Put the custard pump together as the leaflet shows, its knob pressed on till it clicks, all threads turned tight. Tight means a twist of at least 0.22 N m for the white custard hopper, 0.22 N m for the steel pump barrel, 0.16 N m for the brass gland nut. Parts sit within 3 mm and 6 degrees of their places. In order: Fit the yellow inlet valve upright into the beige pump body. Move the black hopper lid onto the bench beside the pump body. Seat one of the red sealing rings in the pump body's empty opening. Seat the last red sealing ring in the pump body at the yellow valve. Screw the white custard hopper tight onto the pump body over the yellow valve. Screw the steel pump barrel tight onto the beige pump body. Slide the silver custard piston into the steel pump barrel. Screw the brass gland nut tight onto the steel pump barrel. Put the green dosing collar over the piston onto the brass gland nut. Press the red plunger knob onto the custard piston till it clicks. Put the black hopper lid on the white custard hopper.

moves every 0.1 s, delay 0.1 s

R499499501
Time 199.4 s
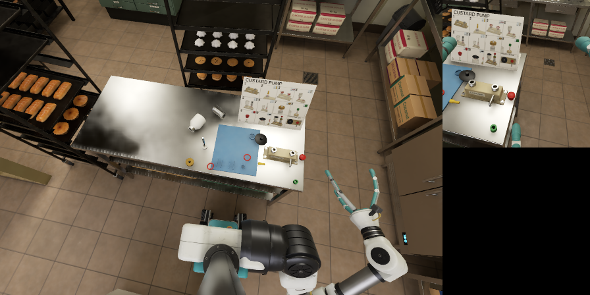C565 R627698310501533594589542484175t500404700i583548700m417548700e576730193

R499498501t500506500i495497500m505497500
R499497501t500512500i490494500m510494500
Rt500512500i490494500m510494500
R498497501t500511500i491495500m509495500
Rt500511500i490495500m510495500
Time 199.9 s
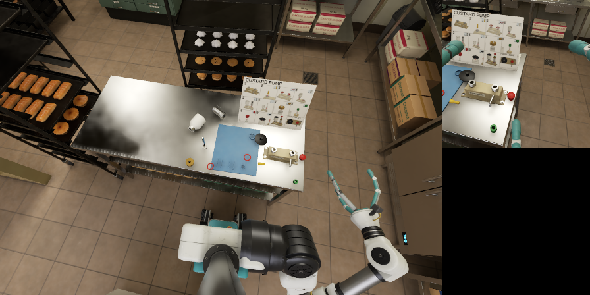C565 R627697310501533594589542484155t500416700i573542700m427542700e577730193

Rt500511500i490495500m510495500
Rt500511500i491495500m509495500
Rt500511500i491494500m509494500
Rt500511500i491494500m509494500
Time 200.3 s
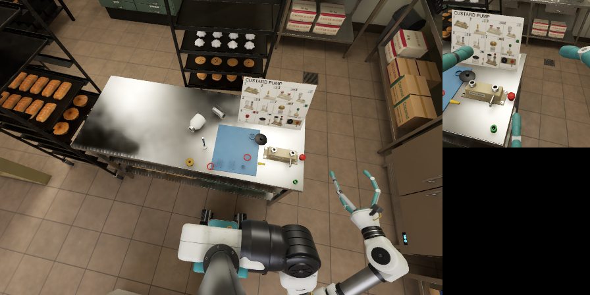C565 R627697310501533594589542484128t500431700i561536700m439536700e577730193

Rt500511500i490494500m510494500
Rt500511500i490494500m510494500
R498499501t500511500i490494500m510494500
Rt500511500i490494500m510494500
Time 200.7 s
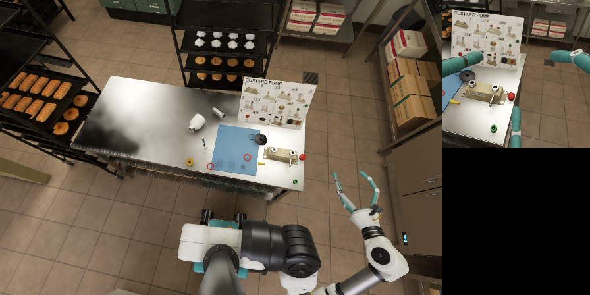C565 R627697310501533594589542484102t500443700i550529700m450529700e577730193

Rt500512500i490494500m510494500
Rt500512500i490494500m510494500
Rt500512500i489494500m511494500
Rt500512500i489494500m511494500
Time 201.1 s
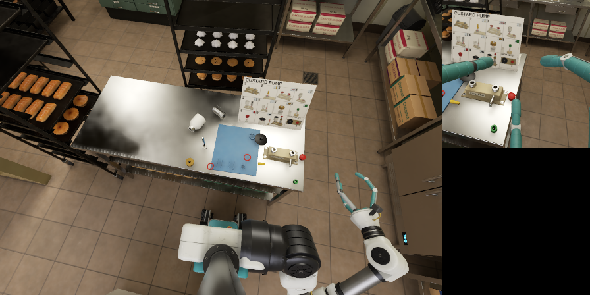C565 R627697310501533594589542484073t500459700i538521700m462521700e577730193

Rt500513500i489494500m511494500
Rt500506500i490495500m510495500
Rt500505500i495497500m505497500
Rt500504499i497498499m503498499
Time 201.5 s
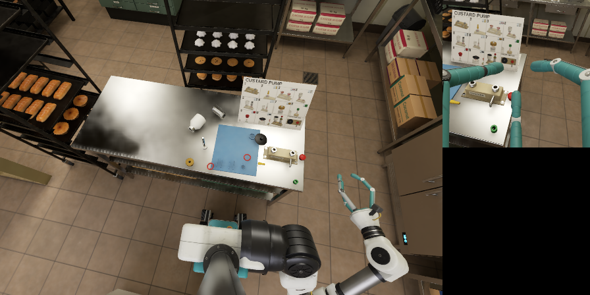C565 R627697310501533594589542484042t500474700i524514700m476514700e577730193

R498498501t500511497i490494496m510494496
R498497504t500501500i499499500m501499500
R496494510502499501500t500497501e508497500
R493490519504498502500i505503502m495503502e513495499
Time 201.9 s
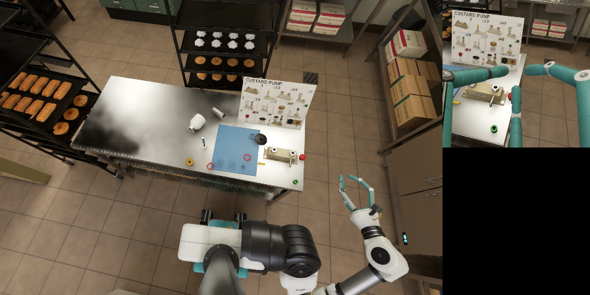C565 R627697310501533594589542484028t500479699i518510698m482510698e578730193

R489486528506497505500e519491498
R484482538508496507500e526488498
R478479546510495510500e532484498
R472477552511494513500e537481499
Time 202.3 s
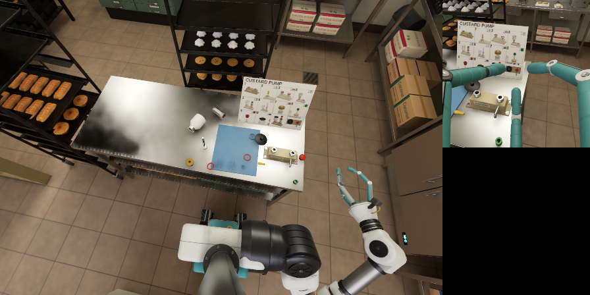C565 R623692319496527596587548490036t500476700i521512699m479512699e585726192

R466479555512494517500e540477500
R460483556511494521500e543474502
R456489555509494525500e545471503
R453496552507495529500e546469507
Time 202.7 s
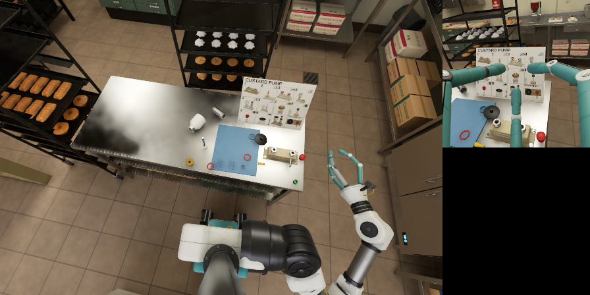C565 R614685334487515598579562501036t500476700i521512699m479512699e595720192

R453506548504496532500e546467509
R455516542501498534500e544466512
R458527534497501534500e542466514
R463537526493504534500e539467516
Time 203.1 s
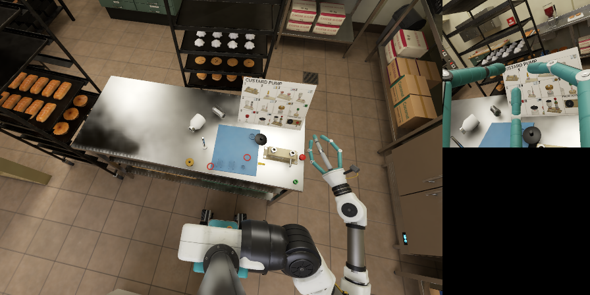C565 R598685350478503598554584509036t500476700i521512699m479512699e611709194

R468545518491506532500e535469517
R473550510489507529500e531471518
R479554503487509526500e526474518
R484554497486510522500e522477517
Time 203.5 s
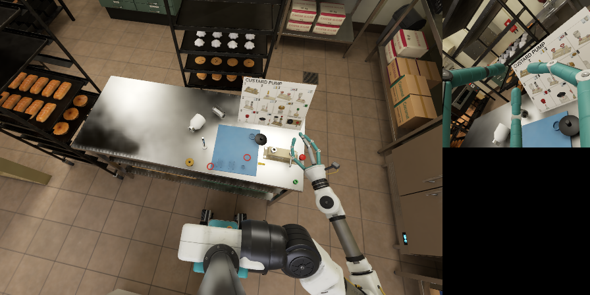C565 R588698357481504598521598500036t500476700i521512699m479512699e624696200

R489552492487510519500e519479515
R493547489488509515500e516481513
R496539488490508511500e512484510
R497529489492506507500e509486508
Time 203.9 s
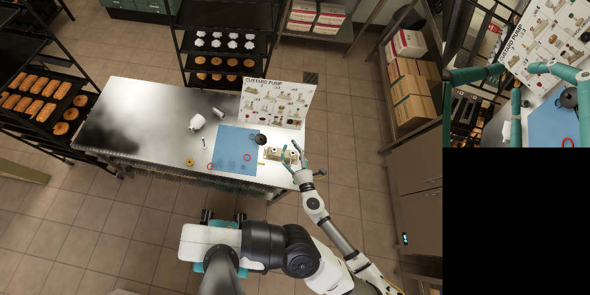C565 R585716355489515598497599485036t500476700i521512699m479512699e631689206

R497518492495504504500e505491504
Re502495501
hold
R498500500499501500500
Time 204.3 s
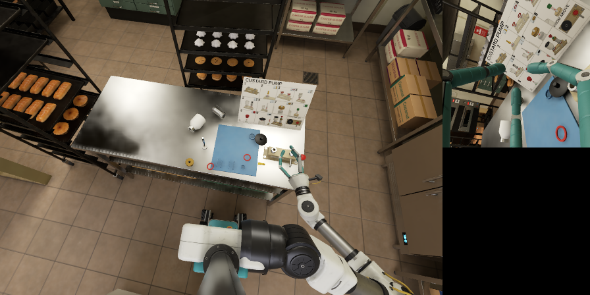C565 R585724352494521598490597479036t500476700i521512699m479512699e634686209

hold
hold
hold
hold
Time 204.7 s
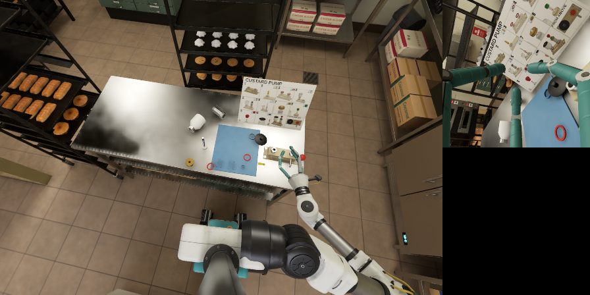C565 R585725352494522597489597478036t500476700i521512699m479512699e635685209

R498499501500500501500
R499499502
R500499503500501503500
R500499505500502504500e495509497
R501499507500503506500
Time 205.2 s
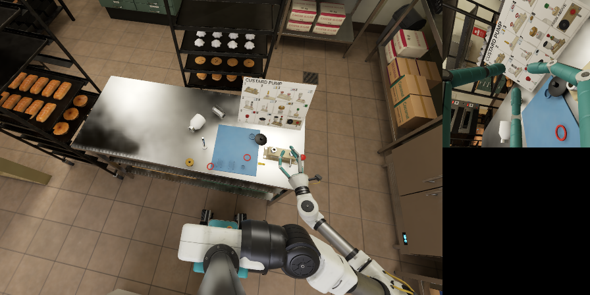C565 R585725353494522597488597478036t500476700i521512699m479512699e634686210

R502499509499504508500
R503499511499505510500
R503500512499506512500
R503500514499506514500
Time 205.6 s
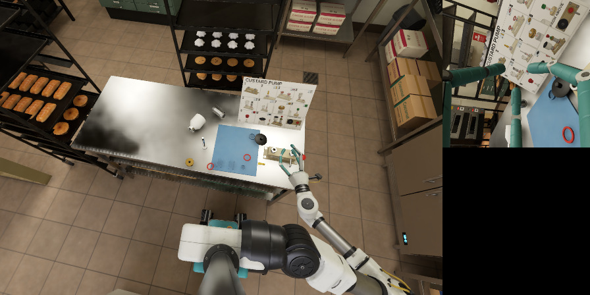C565 R586725355496522598479595478036t500476700i521512699m479512699e634688211

R502501515498507515500
R502502516498507517500e496517510
R502504518497507518500e496518512
R501505519497508519500e496519514
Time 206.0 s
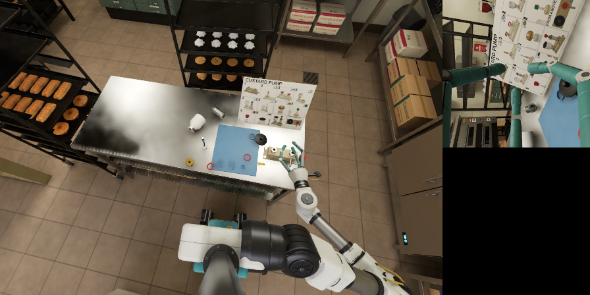C565 R588725359500523597463590478036t500476700i521512699m479512699e634692215

R500506520496508520500
R498508521495508521500
R496510522495508522500
R493511523494508523500e499515526
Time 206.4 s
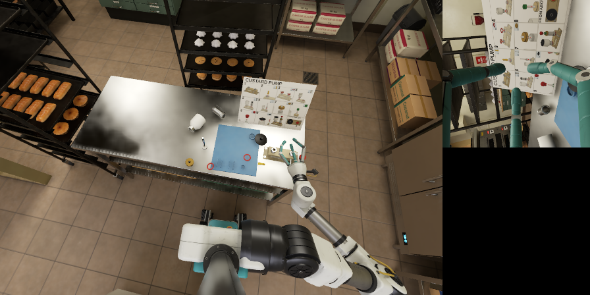C565 R589728366503528596440577479036t500476700i521512699m479512699e633700222

R491513523493507523500e501511529
R488514523491507523500e502509532
R486515523490507523500e502508533
R482516522489506523500e502507535
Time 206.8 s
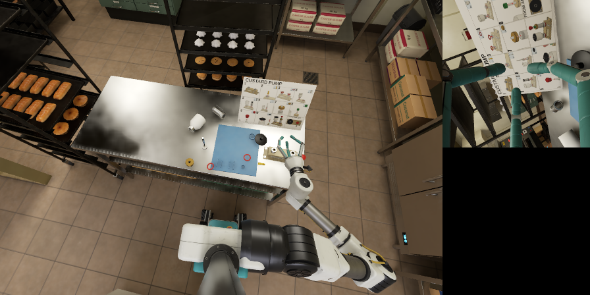C565 R587732373502534594423560480036t500476700i521512699m479512699e633704229

R479516521488506522500e503504536
R476517520487505521500e503501538
R474517518486505520500e503499539
R473517516485504519500e504495540
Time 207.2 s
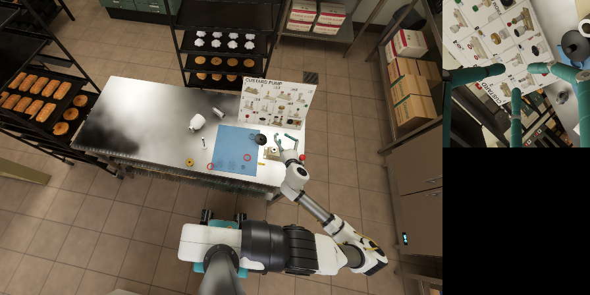C565 R579740380498547588408534480036t500476700i521512699m479512699e632707244

R472517513484504518500e504492540
R471516510483504516500e505489540
R471515507483504515500e504487540
R471514505482503513500e504484540
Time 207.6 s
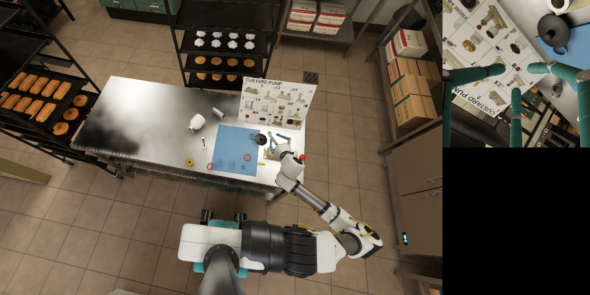C565 R570746384491561579403511480036t500476700i521512699m479512699e633706258

R473513502481503512500e504481539
R475512498481503510500e504478538
R477511495481503508500e504476537
R481510492481504506500e503474535
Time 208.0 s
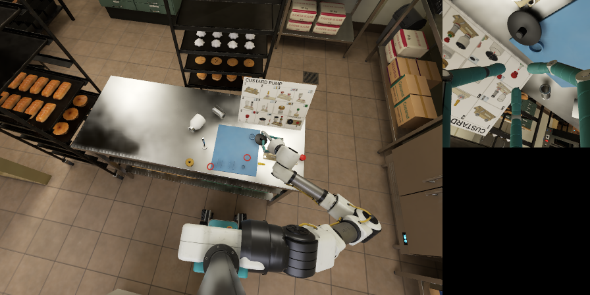C565 R563751384486572568402496483036t500476700i521512699m479512699e633702267

R484508490480504504500e503473533
R488507487480504503500e503471531
R491505486481504502500e503470528
R495503484482505501500e503470525
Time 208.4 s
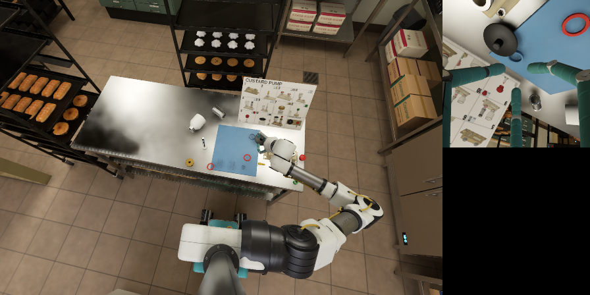C565 R557756380484585550401487490036t500476700i521512699m479512699e634692281

R498501483482505499500e502470524
R501500481483505498500e502469521
R504498481483505498500e502468519
R506497481484506497500e502468517
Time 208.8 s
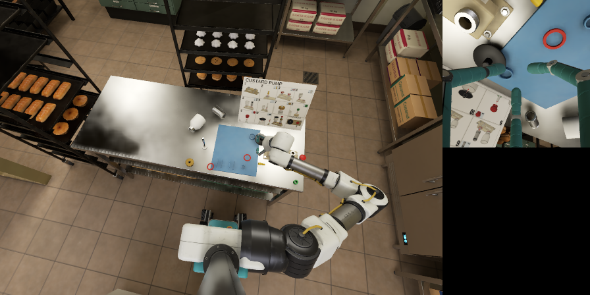C565 R557757373486593534401486498036t500476700i521512699m479512699e634683288

R508496481485506497500e501470515
R508495481486506496500e501474512
R509494482487506496500e501474510
R510493483489505496500e501475508
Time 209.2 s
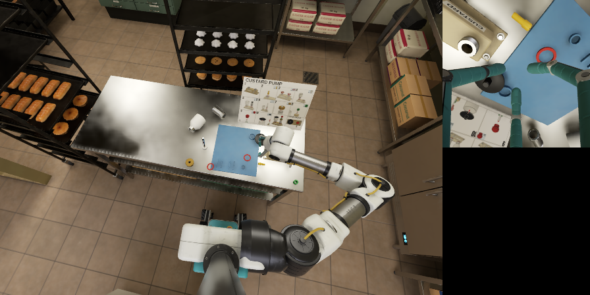C565 R560757366491598519401490506036t500476700i521512699m479512699e634674293

R510492484490505496500e501478506
R509492485491505496500e501479505
R509492486491505497500e501480504
R508493488492504497500e501483503
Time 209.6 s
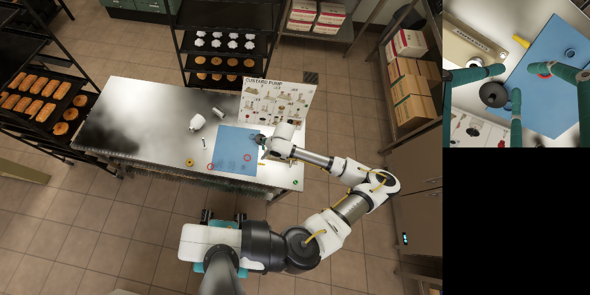C565 R563755362496599510401494512036t500476700i521512699m479512699e634669295

R507494489494503497500e501485502
R505494491495503498500
R503495493496502498500
R502496495
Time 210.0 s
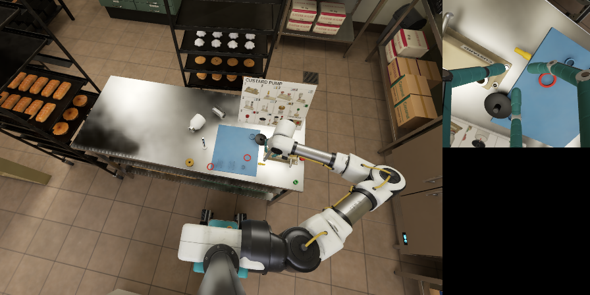C565 R566753357499600502401499516036t500476700i521512699m479512699e634663296

hold
hold
hold
hold
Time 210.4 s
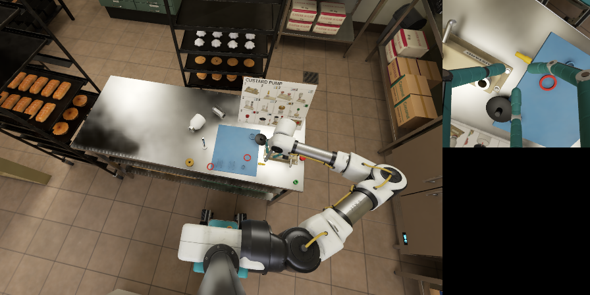C565 R567753357500600500401500517036t500476700i521512699m479512699e634663296

hold
hold
R499498498
R499498497
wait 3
R499512499t500502500i498499500m502499500
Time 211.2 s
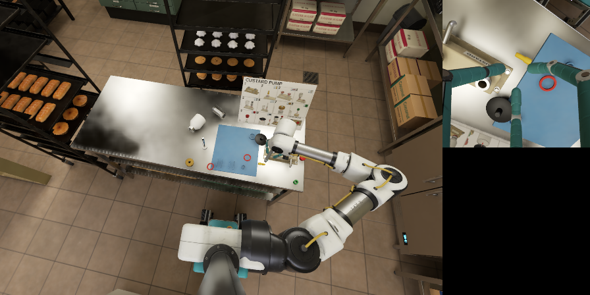C565 R567752356500600500401500517036t500476700i521512699m479512699e634663296

R499524499t500507498i492495498m508495498
R499537499t500502500i498499500m502499500e496514503
R498542500500499500500
R499545499
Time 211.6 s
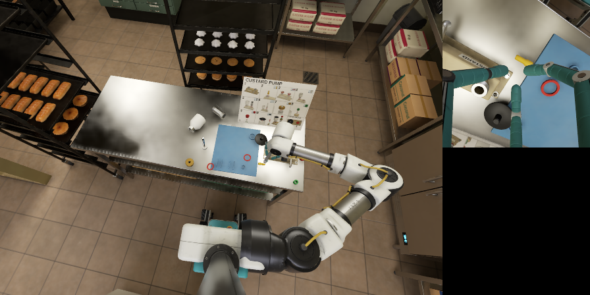C565 R567760356500600500401500517027t500480699i517510699m483510699e633665296

R499546499
R499546499500499499500
R499545499
R499540499
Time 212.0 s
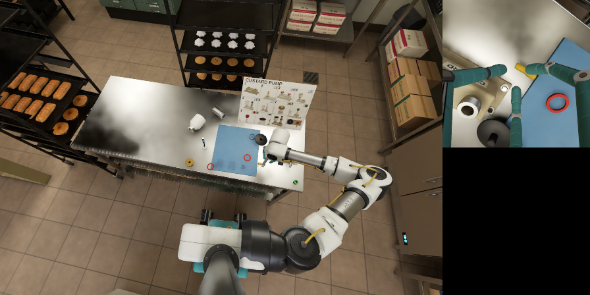C565 R567777356500600499401500516031t500478700i519511699m481511699e630673299

R499534499501499500500
R499523498
hold
hold
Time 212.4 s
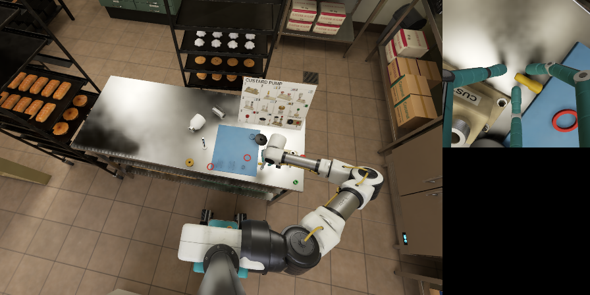C565 R567786356500600500401500515031t500478699i519511699m482510699e629678299

hold
hold
Rt500505500i496499500m503498500
hold
hold
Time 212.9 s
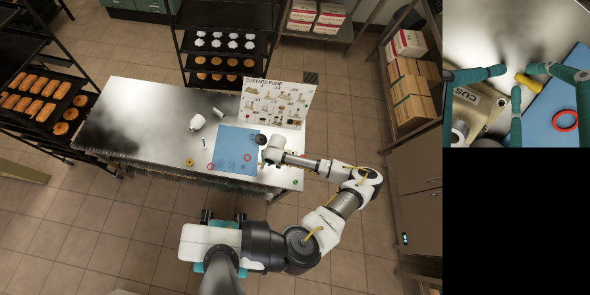C565 R567786357500600500401500515028t500480699i518510699m482510699e629678300

Rt500504500i497498500m503498500
Rt500504500i497498501m503499501
Rt500504500m503499501
Rt500504501i497498501m503499501
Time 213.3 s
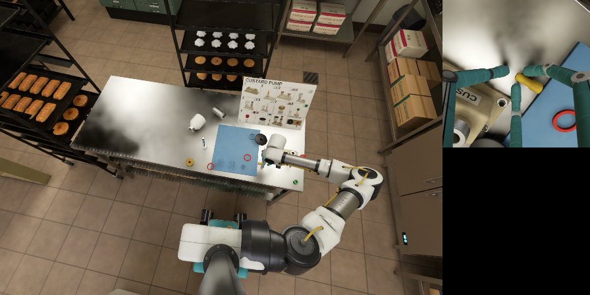C565 R567786357500600500401500515020t500484699i515508699m485508699e629678300

Rt500504500i496498500m504499500
Rt500505500i496498500m504498500
Rt500505500i496498500m504498500
Ri496498500m504498500
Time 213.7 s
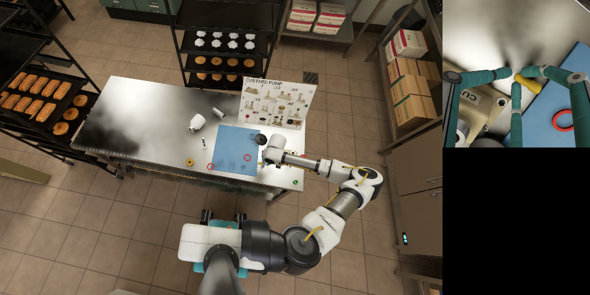C565 R567786357500600500401500515013t500489699i512506699m489506699e629678300

Rt500501500i498500500m502500500
Rt500504498i494497498m507497498
hold
Rt500505499i493497498m508496498
R500503498t500504499m507497498
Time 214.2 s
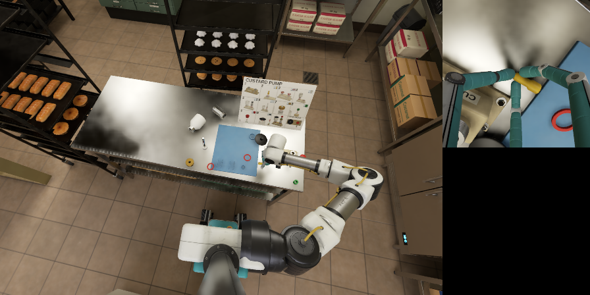C565 R567786357500600500401500515008t500492699i511505699m490505699e630678300

R500502498
R500499498
R500496498e501496500
R500492499e502493500
R499490499
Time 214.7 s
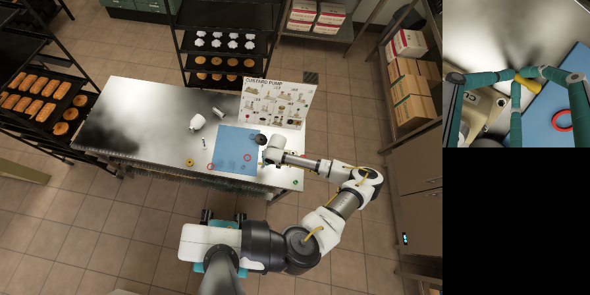C565 R567785356500600500401500515008t500492699i511505699m490505699e629677299

R499491499
hold
hold
hold
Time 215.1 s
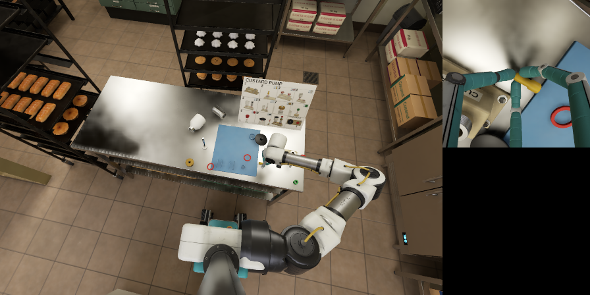C565 R567783356500600500401500515008t500492699i511505699m490505699e630676299

hold
R499488499
R498478499500500499500
R498473499499500495500
R497475497498500490500
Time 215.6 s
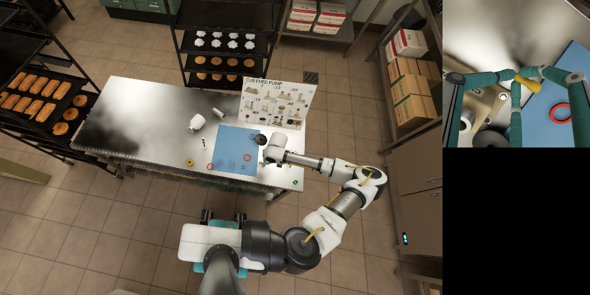C565 R567780356501600500401501515008t500492699i511505699m490505699e630675299

R496484495497500484500
R496491495496500479500i492497498m508498498
R496497494496500476500
R496498494496500475500
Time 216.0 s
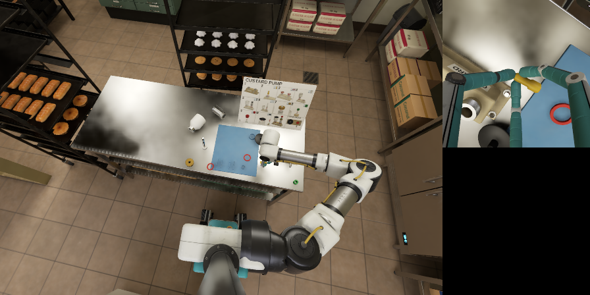C565 R568775354521598496403521515008t500492699i511505699m490506699e623673308

R497499494497500475500e462505537
R497500493497500474500
R497501493496500474500
R497501493496500474500
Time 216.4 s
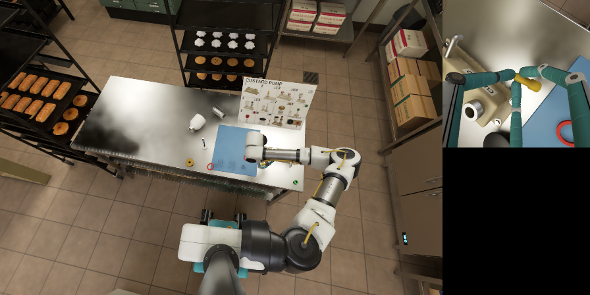C565 R569775352544590493411544514008t500492699i511505700m490506699e614675317

R497501493496500475500e453506531
R497501493496500475500e448501532
R497502493496499475500e445497531
R498502493496499475500e442499528
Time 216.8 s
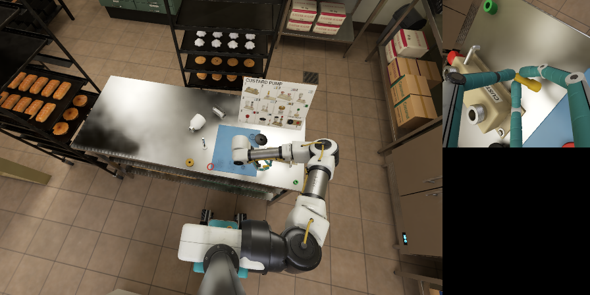C565 R570775350566574489427567511008t500493699i511505700m490506699e599677327

R498502493497500475500e439501525
R499502493497500474500e439504520
R499502493497500475500e438508516
R499503493496500475500t500502499i491498497m508496497e438512511
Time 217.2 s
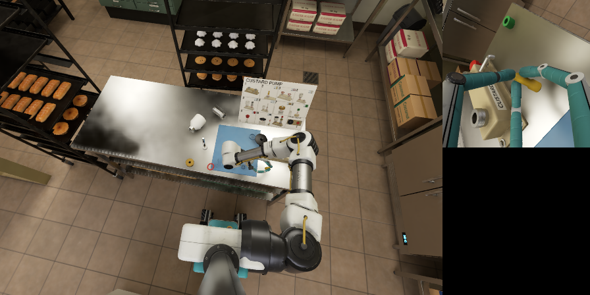C565 R572775348584552486448585508008t500493699i511505700m490506699e581677336

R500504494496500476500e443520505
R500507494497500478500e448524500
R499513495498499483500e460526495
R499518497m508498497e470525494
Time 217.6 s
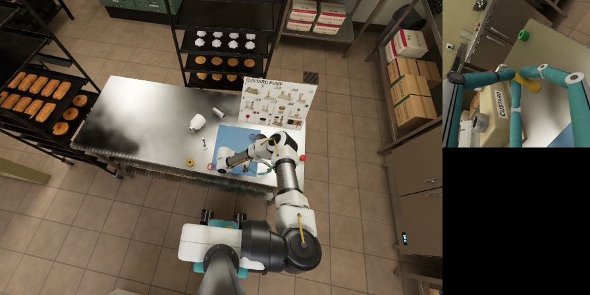C565 R573775345595526485474597504008t500492699i510506699m490505699e559685338

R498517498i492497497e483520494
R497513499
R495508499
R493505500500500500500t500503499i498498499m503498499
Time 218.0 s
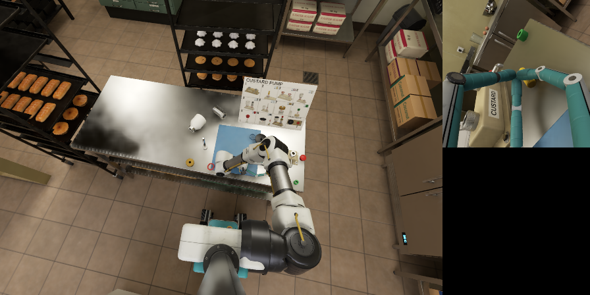C565 R573780345596522485478597503000t500493698i505504697m495504697e555689336

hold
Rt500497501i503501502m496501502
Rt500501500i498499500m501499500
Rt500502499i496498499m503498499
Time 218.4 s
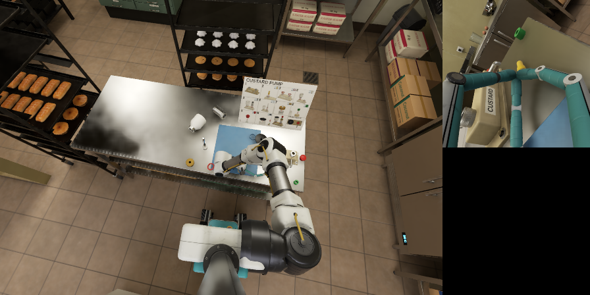C565 R572781345596522485478597503003t500493698i507504698m493504698e553691336

Rt500504499
Rt500498501i501500501m499501501
Rt500500501i499499500m501499500
Rt500496500i502501500m498501500
Rt500491501i508505501m492505501
Rt500486501i513507501m488507501
Rt500489501i511507501m489506501
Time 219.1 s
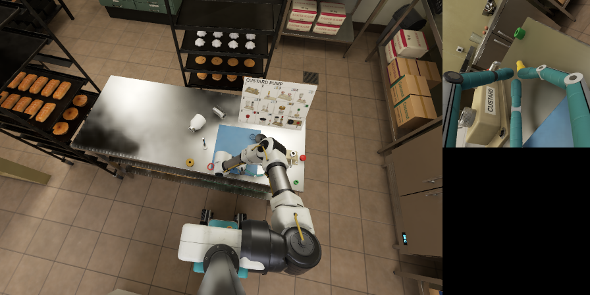C565 R571781345596522485478597503012t500487699i510506699m489506699e553691336

Rt500494500
hold
Ri501500500
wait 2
R491493500
R483487502e487491503
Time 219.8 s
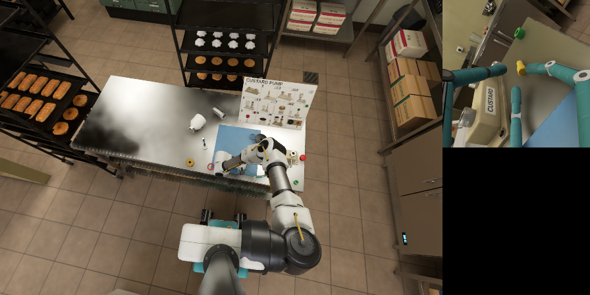C565 R571781345596522485478597503031t500478700i519511700m481511699e553691336

R479478503e483482507
R480472502500500501500e487474509
R488472501501500506500e504466511
R496474499502500511500e519459512
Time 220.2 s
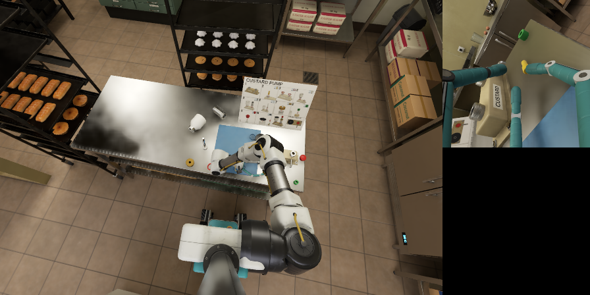C565 R566776346596523485478597503031t500478700i519511700m481511699e549686337

R503480499503501517500
R505485498503501521500
R506489498504501524500
R506491497504500525500
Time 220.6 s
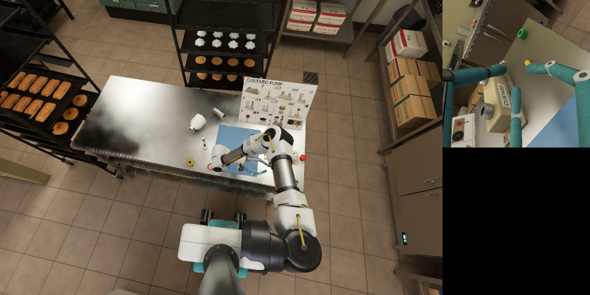C565 R566770346592538486463593505031t500478700i519511700m481511699e558673341

R507491497504500525500
R507492497504500525500
R507492498504501525500
R507492497504501525500e569481476
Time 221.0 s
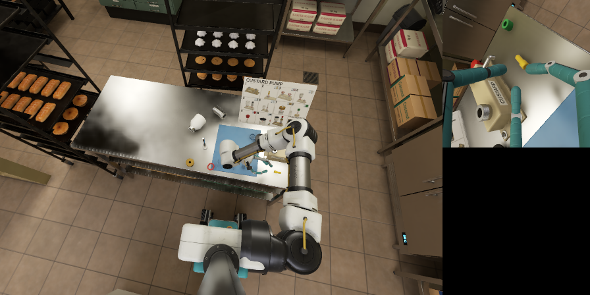C565 R568769346576564489436577509031t500478700i519511700m481511699e581659338

R507492497504500526500e575489468
R508493497504500526500e575495462
R508494497504500525500e575504455
R509493498504500525500e571506450
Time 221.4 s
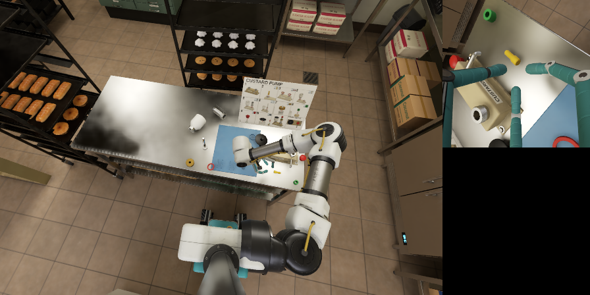C565 R569769346557581491420558512032t500478700i519511700m481511699e598656331

R509494498504500525500
R510494498504500525500
R509494497505500525500
R509495497505500525500
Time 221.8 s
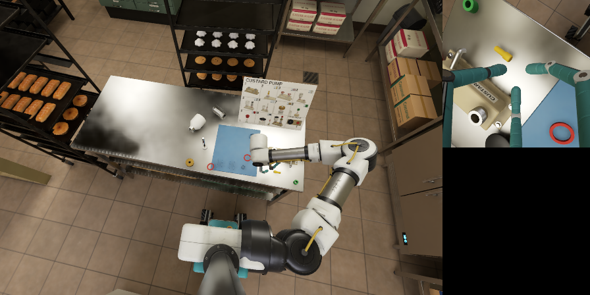C565 R570768346533594494407533514032t500478700i519511700m481511699e619657316

R508496497504501523500
R508496498503500521500
R505497499502500515500
hold
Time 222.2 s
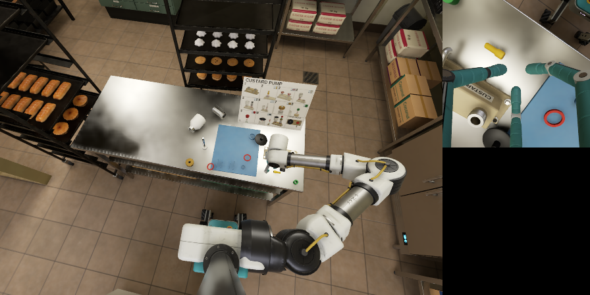C565 R571767346505600499401505515032t500478700i519511700m481511699e635657296

R499498499501500503500
hold
R499499499
hold
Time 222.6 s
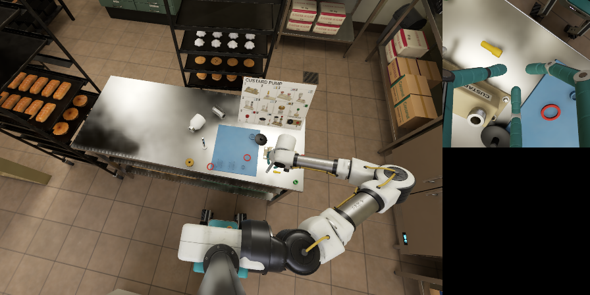C565 R571767346500600500401500515032t500478700i519511700m481511699e636657294

hold
R499499499
R505502498500501500500
R517508496500502500500
R530515494500503500500e511503478
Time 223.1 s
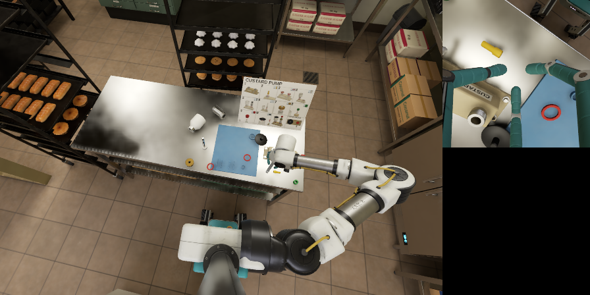C565 R571767346500600500401500515032t500478700i519511700m481511699e636657293

R540521492500503500500e513503473
R541525492501503500500e512506473
R535531493e509515477
R525533495500502500500e505519485
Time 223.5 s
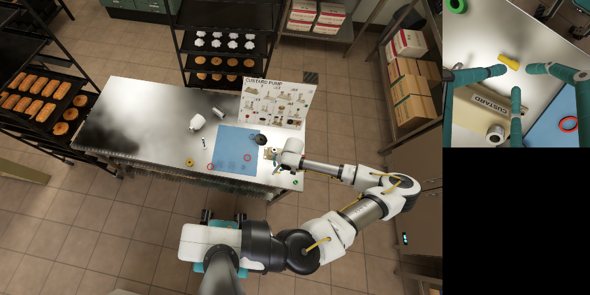C565 R584775344500600500402500519032t500478700i519511700m481511699e640660285

R514533496
R507526498
hold
hold
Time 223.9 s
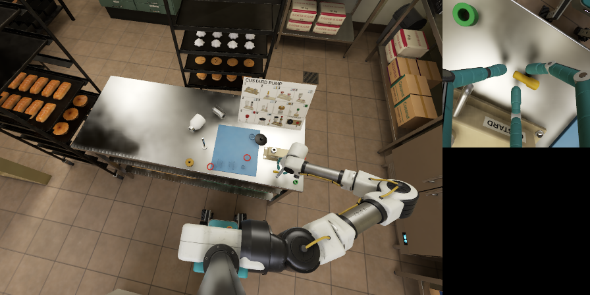C565 R589785343500600499402500520032t500478700i519511700m481511699e640665284

hold
hold
Rt500503500i497499500m502499500
Rt500505500i495498500m504498500
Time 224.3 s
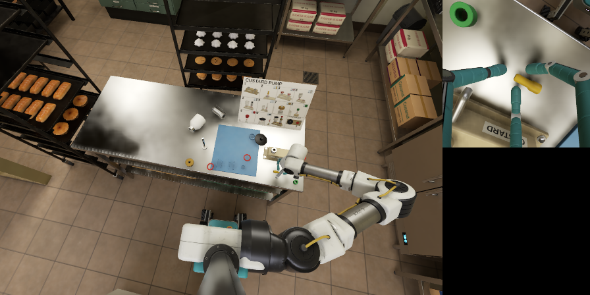C565 R589786343500600500402500520031t500478700i519511700m481511699e640665284

Rt500505500
Rt500505500i496497500m504498500
Rt500505500i496497500m504498500
Rt500505500i496497500m504498500
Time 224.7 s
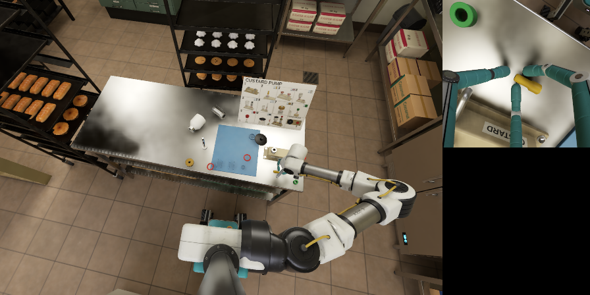C565 R589786343500600500402500520018t500485700i513508699m486508699e640665284

Rt500505500i496498500m504498500
Rt500505500i496498500m504498500
Ri496498500m504498500
Rt500502498i495498498m504498498
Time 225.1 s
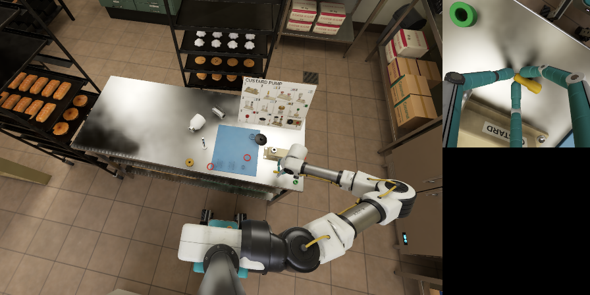C565 R589786343500600500402500520010t500491700i511506700m489506700e640665284

R499500499t500503498i493496497m507497497
hold
Ri494497498
Ri494498498m506498498
hold
R499497499
R499494499
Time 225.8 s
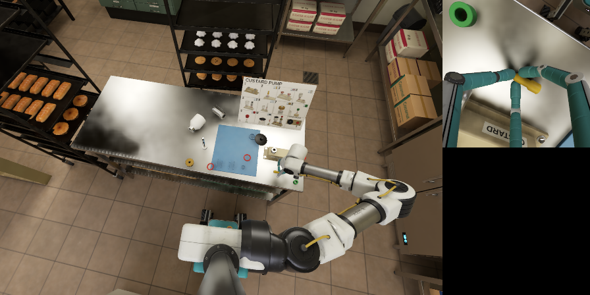C565 R589786343500600500402500520008t500492698i510505699m489505699e640665284

R499490499
R499488499
R499490499
hold
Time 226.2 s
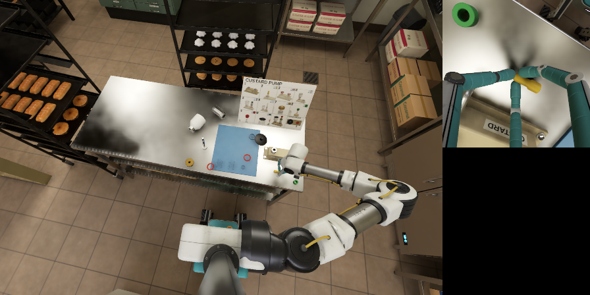C565 R589784343500600500402500520008t500492698i510505699m489505699e640664283

hold
hold
hold
R498487499
R498477500500500499500
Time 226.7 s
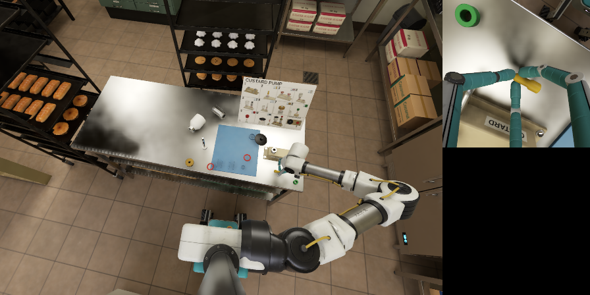C565 R589782343500600499402500520008t500492698i510505699m489505699e640664283

R498471500500500495500
R497474499498500491500
R495482500497500485500
R494490501496500480500i493499498
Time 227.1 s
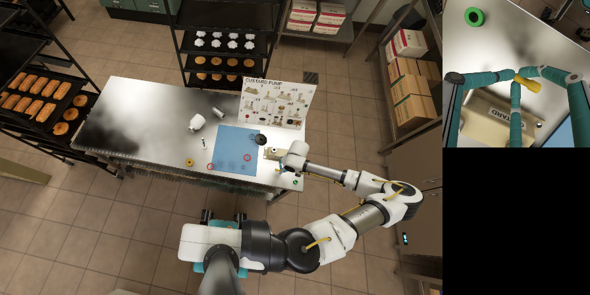C565 R589775343505600499402505520008t500492698i510505699m489505699e640661285

R494496501495500476500
R494498501495500475500e470502553
R494499500495500474500i494498498
R494500500495500474500
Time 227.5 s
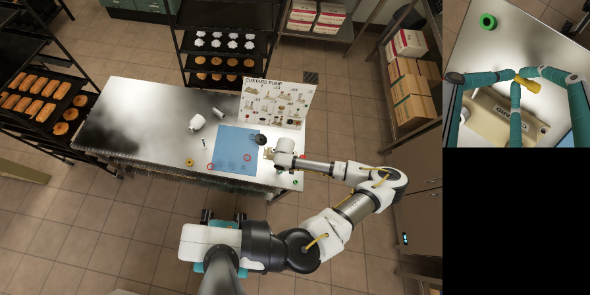C565 R589773343526596494406527519008t500492698i510505699m489505699e634662296

R494500500495500474500
R495501501495500475500
R495501500495500475500m507498498
R495502500495500475500
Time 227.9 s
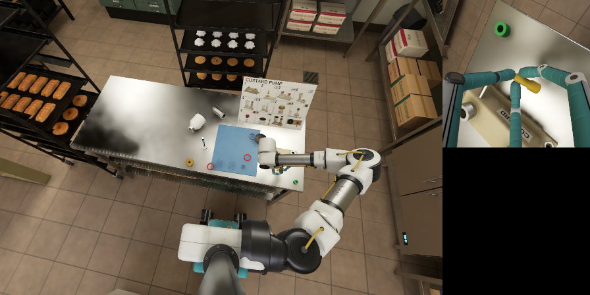C565 R590772343555583488419556517008t500492698i510505699m489505699e617665316

R495502500495500474500
R495502500495499474500
R495503500495499474500
R495503500495500475500e449524524
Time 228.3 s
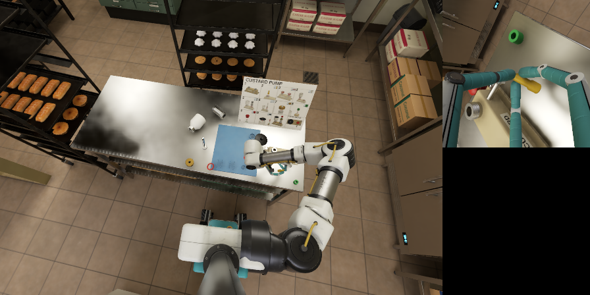C565 R590772342575564484437577513008t500492698i510505699m489505699e602672327

R496503500495500475500e448523521
R496503500495500475500e445522519
R497506499495499476500e442521517
R497508500496499478500e441518515
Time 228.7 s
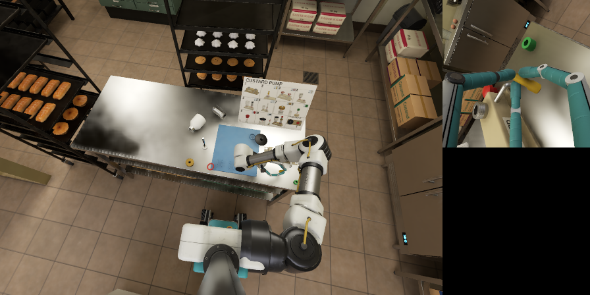C565 R591773342588543481458590509008t500492698i510505699m489505699e589678332

R498513500497499484500e453520508
R498517500499500490500e468521502
R497516499
R496513499
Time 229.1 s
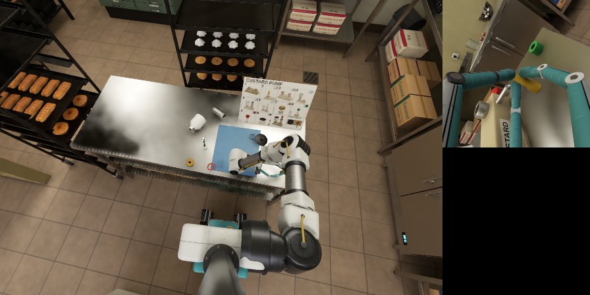C565 R591776342595523480478597505008t500492698i510505699m489505699e573687335

R494508500
R493505500
R494502500
R496501500
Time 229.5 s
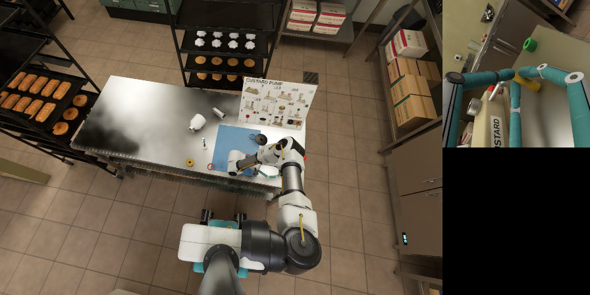C565 R590779343596522480479598505008t500491698i510504699m489504699e571688335

Rm507500498
hold
hold
Rt500502500i497500499m503500499
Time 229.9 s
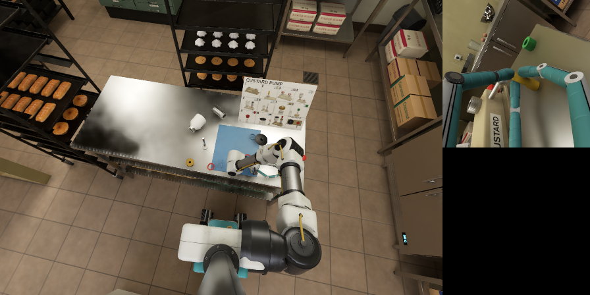C565 R589779343596522480479598505008t500491699i510504699m489504699e570689335

R499499499t500501500i499500500m500499500
Rt500499500i501501500m499501500
Rt500499499i502501500m499501500
Rt500498500i502502500m498502500
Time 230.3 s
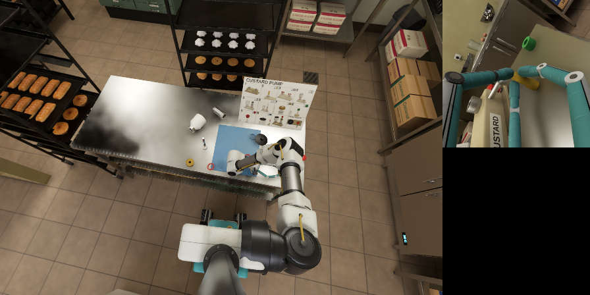C565 R589779343596522481478598505010t500490699i511504699m488504699e570689335

Rt500497500i503502500m498502500
Rt500490500i507505500m493505500
Rt500491500i506505500
Rm496504500
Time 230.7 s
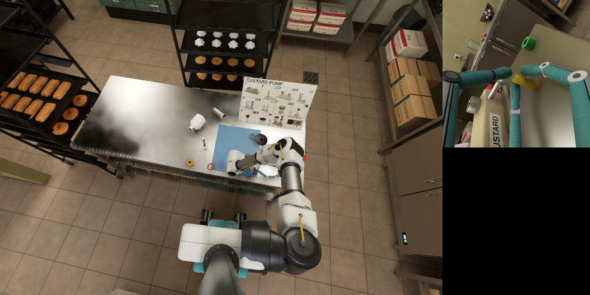C565 R589779343595522481478597505019t500485699i515506699m485507699e570689335

Rt500498501
Ri501501500
hold
hold
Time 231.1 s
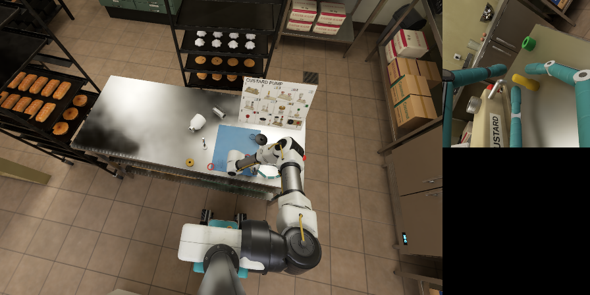C565 R589779343595522481478597505031t500478700i519510699m481510699e570689335

hold
R490494501
R482488503e488492505
R477481504e483484508
R477475504500500501500e485478510
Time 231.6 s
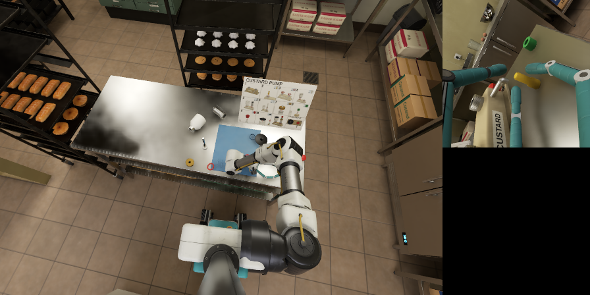C565 R586777344595522481478597505031t500478700i519511699m481510699e569688335

R485473502501500505500e499469510
R494473500502500510500
R501479498503501516500
R505484497504501520500
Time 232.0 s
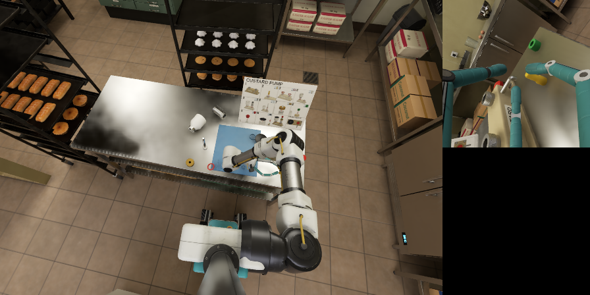C565 R582770344594529481472596506031t500478700i519511699m481510699e568679338

R506489497505501523500
R507491497505500525500
R507491498505500525500
R507492498505500525500
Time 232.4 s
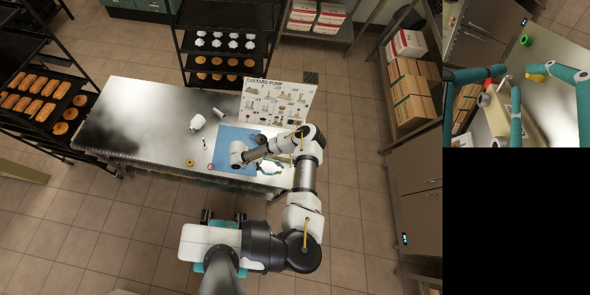C565 R584768344582555483446583511031t500478700i519511699m481510699e587664336

R507492497505500525500
R506493497505500526500e566480463
R506493497506500526500e567489456
R507493497506501525500e568500448
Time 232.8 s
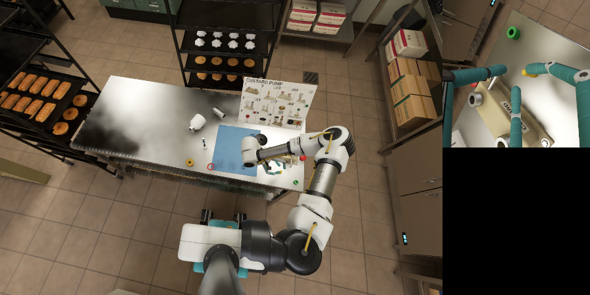C565 R585768344563577487425564515031t500478700i519511699m481510699e607657326

R509493497506501525500e567504441
R510494497505500525500e561505438
R510494497506500525500
R510494497506500525500
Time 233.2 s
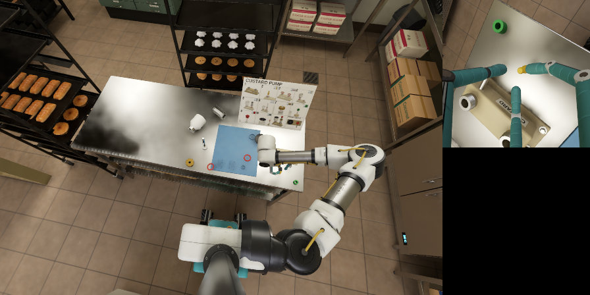C565 R586768343539592492410540518031t500478700i519511699m481510699e626659308

R509495497506500525500
R509495497506500525500
R509495497505500524500
R508496497505500521500
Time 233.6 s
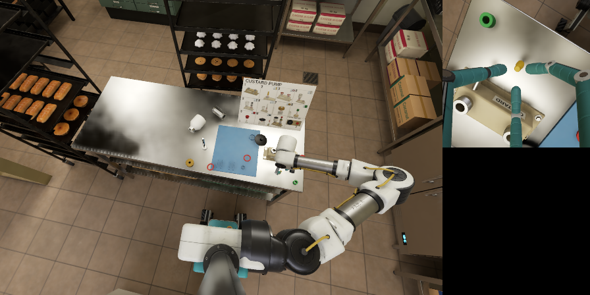C565 R587768343516599496403517520031t500478700i519511699m481510699e636658293

R505497498503500514500
R502498499502500508500
hold
hold
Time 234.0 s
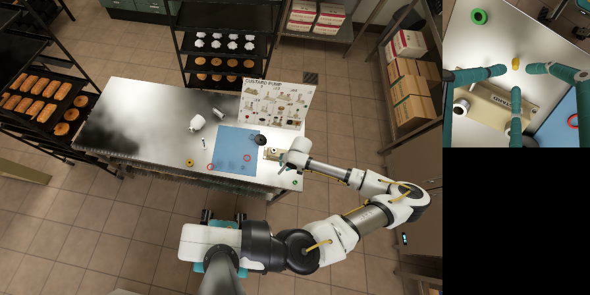C565 R587768344500600500402500520031t500478700i519511699m481510699e642658280

hold
hold
R499509499i499500501e500509499
R500519500e499512502
R501526499i499500500e498513504
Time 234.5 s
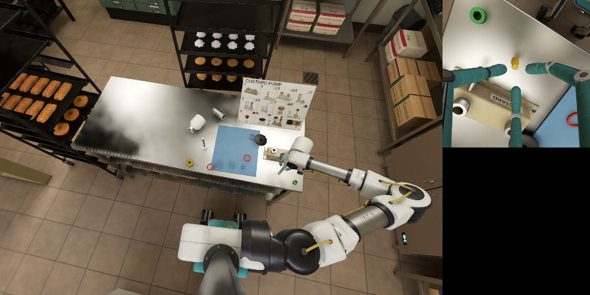C565 R588769344500600500402500520031t500478700i519511700m481510699e642659280

R501527500
R500524500
R499521499
R499514499
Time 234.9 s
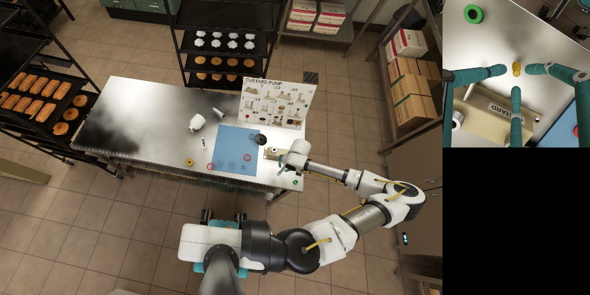C565 R588775344500600500402500520030t500478700i518511699m481510699e641661282

hold
hold
hold
hold
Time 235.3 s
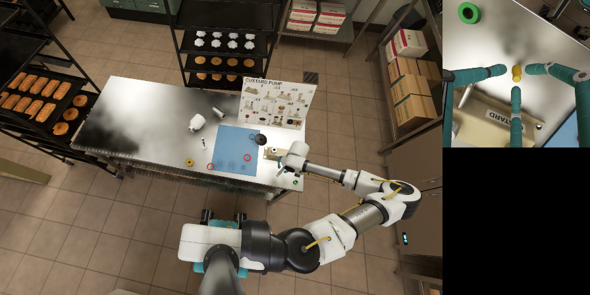C565 R588779344500600500402500520030t500478700i518511699m481510699e641662283

Rt500503500i498499500m502499501
Rt500506500i496498500m503498501
Rm504498500
Rt500506500i496498500m505497500
Rt500506500i496498500m505497500
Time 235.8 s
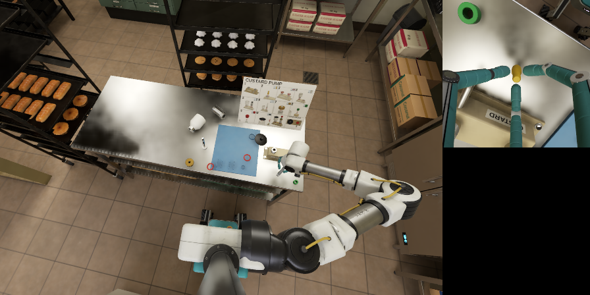C565 R588779344500600500402500520022t500484700i515509699m484509700e641662283

Rt500506500i496497500m505498500
Rt500506500i496497500m505497500
Rt500506500i496497500m505497500
Rt500501500i499500500m501499500
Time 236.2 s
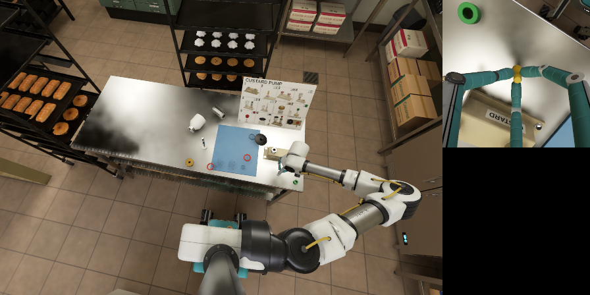C565 R588779344500600500402500520009t500491700i511506700m490506700e641662283

Rt500504498i494497498m506497498
Rt500508496i489494495m511494495
Rt500512495i485491493m515492493
R499497499
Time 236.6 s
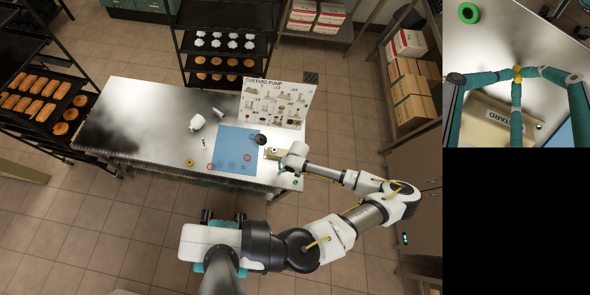C565 R588779344500600500402500520007t500492699i510506699m491505700e641662283

R498488499t500510496i486492494
R498477500
R496465506500498499500
R494456515500495499500
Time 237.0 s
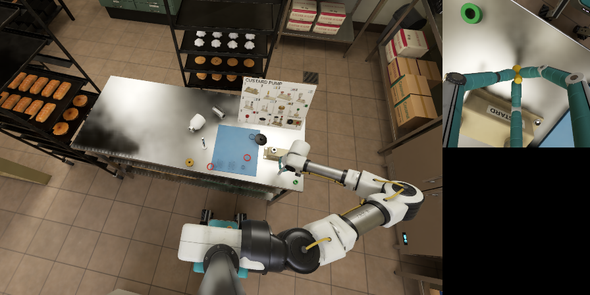C565 R588774344500600500402500520007t500493699i510506699m491505699e641661281

R490452530500491500500e495480515
R486453543500488500500
R483460554500485500500
R482468559500484500500
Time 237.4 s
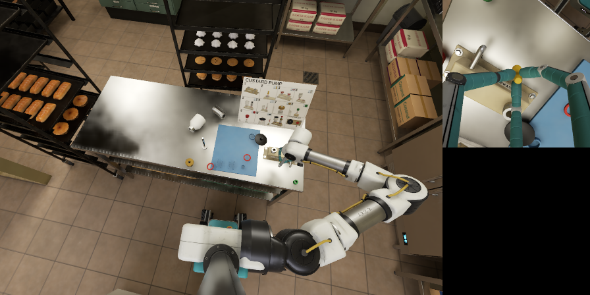C565 R585761354500600500401500511007t500493699i510506699m491505699e640656286

R483479556500484500500
R485487548500486500500
R489496532e483497526
R494503516
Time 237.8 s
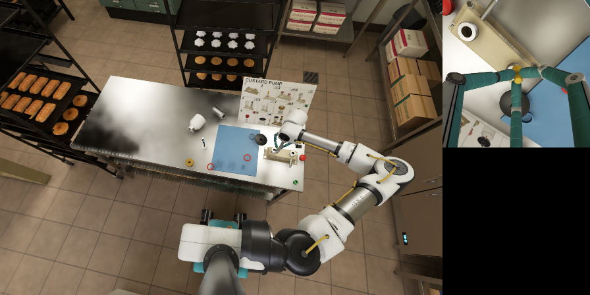C565 R581755370500600500400500494007t500493699i510506699m491505699e632653299

R497504505
hold
hold
hold
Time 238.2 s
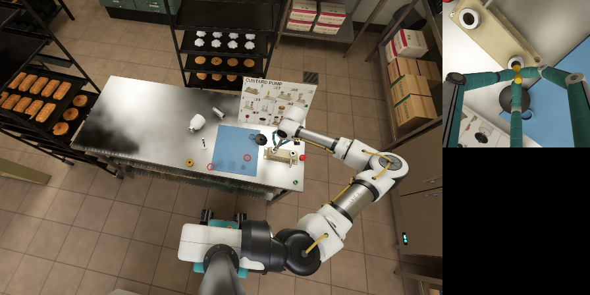C565 R580756373500600500400500492007t500493699i510506699m491505699e630653303

hold
R499508500501500500500t500514495i479489491m522489490
R500516501501500501500t500516494i476487489m525487488
R500519500
R500517500t500516493i476487488
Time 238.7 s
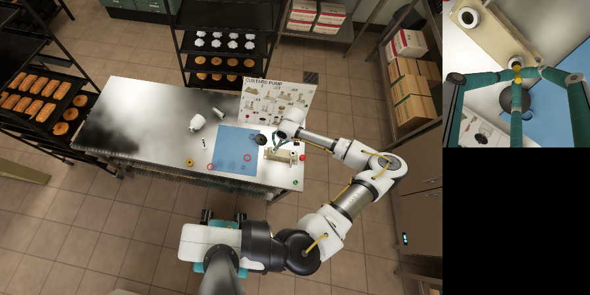C565 R580759374500600500400500492006t500493699i510506699m491505699e630654303

R499514500
R499513499
R499514499
R499516499
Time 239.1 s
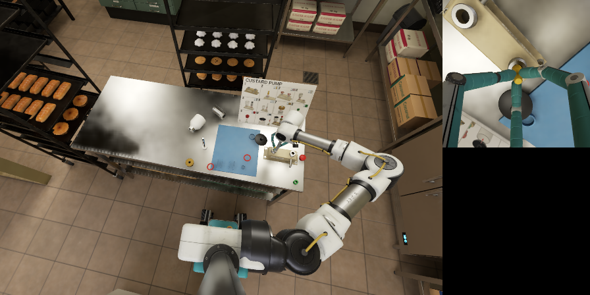C565 R580764374499600501400499492006t500494698i509506699m491505699e630657304

R499518499
R499518498
R499515498
hold
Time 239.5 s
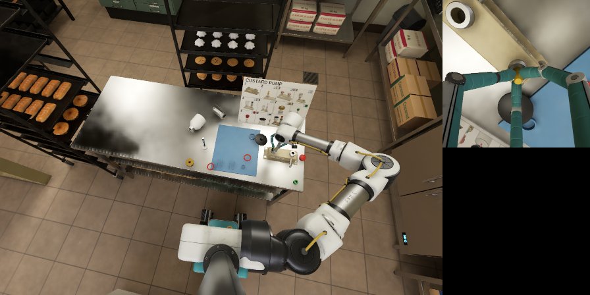C565 R580768375499600501400499492006t500493698i510505698m492505699e629659305

R499509498500500500500t500518493i477487490m523487489
hold
hold
hold
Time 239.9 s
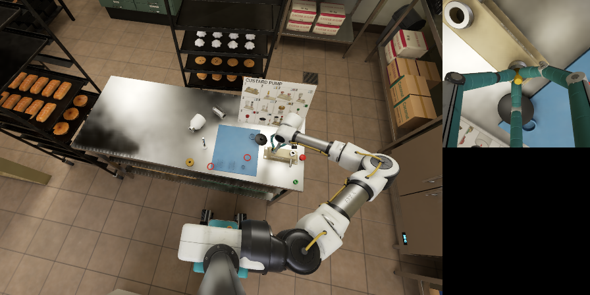C565 R580768375499600502400499492005t500493698i510505698m492505698e629659305

R499504498t500509497i488493496m512493496
R499500498t500499500i500500501m500501500
R499499498i501500500
R498497498t500498500i501501500m499502500
R498489498t500498500i501501499m499502500e501493499
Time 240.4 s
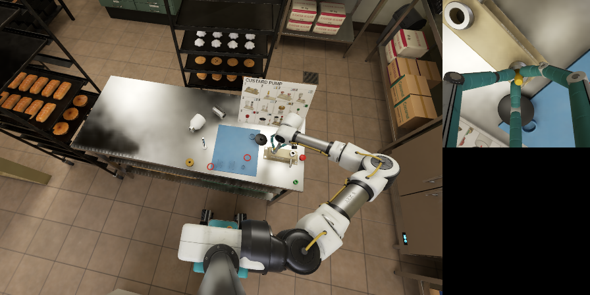C565 R580768374499600501400499492009t500492698i512505699m490505699e629659304

R497480499t500497500i502501500m499502500
R496474503503498499500t500491501i506504500m493505500
R493475508506496498500t500491501
R488482518512493497500t500492501i503503501
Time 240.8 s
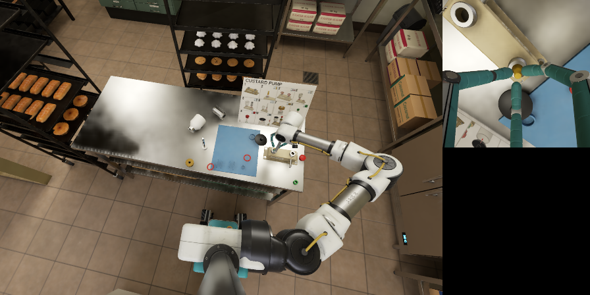C565 R580763375499600503400500491020t500485698i516508698m486508699e629657303

R483492525516490496500
R481502531515488499500i500501501
R481509533509488503500
R483514536500487509500
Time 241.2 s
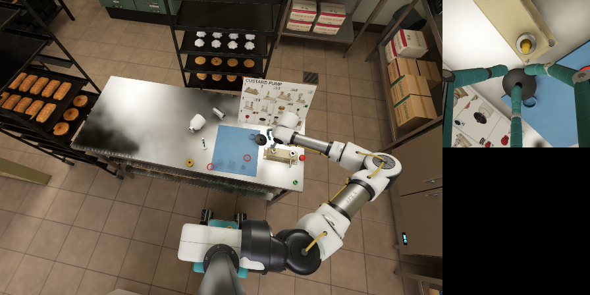C565 R574762385500598518402504479028t500480699i518510700m482511699e628658305

R485517536492487514500
R487516532490489515500
R489512526491491514500
R492507515e483508518
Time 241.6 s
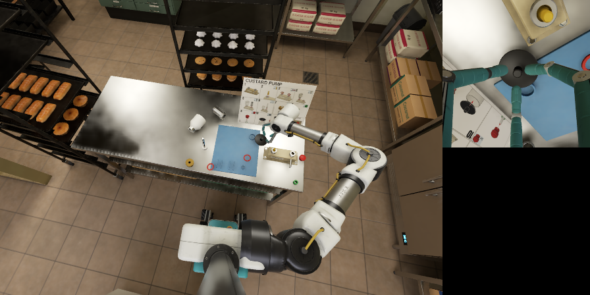C565 R569767395484598508406487467028t500480699i518510700m482511699e621661313

R495503507497497505500
R497500502
hold
hold
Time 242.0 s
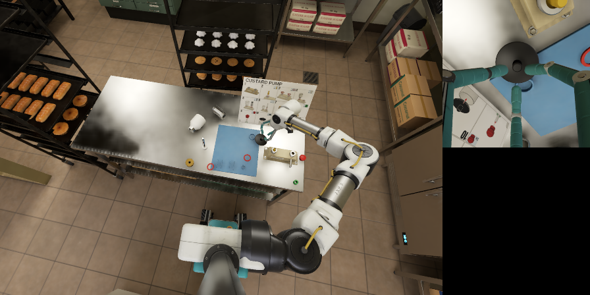C565 R568768397479598505408482465028t500480699i518510700m482511699e619661315

hold
R497508499500500501500
R495518499500501502500
R494525499
R493527500
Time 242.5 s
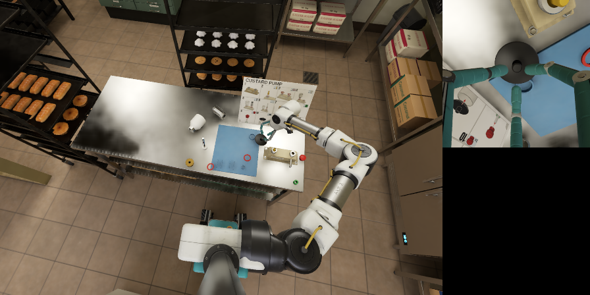C565 R568770397478598504408481465028t500480699i518510700m482511699e618663316

R493524500501501501500
R494521500
R495513500
hold
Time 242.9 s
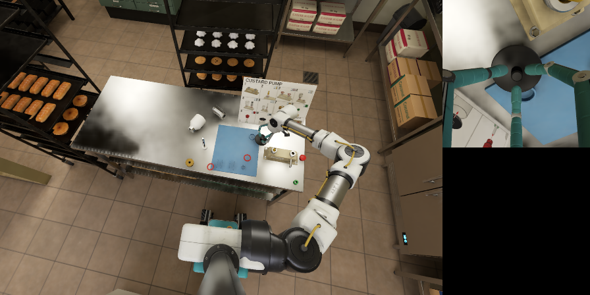C565 R566778397477597505408480466028t500480699i518510700m482511699e616667317

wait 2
R499499498
hold
Rt500502501i497498500m501499501
Rt500504501i496497500m503498501
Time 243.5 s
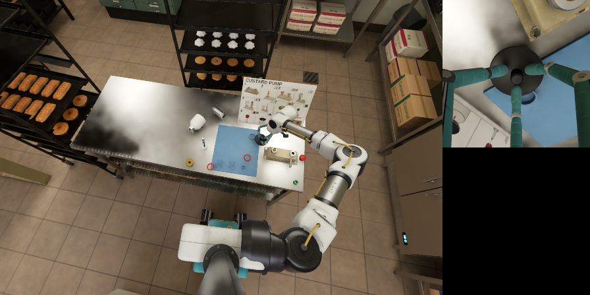C565 R565780397477597505408480466028t500480699i518510700m482511699e616669317

Rt500504500i495497500
Rt500506500i495497500m505497500
Rt500506500i495498500m505497500
Rt500505500i495497500m505497500
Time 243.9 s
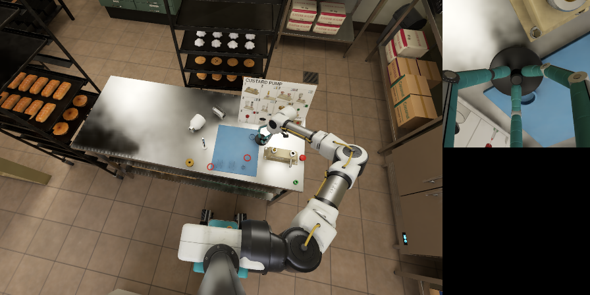C565 R565780397477597505408480466019t500484700i513507700m485508700e616669317

Rt500503499i497498499m504498499
Rt500507497i490494496m510494496
Rt500512495i484491493m516490493
Rt500514495i482490492m518489492
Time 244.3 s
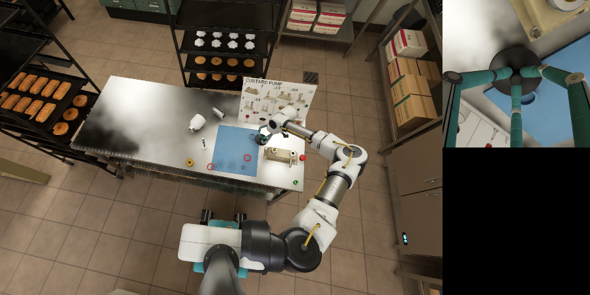C565 R565780397477597505408480466014t500487700i511506700m488507700e616669317

R499498499
R499496499
R500492499
R501488499e502493500
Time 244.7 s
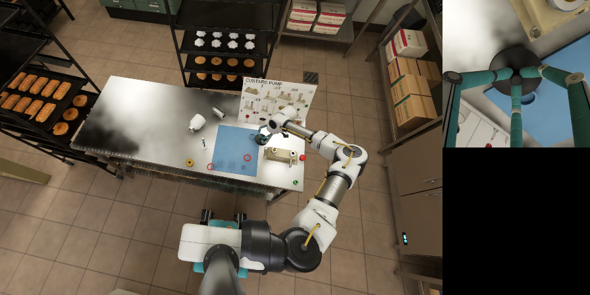C565 R565780397477597505408480466013t500488699i510506699m488507700e616668317

R502484499
R503479498
R504475497
R505470497
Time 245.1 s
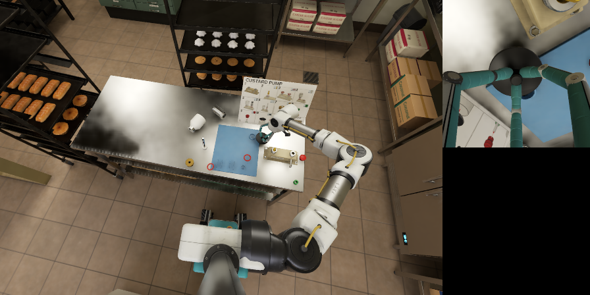C565 R567774397477597505408480466013t500488699i510506699m488507700e618664316

R508469497499500499500
R517478499498500496500
R529490503498500491500e497490504
R543507505497500485500
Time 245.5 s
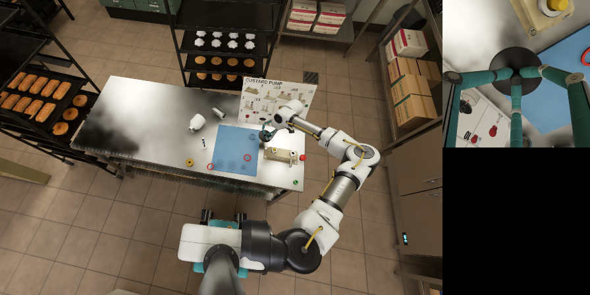C565 R572767397480598504407483467013t500488699i510506699m488507700e619661315

R551518507496500482500
R545531505496500484500
R533538504498500488500
R518533501499500493500
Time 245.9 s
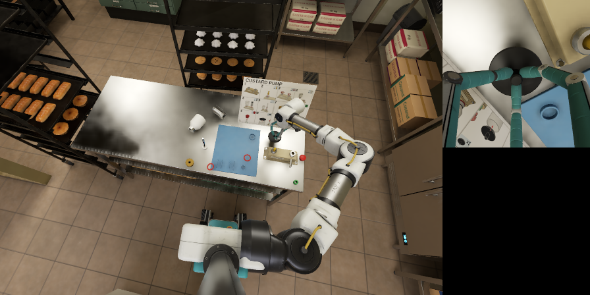C565 R587776399497600500406497467013t500488699i510506699m488507700e615664318

R508522500500500496500
hold
Rm519490491
hold
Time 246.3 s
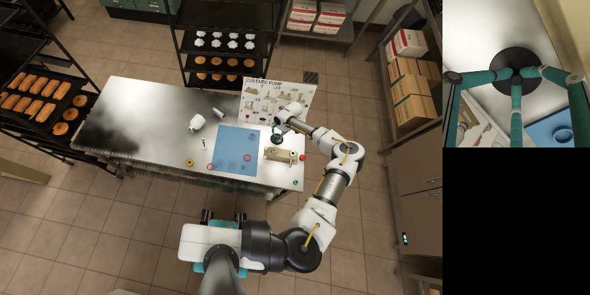C565 R590781399500600500406500467013t500488699i510506699m488507700e613667319

hold
Rm518489492
hold
Rt500509497i486493495m513492495
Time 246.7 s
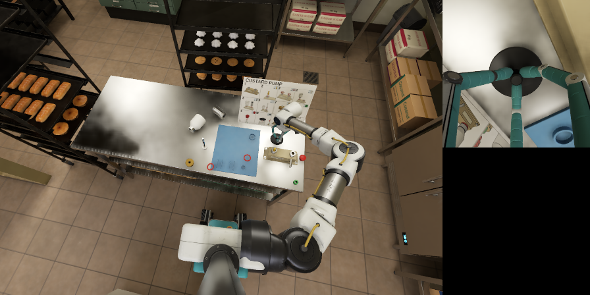C565 R590782399500600500406500467013t500488699i511506699m488507699e613667319

Rt500503499i495498498m505497498
Rt500499500i501500500m500501500
Rt500499500i501501500m499501500
Rt500498500i502501500m499501500
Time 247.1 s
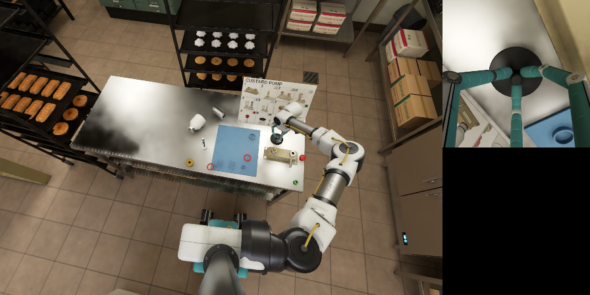C565 R590782399500600500406500467016t500486699i512507700m487508700e613667319

Rt500498500i502501500m498501500
Rt500495500i505503500m496502500
R499499499t500493500i506504500m494503500
Rt500494500m496502500
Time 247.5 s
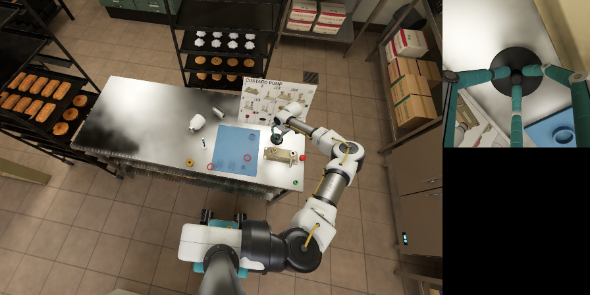C565 R590782399500600500406500467026t500481699i517510700m483511700e613667319

hold
R499496499
R499483499e502491500
R499468499e506481497
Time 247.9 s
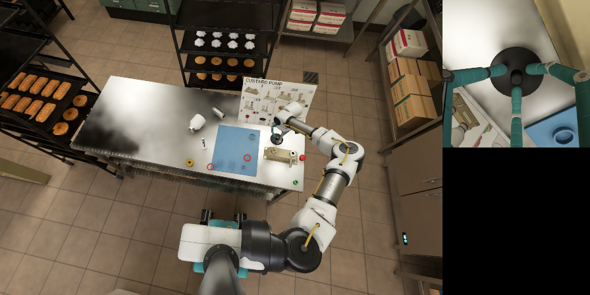C565 R590781399500600500406500467032t500478699i519511700m481512700e613666319

R499458499
R499456498
R498467498
hold
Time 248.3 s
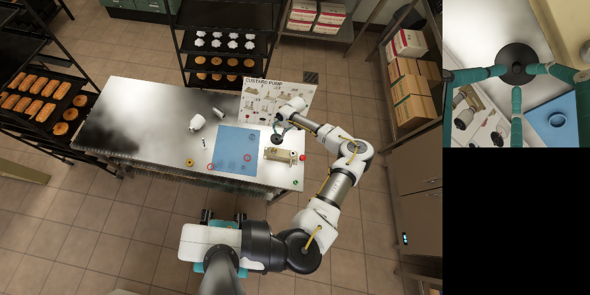C565 R590768399500600500406500467032t500478699i519511700m481512700e616659318

hold
hold
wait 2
Rt500496501i503502501m496502501
Rt500478505i519511505m481510505
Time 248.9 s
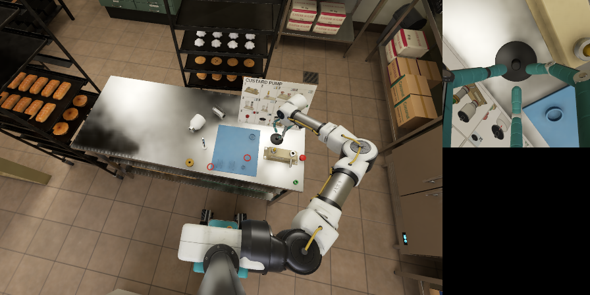C565 R590767399500600500406500467032t500478699i519511700m481512700e616658317

Rt500452505i541524505m459523505
Rt500443500i554531499m446531499
Rt500450495i545526495m455526495
hold
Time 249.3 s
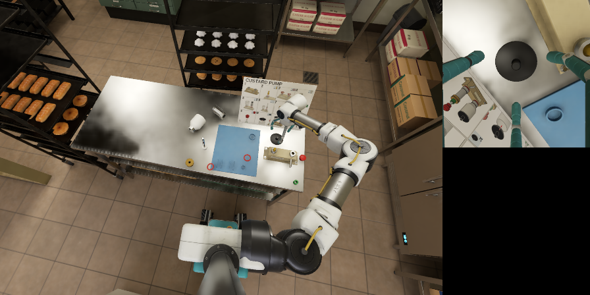C565 R590767399500600500406500467143t500423703i567539704m433539704e616658317

Ri509505497
Rm498501499
hold
R498497499t500505500i496497500m505497500
R497494498501501500500t500511500i491495500m509495500
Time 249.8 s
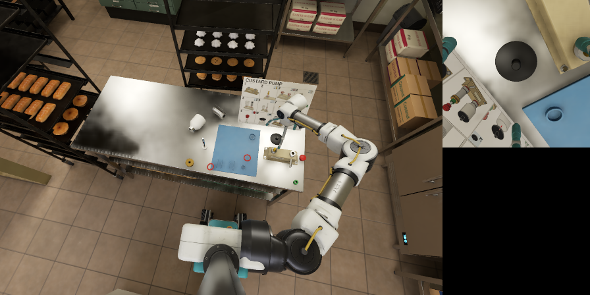C565 R590767399500600500406500467175t500404700i583548700m417548700e616658317

R496492497503502500500t500511500i490494500m510494500
R494491495504503499500t500511499i491495499m509495499
R492493493505504499500t500511500i491495500m509495500
R490494492507505499500t500511500i490494500m510495500
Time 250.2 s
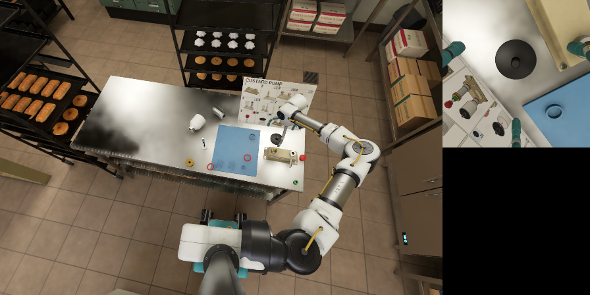C565 R589765398500600502405501469153t500417700i572541700m428541700e618657316

R488495492508506500500t500512500i489494500m510494500
R485495491509507500500t500511500i490494500m510494500
R484496489510508501500t500511500i490494500m510494500
R482496488511508501500t500512500i490494500m510494500
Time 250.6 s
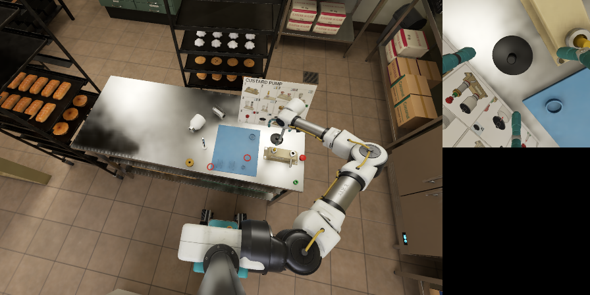C565 R585764397502599511403504476120t500434700i557533700m442533700e623656311

R482497487512509501500t500512500i490494500m510494500
R482497487512509501500t500512500i490494500m510494500
R482497487512509501500t500512500i490494500m510494500e513505483
R481497488512508502500t500512496i490494498m510494499e512506484
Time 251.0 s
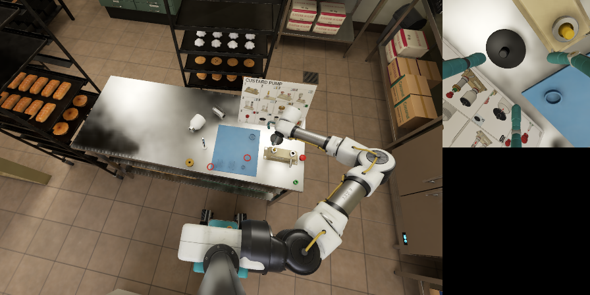C565 R581763394502598522401506485094t500447700i546527700m453527700e626657307

R481497487513508502500t500512485i490494488m510494489e510508486
R481498487513508502500t500512474i490494478m510494479e510513485
R481497487513509503500t500511474i489494472m510494471e509513486
R480498487512509503500t500511483i491495480m509495479e508515487
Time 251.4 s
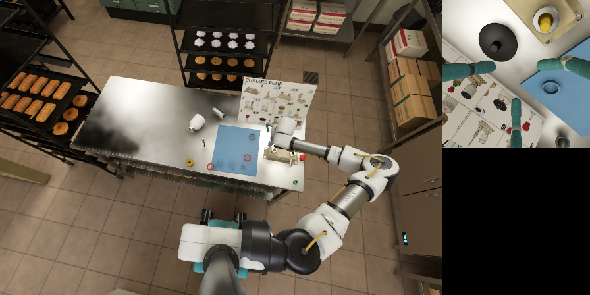C565 R575762391504593536400505496055t500467679i530517683m470517684e630661302

R480498487512509504500t500511493i491495490m509495489
R479498487511509504500t500509498i492496497m508495497
R479499487509509505500t500505500i495497499m505497499
R479500488507509505500t500505500i495497500m505498500
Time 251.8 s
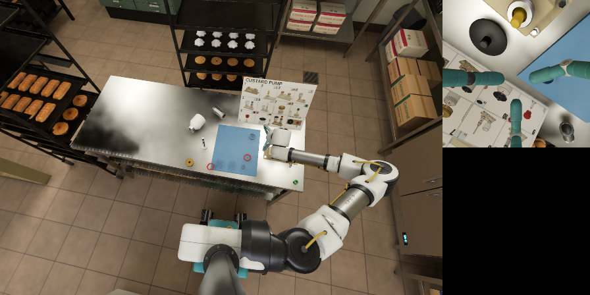C565 R570761389504589546400502505032t500479667i520511668m480511668e631664300

R480502489505509505500t500501500i499499500m501500500
R480503489503509505500t500507496i492495496m508495496
R480504489501509505500t500501500i498499500m502499500
R480505489499509505500t500505498i494497497m506496497
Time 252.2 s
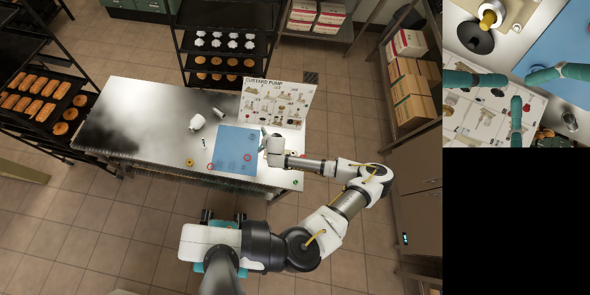C565 R563762385504586551402495517018t500485665i513507665m486508666e630670300

R480506490496509505500t500498502i502502502m498501502
R480506490494509505500
R480507491492509506500
R481508491490509505500t500499501
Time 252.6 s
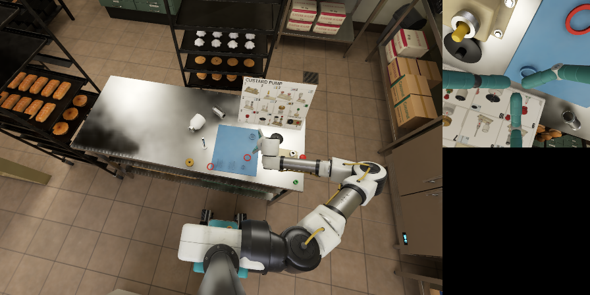C565 R558764382504587548404491525018t500485667i513508666m487508667e628671303

R482509492489509505500
R482509492489509505500
R482509492489509504500
R482509492488508504500e486498516
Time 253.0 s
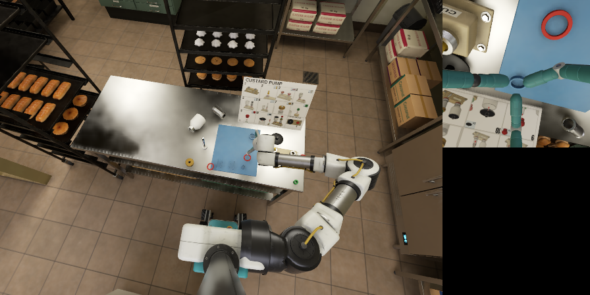C565 R552767379503592538407489536020t500483668i514508667m486508667e624672307

R482509492488508504500
R482508493488509504500
R482509493488509503500
R483509493488509503500
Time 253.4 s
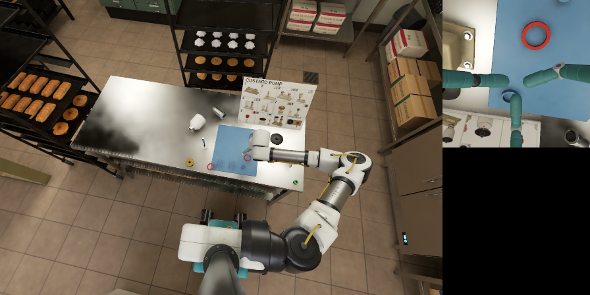C565 R547771376502597525412490546020t500483668i514508667m486508667e620673312

R483509493489509502500
R483509493489509502500
R484510493490508502500
R485510493490507501500
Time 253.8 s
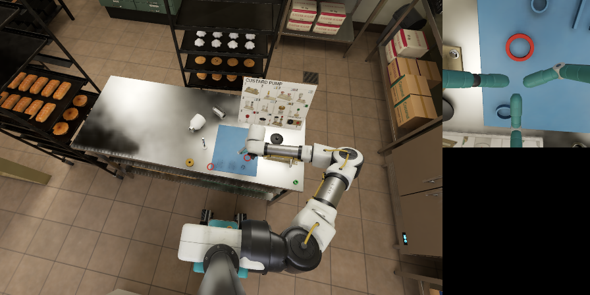C565 R541775373501599511418495557020t500483668i514508667m486508667e613674318

R488511494492506501500
R490512495493505501500
R493513496495504500500
R495513497
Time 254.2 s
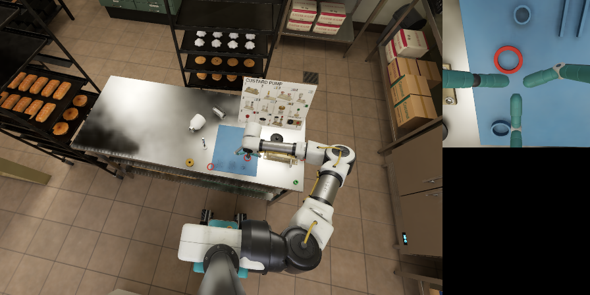C565 R538779371500600503421499562020t500483668i514508667m486508667e610676320

R497511498
R498507499
hold
hold
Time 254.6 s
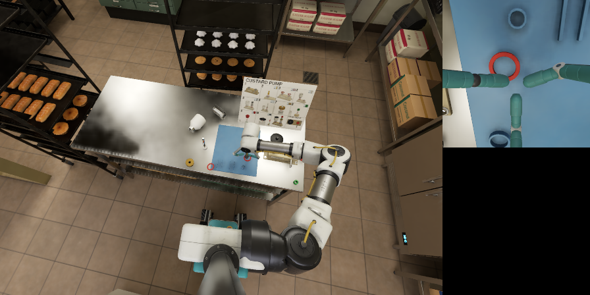C565 R537783370501600500423500563020t500483668i514508667m486508667e608678321

hold
R499499499
hold
R499504499
R499513499
R499520499e496509500
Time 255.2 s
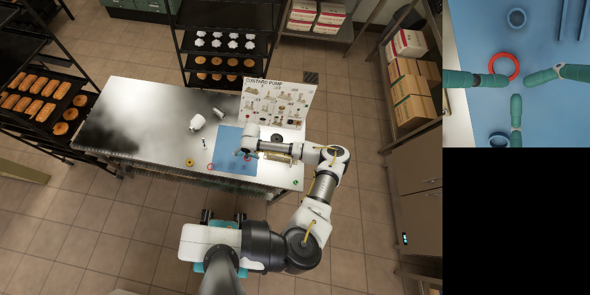C565 R537784370501600500423500563020t500483668i514508667m486508667e608679321

R498522498e495510500
R498520498e496508500
R499515499
R499509499
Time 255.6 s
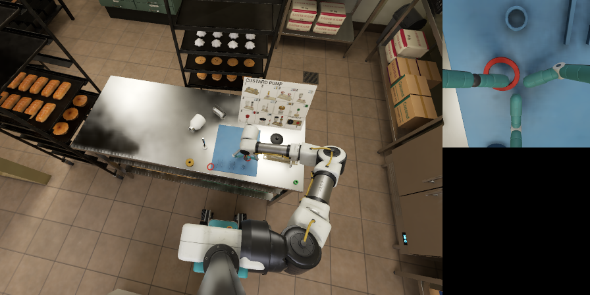C565 R537790370501600500423501563020t500483668i514508667m486508667e606682321

hold
R499502499
hold
hold
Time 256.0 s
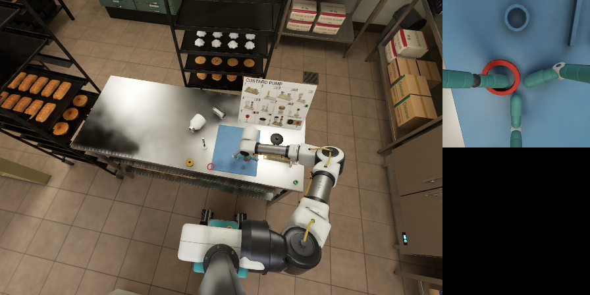C565 R537792370501600500423500563020t500484667i514508667m486508667e606682322

Rt500504501i496497500m504498500
hold
Rt500504501m504498500
Rt500504501i496498500m504498500
Rm504498500
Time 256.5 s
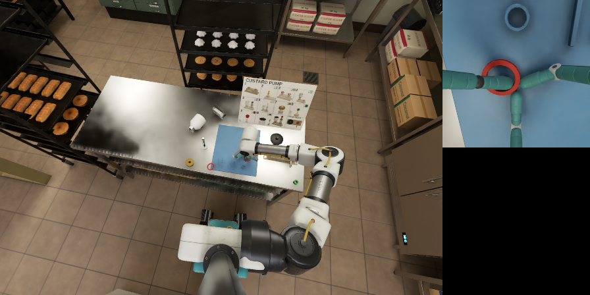C565 R537792370501600500423500563011t500489666i510506667m489506667e606683322

Rt500503501i496498500m504498500
Rt500499500i499499499m501499499
Rt500502498i496497497m504497497
R499500499
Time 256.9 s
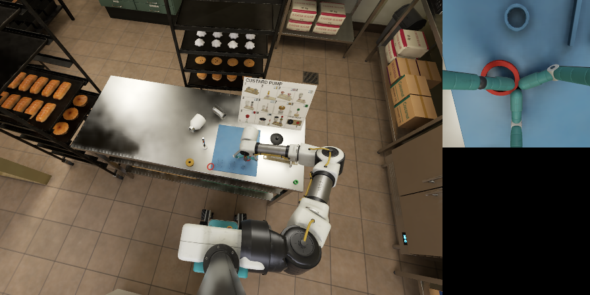C565 R537792370501600500423500563007t500491666i508505667m492505667e606683322

R499497498t500503499
R499494498
R499492499
R499490499
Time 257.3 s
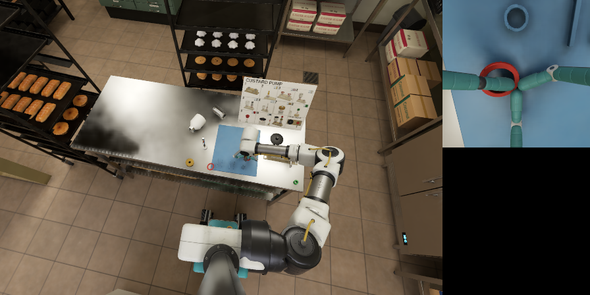C565 R537791370501600500423500563004t500491666i507505666m493505666e606682321

R499487499
R500484503
R502480509
R505480521
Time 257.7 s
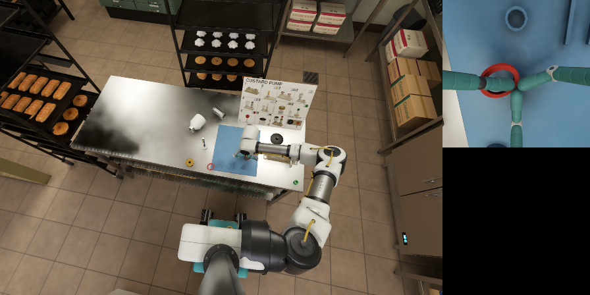C565 R537788370501600500423500563004t500491666i507505666m493505666e607681321

R508481536
R511485550
R514489560e478492517
R514495563e471497519
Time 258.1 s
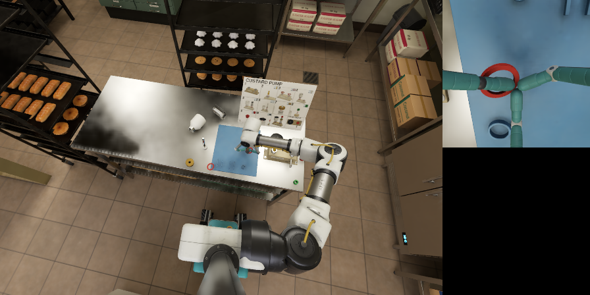C565 R540783380501600500423500563004t500491666i507505666m493505666e605678324

R514500562e467500519
R512503554
R510504543501499500500
R507503528
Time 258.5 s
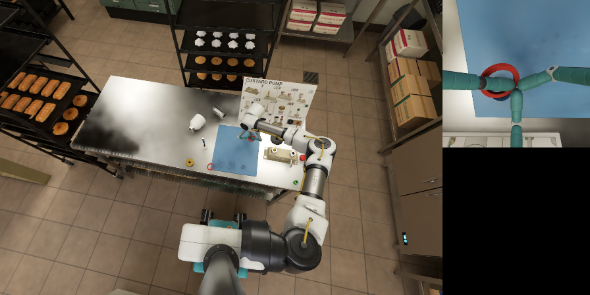C565 R544782399500600499423501563004t500491666i507505666m493505666e595677330

R504501515t500503499i498497499m501497499
hold
hold
hold
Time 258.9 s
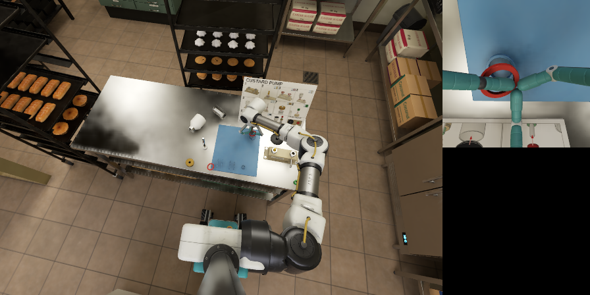C565 R546783406500600500422500563004t500491666i507504667m493504667e590678331

hold
hold
R499508499
R498515498
R498518498
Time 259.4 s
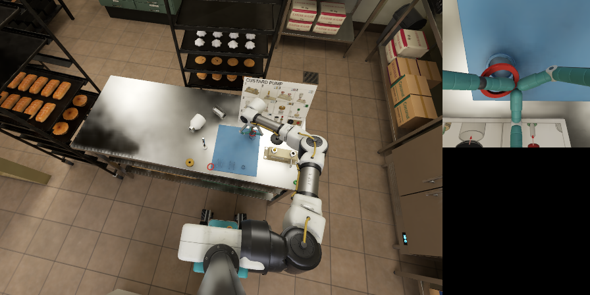C565 R546784407500600500422500563004t500491666i507504667m493504667e590679332

R498514498
R499508499
hold
hold
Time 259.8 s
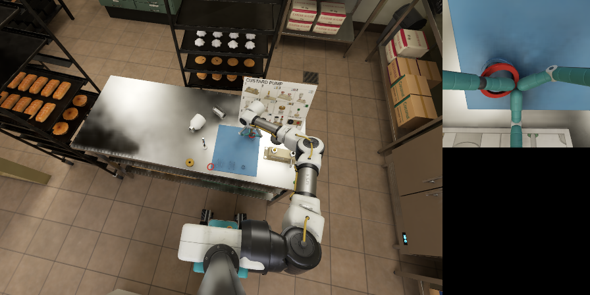C565 R546789406500600500422500563004t500491666i507504667m493504667e588682331

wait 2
Rt500502499i499497498m501498499
Rt500501500i500499500m500499500
Rt500499500i501500500m499500500
Ri501501500m499501500
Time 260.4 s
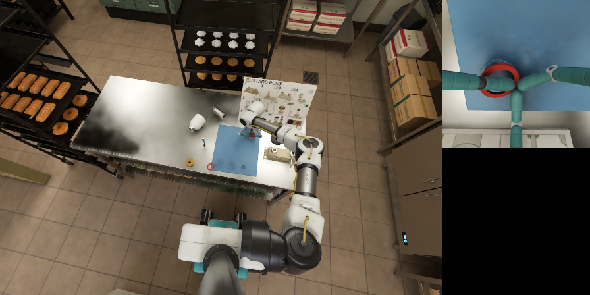C565 R546789406500600500422500563004t500491666i507504667m493504667e588682331

Rt500498500i502501500m498501500
Rt500497500i503502500m497502500
Rt500494500i506503500m494503500
Rt500489500i511506500m490506500
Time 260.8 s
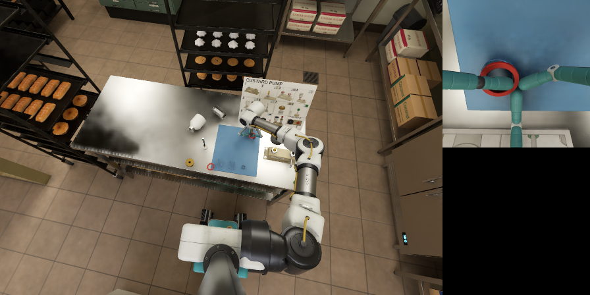C565 R546789406500600500422500563009t500489666i509506667m491506667e588682331

Rt500484501i514508500m486508500
Rt500485506i514508505m486508505
Rt500491505
hold
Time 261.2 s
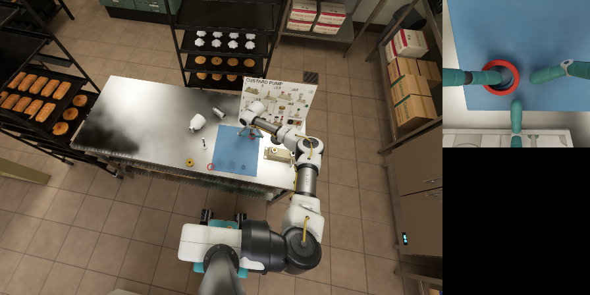C565 R546789406500600500422500563042t500472668i523514668m477514668e588682331

hold
R499498499
R499497499
R499494499
R499491499
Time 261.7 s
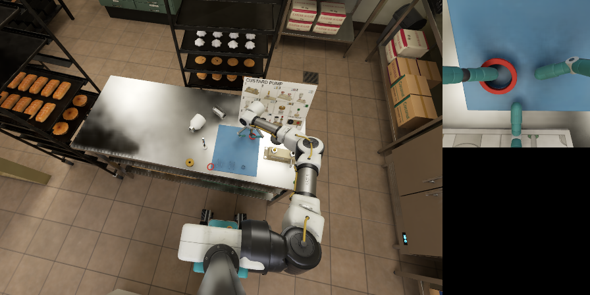C565 R546789406500600500422500563051t500469671i527516672m472516672e588682331

R499489499
R499488498
R502489496
R506490493
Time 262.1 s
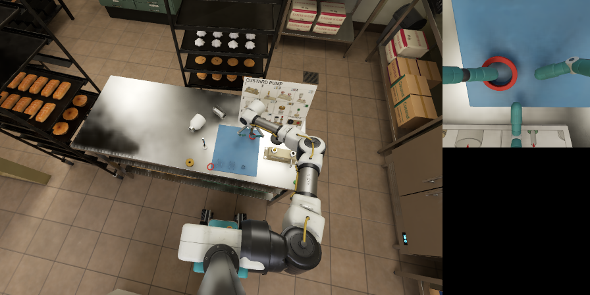C565 R546786406500600500422500563051t500469671i527516672m472516672e590680331

R509492491
R511495490e513493496
R509496491e511495496
R508497492
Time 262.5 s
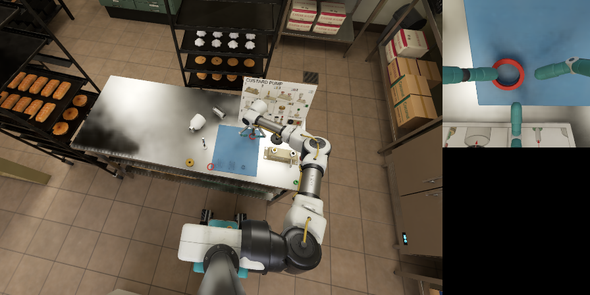C565 R549784404500600500422500563051t500469671i527516672m472516672e593679330

hold
hold
hold
hold
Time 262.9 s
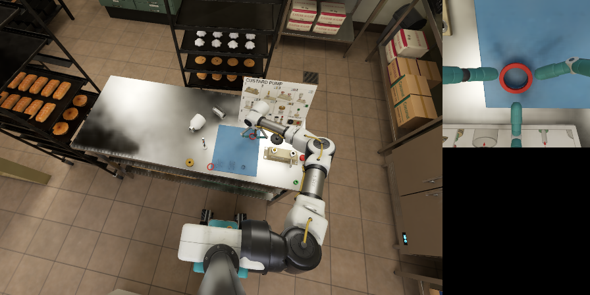C565 R551784403500600500422500563051t500469671i527516672m472516672e596678329

R499504499
R499508499
R499512499
R499511499
R499510499
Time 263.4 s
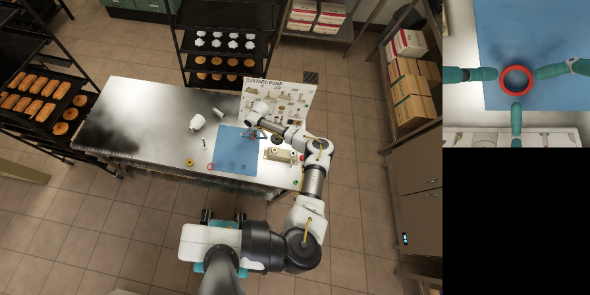C565 R551787403500600500422500563051t500469671i527516672m472516672e595680329

R499508499
R499505499
hold
hold
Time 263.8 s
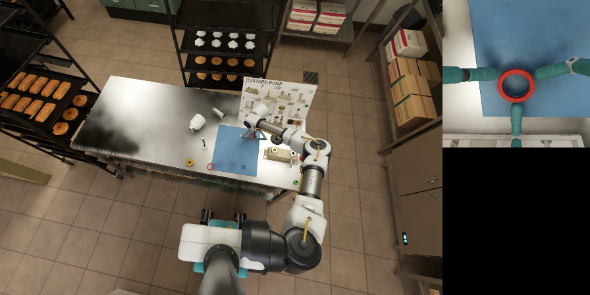C565 R551789403500600500422500563051t500469671i527516672m472516672e594681329

hold
hold
Rt500505496i496497496m504497496
hold
hold
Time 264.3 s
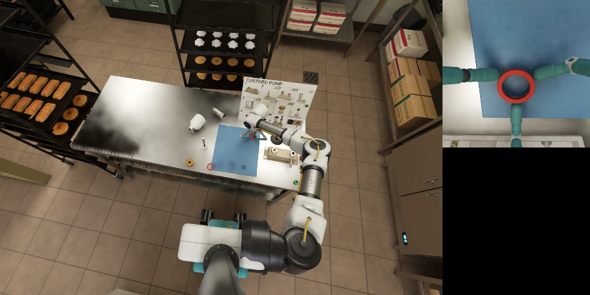C565 R551790403500600500422500563044t500472668i525514669m475514669e594681329

Ri502501500m499501500
Ri501501501
Rt500503500i500500499m500500499
hold
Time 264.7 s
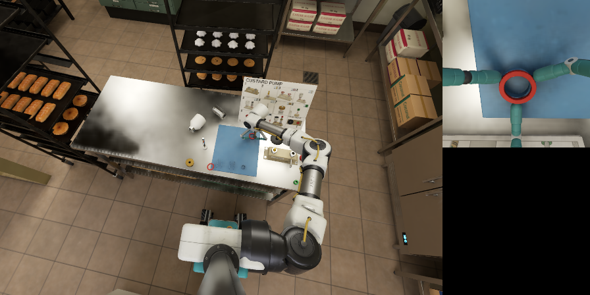C565 R551790403500600500422500563044t500474668i526515669m475515668e594681329

hold
Rt500501499
R499497499
R499496499
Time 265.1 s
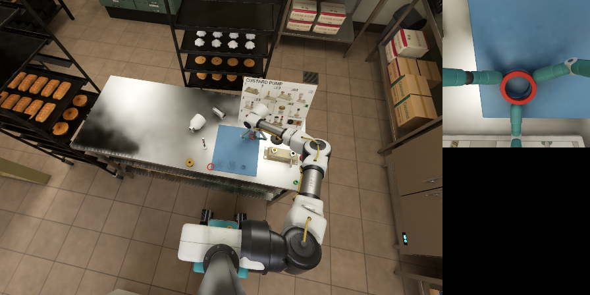C565 R551790403500600500422500563042t500475667i525515668m475514668e594681329

R499493499
R499490499
R499486499
R506480494500498500500
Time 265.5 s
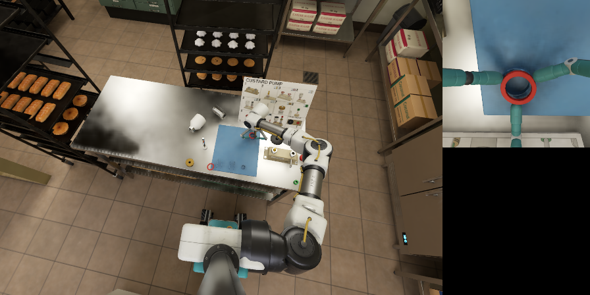C565 R551788403500600500422500563042t500475667i525515668m475514667e594680329

R518474486500494500500
R535466477500490500500e542476481
R549458468499486500500
R559455461499483500500
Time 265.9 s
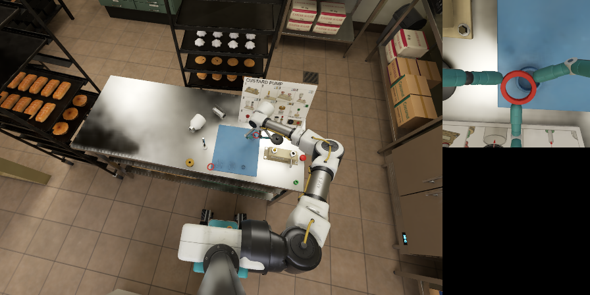C565 R558780398500600501418500557042t500475667i525515668m475514667e602676326

R565458456499481500500
R569467454499479500500m501500500
R572480452499478500500e553482443
R573495452499478500500e546488443
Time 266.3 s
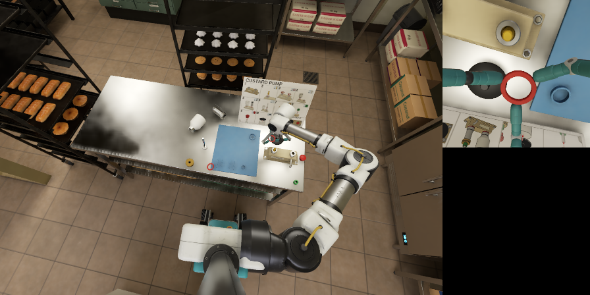C565 R579768386500600501408500539042t500475667i525515668m475515668e621667312

R571507453499478500500e539494444
R561515458499481500500e530500451
R548520467499485500500e520503464
R531519478500490499500e511503479
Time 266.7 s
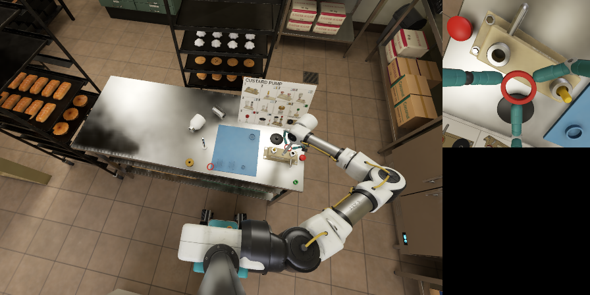C565 R600770372500600500401500517042t500475667i525515668m475515668e634665295

R516514488e505502490
R506508494e502504495
R501503498e500504499
Re500503499
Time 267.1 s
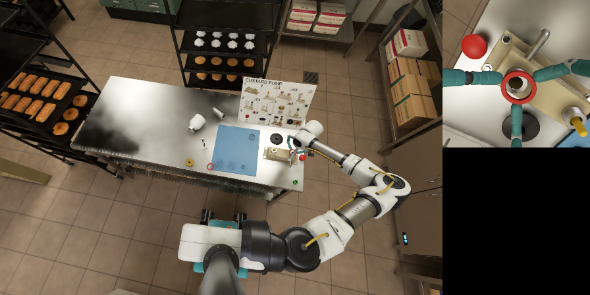C565 R606775368500600500401500510042t500475667i525515668m475515668e637665289

R499499499500500500500
R499499499
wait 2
R500501500
R501503501
R501504501
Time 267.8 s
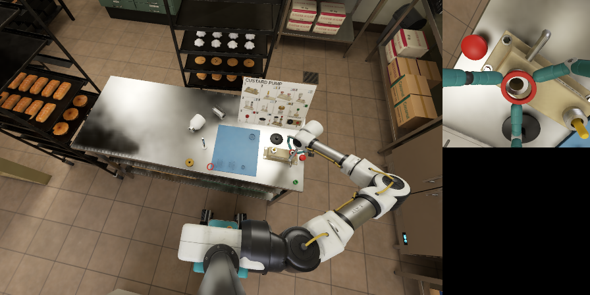C565 R607776368500600500401500510042t500475667i525515668m475515668e637666290

R500503501
R499502500
R498501499
R498501498
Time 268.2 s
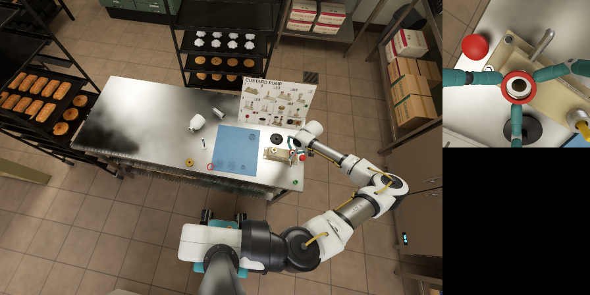C565 R607777369500600500401500510042t500475667i525515668m475515668e637667290

hold
R499500498
R500500498
R500500499
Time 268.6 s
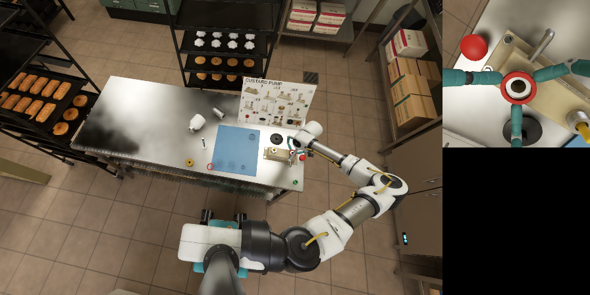C565 R607778369500600500401500510042t500475667i525514667m475515668e637667290

R500500499
R499500500m500499499
R499500500
R498501500t500501500m501499499
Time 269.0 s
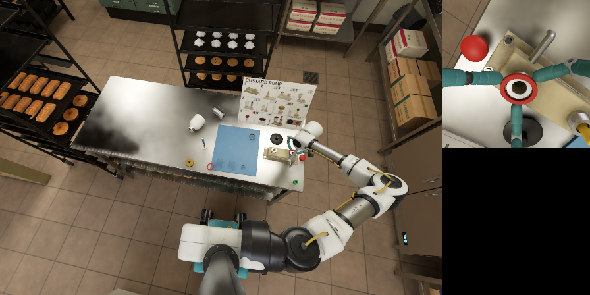C565 R607778369500600500401500510042t500475667i525514667m475514667e636667290

R498502499
R499504499t500500501
R499505498t500501500
R499506499
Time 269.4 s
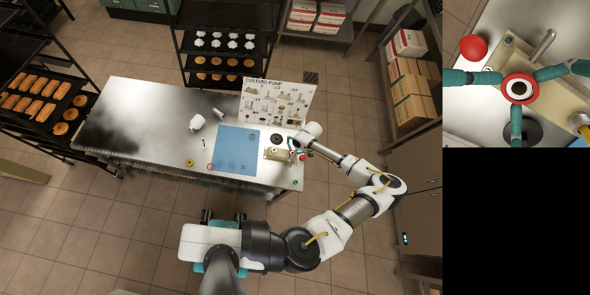C565 R607779369500600500401500510041t500476667i525514667m476514667e636667290

R499505499i499499500
R498503499
R498502499
hold
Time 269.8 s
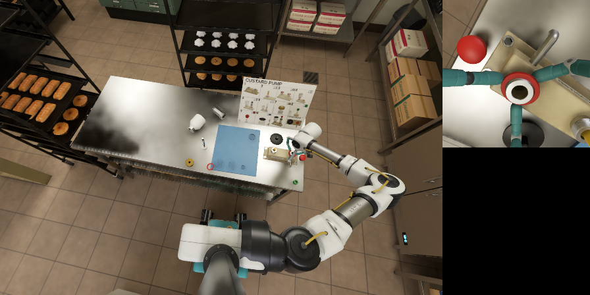C565 R607781369500600500401500510040t500476667i524514667m476514667e636668291

hold
R499499499
R498498499
R497496498t500499500i501500500m499500500
R496493498t500498500i501501500m499501500
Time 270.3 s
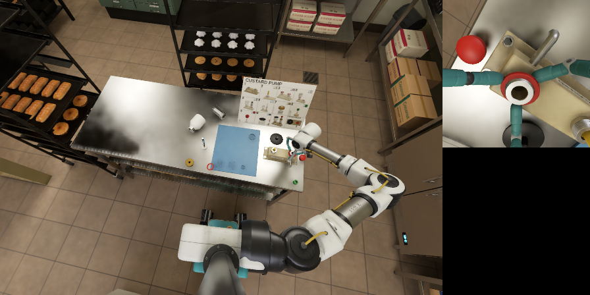C565 R607781369500600500401500510041t500476667i524513667m476514667e636668291

R497492498t500498500i502502500m498501503
R498493498t500498500i503502503m498502506
Rt500494506i505503512m495503514
Rt500492510m497502508
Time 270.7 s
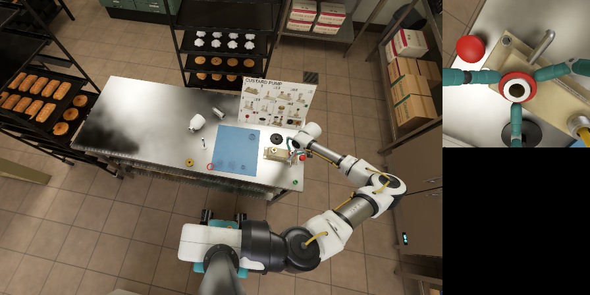C565 R606780369500600500401500510050t500472669i528516672m472516674e636668290

Rt500494507i501500503m499500501
R499500499t500499503
Rt500501499i500500498
R499499499
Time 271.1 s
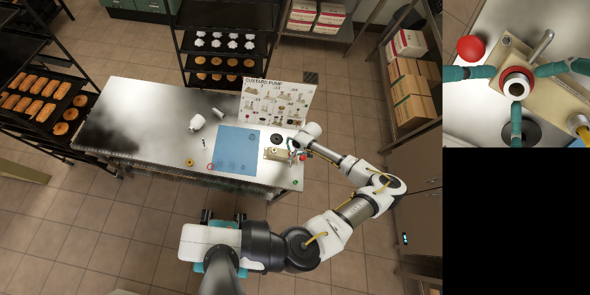C565 R606779369500600500401500510054t500466676i529516675m471516675e636668290

hold
hold
R499496499
R499492499
R499484499
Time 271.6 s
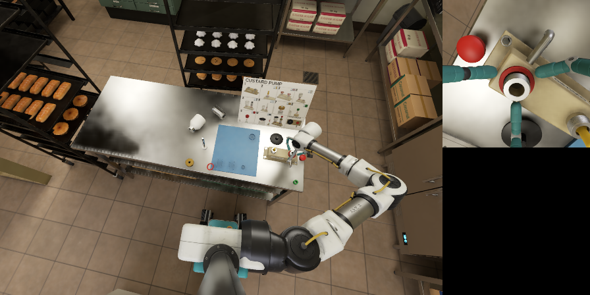C565 R606779368500600500401500510054t500467675i529517675m471516675e636668290

R497477499
R489472498502500500500e505488493
R478470496505500501500
R459474492510500501500
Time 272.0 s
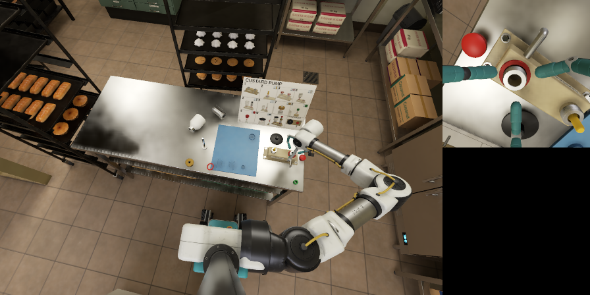C565 R604771368500600502401500510054t500467675i529517675m471516675e638664288

R440481488514500501500
R425486486518501501500
R417490486520501502500
R414492485519501502500e495516506
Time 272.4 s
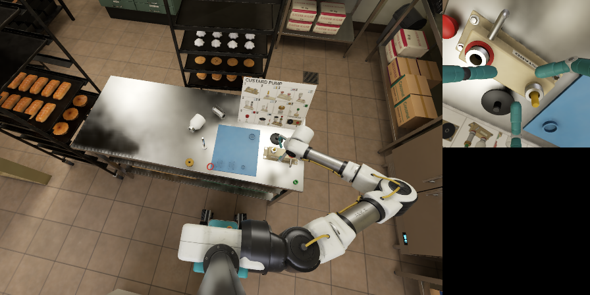C565 R587766366500599516401498511054t500467675i529517675m471516675e639664285

R412494486518500502500
R411496486515501502500
R411499487511501501500
R411503488507501499500e459532552
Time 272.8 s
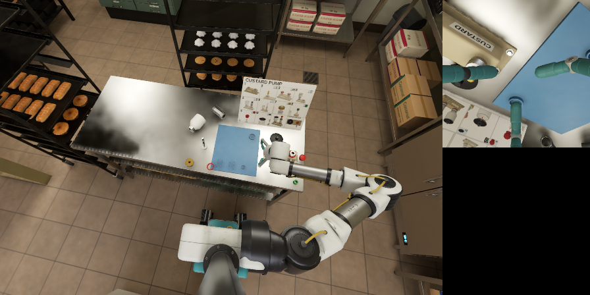C565 R560765363499594534401495511054t500467675i529517675m471516675e636671290

R412507489503501497500e447532560
R412511490499502495500e435529565
R413514491494502494500e424526565
R413517492490503493500e414523562
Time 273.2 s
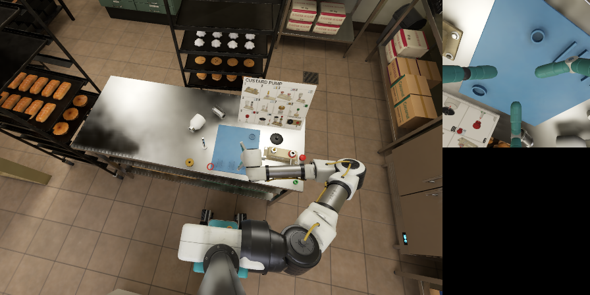C565 R533768360503593537401498512054t500467675i529517675m471516675e620682309

R414520492486503492500e407520555
R415523492483503490500
R415524493481503490500
R417525493480503490500
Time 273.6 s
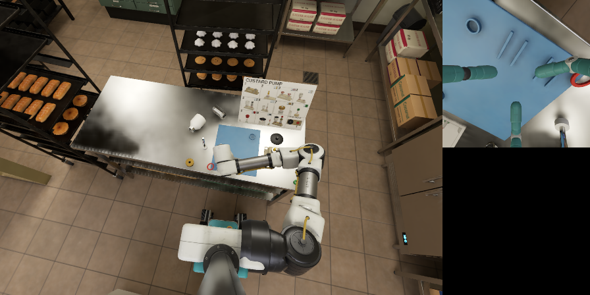C565 R505776357515597519402512515054t500467675i529517675m471516675e583690331

R421524494481503491500
R433520493483503492500
R448515494487502494500
R468509495
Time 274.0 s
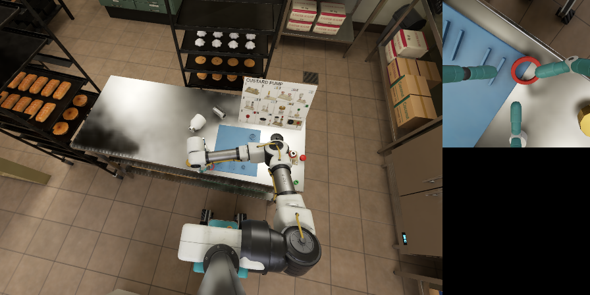C565 R484783353525597499404525515054t500467675i529517675m471516675e554695334

hold
hold
R498499500500500500500
R499499500
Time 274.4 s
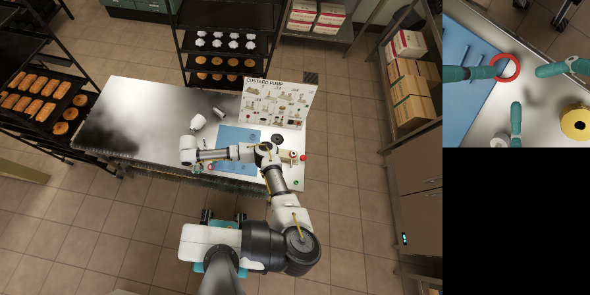C565 R481785353526597496405526514054t500467675i529517675m471516675e549696333

hold
hold
R503499497500495500500t500503493i498499493m503499493
R507500496500491500500t500508492i493496492m507496492
R507508496500491500500t500512494i490494494m510494494
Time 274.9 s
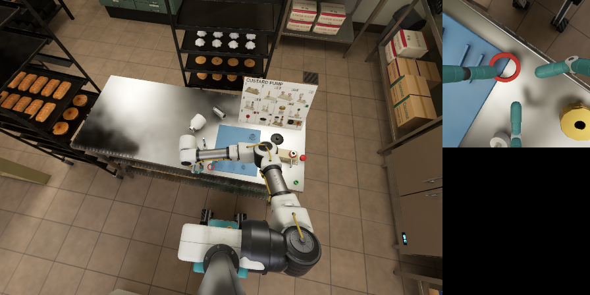C565 R481785353526597497404526512049t500469671i527516671m473515671e550695334

R505518497t500510498i491495498m509495498e502504498
R502521498t500505500i495497500m505498500
R500519499t500505500i496497500m504498500
R499515499t500503498i497498498m503498498
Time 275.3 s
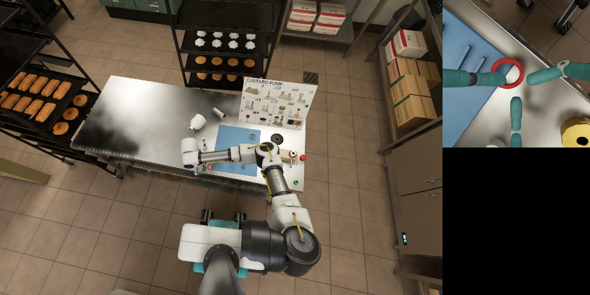C565 R482790352526597498404526506028t500480668i517510668m483510667e550697333

R499511499t500511494i488493493m513492493
R499507499t500501499i498499499m502499499
Rt500507497i491495496m508495496
Rt500495504i505503504m494503504
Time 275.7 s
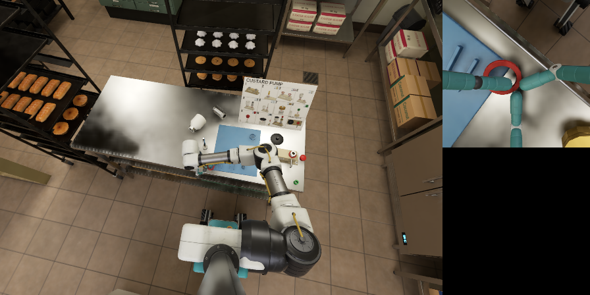C565 R483793352526597498404526506009t500488664i509505663m491505663e550698332

Rt500497503i505503504m495503504
Rm494504504
Ri505503504m497502502
hold
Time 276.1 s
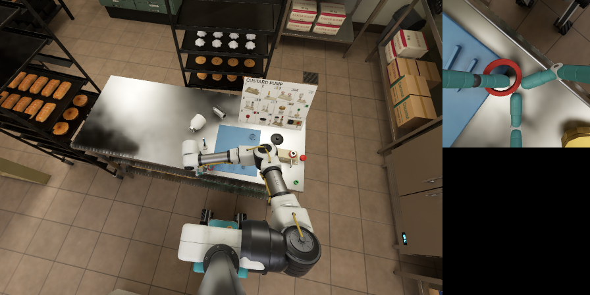C565 R482793352526597498404526506018t500484667i513507666m487507666e550698332

Rm498501502
Rt500503500i499500502m501500502
Rt500505500i497498501m503498501
Rt500505500i496498501m504498501
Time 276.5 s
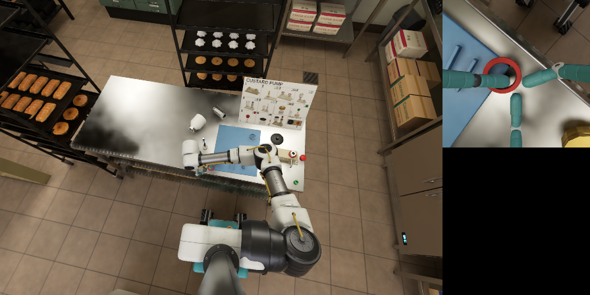C565 R482793352526597498404526506015t500487667i512507667m488507667e550698332

Rt500505500i496498500m504498500
Rt500505500i496498501m504498501
Rt500505500i496498501m504498501
Rt500499500i500500501m500500501
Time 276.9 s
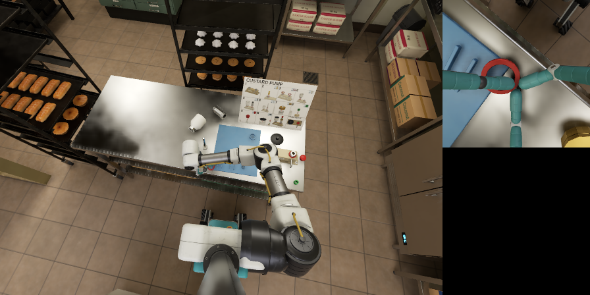C565 R482793352526597498404526506007t500491668i509505667m491505667e550698332

Rt500502498i497499498m503499498
Rt500504497i495497496m505498496
R500499499
R500496499
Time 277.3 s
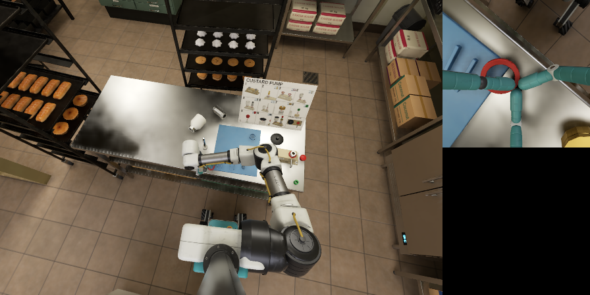C565 R482793352526597498404526506005t500492667i508505667m492504667e550698332

R500494499i496497498m504497498
R499491499
R499489500
R500486500
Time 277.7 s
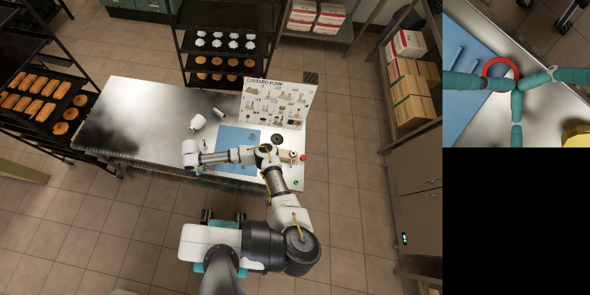C565 R483791352526597498404526506002t500492667i506504666m493505667e550698332

R505479504
R513474510500500501500
R528474521500500503500
R542477532500500505500
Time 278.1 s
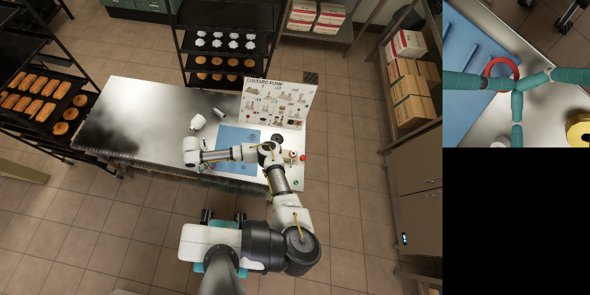C565 R485785354525597499403525506002t500492667i505503665m494505666e553695334

R553482540500500506500
R558484545501500507500t500504498i498499499m502496498e558481499
R561488547501500507500
R562491548501501507500
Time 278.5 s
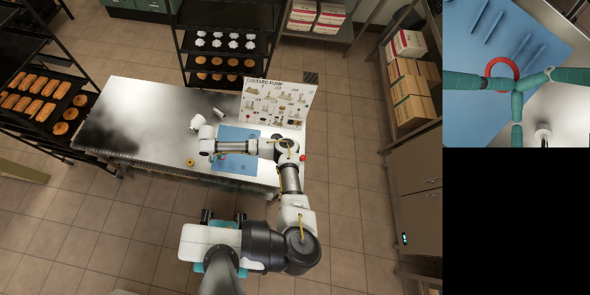C565 R501780367519598499402519506001t500492667i505503665m494505666e569690335

R563495548501501507500
R563499548501501507500
R563503548501500507500
R562506548501500507500
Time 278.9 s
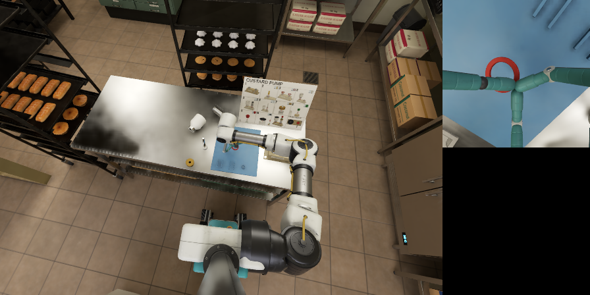C565 R522779384510600499401510507001t500492667i505502665m494505666e587685331

R560509546501500507500e522495492
R556510543501500506500e515497494
R547508536501500505500
R535506527501501504500
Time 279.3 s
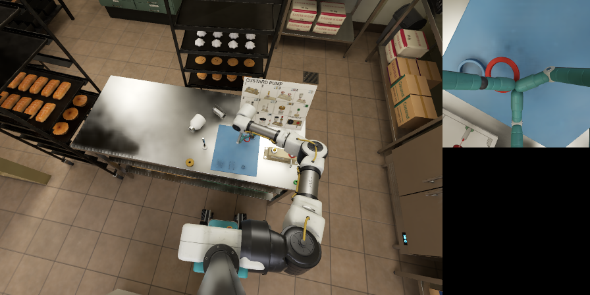C565 R538782397503600499400503507001t500492667i505502665m494505666e591685329

R521503516m502495499
hold
R503500502
hold
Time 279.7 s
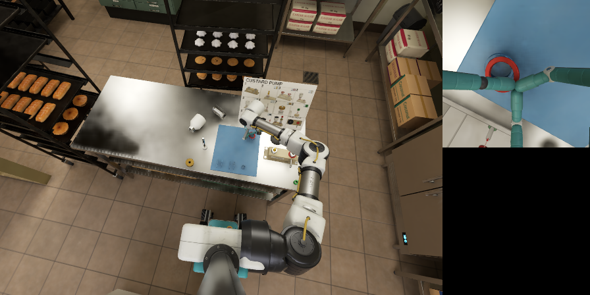C565 R545783403500600500400500508001t500492667i505502665m494504666e593685328

hold
hold
R500507500
R500514501
R499517501
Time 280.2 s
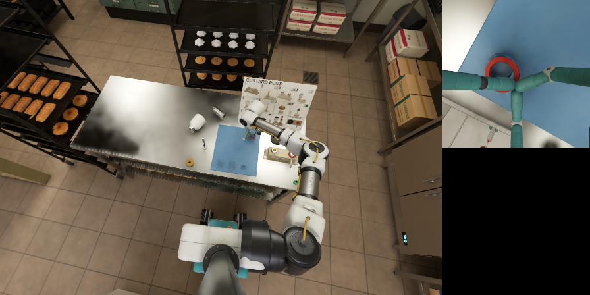C565 R545784403500600500400500508001t500492667i505502665m494504666e592685328

R499514501
R499509500
Rt500503499i500500501m501496498
Rm501495498
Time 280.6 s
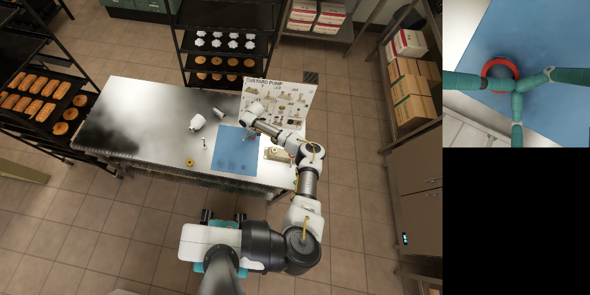C565 R545788404500600500400500508001t500493667i505502665m494505667e590687329

Ri499500500m502495498
R499502499t500503499m502494497
hold
Rm502495498
Rt500501500m501498500
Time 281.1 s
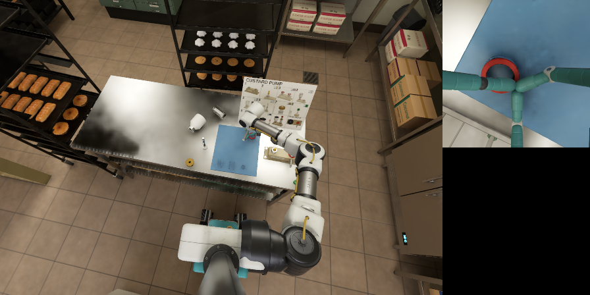C565 R545789404500600500400500508001t500493666i505503666m493505667e590688329

Rt500499500i501500500m500500501
Rt500498500i502501500m499501500
Rt500497501m498501500
Rt500496502i503502501m497502500
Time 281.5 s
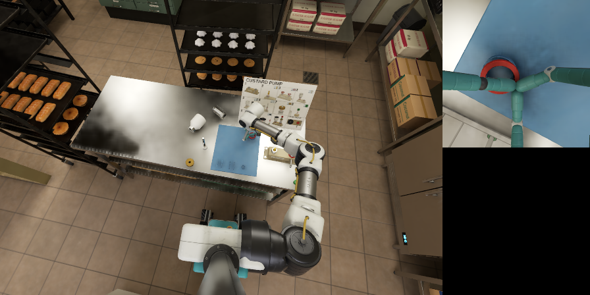C565 R545789404500600500400500508002t500493665i505503665m493506667e590688329

Rt500493501i507504501m494503500
Rt500489501i514507502m490505500
Rt500485500i521511502m487506500
Rt500484505i519511505m485507504
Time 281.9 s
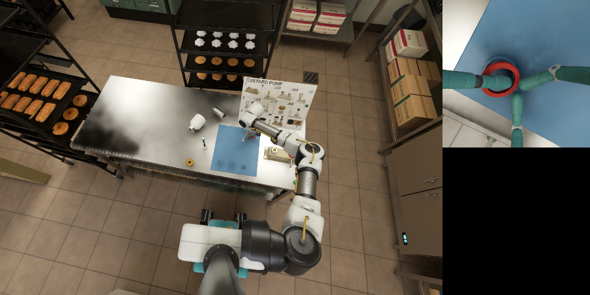C565 R545789404500600500400500508018t500484667i512507666m487509667e590688328

Rt500489504i510506504m490505504
Ri502501503
Ri498499501
R499498499
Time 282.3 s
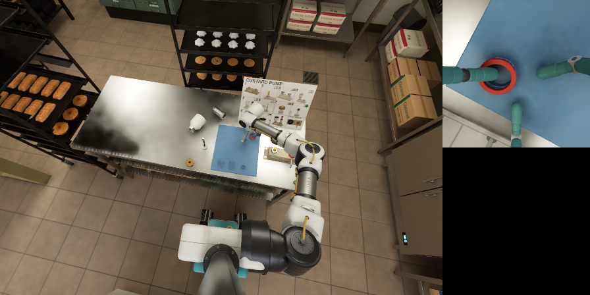C565 R545789404500600500400500508051t500468671i529516671m473516671e590688328

R499497499
R499494499
R499491499
R499489499
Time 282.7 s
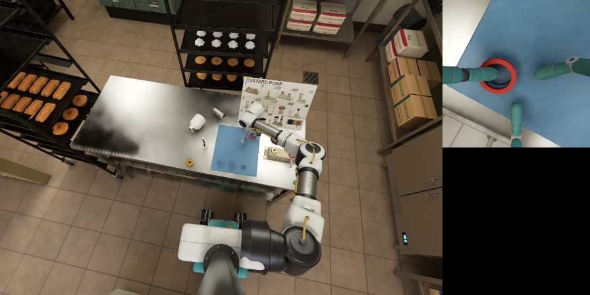C565 R545789404500600500400500508051t500468671i527516671m473516671e590688328

R500488499
R504489498
R508490497
R512493496
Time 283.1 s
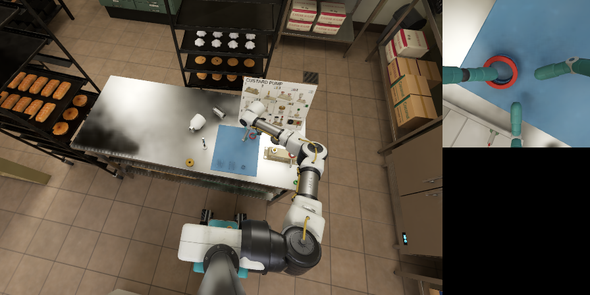C565 R546785404500600500400500508051t500468671i527516671m473516671e592686328

R514495496
R512497496
R509497497
R506498498
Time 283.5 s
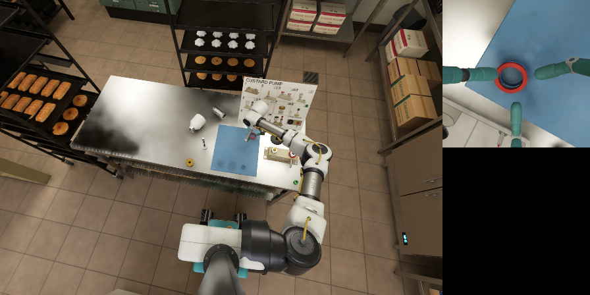C565 R550784403500600500400500508051t500468671i527516671m473516671e596685326

hold
hold
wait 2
R499503500
R499508502
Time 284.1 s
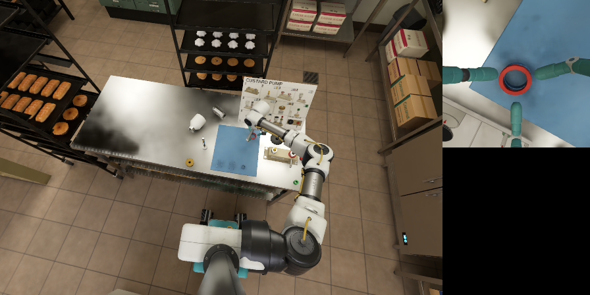C565 R551784403500600500400500508051t500468671i527516671m473516671e596685326

R499511502
R499512501
R499510500
R499509499
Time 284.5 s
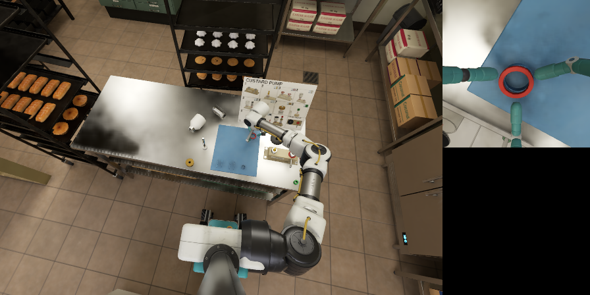C565 R551788403500600500400500508051t500468671i527516671m473516671e594687326

hold
R499503498
R498500496
R498499495e502497500
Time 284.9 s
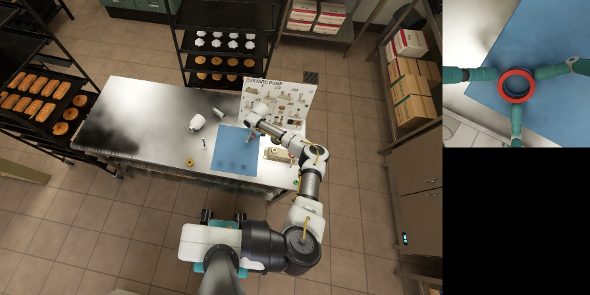C565 R551790403500600500400500508051t500468671i527516671m473516671e594688326

R498499494
R498498494
hold
hold
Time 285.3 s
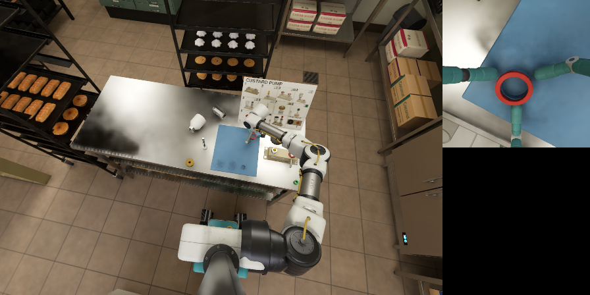C565 R551790402500600500400500508051t500468671i527516671m473516671e595687326

R499499500
R500499503
hold
hold
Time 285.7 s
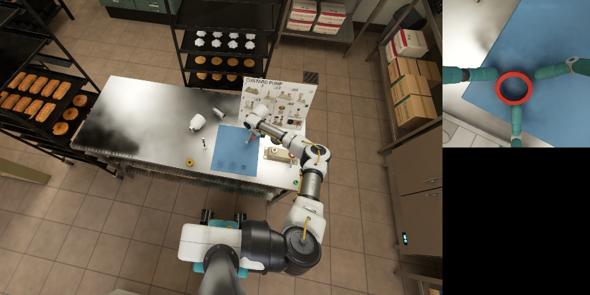C565 R551790402500600500400500508051t500468671i527516671m473516671e595687326

hold
hold
Rt500503496i498499496m502499496
Rt500505496i496497496m504498496
Rm504498497
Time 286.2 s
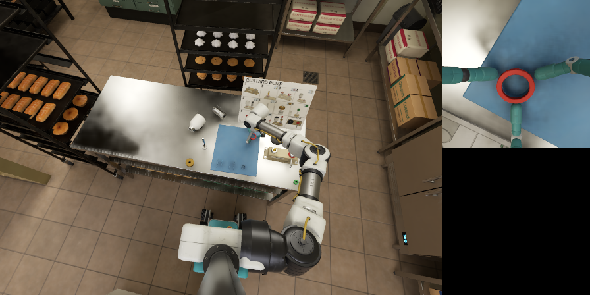C565 R551790403500600500400500508049t500469670i527516670m473516670e594687326

Rt500503500i497498500m503498500
Rt500501500i499500500m501499500
hold
Rt500500499m500500499
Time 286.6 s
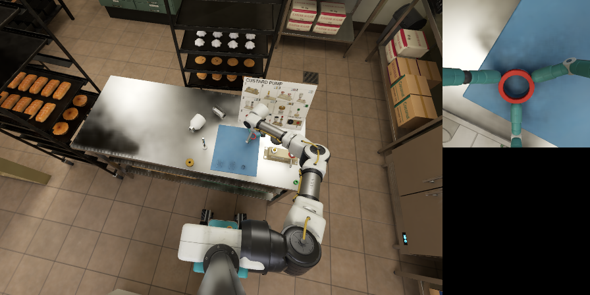C565 R551790403500600500400500508042t500473668i524514668m476514668e594687326

R499498499
R499496499
R499494499
R499492499
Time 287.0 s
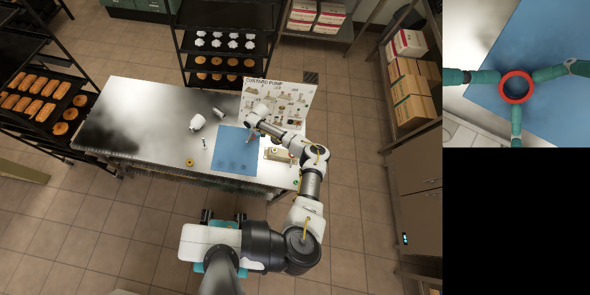C565 R551790403500600500400500508043t500473667i524514668m476514667e595687326

R499488499
R500483498500499500500
R505474493500497500500
R512464486500495500500
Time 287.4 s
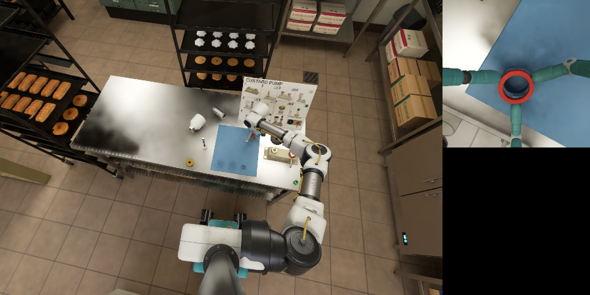C565 R551786402500600500400500507043t500473667i524514668m476514667e597685326

R523454475500491500500
R533447464500487500500
R543451453499483500500e559470462
R550461446499481500500e560473454
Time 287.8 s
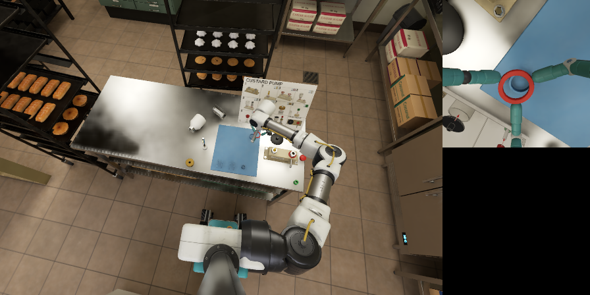C565 R557774396500600501400500499043t500473667i524514668m476514667e607680321

R552481444499480500500e555482449
R550501446499480500500e546491450
R538519458499484500500
R524528472499489500500
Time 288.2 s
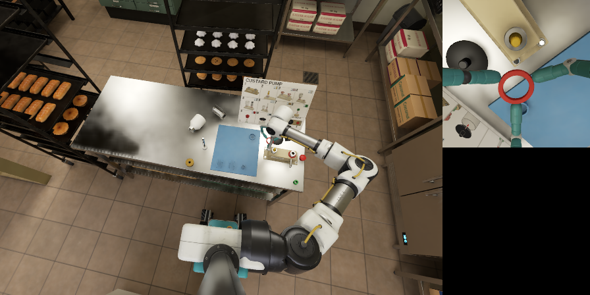C565 R573766381500600501402500478043t500473667i524514668m476514667e625673306

R512525485
R504518493
hold
hold
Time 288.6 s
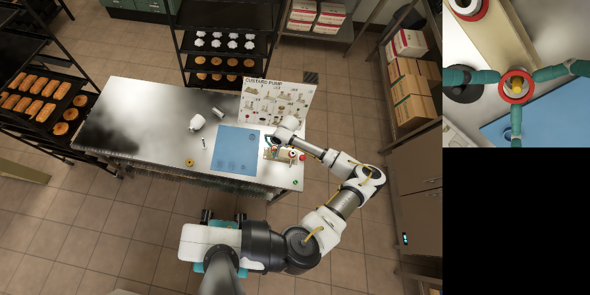C565 R579775374500600500405500469043t500473667i524514668m476514667e629675300

hold
hold
hold
R499501500
R498503500
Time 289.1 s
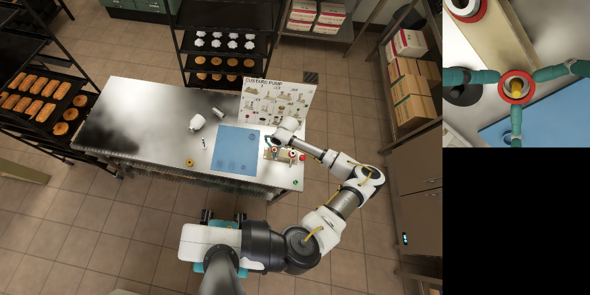C565 R580775374500600500405500469043t500472667i524514668m475514667e629676300

R498504500
R498504500
hold
R499501499
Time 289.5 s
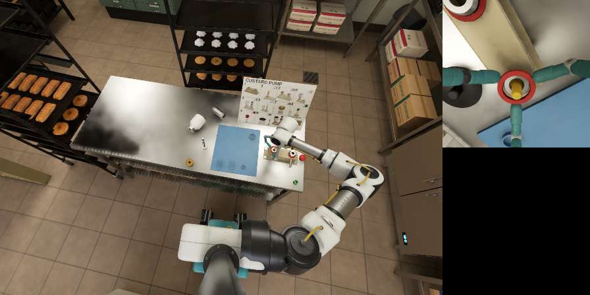C565 R579777374500600500405500469044t500472667i524514668m475514667e628676301

R499500499
R499500498
R499501498
R500501498
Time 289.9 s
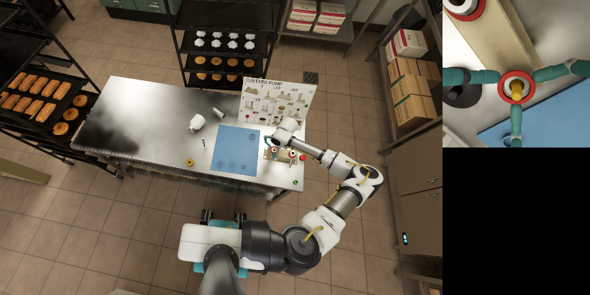C565 R579778374500600500405500469044t500472667i524514668m475514667e628677301

hold
R500500500
R499500500
R498500501
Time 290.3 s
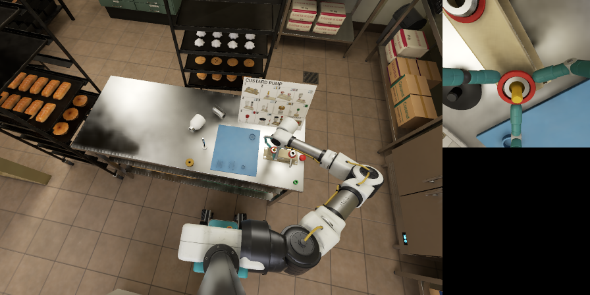C565 R580778374500600500405500469044t500472667i524514668m475514668e628677301

R498501500
R498502499
R499504499
R499505499
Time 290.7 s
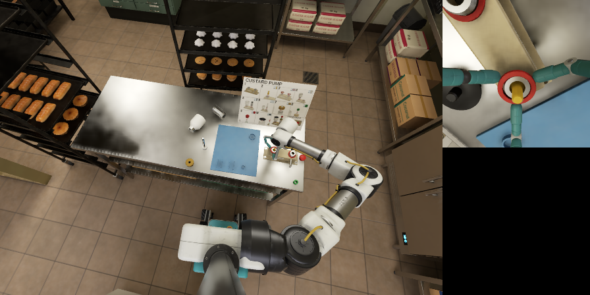C565 R580779374500600500405500469044t500472667i525515668m475514667e628677301

R499506499
R499505499
R499504499
R499502499
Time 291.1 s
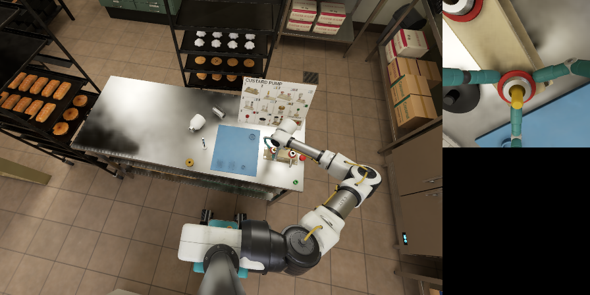C565 R580781374500600500405500469044t500472667i525515668m475514667e628678301

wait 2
Ri500499500
Ri500500501
Rt500499500i501501500m499501500
Rt500498500i502501500m498501501
Rt500497502i503502503m497501503
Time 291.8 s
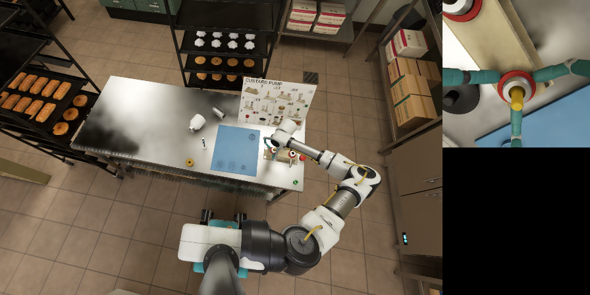C565 R580781374500600500405500469045t500472667i525515668m475515667e627678301

Ri502501503
Rt500498503i502501504m498501504
Rt500498502m498502503
Rt500498502i502502503
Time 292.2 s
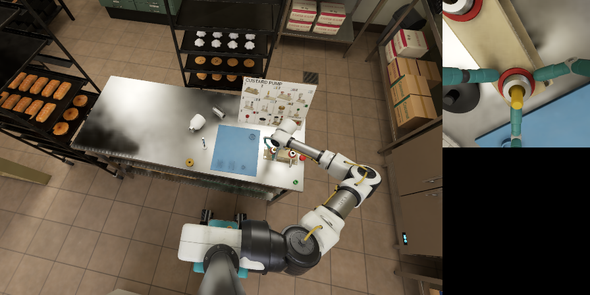C565 R580781374500600500405500469047t500470669i526515670m474515670e628678301

R499500499m497502503
R499493499i503502502
R499480498i503502502m497502502
R499468499m497502502
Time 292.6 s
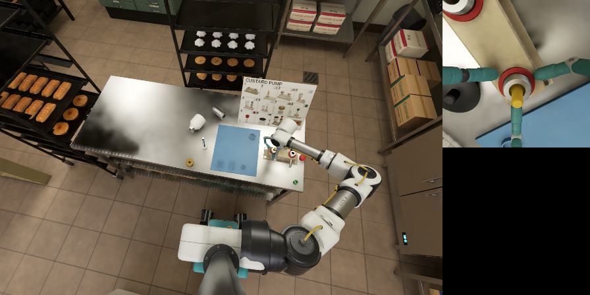C565 R580780374500600500405500469051t500468670i528517672m472516672e628678301

R499461499i499499499m500500499
R498466499m501499498
R498477499e504487499
Ri499499499m501499499e502492500
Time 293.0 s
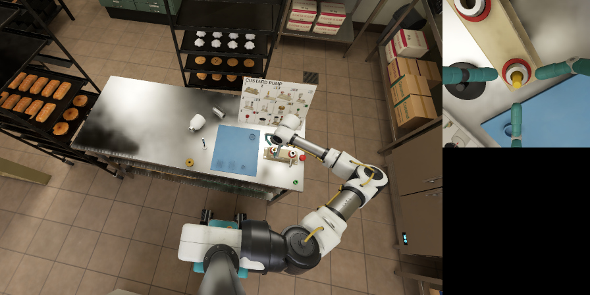C565 R579769374500600500405500469051t500468670i528516671m472516671e630673300

hold
hold
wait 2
Rt500497503i502501503m498501503
Rt500483516i514508516m486508516
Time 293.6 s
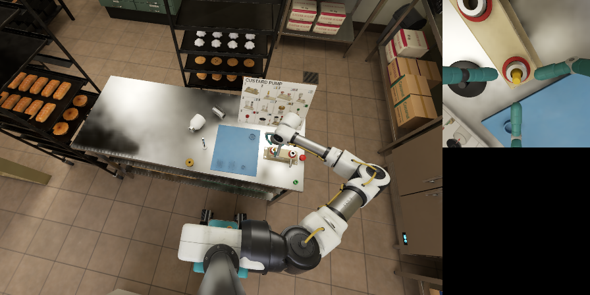C565 R579768374500600500405500469050t500468670i527516670m473516671e630672300

Rt500460527i534520527m466520527
Rt500446523i541524524m459524524
Rt500456512i534520513m466519513
Ri523513502m477513502
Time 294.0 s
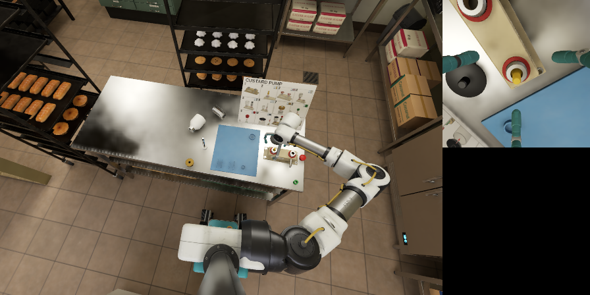C565 R579768374500600500405500469130t500427698i561535697m439535697e630672300

Rt500493500i512507500
hold
hold
R499498499
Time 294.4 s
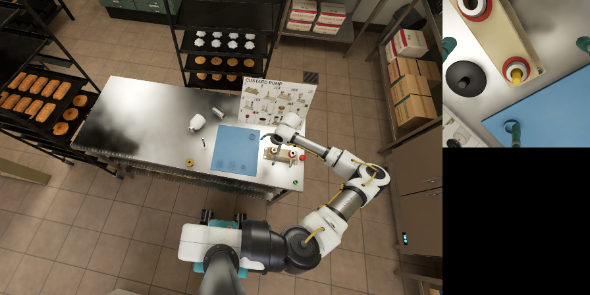C565 R579768374500600500405500469175t500404700i584548700m417548699e630672300

Re501503499
Re502505499
R499498499e502508498
Re503510498
Re503513498
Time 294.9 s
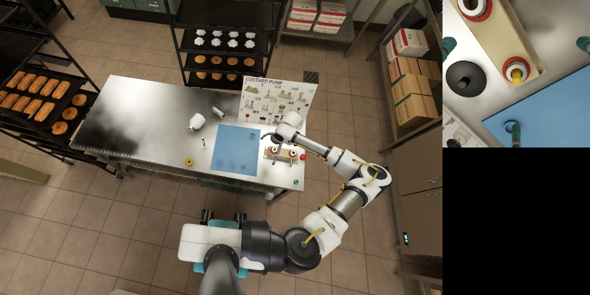C565 R580765374500600500405500469175t500404700i584548700m417548699e630671300

Re504515498
Re504516498
Re504517498
Re503517498
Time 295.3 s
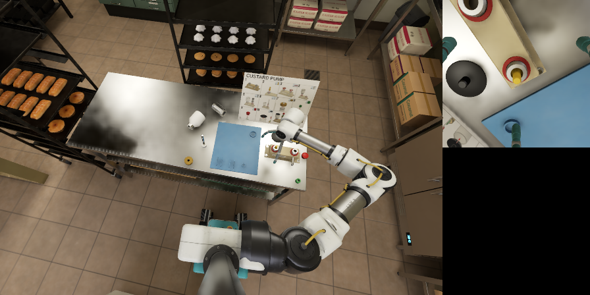C565 R579757373500600500405500469175t500404700i584548700m417548699e631667299

Re503516498
R499499499e503514499
Re503513498
Re502510499
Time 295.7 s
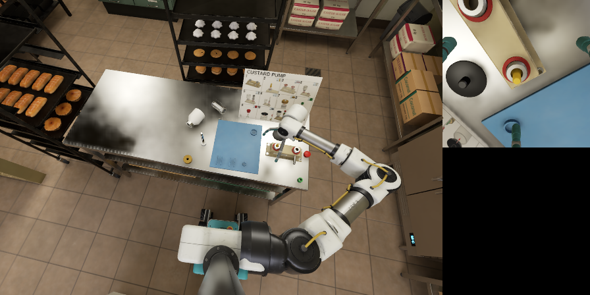C565 R580749372500600500405500469175t500404700i584548700m417548699e632664297

hold
hold
hold
hold
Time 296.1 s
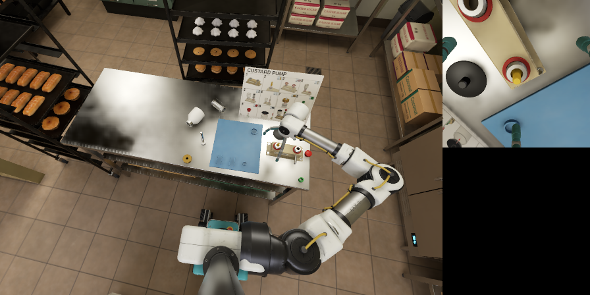C565 R579747372500600500405500469175t500404700i584548700m417548699e632664297

hold
B502505500
B505515500
B508527500
B511537501
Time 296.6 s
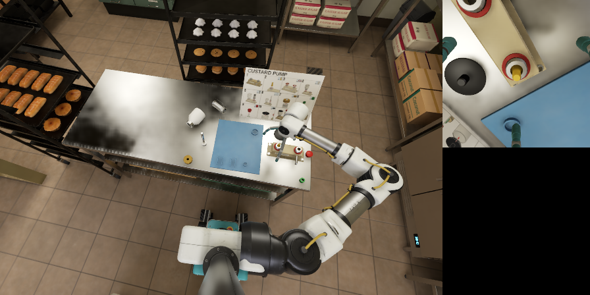C565 R577747372499600500405499469175t500404700i584548700m417548699e629664298

B514546501
B516553500
B518558500
B519560501
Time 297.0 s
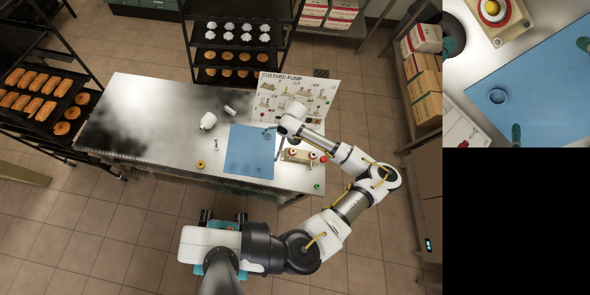C565 R576747372500600500405500469175t500404700i584548700m417548699e631664298

B519561501
B519559501
B518556501
B516551501
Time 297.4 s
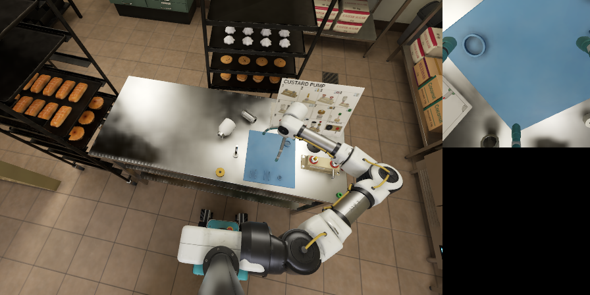C565 R579747372500600500405500469175t500404700i584548700m417548699e633664297

B514544501
B511535500
B508524500
B504513500
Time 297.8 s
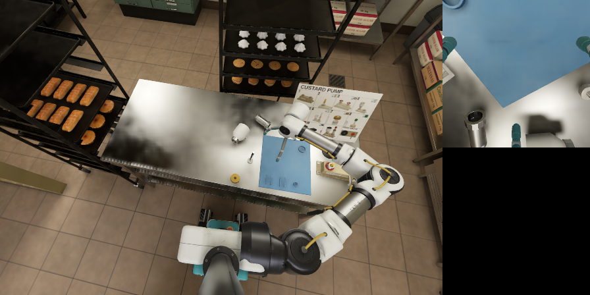C565 R582747371500600500405500469175t500404700i584548700m417548699e636664296

hold
hold
hold
hold
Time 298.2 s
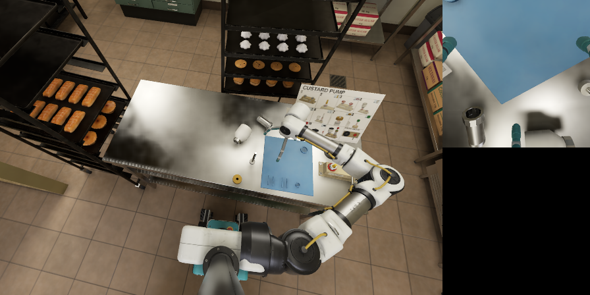C565 R581747372500600500405500469175t500404700i584548700m417548699e633664296

hold
hold
hold
hold
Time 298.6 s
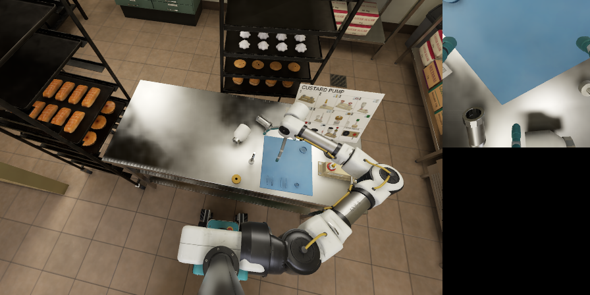C565 R579747372500600500405500469175t500404700i584548700m417548699e632664297

hold
hold
R491495504506496499500t500505500i495497500m505497500
R481491510513492499500t500511500i490494500m510495500
R468485518522487497500t500511500i490494500m511494500
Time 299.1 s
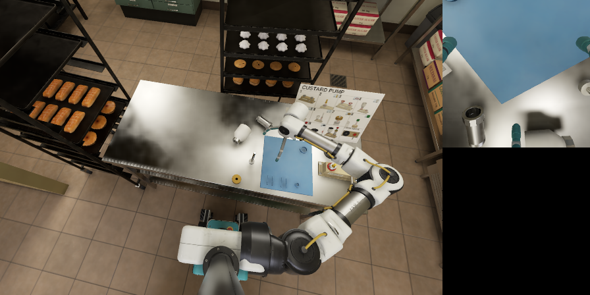C565 R578746373500600503406501467173t500407700i581547700m420546700e632664297

R458481524528483496500t500511500i491495500m510494500
R450479530528480494500t500511500i490495500m510494500
R445480534523478493500t500511500i491495500m510494500
R443484540510477493500t500511500i491495500m510494500e470497541
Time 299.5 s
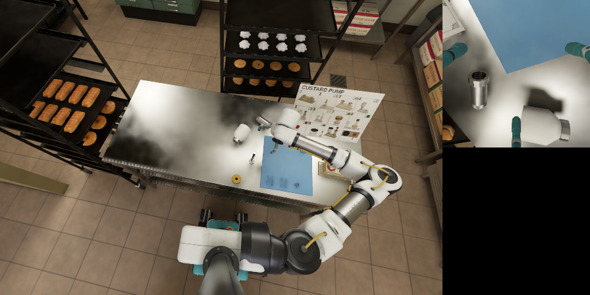C565 R566741383502595530414517453141t500423700i567539700m434538700e630666300

R443488544495477493500t500511500i491494500m510494500e453489558
R446492547481477495500t500510500i491494500m504498500
R448496545472479496500t500504500i497498500m504498500
R455497537473482498500t500503500i496498500m503498500
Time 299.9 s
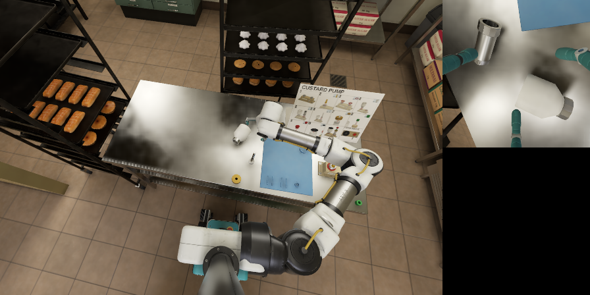C565 R551738395502596529427521435118t500435700i557533700m444532700e618663314

R463497527477486500500t500509500i488493500m514492500
R477497515486491501500t500501500i499500500m501499500
R488497507493495501500t500499500i501501500m498501500
hold
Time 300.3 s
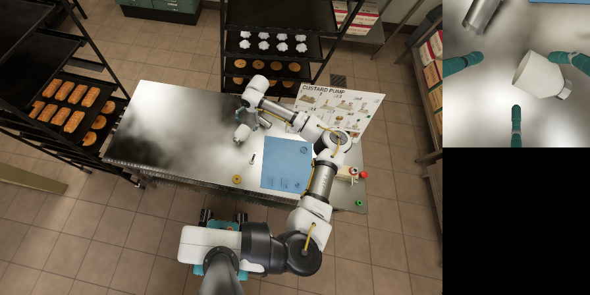C565 R539738403500600501441501419104t500441700i550529700m451529700e597660330

hold
hold
R499499499
R499501499
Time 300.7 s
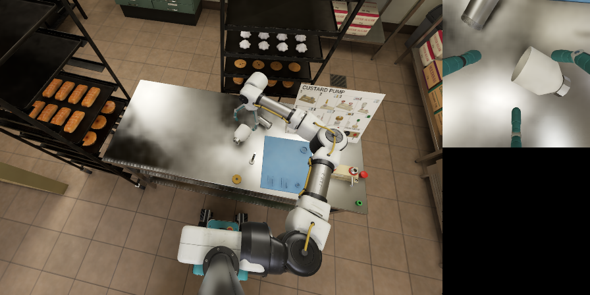C565 R539737403500600500442500419110t500438700i553531700m447531700e596660331

R499512498
R498525498
R498535498
R498539498
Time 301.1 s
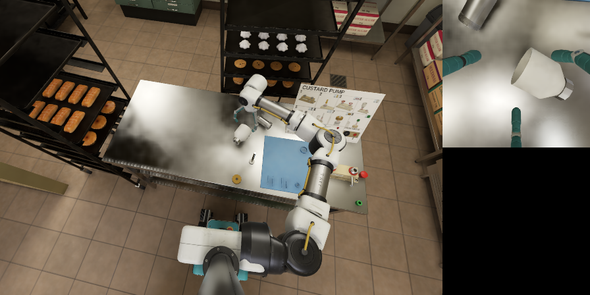C565 R538742403500600500442500419110t500438700i553531700m447531700e595662331

R499538498e496516500
R499535498e495514501
R499523499e496510501
R499513499e497507501
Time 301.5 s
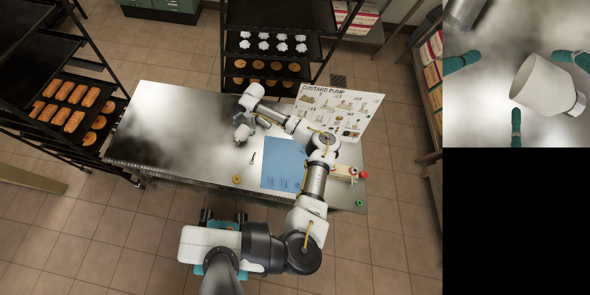C565 R538755403500600500442500419110t500438700i553531700m447531700e594668331

Re499505500
hold
hold
hold
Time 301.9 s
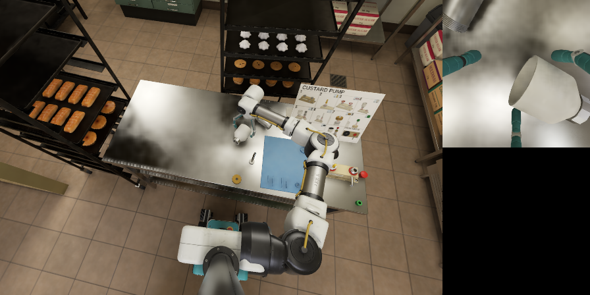C565 R538757403500600500442500419110t500438700i553531700m447531700e594669331

Rt500505500i496497500m505497500
Rt500510500i491495500m510494500
Rt500511500i490494500m510494500
Rt500501500i498499500m502499500
Rt500505499i493496499m507496499
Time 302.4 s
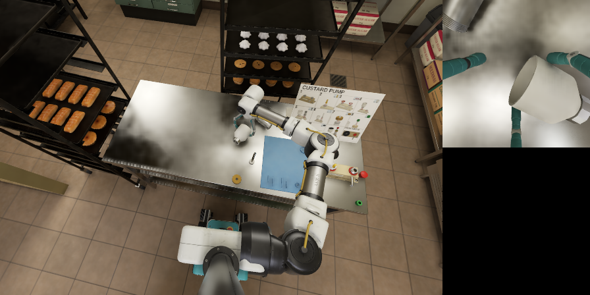C565 R538756403500600500442500419092t500448700i546527700m455526700e594669331

hold
Rt500506499i492496499m508496499
Rt500503500i492497500m508497500
hold
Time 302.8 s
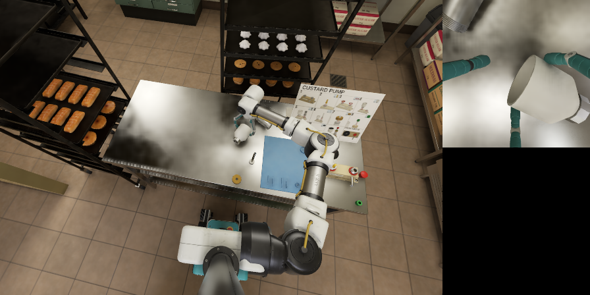C565 R538757403500600500442500419086t500453699i545524699m456523699e594669331

Rt500499501i496500501m503501501
R497495497i496501500
R495490493i495501500m504502500
R491483488m505501500
R489478484i494500500m506500500
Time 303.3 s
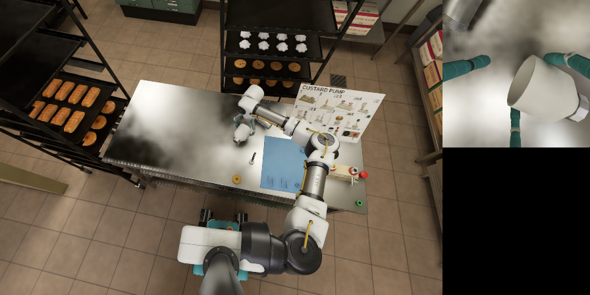C565 R538756403500600500442500419087t500452700i544524700m455524700e594669330

R486475481m507499500
R485475479i493499499m507499499
R483477477m508499499
R482480476i492498499m508498499
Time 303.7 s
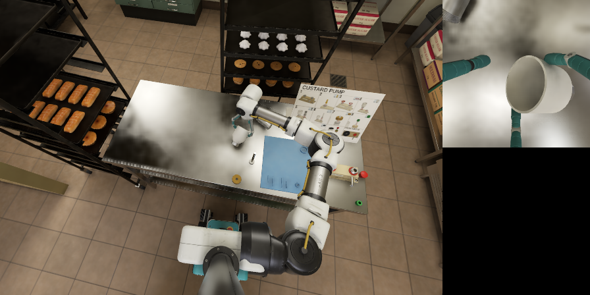C565 R534748397500600501442501419087t500452700i544525700m456525700e597665329

R480484474i492498499
R479488472i491498499m509498499
R478492471e502497499
R479496471i490498499m510498499e502497499
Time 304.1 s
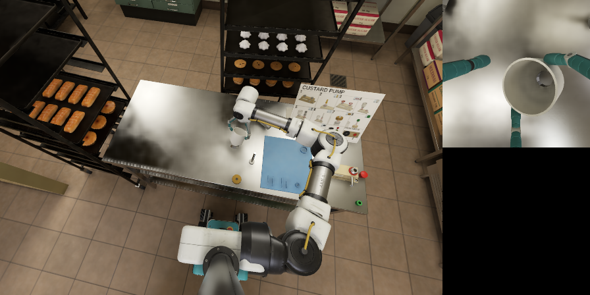C565 R528743389500600501442501419087t500452700i544524699m456525699e598664329

R480500473m510498499
R482503475i489498499m511498499
R486503481
R491502488m512498499
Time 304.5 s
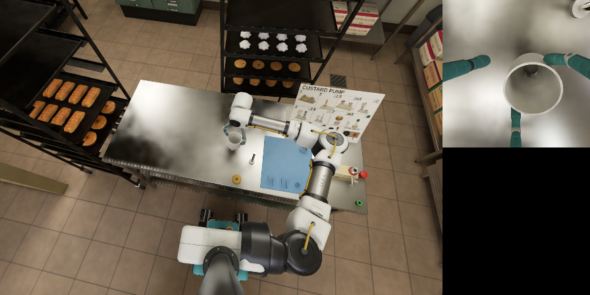C565 R522744381500600501442501419086t500452700i544524699m456525699e598664329

Ri488498500
hold
Ri487499500m512499500
R498501498m513499500
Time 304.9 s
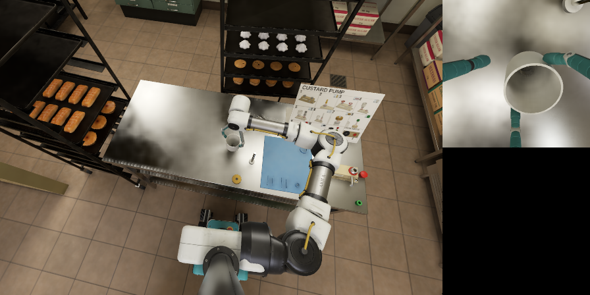C565 R521744379500600501442500419085t500452700i544523700m457524699e598664329

Ri486500499
hold
Ri485500499m514499499
hold
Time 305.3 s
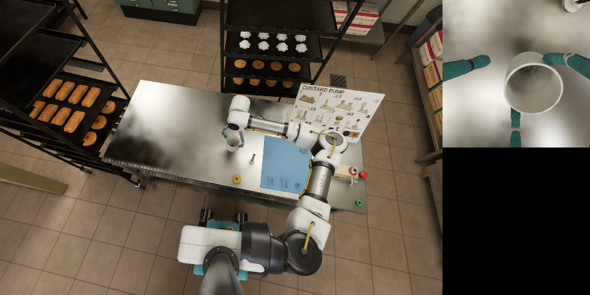C565 R521744379500600500442500419086t500452700i544524700m457524700e598664329

Ri484499499
Rm515498499
hold
Ri483499498
Rt500496499i486500498m512500499
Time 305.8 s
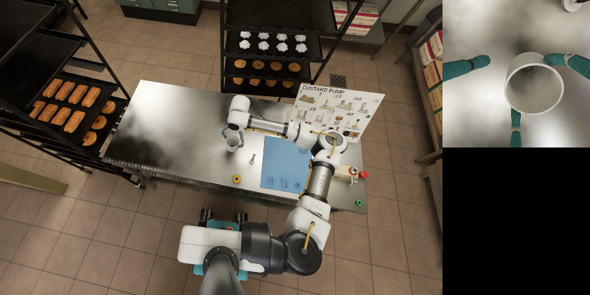C565 R521744379500600500442500419086t500452700i544525700m457524700e598664330

R499500499t500491500i492504499m507503500
R499499499t500491500i493504500m505504500
Ri494503500m504504500
Ri495502500m503503500
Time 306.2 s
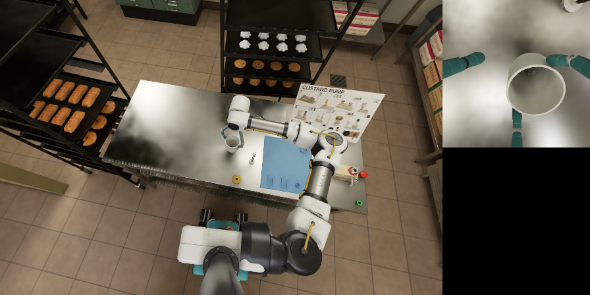C565 R521744379500600500442500419095t500443700i544529699m456527700e598664329

R498500498i496500500m502502500
R496500496i497500500m501501500
R494501492i498500500m501501500
R492501489i499500500m500501500
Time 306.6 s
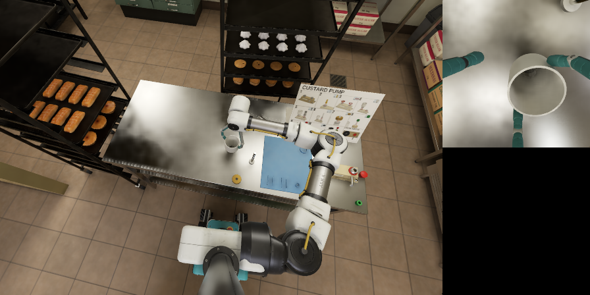C565 R520744378500600500442500419097t500443700i544530699m455529700e598664329

R490502488i500499500m499500500
R490502488i501499500m499500500
R491501489i502500500m499500500
R493500491i502500500m498500500
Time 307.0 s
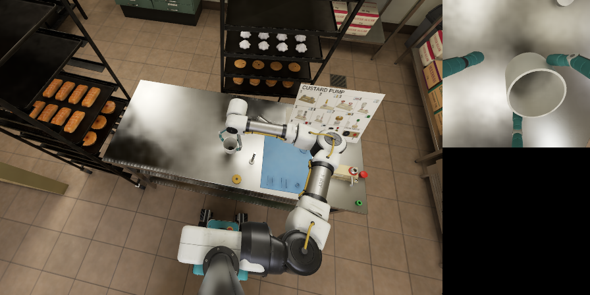C565 R517745374500600500442500419098t500443700i545529699m453529700e597665330

Ri504500500m497499500
hold
hold
hold
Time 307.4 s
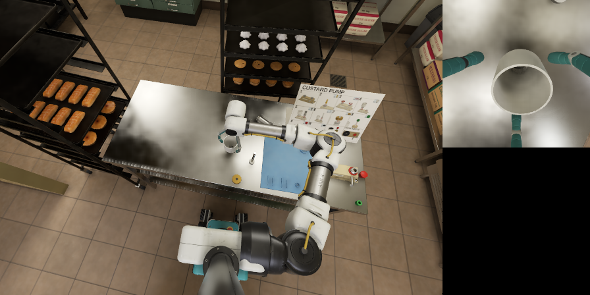C565 R517745373500600500442500419101t500443700i549528699m451528700e597665330

hold
hold
hold
hold
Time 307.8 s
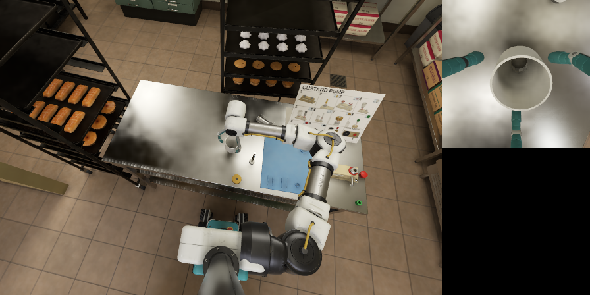C565 R517745373500600500442500419101t500443700i549528699m451528700e597665330

hold
hold
R497499496t500505500i495497500m505497500
R495499494t500511500i490494500m510494500
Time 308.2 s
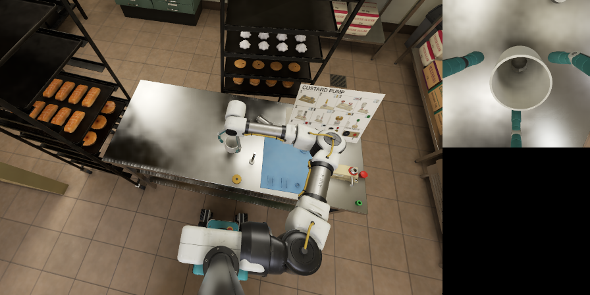C565 R517745373500600500442500419101t500443700i549528699m451528700e597665330

R495500494t500512500i490494500m510494500
Rt500512500i490494500m510494500
Rt500506500i497498500m504498500
Rt500505499i493496499m506497499
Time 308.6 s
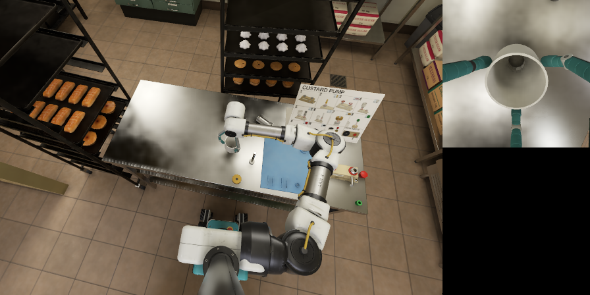C565 R516745372500600500442500419076t500455700i539523700m462522700e597665330

Rt500509498i487492498m512493498
Rt500514497i481489496m518489496
hold
Ri482489497m517490497
hold
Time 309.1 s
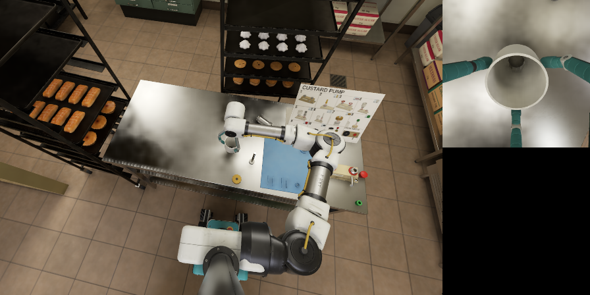C565 R516745372500600500442500419074t500457699i538522699m463521699e597665330

R499497499
R499488499
R500476499
R507462497500499500500
R516453494
R535452490500496500500e532474482
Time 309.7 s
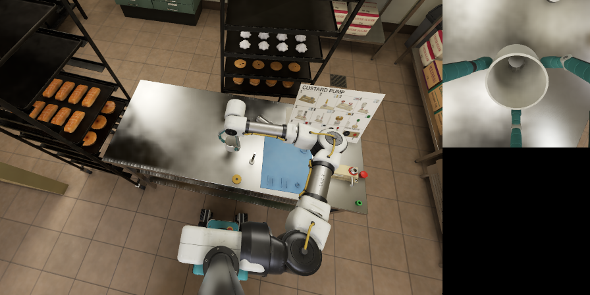C565 R516740371500600500442500419074t500457699i538522699m463521699e598663329

R552455486500495500500e544475472
R566459483499493500500e553478462
R572462481499493500500e554482456
R574464481499493500500i483488497m517491497
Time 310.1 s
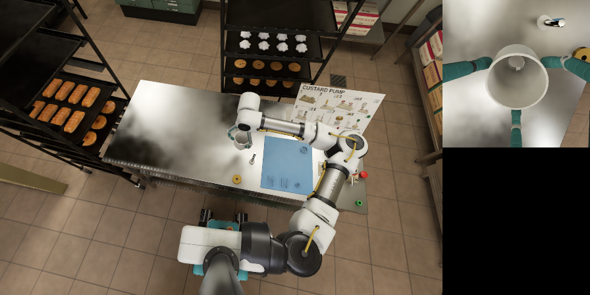C565 R533724368500600500447500415074t500457699i538522699m463521699e615653318

R574466481500493499500
R575469481500492499500
R576472480500492499500
R578475480500492499500e540494440
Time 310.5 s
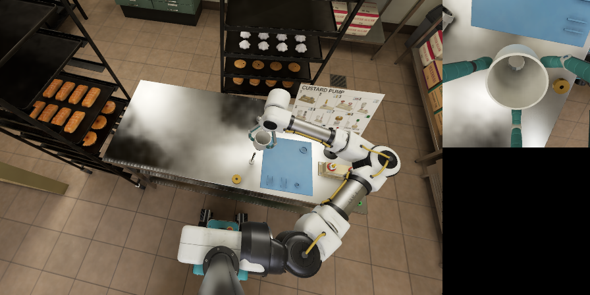C565 R554716363500600500453500412074t500457699i538522699m463522699e626651306

R578480479499492500500e536496439
R579485479499492500500e532500439
R580490479499492500500e527502440
R580495480500492499500e523504442
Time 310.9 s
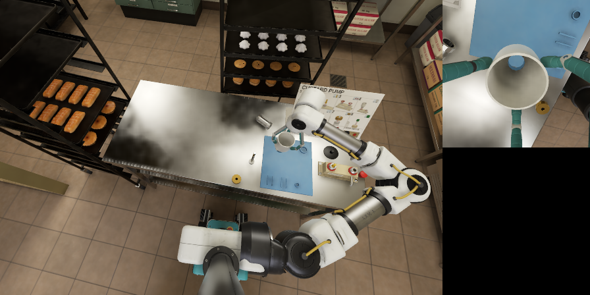C565 R579709357499600500461500408074t500457699i538522699m463522699e638650288

R581500479500492499500e519505444
R580506479500492499500
R580512479500492499500
R579516480500492499500
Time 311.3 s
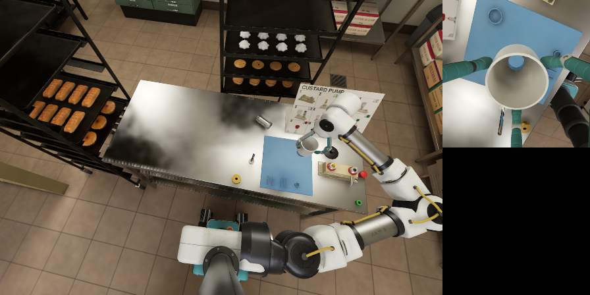C565 R608710351499600500470500405074t500457699i538522699m463522699e645652266

R579517480500492499500
R578518480500493499500
R575518480500493499500
R562519483500494499500
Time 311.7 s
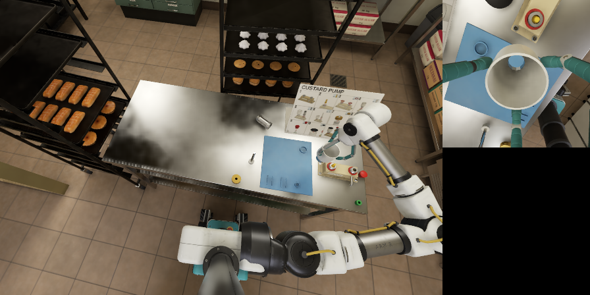C565 R630715346499600500477500403074t500457699i538522699m463522699e647653256

R547519487500495499500
R528518492
R513514495
R504508497
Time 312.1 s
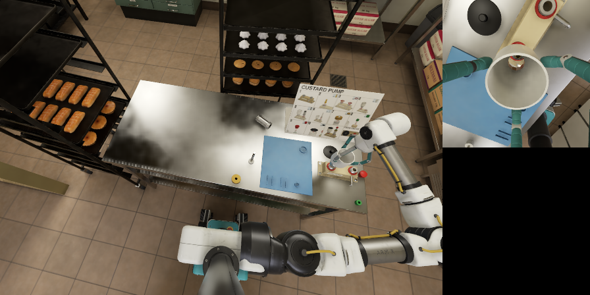C565 R647722342499600500483499401074t500457699i538522699m463522699e647654250

hold
hold
hold
R498498499
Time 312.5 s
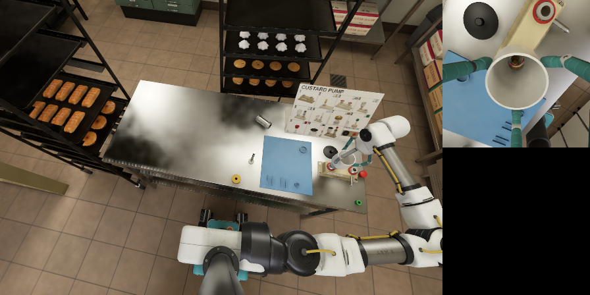C565 R649724342500600500483500401074t500457699i538522699m463522699e647655249

hold
hold
hold
hold
R497497499
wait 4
R496501496503500497500
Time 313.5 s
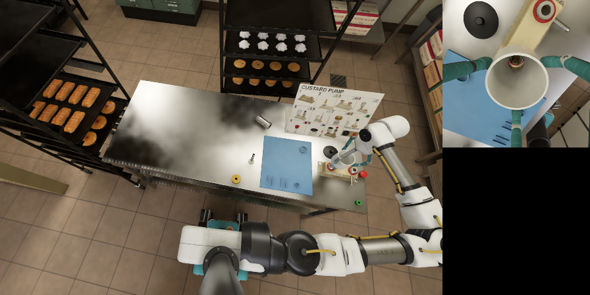C565 R648724342500600500483500401074t500457699i538522699m463522699e647655249

R492503493506500495500
R490505490507500493500
R489505490507500493500
R492506493505500495500t500512499i482488496m516489497
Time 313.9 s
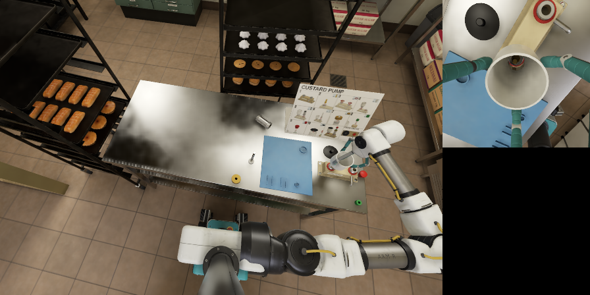C565 R647726340505600505483506402074t500457699i538522699m463522699e647655245

R495506496
R499505499
R501503502
R503501504m517491497
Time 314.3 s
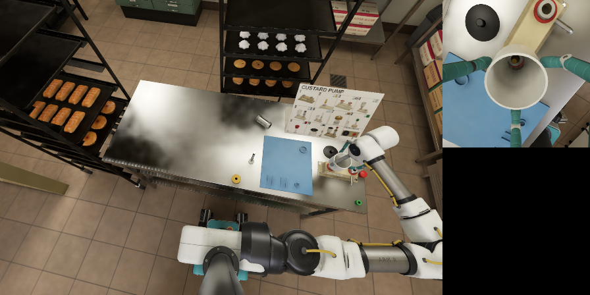C565 R646728340508599508484510402074t500456699i538522699m463521699e647655242

R504499504499500501500
R504498504498500502500
R505498505496500504500
R505498506495500505500
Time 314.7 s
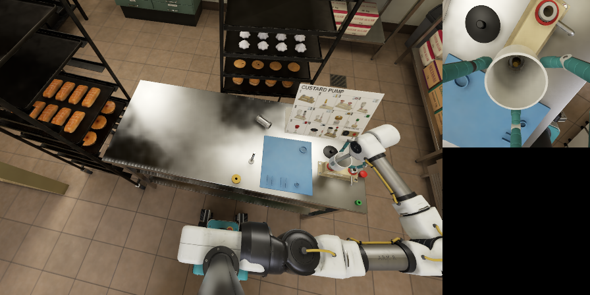C565 R648729341507600507484508402074t500456699i537522699m463521699e647655243

R505498506495500505500
R502499503496500504500
R500499500497500503500
R498499498i484487497
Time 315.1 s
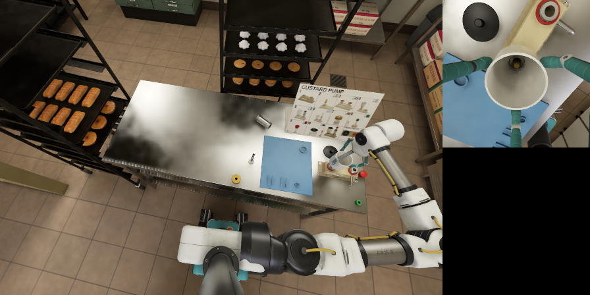C565 R649729342500600501483501401074t500456699i537522699m463521699e647655249

hold
hold
hold
hold
R498501499
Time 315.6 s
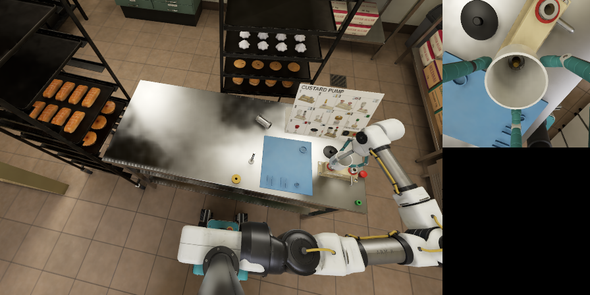C565 R648729342500600500483500401074t500456699i538521699m463521699e647655249

R499503499500504500500
R499503499500522500500
R499501499500544499500
R499500499500561499500i482489497
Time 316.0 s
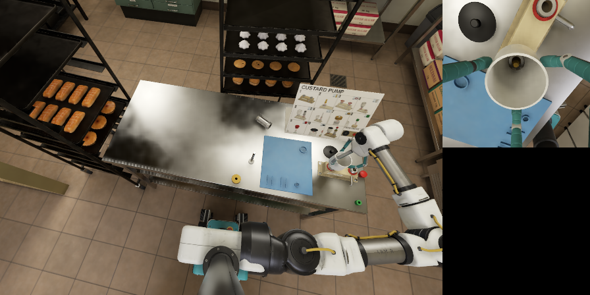C565 R648730342500600500472500404074t500456699i538521699m464522699e647655250

R499499499500569499500
R499499499500572500500
R499499499500573500500
R499499499500574500500
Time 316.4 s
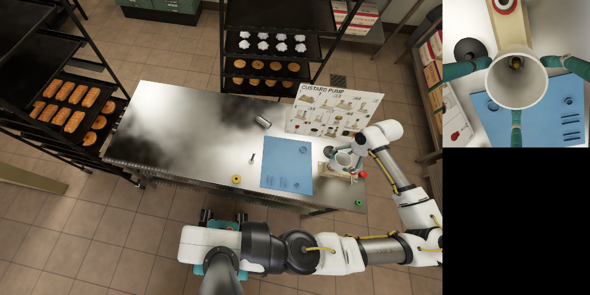C565 R649730342500600500410500456074t500456699i538521699m463521699e647656249

R499499499500574500500
R498500499500574500500
R498499499500574500500
R498499499500574500500
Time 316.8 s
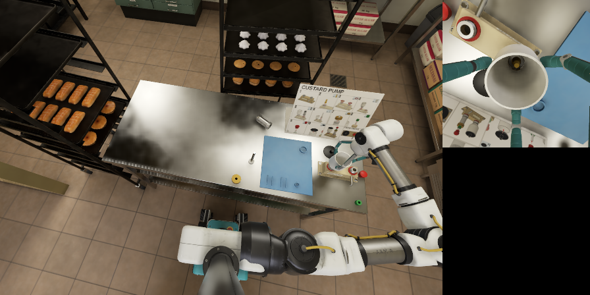C565 R649730342500600500403500525074t500456699i538521699m463521699e647656249

R498499499500574500500
R498499499500574499500
R498499499500574499500
R498499499500574500500
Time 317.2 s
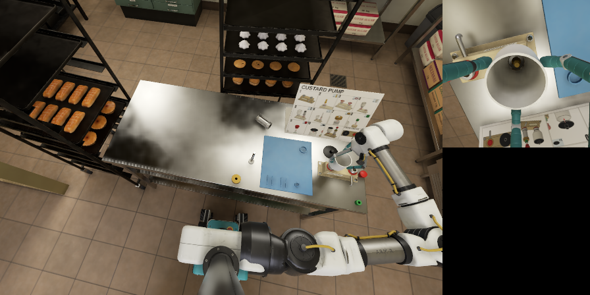C565 R649730342500600500460500592074t500456699i538521699m463521699e647656250

R498499499501574500500
R498499500501574500500
R498499500501574499500
R498499500500574500500
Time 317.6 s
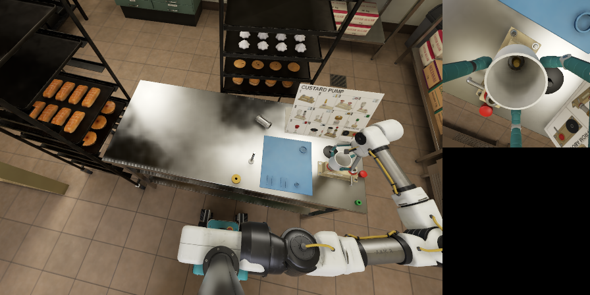C565 R648730342500600500529500596074t500456699i538521699m463521699e647656250

R498499500500574500500
R498499500500574500500
R498499500500574499500
R498499500500574499500
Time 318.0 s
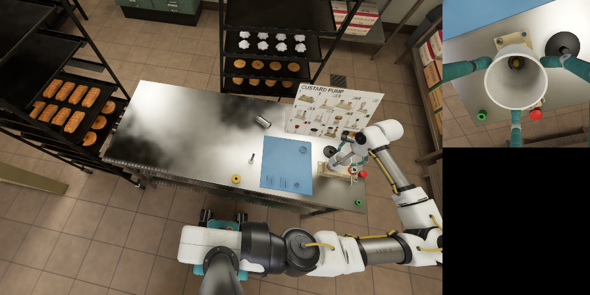C565 R648731342500600500589500545074t500456699i538521699m463521699e647657250

R498499500501574499500
R498499500501574499500
R499499500501574500500
R499499500500574500500
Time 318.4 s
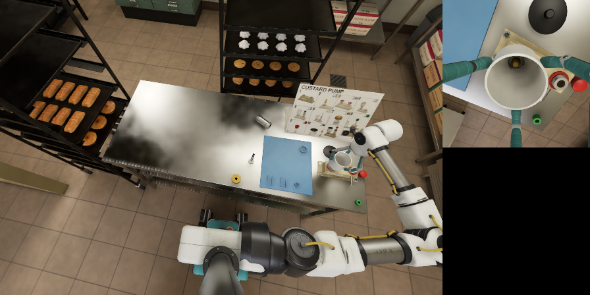C565 R648731342500600500590500457074t500456699i538522699m463521699e647657250

R499499500500570500500
R499499500500552500500
Rm516489496
hold
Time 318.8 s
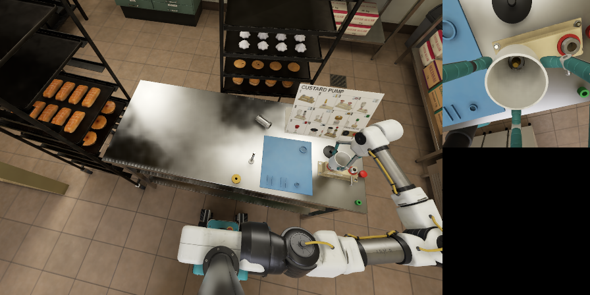C565 R648731342500600500549500413074t500456699i538522699m463521699e647657250

hold
hold
hold
Rt500510499i487491498m513492498
Rt500503500i496497500m504497500
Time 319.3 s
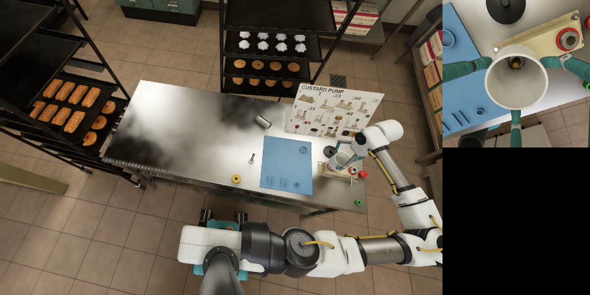C565 R649731342500600500545500411075t500456699i538522699m462522699e647657250

Rt500499500i501500500m499500500
Rt500499500i501500500m499501500
Rt500498500i502501500m499501500
Rt500497500i502501500m499501500
R498499499t500497500i503501500m498501500
Ri502501500
R498499499500497499500m498501500
R499499499500477500500
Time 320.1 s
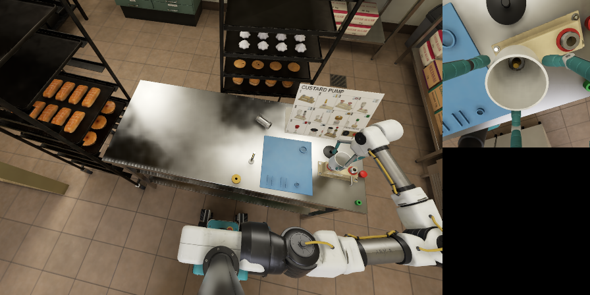C565 R648731342500600500546500411083t500452699i541524699m459523699e647657250

R499498499500455500500
R499498499500437500500
R498497499500428500500
R498497499500425500500
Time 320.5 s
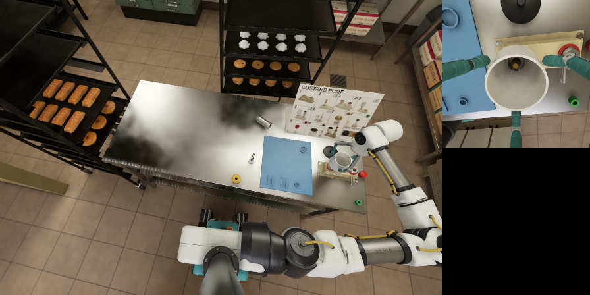C565 R649731342500600500575500434084t500452699i541524699m458524699e647657250

R498497499500424500500
R499498499500424500500
R499498499500423500500
R499498499500423500500
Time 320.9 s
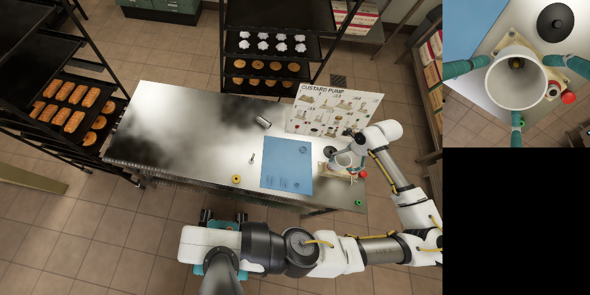C565 R648731342500600500600500510084t500452699i541524699m458524699e647657249

R499499499500423500500
R499499499500423500500
R499498499500423500500
R498498499499423500500
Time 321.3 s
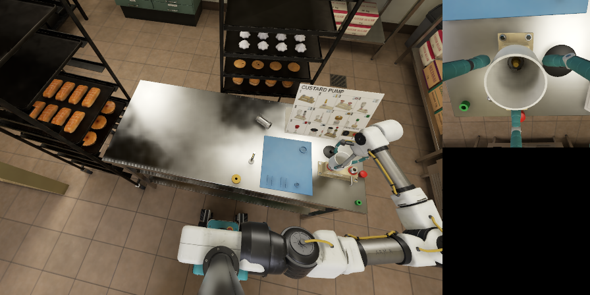C565 R648731342500600500559500581084t500452699i541524699m458524699e647657249

R498498499499424500500
R498499499499424500500
R499499499500423500500
R499498499500423500500
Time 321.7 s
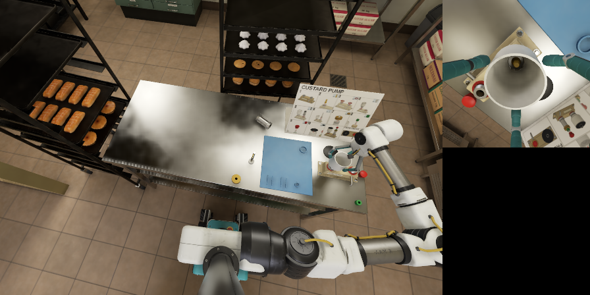C565 R648731342500600500470500595084t500452699i541524699m458524699e647658249

R499498499500423500500
R498498499500423500500
R498499499500423500500
R499499499500423500500
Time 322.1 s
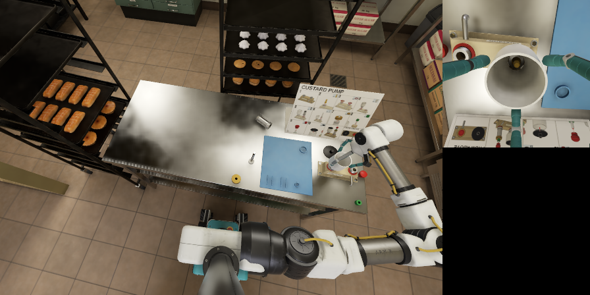C565 R648730342500600500414500550084t500452699i541524699m458524699e647658249

R499498499500424500500e501498500
R499498499500424500500
R498498499500423500500
R498499499500423500500
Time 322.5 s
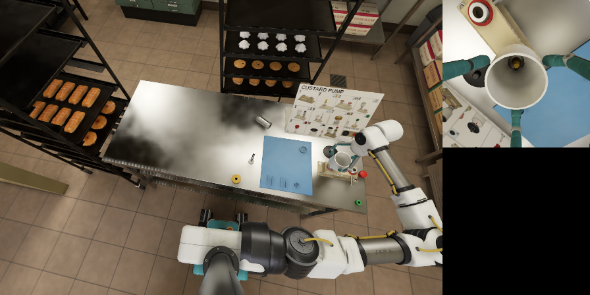C565 R648731342500600500405500470084t500452699i541524699m458524699e647658249

R499499499500423500500
R499499499500423500500
R499499499500427500500
R498498499500447500500
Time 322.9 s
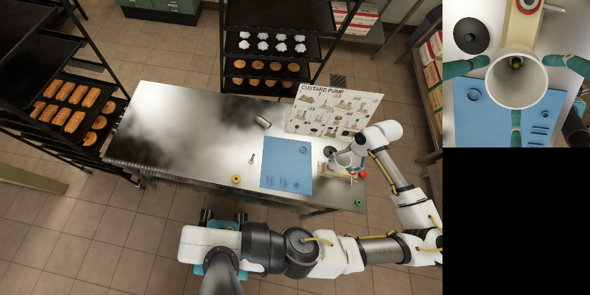C565 R648731342500600500459500409084t500452699i541524699m458524699e647658249

R498498499500469500500
hold
hold
hold
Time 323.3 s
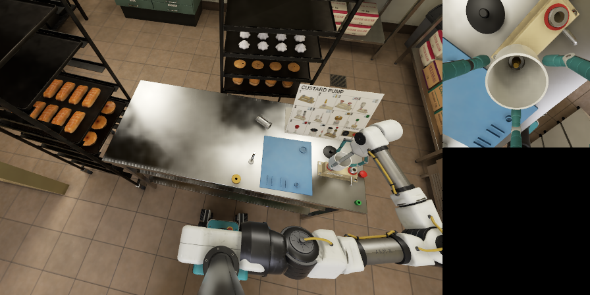C565 R648731342500600500504500400084t500452699i541524699m458524699e647658250

hold
Rt500503500i498498500m502499500
Rt500508500i493496500m507496500
Rt500501500i499499500m501499500
Rt500505499i493496499m507496499
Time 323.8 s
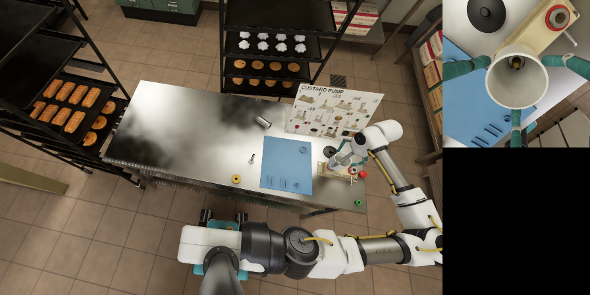C565 R648731342500600500505500400077t500455699i539523699m461522699e647658250

Rt500510499i486492498m512493498
Rt500515498i481489497m518490497
R499498499500504500500
R499498499500523500500t500513498
R499498499500546499500
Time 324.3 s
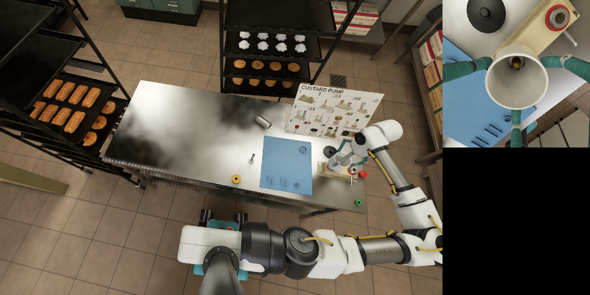C565 R648731342500600500503500400074t500457699i538522699m463522699e647658249

R499498499500563499500m516490497
R498498499500572499500
R499498499501575500500
R498498499501576500500
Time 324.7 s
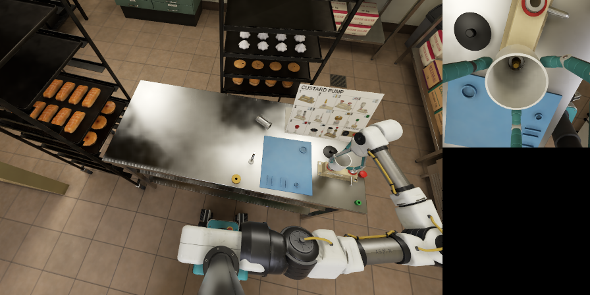C565 R648731342500600500450500414074t500457699i538522699m463522699e647658250

R498498499500576500500
R498498499500577500500
R498498499500577500500
R498498499500577499500
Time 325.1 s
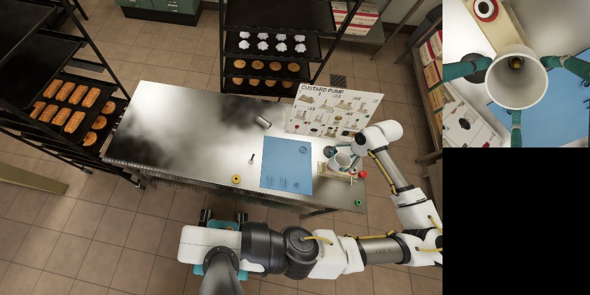C565 R648731342500600500401500489074t500456699i538521699m463522699e647658249

R498498499500577499500
R498498500500577499500
R498498499500577500500
R498498499500577500500
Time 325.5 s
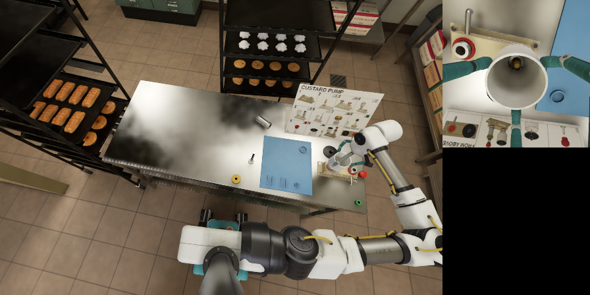C565 R648731342500600500426500567074t500456699i538521699m463521699e647658249

R498498499500577500500
R498498500500577499500
R498498500500576499500
R498498500500576499500
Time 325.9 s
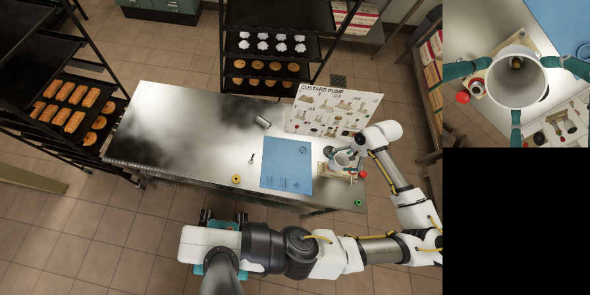C565 R648731342500600500490500599074t500456699i537521699m462521699e647659250

R498498499500577500500i483492497m516490497
R498498499500577500500
R499498499500577500500
R499498499500577499500
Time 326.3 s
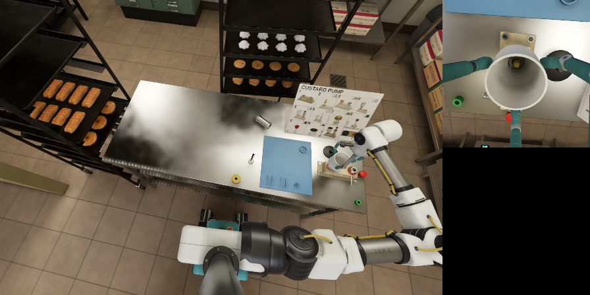C565 R648731342500600500567500575074t500456699i537522699m462521699e647659250

R499498499500577499500i484490497m517490497e501497500
R498498499500577499500
R499498499501577500500
R499498499501577500500
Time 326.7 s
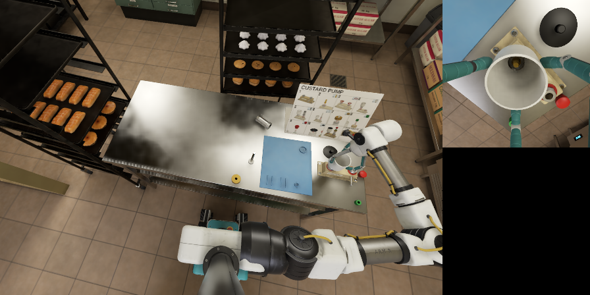C565 R648732342500600500599500490074t500457699i537522699m462521699e647659250

R498498499500577500500
R498498500500573500500
R498498500500553500500
R498498499500531500500
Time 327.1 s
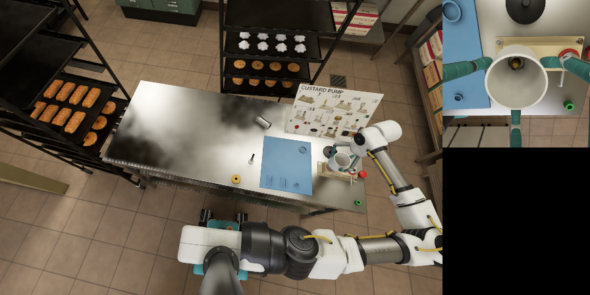C565 R648732342500600500568500426074t500457699i537522699m462521699e647659250

hold
hold
hold
hold
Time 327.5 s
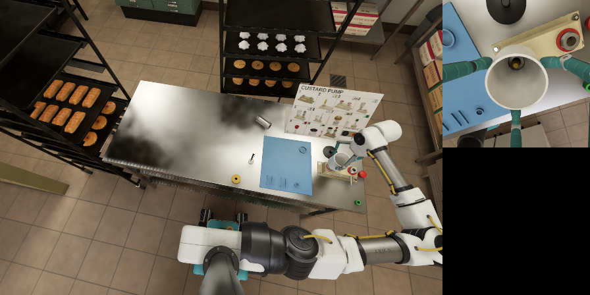C565 R648732342500600500546500411074t500457699i537522699m462522699e647659250

Rt500509499i488492498m513492498
Rt500503500i496497500m504497500
Rt500499500i501500500m499500500
Rt500499500i501501500m499501500
Rt500498500i501501500m498501500
Rt500498500i501501500m498501500
Rt500497500i502501500m497501500
Rm498501500
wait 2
R499498499500496499500i501500500
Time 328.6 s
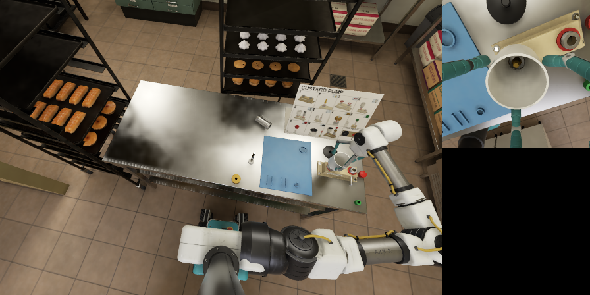C565 R648732342500600500546500411083t500452699i541524699m458524699e647659250

R499498499500477500500
R499498499500454500500
R499499499500437500500
R499499499500429500500t500499501
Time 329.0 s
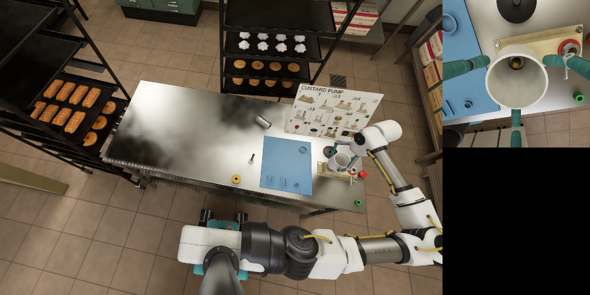C565 R648732342500600500569500428084t500452699i542524699m458524699e647659250

R499498499500425500500
R498498500500424500500
R498498499500423500500
R498499499500423500500
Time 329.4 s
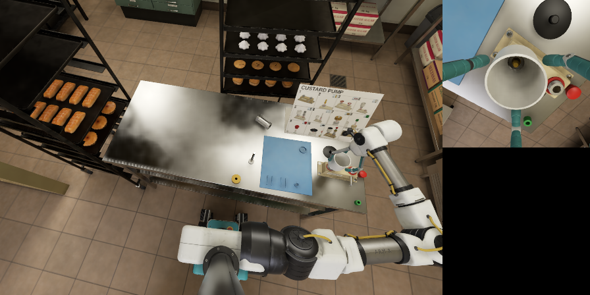C565 R648732342500600500599500510084t500451700i542524699m458524699e647659250

R499499499500423500500
R499498499500423500500
R499498499500424500500
R499498499500424500500
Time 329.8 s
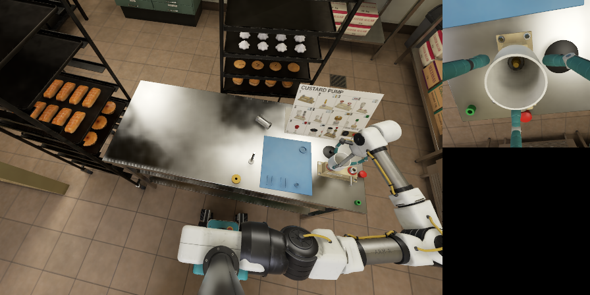C565 R648732342500600500559500581084t500451700i542524699m458524699e647659249

R499499499499423500500
R499499499499423500500
R498499499499423500500
R498498499500423500500
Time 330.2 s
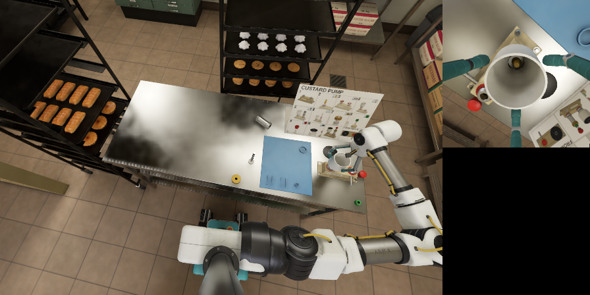C565 R648732342500600500479500598084t500451700i542524699m458524699e647659250

R498498499500423500500
R499498499500423500500
R499498499500424500500e501498501
R499499499500424500500
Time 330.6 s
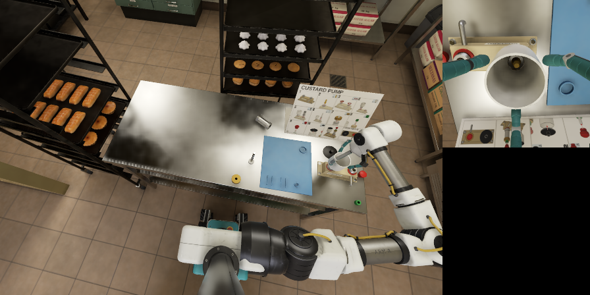C565 R648732342500600500413500550084t500451700i542524699m458524699e647659249

R499498499500423500500
R498499499500423500500
R498499499500423500500
R498499500500423500500
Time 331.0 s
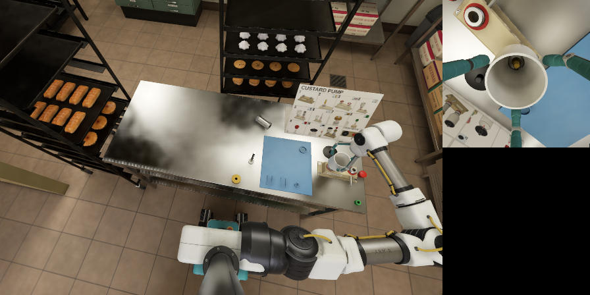C565 R648732342500600500402500479084t500451700i542524699m458524699e647659249

R499498500500423500500
R499498499500423500500
R499498499500424500500
R499498499500427500500
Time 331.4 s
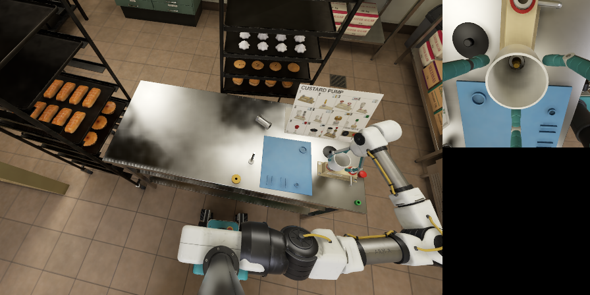C565 R648732342500600500459500409084t500451700i542524699m458524699e647659250

R499498499500447500500
R499499499500469500500
hold
hold
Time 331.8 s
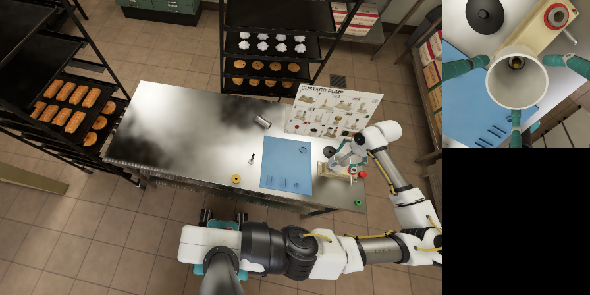C565 R648732342500600500504500400084t500451700i542524699m458524699e647659250

hold
R498498499
Rt500503500i498499500m503499500
Rt500508500i493496500m507496500
Rt500512500i490494500m510494500
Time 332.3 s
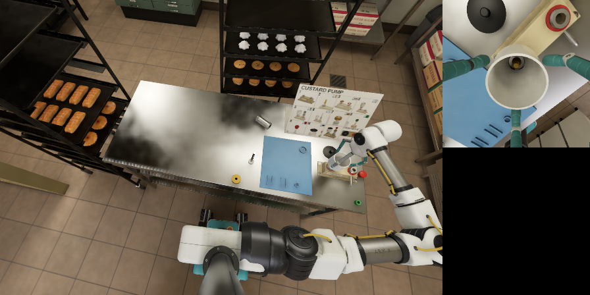C565 R648732342500600500505500400079t500454700i540523699m461523699e647659250

Rt500503500i496497500m504498500
Rt500506498i490494498m510494498
Rt500512497i483490496m517490496
R499499499500504500500t500513497i482490496m518489496
R499498499500523499500m517490497
R499498499500545499500
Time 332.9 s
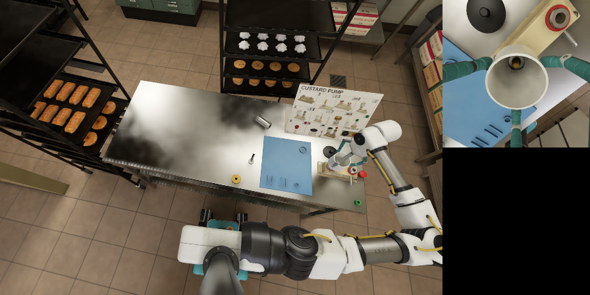C565 R648732342500600500504500400074t500457699i538522699m463522699e647659250

R499498499500563499500
R499498499501572500500
R499498499501575500500
R498498499501576499500
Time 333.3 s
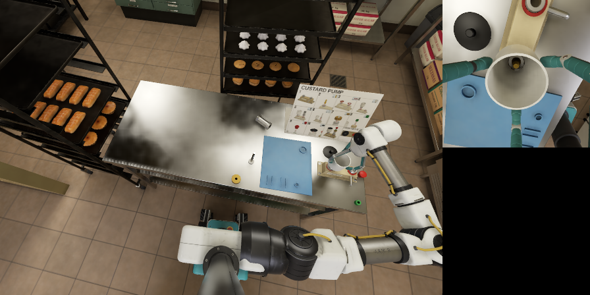C565 R648732342500600500450500413074t500457699i538522699m463522699e647660250

R498498499500577499500
R498498499500577499500
R498498499500577500500
R498498499500577500500
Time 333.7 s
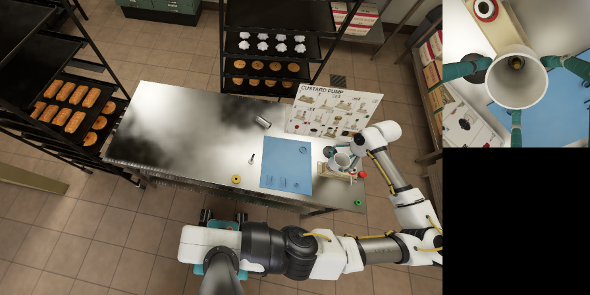C565 R648732342500600500401500489074t500457699i538521699m463522699e647660249

R498498499500577500500
R498498499500577499500
R498498499500577499500
R498498499500577499500
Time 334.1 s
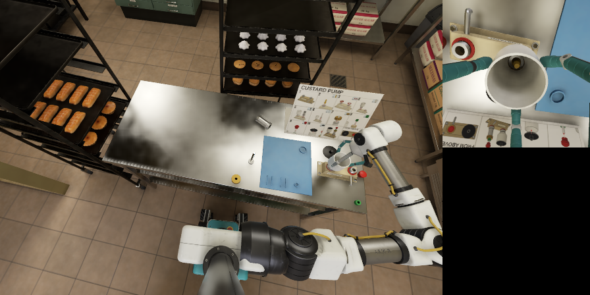C565 R648732342500600500426500567074t500456699i538521699m463521699e647660249

R498498499500577500500
R498498500500576500500
R498498500500576500500
R498498500500577500500
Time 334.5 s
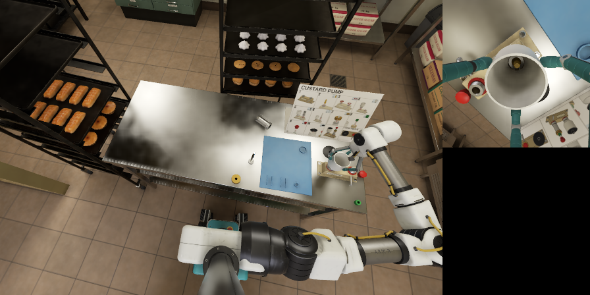C565 R648732342500600500500500600074t500456699i537521699m462521699e647660250

R498498499500577500500i483492498
R498498499500577500500
R498498499500577500500
R498498500500577500500
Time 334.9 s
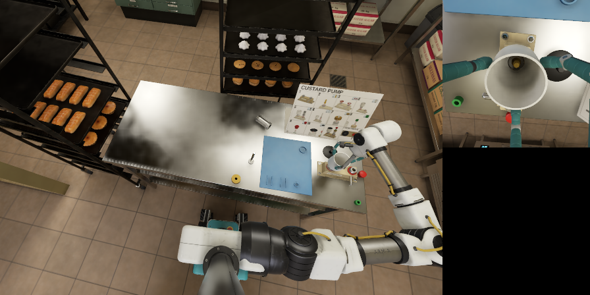C565 R648732342500600500567500575074t500457699i537522699m462521699e647660250

R498498500500577500500e501498501
R499498500500577500500
R499498500500577500500
R499498499500577500500
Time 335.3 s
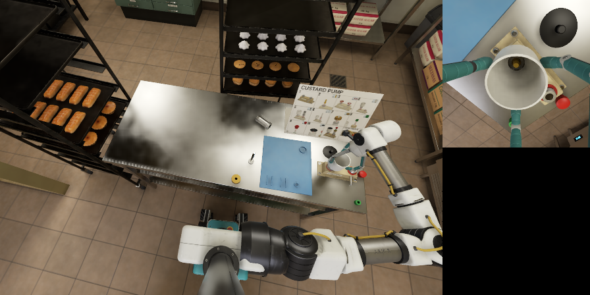C565 R648732342500600500599500490074t500457699i537522699m462521699e647660250

R499498499500577500500t500512499i484490497m519490497
R498498499500573500500
R498498499500554500500
hold
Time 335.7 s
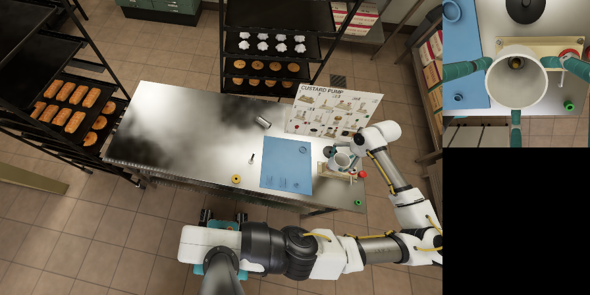C565 R648732342500600500561500421074t500457699i538522699m462522699e647660250

hold
hold
hold
hold
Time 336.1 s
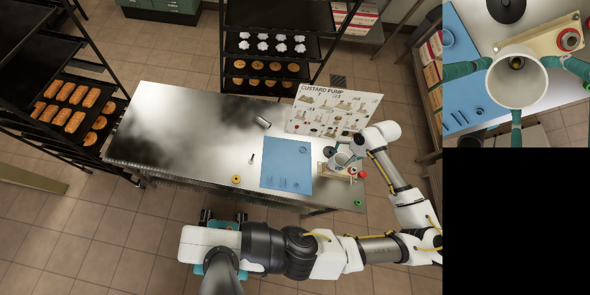C565 R648733342500600500546500411074t500457699i538522699m463522699e647660250

Rt500509499i487493498m513492498
Rt500503500i495498500m504497500
Rt500499500i501500500m499500500
Rt500499500i501501500m499501500
Rt500498500i501501500m499501500
R499498499t500498500i502501500m498501500
Rt500497500i503501500m497501500
Ri502501500
Rt500498500
hold
R499499499500497499500
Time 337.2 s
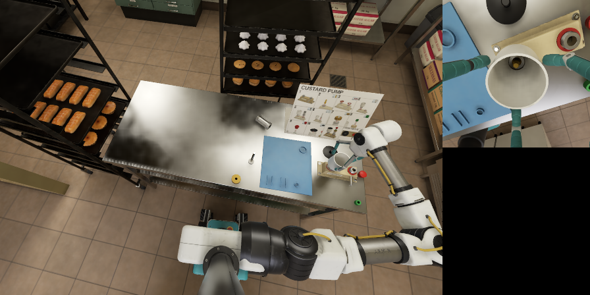C565 R648732342500600500546500411084t500452699i542524700m458524700e647660250

R499499499500478499500
R499499499500455500500
R498498499500438500500
R498498499500429500500
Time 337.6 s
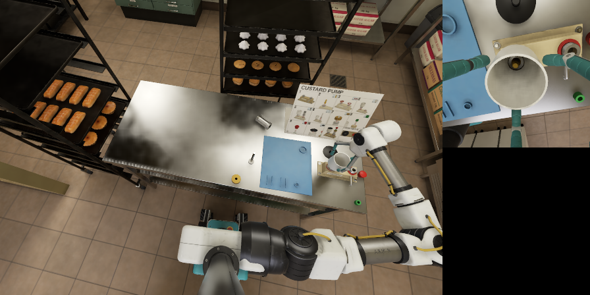C565 R648732342500600500575500434084t500452699i542524700m458524700e647660250

R498498499500426500500
R499499499500425500500
R499499499500425500500
R499499499500425500500
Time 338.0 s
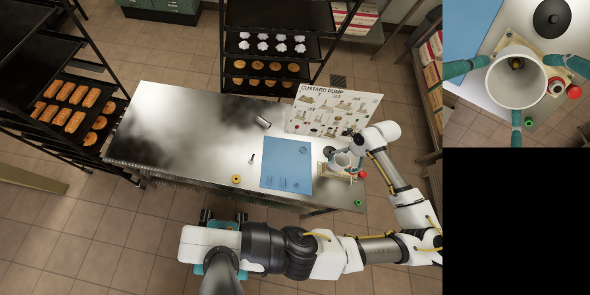C565 R648732342500600500600500508084t500452699i542524700m458524700e647660249

R499498499500425500500
R499498499499425500500
R498498499499425500500
R498499500499424500500
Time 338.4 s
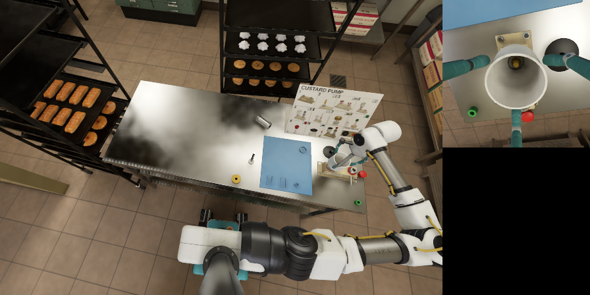C565 R648732342500600500562500578084t500452699i542524700m458524700e647660250

R498499499500424500500
R499499499500424501500
R499498499500425500500
R499498499500429500500
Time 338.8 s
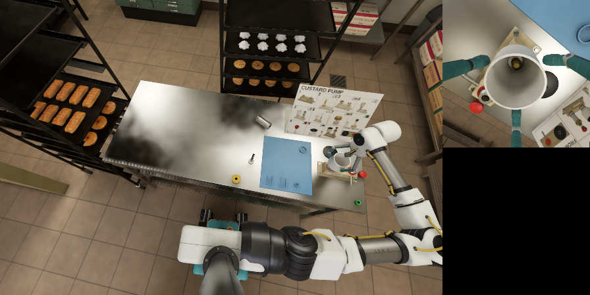C565 R648732342500600500494500600084t500452699i542524700m458524700e647660250

R498498499500448500500
R499498499500469500500
hold
hold
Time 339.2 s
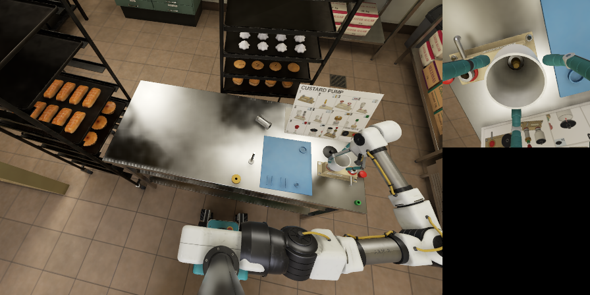C565 R648732342500600500444500583084t500452699i542524700m458524700e647660249

hold
hold
Rt500503500i497499500m502498500
Rt500508500i493496500m507496500
Rt500501500i499500500m501499500
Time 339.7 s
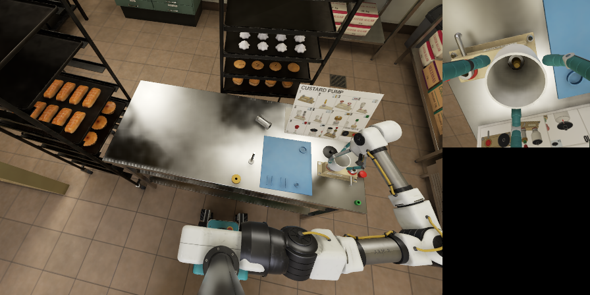C565 R649732342500600500441500581081t500453699i541524700m459523700e647660249

Rt500505500i494496499m506497499
Rt500510499i487493498m512493498
Rt500515498i482489497m518490497
R498499499500503500500
R498499499500519500500
R498499499500537500500i483490497
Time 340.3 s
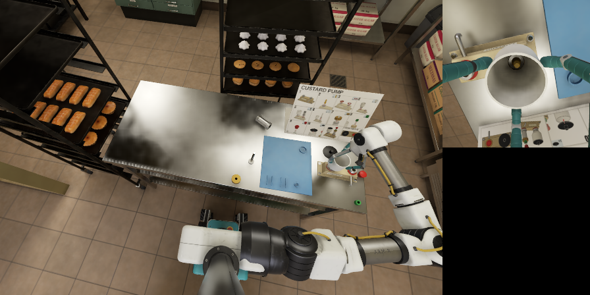C565 R649732342500600500446500584074t500457699i538522699m463521699e647660249

R498499499500551500500e501498501
R498499499500558500500
R498498499500560500500
R498499499500561500500
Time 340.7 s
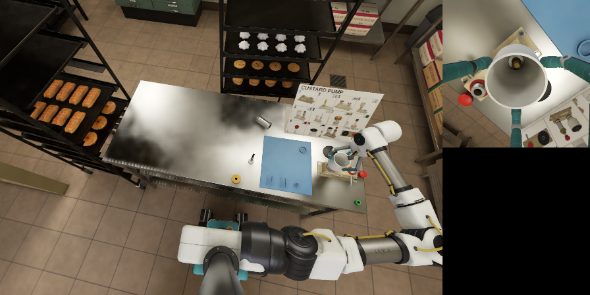C565 R648732342500600500501500600074t500457699i538522699m463521699e647659250

R498499500500562500500
R498499500500562500500
R498498500500562499500
R498498500500560499500
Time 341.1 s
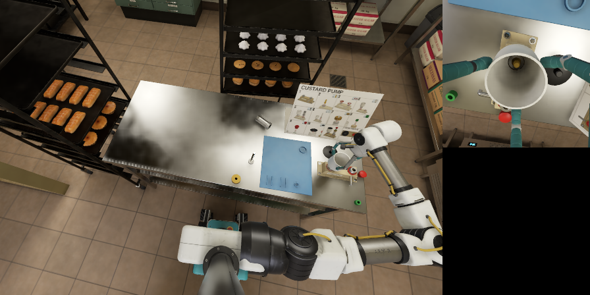C565 R648732342500600500563500578074t500457699i538522699m463521699e647660250

R498498500500554500500
R498498500500546500500
R498498500501540500500
R498498500500535500500
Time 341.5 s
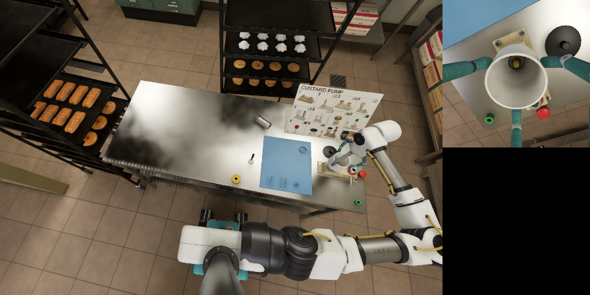C565 R648732342500600500592500539074t500457699i538522699m463522699e647660250

R498498500500525500500m515489497
hold
Ri481492497m513486497
hold
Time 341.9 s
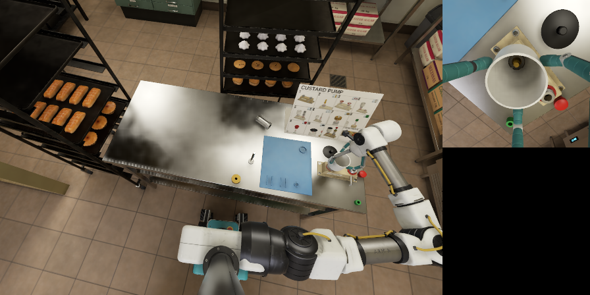C565 R648732342500600500599500514074t500457699i539520699m464524699e647660250

Ri481494497m513485497
hold
Rt500509499i485496498m510488498
Rt500503500i495498500m503496500
Rt500499500i501500500m500501500
Rt500499500i501500500m499501500
Rt500498500i502501500m499500500
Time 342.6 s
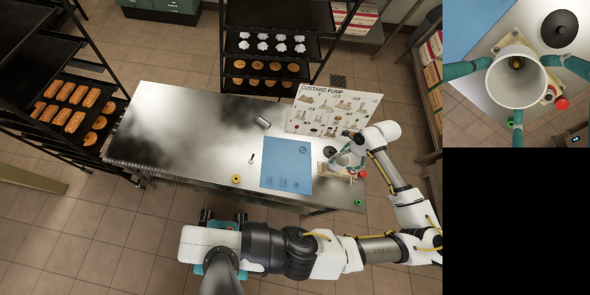C565 R648732342500600500599500513077t500455699i540521700m463526700e647660250

Rt500498500i502501500m499500500
Rt500495500i505503500m495501500
Rt500495500i504503500m493501500
Rt500496500i503503500m494500500
Rm498499500
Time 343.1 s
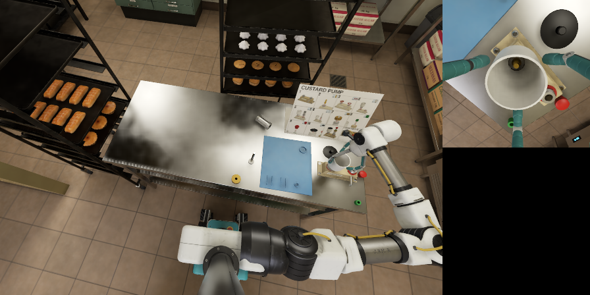C565 R648732342500600500599500513087t500451699i544523699m458527700e647660250

R499497499
R499490499i500501500
R499480499
R497464501501501499500
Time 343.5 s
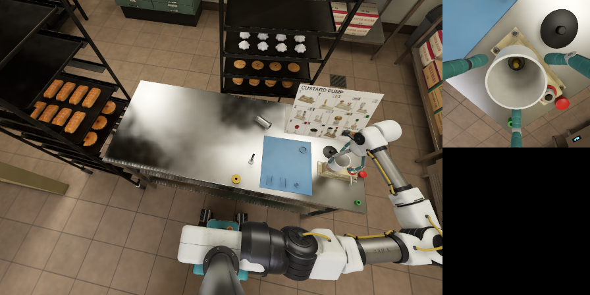C565 R648731342500600500599500513090t500449699i545525699m456526700e647660250

R493452504503502499500
R482456512507504498500
R469467522511507496500
R454483534517511495500
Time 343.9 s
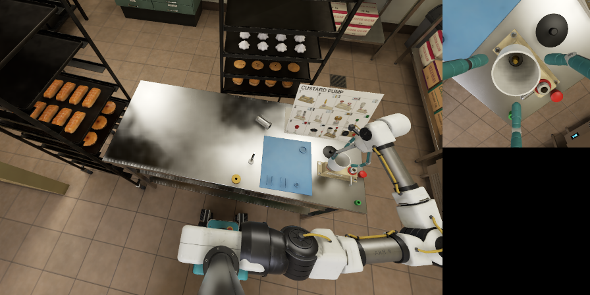C565 R647720344501600503599499511090t500449699i544525699m456526700e647659250

R442493544522514494500e500504508
R434501551525515495500e498511515
R430504553526515496500
R429508555524515498500
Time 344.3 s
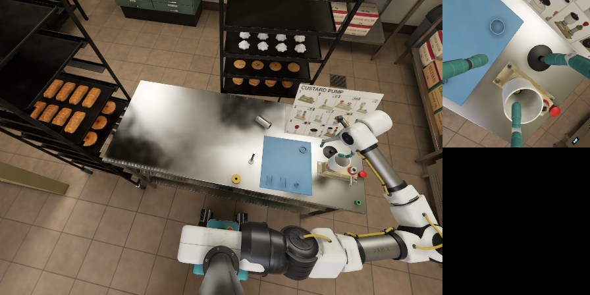C565 R629716360510596525599491494090t500449699i544526699m456526700e646662256

R429511556521515500500
R430514557516515503500
R431518557510515505500
R433521557504515507500
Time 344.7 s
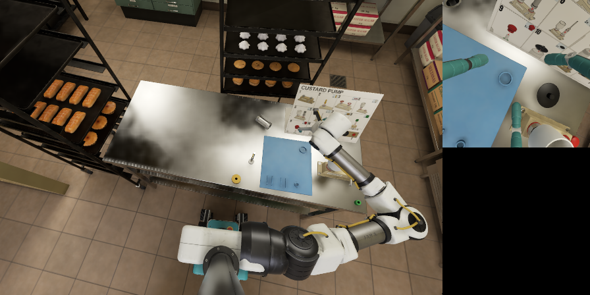C565 R608720379516589543597495476090t500449699i544526699m456526700e640677274

R434525557499515508500e453538577
R436528558493514509500e445529579
R438531558487514510500e437520579
R438534558483514511500e429513578
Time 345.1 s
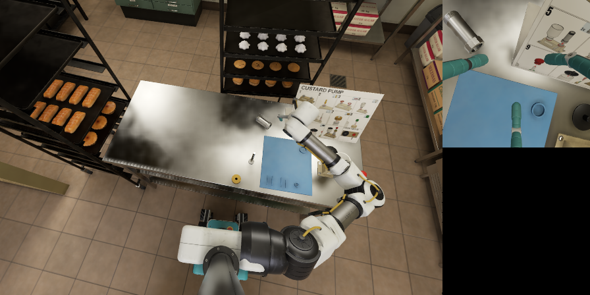C565 R588729397514592538592503460090t500449699i544526699m456526700e624688300

R439535557481514512500e422504575
R442534553481514511500
R447531550482513509500
R455527542484511507500
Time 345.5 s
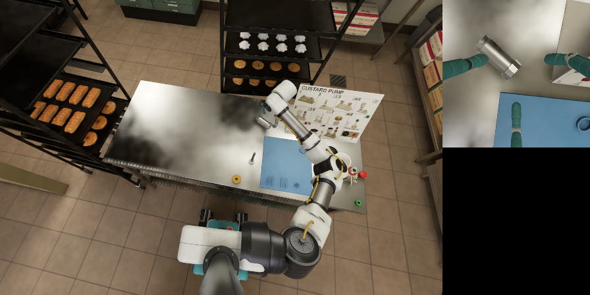C565 R569741414506599516584504446090t500449699i544526699m456526700e598688323

R463522534487509506500
R476515522491507504500
R487508510
hold
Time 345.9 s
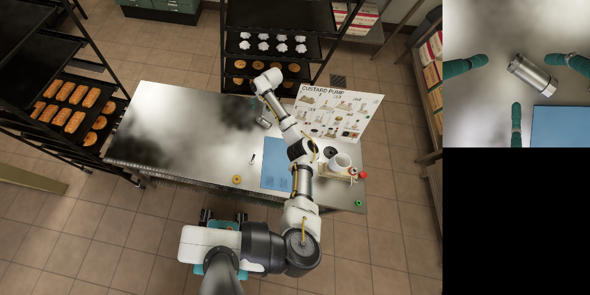C565 R558748423500600500578500438090t500449699i544526699m456526700e578682333

hold
hold
hold
hold
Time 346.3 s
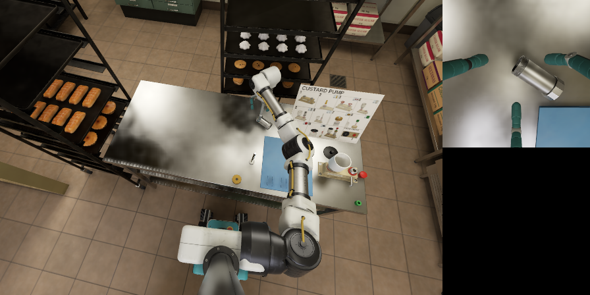C565 R558749424500600500577500437090t500449699i544526699m456526700e578682334

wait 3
R499498498
hold
hold
R499509498t500501500i499500500m501499500e499508500
R499519497t500507500i494497500m506496500
R499528497t500512500i490494500m510494500
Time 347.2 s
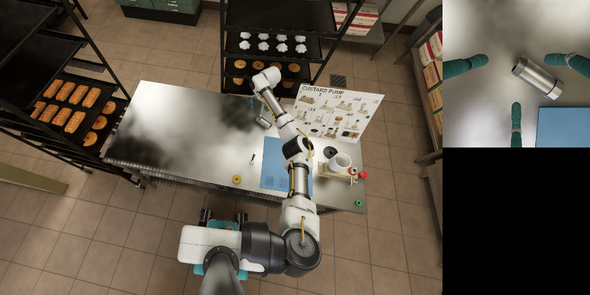C565 R558749424500600500577500437090t500449699i544526699m456526700e578683333

R499529498t500511500i490494500m510494500
R499528498t500510499i487492498m513492498
R499525498t500501500i499499500m501499500
R499517498t500507499i491495498m509495498
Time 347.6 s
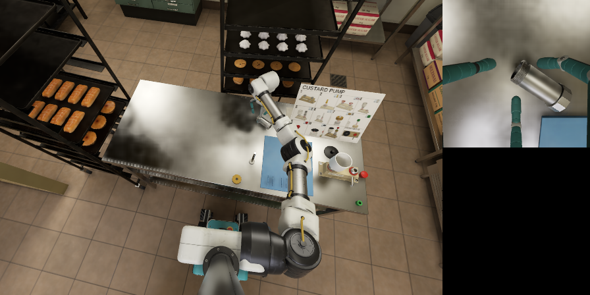C565 R558758423500600500577500437058t500464699i530517699m470517699e576687332

Rt500498501i503502501m497502501
Rt500499501
hold
hold
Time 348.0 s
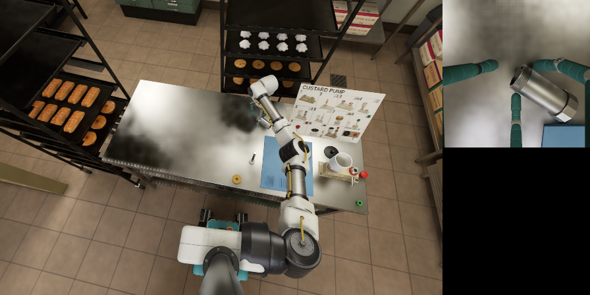C565 R558761423500600500577500437061t500463700i532518699m468518699e576688332

hold
Rt500503500i498499500m503499500
Rt500509500i493496500m507496500
Rt500512500i490494500m510494500
Rt500501500i495497500m504497500
Rt500505499i494496499m507496499
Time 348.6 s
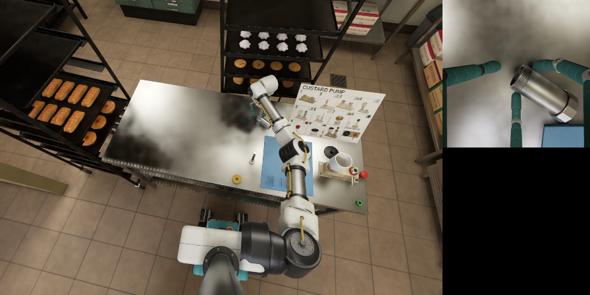C565 R558761423500600500577500437044t500473700i525515699m475514700e576688332

Rt500506498i492496498m509496498
Ri492496498
Rt500506499i491496498m509496498
hold
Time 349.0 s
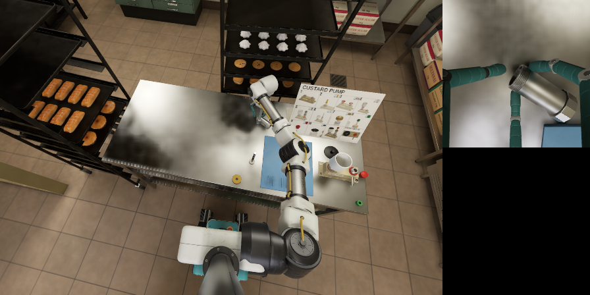C565 R558761423500600500577500437038t500478698i524512699m477512699e576688332

hold
hold
hold
R500497498t500495501i496501500m503502500
R501490496
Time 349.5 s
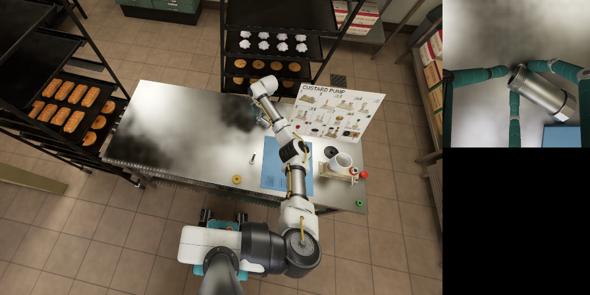C565 R558761423500600500577500437035t500481698i524511699m477510699e576688332

R504481494t500496501i495502500m504502500
R507472491t500499501i494501500m505502500
R509467489i493501500
R512466485i492500499m507500499e525493494
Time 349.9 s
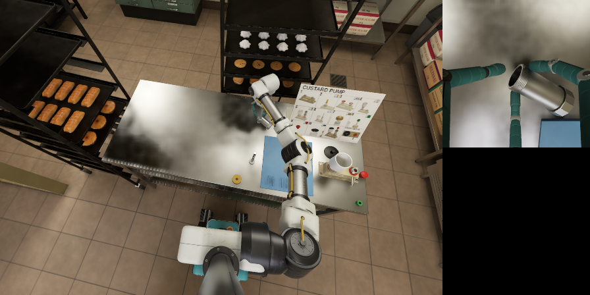C565 R559756421500600500577500437040t500476699i524513700m476513700e581687331

R516469482e529494491
R520474478i492498498m508499498
R523481475i491498498m509498498
R525488473
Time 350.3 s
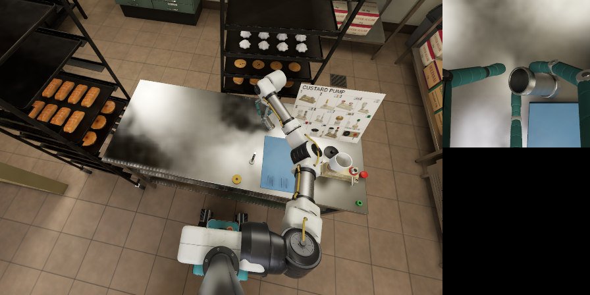C565 R565747416500600500577500437040t500476700i524514701m476514701e591687327

R526494473i490498498m510498497
R524500474i490497497m511497497
R520503477i489497497
R513503484m511497497
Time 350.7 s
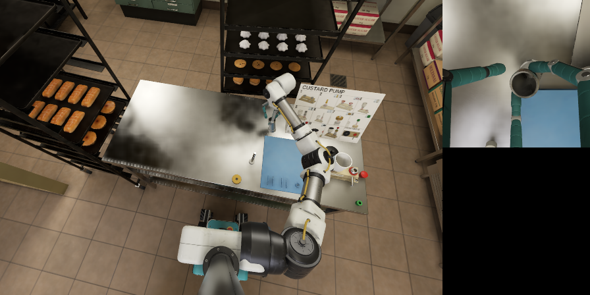C565 R573745409500600500577500437039t500476700i523513700m477513700e600690320

Ri488498497
Rm512497497
hold
Ri487499497m513498497
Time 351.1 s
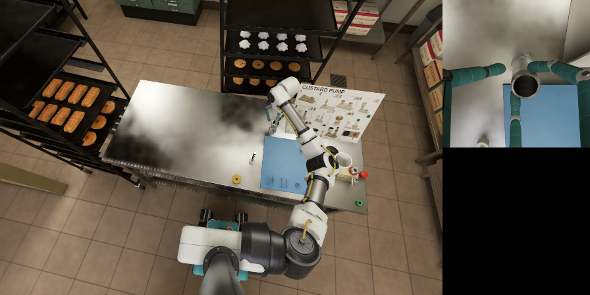C565 R576746406500600500577500437038t500476700i523512700m477512700e602690319

hold
Rm514498497
Ri486499497m515498497
Rt500494500i492502498m509501497
Rt500488500i498506498m503505497
Ri500507498m501506497
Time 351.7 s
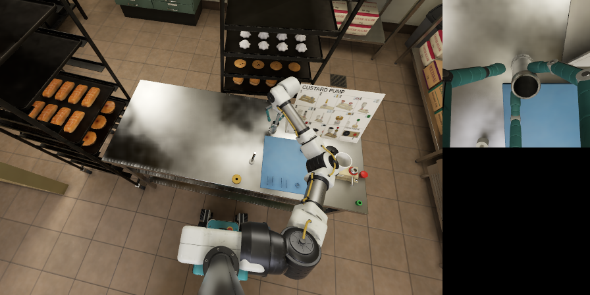C565 R576746406500600500577500437039t500475700i523512699m476512700e602690319

Ri502507499m500506498
Ri503504500m499504500
Ri503503500m498503500
Ri504501501m497502501
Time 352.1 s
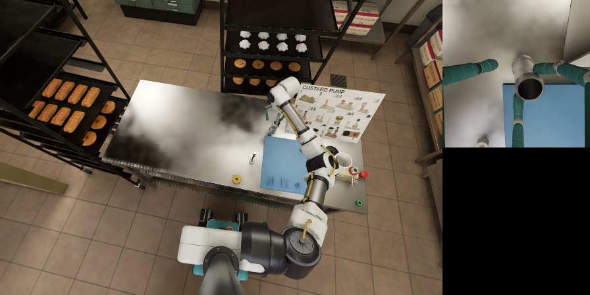C565 R576746406500600500577500437054t500464700i525520698m475519697e602690319

R499498499i505499501m497500501
R499498499500499500500i504498501m496498502
R500499498500498500500
R501500496500495500500m498498501
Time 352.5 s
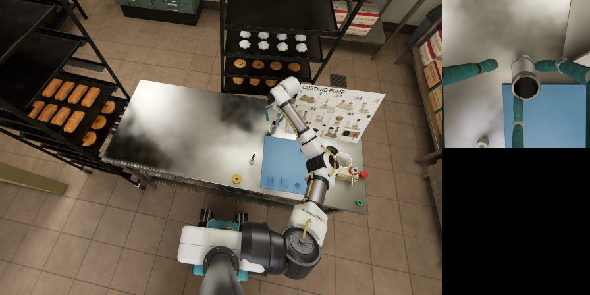C565 R576746406500600500578500437059t500464700i530519699m471520699e602690319

R502501494500493500500i501499500
R503502493500491500500
R504502493500490500500
R505502494500490500500
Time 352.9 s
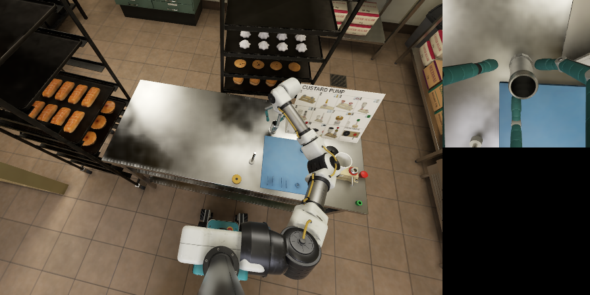C565 R577747404500600500582500443060t500464700i532518699m469518700e604691317

R504502495500492500500
R502501497500494500500
hold
hold
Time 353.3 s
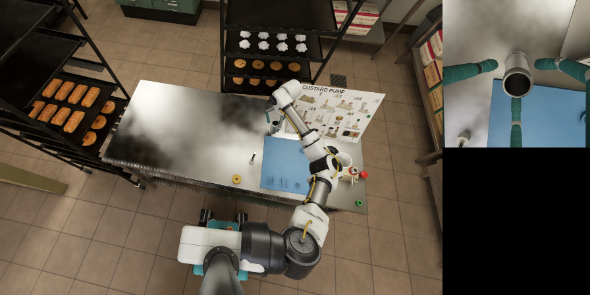C565 R578748403500600500587500450060t500464700i532518699m469518700e605691316

R499498499
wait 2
R500498498t500506500i495498500m505497500
Rt500511500i491495500m510494500
Rt500512500i490495500m511494500
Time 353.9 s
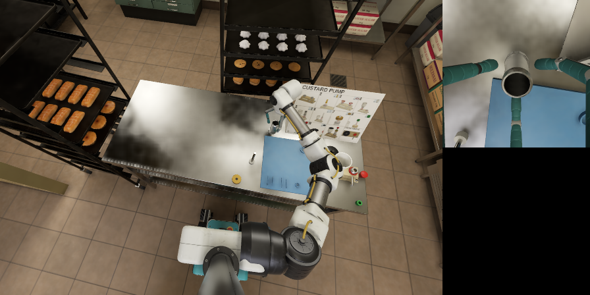C565 R578748403500600500587500451054t500467700i529517699m471517700e606691316

Rt500512500i490494500m511494500
Rt500505500i490494500m505497500
Rt500503499i497498499m505497498
Rt500509496i490494496m512493495
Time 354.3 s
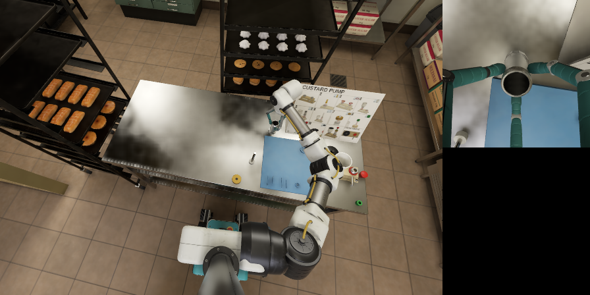C565 R579748403500600500587500451035t500476700i521512700m479512701e606691316

Rt500512496i487493495m516491494
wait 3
R499497499
R499488499
R501478497501497500500e506489501
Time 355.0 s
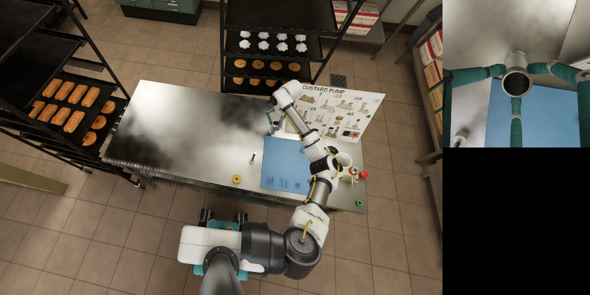C565 R579748403500600499587500451034t500477699i521512699m480512699e606691316

R510469491501484500500t500511497i485492495m516490495
R522465482500469500500t500513496i483491494m518489493
R534463474500453500500t500515495i481490493m520488492e538469480
R542460469500442500500t500516495i480490493m521487492e544464473
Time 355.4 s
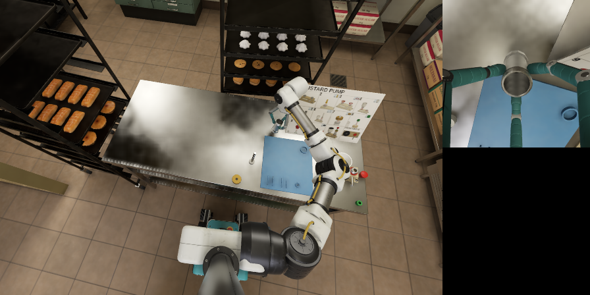C565 R583740400500600500595500469034t500478699i521512699m480512699e610687314

R546458466500435500500i480489493e544464469
R547458464499432500500t500514496e539469467
R547457464499431500500e537465466
R547458464499431500500e534465465
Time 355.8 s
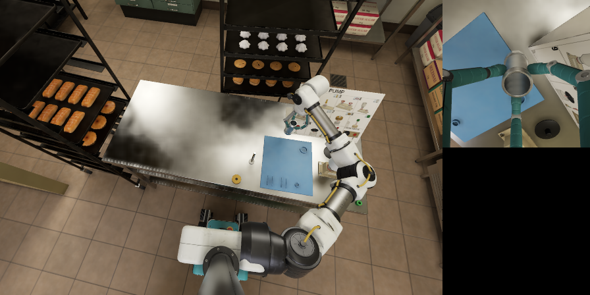C565 R599726389500600500589500546033t500478699i520512699m480512699e626674302

R547458464499431500500e531468463
R547459464499431500500e526474465
R547462464499431500500e523479464
R547465465499431500500e520483465
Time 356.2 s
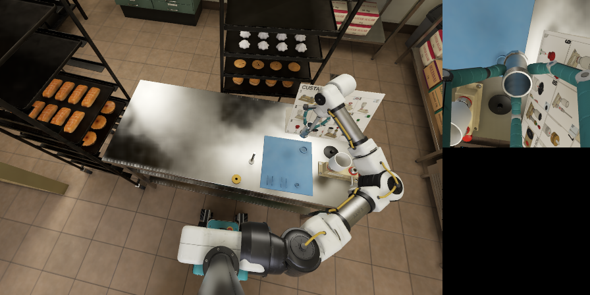C565 R614714378500600500533500594033t500478699i520512699m480512699e635665291

R548470465499431500500e518485465
R548474465499431500500e516487465
R548479464499430500500
R547483464500430500500
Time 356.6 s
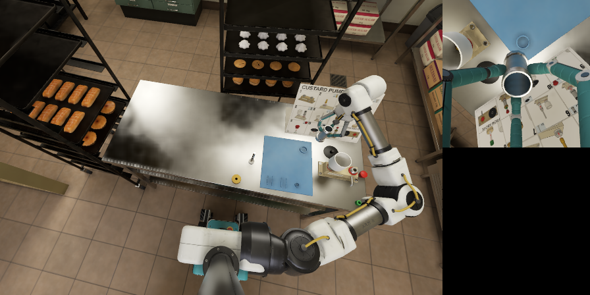C565 R630706367500600500460500591033t500478699i520512699m480512699e641660280

R547487464500430500500
R547491464499431500500
R547494464499431500500
R547495465499431500500
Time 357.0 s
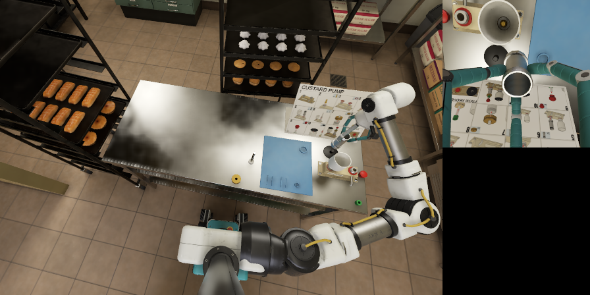C565 R645704357500600500408500539033t500478699i520512699m480512699e644658268

R548497464500431500500i480489492m522488492
R548498464500430499500
R548504464500430499500
R547511465500432499500
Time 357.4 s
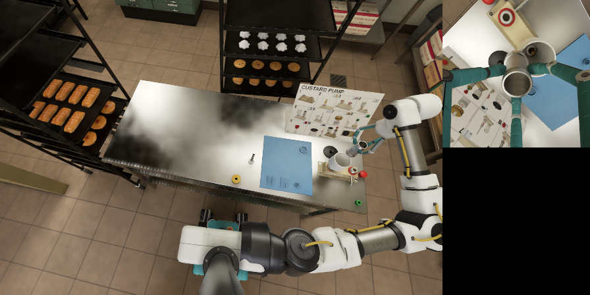C565 R659704347500600500403500474033t500478699i520512699m480512699e646657261

R542528468500438500500
R536543472500446500500
R524552480500462500500
R514552487500477499500
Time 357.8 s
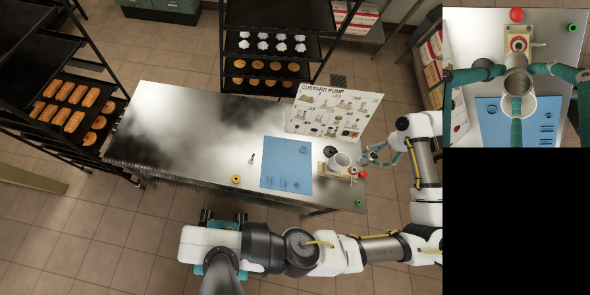C565 R672714338500600500439500420033t500478699i520512699m480512699e647656251

R506540493500489499500
R501526496
R499513498
hold
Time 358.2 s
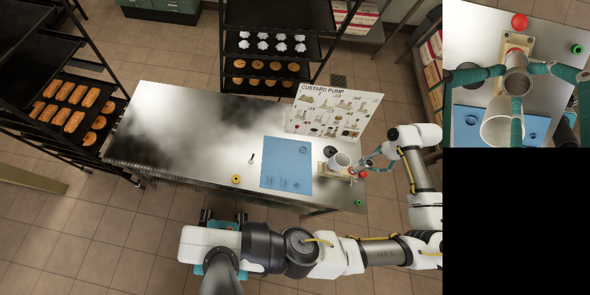C565 R675727336500600500451500413033t500478699i520512699m480512699e647656247

hold
hold
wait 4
R498497499501499500500
R498496500
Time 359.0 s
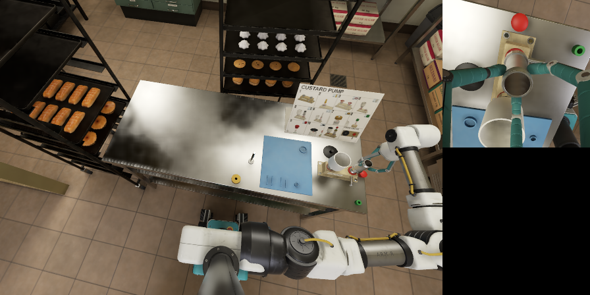C565 R675728336501600500451500413033t500478699i520512699m480512699e647656247

hold
R498497499500500500500
Ri479490493
hold
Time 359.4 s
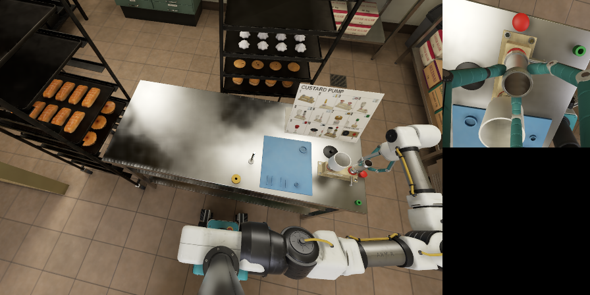C565 R675728336500600500452500412033t500478699i520512699m480512699e647656247

hold
R496500495503500499500
R494502491507500497500
R493504487509500496500
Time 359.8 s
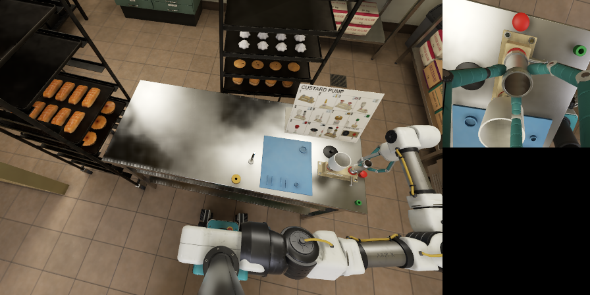C565 R675729335501600503452503412033t500478699i520512699m480512699e647655244

R492503487509500496500
R493504491507500497500
R495506496504500499500
R498505500
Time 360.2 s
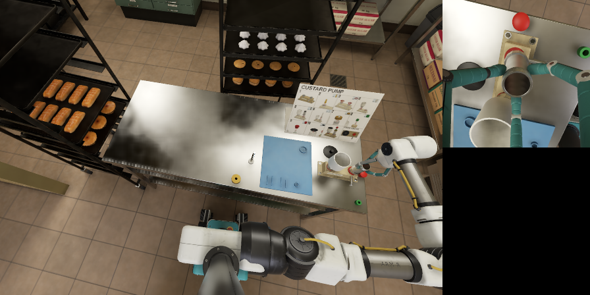C565 R673730334505599510452511413033t500478698i520513699m480512699e646651237

R500503503
R501500504t500513497i479489492m522488492
R501499506499500501500
R502499506497500501500
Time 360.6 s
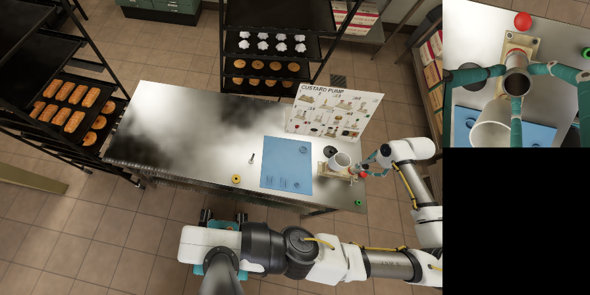C565 R674732335505599511452512413033t500478699i520512699m480512699e647651237

R502499507494500502500
R502499507493500503500
R501498506492500503500
R500498502494500502500
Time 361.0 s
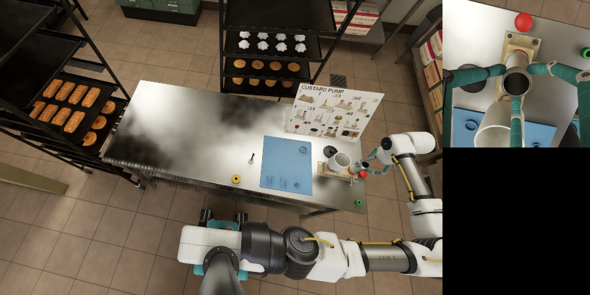C565 R675732337501600504452504413033t500478699i520512699m480511699e647655245

R498498499496500501500
R498498497
hold
hold
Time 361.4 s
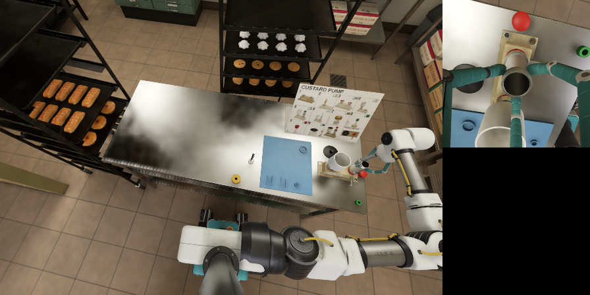C565 R675733336500600500452501412033t500478699i520512699m480511699e647657247

hold
R498500499t500520493i472485488m530485487
R498503498500503500500t500522493i470484487m532484486
R498503499500522500500m533483486
R498501499500543500500i470483487
R497500498500560500500i469486487m530483487
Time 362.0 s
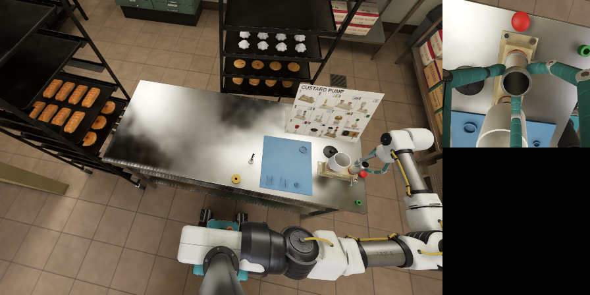C565 R675734336500600501442501418033t500477699i521510698m481511699e647657247

R497500498500569500500
R498500498500572500500
R498500499500574500500
R498500499500574500500
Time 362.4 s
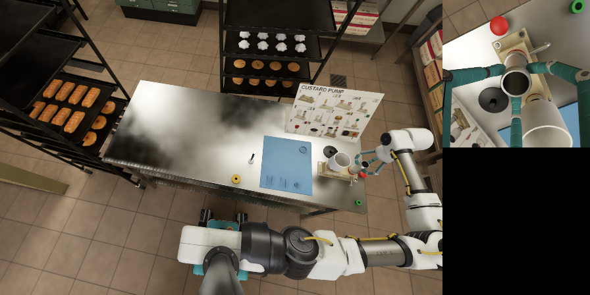C565 R675734337501600501403501477033t500477699i520510698m481511699e647657247

R498500499500574500500
R498500499500574500500
R498500499500574500500
R498499499500574500500
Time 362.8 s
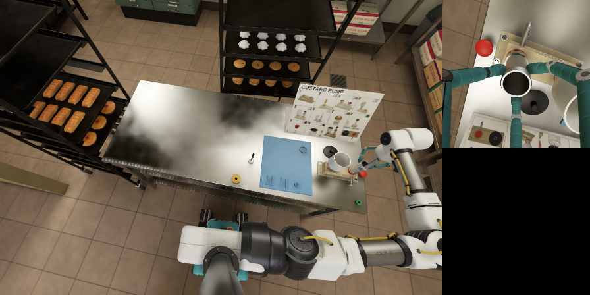C565 R675734337501600500416500554033t500477699i520511698m481511699e647657248

R498499499500574500500
R498499498500573500500t500523493i469487487
R498499498501573500500
R499499498501573500500
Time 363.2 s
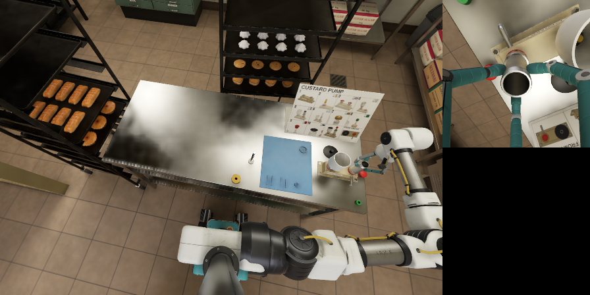C565 R675734337500600500471500596033t500478699i520511698m480511699e647658248

R499499498501573500500
R499499499500573500500
R499499499500574500500
R499499498500574500500
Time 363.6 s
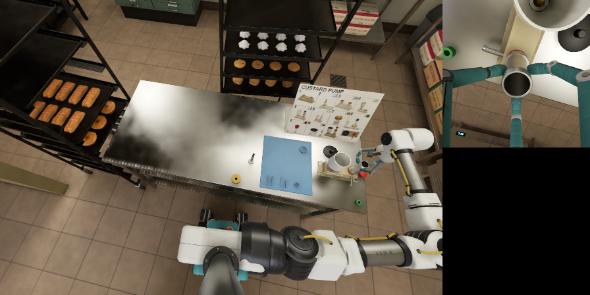C565 R675734336500600500548500588033t500478699i520512698m480512699e647658248

R499499498500574499500
R499499498500573499500
R499499498500573499500
R499499498500573500500
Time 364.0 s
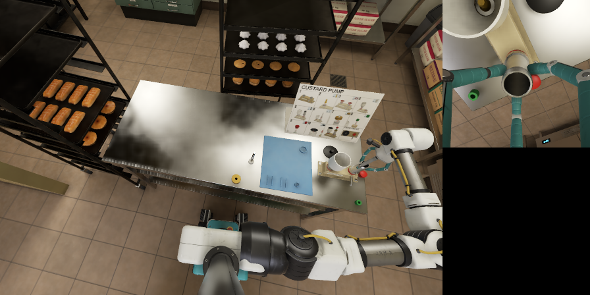C565 R675734336500600500599500517033t500478699i520512698m481512699e647658248

R499499497501573500500
R499499497500574500500
R498499497500574499500
R498499497500574499500
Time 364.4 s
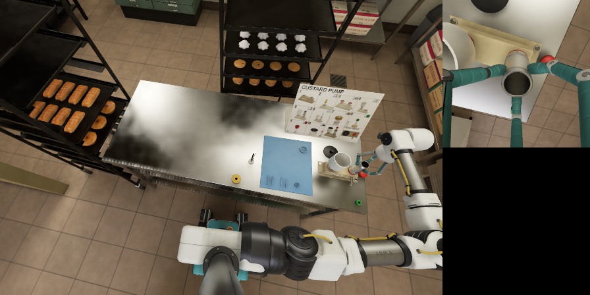C565 R675734336500600500586500450033t500478699i521512698m481512699e647658247

R498499497500570499500t500522493i467486487m530481487
R498499497500551500500
R498499497500530500500
hold
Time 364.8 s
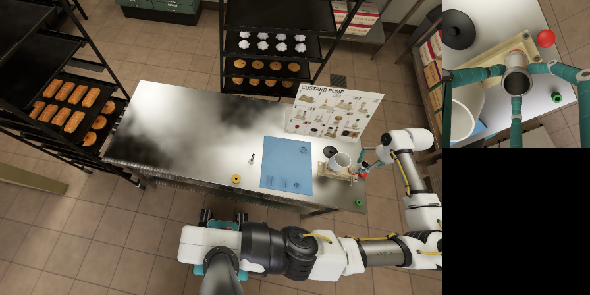C565 R675734336500600500525500403033t500478699i521511698m481511699e647658247

hold
hold
hold
R498500497t500517495i475490491m523487491
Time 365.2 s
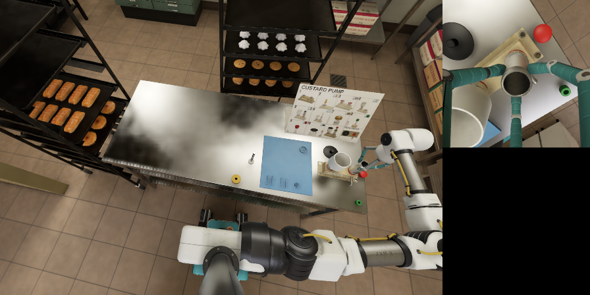C565 R675734336500600501518501402033t500478699i521511698m481511699e647658247

Rt500506499i491497498m508495498
Rt500499500i501500500m499500500
Rt500499500i501501500m499501500
Rt500499500i501501500m498501500
Rt500499500i501502500m498501500
Rt500498500i503502500m497502500
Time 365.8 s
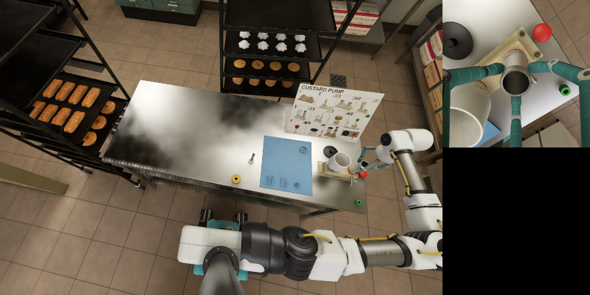C565 R675734336500600500518500402038t500474699i523512699m479512699e647658247

Rt500498499i502502500
Ri501500500
Ri499500500m499501500
R498498499500496500500t500499500i499500500m498501500
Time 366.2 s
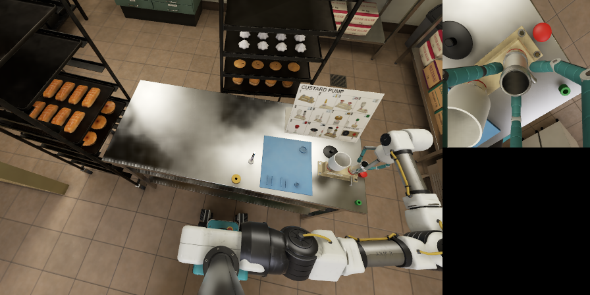C565 R675735336500600500518500402043t500472699i525514699m476514699e647658247

R499498499500476500500t500499501i500501501
R499497499500454500500t500499501i501501501
R499497500500437500500t500499501
R499497500500429500500
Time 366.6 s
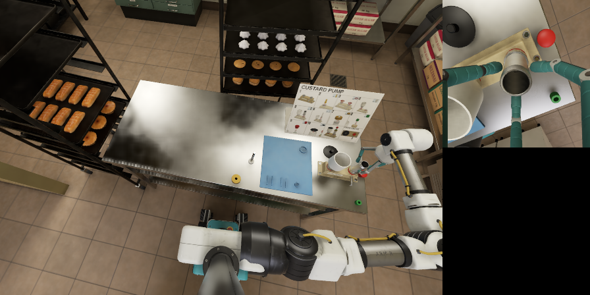C565 R675734336500600500546500411046t500471699i525515700m475515699e647658247

R499497500500425500500
R499497500500424500500
R499497499500423500500
R499497499500423500500
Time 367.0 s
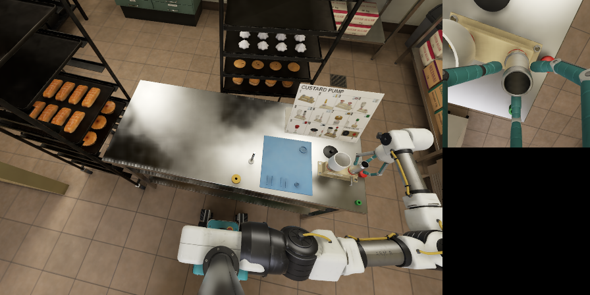C565 R675734336500600500596500472046t500470700i526515700m475515699e647658247

R499498499500423500500
R499498499500423500500
R498498499500423500500
R498498499500423500500
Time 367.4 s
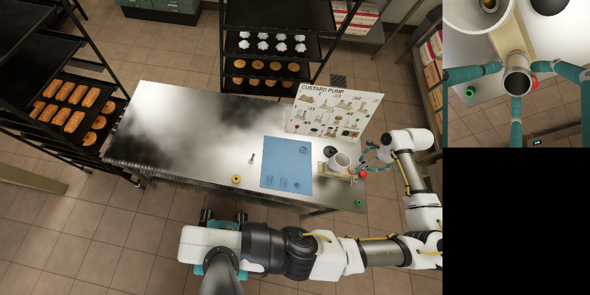C565 R675734336500600500579500561046t500470700i526515700m475515699e647658247

R498498499500423500500
R499499499499424500500
R499499499499424500500
R499499499499423500500
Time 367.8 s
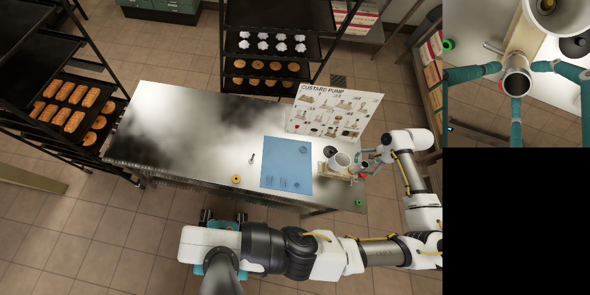C565 R675734336500600500518500598046t500470700i526515700m475515699e647658247

R499498499500423500500
R498498499500423500500
R498498499500423500500
R498498499500423500500
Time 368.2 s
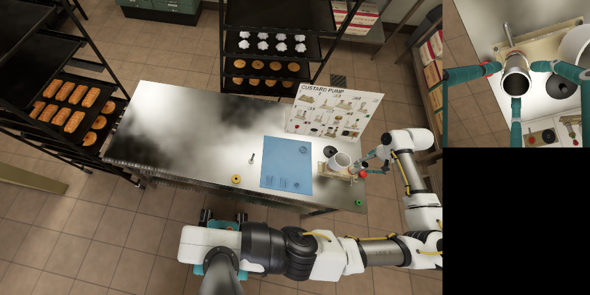C565 R675734336500600500439500579046t500470700i526515700m475515699e647658247

R499498499500423500500
R499498499500423500500
R499498499500424500500
R498499499500424500500
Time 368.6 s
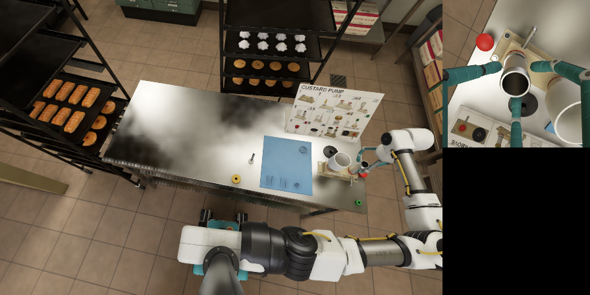C565 R675734336500600500400500497046t500470700i526515700m475515699e647658247

R498499499500423500500
R498498499500423500500
R499498499500423500500
R499498499500427500500
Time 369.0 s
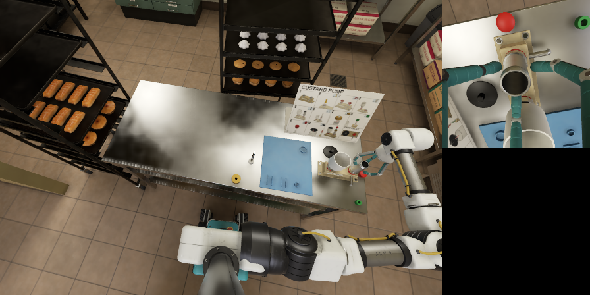C565 R675734336500600500428500431046t500470700i526515700m475515699e647658247

R499499499500447500500
R499499499500469500500
hold
R498498499
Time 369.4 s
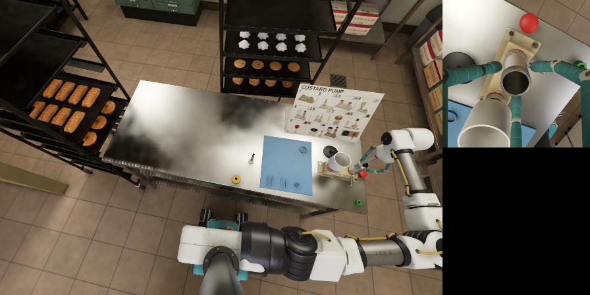C565 R675734336500600500476500403046t500470700i526515700m475515699e647659248

hold
hold
Rt500503500i497498500m502499501
Rt500509500i492496500m506496501
Rt500513500i489494500m510494501
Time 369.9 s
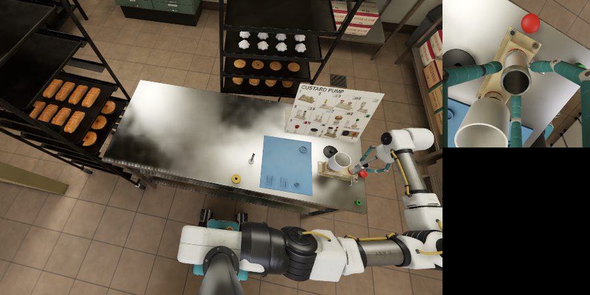C565 R675734336500600500477500403044t500472700i524514700m475514699e647659247

Rt500503499i497498499m503498499
Rt500509496i488492495m510495496
Rt500517493i478486490m520489491
R499498499500504500500
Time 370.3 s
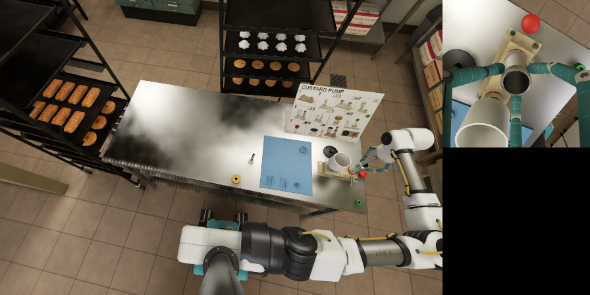C565 R675734336500600500477500403035t500475700i521513700m480511699e647659247

R499498499500523500500i480487492m518490493
R499498499500545499500
R499498498500563499500
R499498498500572499500i480486492
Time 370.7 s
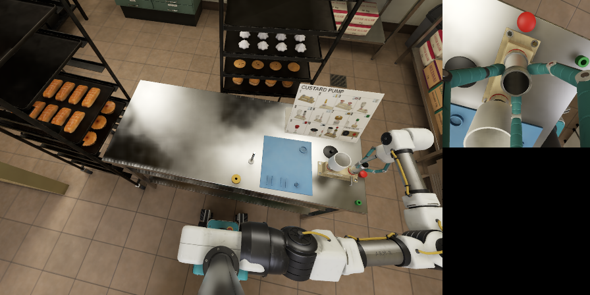C565 R675734336500600500458500409033t500477699i520512699m481511699e647659247

R499497498500575500500
R499498498500576500500t500519494i477485491m521488492
R499498498500577500500t500521493i474483489m524486490
R498498498500577499500t500524492i471481487m527484488
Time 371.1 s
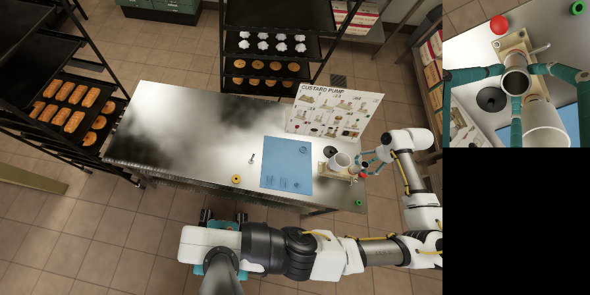C565 R675734336500600500403500476033t500477699i520512699m481511699e647659247

R498498498500577499500
R498497497500577499500t500523492
R498497497500577500500i472480487
R498497497500577500500
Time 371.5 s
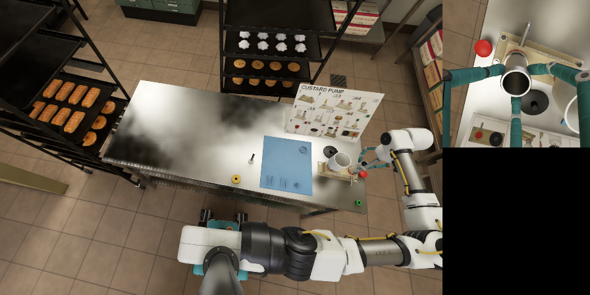C565 R675734336500600500412500547033t500477698i519512699m481511699e647659247

R498497497500577500500
R497497498500577500500
R497497498500577500500
R497497498500577500500
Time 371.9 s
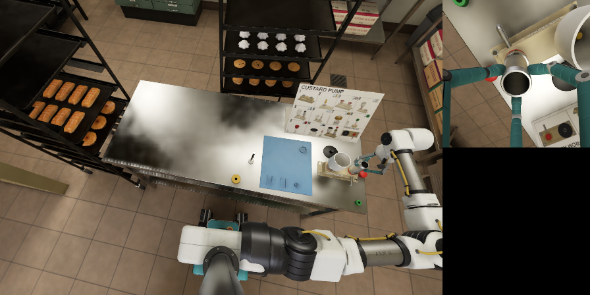C565 R675734336500600500476500597033t500477698i519513699m481511699e646659247

R497497498500577500500
R497497498500577500500
R497497498500577500500
R497497498500577500500
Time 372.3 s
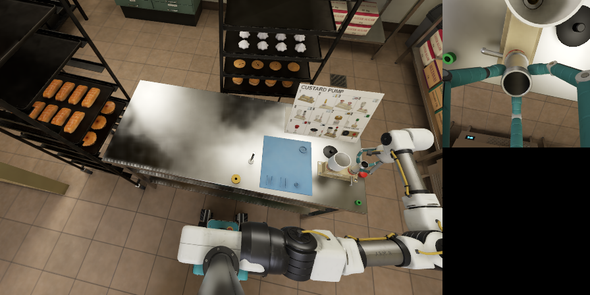C565 R675734336500600500556500583033t500478698i520513699m481512699e646659247

R497497499500577500500
R497497499500577500500
R497497499500577500500
R497497499500577499500
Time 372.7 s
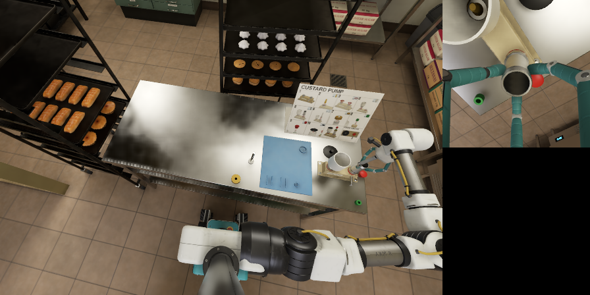C565 R675734336500600500599500514033t500477698i520512699m482512698e646659247

R498497499500577499500t500522493i472479487m525483489
R498497499500577500500
R498497499500577500500t500515496i480484492m516488494
R498497499501573500500i480485492
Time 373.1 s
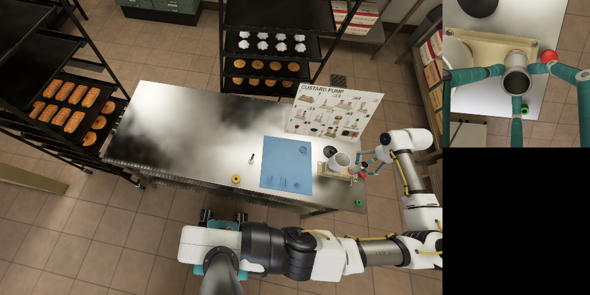C565 R675734336500600500576500436033t500477698i520512699m482511698e646659247

R498497499500553500500
R498497499500531500500m516488494
hold
hold
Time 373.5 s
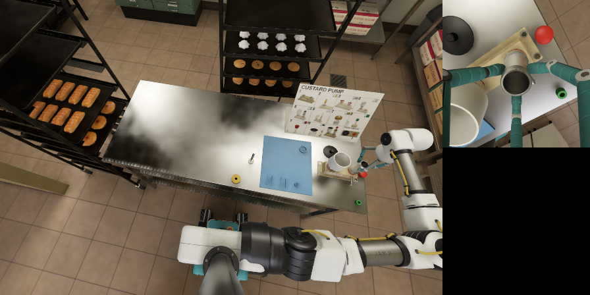C565 R675734336499600500521500402033t500476699i521511699m482511699e646660247

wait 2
Rt500512497i484489494m512491496
Rt500504499i495496498m504497499
Rt500499500i501500500m499500500
Rt500499500i501501500m499501500
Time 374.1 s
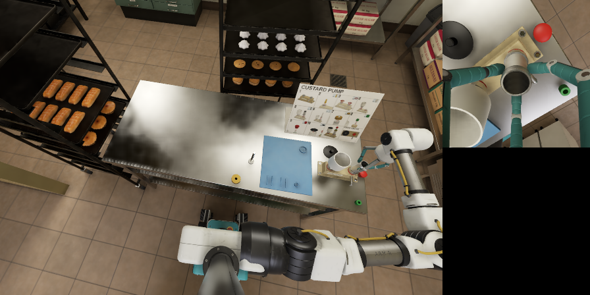C565 R675734336499600500519500402035t500475699i522512699m481512699e647660248

Rt500498500i501501500m498501500
Rt500498500i501501500m498501500
Rt500497500i502501500m498501500
Rt500499500
Rt500499500i502501500m497502500
Rt500499500m497501500
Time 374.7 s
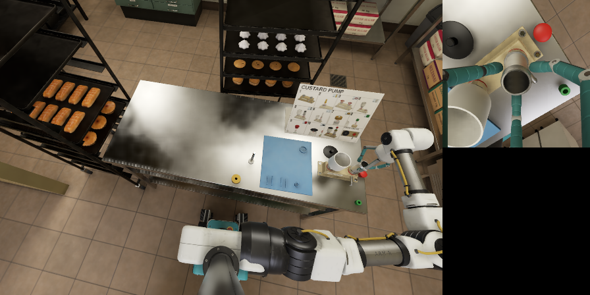C565 R675734336499600500519500402043t500472699i525514699m477514699e647660248

R499499499500496499500i501501500m497501500
R499499499500477499500
R499499499500454500500t500499500
R499498499500437500500
R498498499500429500500e501499502
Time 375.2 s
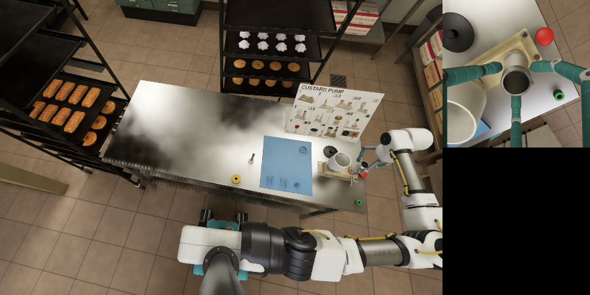C565 R675734336500600500546500411046t500471699i526515699m475515699e647660248

R498498499500425500500
R498498499500424501500
R499498499500423501500
R499499498500423500500
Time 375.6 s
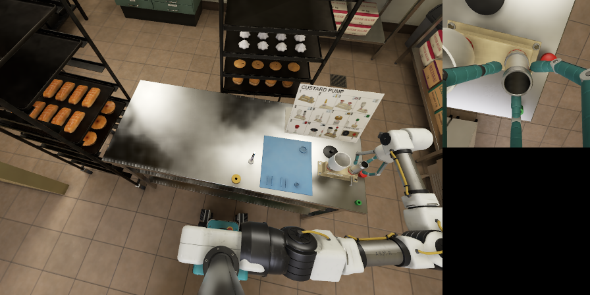C565 R675734336500600500596500472047t500470699i526515699m475515699e647659248

R499498499500423500500
R499498499500423500500
R499498499500424500500
R499499499500424500500
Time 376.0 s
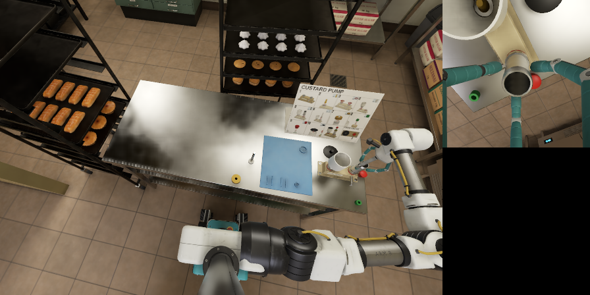C565 R675734336500600500590500543047t500470699i526515699m475515699e647659248

R498498499500423500500
R498498499500423500500
R498498499500423500500
R499498499500423500500
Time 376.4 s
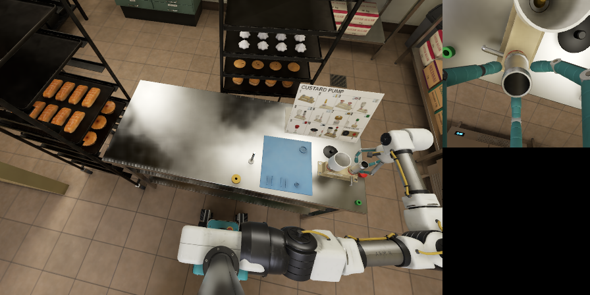C565 R675734336500600500518500598047t500470699i526515699m475515699e647659247

R499498499500423500500
R499498499500423500500
R499498499500423500500
R499499499500424500500
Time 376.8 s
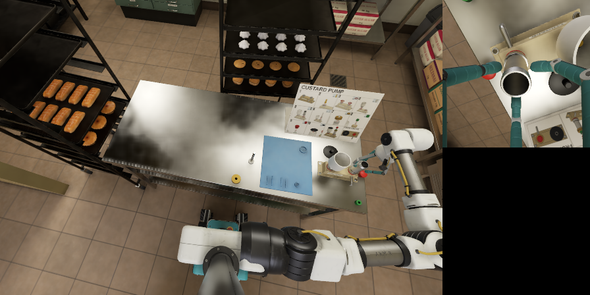C565 R675734336500600500439499579047t500470699i526515699m475515699e647659247

R498499499500424500500
R498499499500423500500
R498498499500423500500
R499498499500423499500
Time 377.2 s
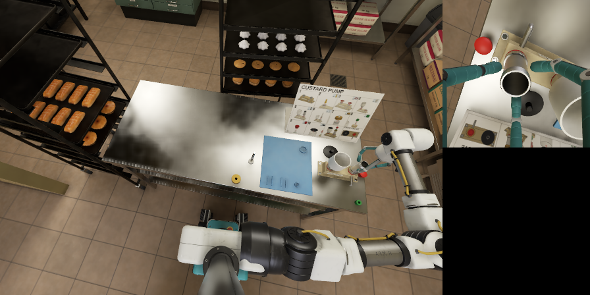C565 R675734336499600500402499518047t500470699i526515699m475515699e647659247

R499498499500423499500
R498498499500423500500
R498498499500423500500
R498499499500427500500
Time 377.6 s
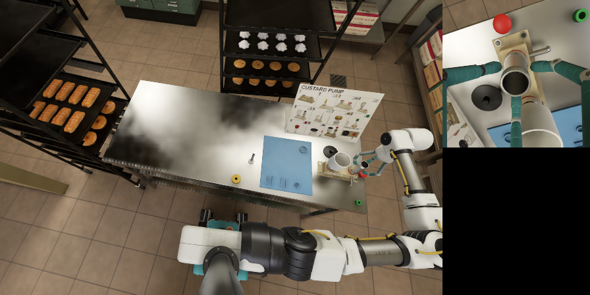C565 R675734336500600500421500439047t500470699i526515699m475515699e647659248

R499499499500447500500
R499498499500469500500
hold
hold
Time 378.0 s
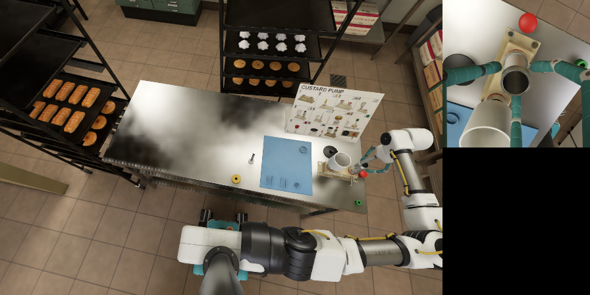C565 R675734336500600500475500403047t500470699i526515699m475515699e647660248

hold
hold
Rt500502500i498499500m502499500
Rt500507500i493496500m507496500
Rt500511500i490494500m510494500
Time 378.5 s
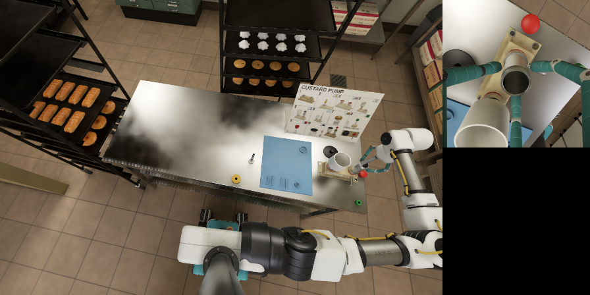C565 R675734336500600500477500403045t500471699i525514699m475514699e647660248

Rt500511500i491495500m509495500
Rt500504498i493496497m505497498
Rt500513495i482489492m517490493
Rt500522491i471482486m528484487
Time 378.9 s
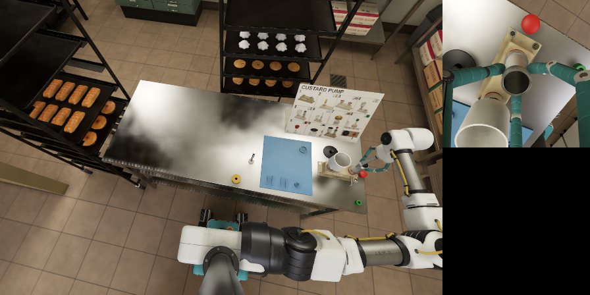C565 R675734336500600500477500403035t500476699i521512700m480512700e647660248

Rt500523492
R498498498500504500500
R498498498500523500500
R499498498500546500500
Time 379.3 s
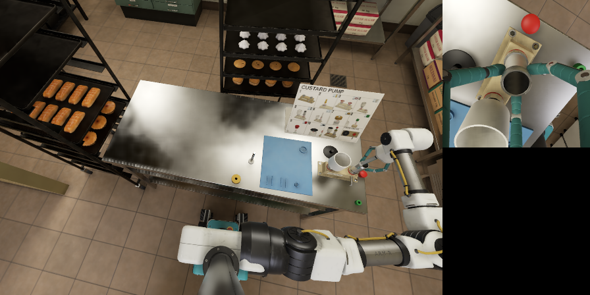C565 R675734336500600500475500403033t500477698i520512699m482511699e647660247

R499498498500563499500i471483488m526484489
R499498498500572499500e501499502
R499498498500575499500
R499498498500576500500
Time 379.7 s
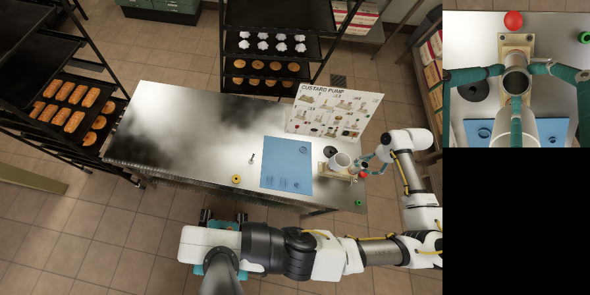C565 R675734336500600500421500439033t500476698i520512699m481511699e647659247

R499498498500577500500
R499498498500577500500
R498498498500577499500
R498498497500577499500
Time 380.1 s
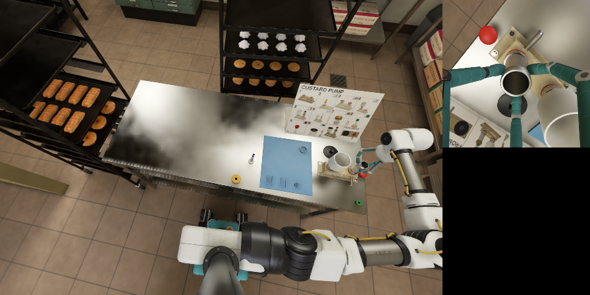C565 R675734336499600500400499507033t500477698i519512699m481511699e647659247

R498498497500577499500
R498498497500577500500i473482488m528484488
R498498498500577500500
R498498498500577500500
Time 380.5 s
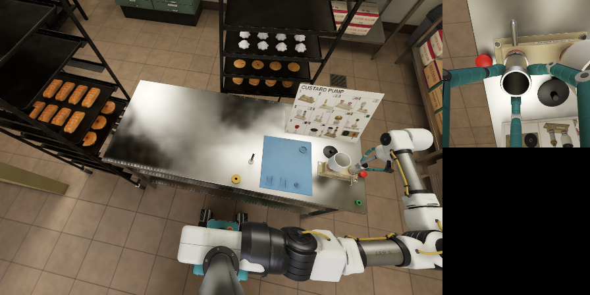C565 R675735336500600500438500579033t500477698i519512699m481511699e647659247

R498498498500577500500
R497498498500577500500
R497498498500577500500t500521493i473480488
R497497498500577500500
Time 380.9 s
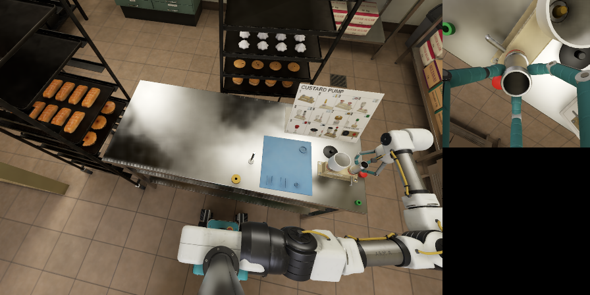C565 R675735336500600500518500598033t500477698i519512699m481511699e647659247

R497497498500577500500
R497497498500577500500
R497498498500577500500
R497498499500577500500
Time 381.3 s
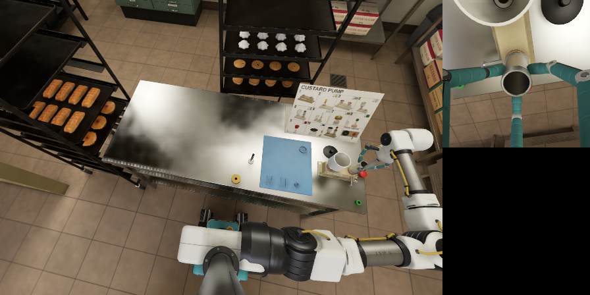C565 R675735336500600500585500553033t500477698i520512699m482512699e646659247

R497497499500577500500
R497497499500577500500
R497497499500576500500i471482487m526482488
R498497499500576500500
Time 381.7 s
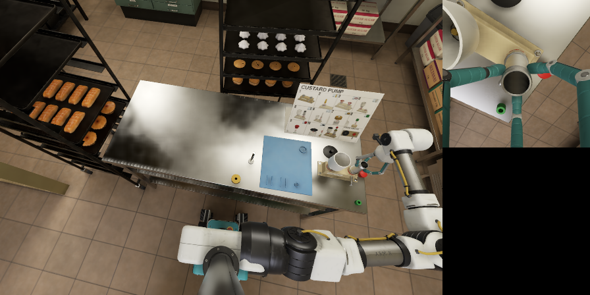C565 R675735336500600500593500462033t500477698i521511699m482512698e646659247

R498497499500577500500
R498497499500573499500
R498497499500554499500
hold
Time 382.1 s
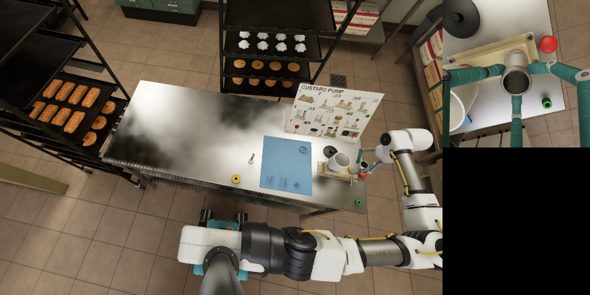C565 R675735336500600500537500407033t500477698i520511699m482511698e646659247

R499497499500514500500
hold
hold
hold
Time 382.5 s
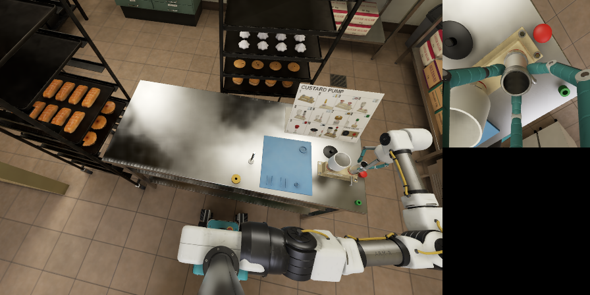C565 R675735336500600500519500402033t500477698i520511699m482511698e647660247

Rt500516495i478486491m520487492
Rt500505499i492495498m507495498
Rt500499500i501500500m499500500
Rt500499500i501501500m499501500
R498498499t500499500i502501500m499501500
Rt500498500m499501500
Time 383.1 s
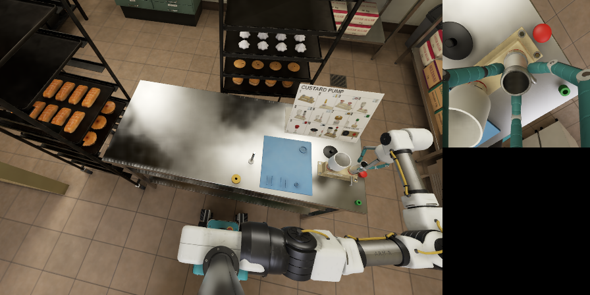C565 R675735336500600500518500402037t500474698i522512699m479512699e647660248

Ri502501500m498501500
hold
R499499499500496500500i502501500m497502500
R499499499500478500500t500499500i502501500m497501500
R499498499500456500500t500498501m497501500
R498498499500440500500i501501500
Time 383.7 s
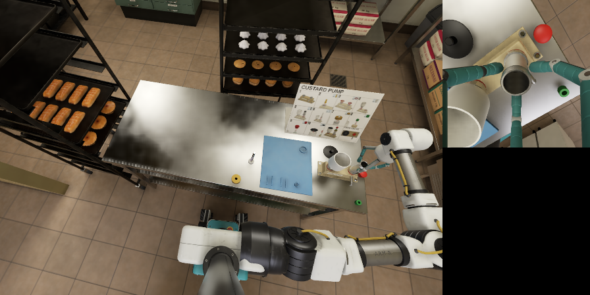C565 R675735336500600500530500405044t500472698i525514699m476514699e647660248

R498498499500432500500
R498498499500429500500
R499498499500428500500
R499499499500427501500
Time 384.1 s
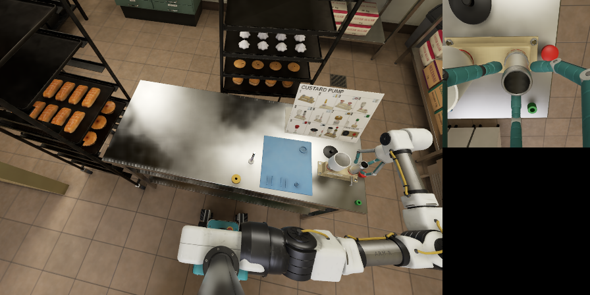C565 R675735336500600500586500449047t500470699i526515699m474515699e647660248

R499499499500427501500e501499502
R498499499500427501500
R499498499500427500500
R498498498500427500500
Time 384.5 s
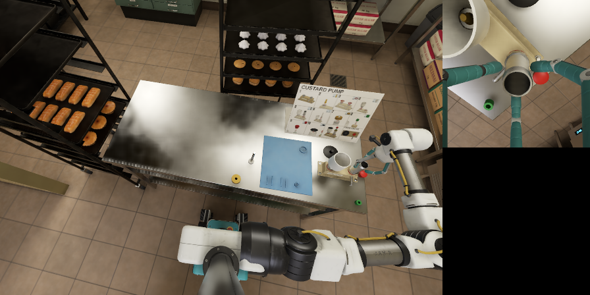C565 R675735336500600500597500525047t500470699i526515699m474515699e647659248

R499498498500427500500
R499498499500427500500
R499498499500427500500
R499498499500427500500
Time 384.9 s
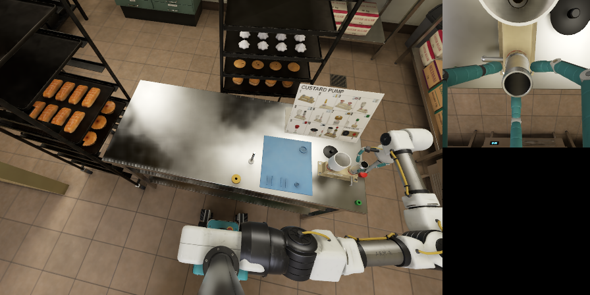C565 R675735336500600500558500582047t500470699i526515699m474515699e647659247

R498498499500427500500
R498498499500427500500
R499498499500431500500
R499498499500449500500
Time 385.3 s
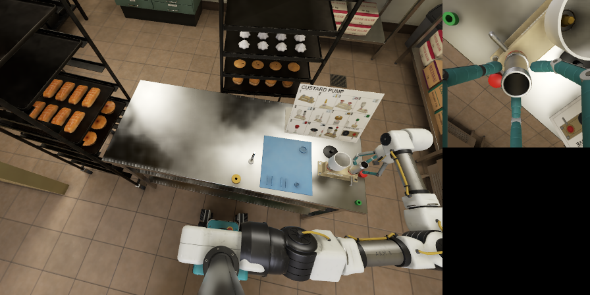C565 R675734336500600500473500596047t500470699i526515699m474515699e647659247

R499499499500470500500
hold
hold
hold
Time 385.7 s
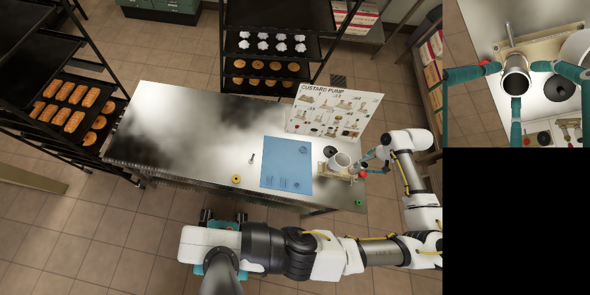C565 R675735336500600500441500581047t500470699i526515699m474515699e647659247

hold
Rt500503500i498499500m502499500
Rt500508500i493496500m507496500
Rt500512500i490494500m510495500
Rt500510500i491495500m509495500
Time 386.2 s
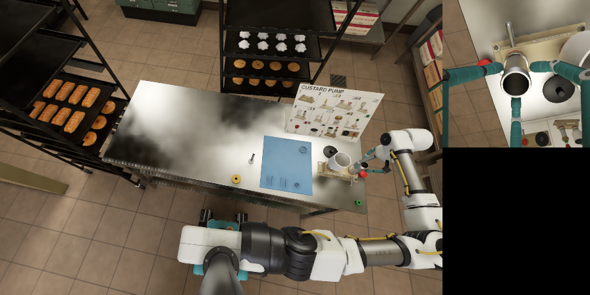C565 R675735336500600500441500581038t500476699i522512699m478513699e647659247

Rt500505498i494497498m507496498
Rt500511495i485492494m516490494
Rt500516493i480489491m522487491
R498498499m521488491
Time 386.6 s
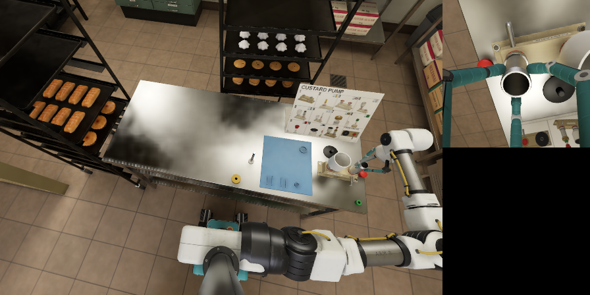C565 R675735336500600500441500581034t500477699i520511699m479512700e647659247

R498497499500504500500t500515495m520488492
R498497499500522500500i481490493
R498497499500543500500
R498497499500560500500
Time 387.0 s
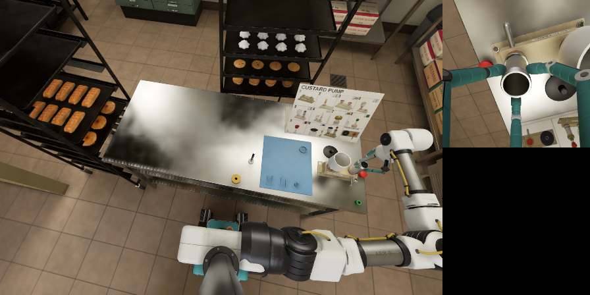C565 R675735336500600500451500587033t500478698i520511699m479512699e647659247

R498497499500568499500
R498497499500571499500
R498497499500572499500
R499497499500573500500
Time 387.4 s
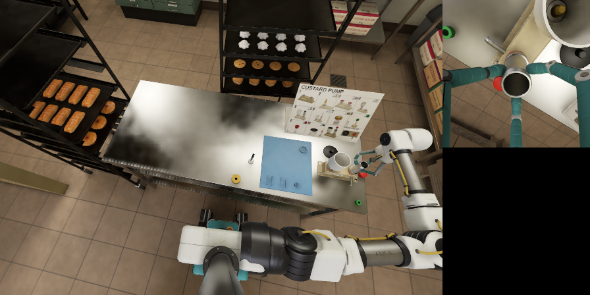C565 R675735336500600500530500595033t500478698i520511699m479512699e647659247

R499497498500573500500
R499497498500573500500t500514496i480491493
R499497498500571499500
R499497498500561499500t500515496i477490492m521486492
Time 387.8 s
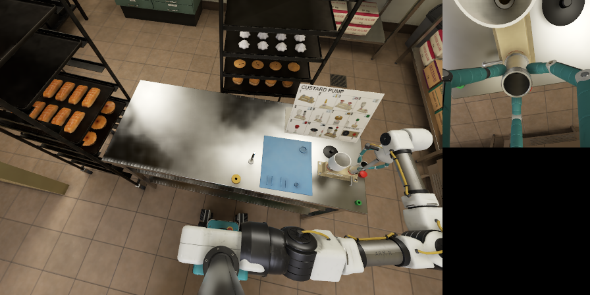C565 R675735336500600500589500546033t500478698i521511699m480513699e647659247

R499497498500550499500t500518494i474489490m523484490
R498497498501542500500t500520494i470488489m525481489
R498497498501536500500t500522493i468488488m525478488
R498497498500526500500t500521493i467491488m523476488
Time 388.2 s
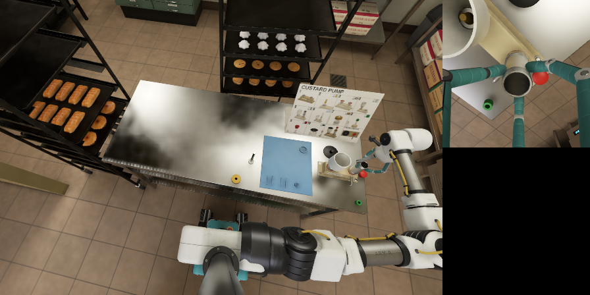C565 R675735336500600500600500497033t500478698i522508699m483516698e647659247

Ri466493487m521474488
Ri464494487m520472488
Ri464495487m519471488
R499497498
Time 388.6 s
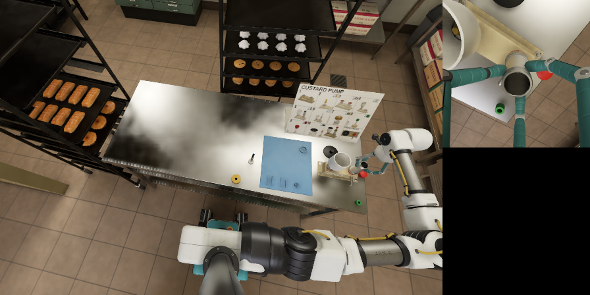C565 R675735336500600500599500485033t500479698i522507698m484517698e647659247

Ri464497488m519469488
R499497498500502500500
R498497498500511500500i464497487m518468487
R498497498500518500500
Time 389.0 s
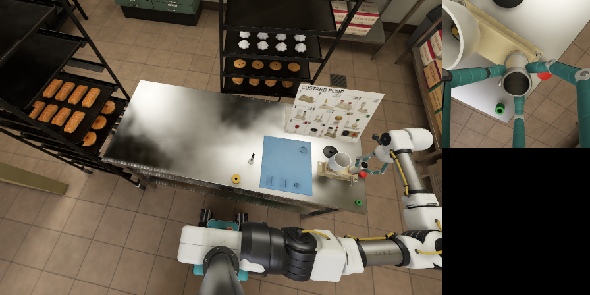C565 R675735336500600500599500484032t500478698i521509698m483515699e647659247

R498497498500518499500i465496488m518467487
hold
hold
R498498498500503500500t501521493i465496488m518466487
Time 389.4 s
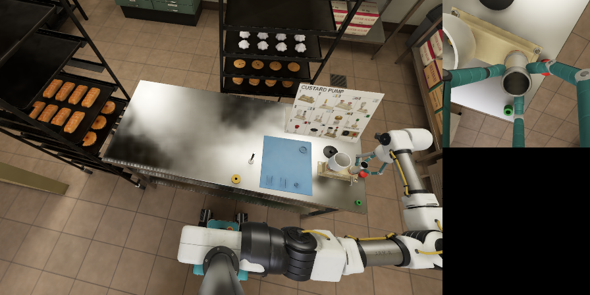C565 R675735336500600500595500469033t500478698i521510699m483515698e647659247

hold
Ri465497488m517465487
Rt501515496i475492492m518485492
Rt500501500i492495498m496510504
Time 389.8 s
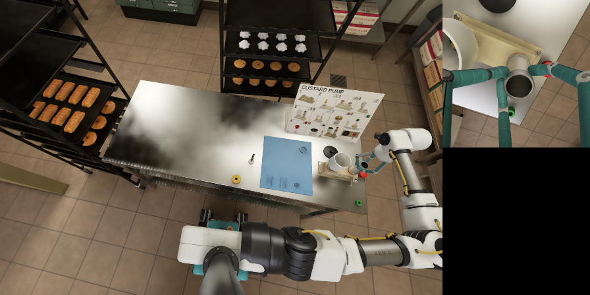C565 R675735337500600501595500468027t500484696i517515699m490482689e647660247

Rt500494502i503496500m488525509
Rt500493501i504497500m488525508
Rt500495500i502499499m492521505
R500499498t500496500i500501499m498510501
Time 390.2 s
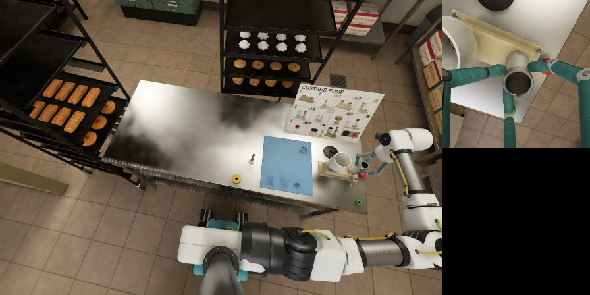C565 R676734336500600500594500467038t500475698i524511699m477506698e647659247

Rt500494501i504503500m496509501
Rt500492501i505504500m496508501
Rt500494501i504503501m497506501
Rt500498501
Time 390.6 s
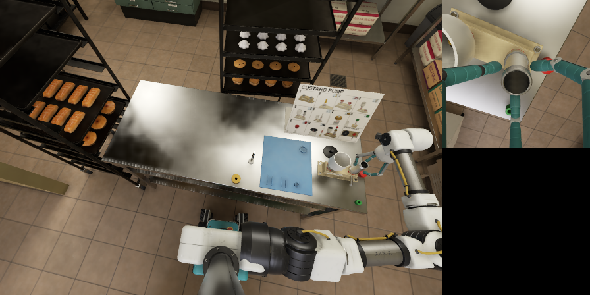C565 R675735336500600500594500467050t500468699i528515699m473514699e647659248

R498497499i500501500m499501500
R499489499i500501500
R498479499
R492464500501499499500
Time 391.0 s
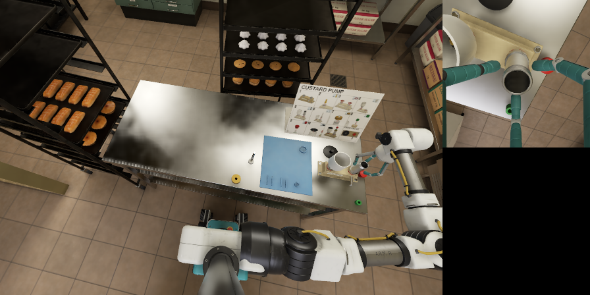C565 R675732336500600500594500467052t500468700i528516699m472516699e647659247

R483453501503497499500
R463451502505493497500
R443458503508489495500
R425469505510485493500e499474473
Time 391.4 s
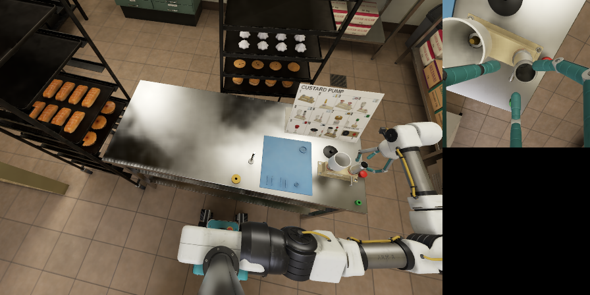C565 R666719337503600505596498473052t500468700i528516699m472516699e647653243

R415479506511483492500
R410487507510482492500
R409491507509482492500
R409494507507482493500
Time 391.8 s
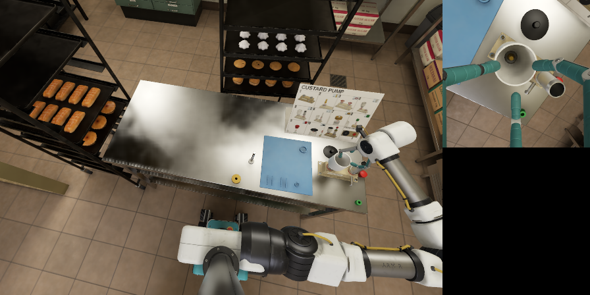C565 R644713341510598516599492488052t500468700i528516699m472516699e647648238

R409495508505482493500
R410498509503482494500
R410499510500482495500
R411501511498482497500e492552567
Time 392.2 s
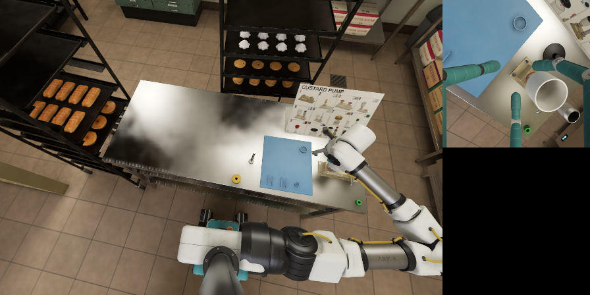C565 R616712344514596523598484507052t500468700i528516699m472516699e648654245

R411503511495482498500e485551576
R411505511493482500500e478535580
R411507512491482501500e475515580
R412509512489482502500e473495577
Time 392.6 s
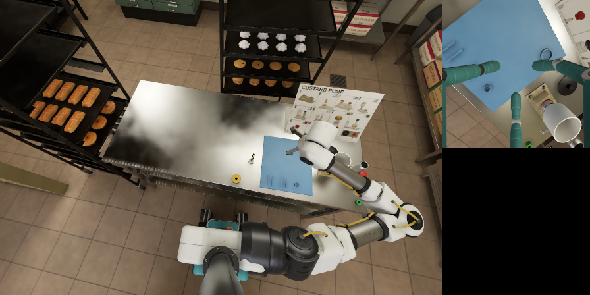C565 R584715347511597520594484530052t500468700i528516699m472516699e641673276

R413511512488482503500e470482573
R416512511487482504500e467476568
R420512511487483505500e464483562
R431510509489485505500e465493551
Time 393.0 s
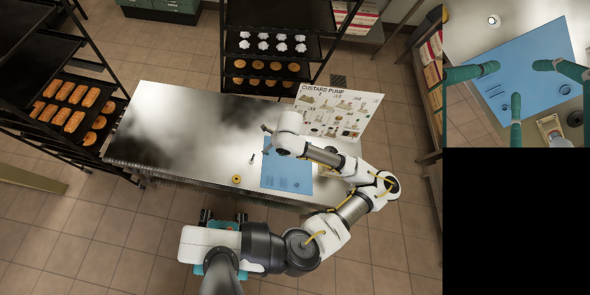C565 R558719350505600507587492549052t500468700i528516699m472516699e630667300

R445508507492488505500e471501537
R465504503
hold
R493500500499499501500
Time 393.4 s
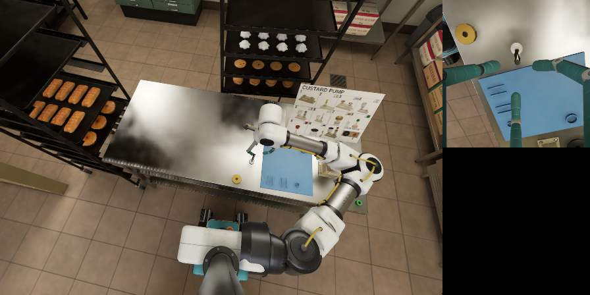C565 R544721351501600500581499558052t500468700i528516699m472516699e623667309

hold
hold
R498499499
R498500499t500504500i498499500m502499500
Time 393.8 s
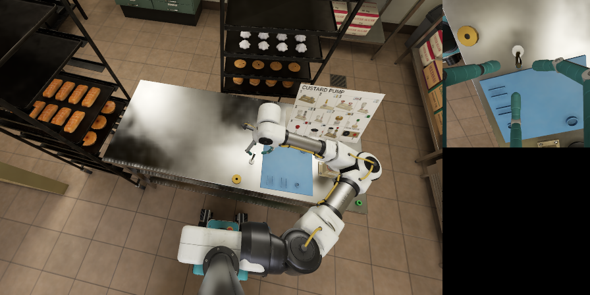C565 R544721352500600500581500558052t500468700i528516699m472516699e622667310

R499511500t500506499i493496500m507497500
R500522502t500506500i491495500m509496500
R500530502t500505500i496498500m504498500
R500532501t500504500i497498500m503498500
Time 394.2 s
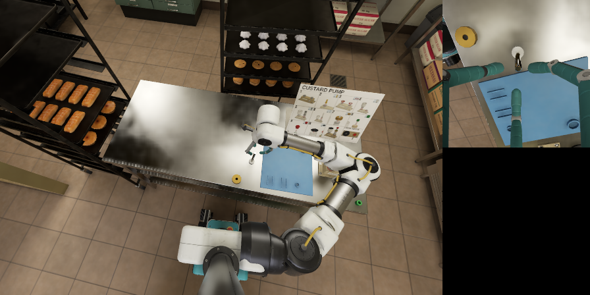C565 R544725352500600500581500558038t500474699i521512699m479513699e622669310

R499530501t500510498i488493497m511493497
R499529500t500502500i499499500m501499500
R499526500t500508498i491495497m509495497
R499524499t500496501i506503502m495503502
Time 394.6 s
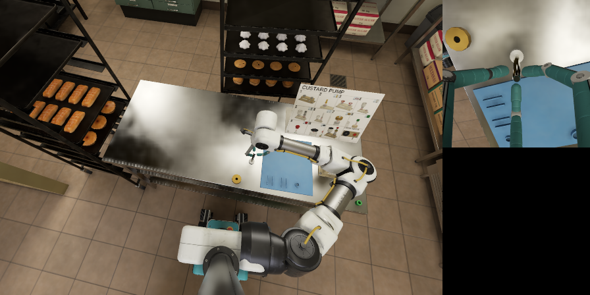C565 R544736353500600500581500558024t500481699i515509698m484509698e622675308

R499516498
R499509498
hold
hold
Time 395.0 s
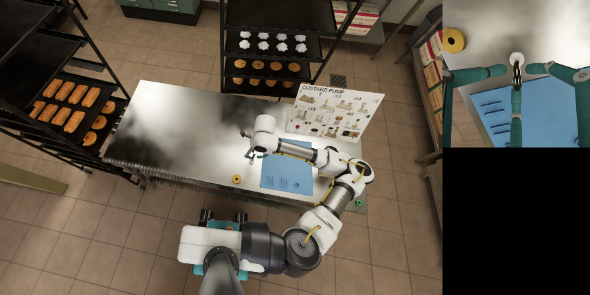C565 R544740353500600500581500558031t500478699i519511700m481511700e622677307

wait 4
R499499500
hold
hold
R499499499
hold
hold
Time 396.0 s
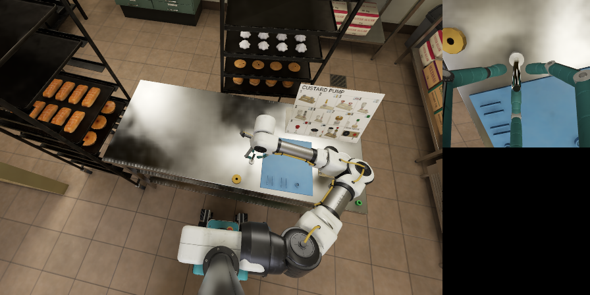C565 R544741353500600500581500558032t500478699i519511700m481511700e622678307

Rt500505500i495498500m504498500
hold
Rt500505500i495497500m505497500
Rt500505500i495497500m504497500
Rt500505500i495497500m504497500
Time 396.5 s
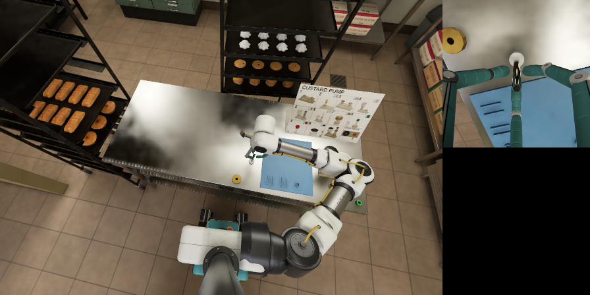C565 R544741353500600500581500558019t500484699i514508700m486508700e622678307

Rt500505500i495497500m504498500
Rt500505500i495497500m505498500
Rt500505500i495497500m505498500
Rt500501500i498499500m501499500
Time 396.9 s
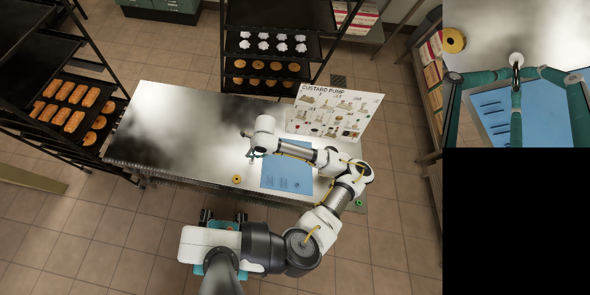C565 R544741353500600500581500558010t500489700i509505700m490506700e622678307

Rt500507497i490494495m509494496
Rt500514494i481489490m518489491
Rt500519492i475486487m525486488
R499493499
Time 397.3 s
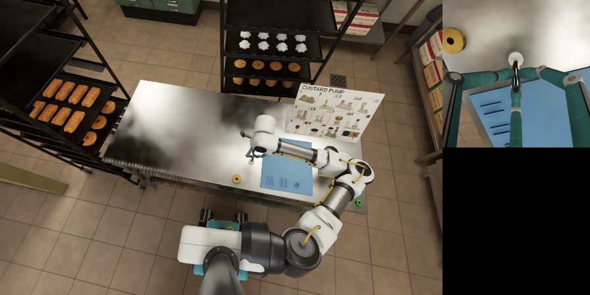C565 R544741353500600500581500558006t500491699i507504699m490505699e622678307

R499483499
R509473498t500517493m524486488
R527466495
R547461493
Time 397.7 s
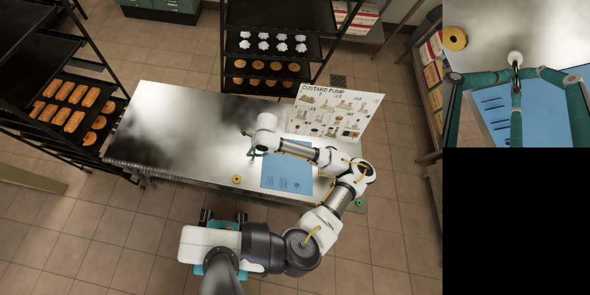C565 R546736352500600500581500558006t500491698i507504699m491505699e623676307

R561458490
R569455489e539468448
R572454489
R574453489
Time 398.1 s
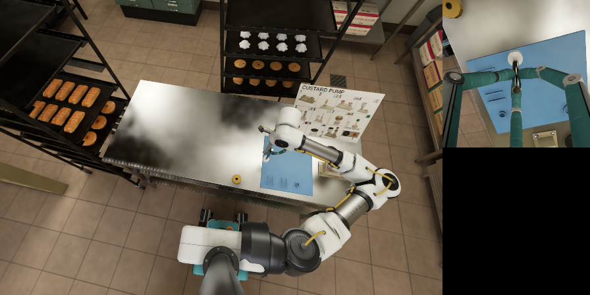C565 R565723350500600500581500558006t500491698i507504699m491506699e633668295

R574455489
R576457488500501500500
R577459488
R579463488
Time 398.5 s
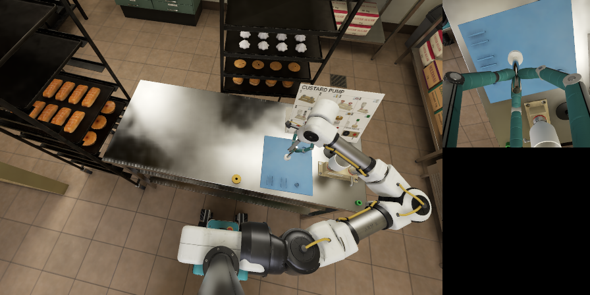C565 R592708347499600501582500558006t500491698i507504699m491506699e643658274

R580467487
R581472487
R582476487499501499500
R584481487
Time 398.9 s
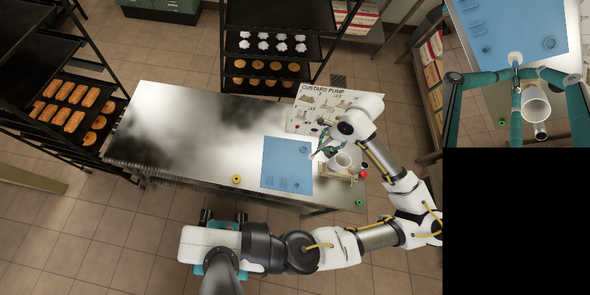C565 R614699344499600500582500558006t500491698i507504699m491506699e646655264

R585485487
R586490486
R586494486
R585497486t500516494i476487489m525486488
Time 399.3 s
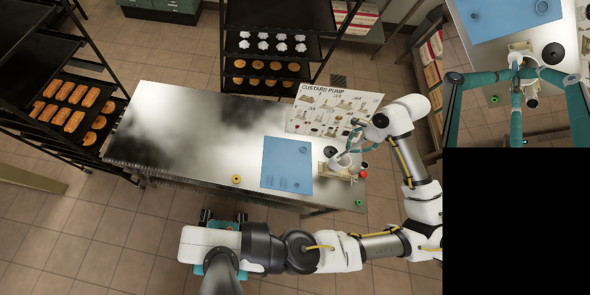C565 R641695341499600500582501557006t500491698i507504699m491506699e647654255

R585498487500501499500
R575501488
R560505490e501499501
R540509492
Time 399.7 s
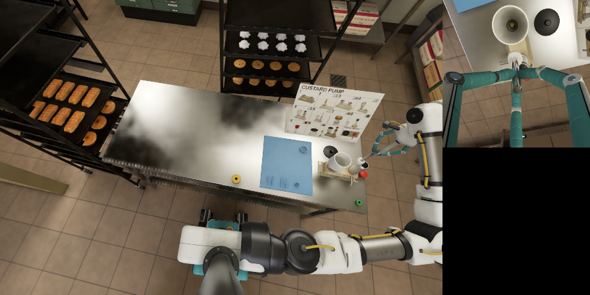C565 R670696337499600500583501556006t500491698i507505699m491506699e647654253

R521511495
R508509497
hold
hold
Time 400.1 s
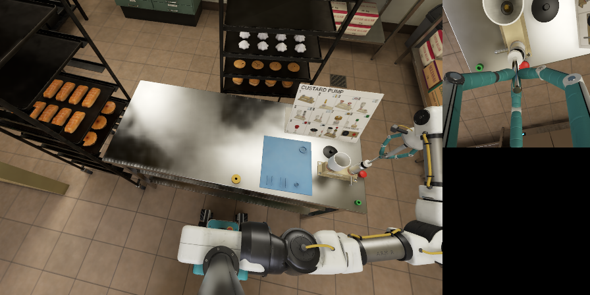C565 R675700336499600500583501556006t500491698i507505699m491506699e647654252

hold
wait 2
Ri476488488m525485487
hold
hold
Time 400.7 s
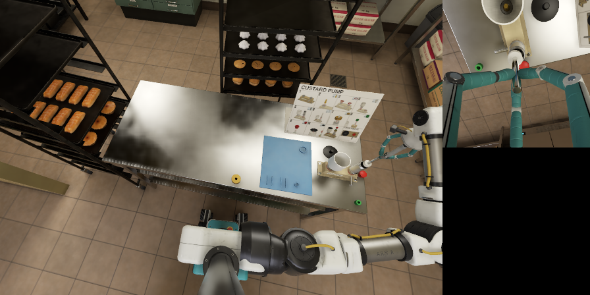C565 R675700336500600500583500556006t500491698i507505699m491506699e647654252

R499502500
R499505501t500515494i477487489m526487487
R500508502
R500509501
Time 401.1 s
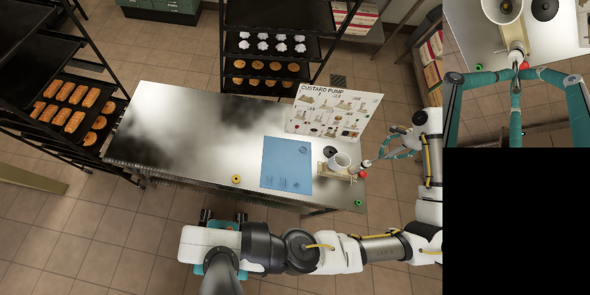C565 R675701337500600500583500556006t500491698i507505699m490505699e647654252

R499509500
R499508499
hold
hold
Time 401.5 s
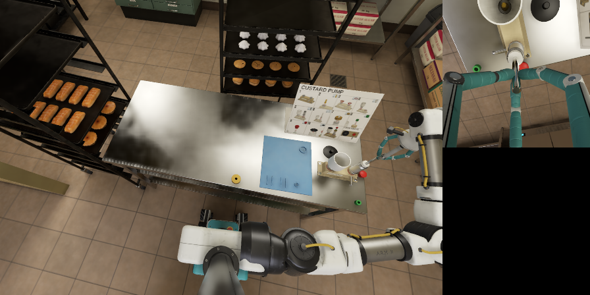C565 R676705337500600499583500556006t500491698i507505699m490505699e647655252

Ri478486489m527488487
hold
hold
R498512499
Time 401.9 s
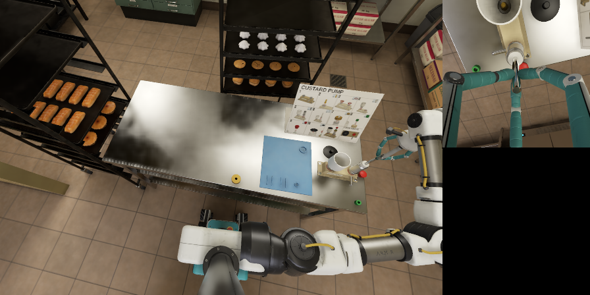C565 R676705337500600500583500556006t500491698i507505699m491505699e647655252

R497526499
R497539498
R498542498
R498538498501500500500
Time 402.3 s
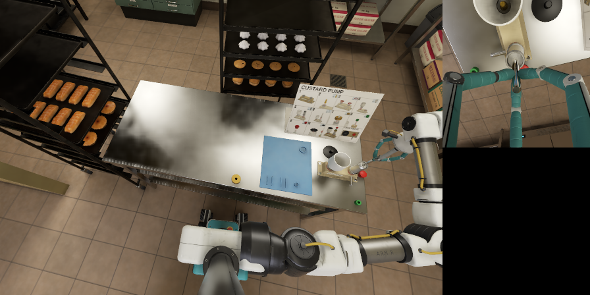C565 R675714337500600499583501556006t500491698i507505699m491505699e647656250

R498530498
R498519498
hold
hold
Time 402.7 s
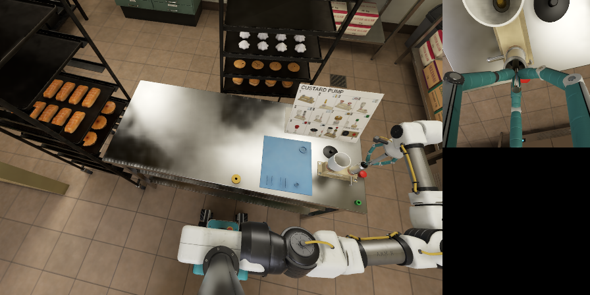C565 R675723337500600500583500556006t500491698i507505699m491505699e647656248

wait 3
Rt500508497i488493495m514494494
Rt500501500i500500501m500500501
Rt500499500i501500500m499500500
Rt500498500i501501500m499501500
Ri501501499m499501499
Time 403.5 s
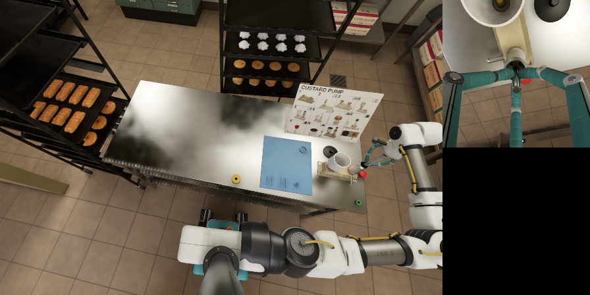C565 R675724337500600500583500556011t500489699i509506700m488506700e647656248

Rt500498499i502501499m498501499
Rt500491501i509505500m493504500
Rt500485501i513507500m489507500
Rt500482501i516509500m486509500
Rt500482500i516508500m486509500
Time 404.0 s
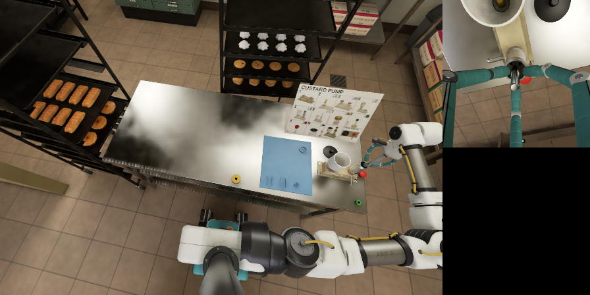C565 R675724337500600500583500556033t500477699i519512699m480511699e647656248

Rt500489500
hold
Rm498501500
hold
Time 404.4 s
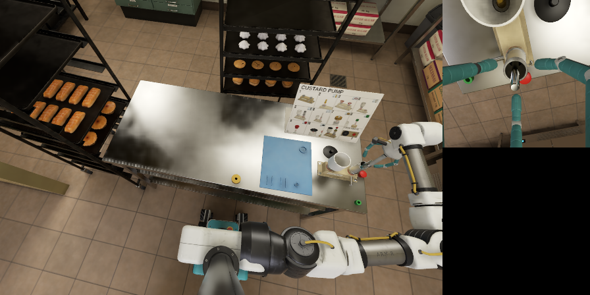C565 R675724337500600500583500556062t500463699i532518699m468519699e647656248

R498495499
R498488499
R498479500
R498473500
R499475499
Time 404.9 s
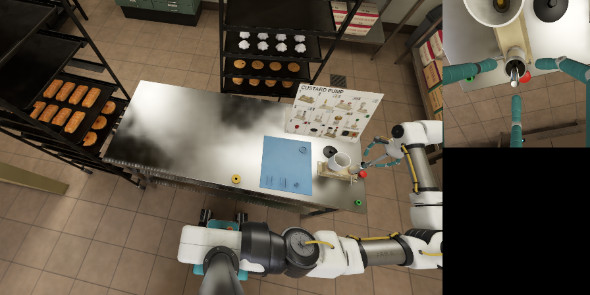C565 R675720337500600500583500556062t500463699i532518699m468519699e647656248

R499482499
hold
hold
hold
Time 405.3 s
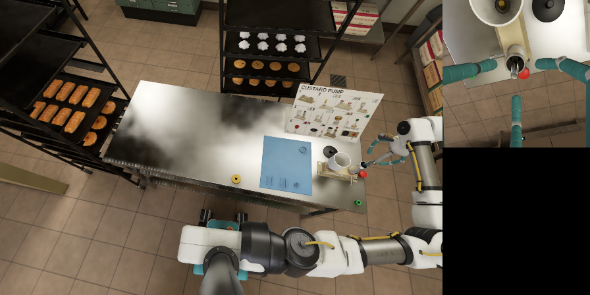C565 R675715337500600500583500556062t500463699i532518699m468519699e647655249

hold
R498498499
R496499500 B499499500
R495499501 B499497500
R493499502 B498495500
R492499503 B498493500
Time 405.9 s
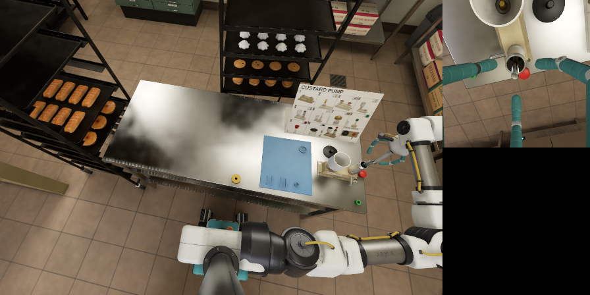C565 R675715337500600500583500556062t500463699i532518699m468519699e648656249

R490499504 B497492500
R488499504 B496491500
R485499505 B496490500
R483498506 B496488501
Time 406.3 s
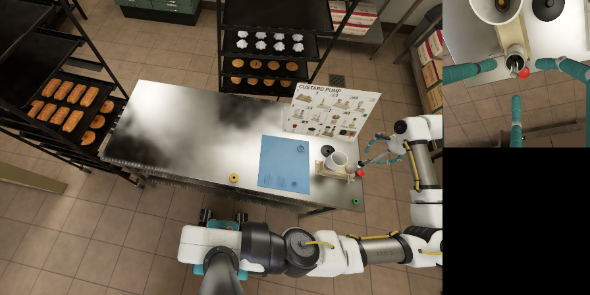C565 R672715339500600500583500556062t500463699i532518699m468519699e648656250

R482498508 B495487501
R482498508 B495486500
R481498508 B495486500
R480498508 B495485500
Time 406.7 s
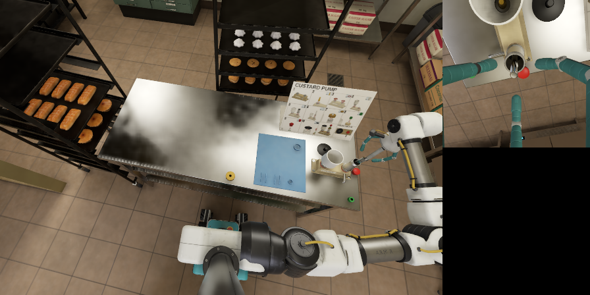C565 R668715341500600500583500556062t500463699i532518699m468519699e647656251

R478499509 B494485500
R478498509 B494485500
R478498509 B494485500
R478498509 B495485500
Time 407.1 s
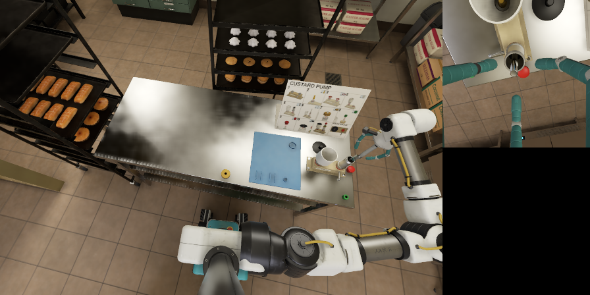C565 R661715344500600500583500556062t500463699i532518699m468519699e647657253

R480498509e500502510 B495486501
R480499509e500499509 B495487501
R481498508 B495487500
R482498507 B496488500
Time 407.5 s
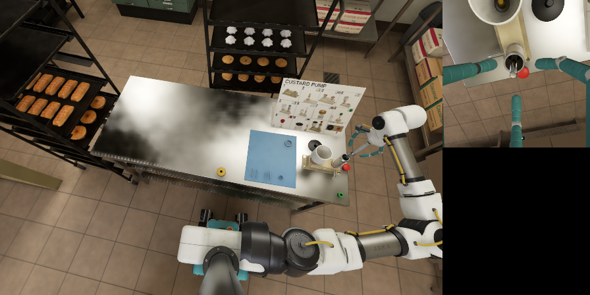C565 R654715348500600500583500556062t500463699i532518699m468519699e647657256

R484498506 B496489500
R485499506 B496490500
R486498505 B497492500
R488498504 B498494500
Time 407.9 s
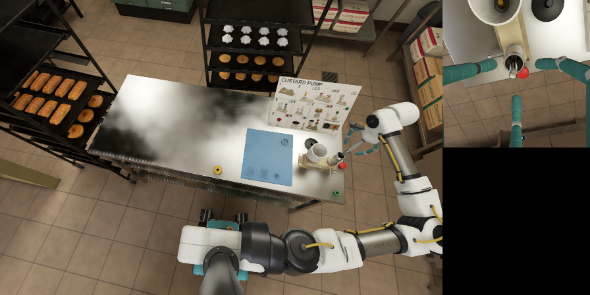C565 R650715350500600500583500556062t500463699i532518699m468519699e646657258

R490498504 B498495500
R492498502 B499496500
R495498500
hold
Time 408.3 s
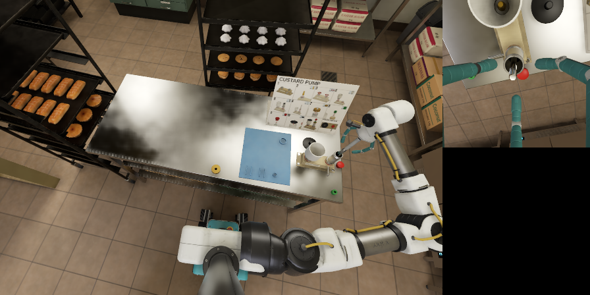C565 R647715351500600500583500556062t500463699i532518699m468519699e646657260

hold
hold
hold
R499499499
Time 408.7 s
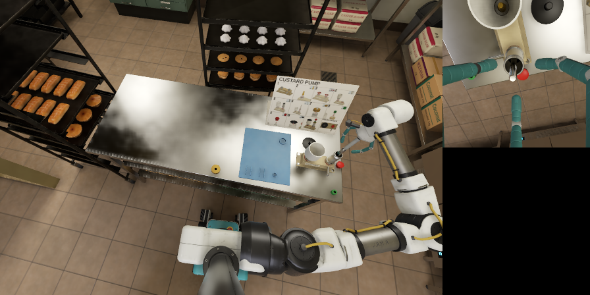C565 R647715351500600500583500556062t500463699i532518699m468519699e646657260

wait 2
R490492498500499500500
R478487498500498500500
R458488497500497500500
R439495496500495500500
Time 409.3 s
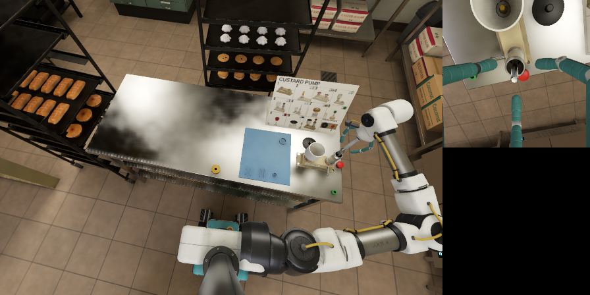C565 R645713351500600500582500557062t500463699i532518699m468519699e646657260

R425502495500494500500
R418507494500493500500
R415510493500493500500
R414512493500493500500
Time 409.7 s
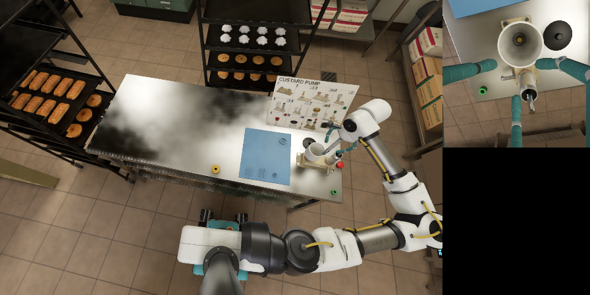C565 R624713350500600500579500562062t500463699i532518699m468519699e646658262

R414514493500493501500e493507527
R414515494500493501500e492507531
R414516494500493501500
R414517493500493501500
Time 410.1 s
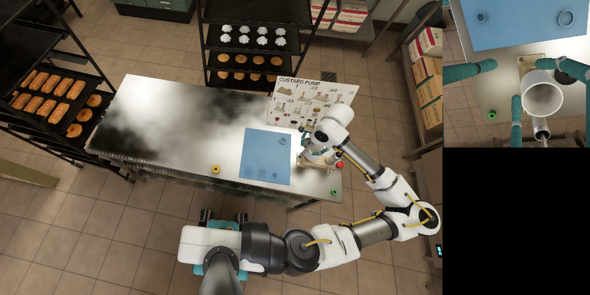C565 R594719348501600501573499568062t500463699i532518699m468519699e643661274

R415518493500492501500
R416520493500492500500
R416522494500493500500
R416523494500493500500
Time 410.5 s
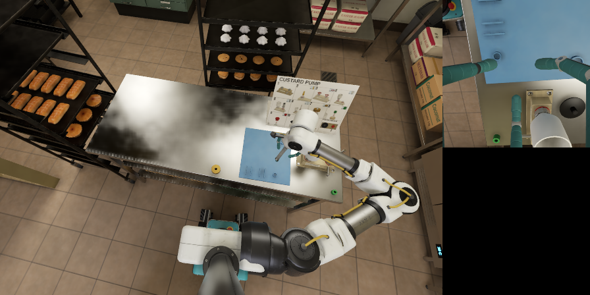C565 R568725346501600500567499574062t500463699i532518699m468519699e635667291

R416524494500493501500
R417525493500493501500e456523552
R417527493500493501500
R418529493500493500500
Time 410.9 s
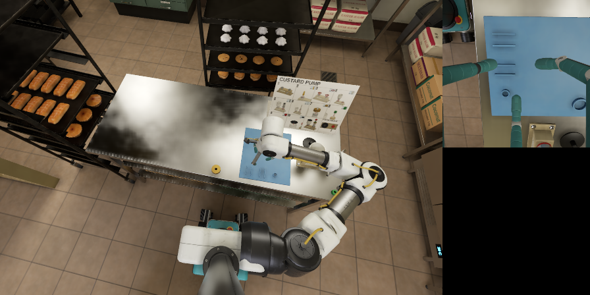C565 R542733344501600500561500579062t500463699i532518699m468519699e621675309

R418530494500493500500
R419530494500493500500
R420529493501493501500
R423528493501494501500
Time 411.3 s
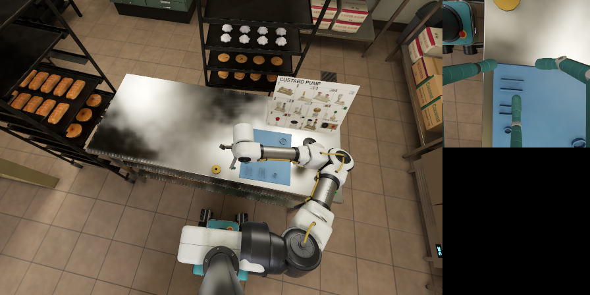C565 R517742342501600499555500584062t500463699i532518699m468519699e601683323

R433524494501494501500e446518522
R447520495e457512515
R466512497e474507508
hold
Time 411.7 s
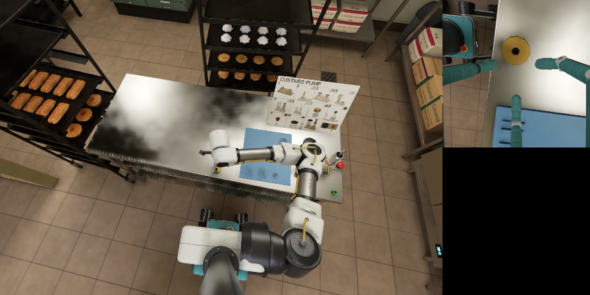C565 R499750341501600500550500586062t500463699i532518699m468519699e588688328

hold
hold
R499499499500499500500
hold
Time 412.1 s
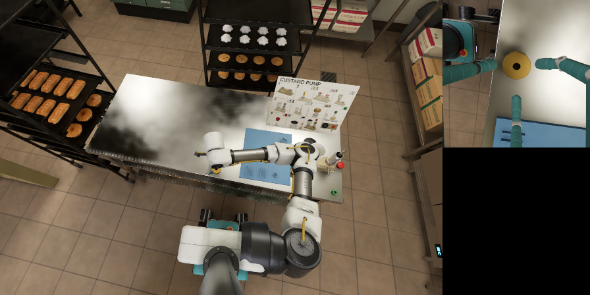C565 R495751341500600500550500587062t500463699i532518699m468519699e585689329

hold
R499509500
R499519500
R499527499
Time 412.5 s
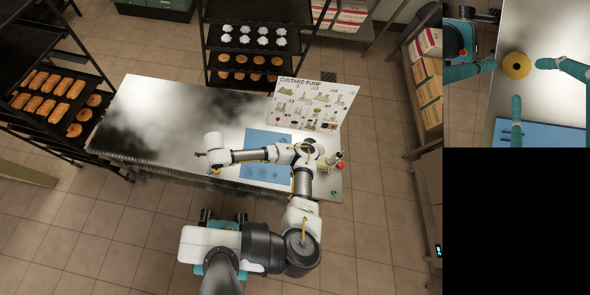C565 R495753341500600500549500587062t500463699i532518699m468519699e585690329

R499528499
R499526499
R499522500
R499514499
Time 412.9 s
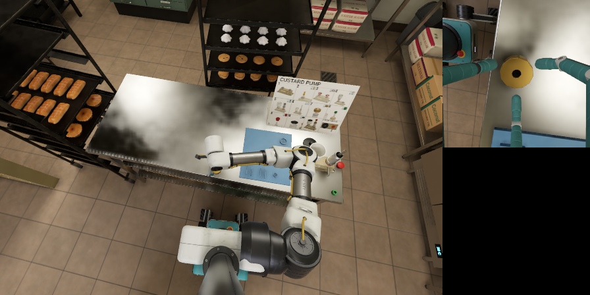C565 R495761341500600500549500587062t500463699i532518699m468519699e585694327

R499507499
hold
hold
hold
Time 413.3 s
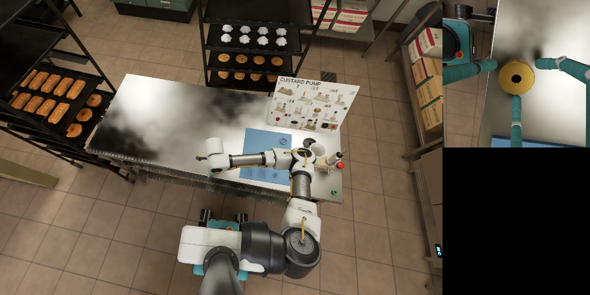C565 R495764341500600500549500587062t500463699i532518699m468519699e585696326

hold
hold
hold
R500500499
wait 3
Rt500503500i498499500m502499500
Rt500508500i493496500m507496500
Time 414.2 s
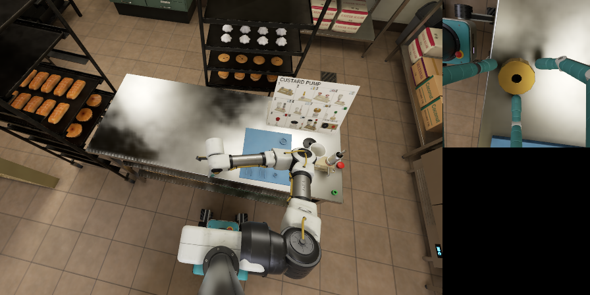C565 R495765341500600500549500587061t500463699i532518699m468519699e585696326

Rt500512500i490494500m510494500
Rt500512500i490494500m510494500
Rt500502499i497498499m502499499
Rt500507497i488493496m510494496
Rt500513495i480488493m518489493
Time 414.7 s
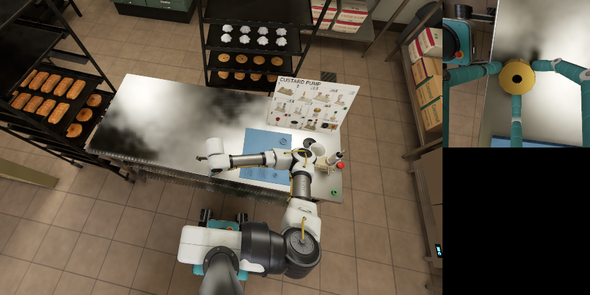C565 R495764341500600500549500587048t500471700i527516700m474516700e585696326

Rt500516495i479488493m520488493
R499497499m520489494
R499488499
R502477500500499500500t500514497i480487494
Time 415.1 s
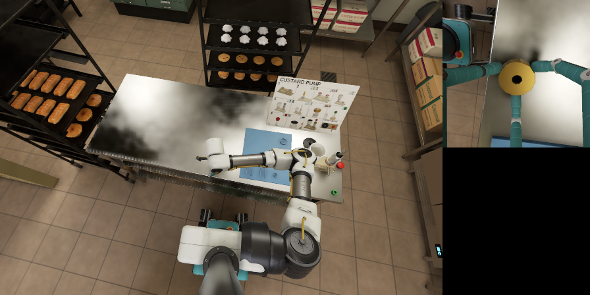C565 R495765341500600500549500587046t500472698i526515699m475515699e585696326

R516470500500489500500
R533467501500478500500
R552462502500466500500e552462490
R564458503500459500500
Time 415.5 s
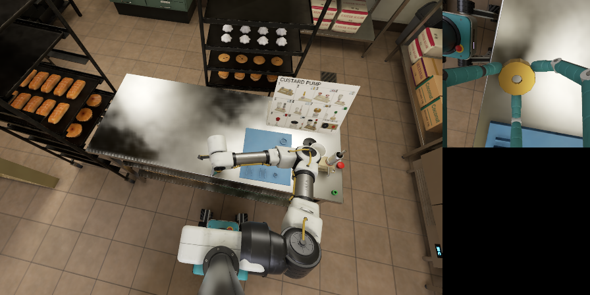C565 R501756341500600500537500593046t500472698i526515699m475515699e594688326

R571455502500454500500
R573455502499452500500
R573454502499451499500
R574455502499451499500
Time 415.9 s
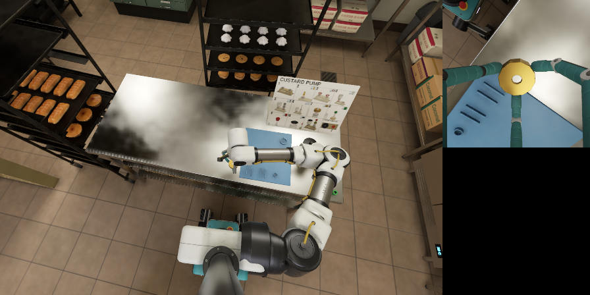C565 R523742342499600500488499599046t500472698i526515699m475515699e614674316

R574455502500451499500
R575457502500450499500
R576459502500449499500
R578462503499448499500
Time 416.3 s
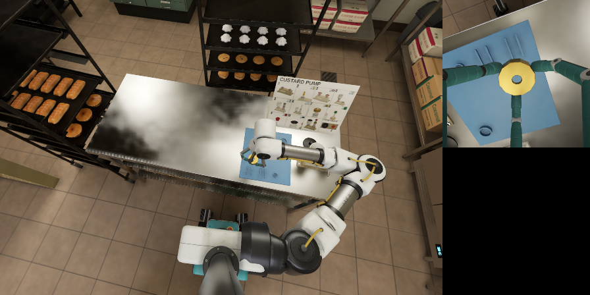C565 R547729344500600501439499579046t500472698i526515699m475515699e630664300

R579465503499447499500
R580468503499446499500e532481440
R581472503500445500500i479488493m520490494e526485442
R583475503500445500500e521487445
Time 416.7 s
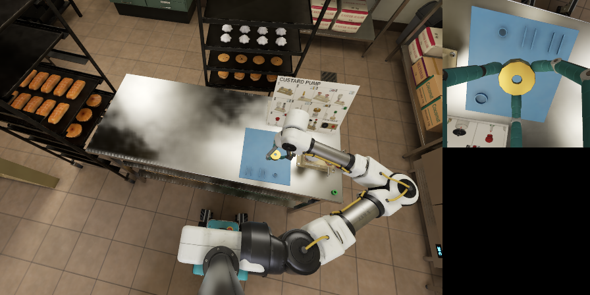C565 R572718345500600500406500533046t500472698i526515699m475515699e641658282

R584479503500444499500
R585482502500444499500
R585486502500443499500
R586488502500443499500
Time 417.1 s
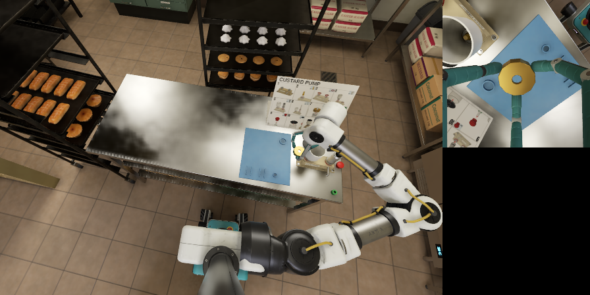C565 R599713347499600500404499474046t500472698i526515699m475515699e645656268

R586489502500443499500
R585490503501443499500
R582491502501445499500
R576493502500449499500
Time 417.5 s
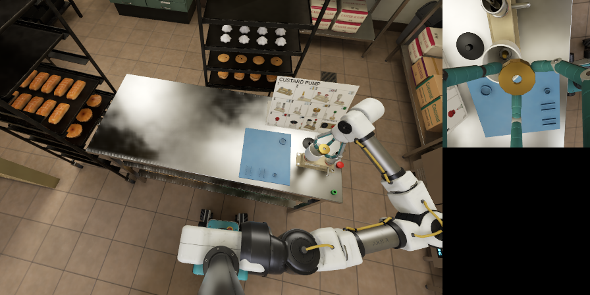C565 R626710349499600500437500423046t500472698i526515699m475515699e646655260

R562498501500458499500
R545504501500469499500
R526508500500481499500
R512509499
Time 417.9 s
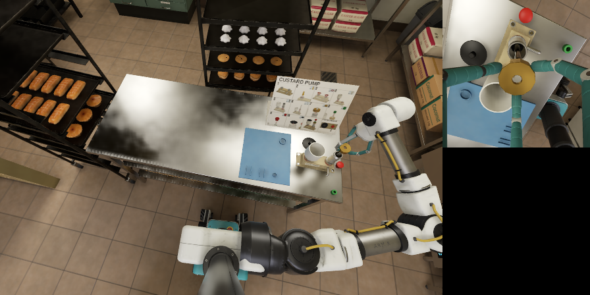C565 R644710350499600500473500404046t500472698i526515699m475515699e646655259

R503506499
hold
R498500499
hold
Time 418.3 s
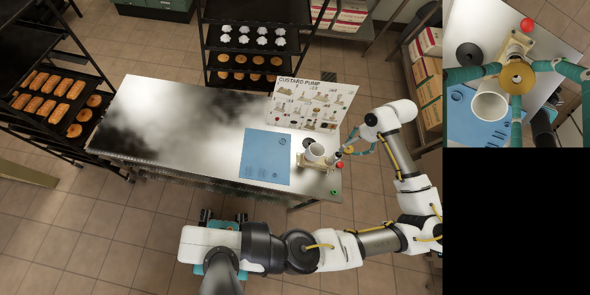C565 R648713350500600500481500402046t500472698i526515699m475515699e646656259

hold
R498498499501500500500
hold
hold
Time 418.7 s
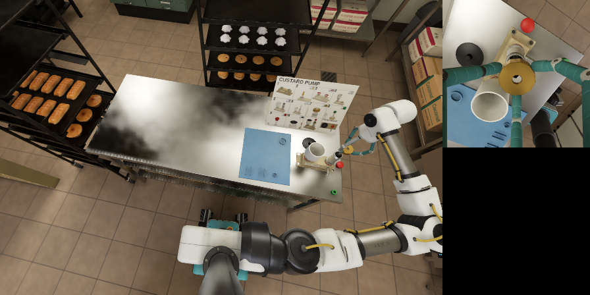C565 R648713350500600500481500402046t500472698i526515699m475515699e646656259

R498506500
R497515500
R497523500
R497527499
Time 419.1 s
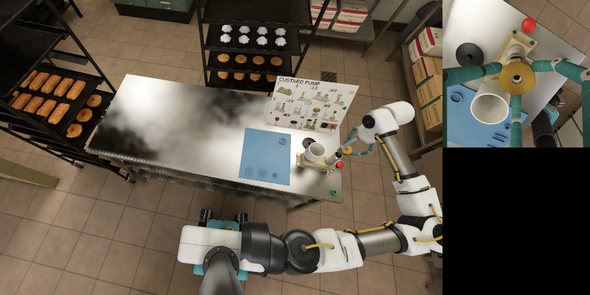C565 R647716350500600500481500402046t500472698i526515699m475515699e646656258

R498529499
R498529499
R499523499
R499516499
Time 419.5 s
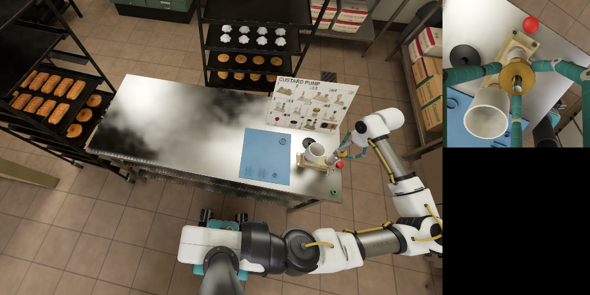C565 R647726350500600500481500402046t500472698i526515699m475515699e646658257

R499508499
hold
hold
hold
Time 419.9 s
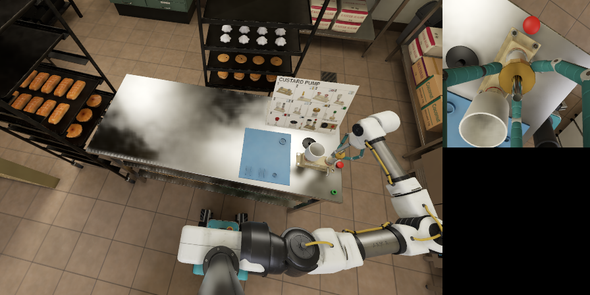C565 R647729350500600500481500402046t500472698i526515699m475515699e646659257

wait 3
R498497499
R498496499
hold
hold
R498498499t500517496i474486491m524487493
R498500499500504500500i473485490m525487492
R499500499500522500500t500518496
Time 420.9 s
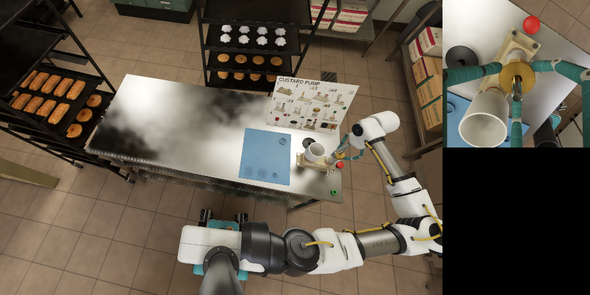C565 R647729350500600500481500402046t500472698i526515699m475515699e646659257

R499500499500544500500i473485490e501497502
R499499499500560500500
R499499499500568500500
R499500499500572500500
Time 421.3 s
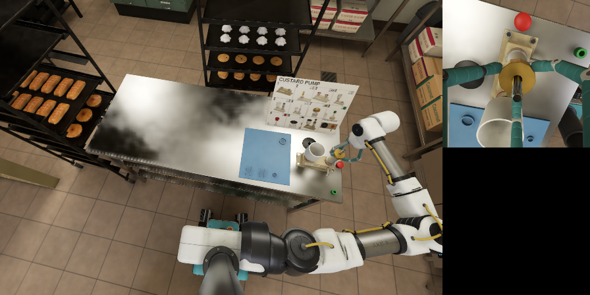C565 R647729350500600500447500415046t500472699i527515699m475515699e646658257

R499499499500573500500
R499499499500573499500
R499499498500573499500
R498499498500574500500
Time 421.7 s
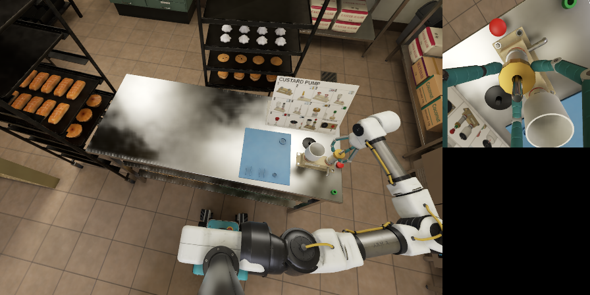C565 R647729350500600500401500487046t500472699i527514699m476515699e646658257

R498499498500574500500i472487490m524486492
R498499498500574500500
R498499498500574500500
R498499499500573500500
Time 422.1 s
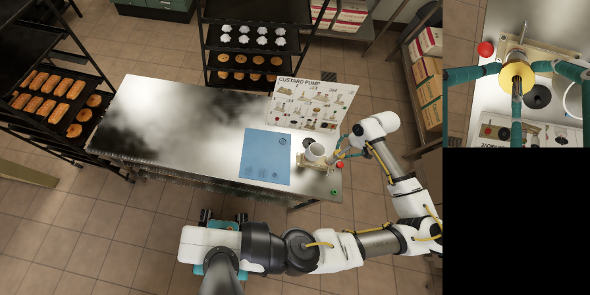C565 R647729350500600500422500562045t500472699i526515699m475515699e646658257

R498499499500573500500e501497500
R498499499500573500500
R498499499500574500500
R498499499500574500500t500518495i474485491m526488492
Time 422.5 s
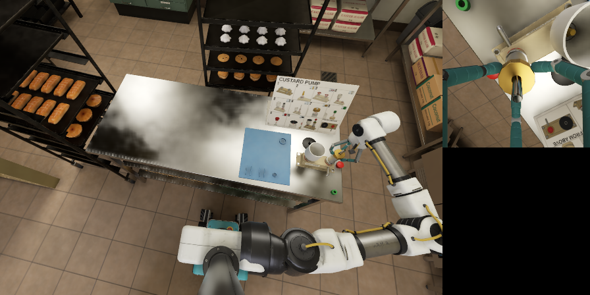C565 R647729350500600500480500598045t500472699i525515699m475514699e646658257

R498499499500574500500
R498499499500574499500
R498499499501574499500
R497499499501573499500
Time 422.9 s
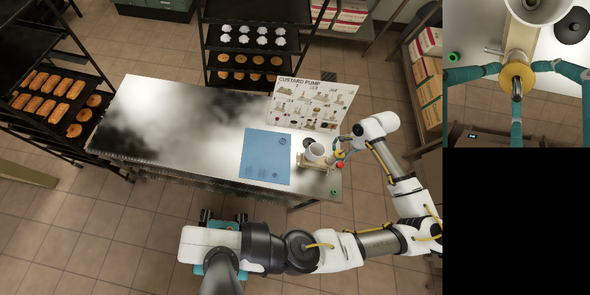C565 R647729350500600500565500576045t500472699i526515699m475515699e646658257

R498499499501573500500
R498499500501573500500
R498499500500574500500
R498499500500574500500
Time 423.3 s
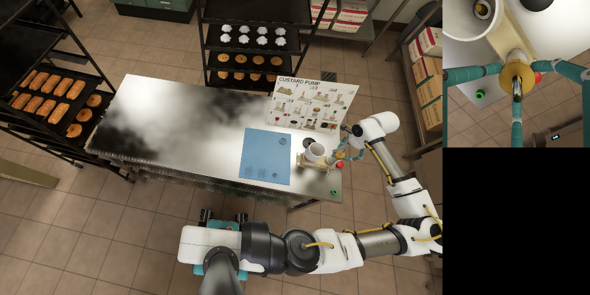C565 R647729350500600500599500517045t500472698i526515699m475516699e646658257

R498499500500574500500e501497501
R499499500501574500500
R499499500501570500500t500517496i472486491m525485492
R499499499500551500500
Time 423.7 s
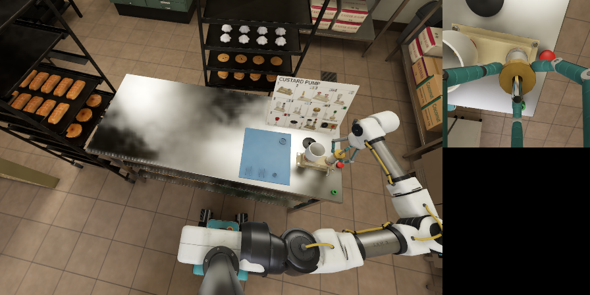C565 R647729350500600500580500440045t500472698i526515699m475516699e646658257

R499499499500530500500
hold
hold
hold
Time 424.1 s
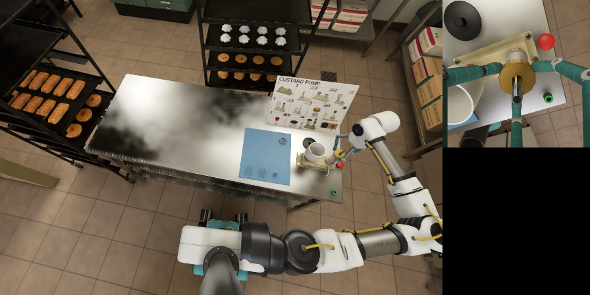C565 R647729350500600500547500412045t500472699i526515699m475515699e647657257

hold
R498499499t500513497i479489494m519490494
Rt500504499i493496498m507496498
Rt500499500i501500500m499500500
Rt500499500i501501500m499500500
Rt500498500i501501500m498501500
Rt500498500i501501500m498501500
Rt500496500i503502500m497502500
Rt500497500
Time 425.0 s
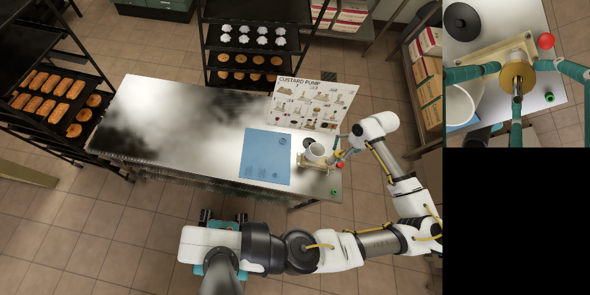C565 R647729350500600500546500411052t500469699i529517699m472517699e647657257

Rt500497500i501501500m498501500
Rm498500500
R499498499500496500500t500498501
R499498499500477500500m499500501
R499498499500454500500i500500501
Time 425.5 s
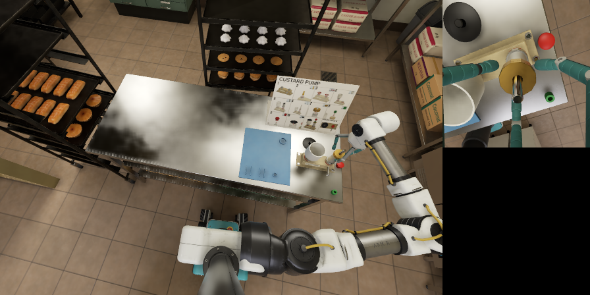C565 R647729350500600500548500412058t500465699i531518699m469518699e647657257

R499497499500437500500
R499497499500428500500
R499497499500425500500
R499497499500424500500
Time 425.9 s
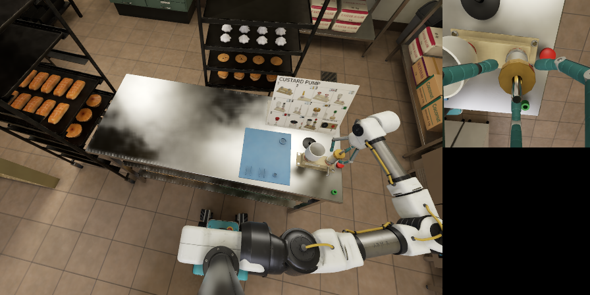C565 R647729350500600500587500451059t500464700i531518700m469518700e647658257

R499498499500423500500
R499497499500423500500
R499498499500423500500
R499498499500423500500e501496500
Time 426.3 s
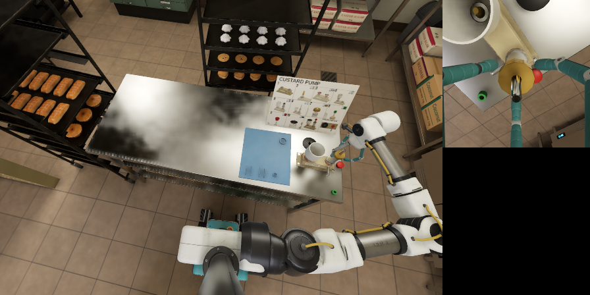C565 R647728350500600500591500541059t500464700i531518700m469518700e647658257

R499499499500424500500
R498498499500424500500
R498498499500423500500
R498499499499423500500
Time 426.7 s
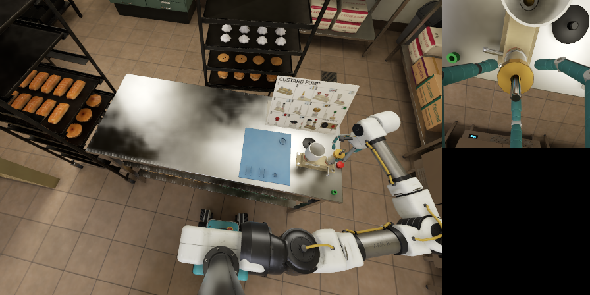C565 R647728350500600500540500591059t500464700i531518700m469518700e647657257

R499499499499423500500
R499499499500423500500
R499498499500423500500
R499498499500423500500
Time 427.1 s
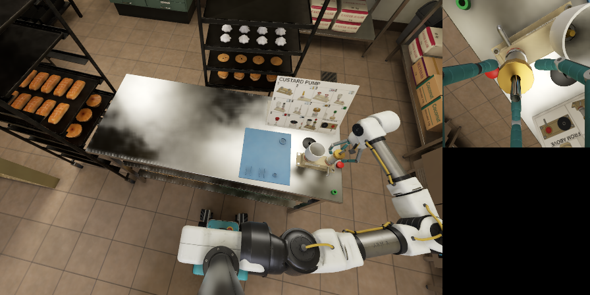C565 R647729350500600500459500591059t500464700i531518700m469518700e647658257

R498498499500423500500
R498498499500424500500
R499498499500424500500
R499499499500423500500
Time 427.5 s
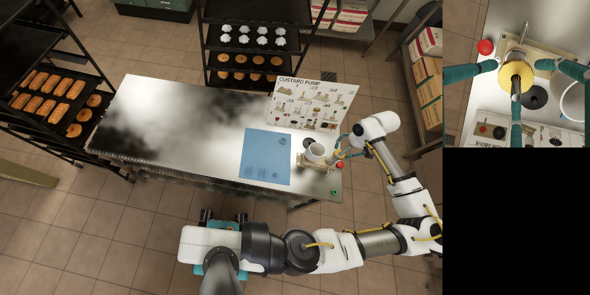C565 R647728350500600500402500520059t500464700i531518700m469518700e647658257

R499499499500423500500e501497501
R498499499500423500500
R498498499500423500500
R498498498500423500500
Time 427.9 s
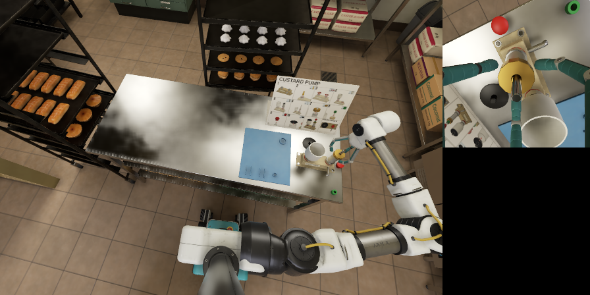C565 R647729350500600500414500449059t500464700i531518700m469518700e647657257

R499498499500423500500
R499499499500427500500
R499498499500447500500
R499498499500469500500
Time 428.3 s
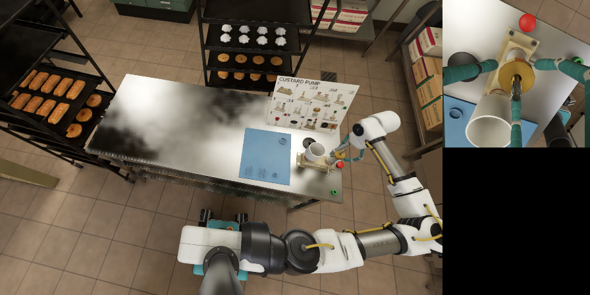C565 R647729350500600500479500402059t500464700i531518700m469518700e647657257

hold
hold
hold
hold
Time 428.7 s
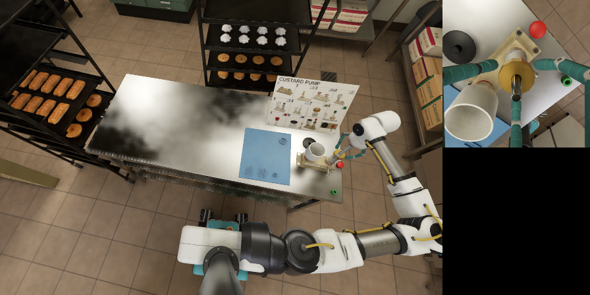C565 R647728350500600500506500400059t500464700i531518700m469518700e647658257

Rt500503500i497498500m503498500
Rt500509500i492495500m508496500
Rt500512500i489493500m511494500
Rt500502499i498498499m502499499
Rt500507497i489493496m510494496
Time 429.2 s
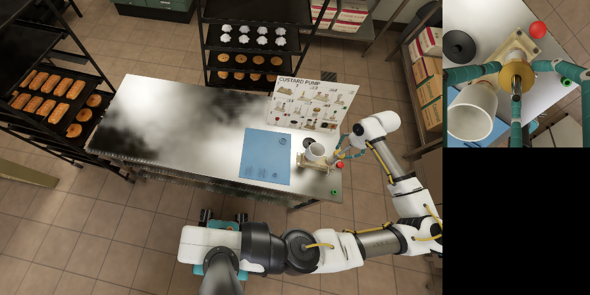C565 R647728350500600500506500400048t500470700i527516701m474515700e647658257

Rt500515495i479488492m520488493
R498498499500504500500t500521494i473485490m526485491
R498498499500523500500
R498498499501546499500t500519495
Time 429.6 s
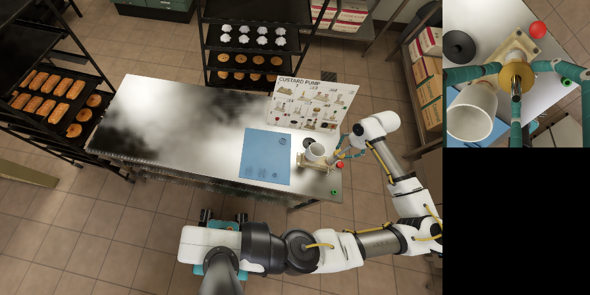C565 R647729350500600500505500400046t500471699i526514699m475514699e646658257

R498498499501563499500i473486491
R498498499501572499500
R498498499500575500500
R498498499500576500500e500499501
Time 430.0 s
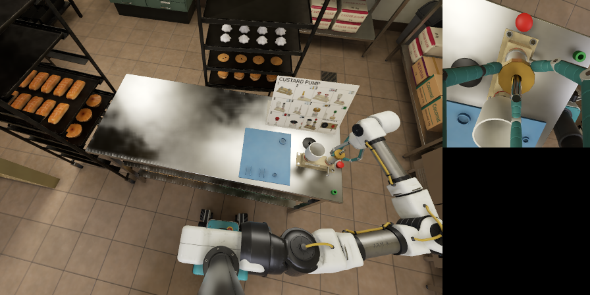C565 R647729350500600500442500419046t500471698i526514699m475514699e646658257

R498498499500577500500
R498498499500577500500
R498498499500577500500
R498498499500577499500
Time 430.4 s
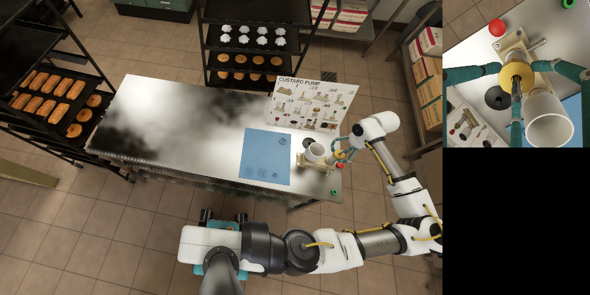C565 R647729350500600500402500478046t500471698i526514699m475514699e646658257

R498498499500577499500
R498498499500577499500
R498498499501577500500e501498500
R498498499501577500500i473487491
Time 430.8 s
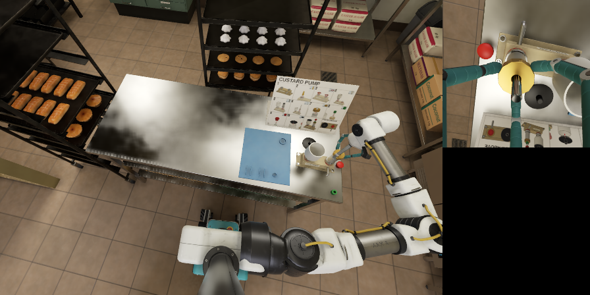C565 R647729350500600500425500566046t500471698i526514699m475514699e646658257

R498498499500577500500
R498498499500577500500
R498498500500577500500
R498498500500577499500
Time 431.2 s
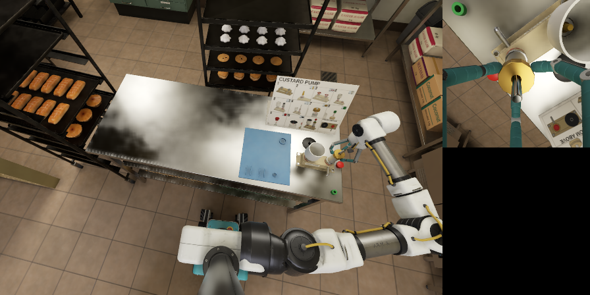C565 R647729350500600500489500599046t500471698i525515699m474514699e646658257

R498498499500577499500
R498498499500577500500
R498498499501577500500
R499498499501577500500e501497500
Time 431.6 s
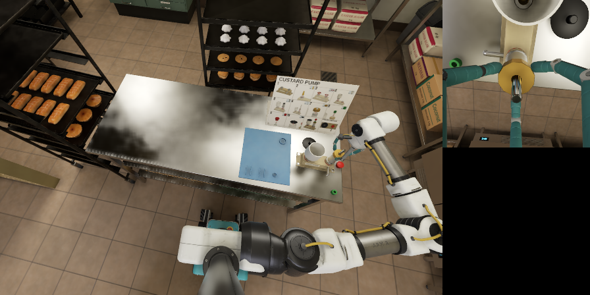C565 R647729350500600500574500568046t500471698i525515699m474514699e646658257

R499498499500576500500m527487491
R499497499500576500500
R498498499500577500500
R498498499500577499500
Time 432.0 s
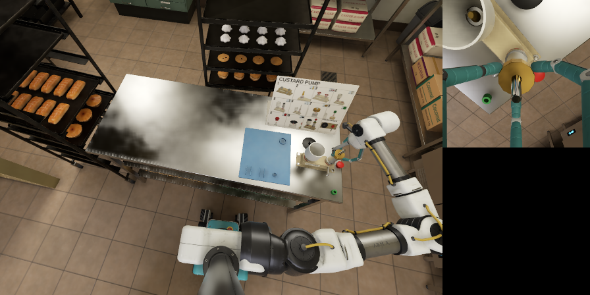C565 R647729350500600500600500501046t500471698i526515699m475515699e646658257

R498498499500577499500
R499498499500573500500
R499497499501554500500
hold
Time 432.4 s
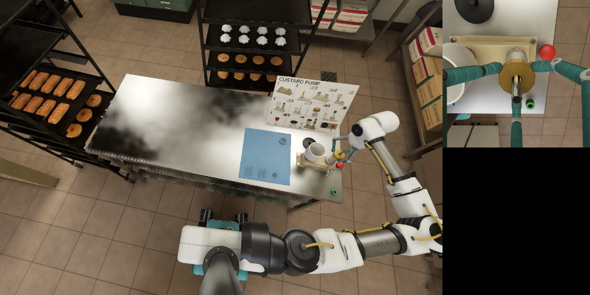C565 R647729350500600500562500421046t500472698i526515699m475515699e646658257

hold
R498497499500505500500
hold
hold
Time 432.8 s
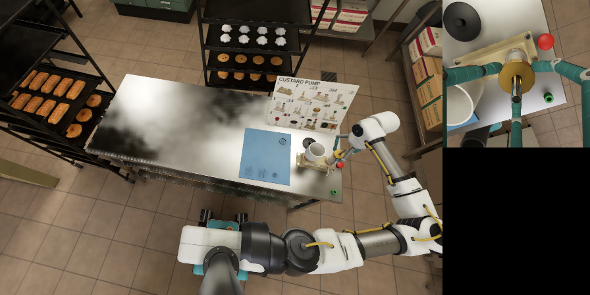C565 R647729350500600500546500411046t500472698i526515699m475515699e646658257

hold
Rt500514497i479491494m519489494
Rt500505499i493497498m507496498
Rt500499500i501500500m499500500
Rt500499500i501500500m499501500
R499498499t500498500i501500500m499501500
Rt500498500i501501500m498501500
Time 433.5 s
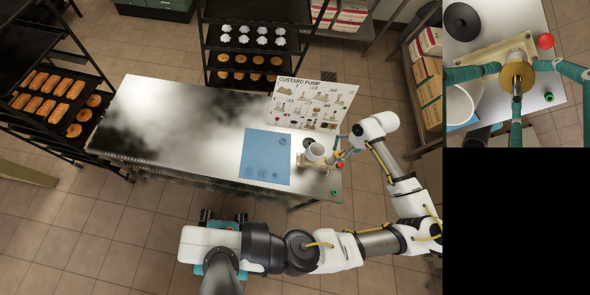C565 R647729350500600500546500411050t500470699i528516699m473516699e646658257

Rt500496500i503502500m497502500
Rt500497500
Rm498501500
Rt500498501m498500500
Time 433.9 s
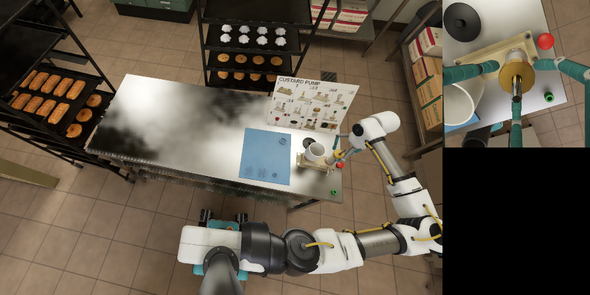C565 R647729350500600500546500411057t500466699i531518699m470518699e646658257

R498498499500496500500
R498498499500477500500
R499498499500454500500
R499498499500437500500
R499498499500428500500e501497500
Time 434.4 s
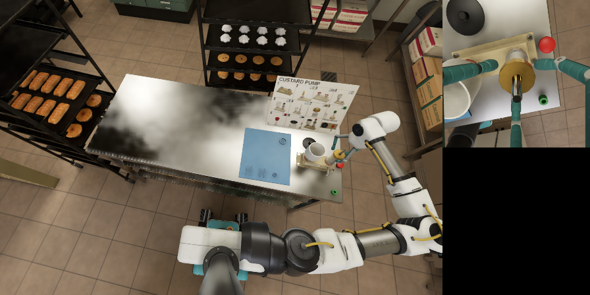C565 R647729350500600500569500428059t500464700i531518699m469518699e646658257

R499498499500425500500
R499498499500424500500
R498498498500424500500
R498498499500424500500
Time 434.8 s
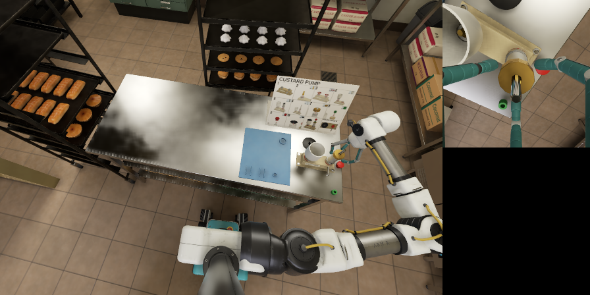C565 R647729350500600500600500501059t500464700i531518699m469518699e647657257

R499498499500423500500
R499498499500423500500
R499499499500423500500
R499499499500423500500
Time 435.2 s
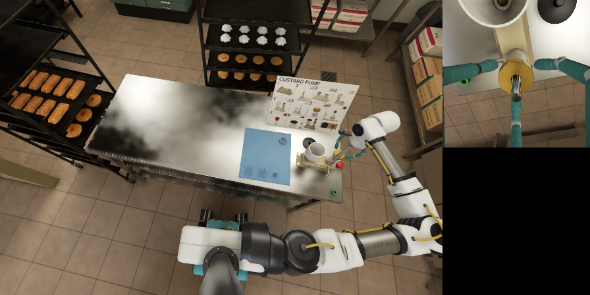C565 R647728350500600500567500575059t500464700i531518699m469518699e647658257

R498498499500423500500
R498498499500423500500
R498498499499423500500e500499501
R499499499499423500500
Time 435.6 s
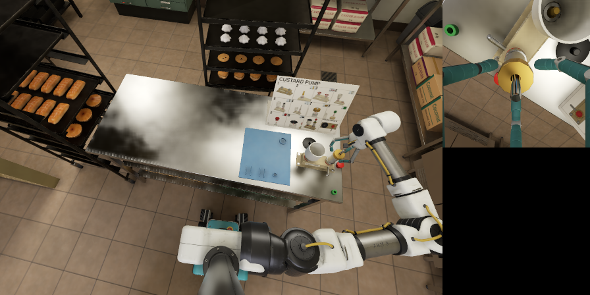C565 R647728350500600501499499600059t500464700i531518699m469518699e647658257

R499498499500424500500
R499499499500424500500
R499498499500423500500
R499499499500423500500
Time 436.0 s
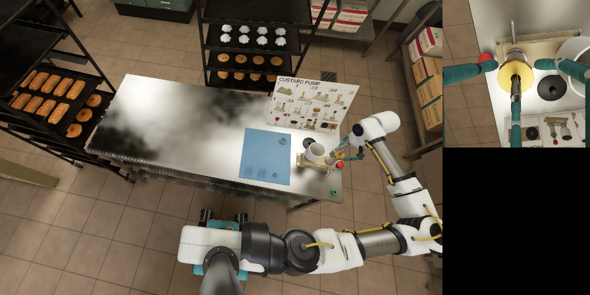C565 R647729350500600500425500567059t500464700i531518699m469518699e647658257

R498499499500423500500
R498498499500423500500e501497500
R498498499500423500500
R499498499500423500500
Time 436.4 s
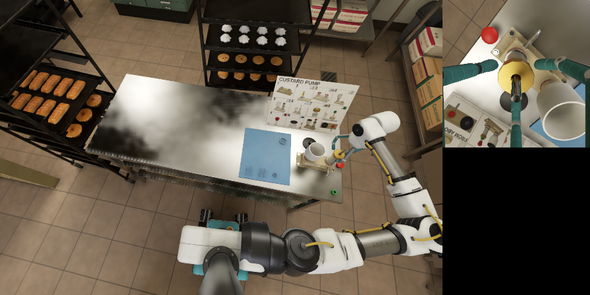C565 R647729350500600500402500479059t500464700i531518699m469518699e647658257

R499499499500423500500
R499498499500424500500
R499498499500424500500
R498498499500427500500
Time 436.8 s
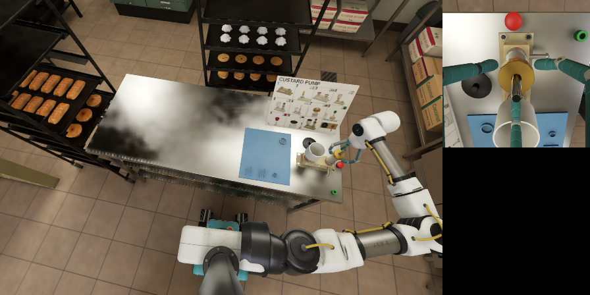C565 R647729350500600500450500413059t500464700i531518699m469518699e647658257

R498499499500446500500
hold
hold
hold
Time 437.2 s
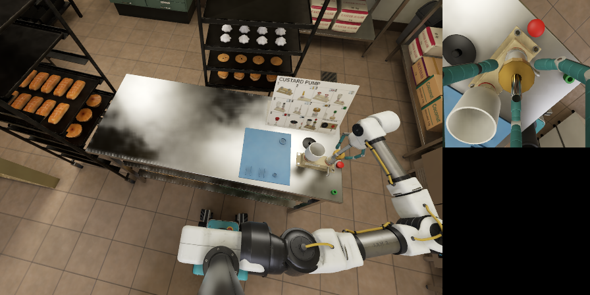C565 R647729350500600500504500400059t500464700i531518699m469518699e647658257

R499498499
hold
Rt500503500i498499500m502499500
Rt500508500i493496500m507496500
Rt500512500i490494500m510495500
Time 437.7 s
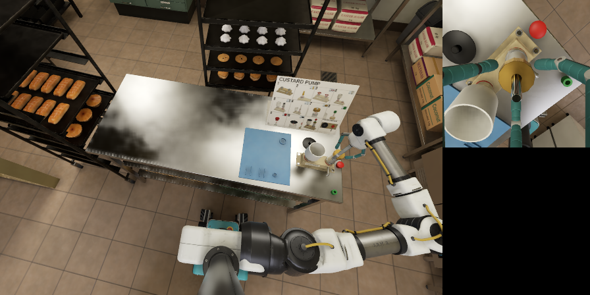C565 R647729350500600500506500400058t500465700i531518699m469517699e647658257

Rt500511500i490494500m510495500
Rt500504499i494497499m504498499
Rt500511496i484491495m514492495
Rt500519493i474485490m524486491
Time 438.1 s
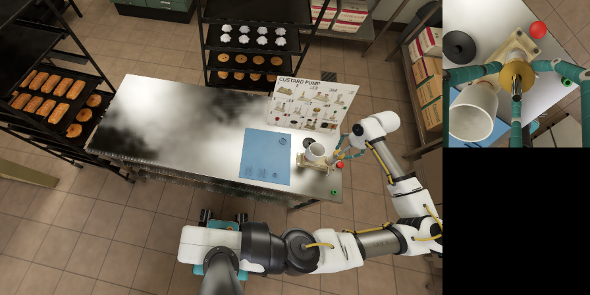C565 R647729350500600500506500400048t500471700i527516700m474515700e647658257

Rt500521493i474484490m525486491
R498498499500503500500
R498498499500523500500
R499498499500545500500
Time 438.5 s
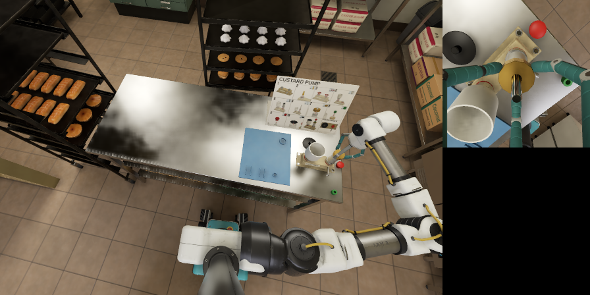C565 R647729350500600500504500400046t500471699i526515699m475515699e646658257

R499498499501563500500
R499498499501572499500
R499498498500575499500e501497500
R498498499500576500500
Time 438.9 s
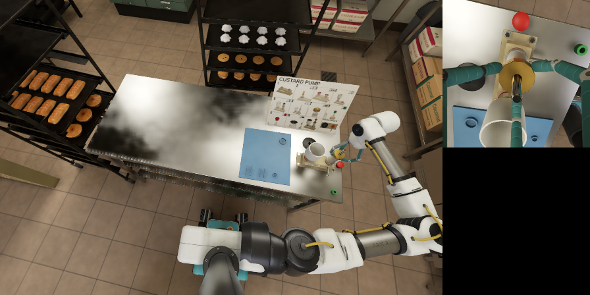C565 R647729350500600500442500419046t500471699i526515699m475515699e646658257

R498498499500577500500
R498498498501577500500
R498498498500577499500t500520495m523485492
R498498499500577499500
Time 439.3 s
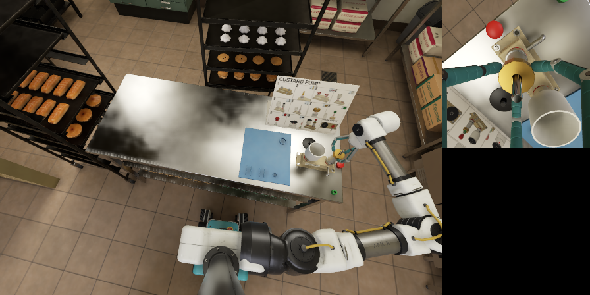C565 R647729350500600500400500499046t500471699i526515699m475514699e646657257

R498498499500577500500
R498498499501577500500
R498498499501577500500
R498498499500577499500
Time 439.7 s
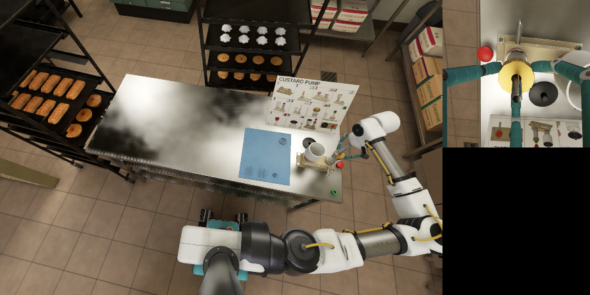C565 R647729350500600500432500574046t500471699i526515699m475514699e646658257

R498498499500577500500
R498498499500577500500e501497501
R498498499500576500500
R498498499500576500500
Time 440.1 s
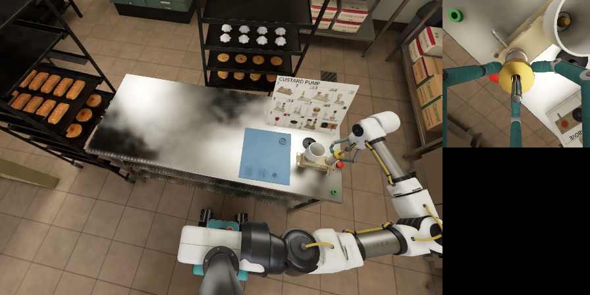C565 R647729350500600500509500600046t500471699i525515699m475514699e646657257

R498498499500577500500
R498498499500577500500i476483491m524487492
R498498499500577499500
R498498500500577499500
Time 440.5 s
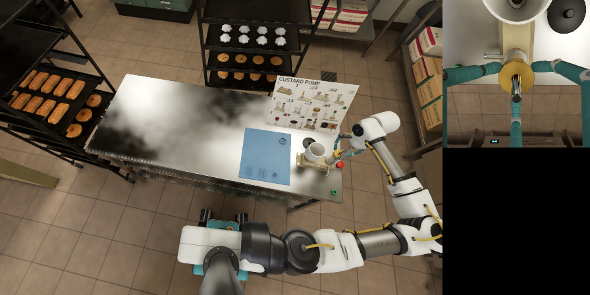C565 R647729350500600500580500560046t500471699i526515699m475514699e646657257

R498497500500577499500
R498498500501577500500
R498498500501577500500
R498497500501577500500
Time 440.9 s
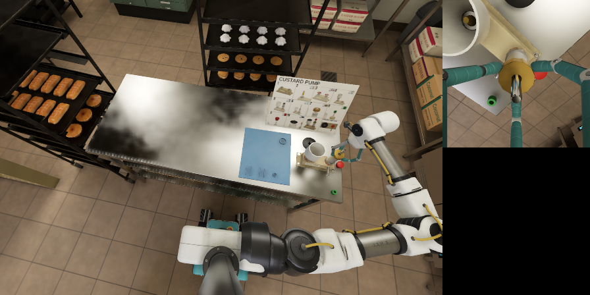C565 R647729350500600500598500481046t500471699i526515699m475515699e646658257

R498498500500577500500
R499498500500573500500m523485492e500499501
R499497500500554500500
hold
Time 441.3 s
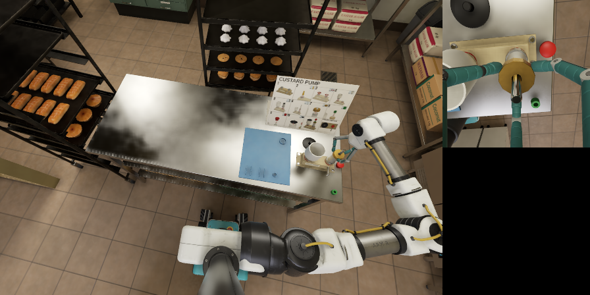C565 R647729350500600500556500417046t500471699i526515699m475515699e646658257

hold
hold
hold
hold
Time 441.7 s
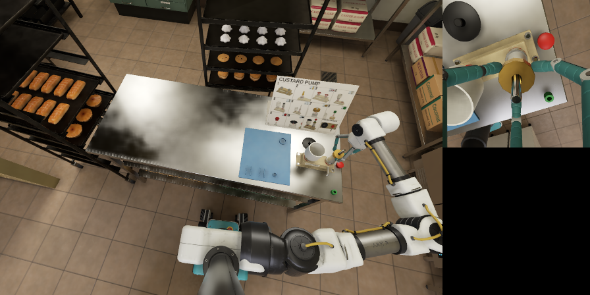C565 R647730350500600500547500411046t500471699i526515699m475515699e646658257

Rt500515496i481487493m517488494
Rt500505499i493496498m506496498
Rt500499500i501500500m499500500
Rt500499500i501500500m499501500
Rt500498500i502500500m499500500
Rt500498500i502501500m499501500
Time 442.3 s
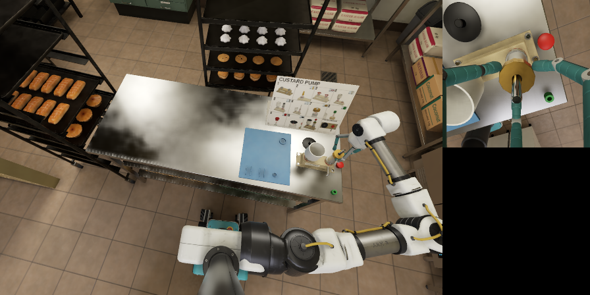C565 R647729350500600500547500411052t500469699i529516699m472516699e646658257

R498499498t500496500i503502500m497501500
Rm497502500
hold
Rt500498500
R499499499500497499500m499500500
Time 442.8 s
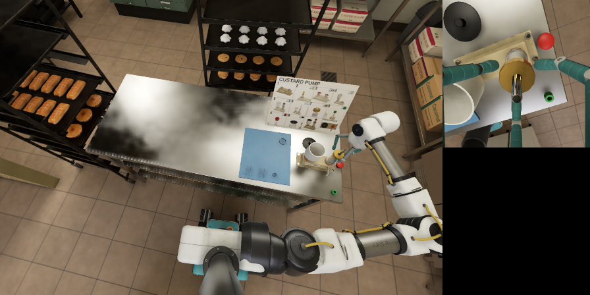C565 R647729350500600500547500412057t500466699i531518699m470518699e646658257

R499499499500478499500
R499499499500456500500
R499498499500439500500
R499498499500431500500
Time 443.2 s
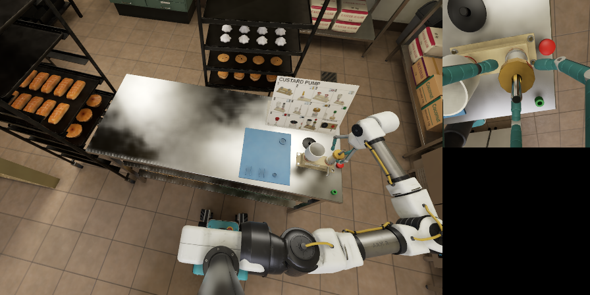C565 R647729350500600500569500427059t500464699i531518699m469518699e647658257

R499498499500428500500
R498498499500427500500
R498498499500426500500e501497501
R499499499500426500500
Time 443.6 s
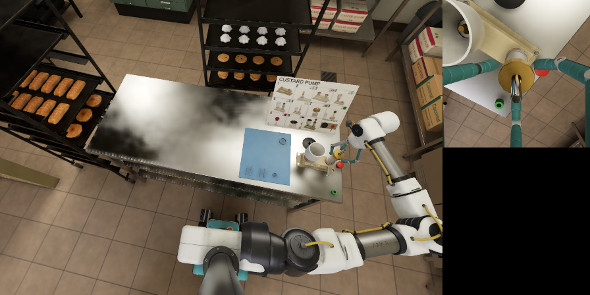C565 R647729350500600500600500497059t500464699i531518699m469518699e647659257

R499498499500426500500
R499498499500426500500
R499499499499426500500
R498499499499426500500
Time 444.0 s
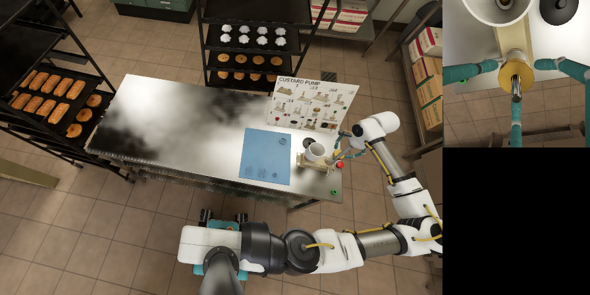C565 R647729350500600500564499577059t500464699i531518699m469518699e647658257

R498499499499427500500
R498498499500430500500
R499498499500449500500
R499498499500470500500
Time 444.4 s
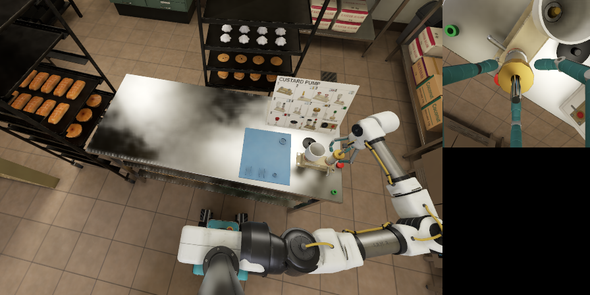C565 R647729350500600500495500600059t500464699i531518699m469518699e647658257

hold
hold
hold
hold
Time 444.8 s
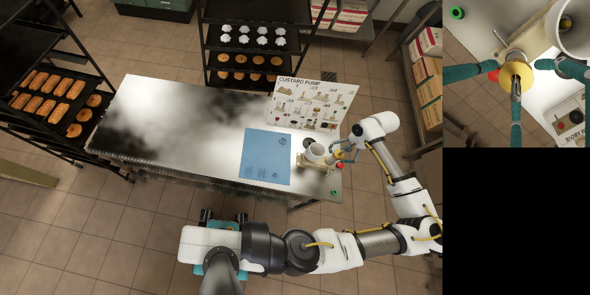C565 R647729350500600500484500599059t500464699i531518699m469518699e647658257

Rt500502500i498499500m502499500
Rt500507500i493496500m507496500
Rt500511500i490494500m510494500
Rt500511500i490494500m510494500
Rt500502500i496498499m504498499
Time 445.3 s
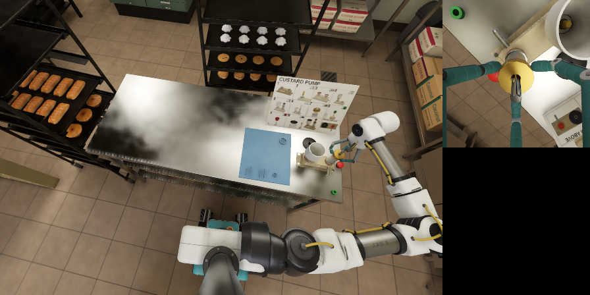C565 R647729350500600500484500599048t500470700i526515700m474515700e647658257

Rt500510497i486492495m514492495
Rt500518494i476486491m524486491
Rt500520494i474485491m526485491
R498498499500504500500i474486491
R498498499500522500500
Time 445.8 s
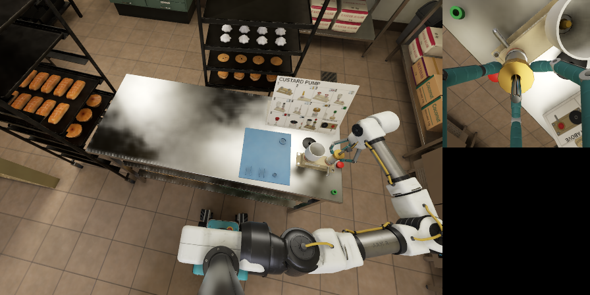C565 R647729350500600500484500599046t500471699i525514699m474515699e647658257

R498498499500544500500
R498498499500561500500
R499498499501569500500e501497500
R499498499501573499500
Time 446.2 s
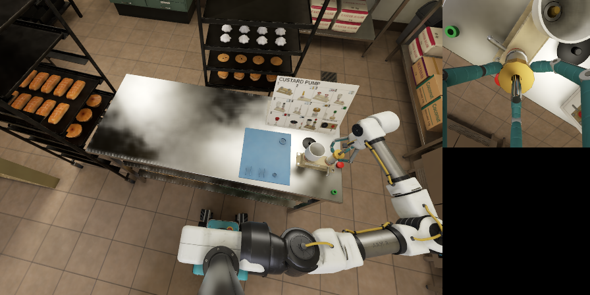C565 R647729350500600500529500596046t500471699i525514699m474515699e646658257

R499498499500572499500
R498498499500562500500
R499498499500551500500
R499498499500542500500
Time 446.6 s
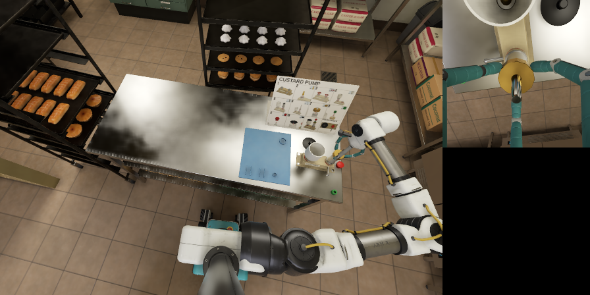C565 R647729350500600500582500557046t500471699i525514699m474515699e646658257

R498498499500536500500
R498498499500525500500
Rt500518495i473487491m525484491
hold
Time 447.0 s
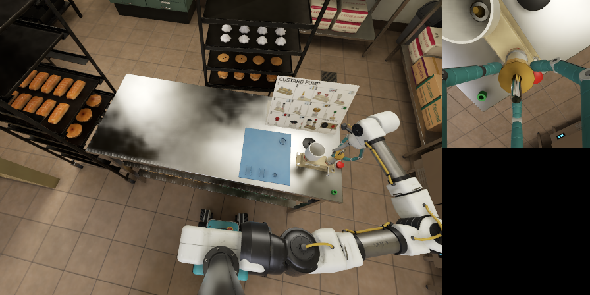C565 R647729350500600500598500519046t500471699i526514699m475516699e646658257

R499498499500503500500i472489491m524482491
hold
hold
R498498499500508500500
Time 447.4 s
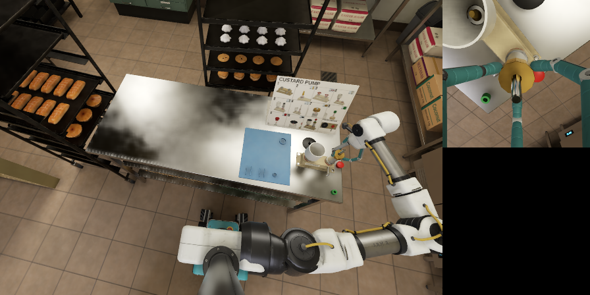C565 R647729350500600500599500514046t500471698i526514699m475516699e646658257

R498498499500515499500
R498498499500515499500
Ri471490491m523482491
hold
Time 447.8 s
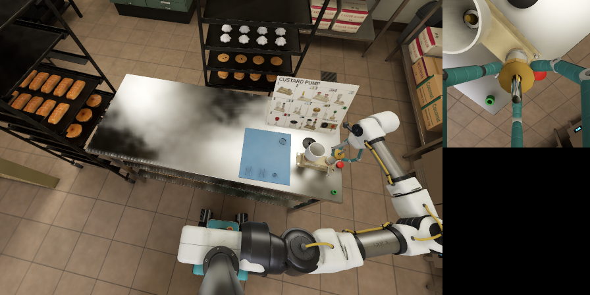C565 R647729350500600500600500502046t500472698i526514699m475516699e646658257

R499498499
hold
hold
R499498499501510500500i470491491m523480491
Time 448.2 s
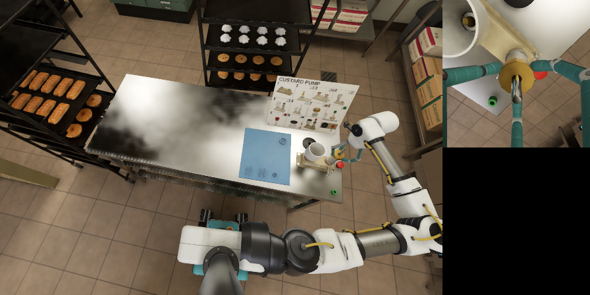C565 R647729350500600500600500500046t500472698i526514699m475516699e646658257

R499498499501518500500
R499498499500518500500
R499498499500512500500
hold
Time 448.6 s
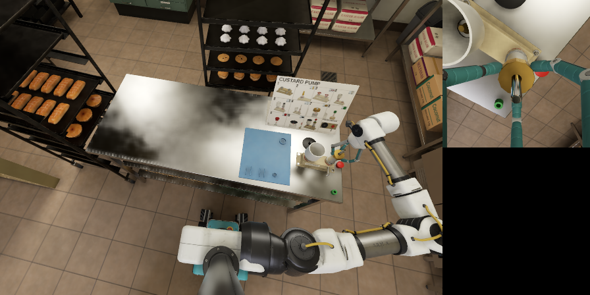C565 R647729350500600500599500486046t500471698i526514699m475516699e646658257

hold
hold
hold
R498498500500511500500i472487490m521480491
R498498500500519500500
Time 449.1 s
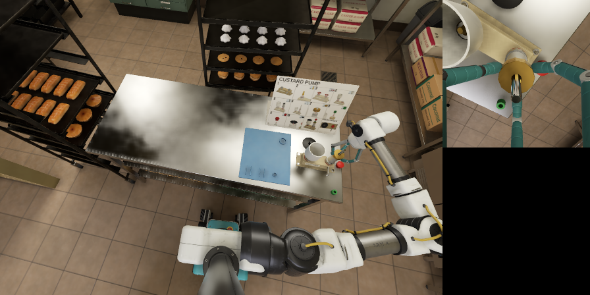C565 R647729350500600500599500483045t500471698i525516699m476516699e646658257

R498498500500519500500
hold
Ri472491491m521477491
hold
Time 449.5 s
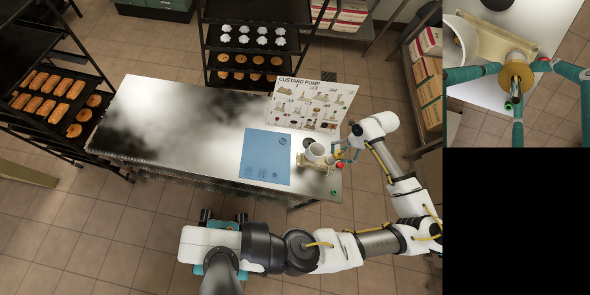C565 R647729350500600500595500468045t500471698i525513699m476518699e646658257

Ri471493491m520475491
hold
Rt500514497i479493494m515481494
Rt500505499i493498498m505493498
Rt500499500i501500500m500501500
Rt500499500i501501500m499501500
Rt500498500i501501500m499500500
Rt500497500i501501500m498500500
Rt500494500i505504500m494501500
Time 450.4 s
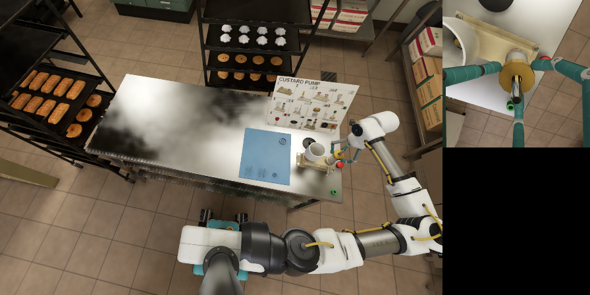C565 R647729350500600500594500466051t500469699i528514699m474520699e646658257

Rt500494500i506505500m493501500
Rt500495501
Ri502502500m497500500
R499497499
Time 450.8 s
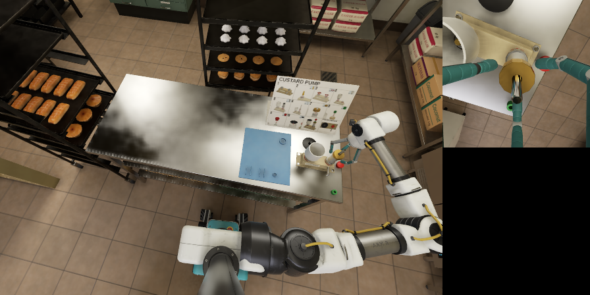C565 R647729350500600500594500465064t500462699i534519699m468520699e646658257

R499490499m499499500
R499482497
R499479492503500497500
R499481482505501494500
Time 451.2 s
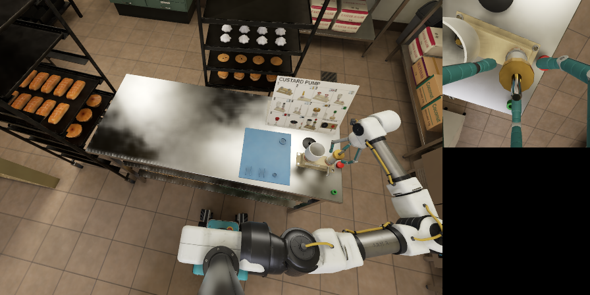C565 R647727350500600500594500465065t500462700i534519699m467519699e646658257

R499487467510501488500
R499495453514501484500
R498505444514501484500e495481416
R498515441511500488500e490482419
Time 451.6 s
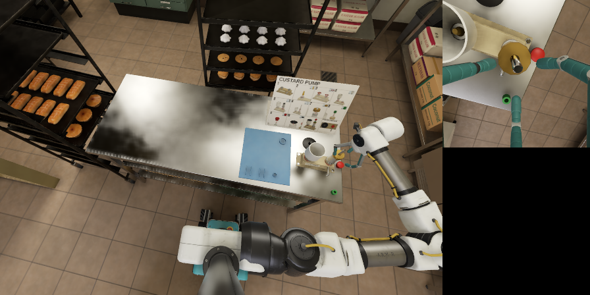C565 R648723342511599509593493464065t500462700i534519699m467519699e647655243

R499530444503500497500
R502544449496500506500
R505553453490501513500
R506555457487501515500
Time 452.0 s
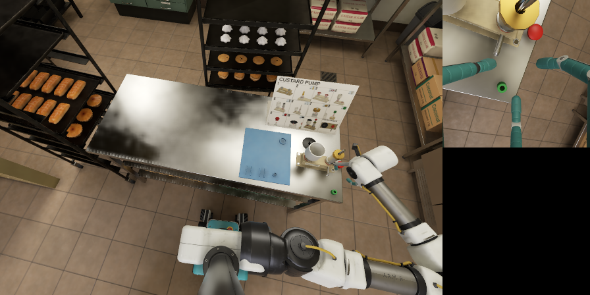C565 R650731326518597516592488463065t500462700i534519699m467519699e645650224

R505548464488501514500
R503538472490501511500
R501523482494500507500
R500511490497500504500
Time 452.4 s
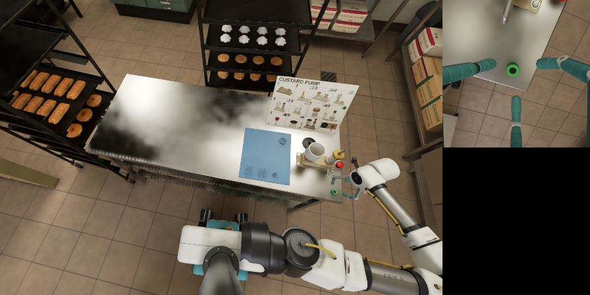C565 R651749312502600502593498463065t500462700i534519699m467519699e644649223

hold
hold
hold
hold
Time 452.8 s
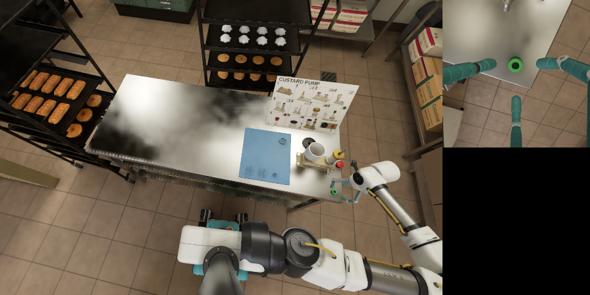C565 R651751311500600500593500463065t500462700i534519699m467519699e644649223

hold
R499505500t500503500i498499500m502499500
R498512500t500508500i493496500m507496500
R498517500t500512500i490494500m510494500
R498519499t500510500i490494500m510494500
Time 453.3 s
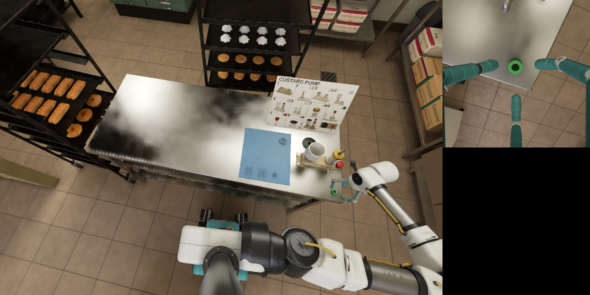C565 R651753311500600500593500463055t500467700i530517699m470517699e644649223

R498518499t500510497i488493497m512493497
R498517499t500502500i499500500m501500500
R498514500t500505499i495497499m505497499
R499513499t500516496i481489494m519489494
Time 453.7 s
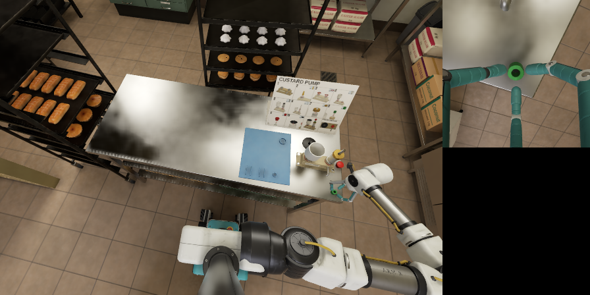C565 R650759311500600500593500463034t500477698i520512698m480512698e645650225

R499512499t500503499i495497499m505497499
R499511499t500493502i507504502m493504502
R498508499t500486504i515509505m485509505
Ri517509506m484509506
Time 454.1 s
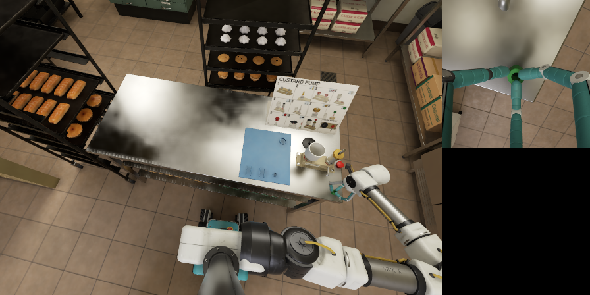C565 R651762312500600501593500463020t500477699i511507695m489507695e646651227

Ri516508506m483509506
Rt500501500i502501501m481510508
Rt500501500i497499499m479511508
Rm478512509
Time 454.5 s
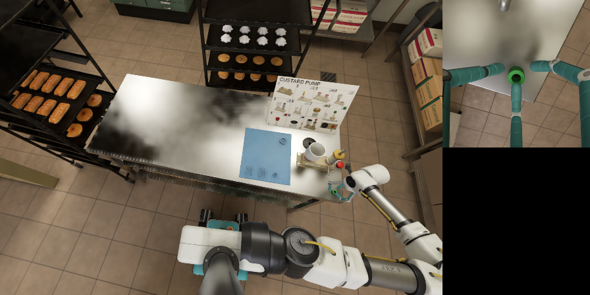C565 R652762312500600500593500463032t500475699i525514700m488507694e647651227

R499506497m476514509
R499494497m474515510
R500482496m474515509e498501491
R500468499m500500501
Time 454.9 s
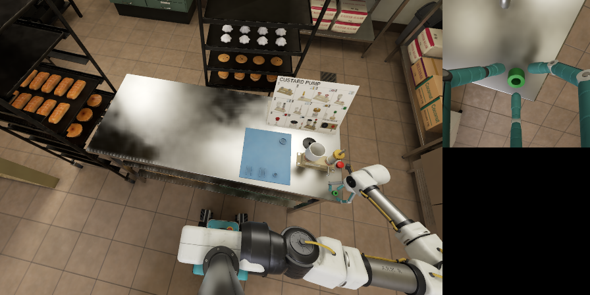C565 R651762311500600500593500463048t500475699i522513699m465520703e646651227

R499460499m513493496
R498468498m515491496
Rm510495497
hold
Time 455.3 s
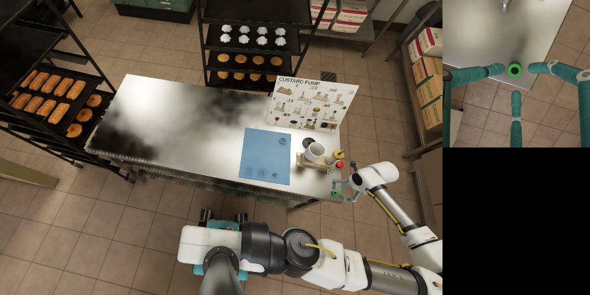C565 R651751311500600500593500463039t500475699i522513699m477513700e644650222

hold
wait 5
R499500500
hold
hold
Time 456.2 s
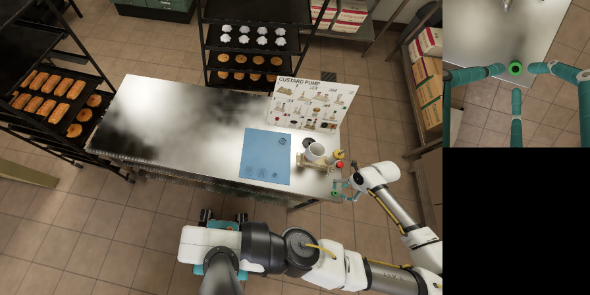C565 R651751311500600500593500463038t500475699i522513699m478513700e644650222

R499499499
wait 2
R499508497
R499519495
R499526494
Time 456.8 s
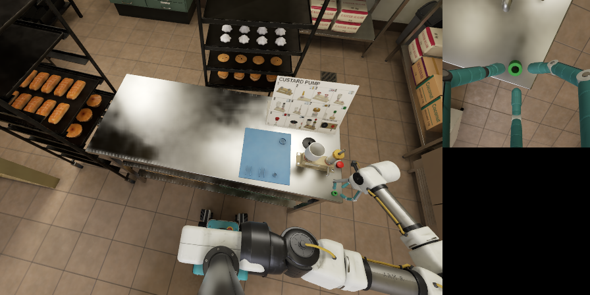C565 R651751310500600500593500463038t500475699i522513699m478513700e644650223

R499528495
R498526496
R498522498
R498515498
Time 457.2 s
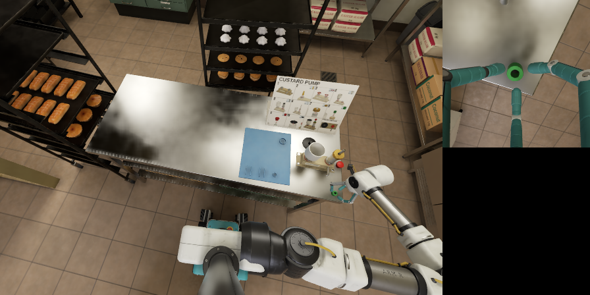C565 R651760309500600500593500463038t500475699i522513699m478513700e645650224

hold
R499502499
hold
hold
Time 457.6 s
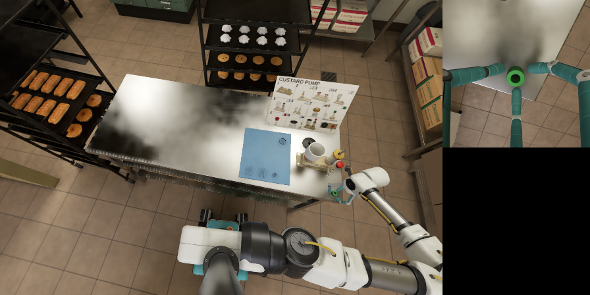C565 R651764309500600500593500463038t500475699i522513699m478513700e645651226

Rt500503500i498499500m503498500
Rt500508500i493496500m508495500
Rt500512500i490494500m511493500
Rt500511500i490494500m510494500
Rt500501500i499499500m502499499
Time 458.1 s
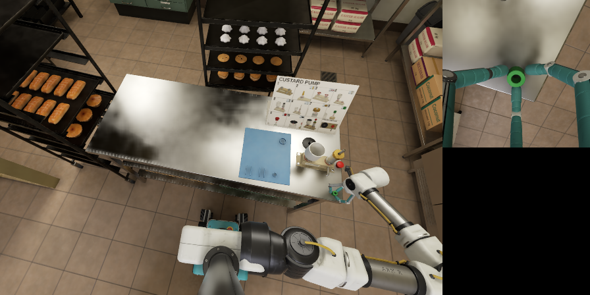C565 R651764309500600500593500463022t500483700i516509700m485509700e645651226

Rt500504498i494496497m507496497
Rt500508496i489493495m512492494
Rt500511496i485492494m515491494
R499497499
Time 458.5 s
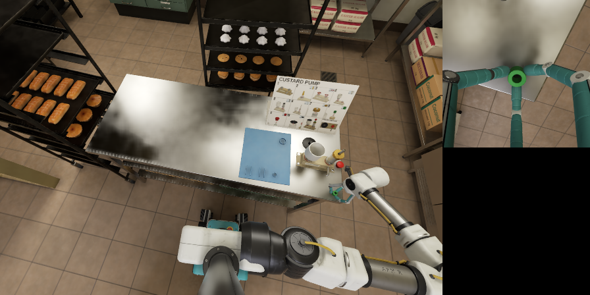C565 R651764309500600500593500463021t500484699i516509700m486509700e645651226

R499488499m514491495
R499476501
R498460509
R497447518
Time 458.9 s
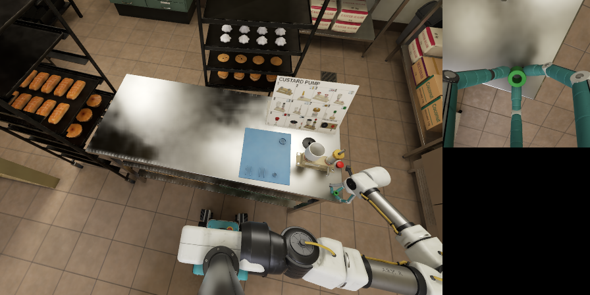C565 R651760309500600500593500463020t500484699i515509699m486508700e645650224

R496435527500501500500
R496427532
R496422535
R496420536500501500500
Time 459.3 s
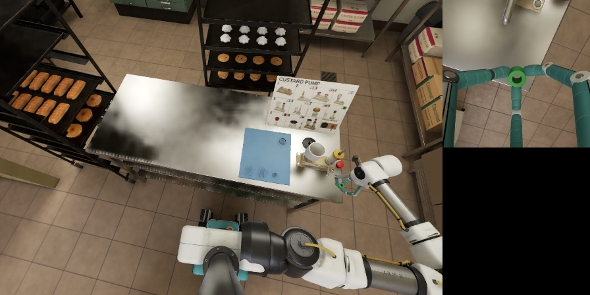C565 R650740318500600500593500462020t500484699i515509699m486508700e645650227

R495423541
R495429548500501500500
R494441557499502500500
R494454562
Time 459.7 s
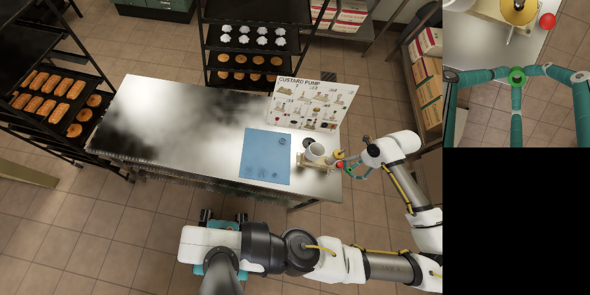C565 R649717331500600501592500462020t500484699i515509699m486508700e647653242

R494472555e499507562
R495487542e498503545
R497498525
R498504512
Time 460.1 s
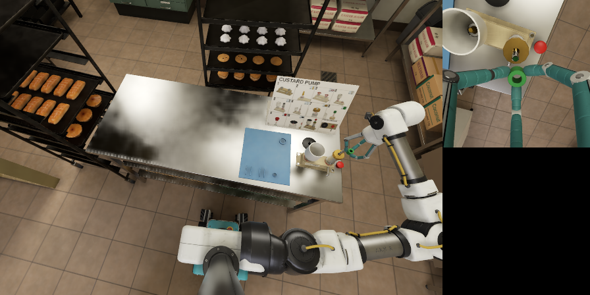C565 R648709346500600499592500460020t500484699i515509699m486508700e647655256

R498505504501501499500
hold
hold
hold
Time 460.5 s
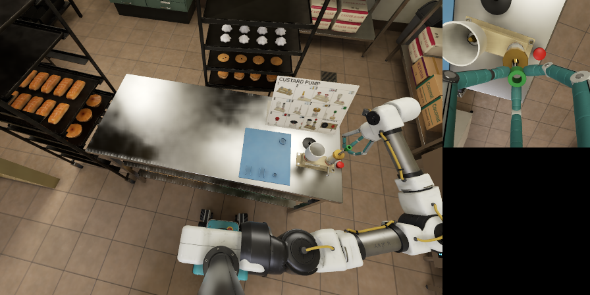C565 R648710350500600500592500460020t500484699i515509699m486508700e646655259

hold
hold
R498503499
R497508498
R497510498
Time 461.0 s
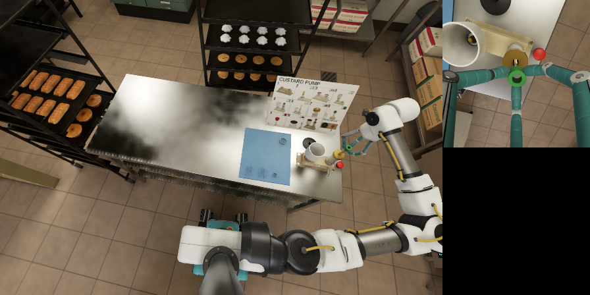C565 R648711350500600500591500460020t500484699i515509699m486508700e646655259

R498509499
R498506499
hold
hold
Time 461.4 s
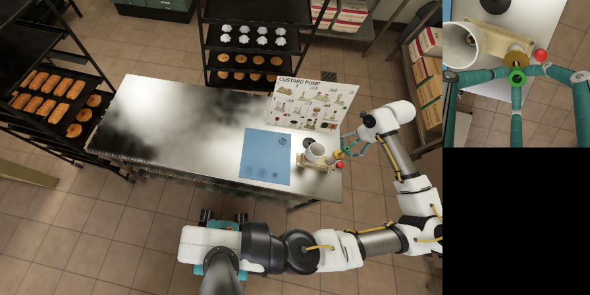C565 R647714350501600500591500460020t500484699i515509699m486508700e646656258

hold
hold
hold
R499507499
R499515499
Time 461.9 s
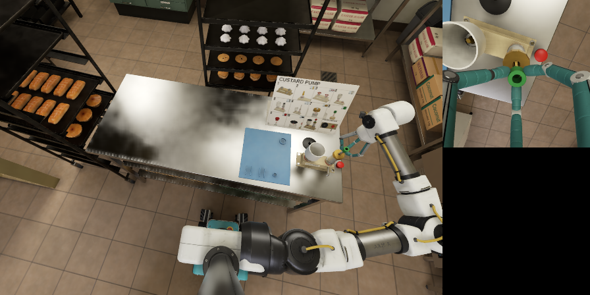C565 R647714350500600500591500460020t500484699i515509699m486508700e646656258

R499523499
R499525499
R498523499
R498518499
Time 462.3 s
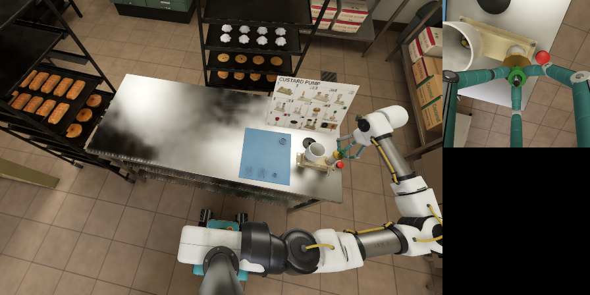C565 R647721350500600500591500460020t500484699i515509699m486508700e647657258

hold
R499504498
hold
hold
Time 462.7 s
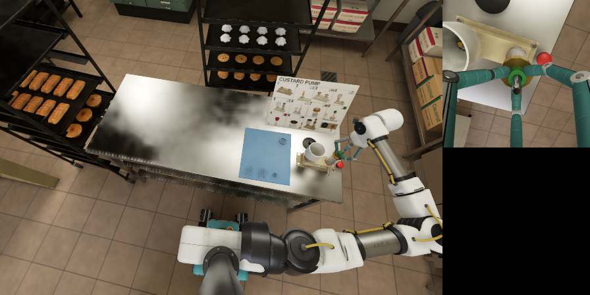C565 R647725350501600500591500460020t500484699i515509699m486508700e647657257

R499499499
hold
Rt500508498i489495496m510493496
Rt500503499i496498499m504498499
R498499499t500499500i501500500m499500500
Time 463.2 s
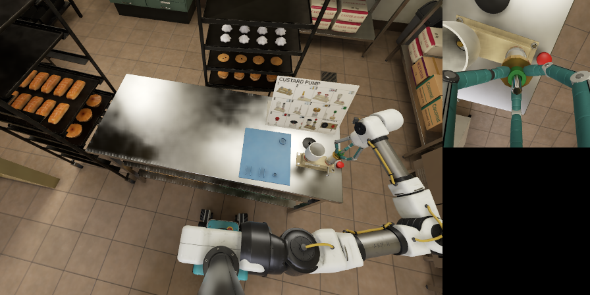C565 R647725350500600500591500460021t500484699i515509699m486508700e647657257

Rt500499500i501500500m499501500
Rt500498500i502501500m499501500
Rt500498500i502501500m498501500
Rt500494500i505503500m495503500
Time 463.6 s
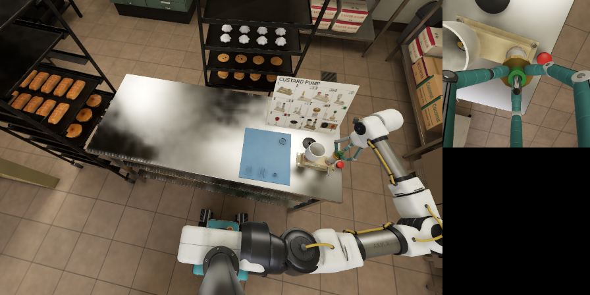C565 R647725350500600500591500460025t500482699i517510699m484510700e647657257

Rt500489500i509505500m490505500
Rt500487500i510506500m489506500
hold
hold
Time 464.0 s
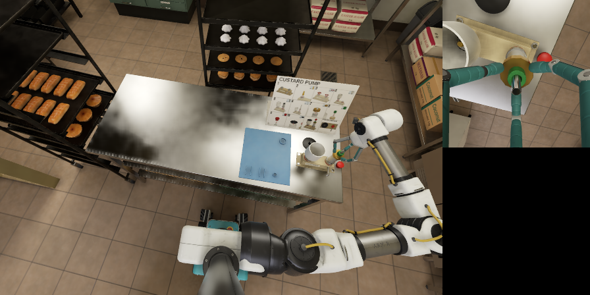C565 R647725350500600500591500460049t500469699i527516700m474515700e647657257

hold
R499497499
R499489499
R499480499
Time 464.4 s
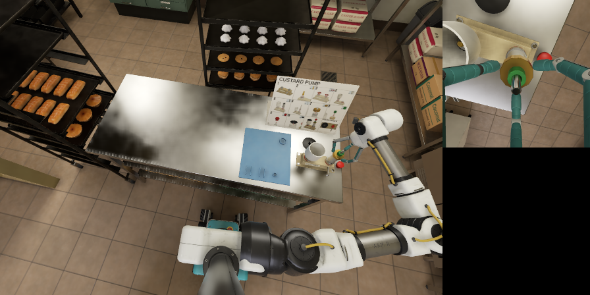C565 R647725350500600500591500460053t500467699i529517700m472516700e647657257

R501467499500503500500
R505459499500507500500
R514461498500518500500
R523473496500528500500
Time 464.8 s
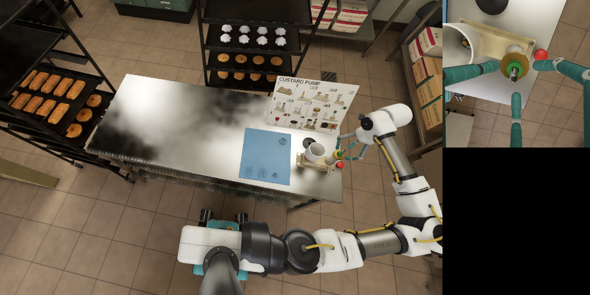C565 R649716350500600500590500456053t500467699i529517700m472516700e647656258

R528494495500534500500
R529515495500534500500
R528536496500533500500
R526550496500530500500
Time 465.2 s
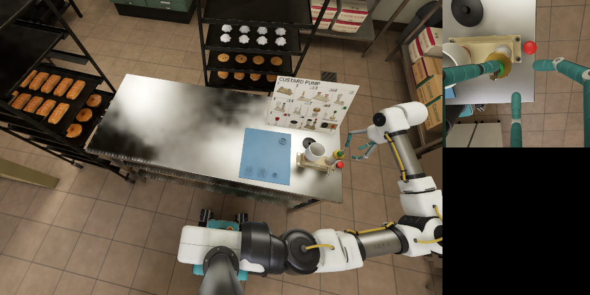C565 R658716349500600500566500425053t500467699i529517700m472516700e647656258

R522559496500526499500
R519561496500522499500
R513558497501516499500
R507552497501510499500
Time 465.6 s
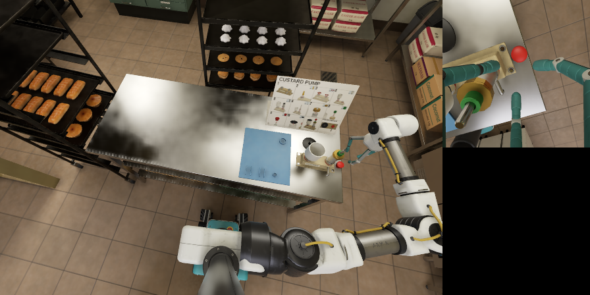C565 R664733348500600499546500411053t500467699i529517700m472516700e646659257

R503540498
R500527498
R499515499
hold
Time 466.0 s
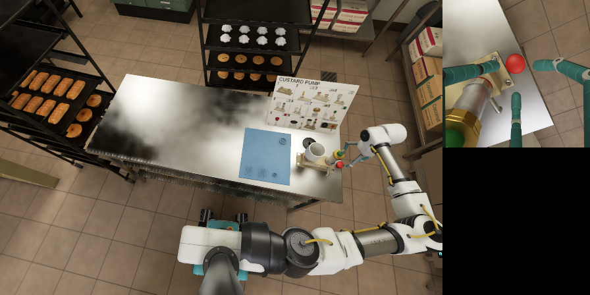C565 R666747348500600500540500408053t500467699i529517700m472516700e646662257

hold
hold
R498498499
hold
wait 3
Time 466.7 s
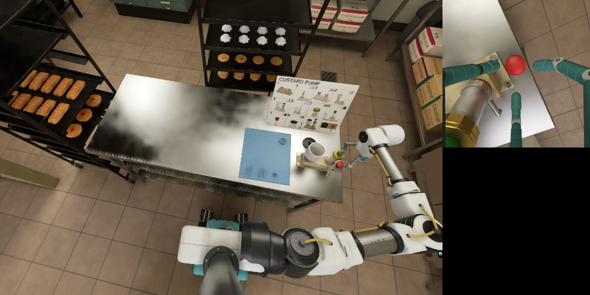C565 R666747348500600500540500408053t500467699i529517700m472516700e646662257

R498497499
hold
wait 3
R498511499e500500506
R498522499
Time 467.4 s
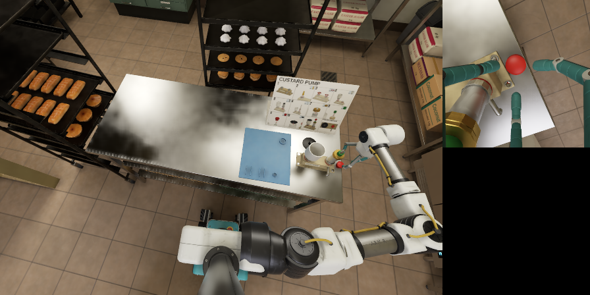C565 R666747348500600500540500408053t500467699i529517700m472516700e646661257

R498529499
R499529499
R499526499
R499521498
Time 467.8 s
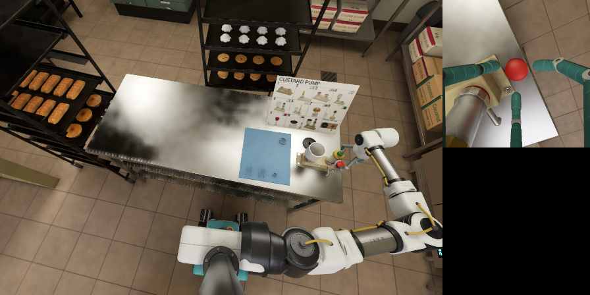C565 R666755348500600500540500408053t500467699i529517700m472516700e646662259

R499514499
hold
hold
hold
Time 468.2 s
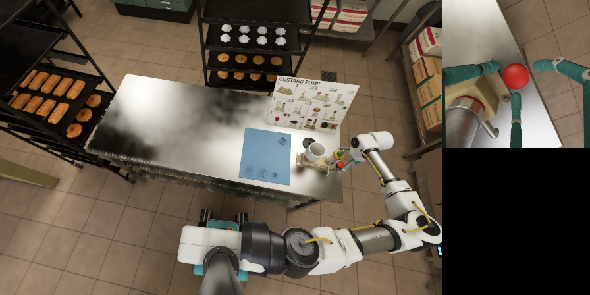C565 R666761348500600500540500408053t500467699i529517700m472516700e646664260

hold
Rt500502500i498498500m503498500
Rt500508500i493496500m508495500
Rt500512500i490494500m511494500
Rt500512500i489494500m511494500
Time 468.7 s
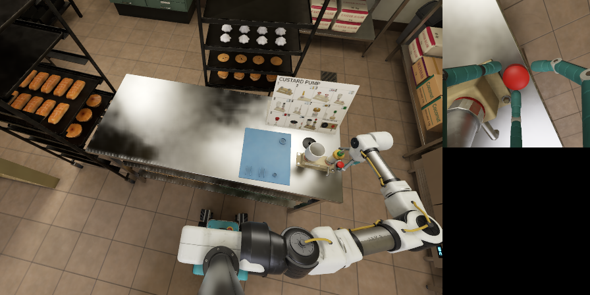C565 R666761348500600500540500408038t500475699i523513700m478512700e646664260

Rt500512500i489494500m505497500
Rt500504499i494497498m507495497
Rt500511495i485490493m518489492
Rt500518492i476484488m528483487
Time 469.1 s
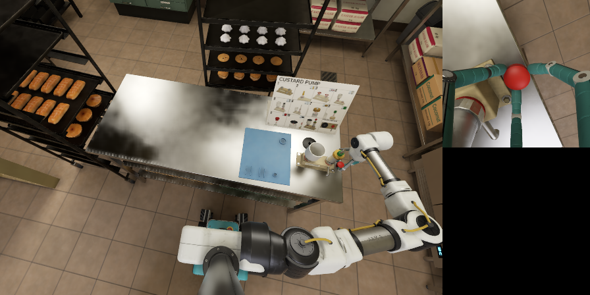C565 R666761348500600500540500408033t500477700i520512700m480511700e646664260

R498497499t500520492i474485489
R498487499m526485490
R498475499t500520494
R498460499t500519494m525484489
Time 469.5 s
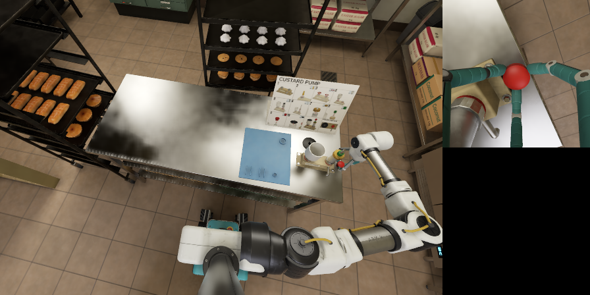C565 R666758348500600500540500408032t500478698i520511699m482512699e646663259

R497448499500499500500
R494436499500498500500
R491428500500496500500
R487424500500494500500
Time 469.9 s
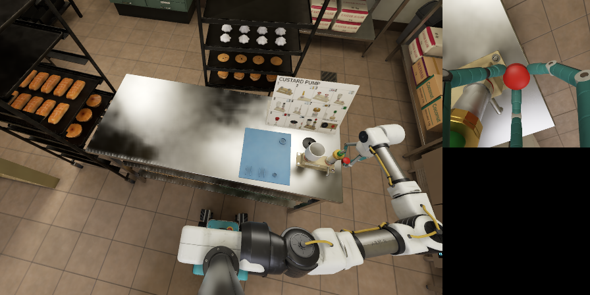C565 R664740348500600501542500409032t500478698i520512699m481511699e646660256

R484422500499493500500
R482423501499492500500
R481425501499491500500
R478436502499490500500
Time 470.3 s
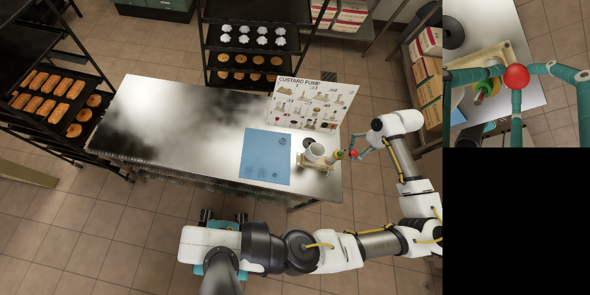C565 R660716348501600500549500413032t500478698i520512699m481511699e646656257

R475450501500488501500e500492509
R469471502500486500500e499494507
R466487503500484500500e500496504
R473500502500487500500
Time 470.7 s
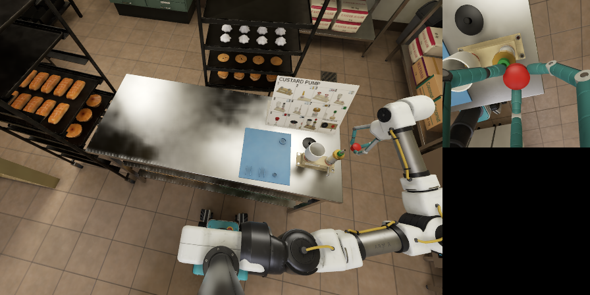C565 R651705349501600500561500421032t500478698i520512699m481511699e646654259

R484506501
R493506500
hold
hold
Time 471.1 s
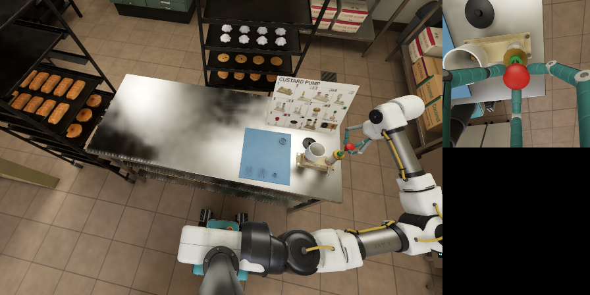C565 R648707350500600500567500425032t500478698i520512699m481511699e646655259

hold
hold
R498504498
R497510497
R497512497
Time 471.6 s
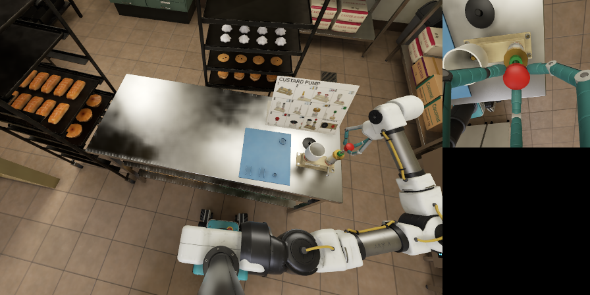C565 R648708350500600500567500425032t500478698i520512699m481511699e646655259

R498510498m525483489
R498506499
hold
hold
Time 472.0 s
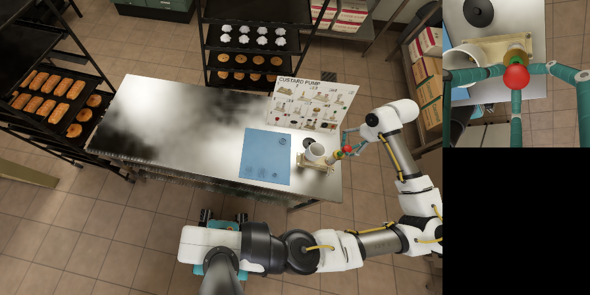C565 R647711349500600500567500425032t500478698i520512699m481511699e646655258

hold
hold
R499503499t500530489i462477481m539476480
R499507499t500539483i451471471m550469470
R499510499t500540483i450470470m550469469
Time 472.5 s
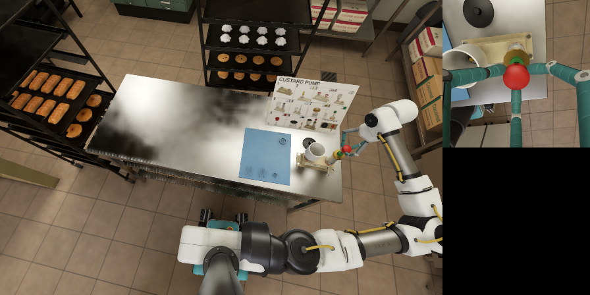C565 R647712349500600500567500425032t500478698i519512699m481511699e646655258

R499510499i450470470m550469469
R498512498
R499515498
R499515499
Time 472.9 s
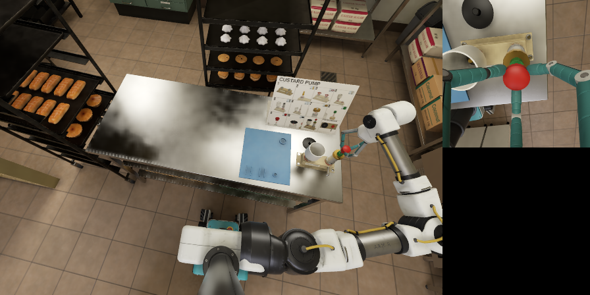C565 R648713350501600501566500425031t500479698i519512698m482511699e647656258

Rt500541482i450471471m551470470
hold
hold
R499507498
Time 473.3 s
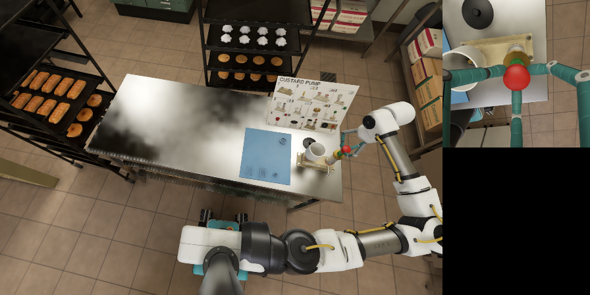C565 R649714351501600502566501425030t500479697i519512698m482511698e648656259

R500501498
R499492499
R499483499
R498470499
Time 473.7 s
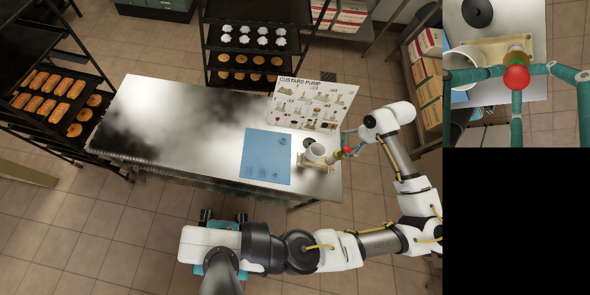C565 R648713350500600500567500425031t500479697i519512698m482512699e647656258

R497460498500500500500
R497459498
R497463498
R498472499
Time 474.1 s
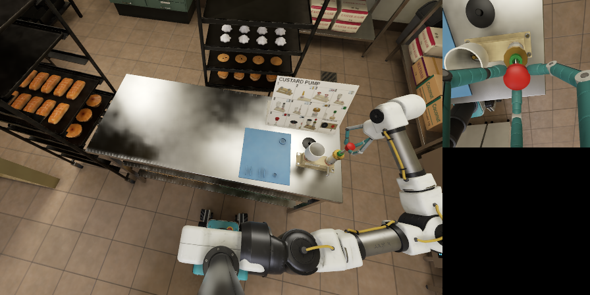C565 R647703349500600500566500425031t500479697i519512698m482512699e646654260

R498480499
hold
R498493499
hold
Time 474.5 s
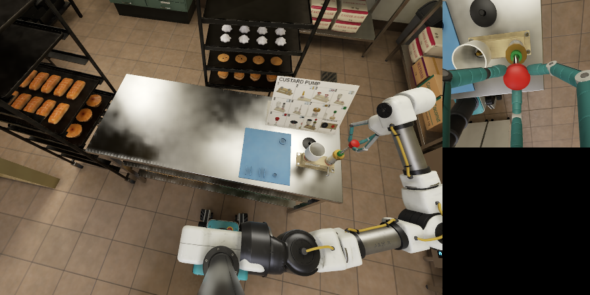C565 R647697349500600500567500425031t500479697i519512698m482512699e646654261

hold
R498507498
R498520498
R498533498
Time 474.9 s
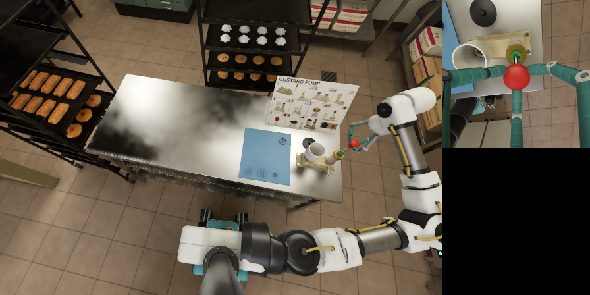C565 R647698349500600500566500425031t500479697i519512698m482512699e646654261

R499540499
R499536499
R499527499
R498515499
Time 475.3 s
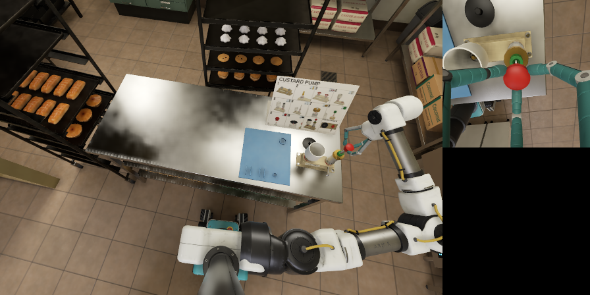C565 R647710349500600500567500425031t500479697i519512698m482512699e646656258

R498507499
hold
hold
hold
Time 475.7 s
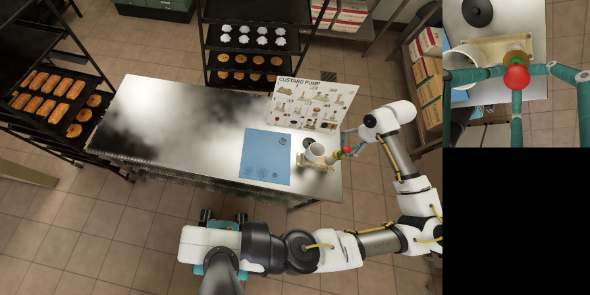C565 R647713349500600500567500425031t500479697i519512698m482512699e646656258

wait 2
Rt500521493i473484489m528483488
Rt500501500i500500501m500500501
Rt500499500i501500500m499500500
Rt500498500i501500500m499500500
Ri501500499m499500499
Rt500498500i501501500m499501500
Rt500493501i505503500m493504500
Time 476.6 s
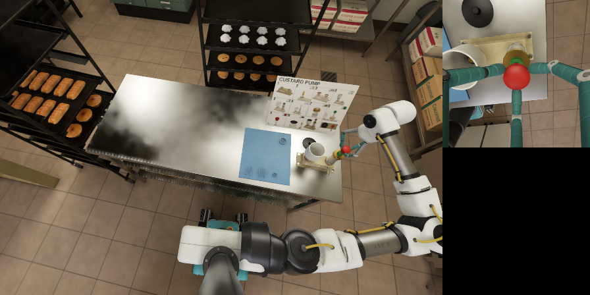C565 R647713349500600500567500425037t500476698i522514699m479513699e646656258

Rt500492501m494503500
hold
Rt500499501
R499494499i501500500
R499485499
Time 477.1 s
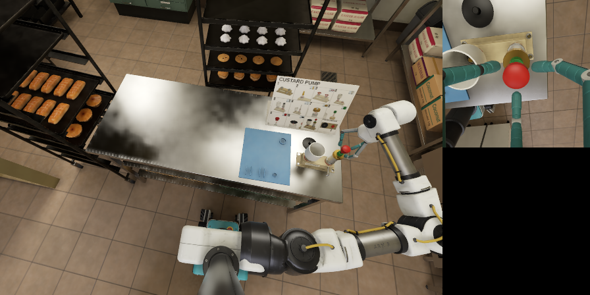C565 R647713349500600500567500425050t500468699i526516699m473516699e646656258

R497476502501499499500
R494468506504496497500
R488469514508491493500t500499500
R481477525514485487500
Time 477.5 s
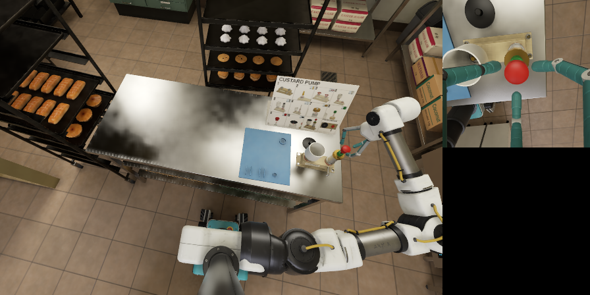C565 R647706351502600502568501427050t500469700i527516699m473516699e646655259

R476491533517481484500
R474506537515479484500e501501501
R476524536509480489500e498506510
R480542535500482495500e496508523
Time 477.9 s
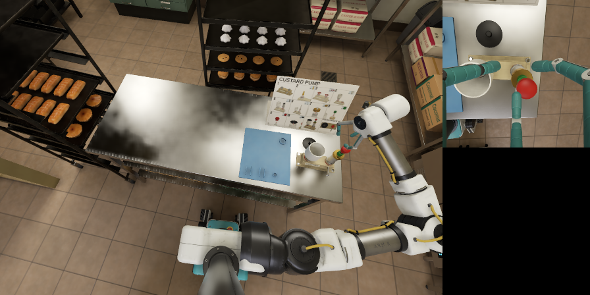C565 R642703361514597518579500439051t500468700i527516699m473516699e646656260

R483558533493484501500e493514533
R485569531488486505500
R486573530486486507500
R487573528486487508500
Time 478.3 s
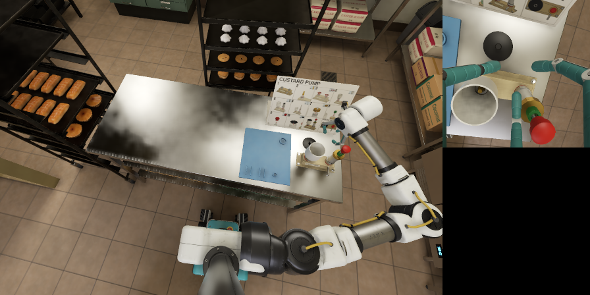C565 R636722373511598515590496457051t500468700i527516699m473516699e643660274

R489566524488488508500
R490554520490490507500
R493537513494493505500
R495521507
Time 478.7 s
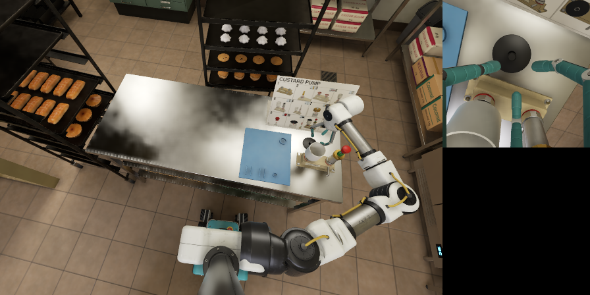C565 R632741379503600503595499468051t500468700i527516699m473516699e638666284

R497508502499498501500
hold
hold
hold
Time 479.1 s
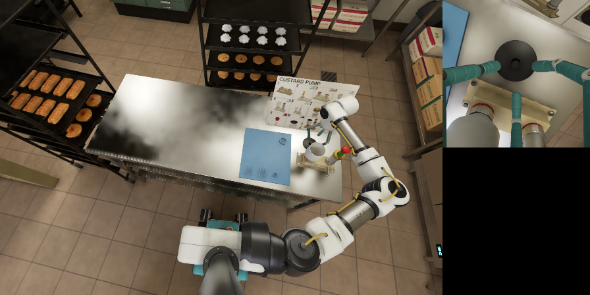C565 R631746381500600500596500472051t500468700i527516699m473516699e636668288

hold
R498509499t500505500i497498500m504497500
R498520499
R498528499t500505500i497498500
R498528500t500505500i497498500m504498500
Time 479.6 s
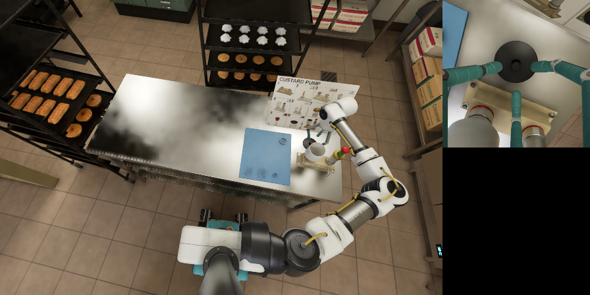C565 R631749381500600500596500472044t500472700i525515699m476514699e636669288

R498525499i497498500
R499521499t500501500i501500500m500500501
R499514499t500508498i491494498m510494498
Rt500501500i499499501m501499500
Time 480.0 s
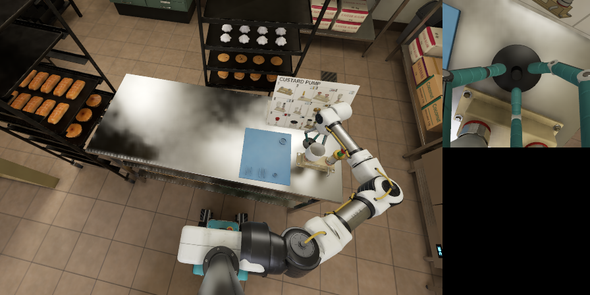C565 R631758381500600500596500472036t500476700i522513699m479512699e635672289

Rt500504499i495497499m506496498
R499499499t500496501i503502501m495503501
hold
hold
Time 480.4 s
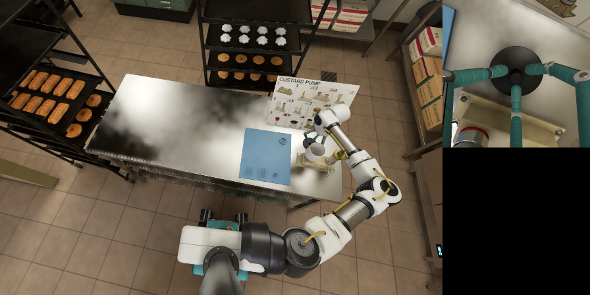C565 R631760381500600500596500472029t500479699i519511699m482510699e635673289

hold
hold
Rt500505500i496498500m504498500
hold
Rt500505500m504497500
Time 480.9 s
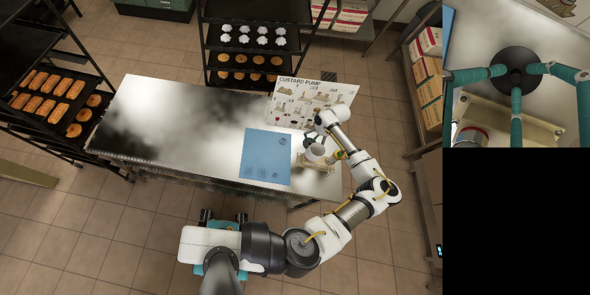C565 R631760381500600500596500472027t500481699i518510699m482510699e635673289

Rt500505500i496498500m504497500
Rt500505500m504498500
Rt500505500i497498500m504498500
Rt500505500i497498500m504498500
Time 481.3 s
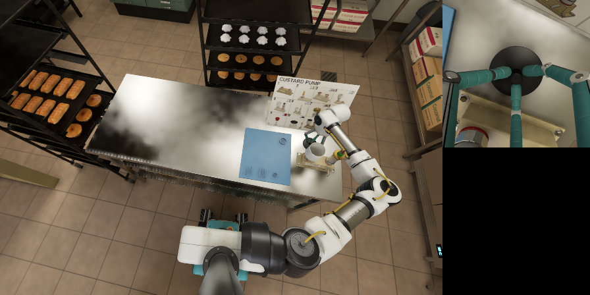C565 R631760381500600500596500472017t500487699i514508699m487508699e635673289

Rt500501500i497498500m504497500
Rt500499500i496498500m500499500
Rt500505498i495497498m506496497
Rt500512496i489494496m513493495
hold
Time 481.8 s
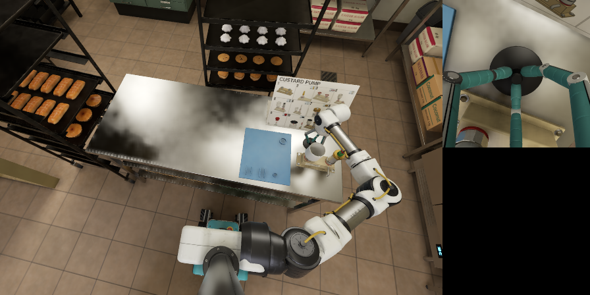C565 R631760381500600500596500472015t500487700i512507700m487507700e635673289

R498493499e500495501
R498482499t500509497i489494496m512492495
R499468499
R499455498
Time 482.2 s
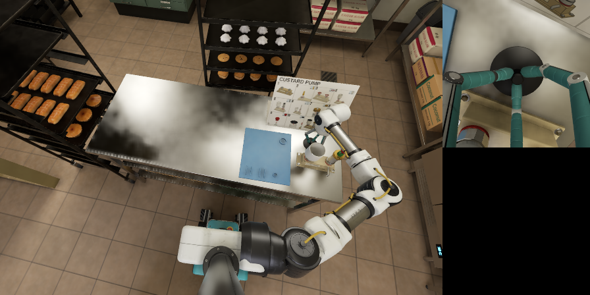C565 R631759381500600500596500472013t500489699i512507699m488508699e635672289

R499442499
R498431499
R498425498t500510496i488492494m514491494
R497423496t500512496i486491494m516490494e502475502
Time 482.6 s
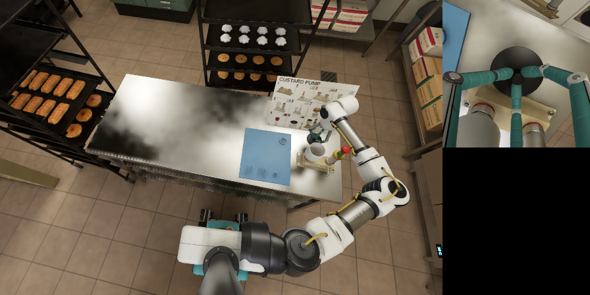C565 R631740381500600500596500472013t500489699i512507699m488507699e637665288

R495429488t500513495i484490493m517489492e504477497
R490439476500501500500e509479484
R484455461
R478471446500502500500m517489493
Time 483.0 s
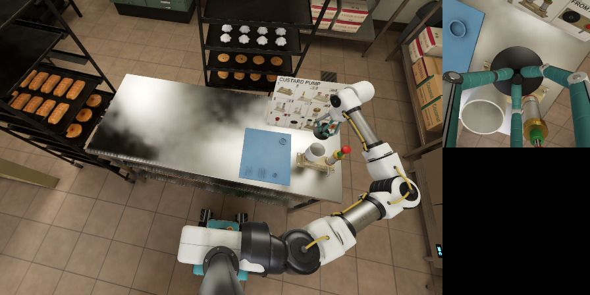C565 R630721378500600500596500472013t500489699i512507699m488507699e638660286

R476485440
R477496443499502500500
R482503456
R488508473
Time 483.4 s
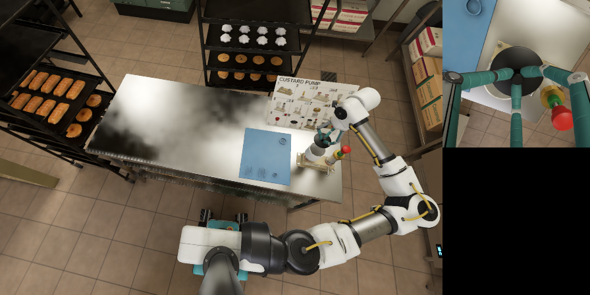C565 R623714360501600501595500470013t500489699i512507699m488507699e644657270

R493508487t500508498i489494496m512492496
R497505495
Rm512492495
Rt500509497
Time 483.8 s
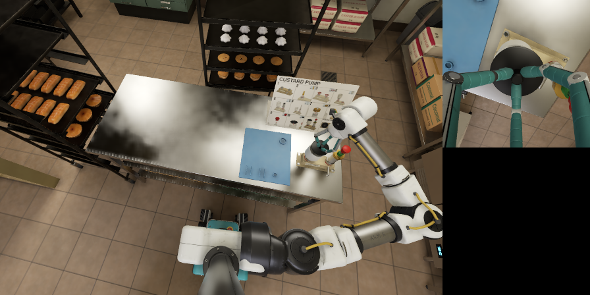C565 R621716355500600500595500469013t500489699i512507699m488507700e645657267

hold
hold
hold
R497503500
R496507500500500501500
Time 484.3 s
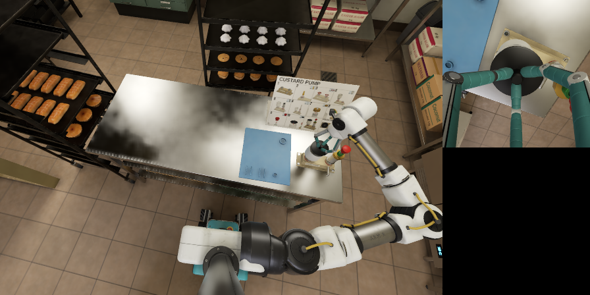C565 R621717355500600500595500469013t500489699i512507699m488507699e645657267

R496509500
R497508499
R498507499
R498505499
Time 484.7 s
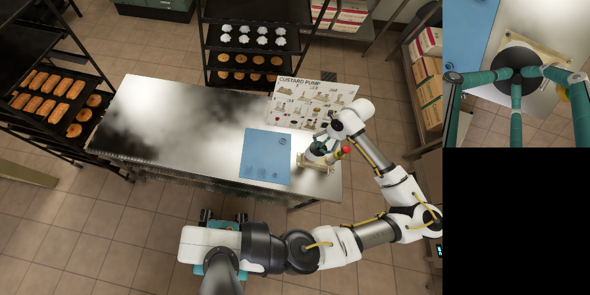C565 R620720355499600500595501469013t500489699i512507699m488507699e645658267

R499503499
R499501499
hold
hold
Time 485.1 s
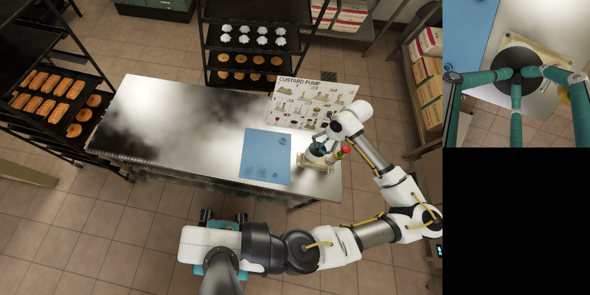C565 R620721355499600500595501469013t500489699i512507699m488507699e645658267

hold
Rt500505499i495497498m506496498
Rt500501500i500500501m500500501
Rt500499500i501500500m499500500
Rt500498500i501501500m499501500
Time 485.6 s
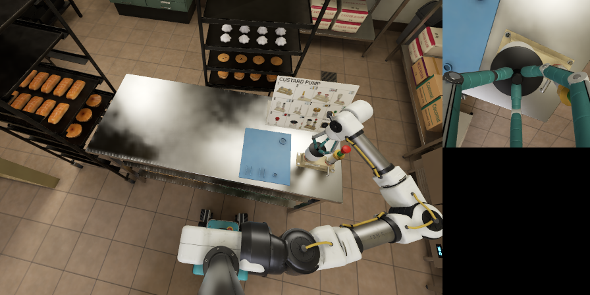C565 R620721355499600500595501469017t500487700i513508699m486508700e645658267

Rt500498499i502501499m498501499
Rt500497500
Rt500492500i506504500m494503500
Rt500492500i505503500m495503500
hold
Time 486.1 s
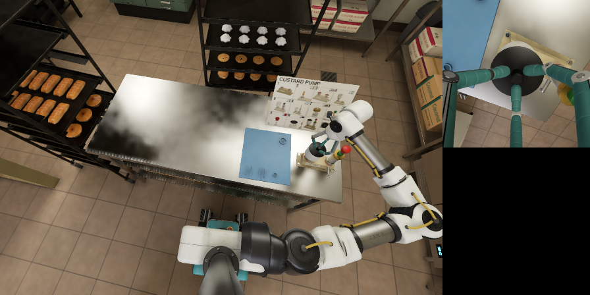C565 R620721355499600500595501469027t500481700i517510699m483510700e645658267

Ri501500500
R498491499501500499500
R498477499
R498462498505500497500
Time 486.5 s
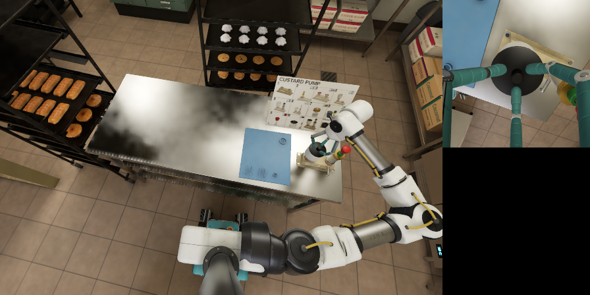C565 R620720355500600500595500469032t500478699i519511699m480511700e645658267

R497451497510500493500
R496447495517500489500
R495446494522500486500
R495451494523500485500
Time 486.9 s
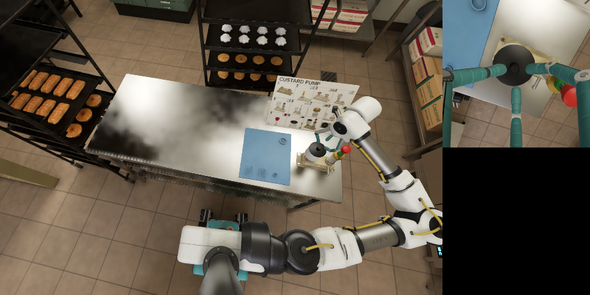C565 R620704355509598516595496469032t500478699i519511699m480511700e646655261

R495460494521500487500
R496471496515500490500
hold
hold
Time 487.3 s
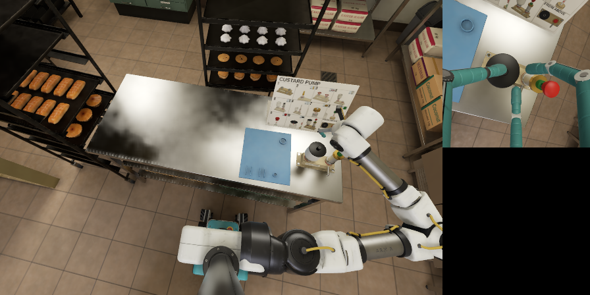C565 R620694356521592533594491468032t500478699i519511699m480511700e647654256

hold
R499498499501500500500
hold
hold
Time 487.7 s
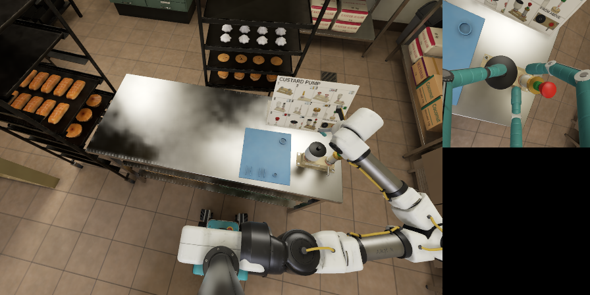C565 R620693356522591535594490467032t500478699i519511699m480511700e647654254

hold
hold
hold
hold
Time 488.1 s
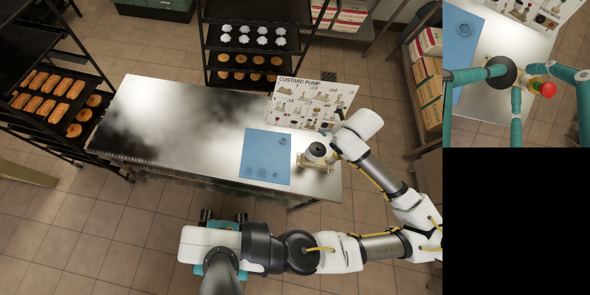C565 R620693356522591535594490467032t500478699i519511699m480511700e647654254

hold
hold
hold
hold
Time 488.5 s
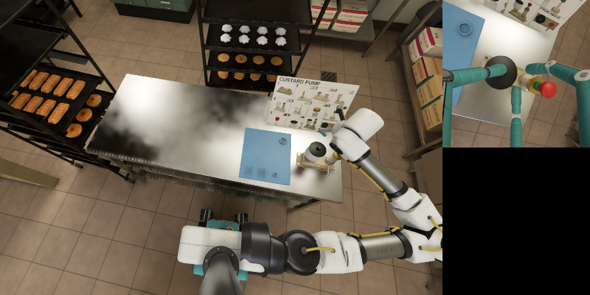C565 R620693356522591535594490467032t500478699i519511699m480511700e647654254

done
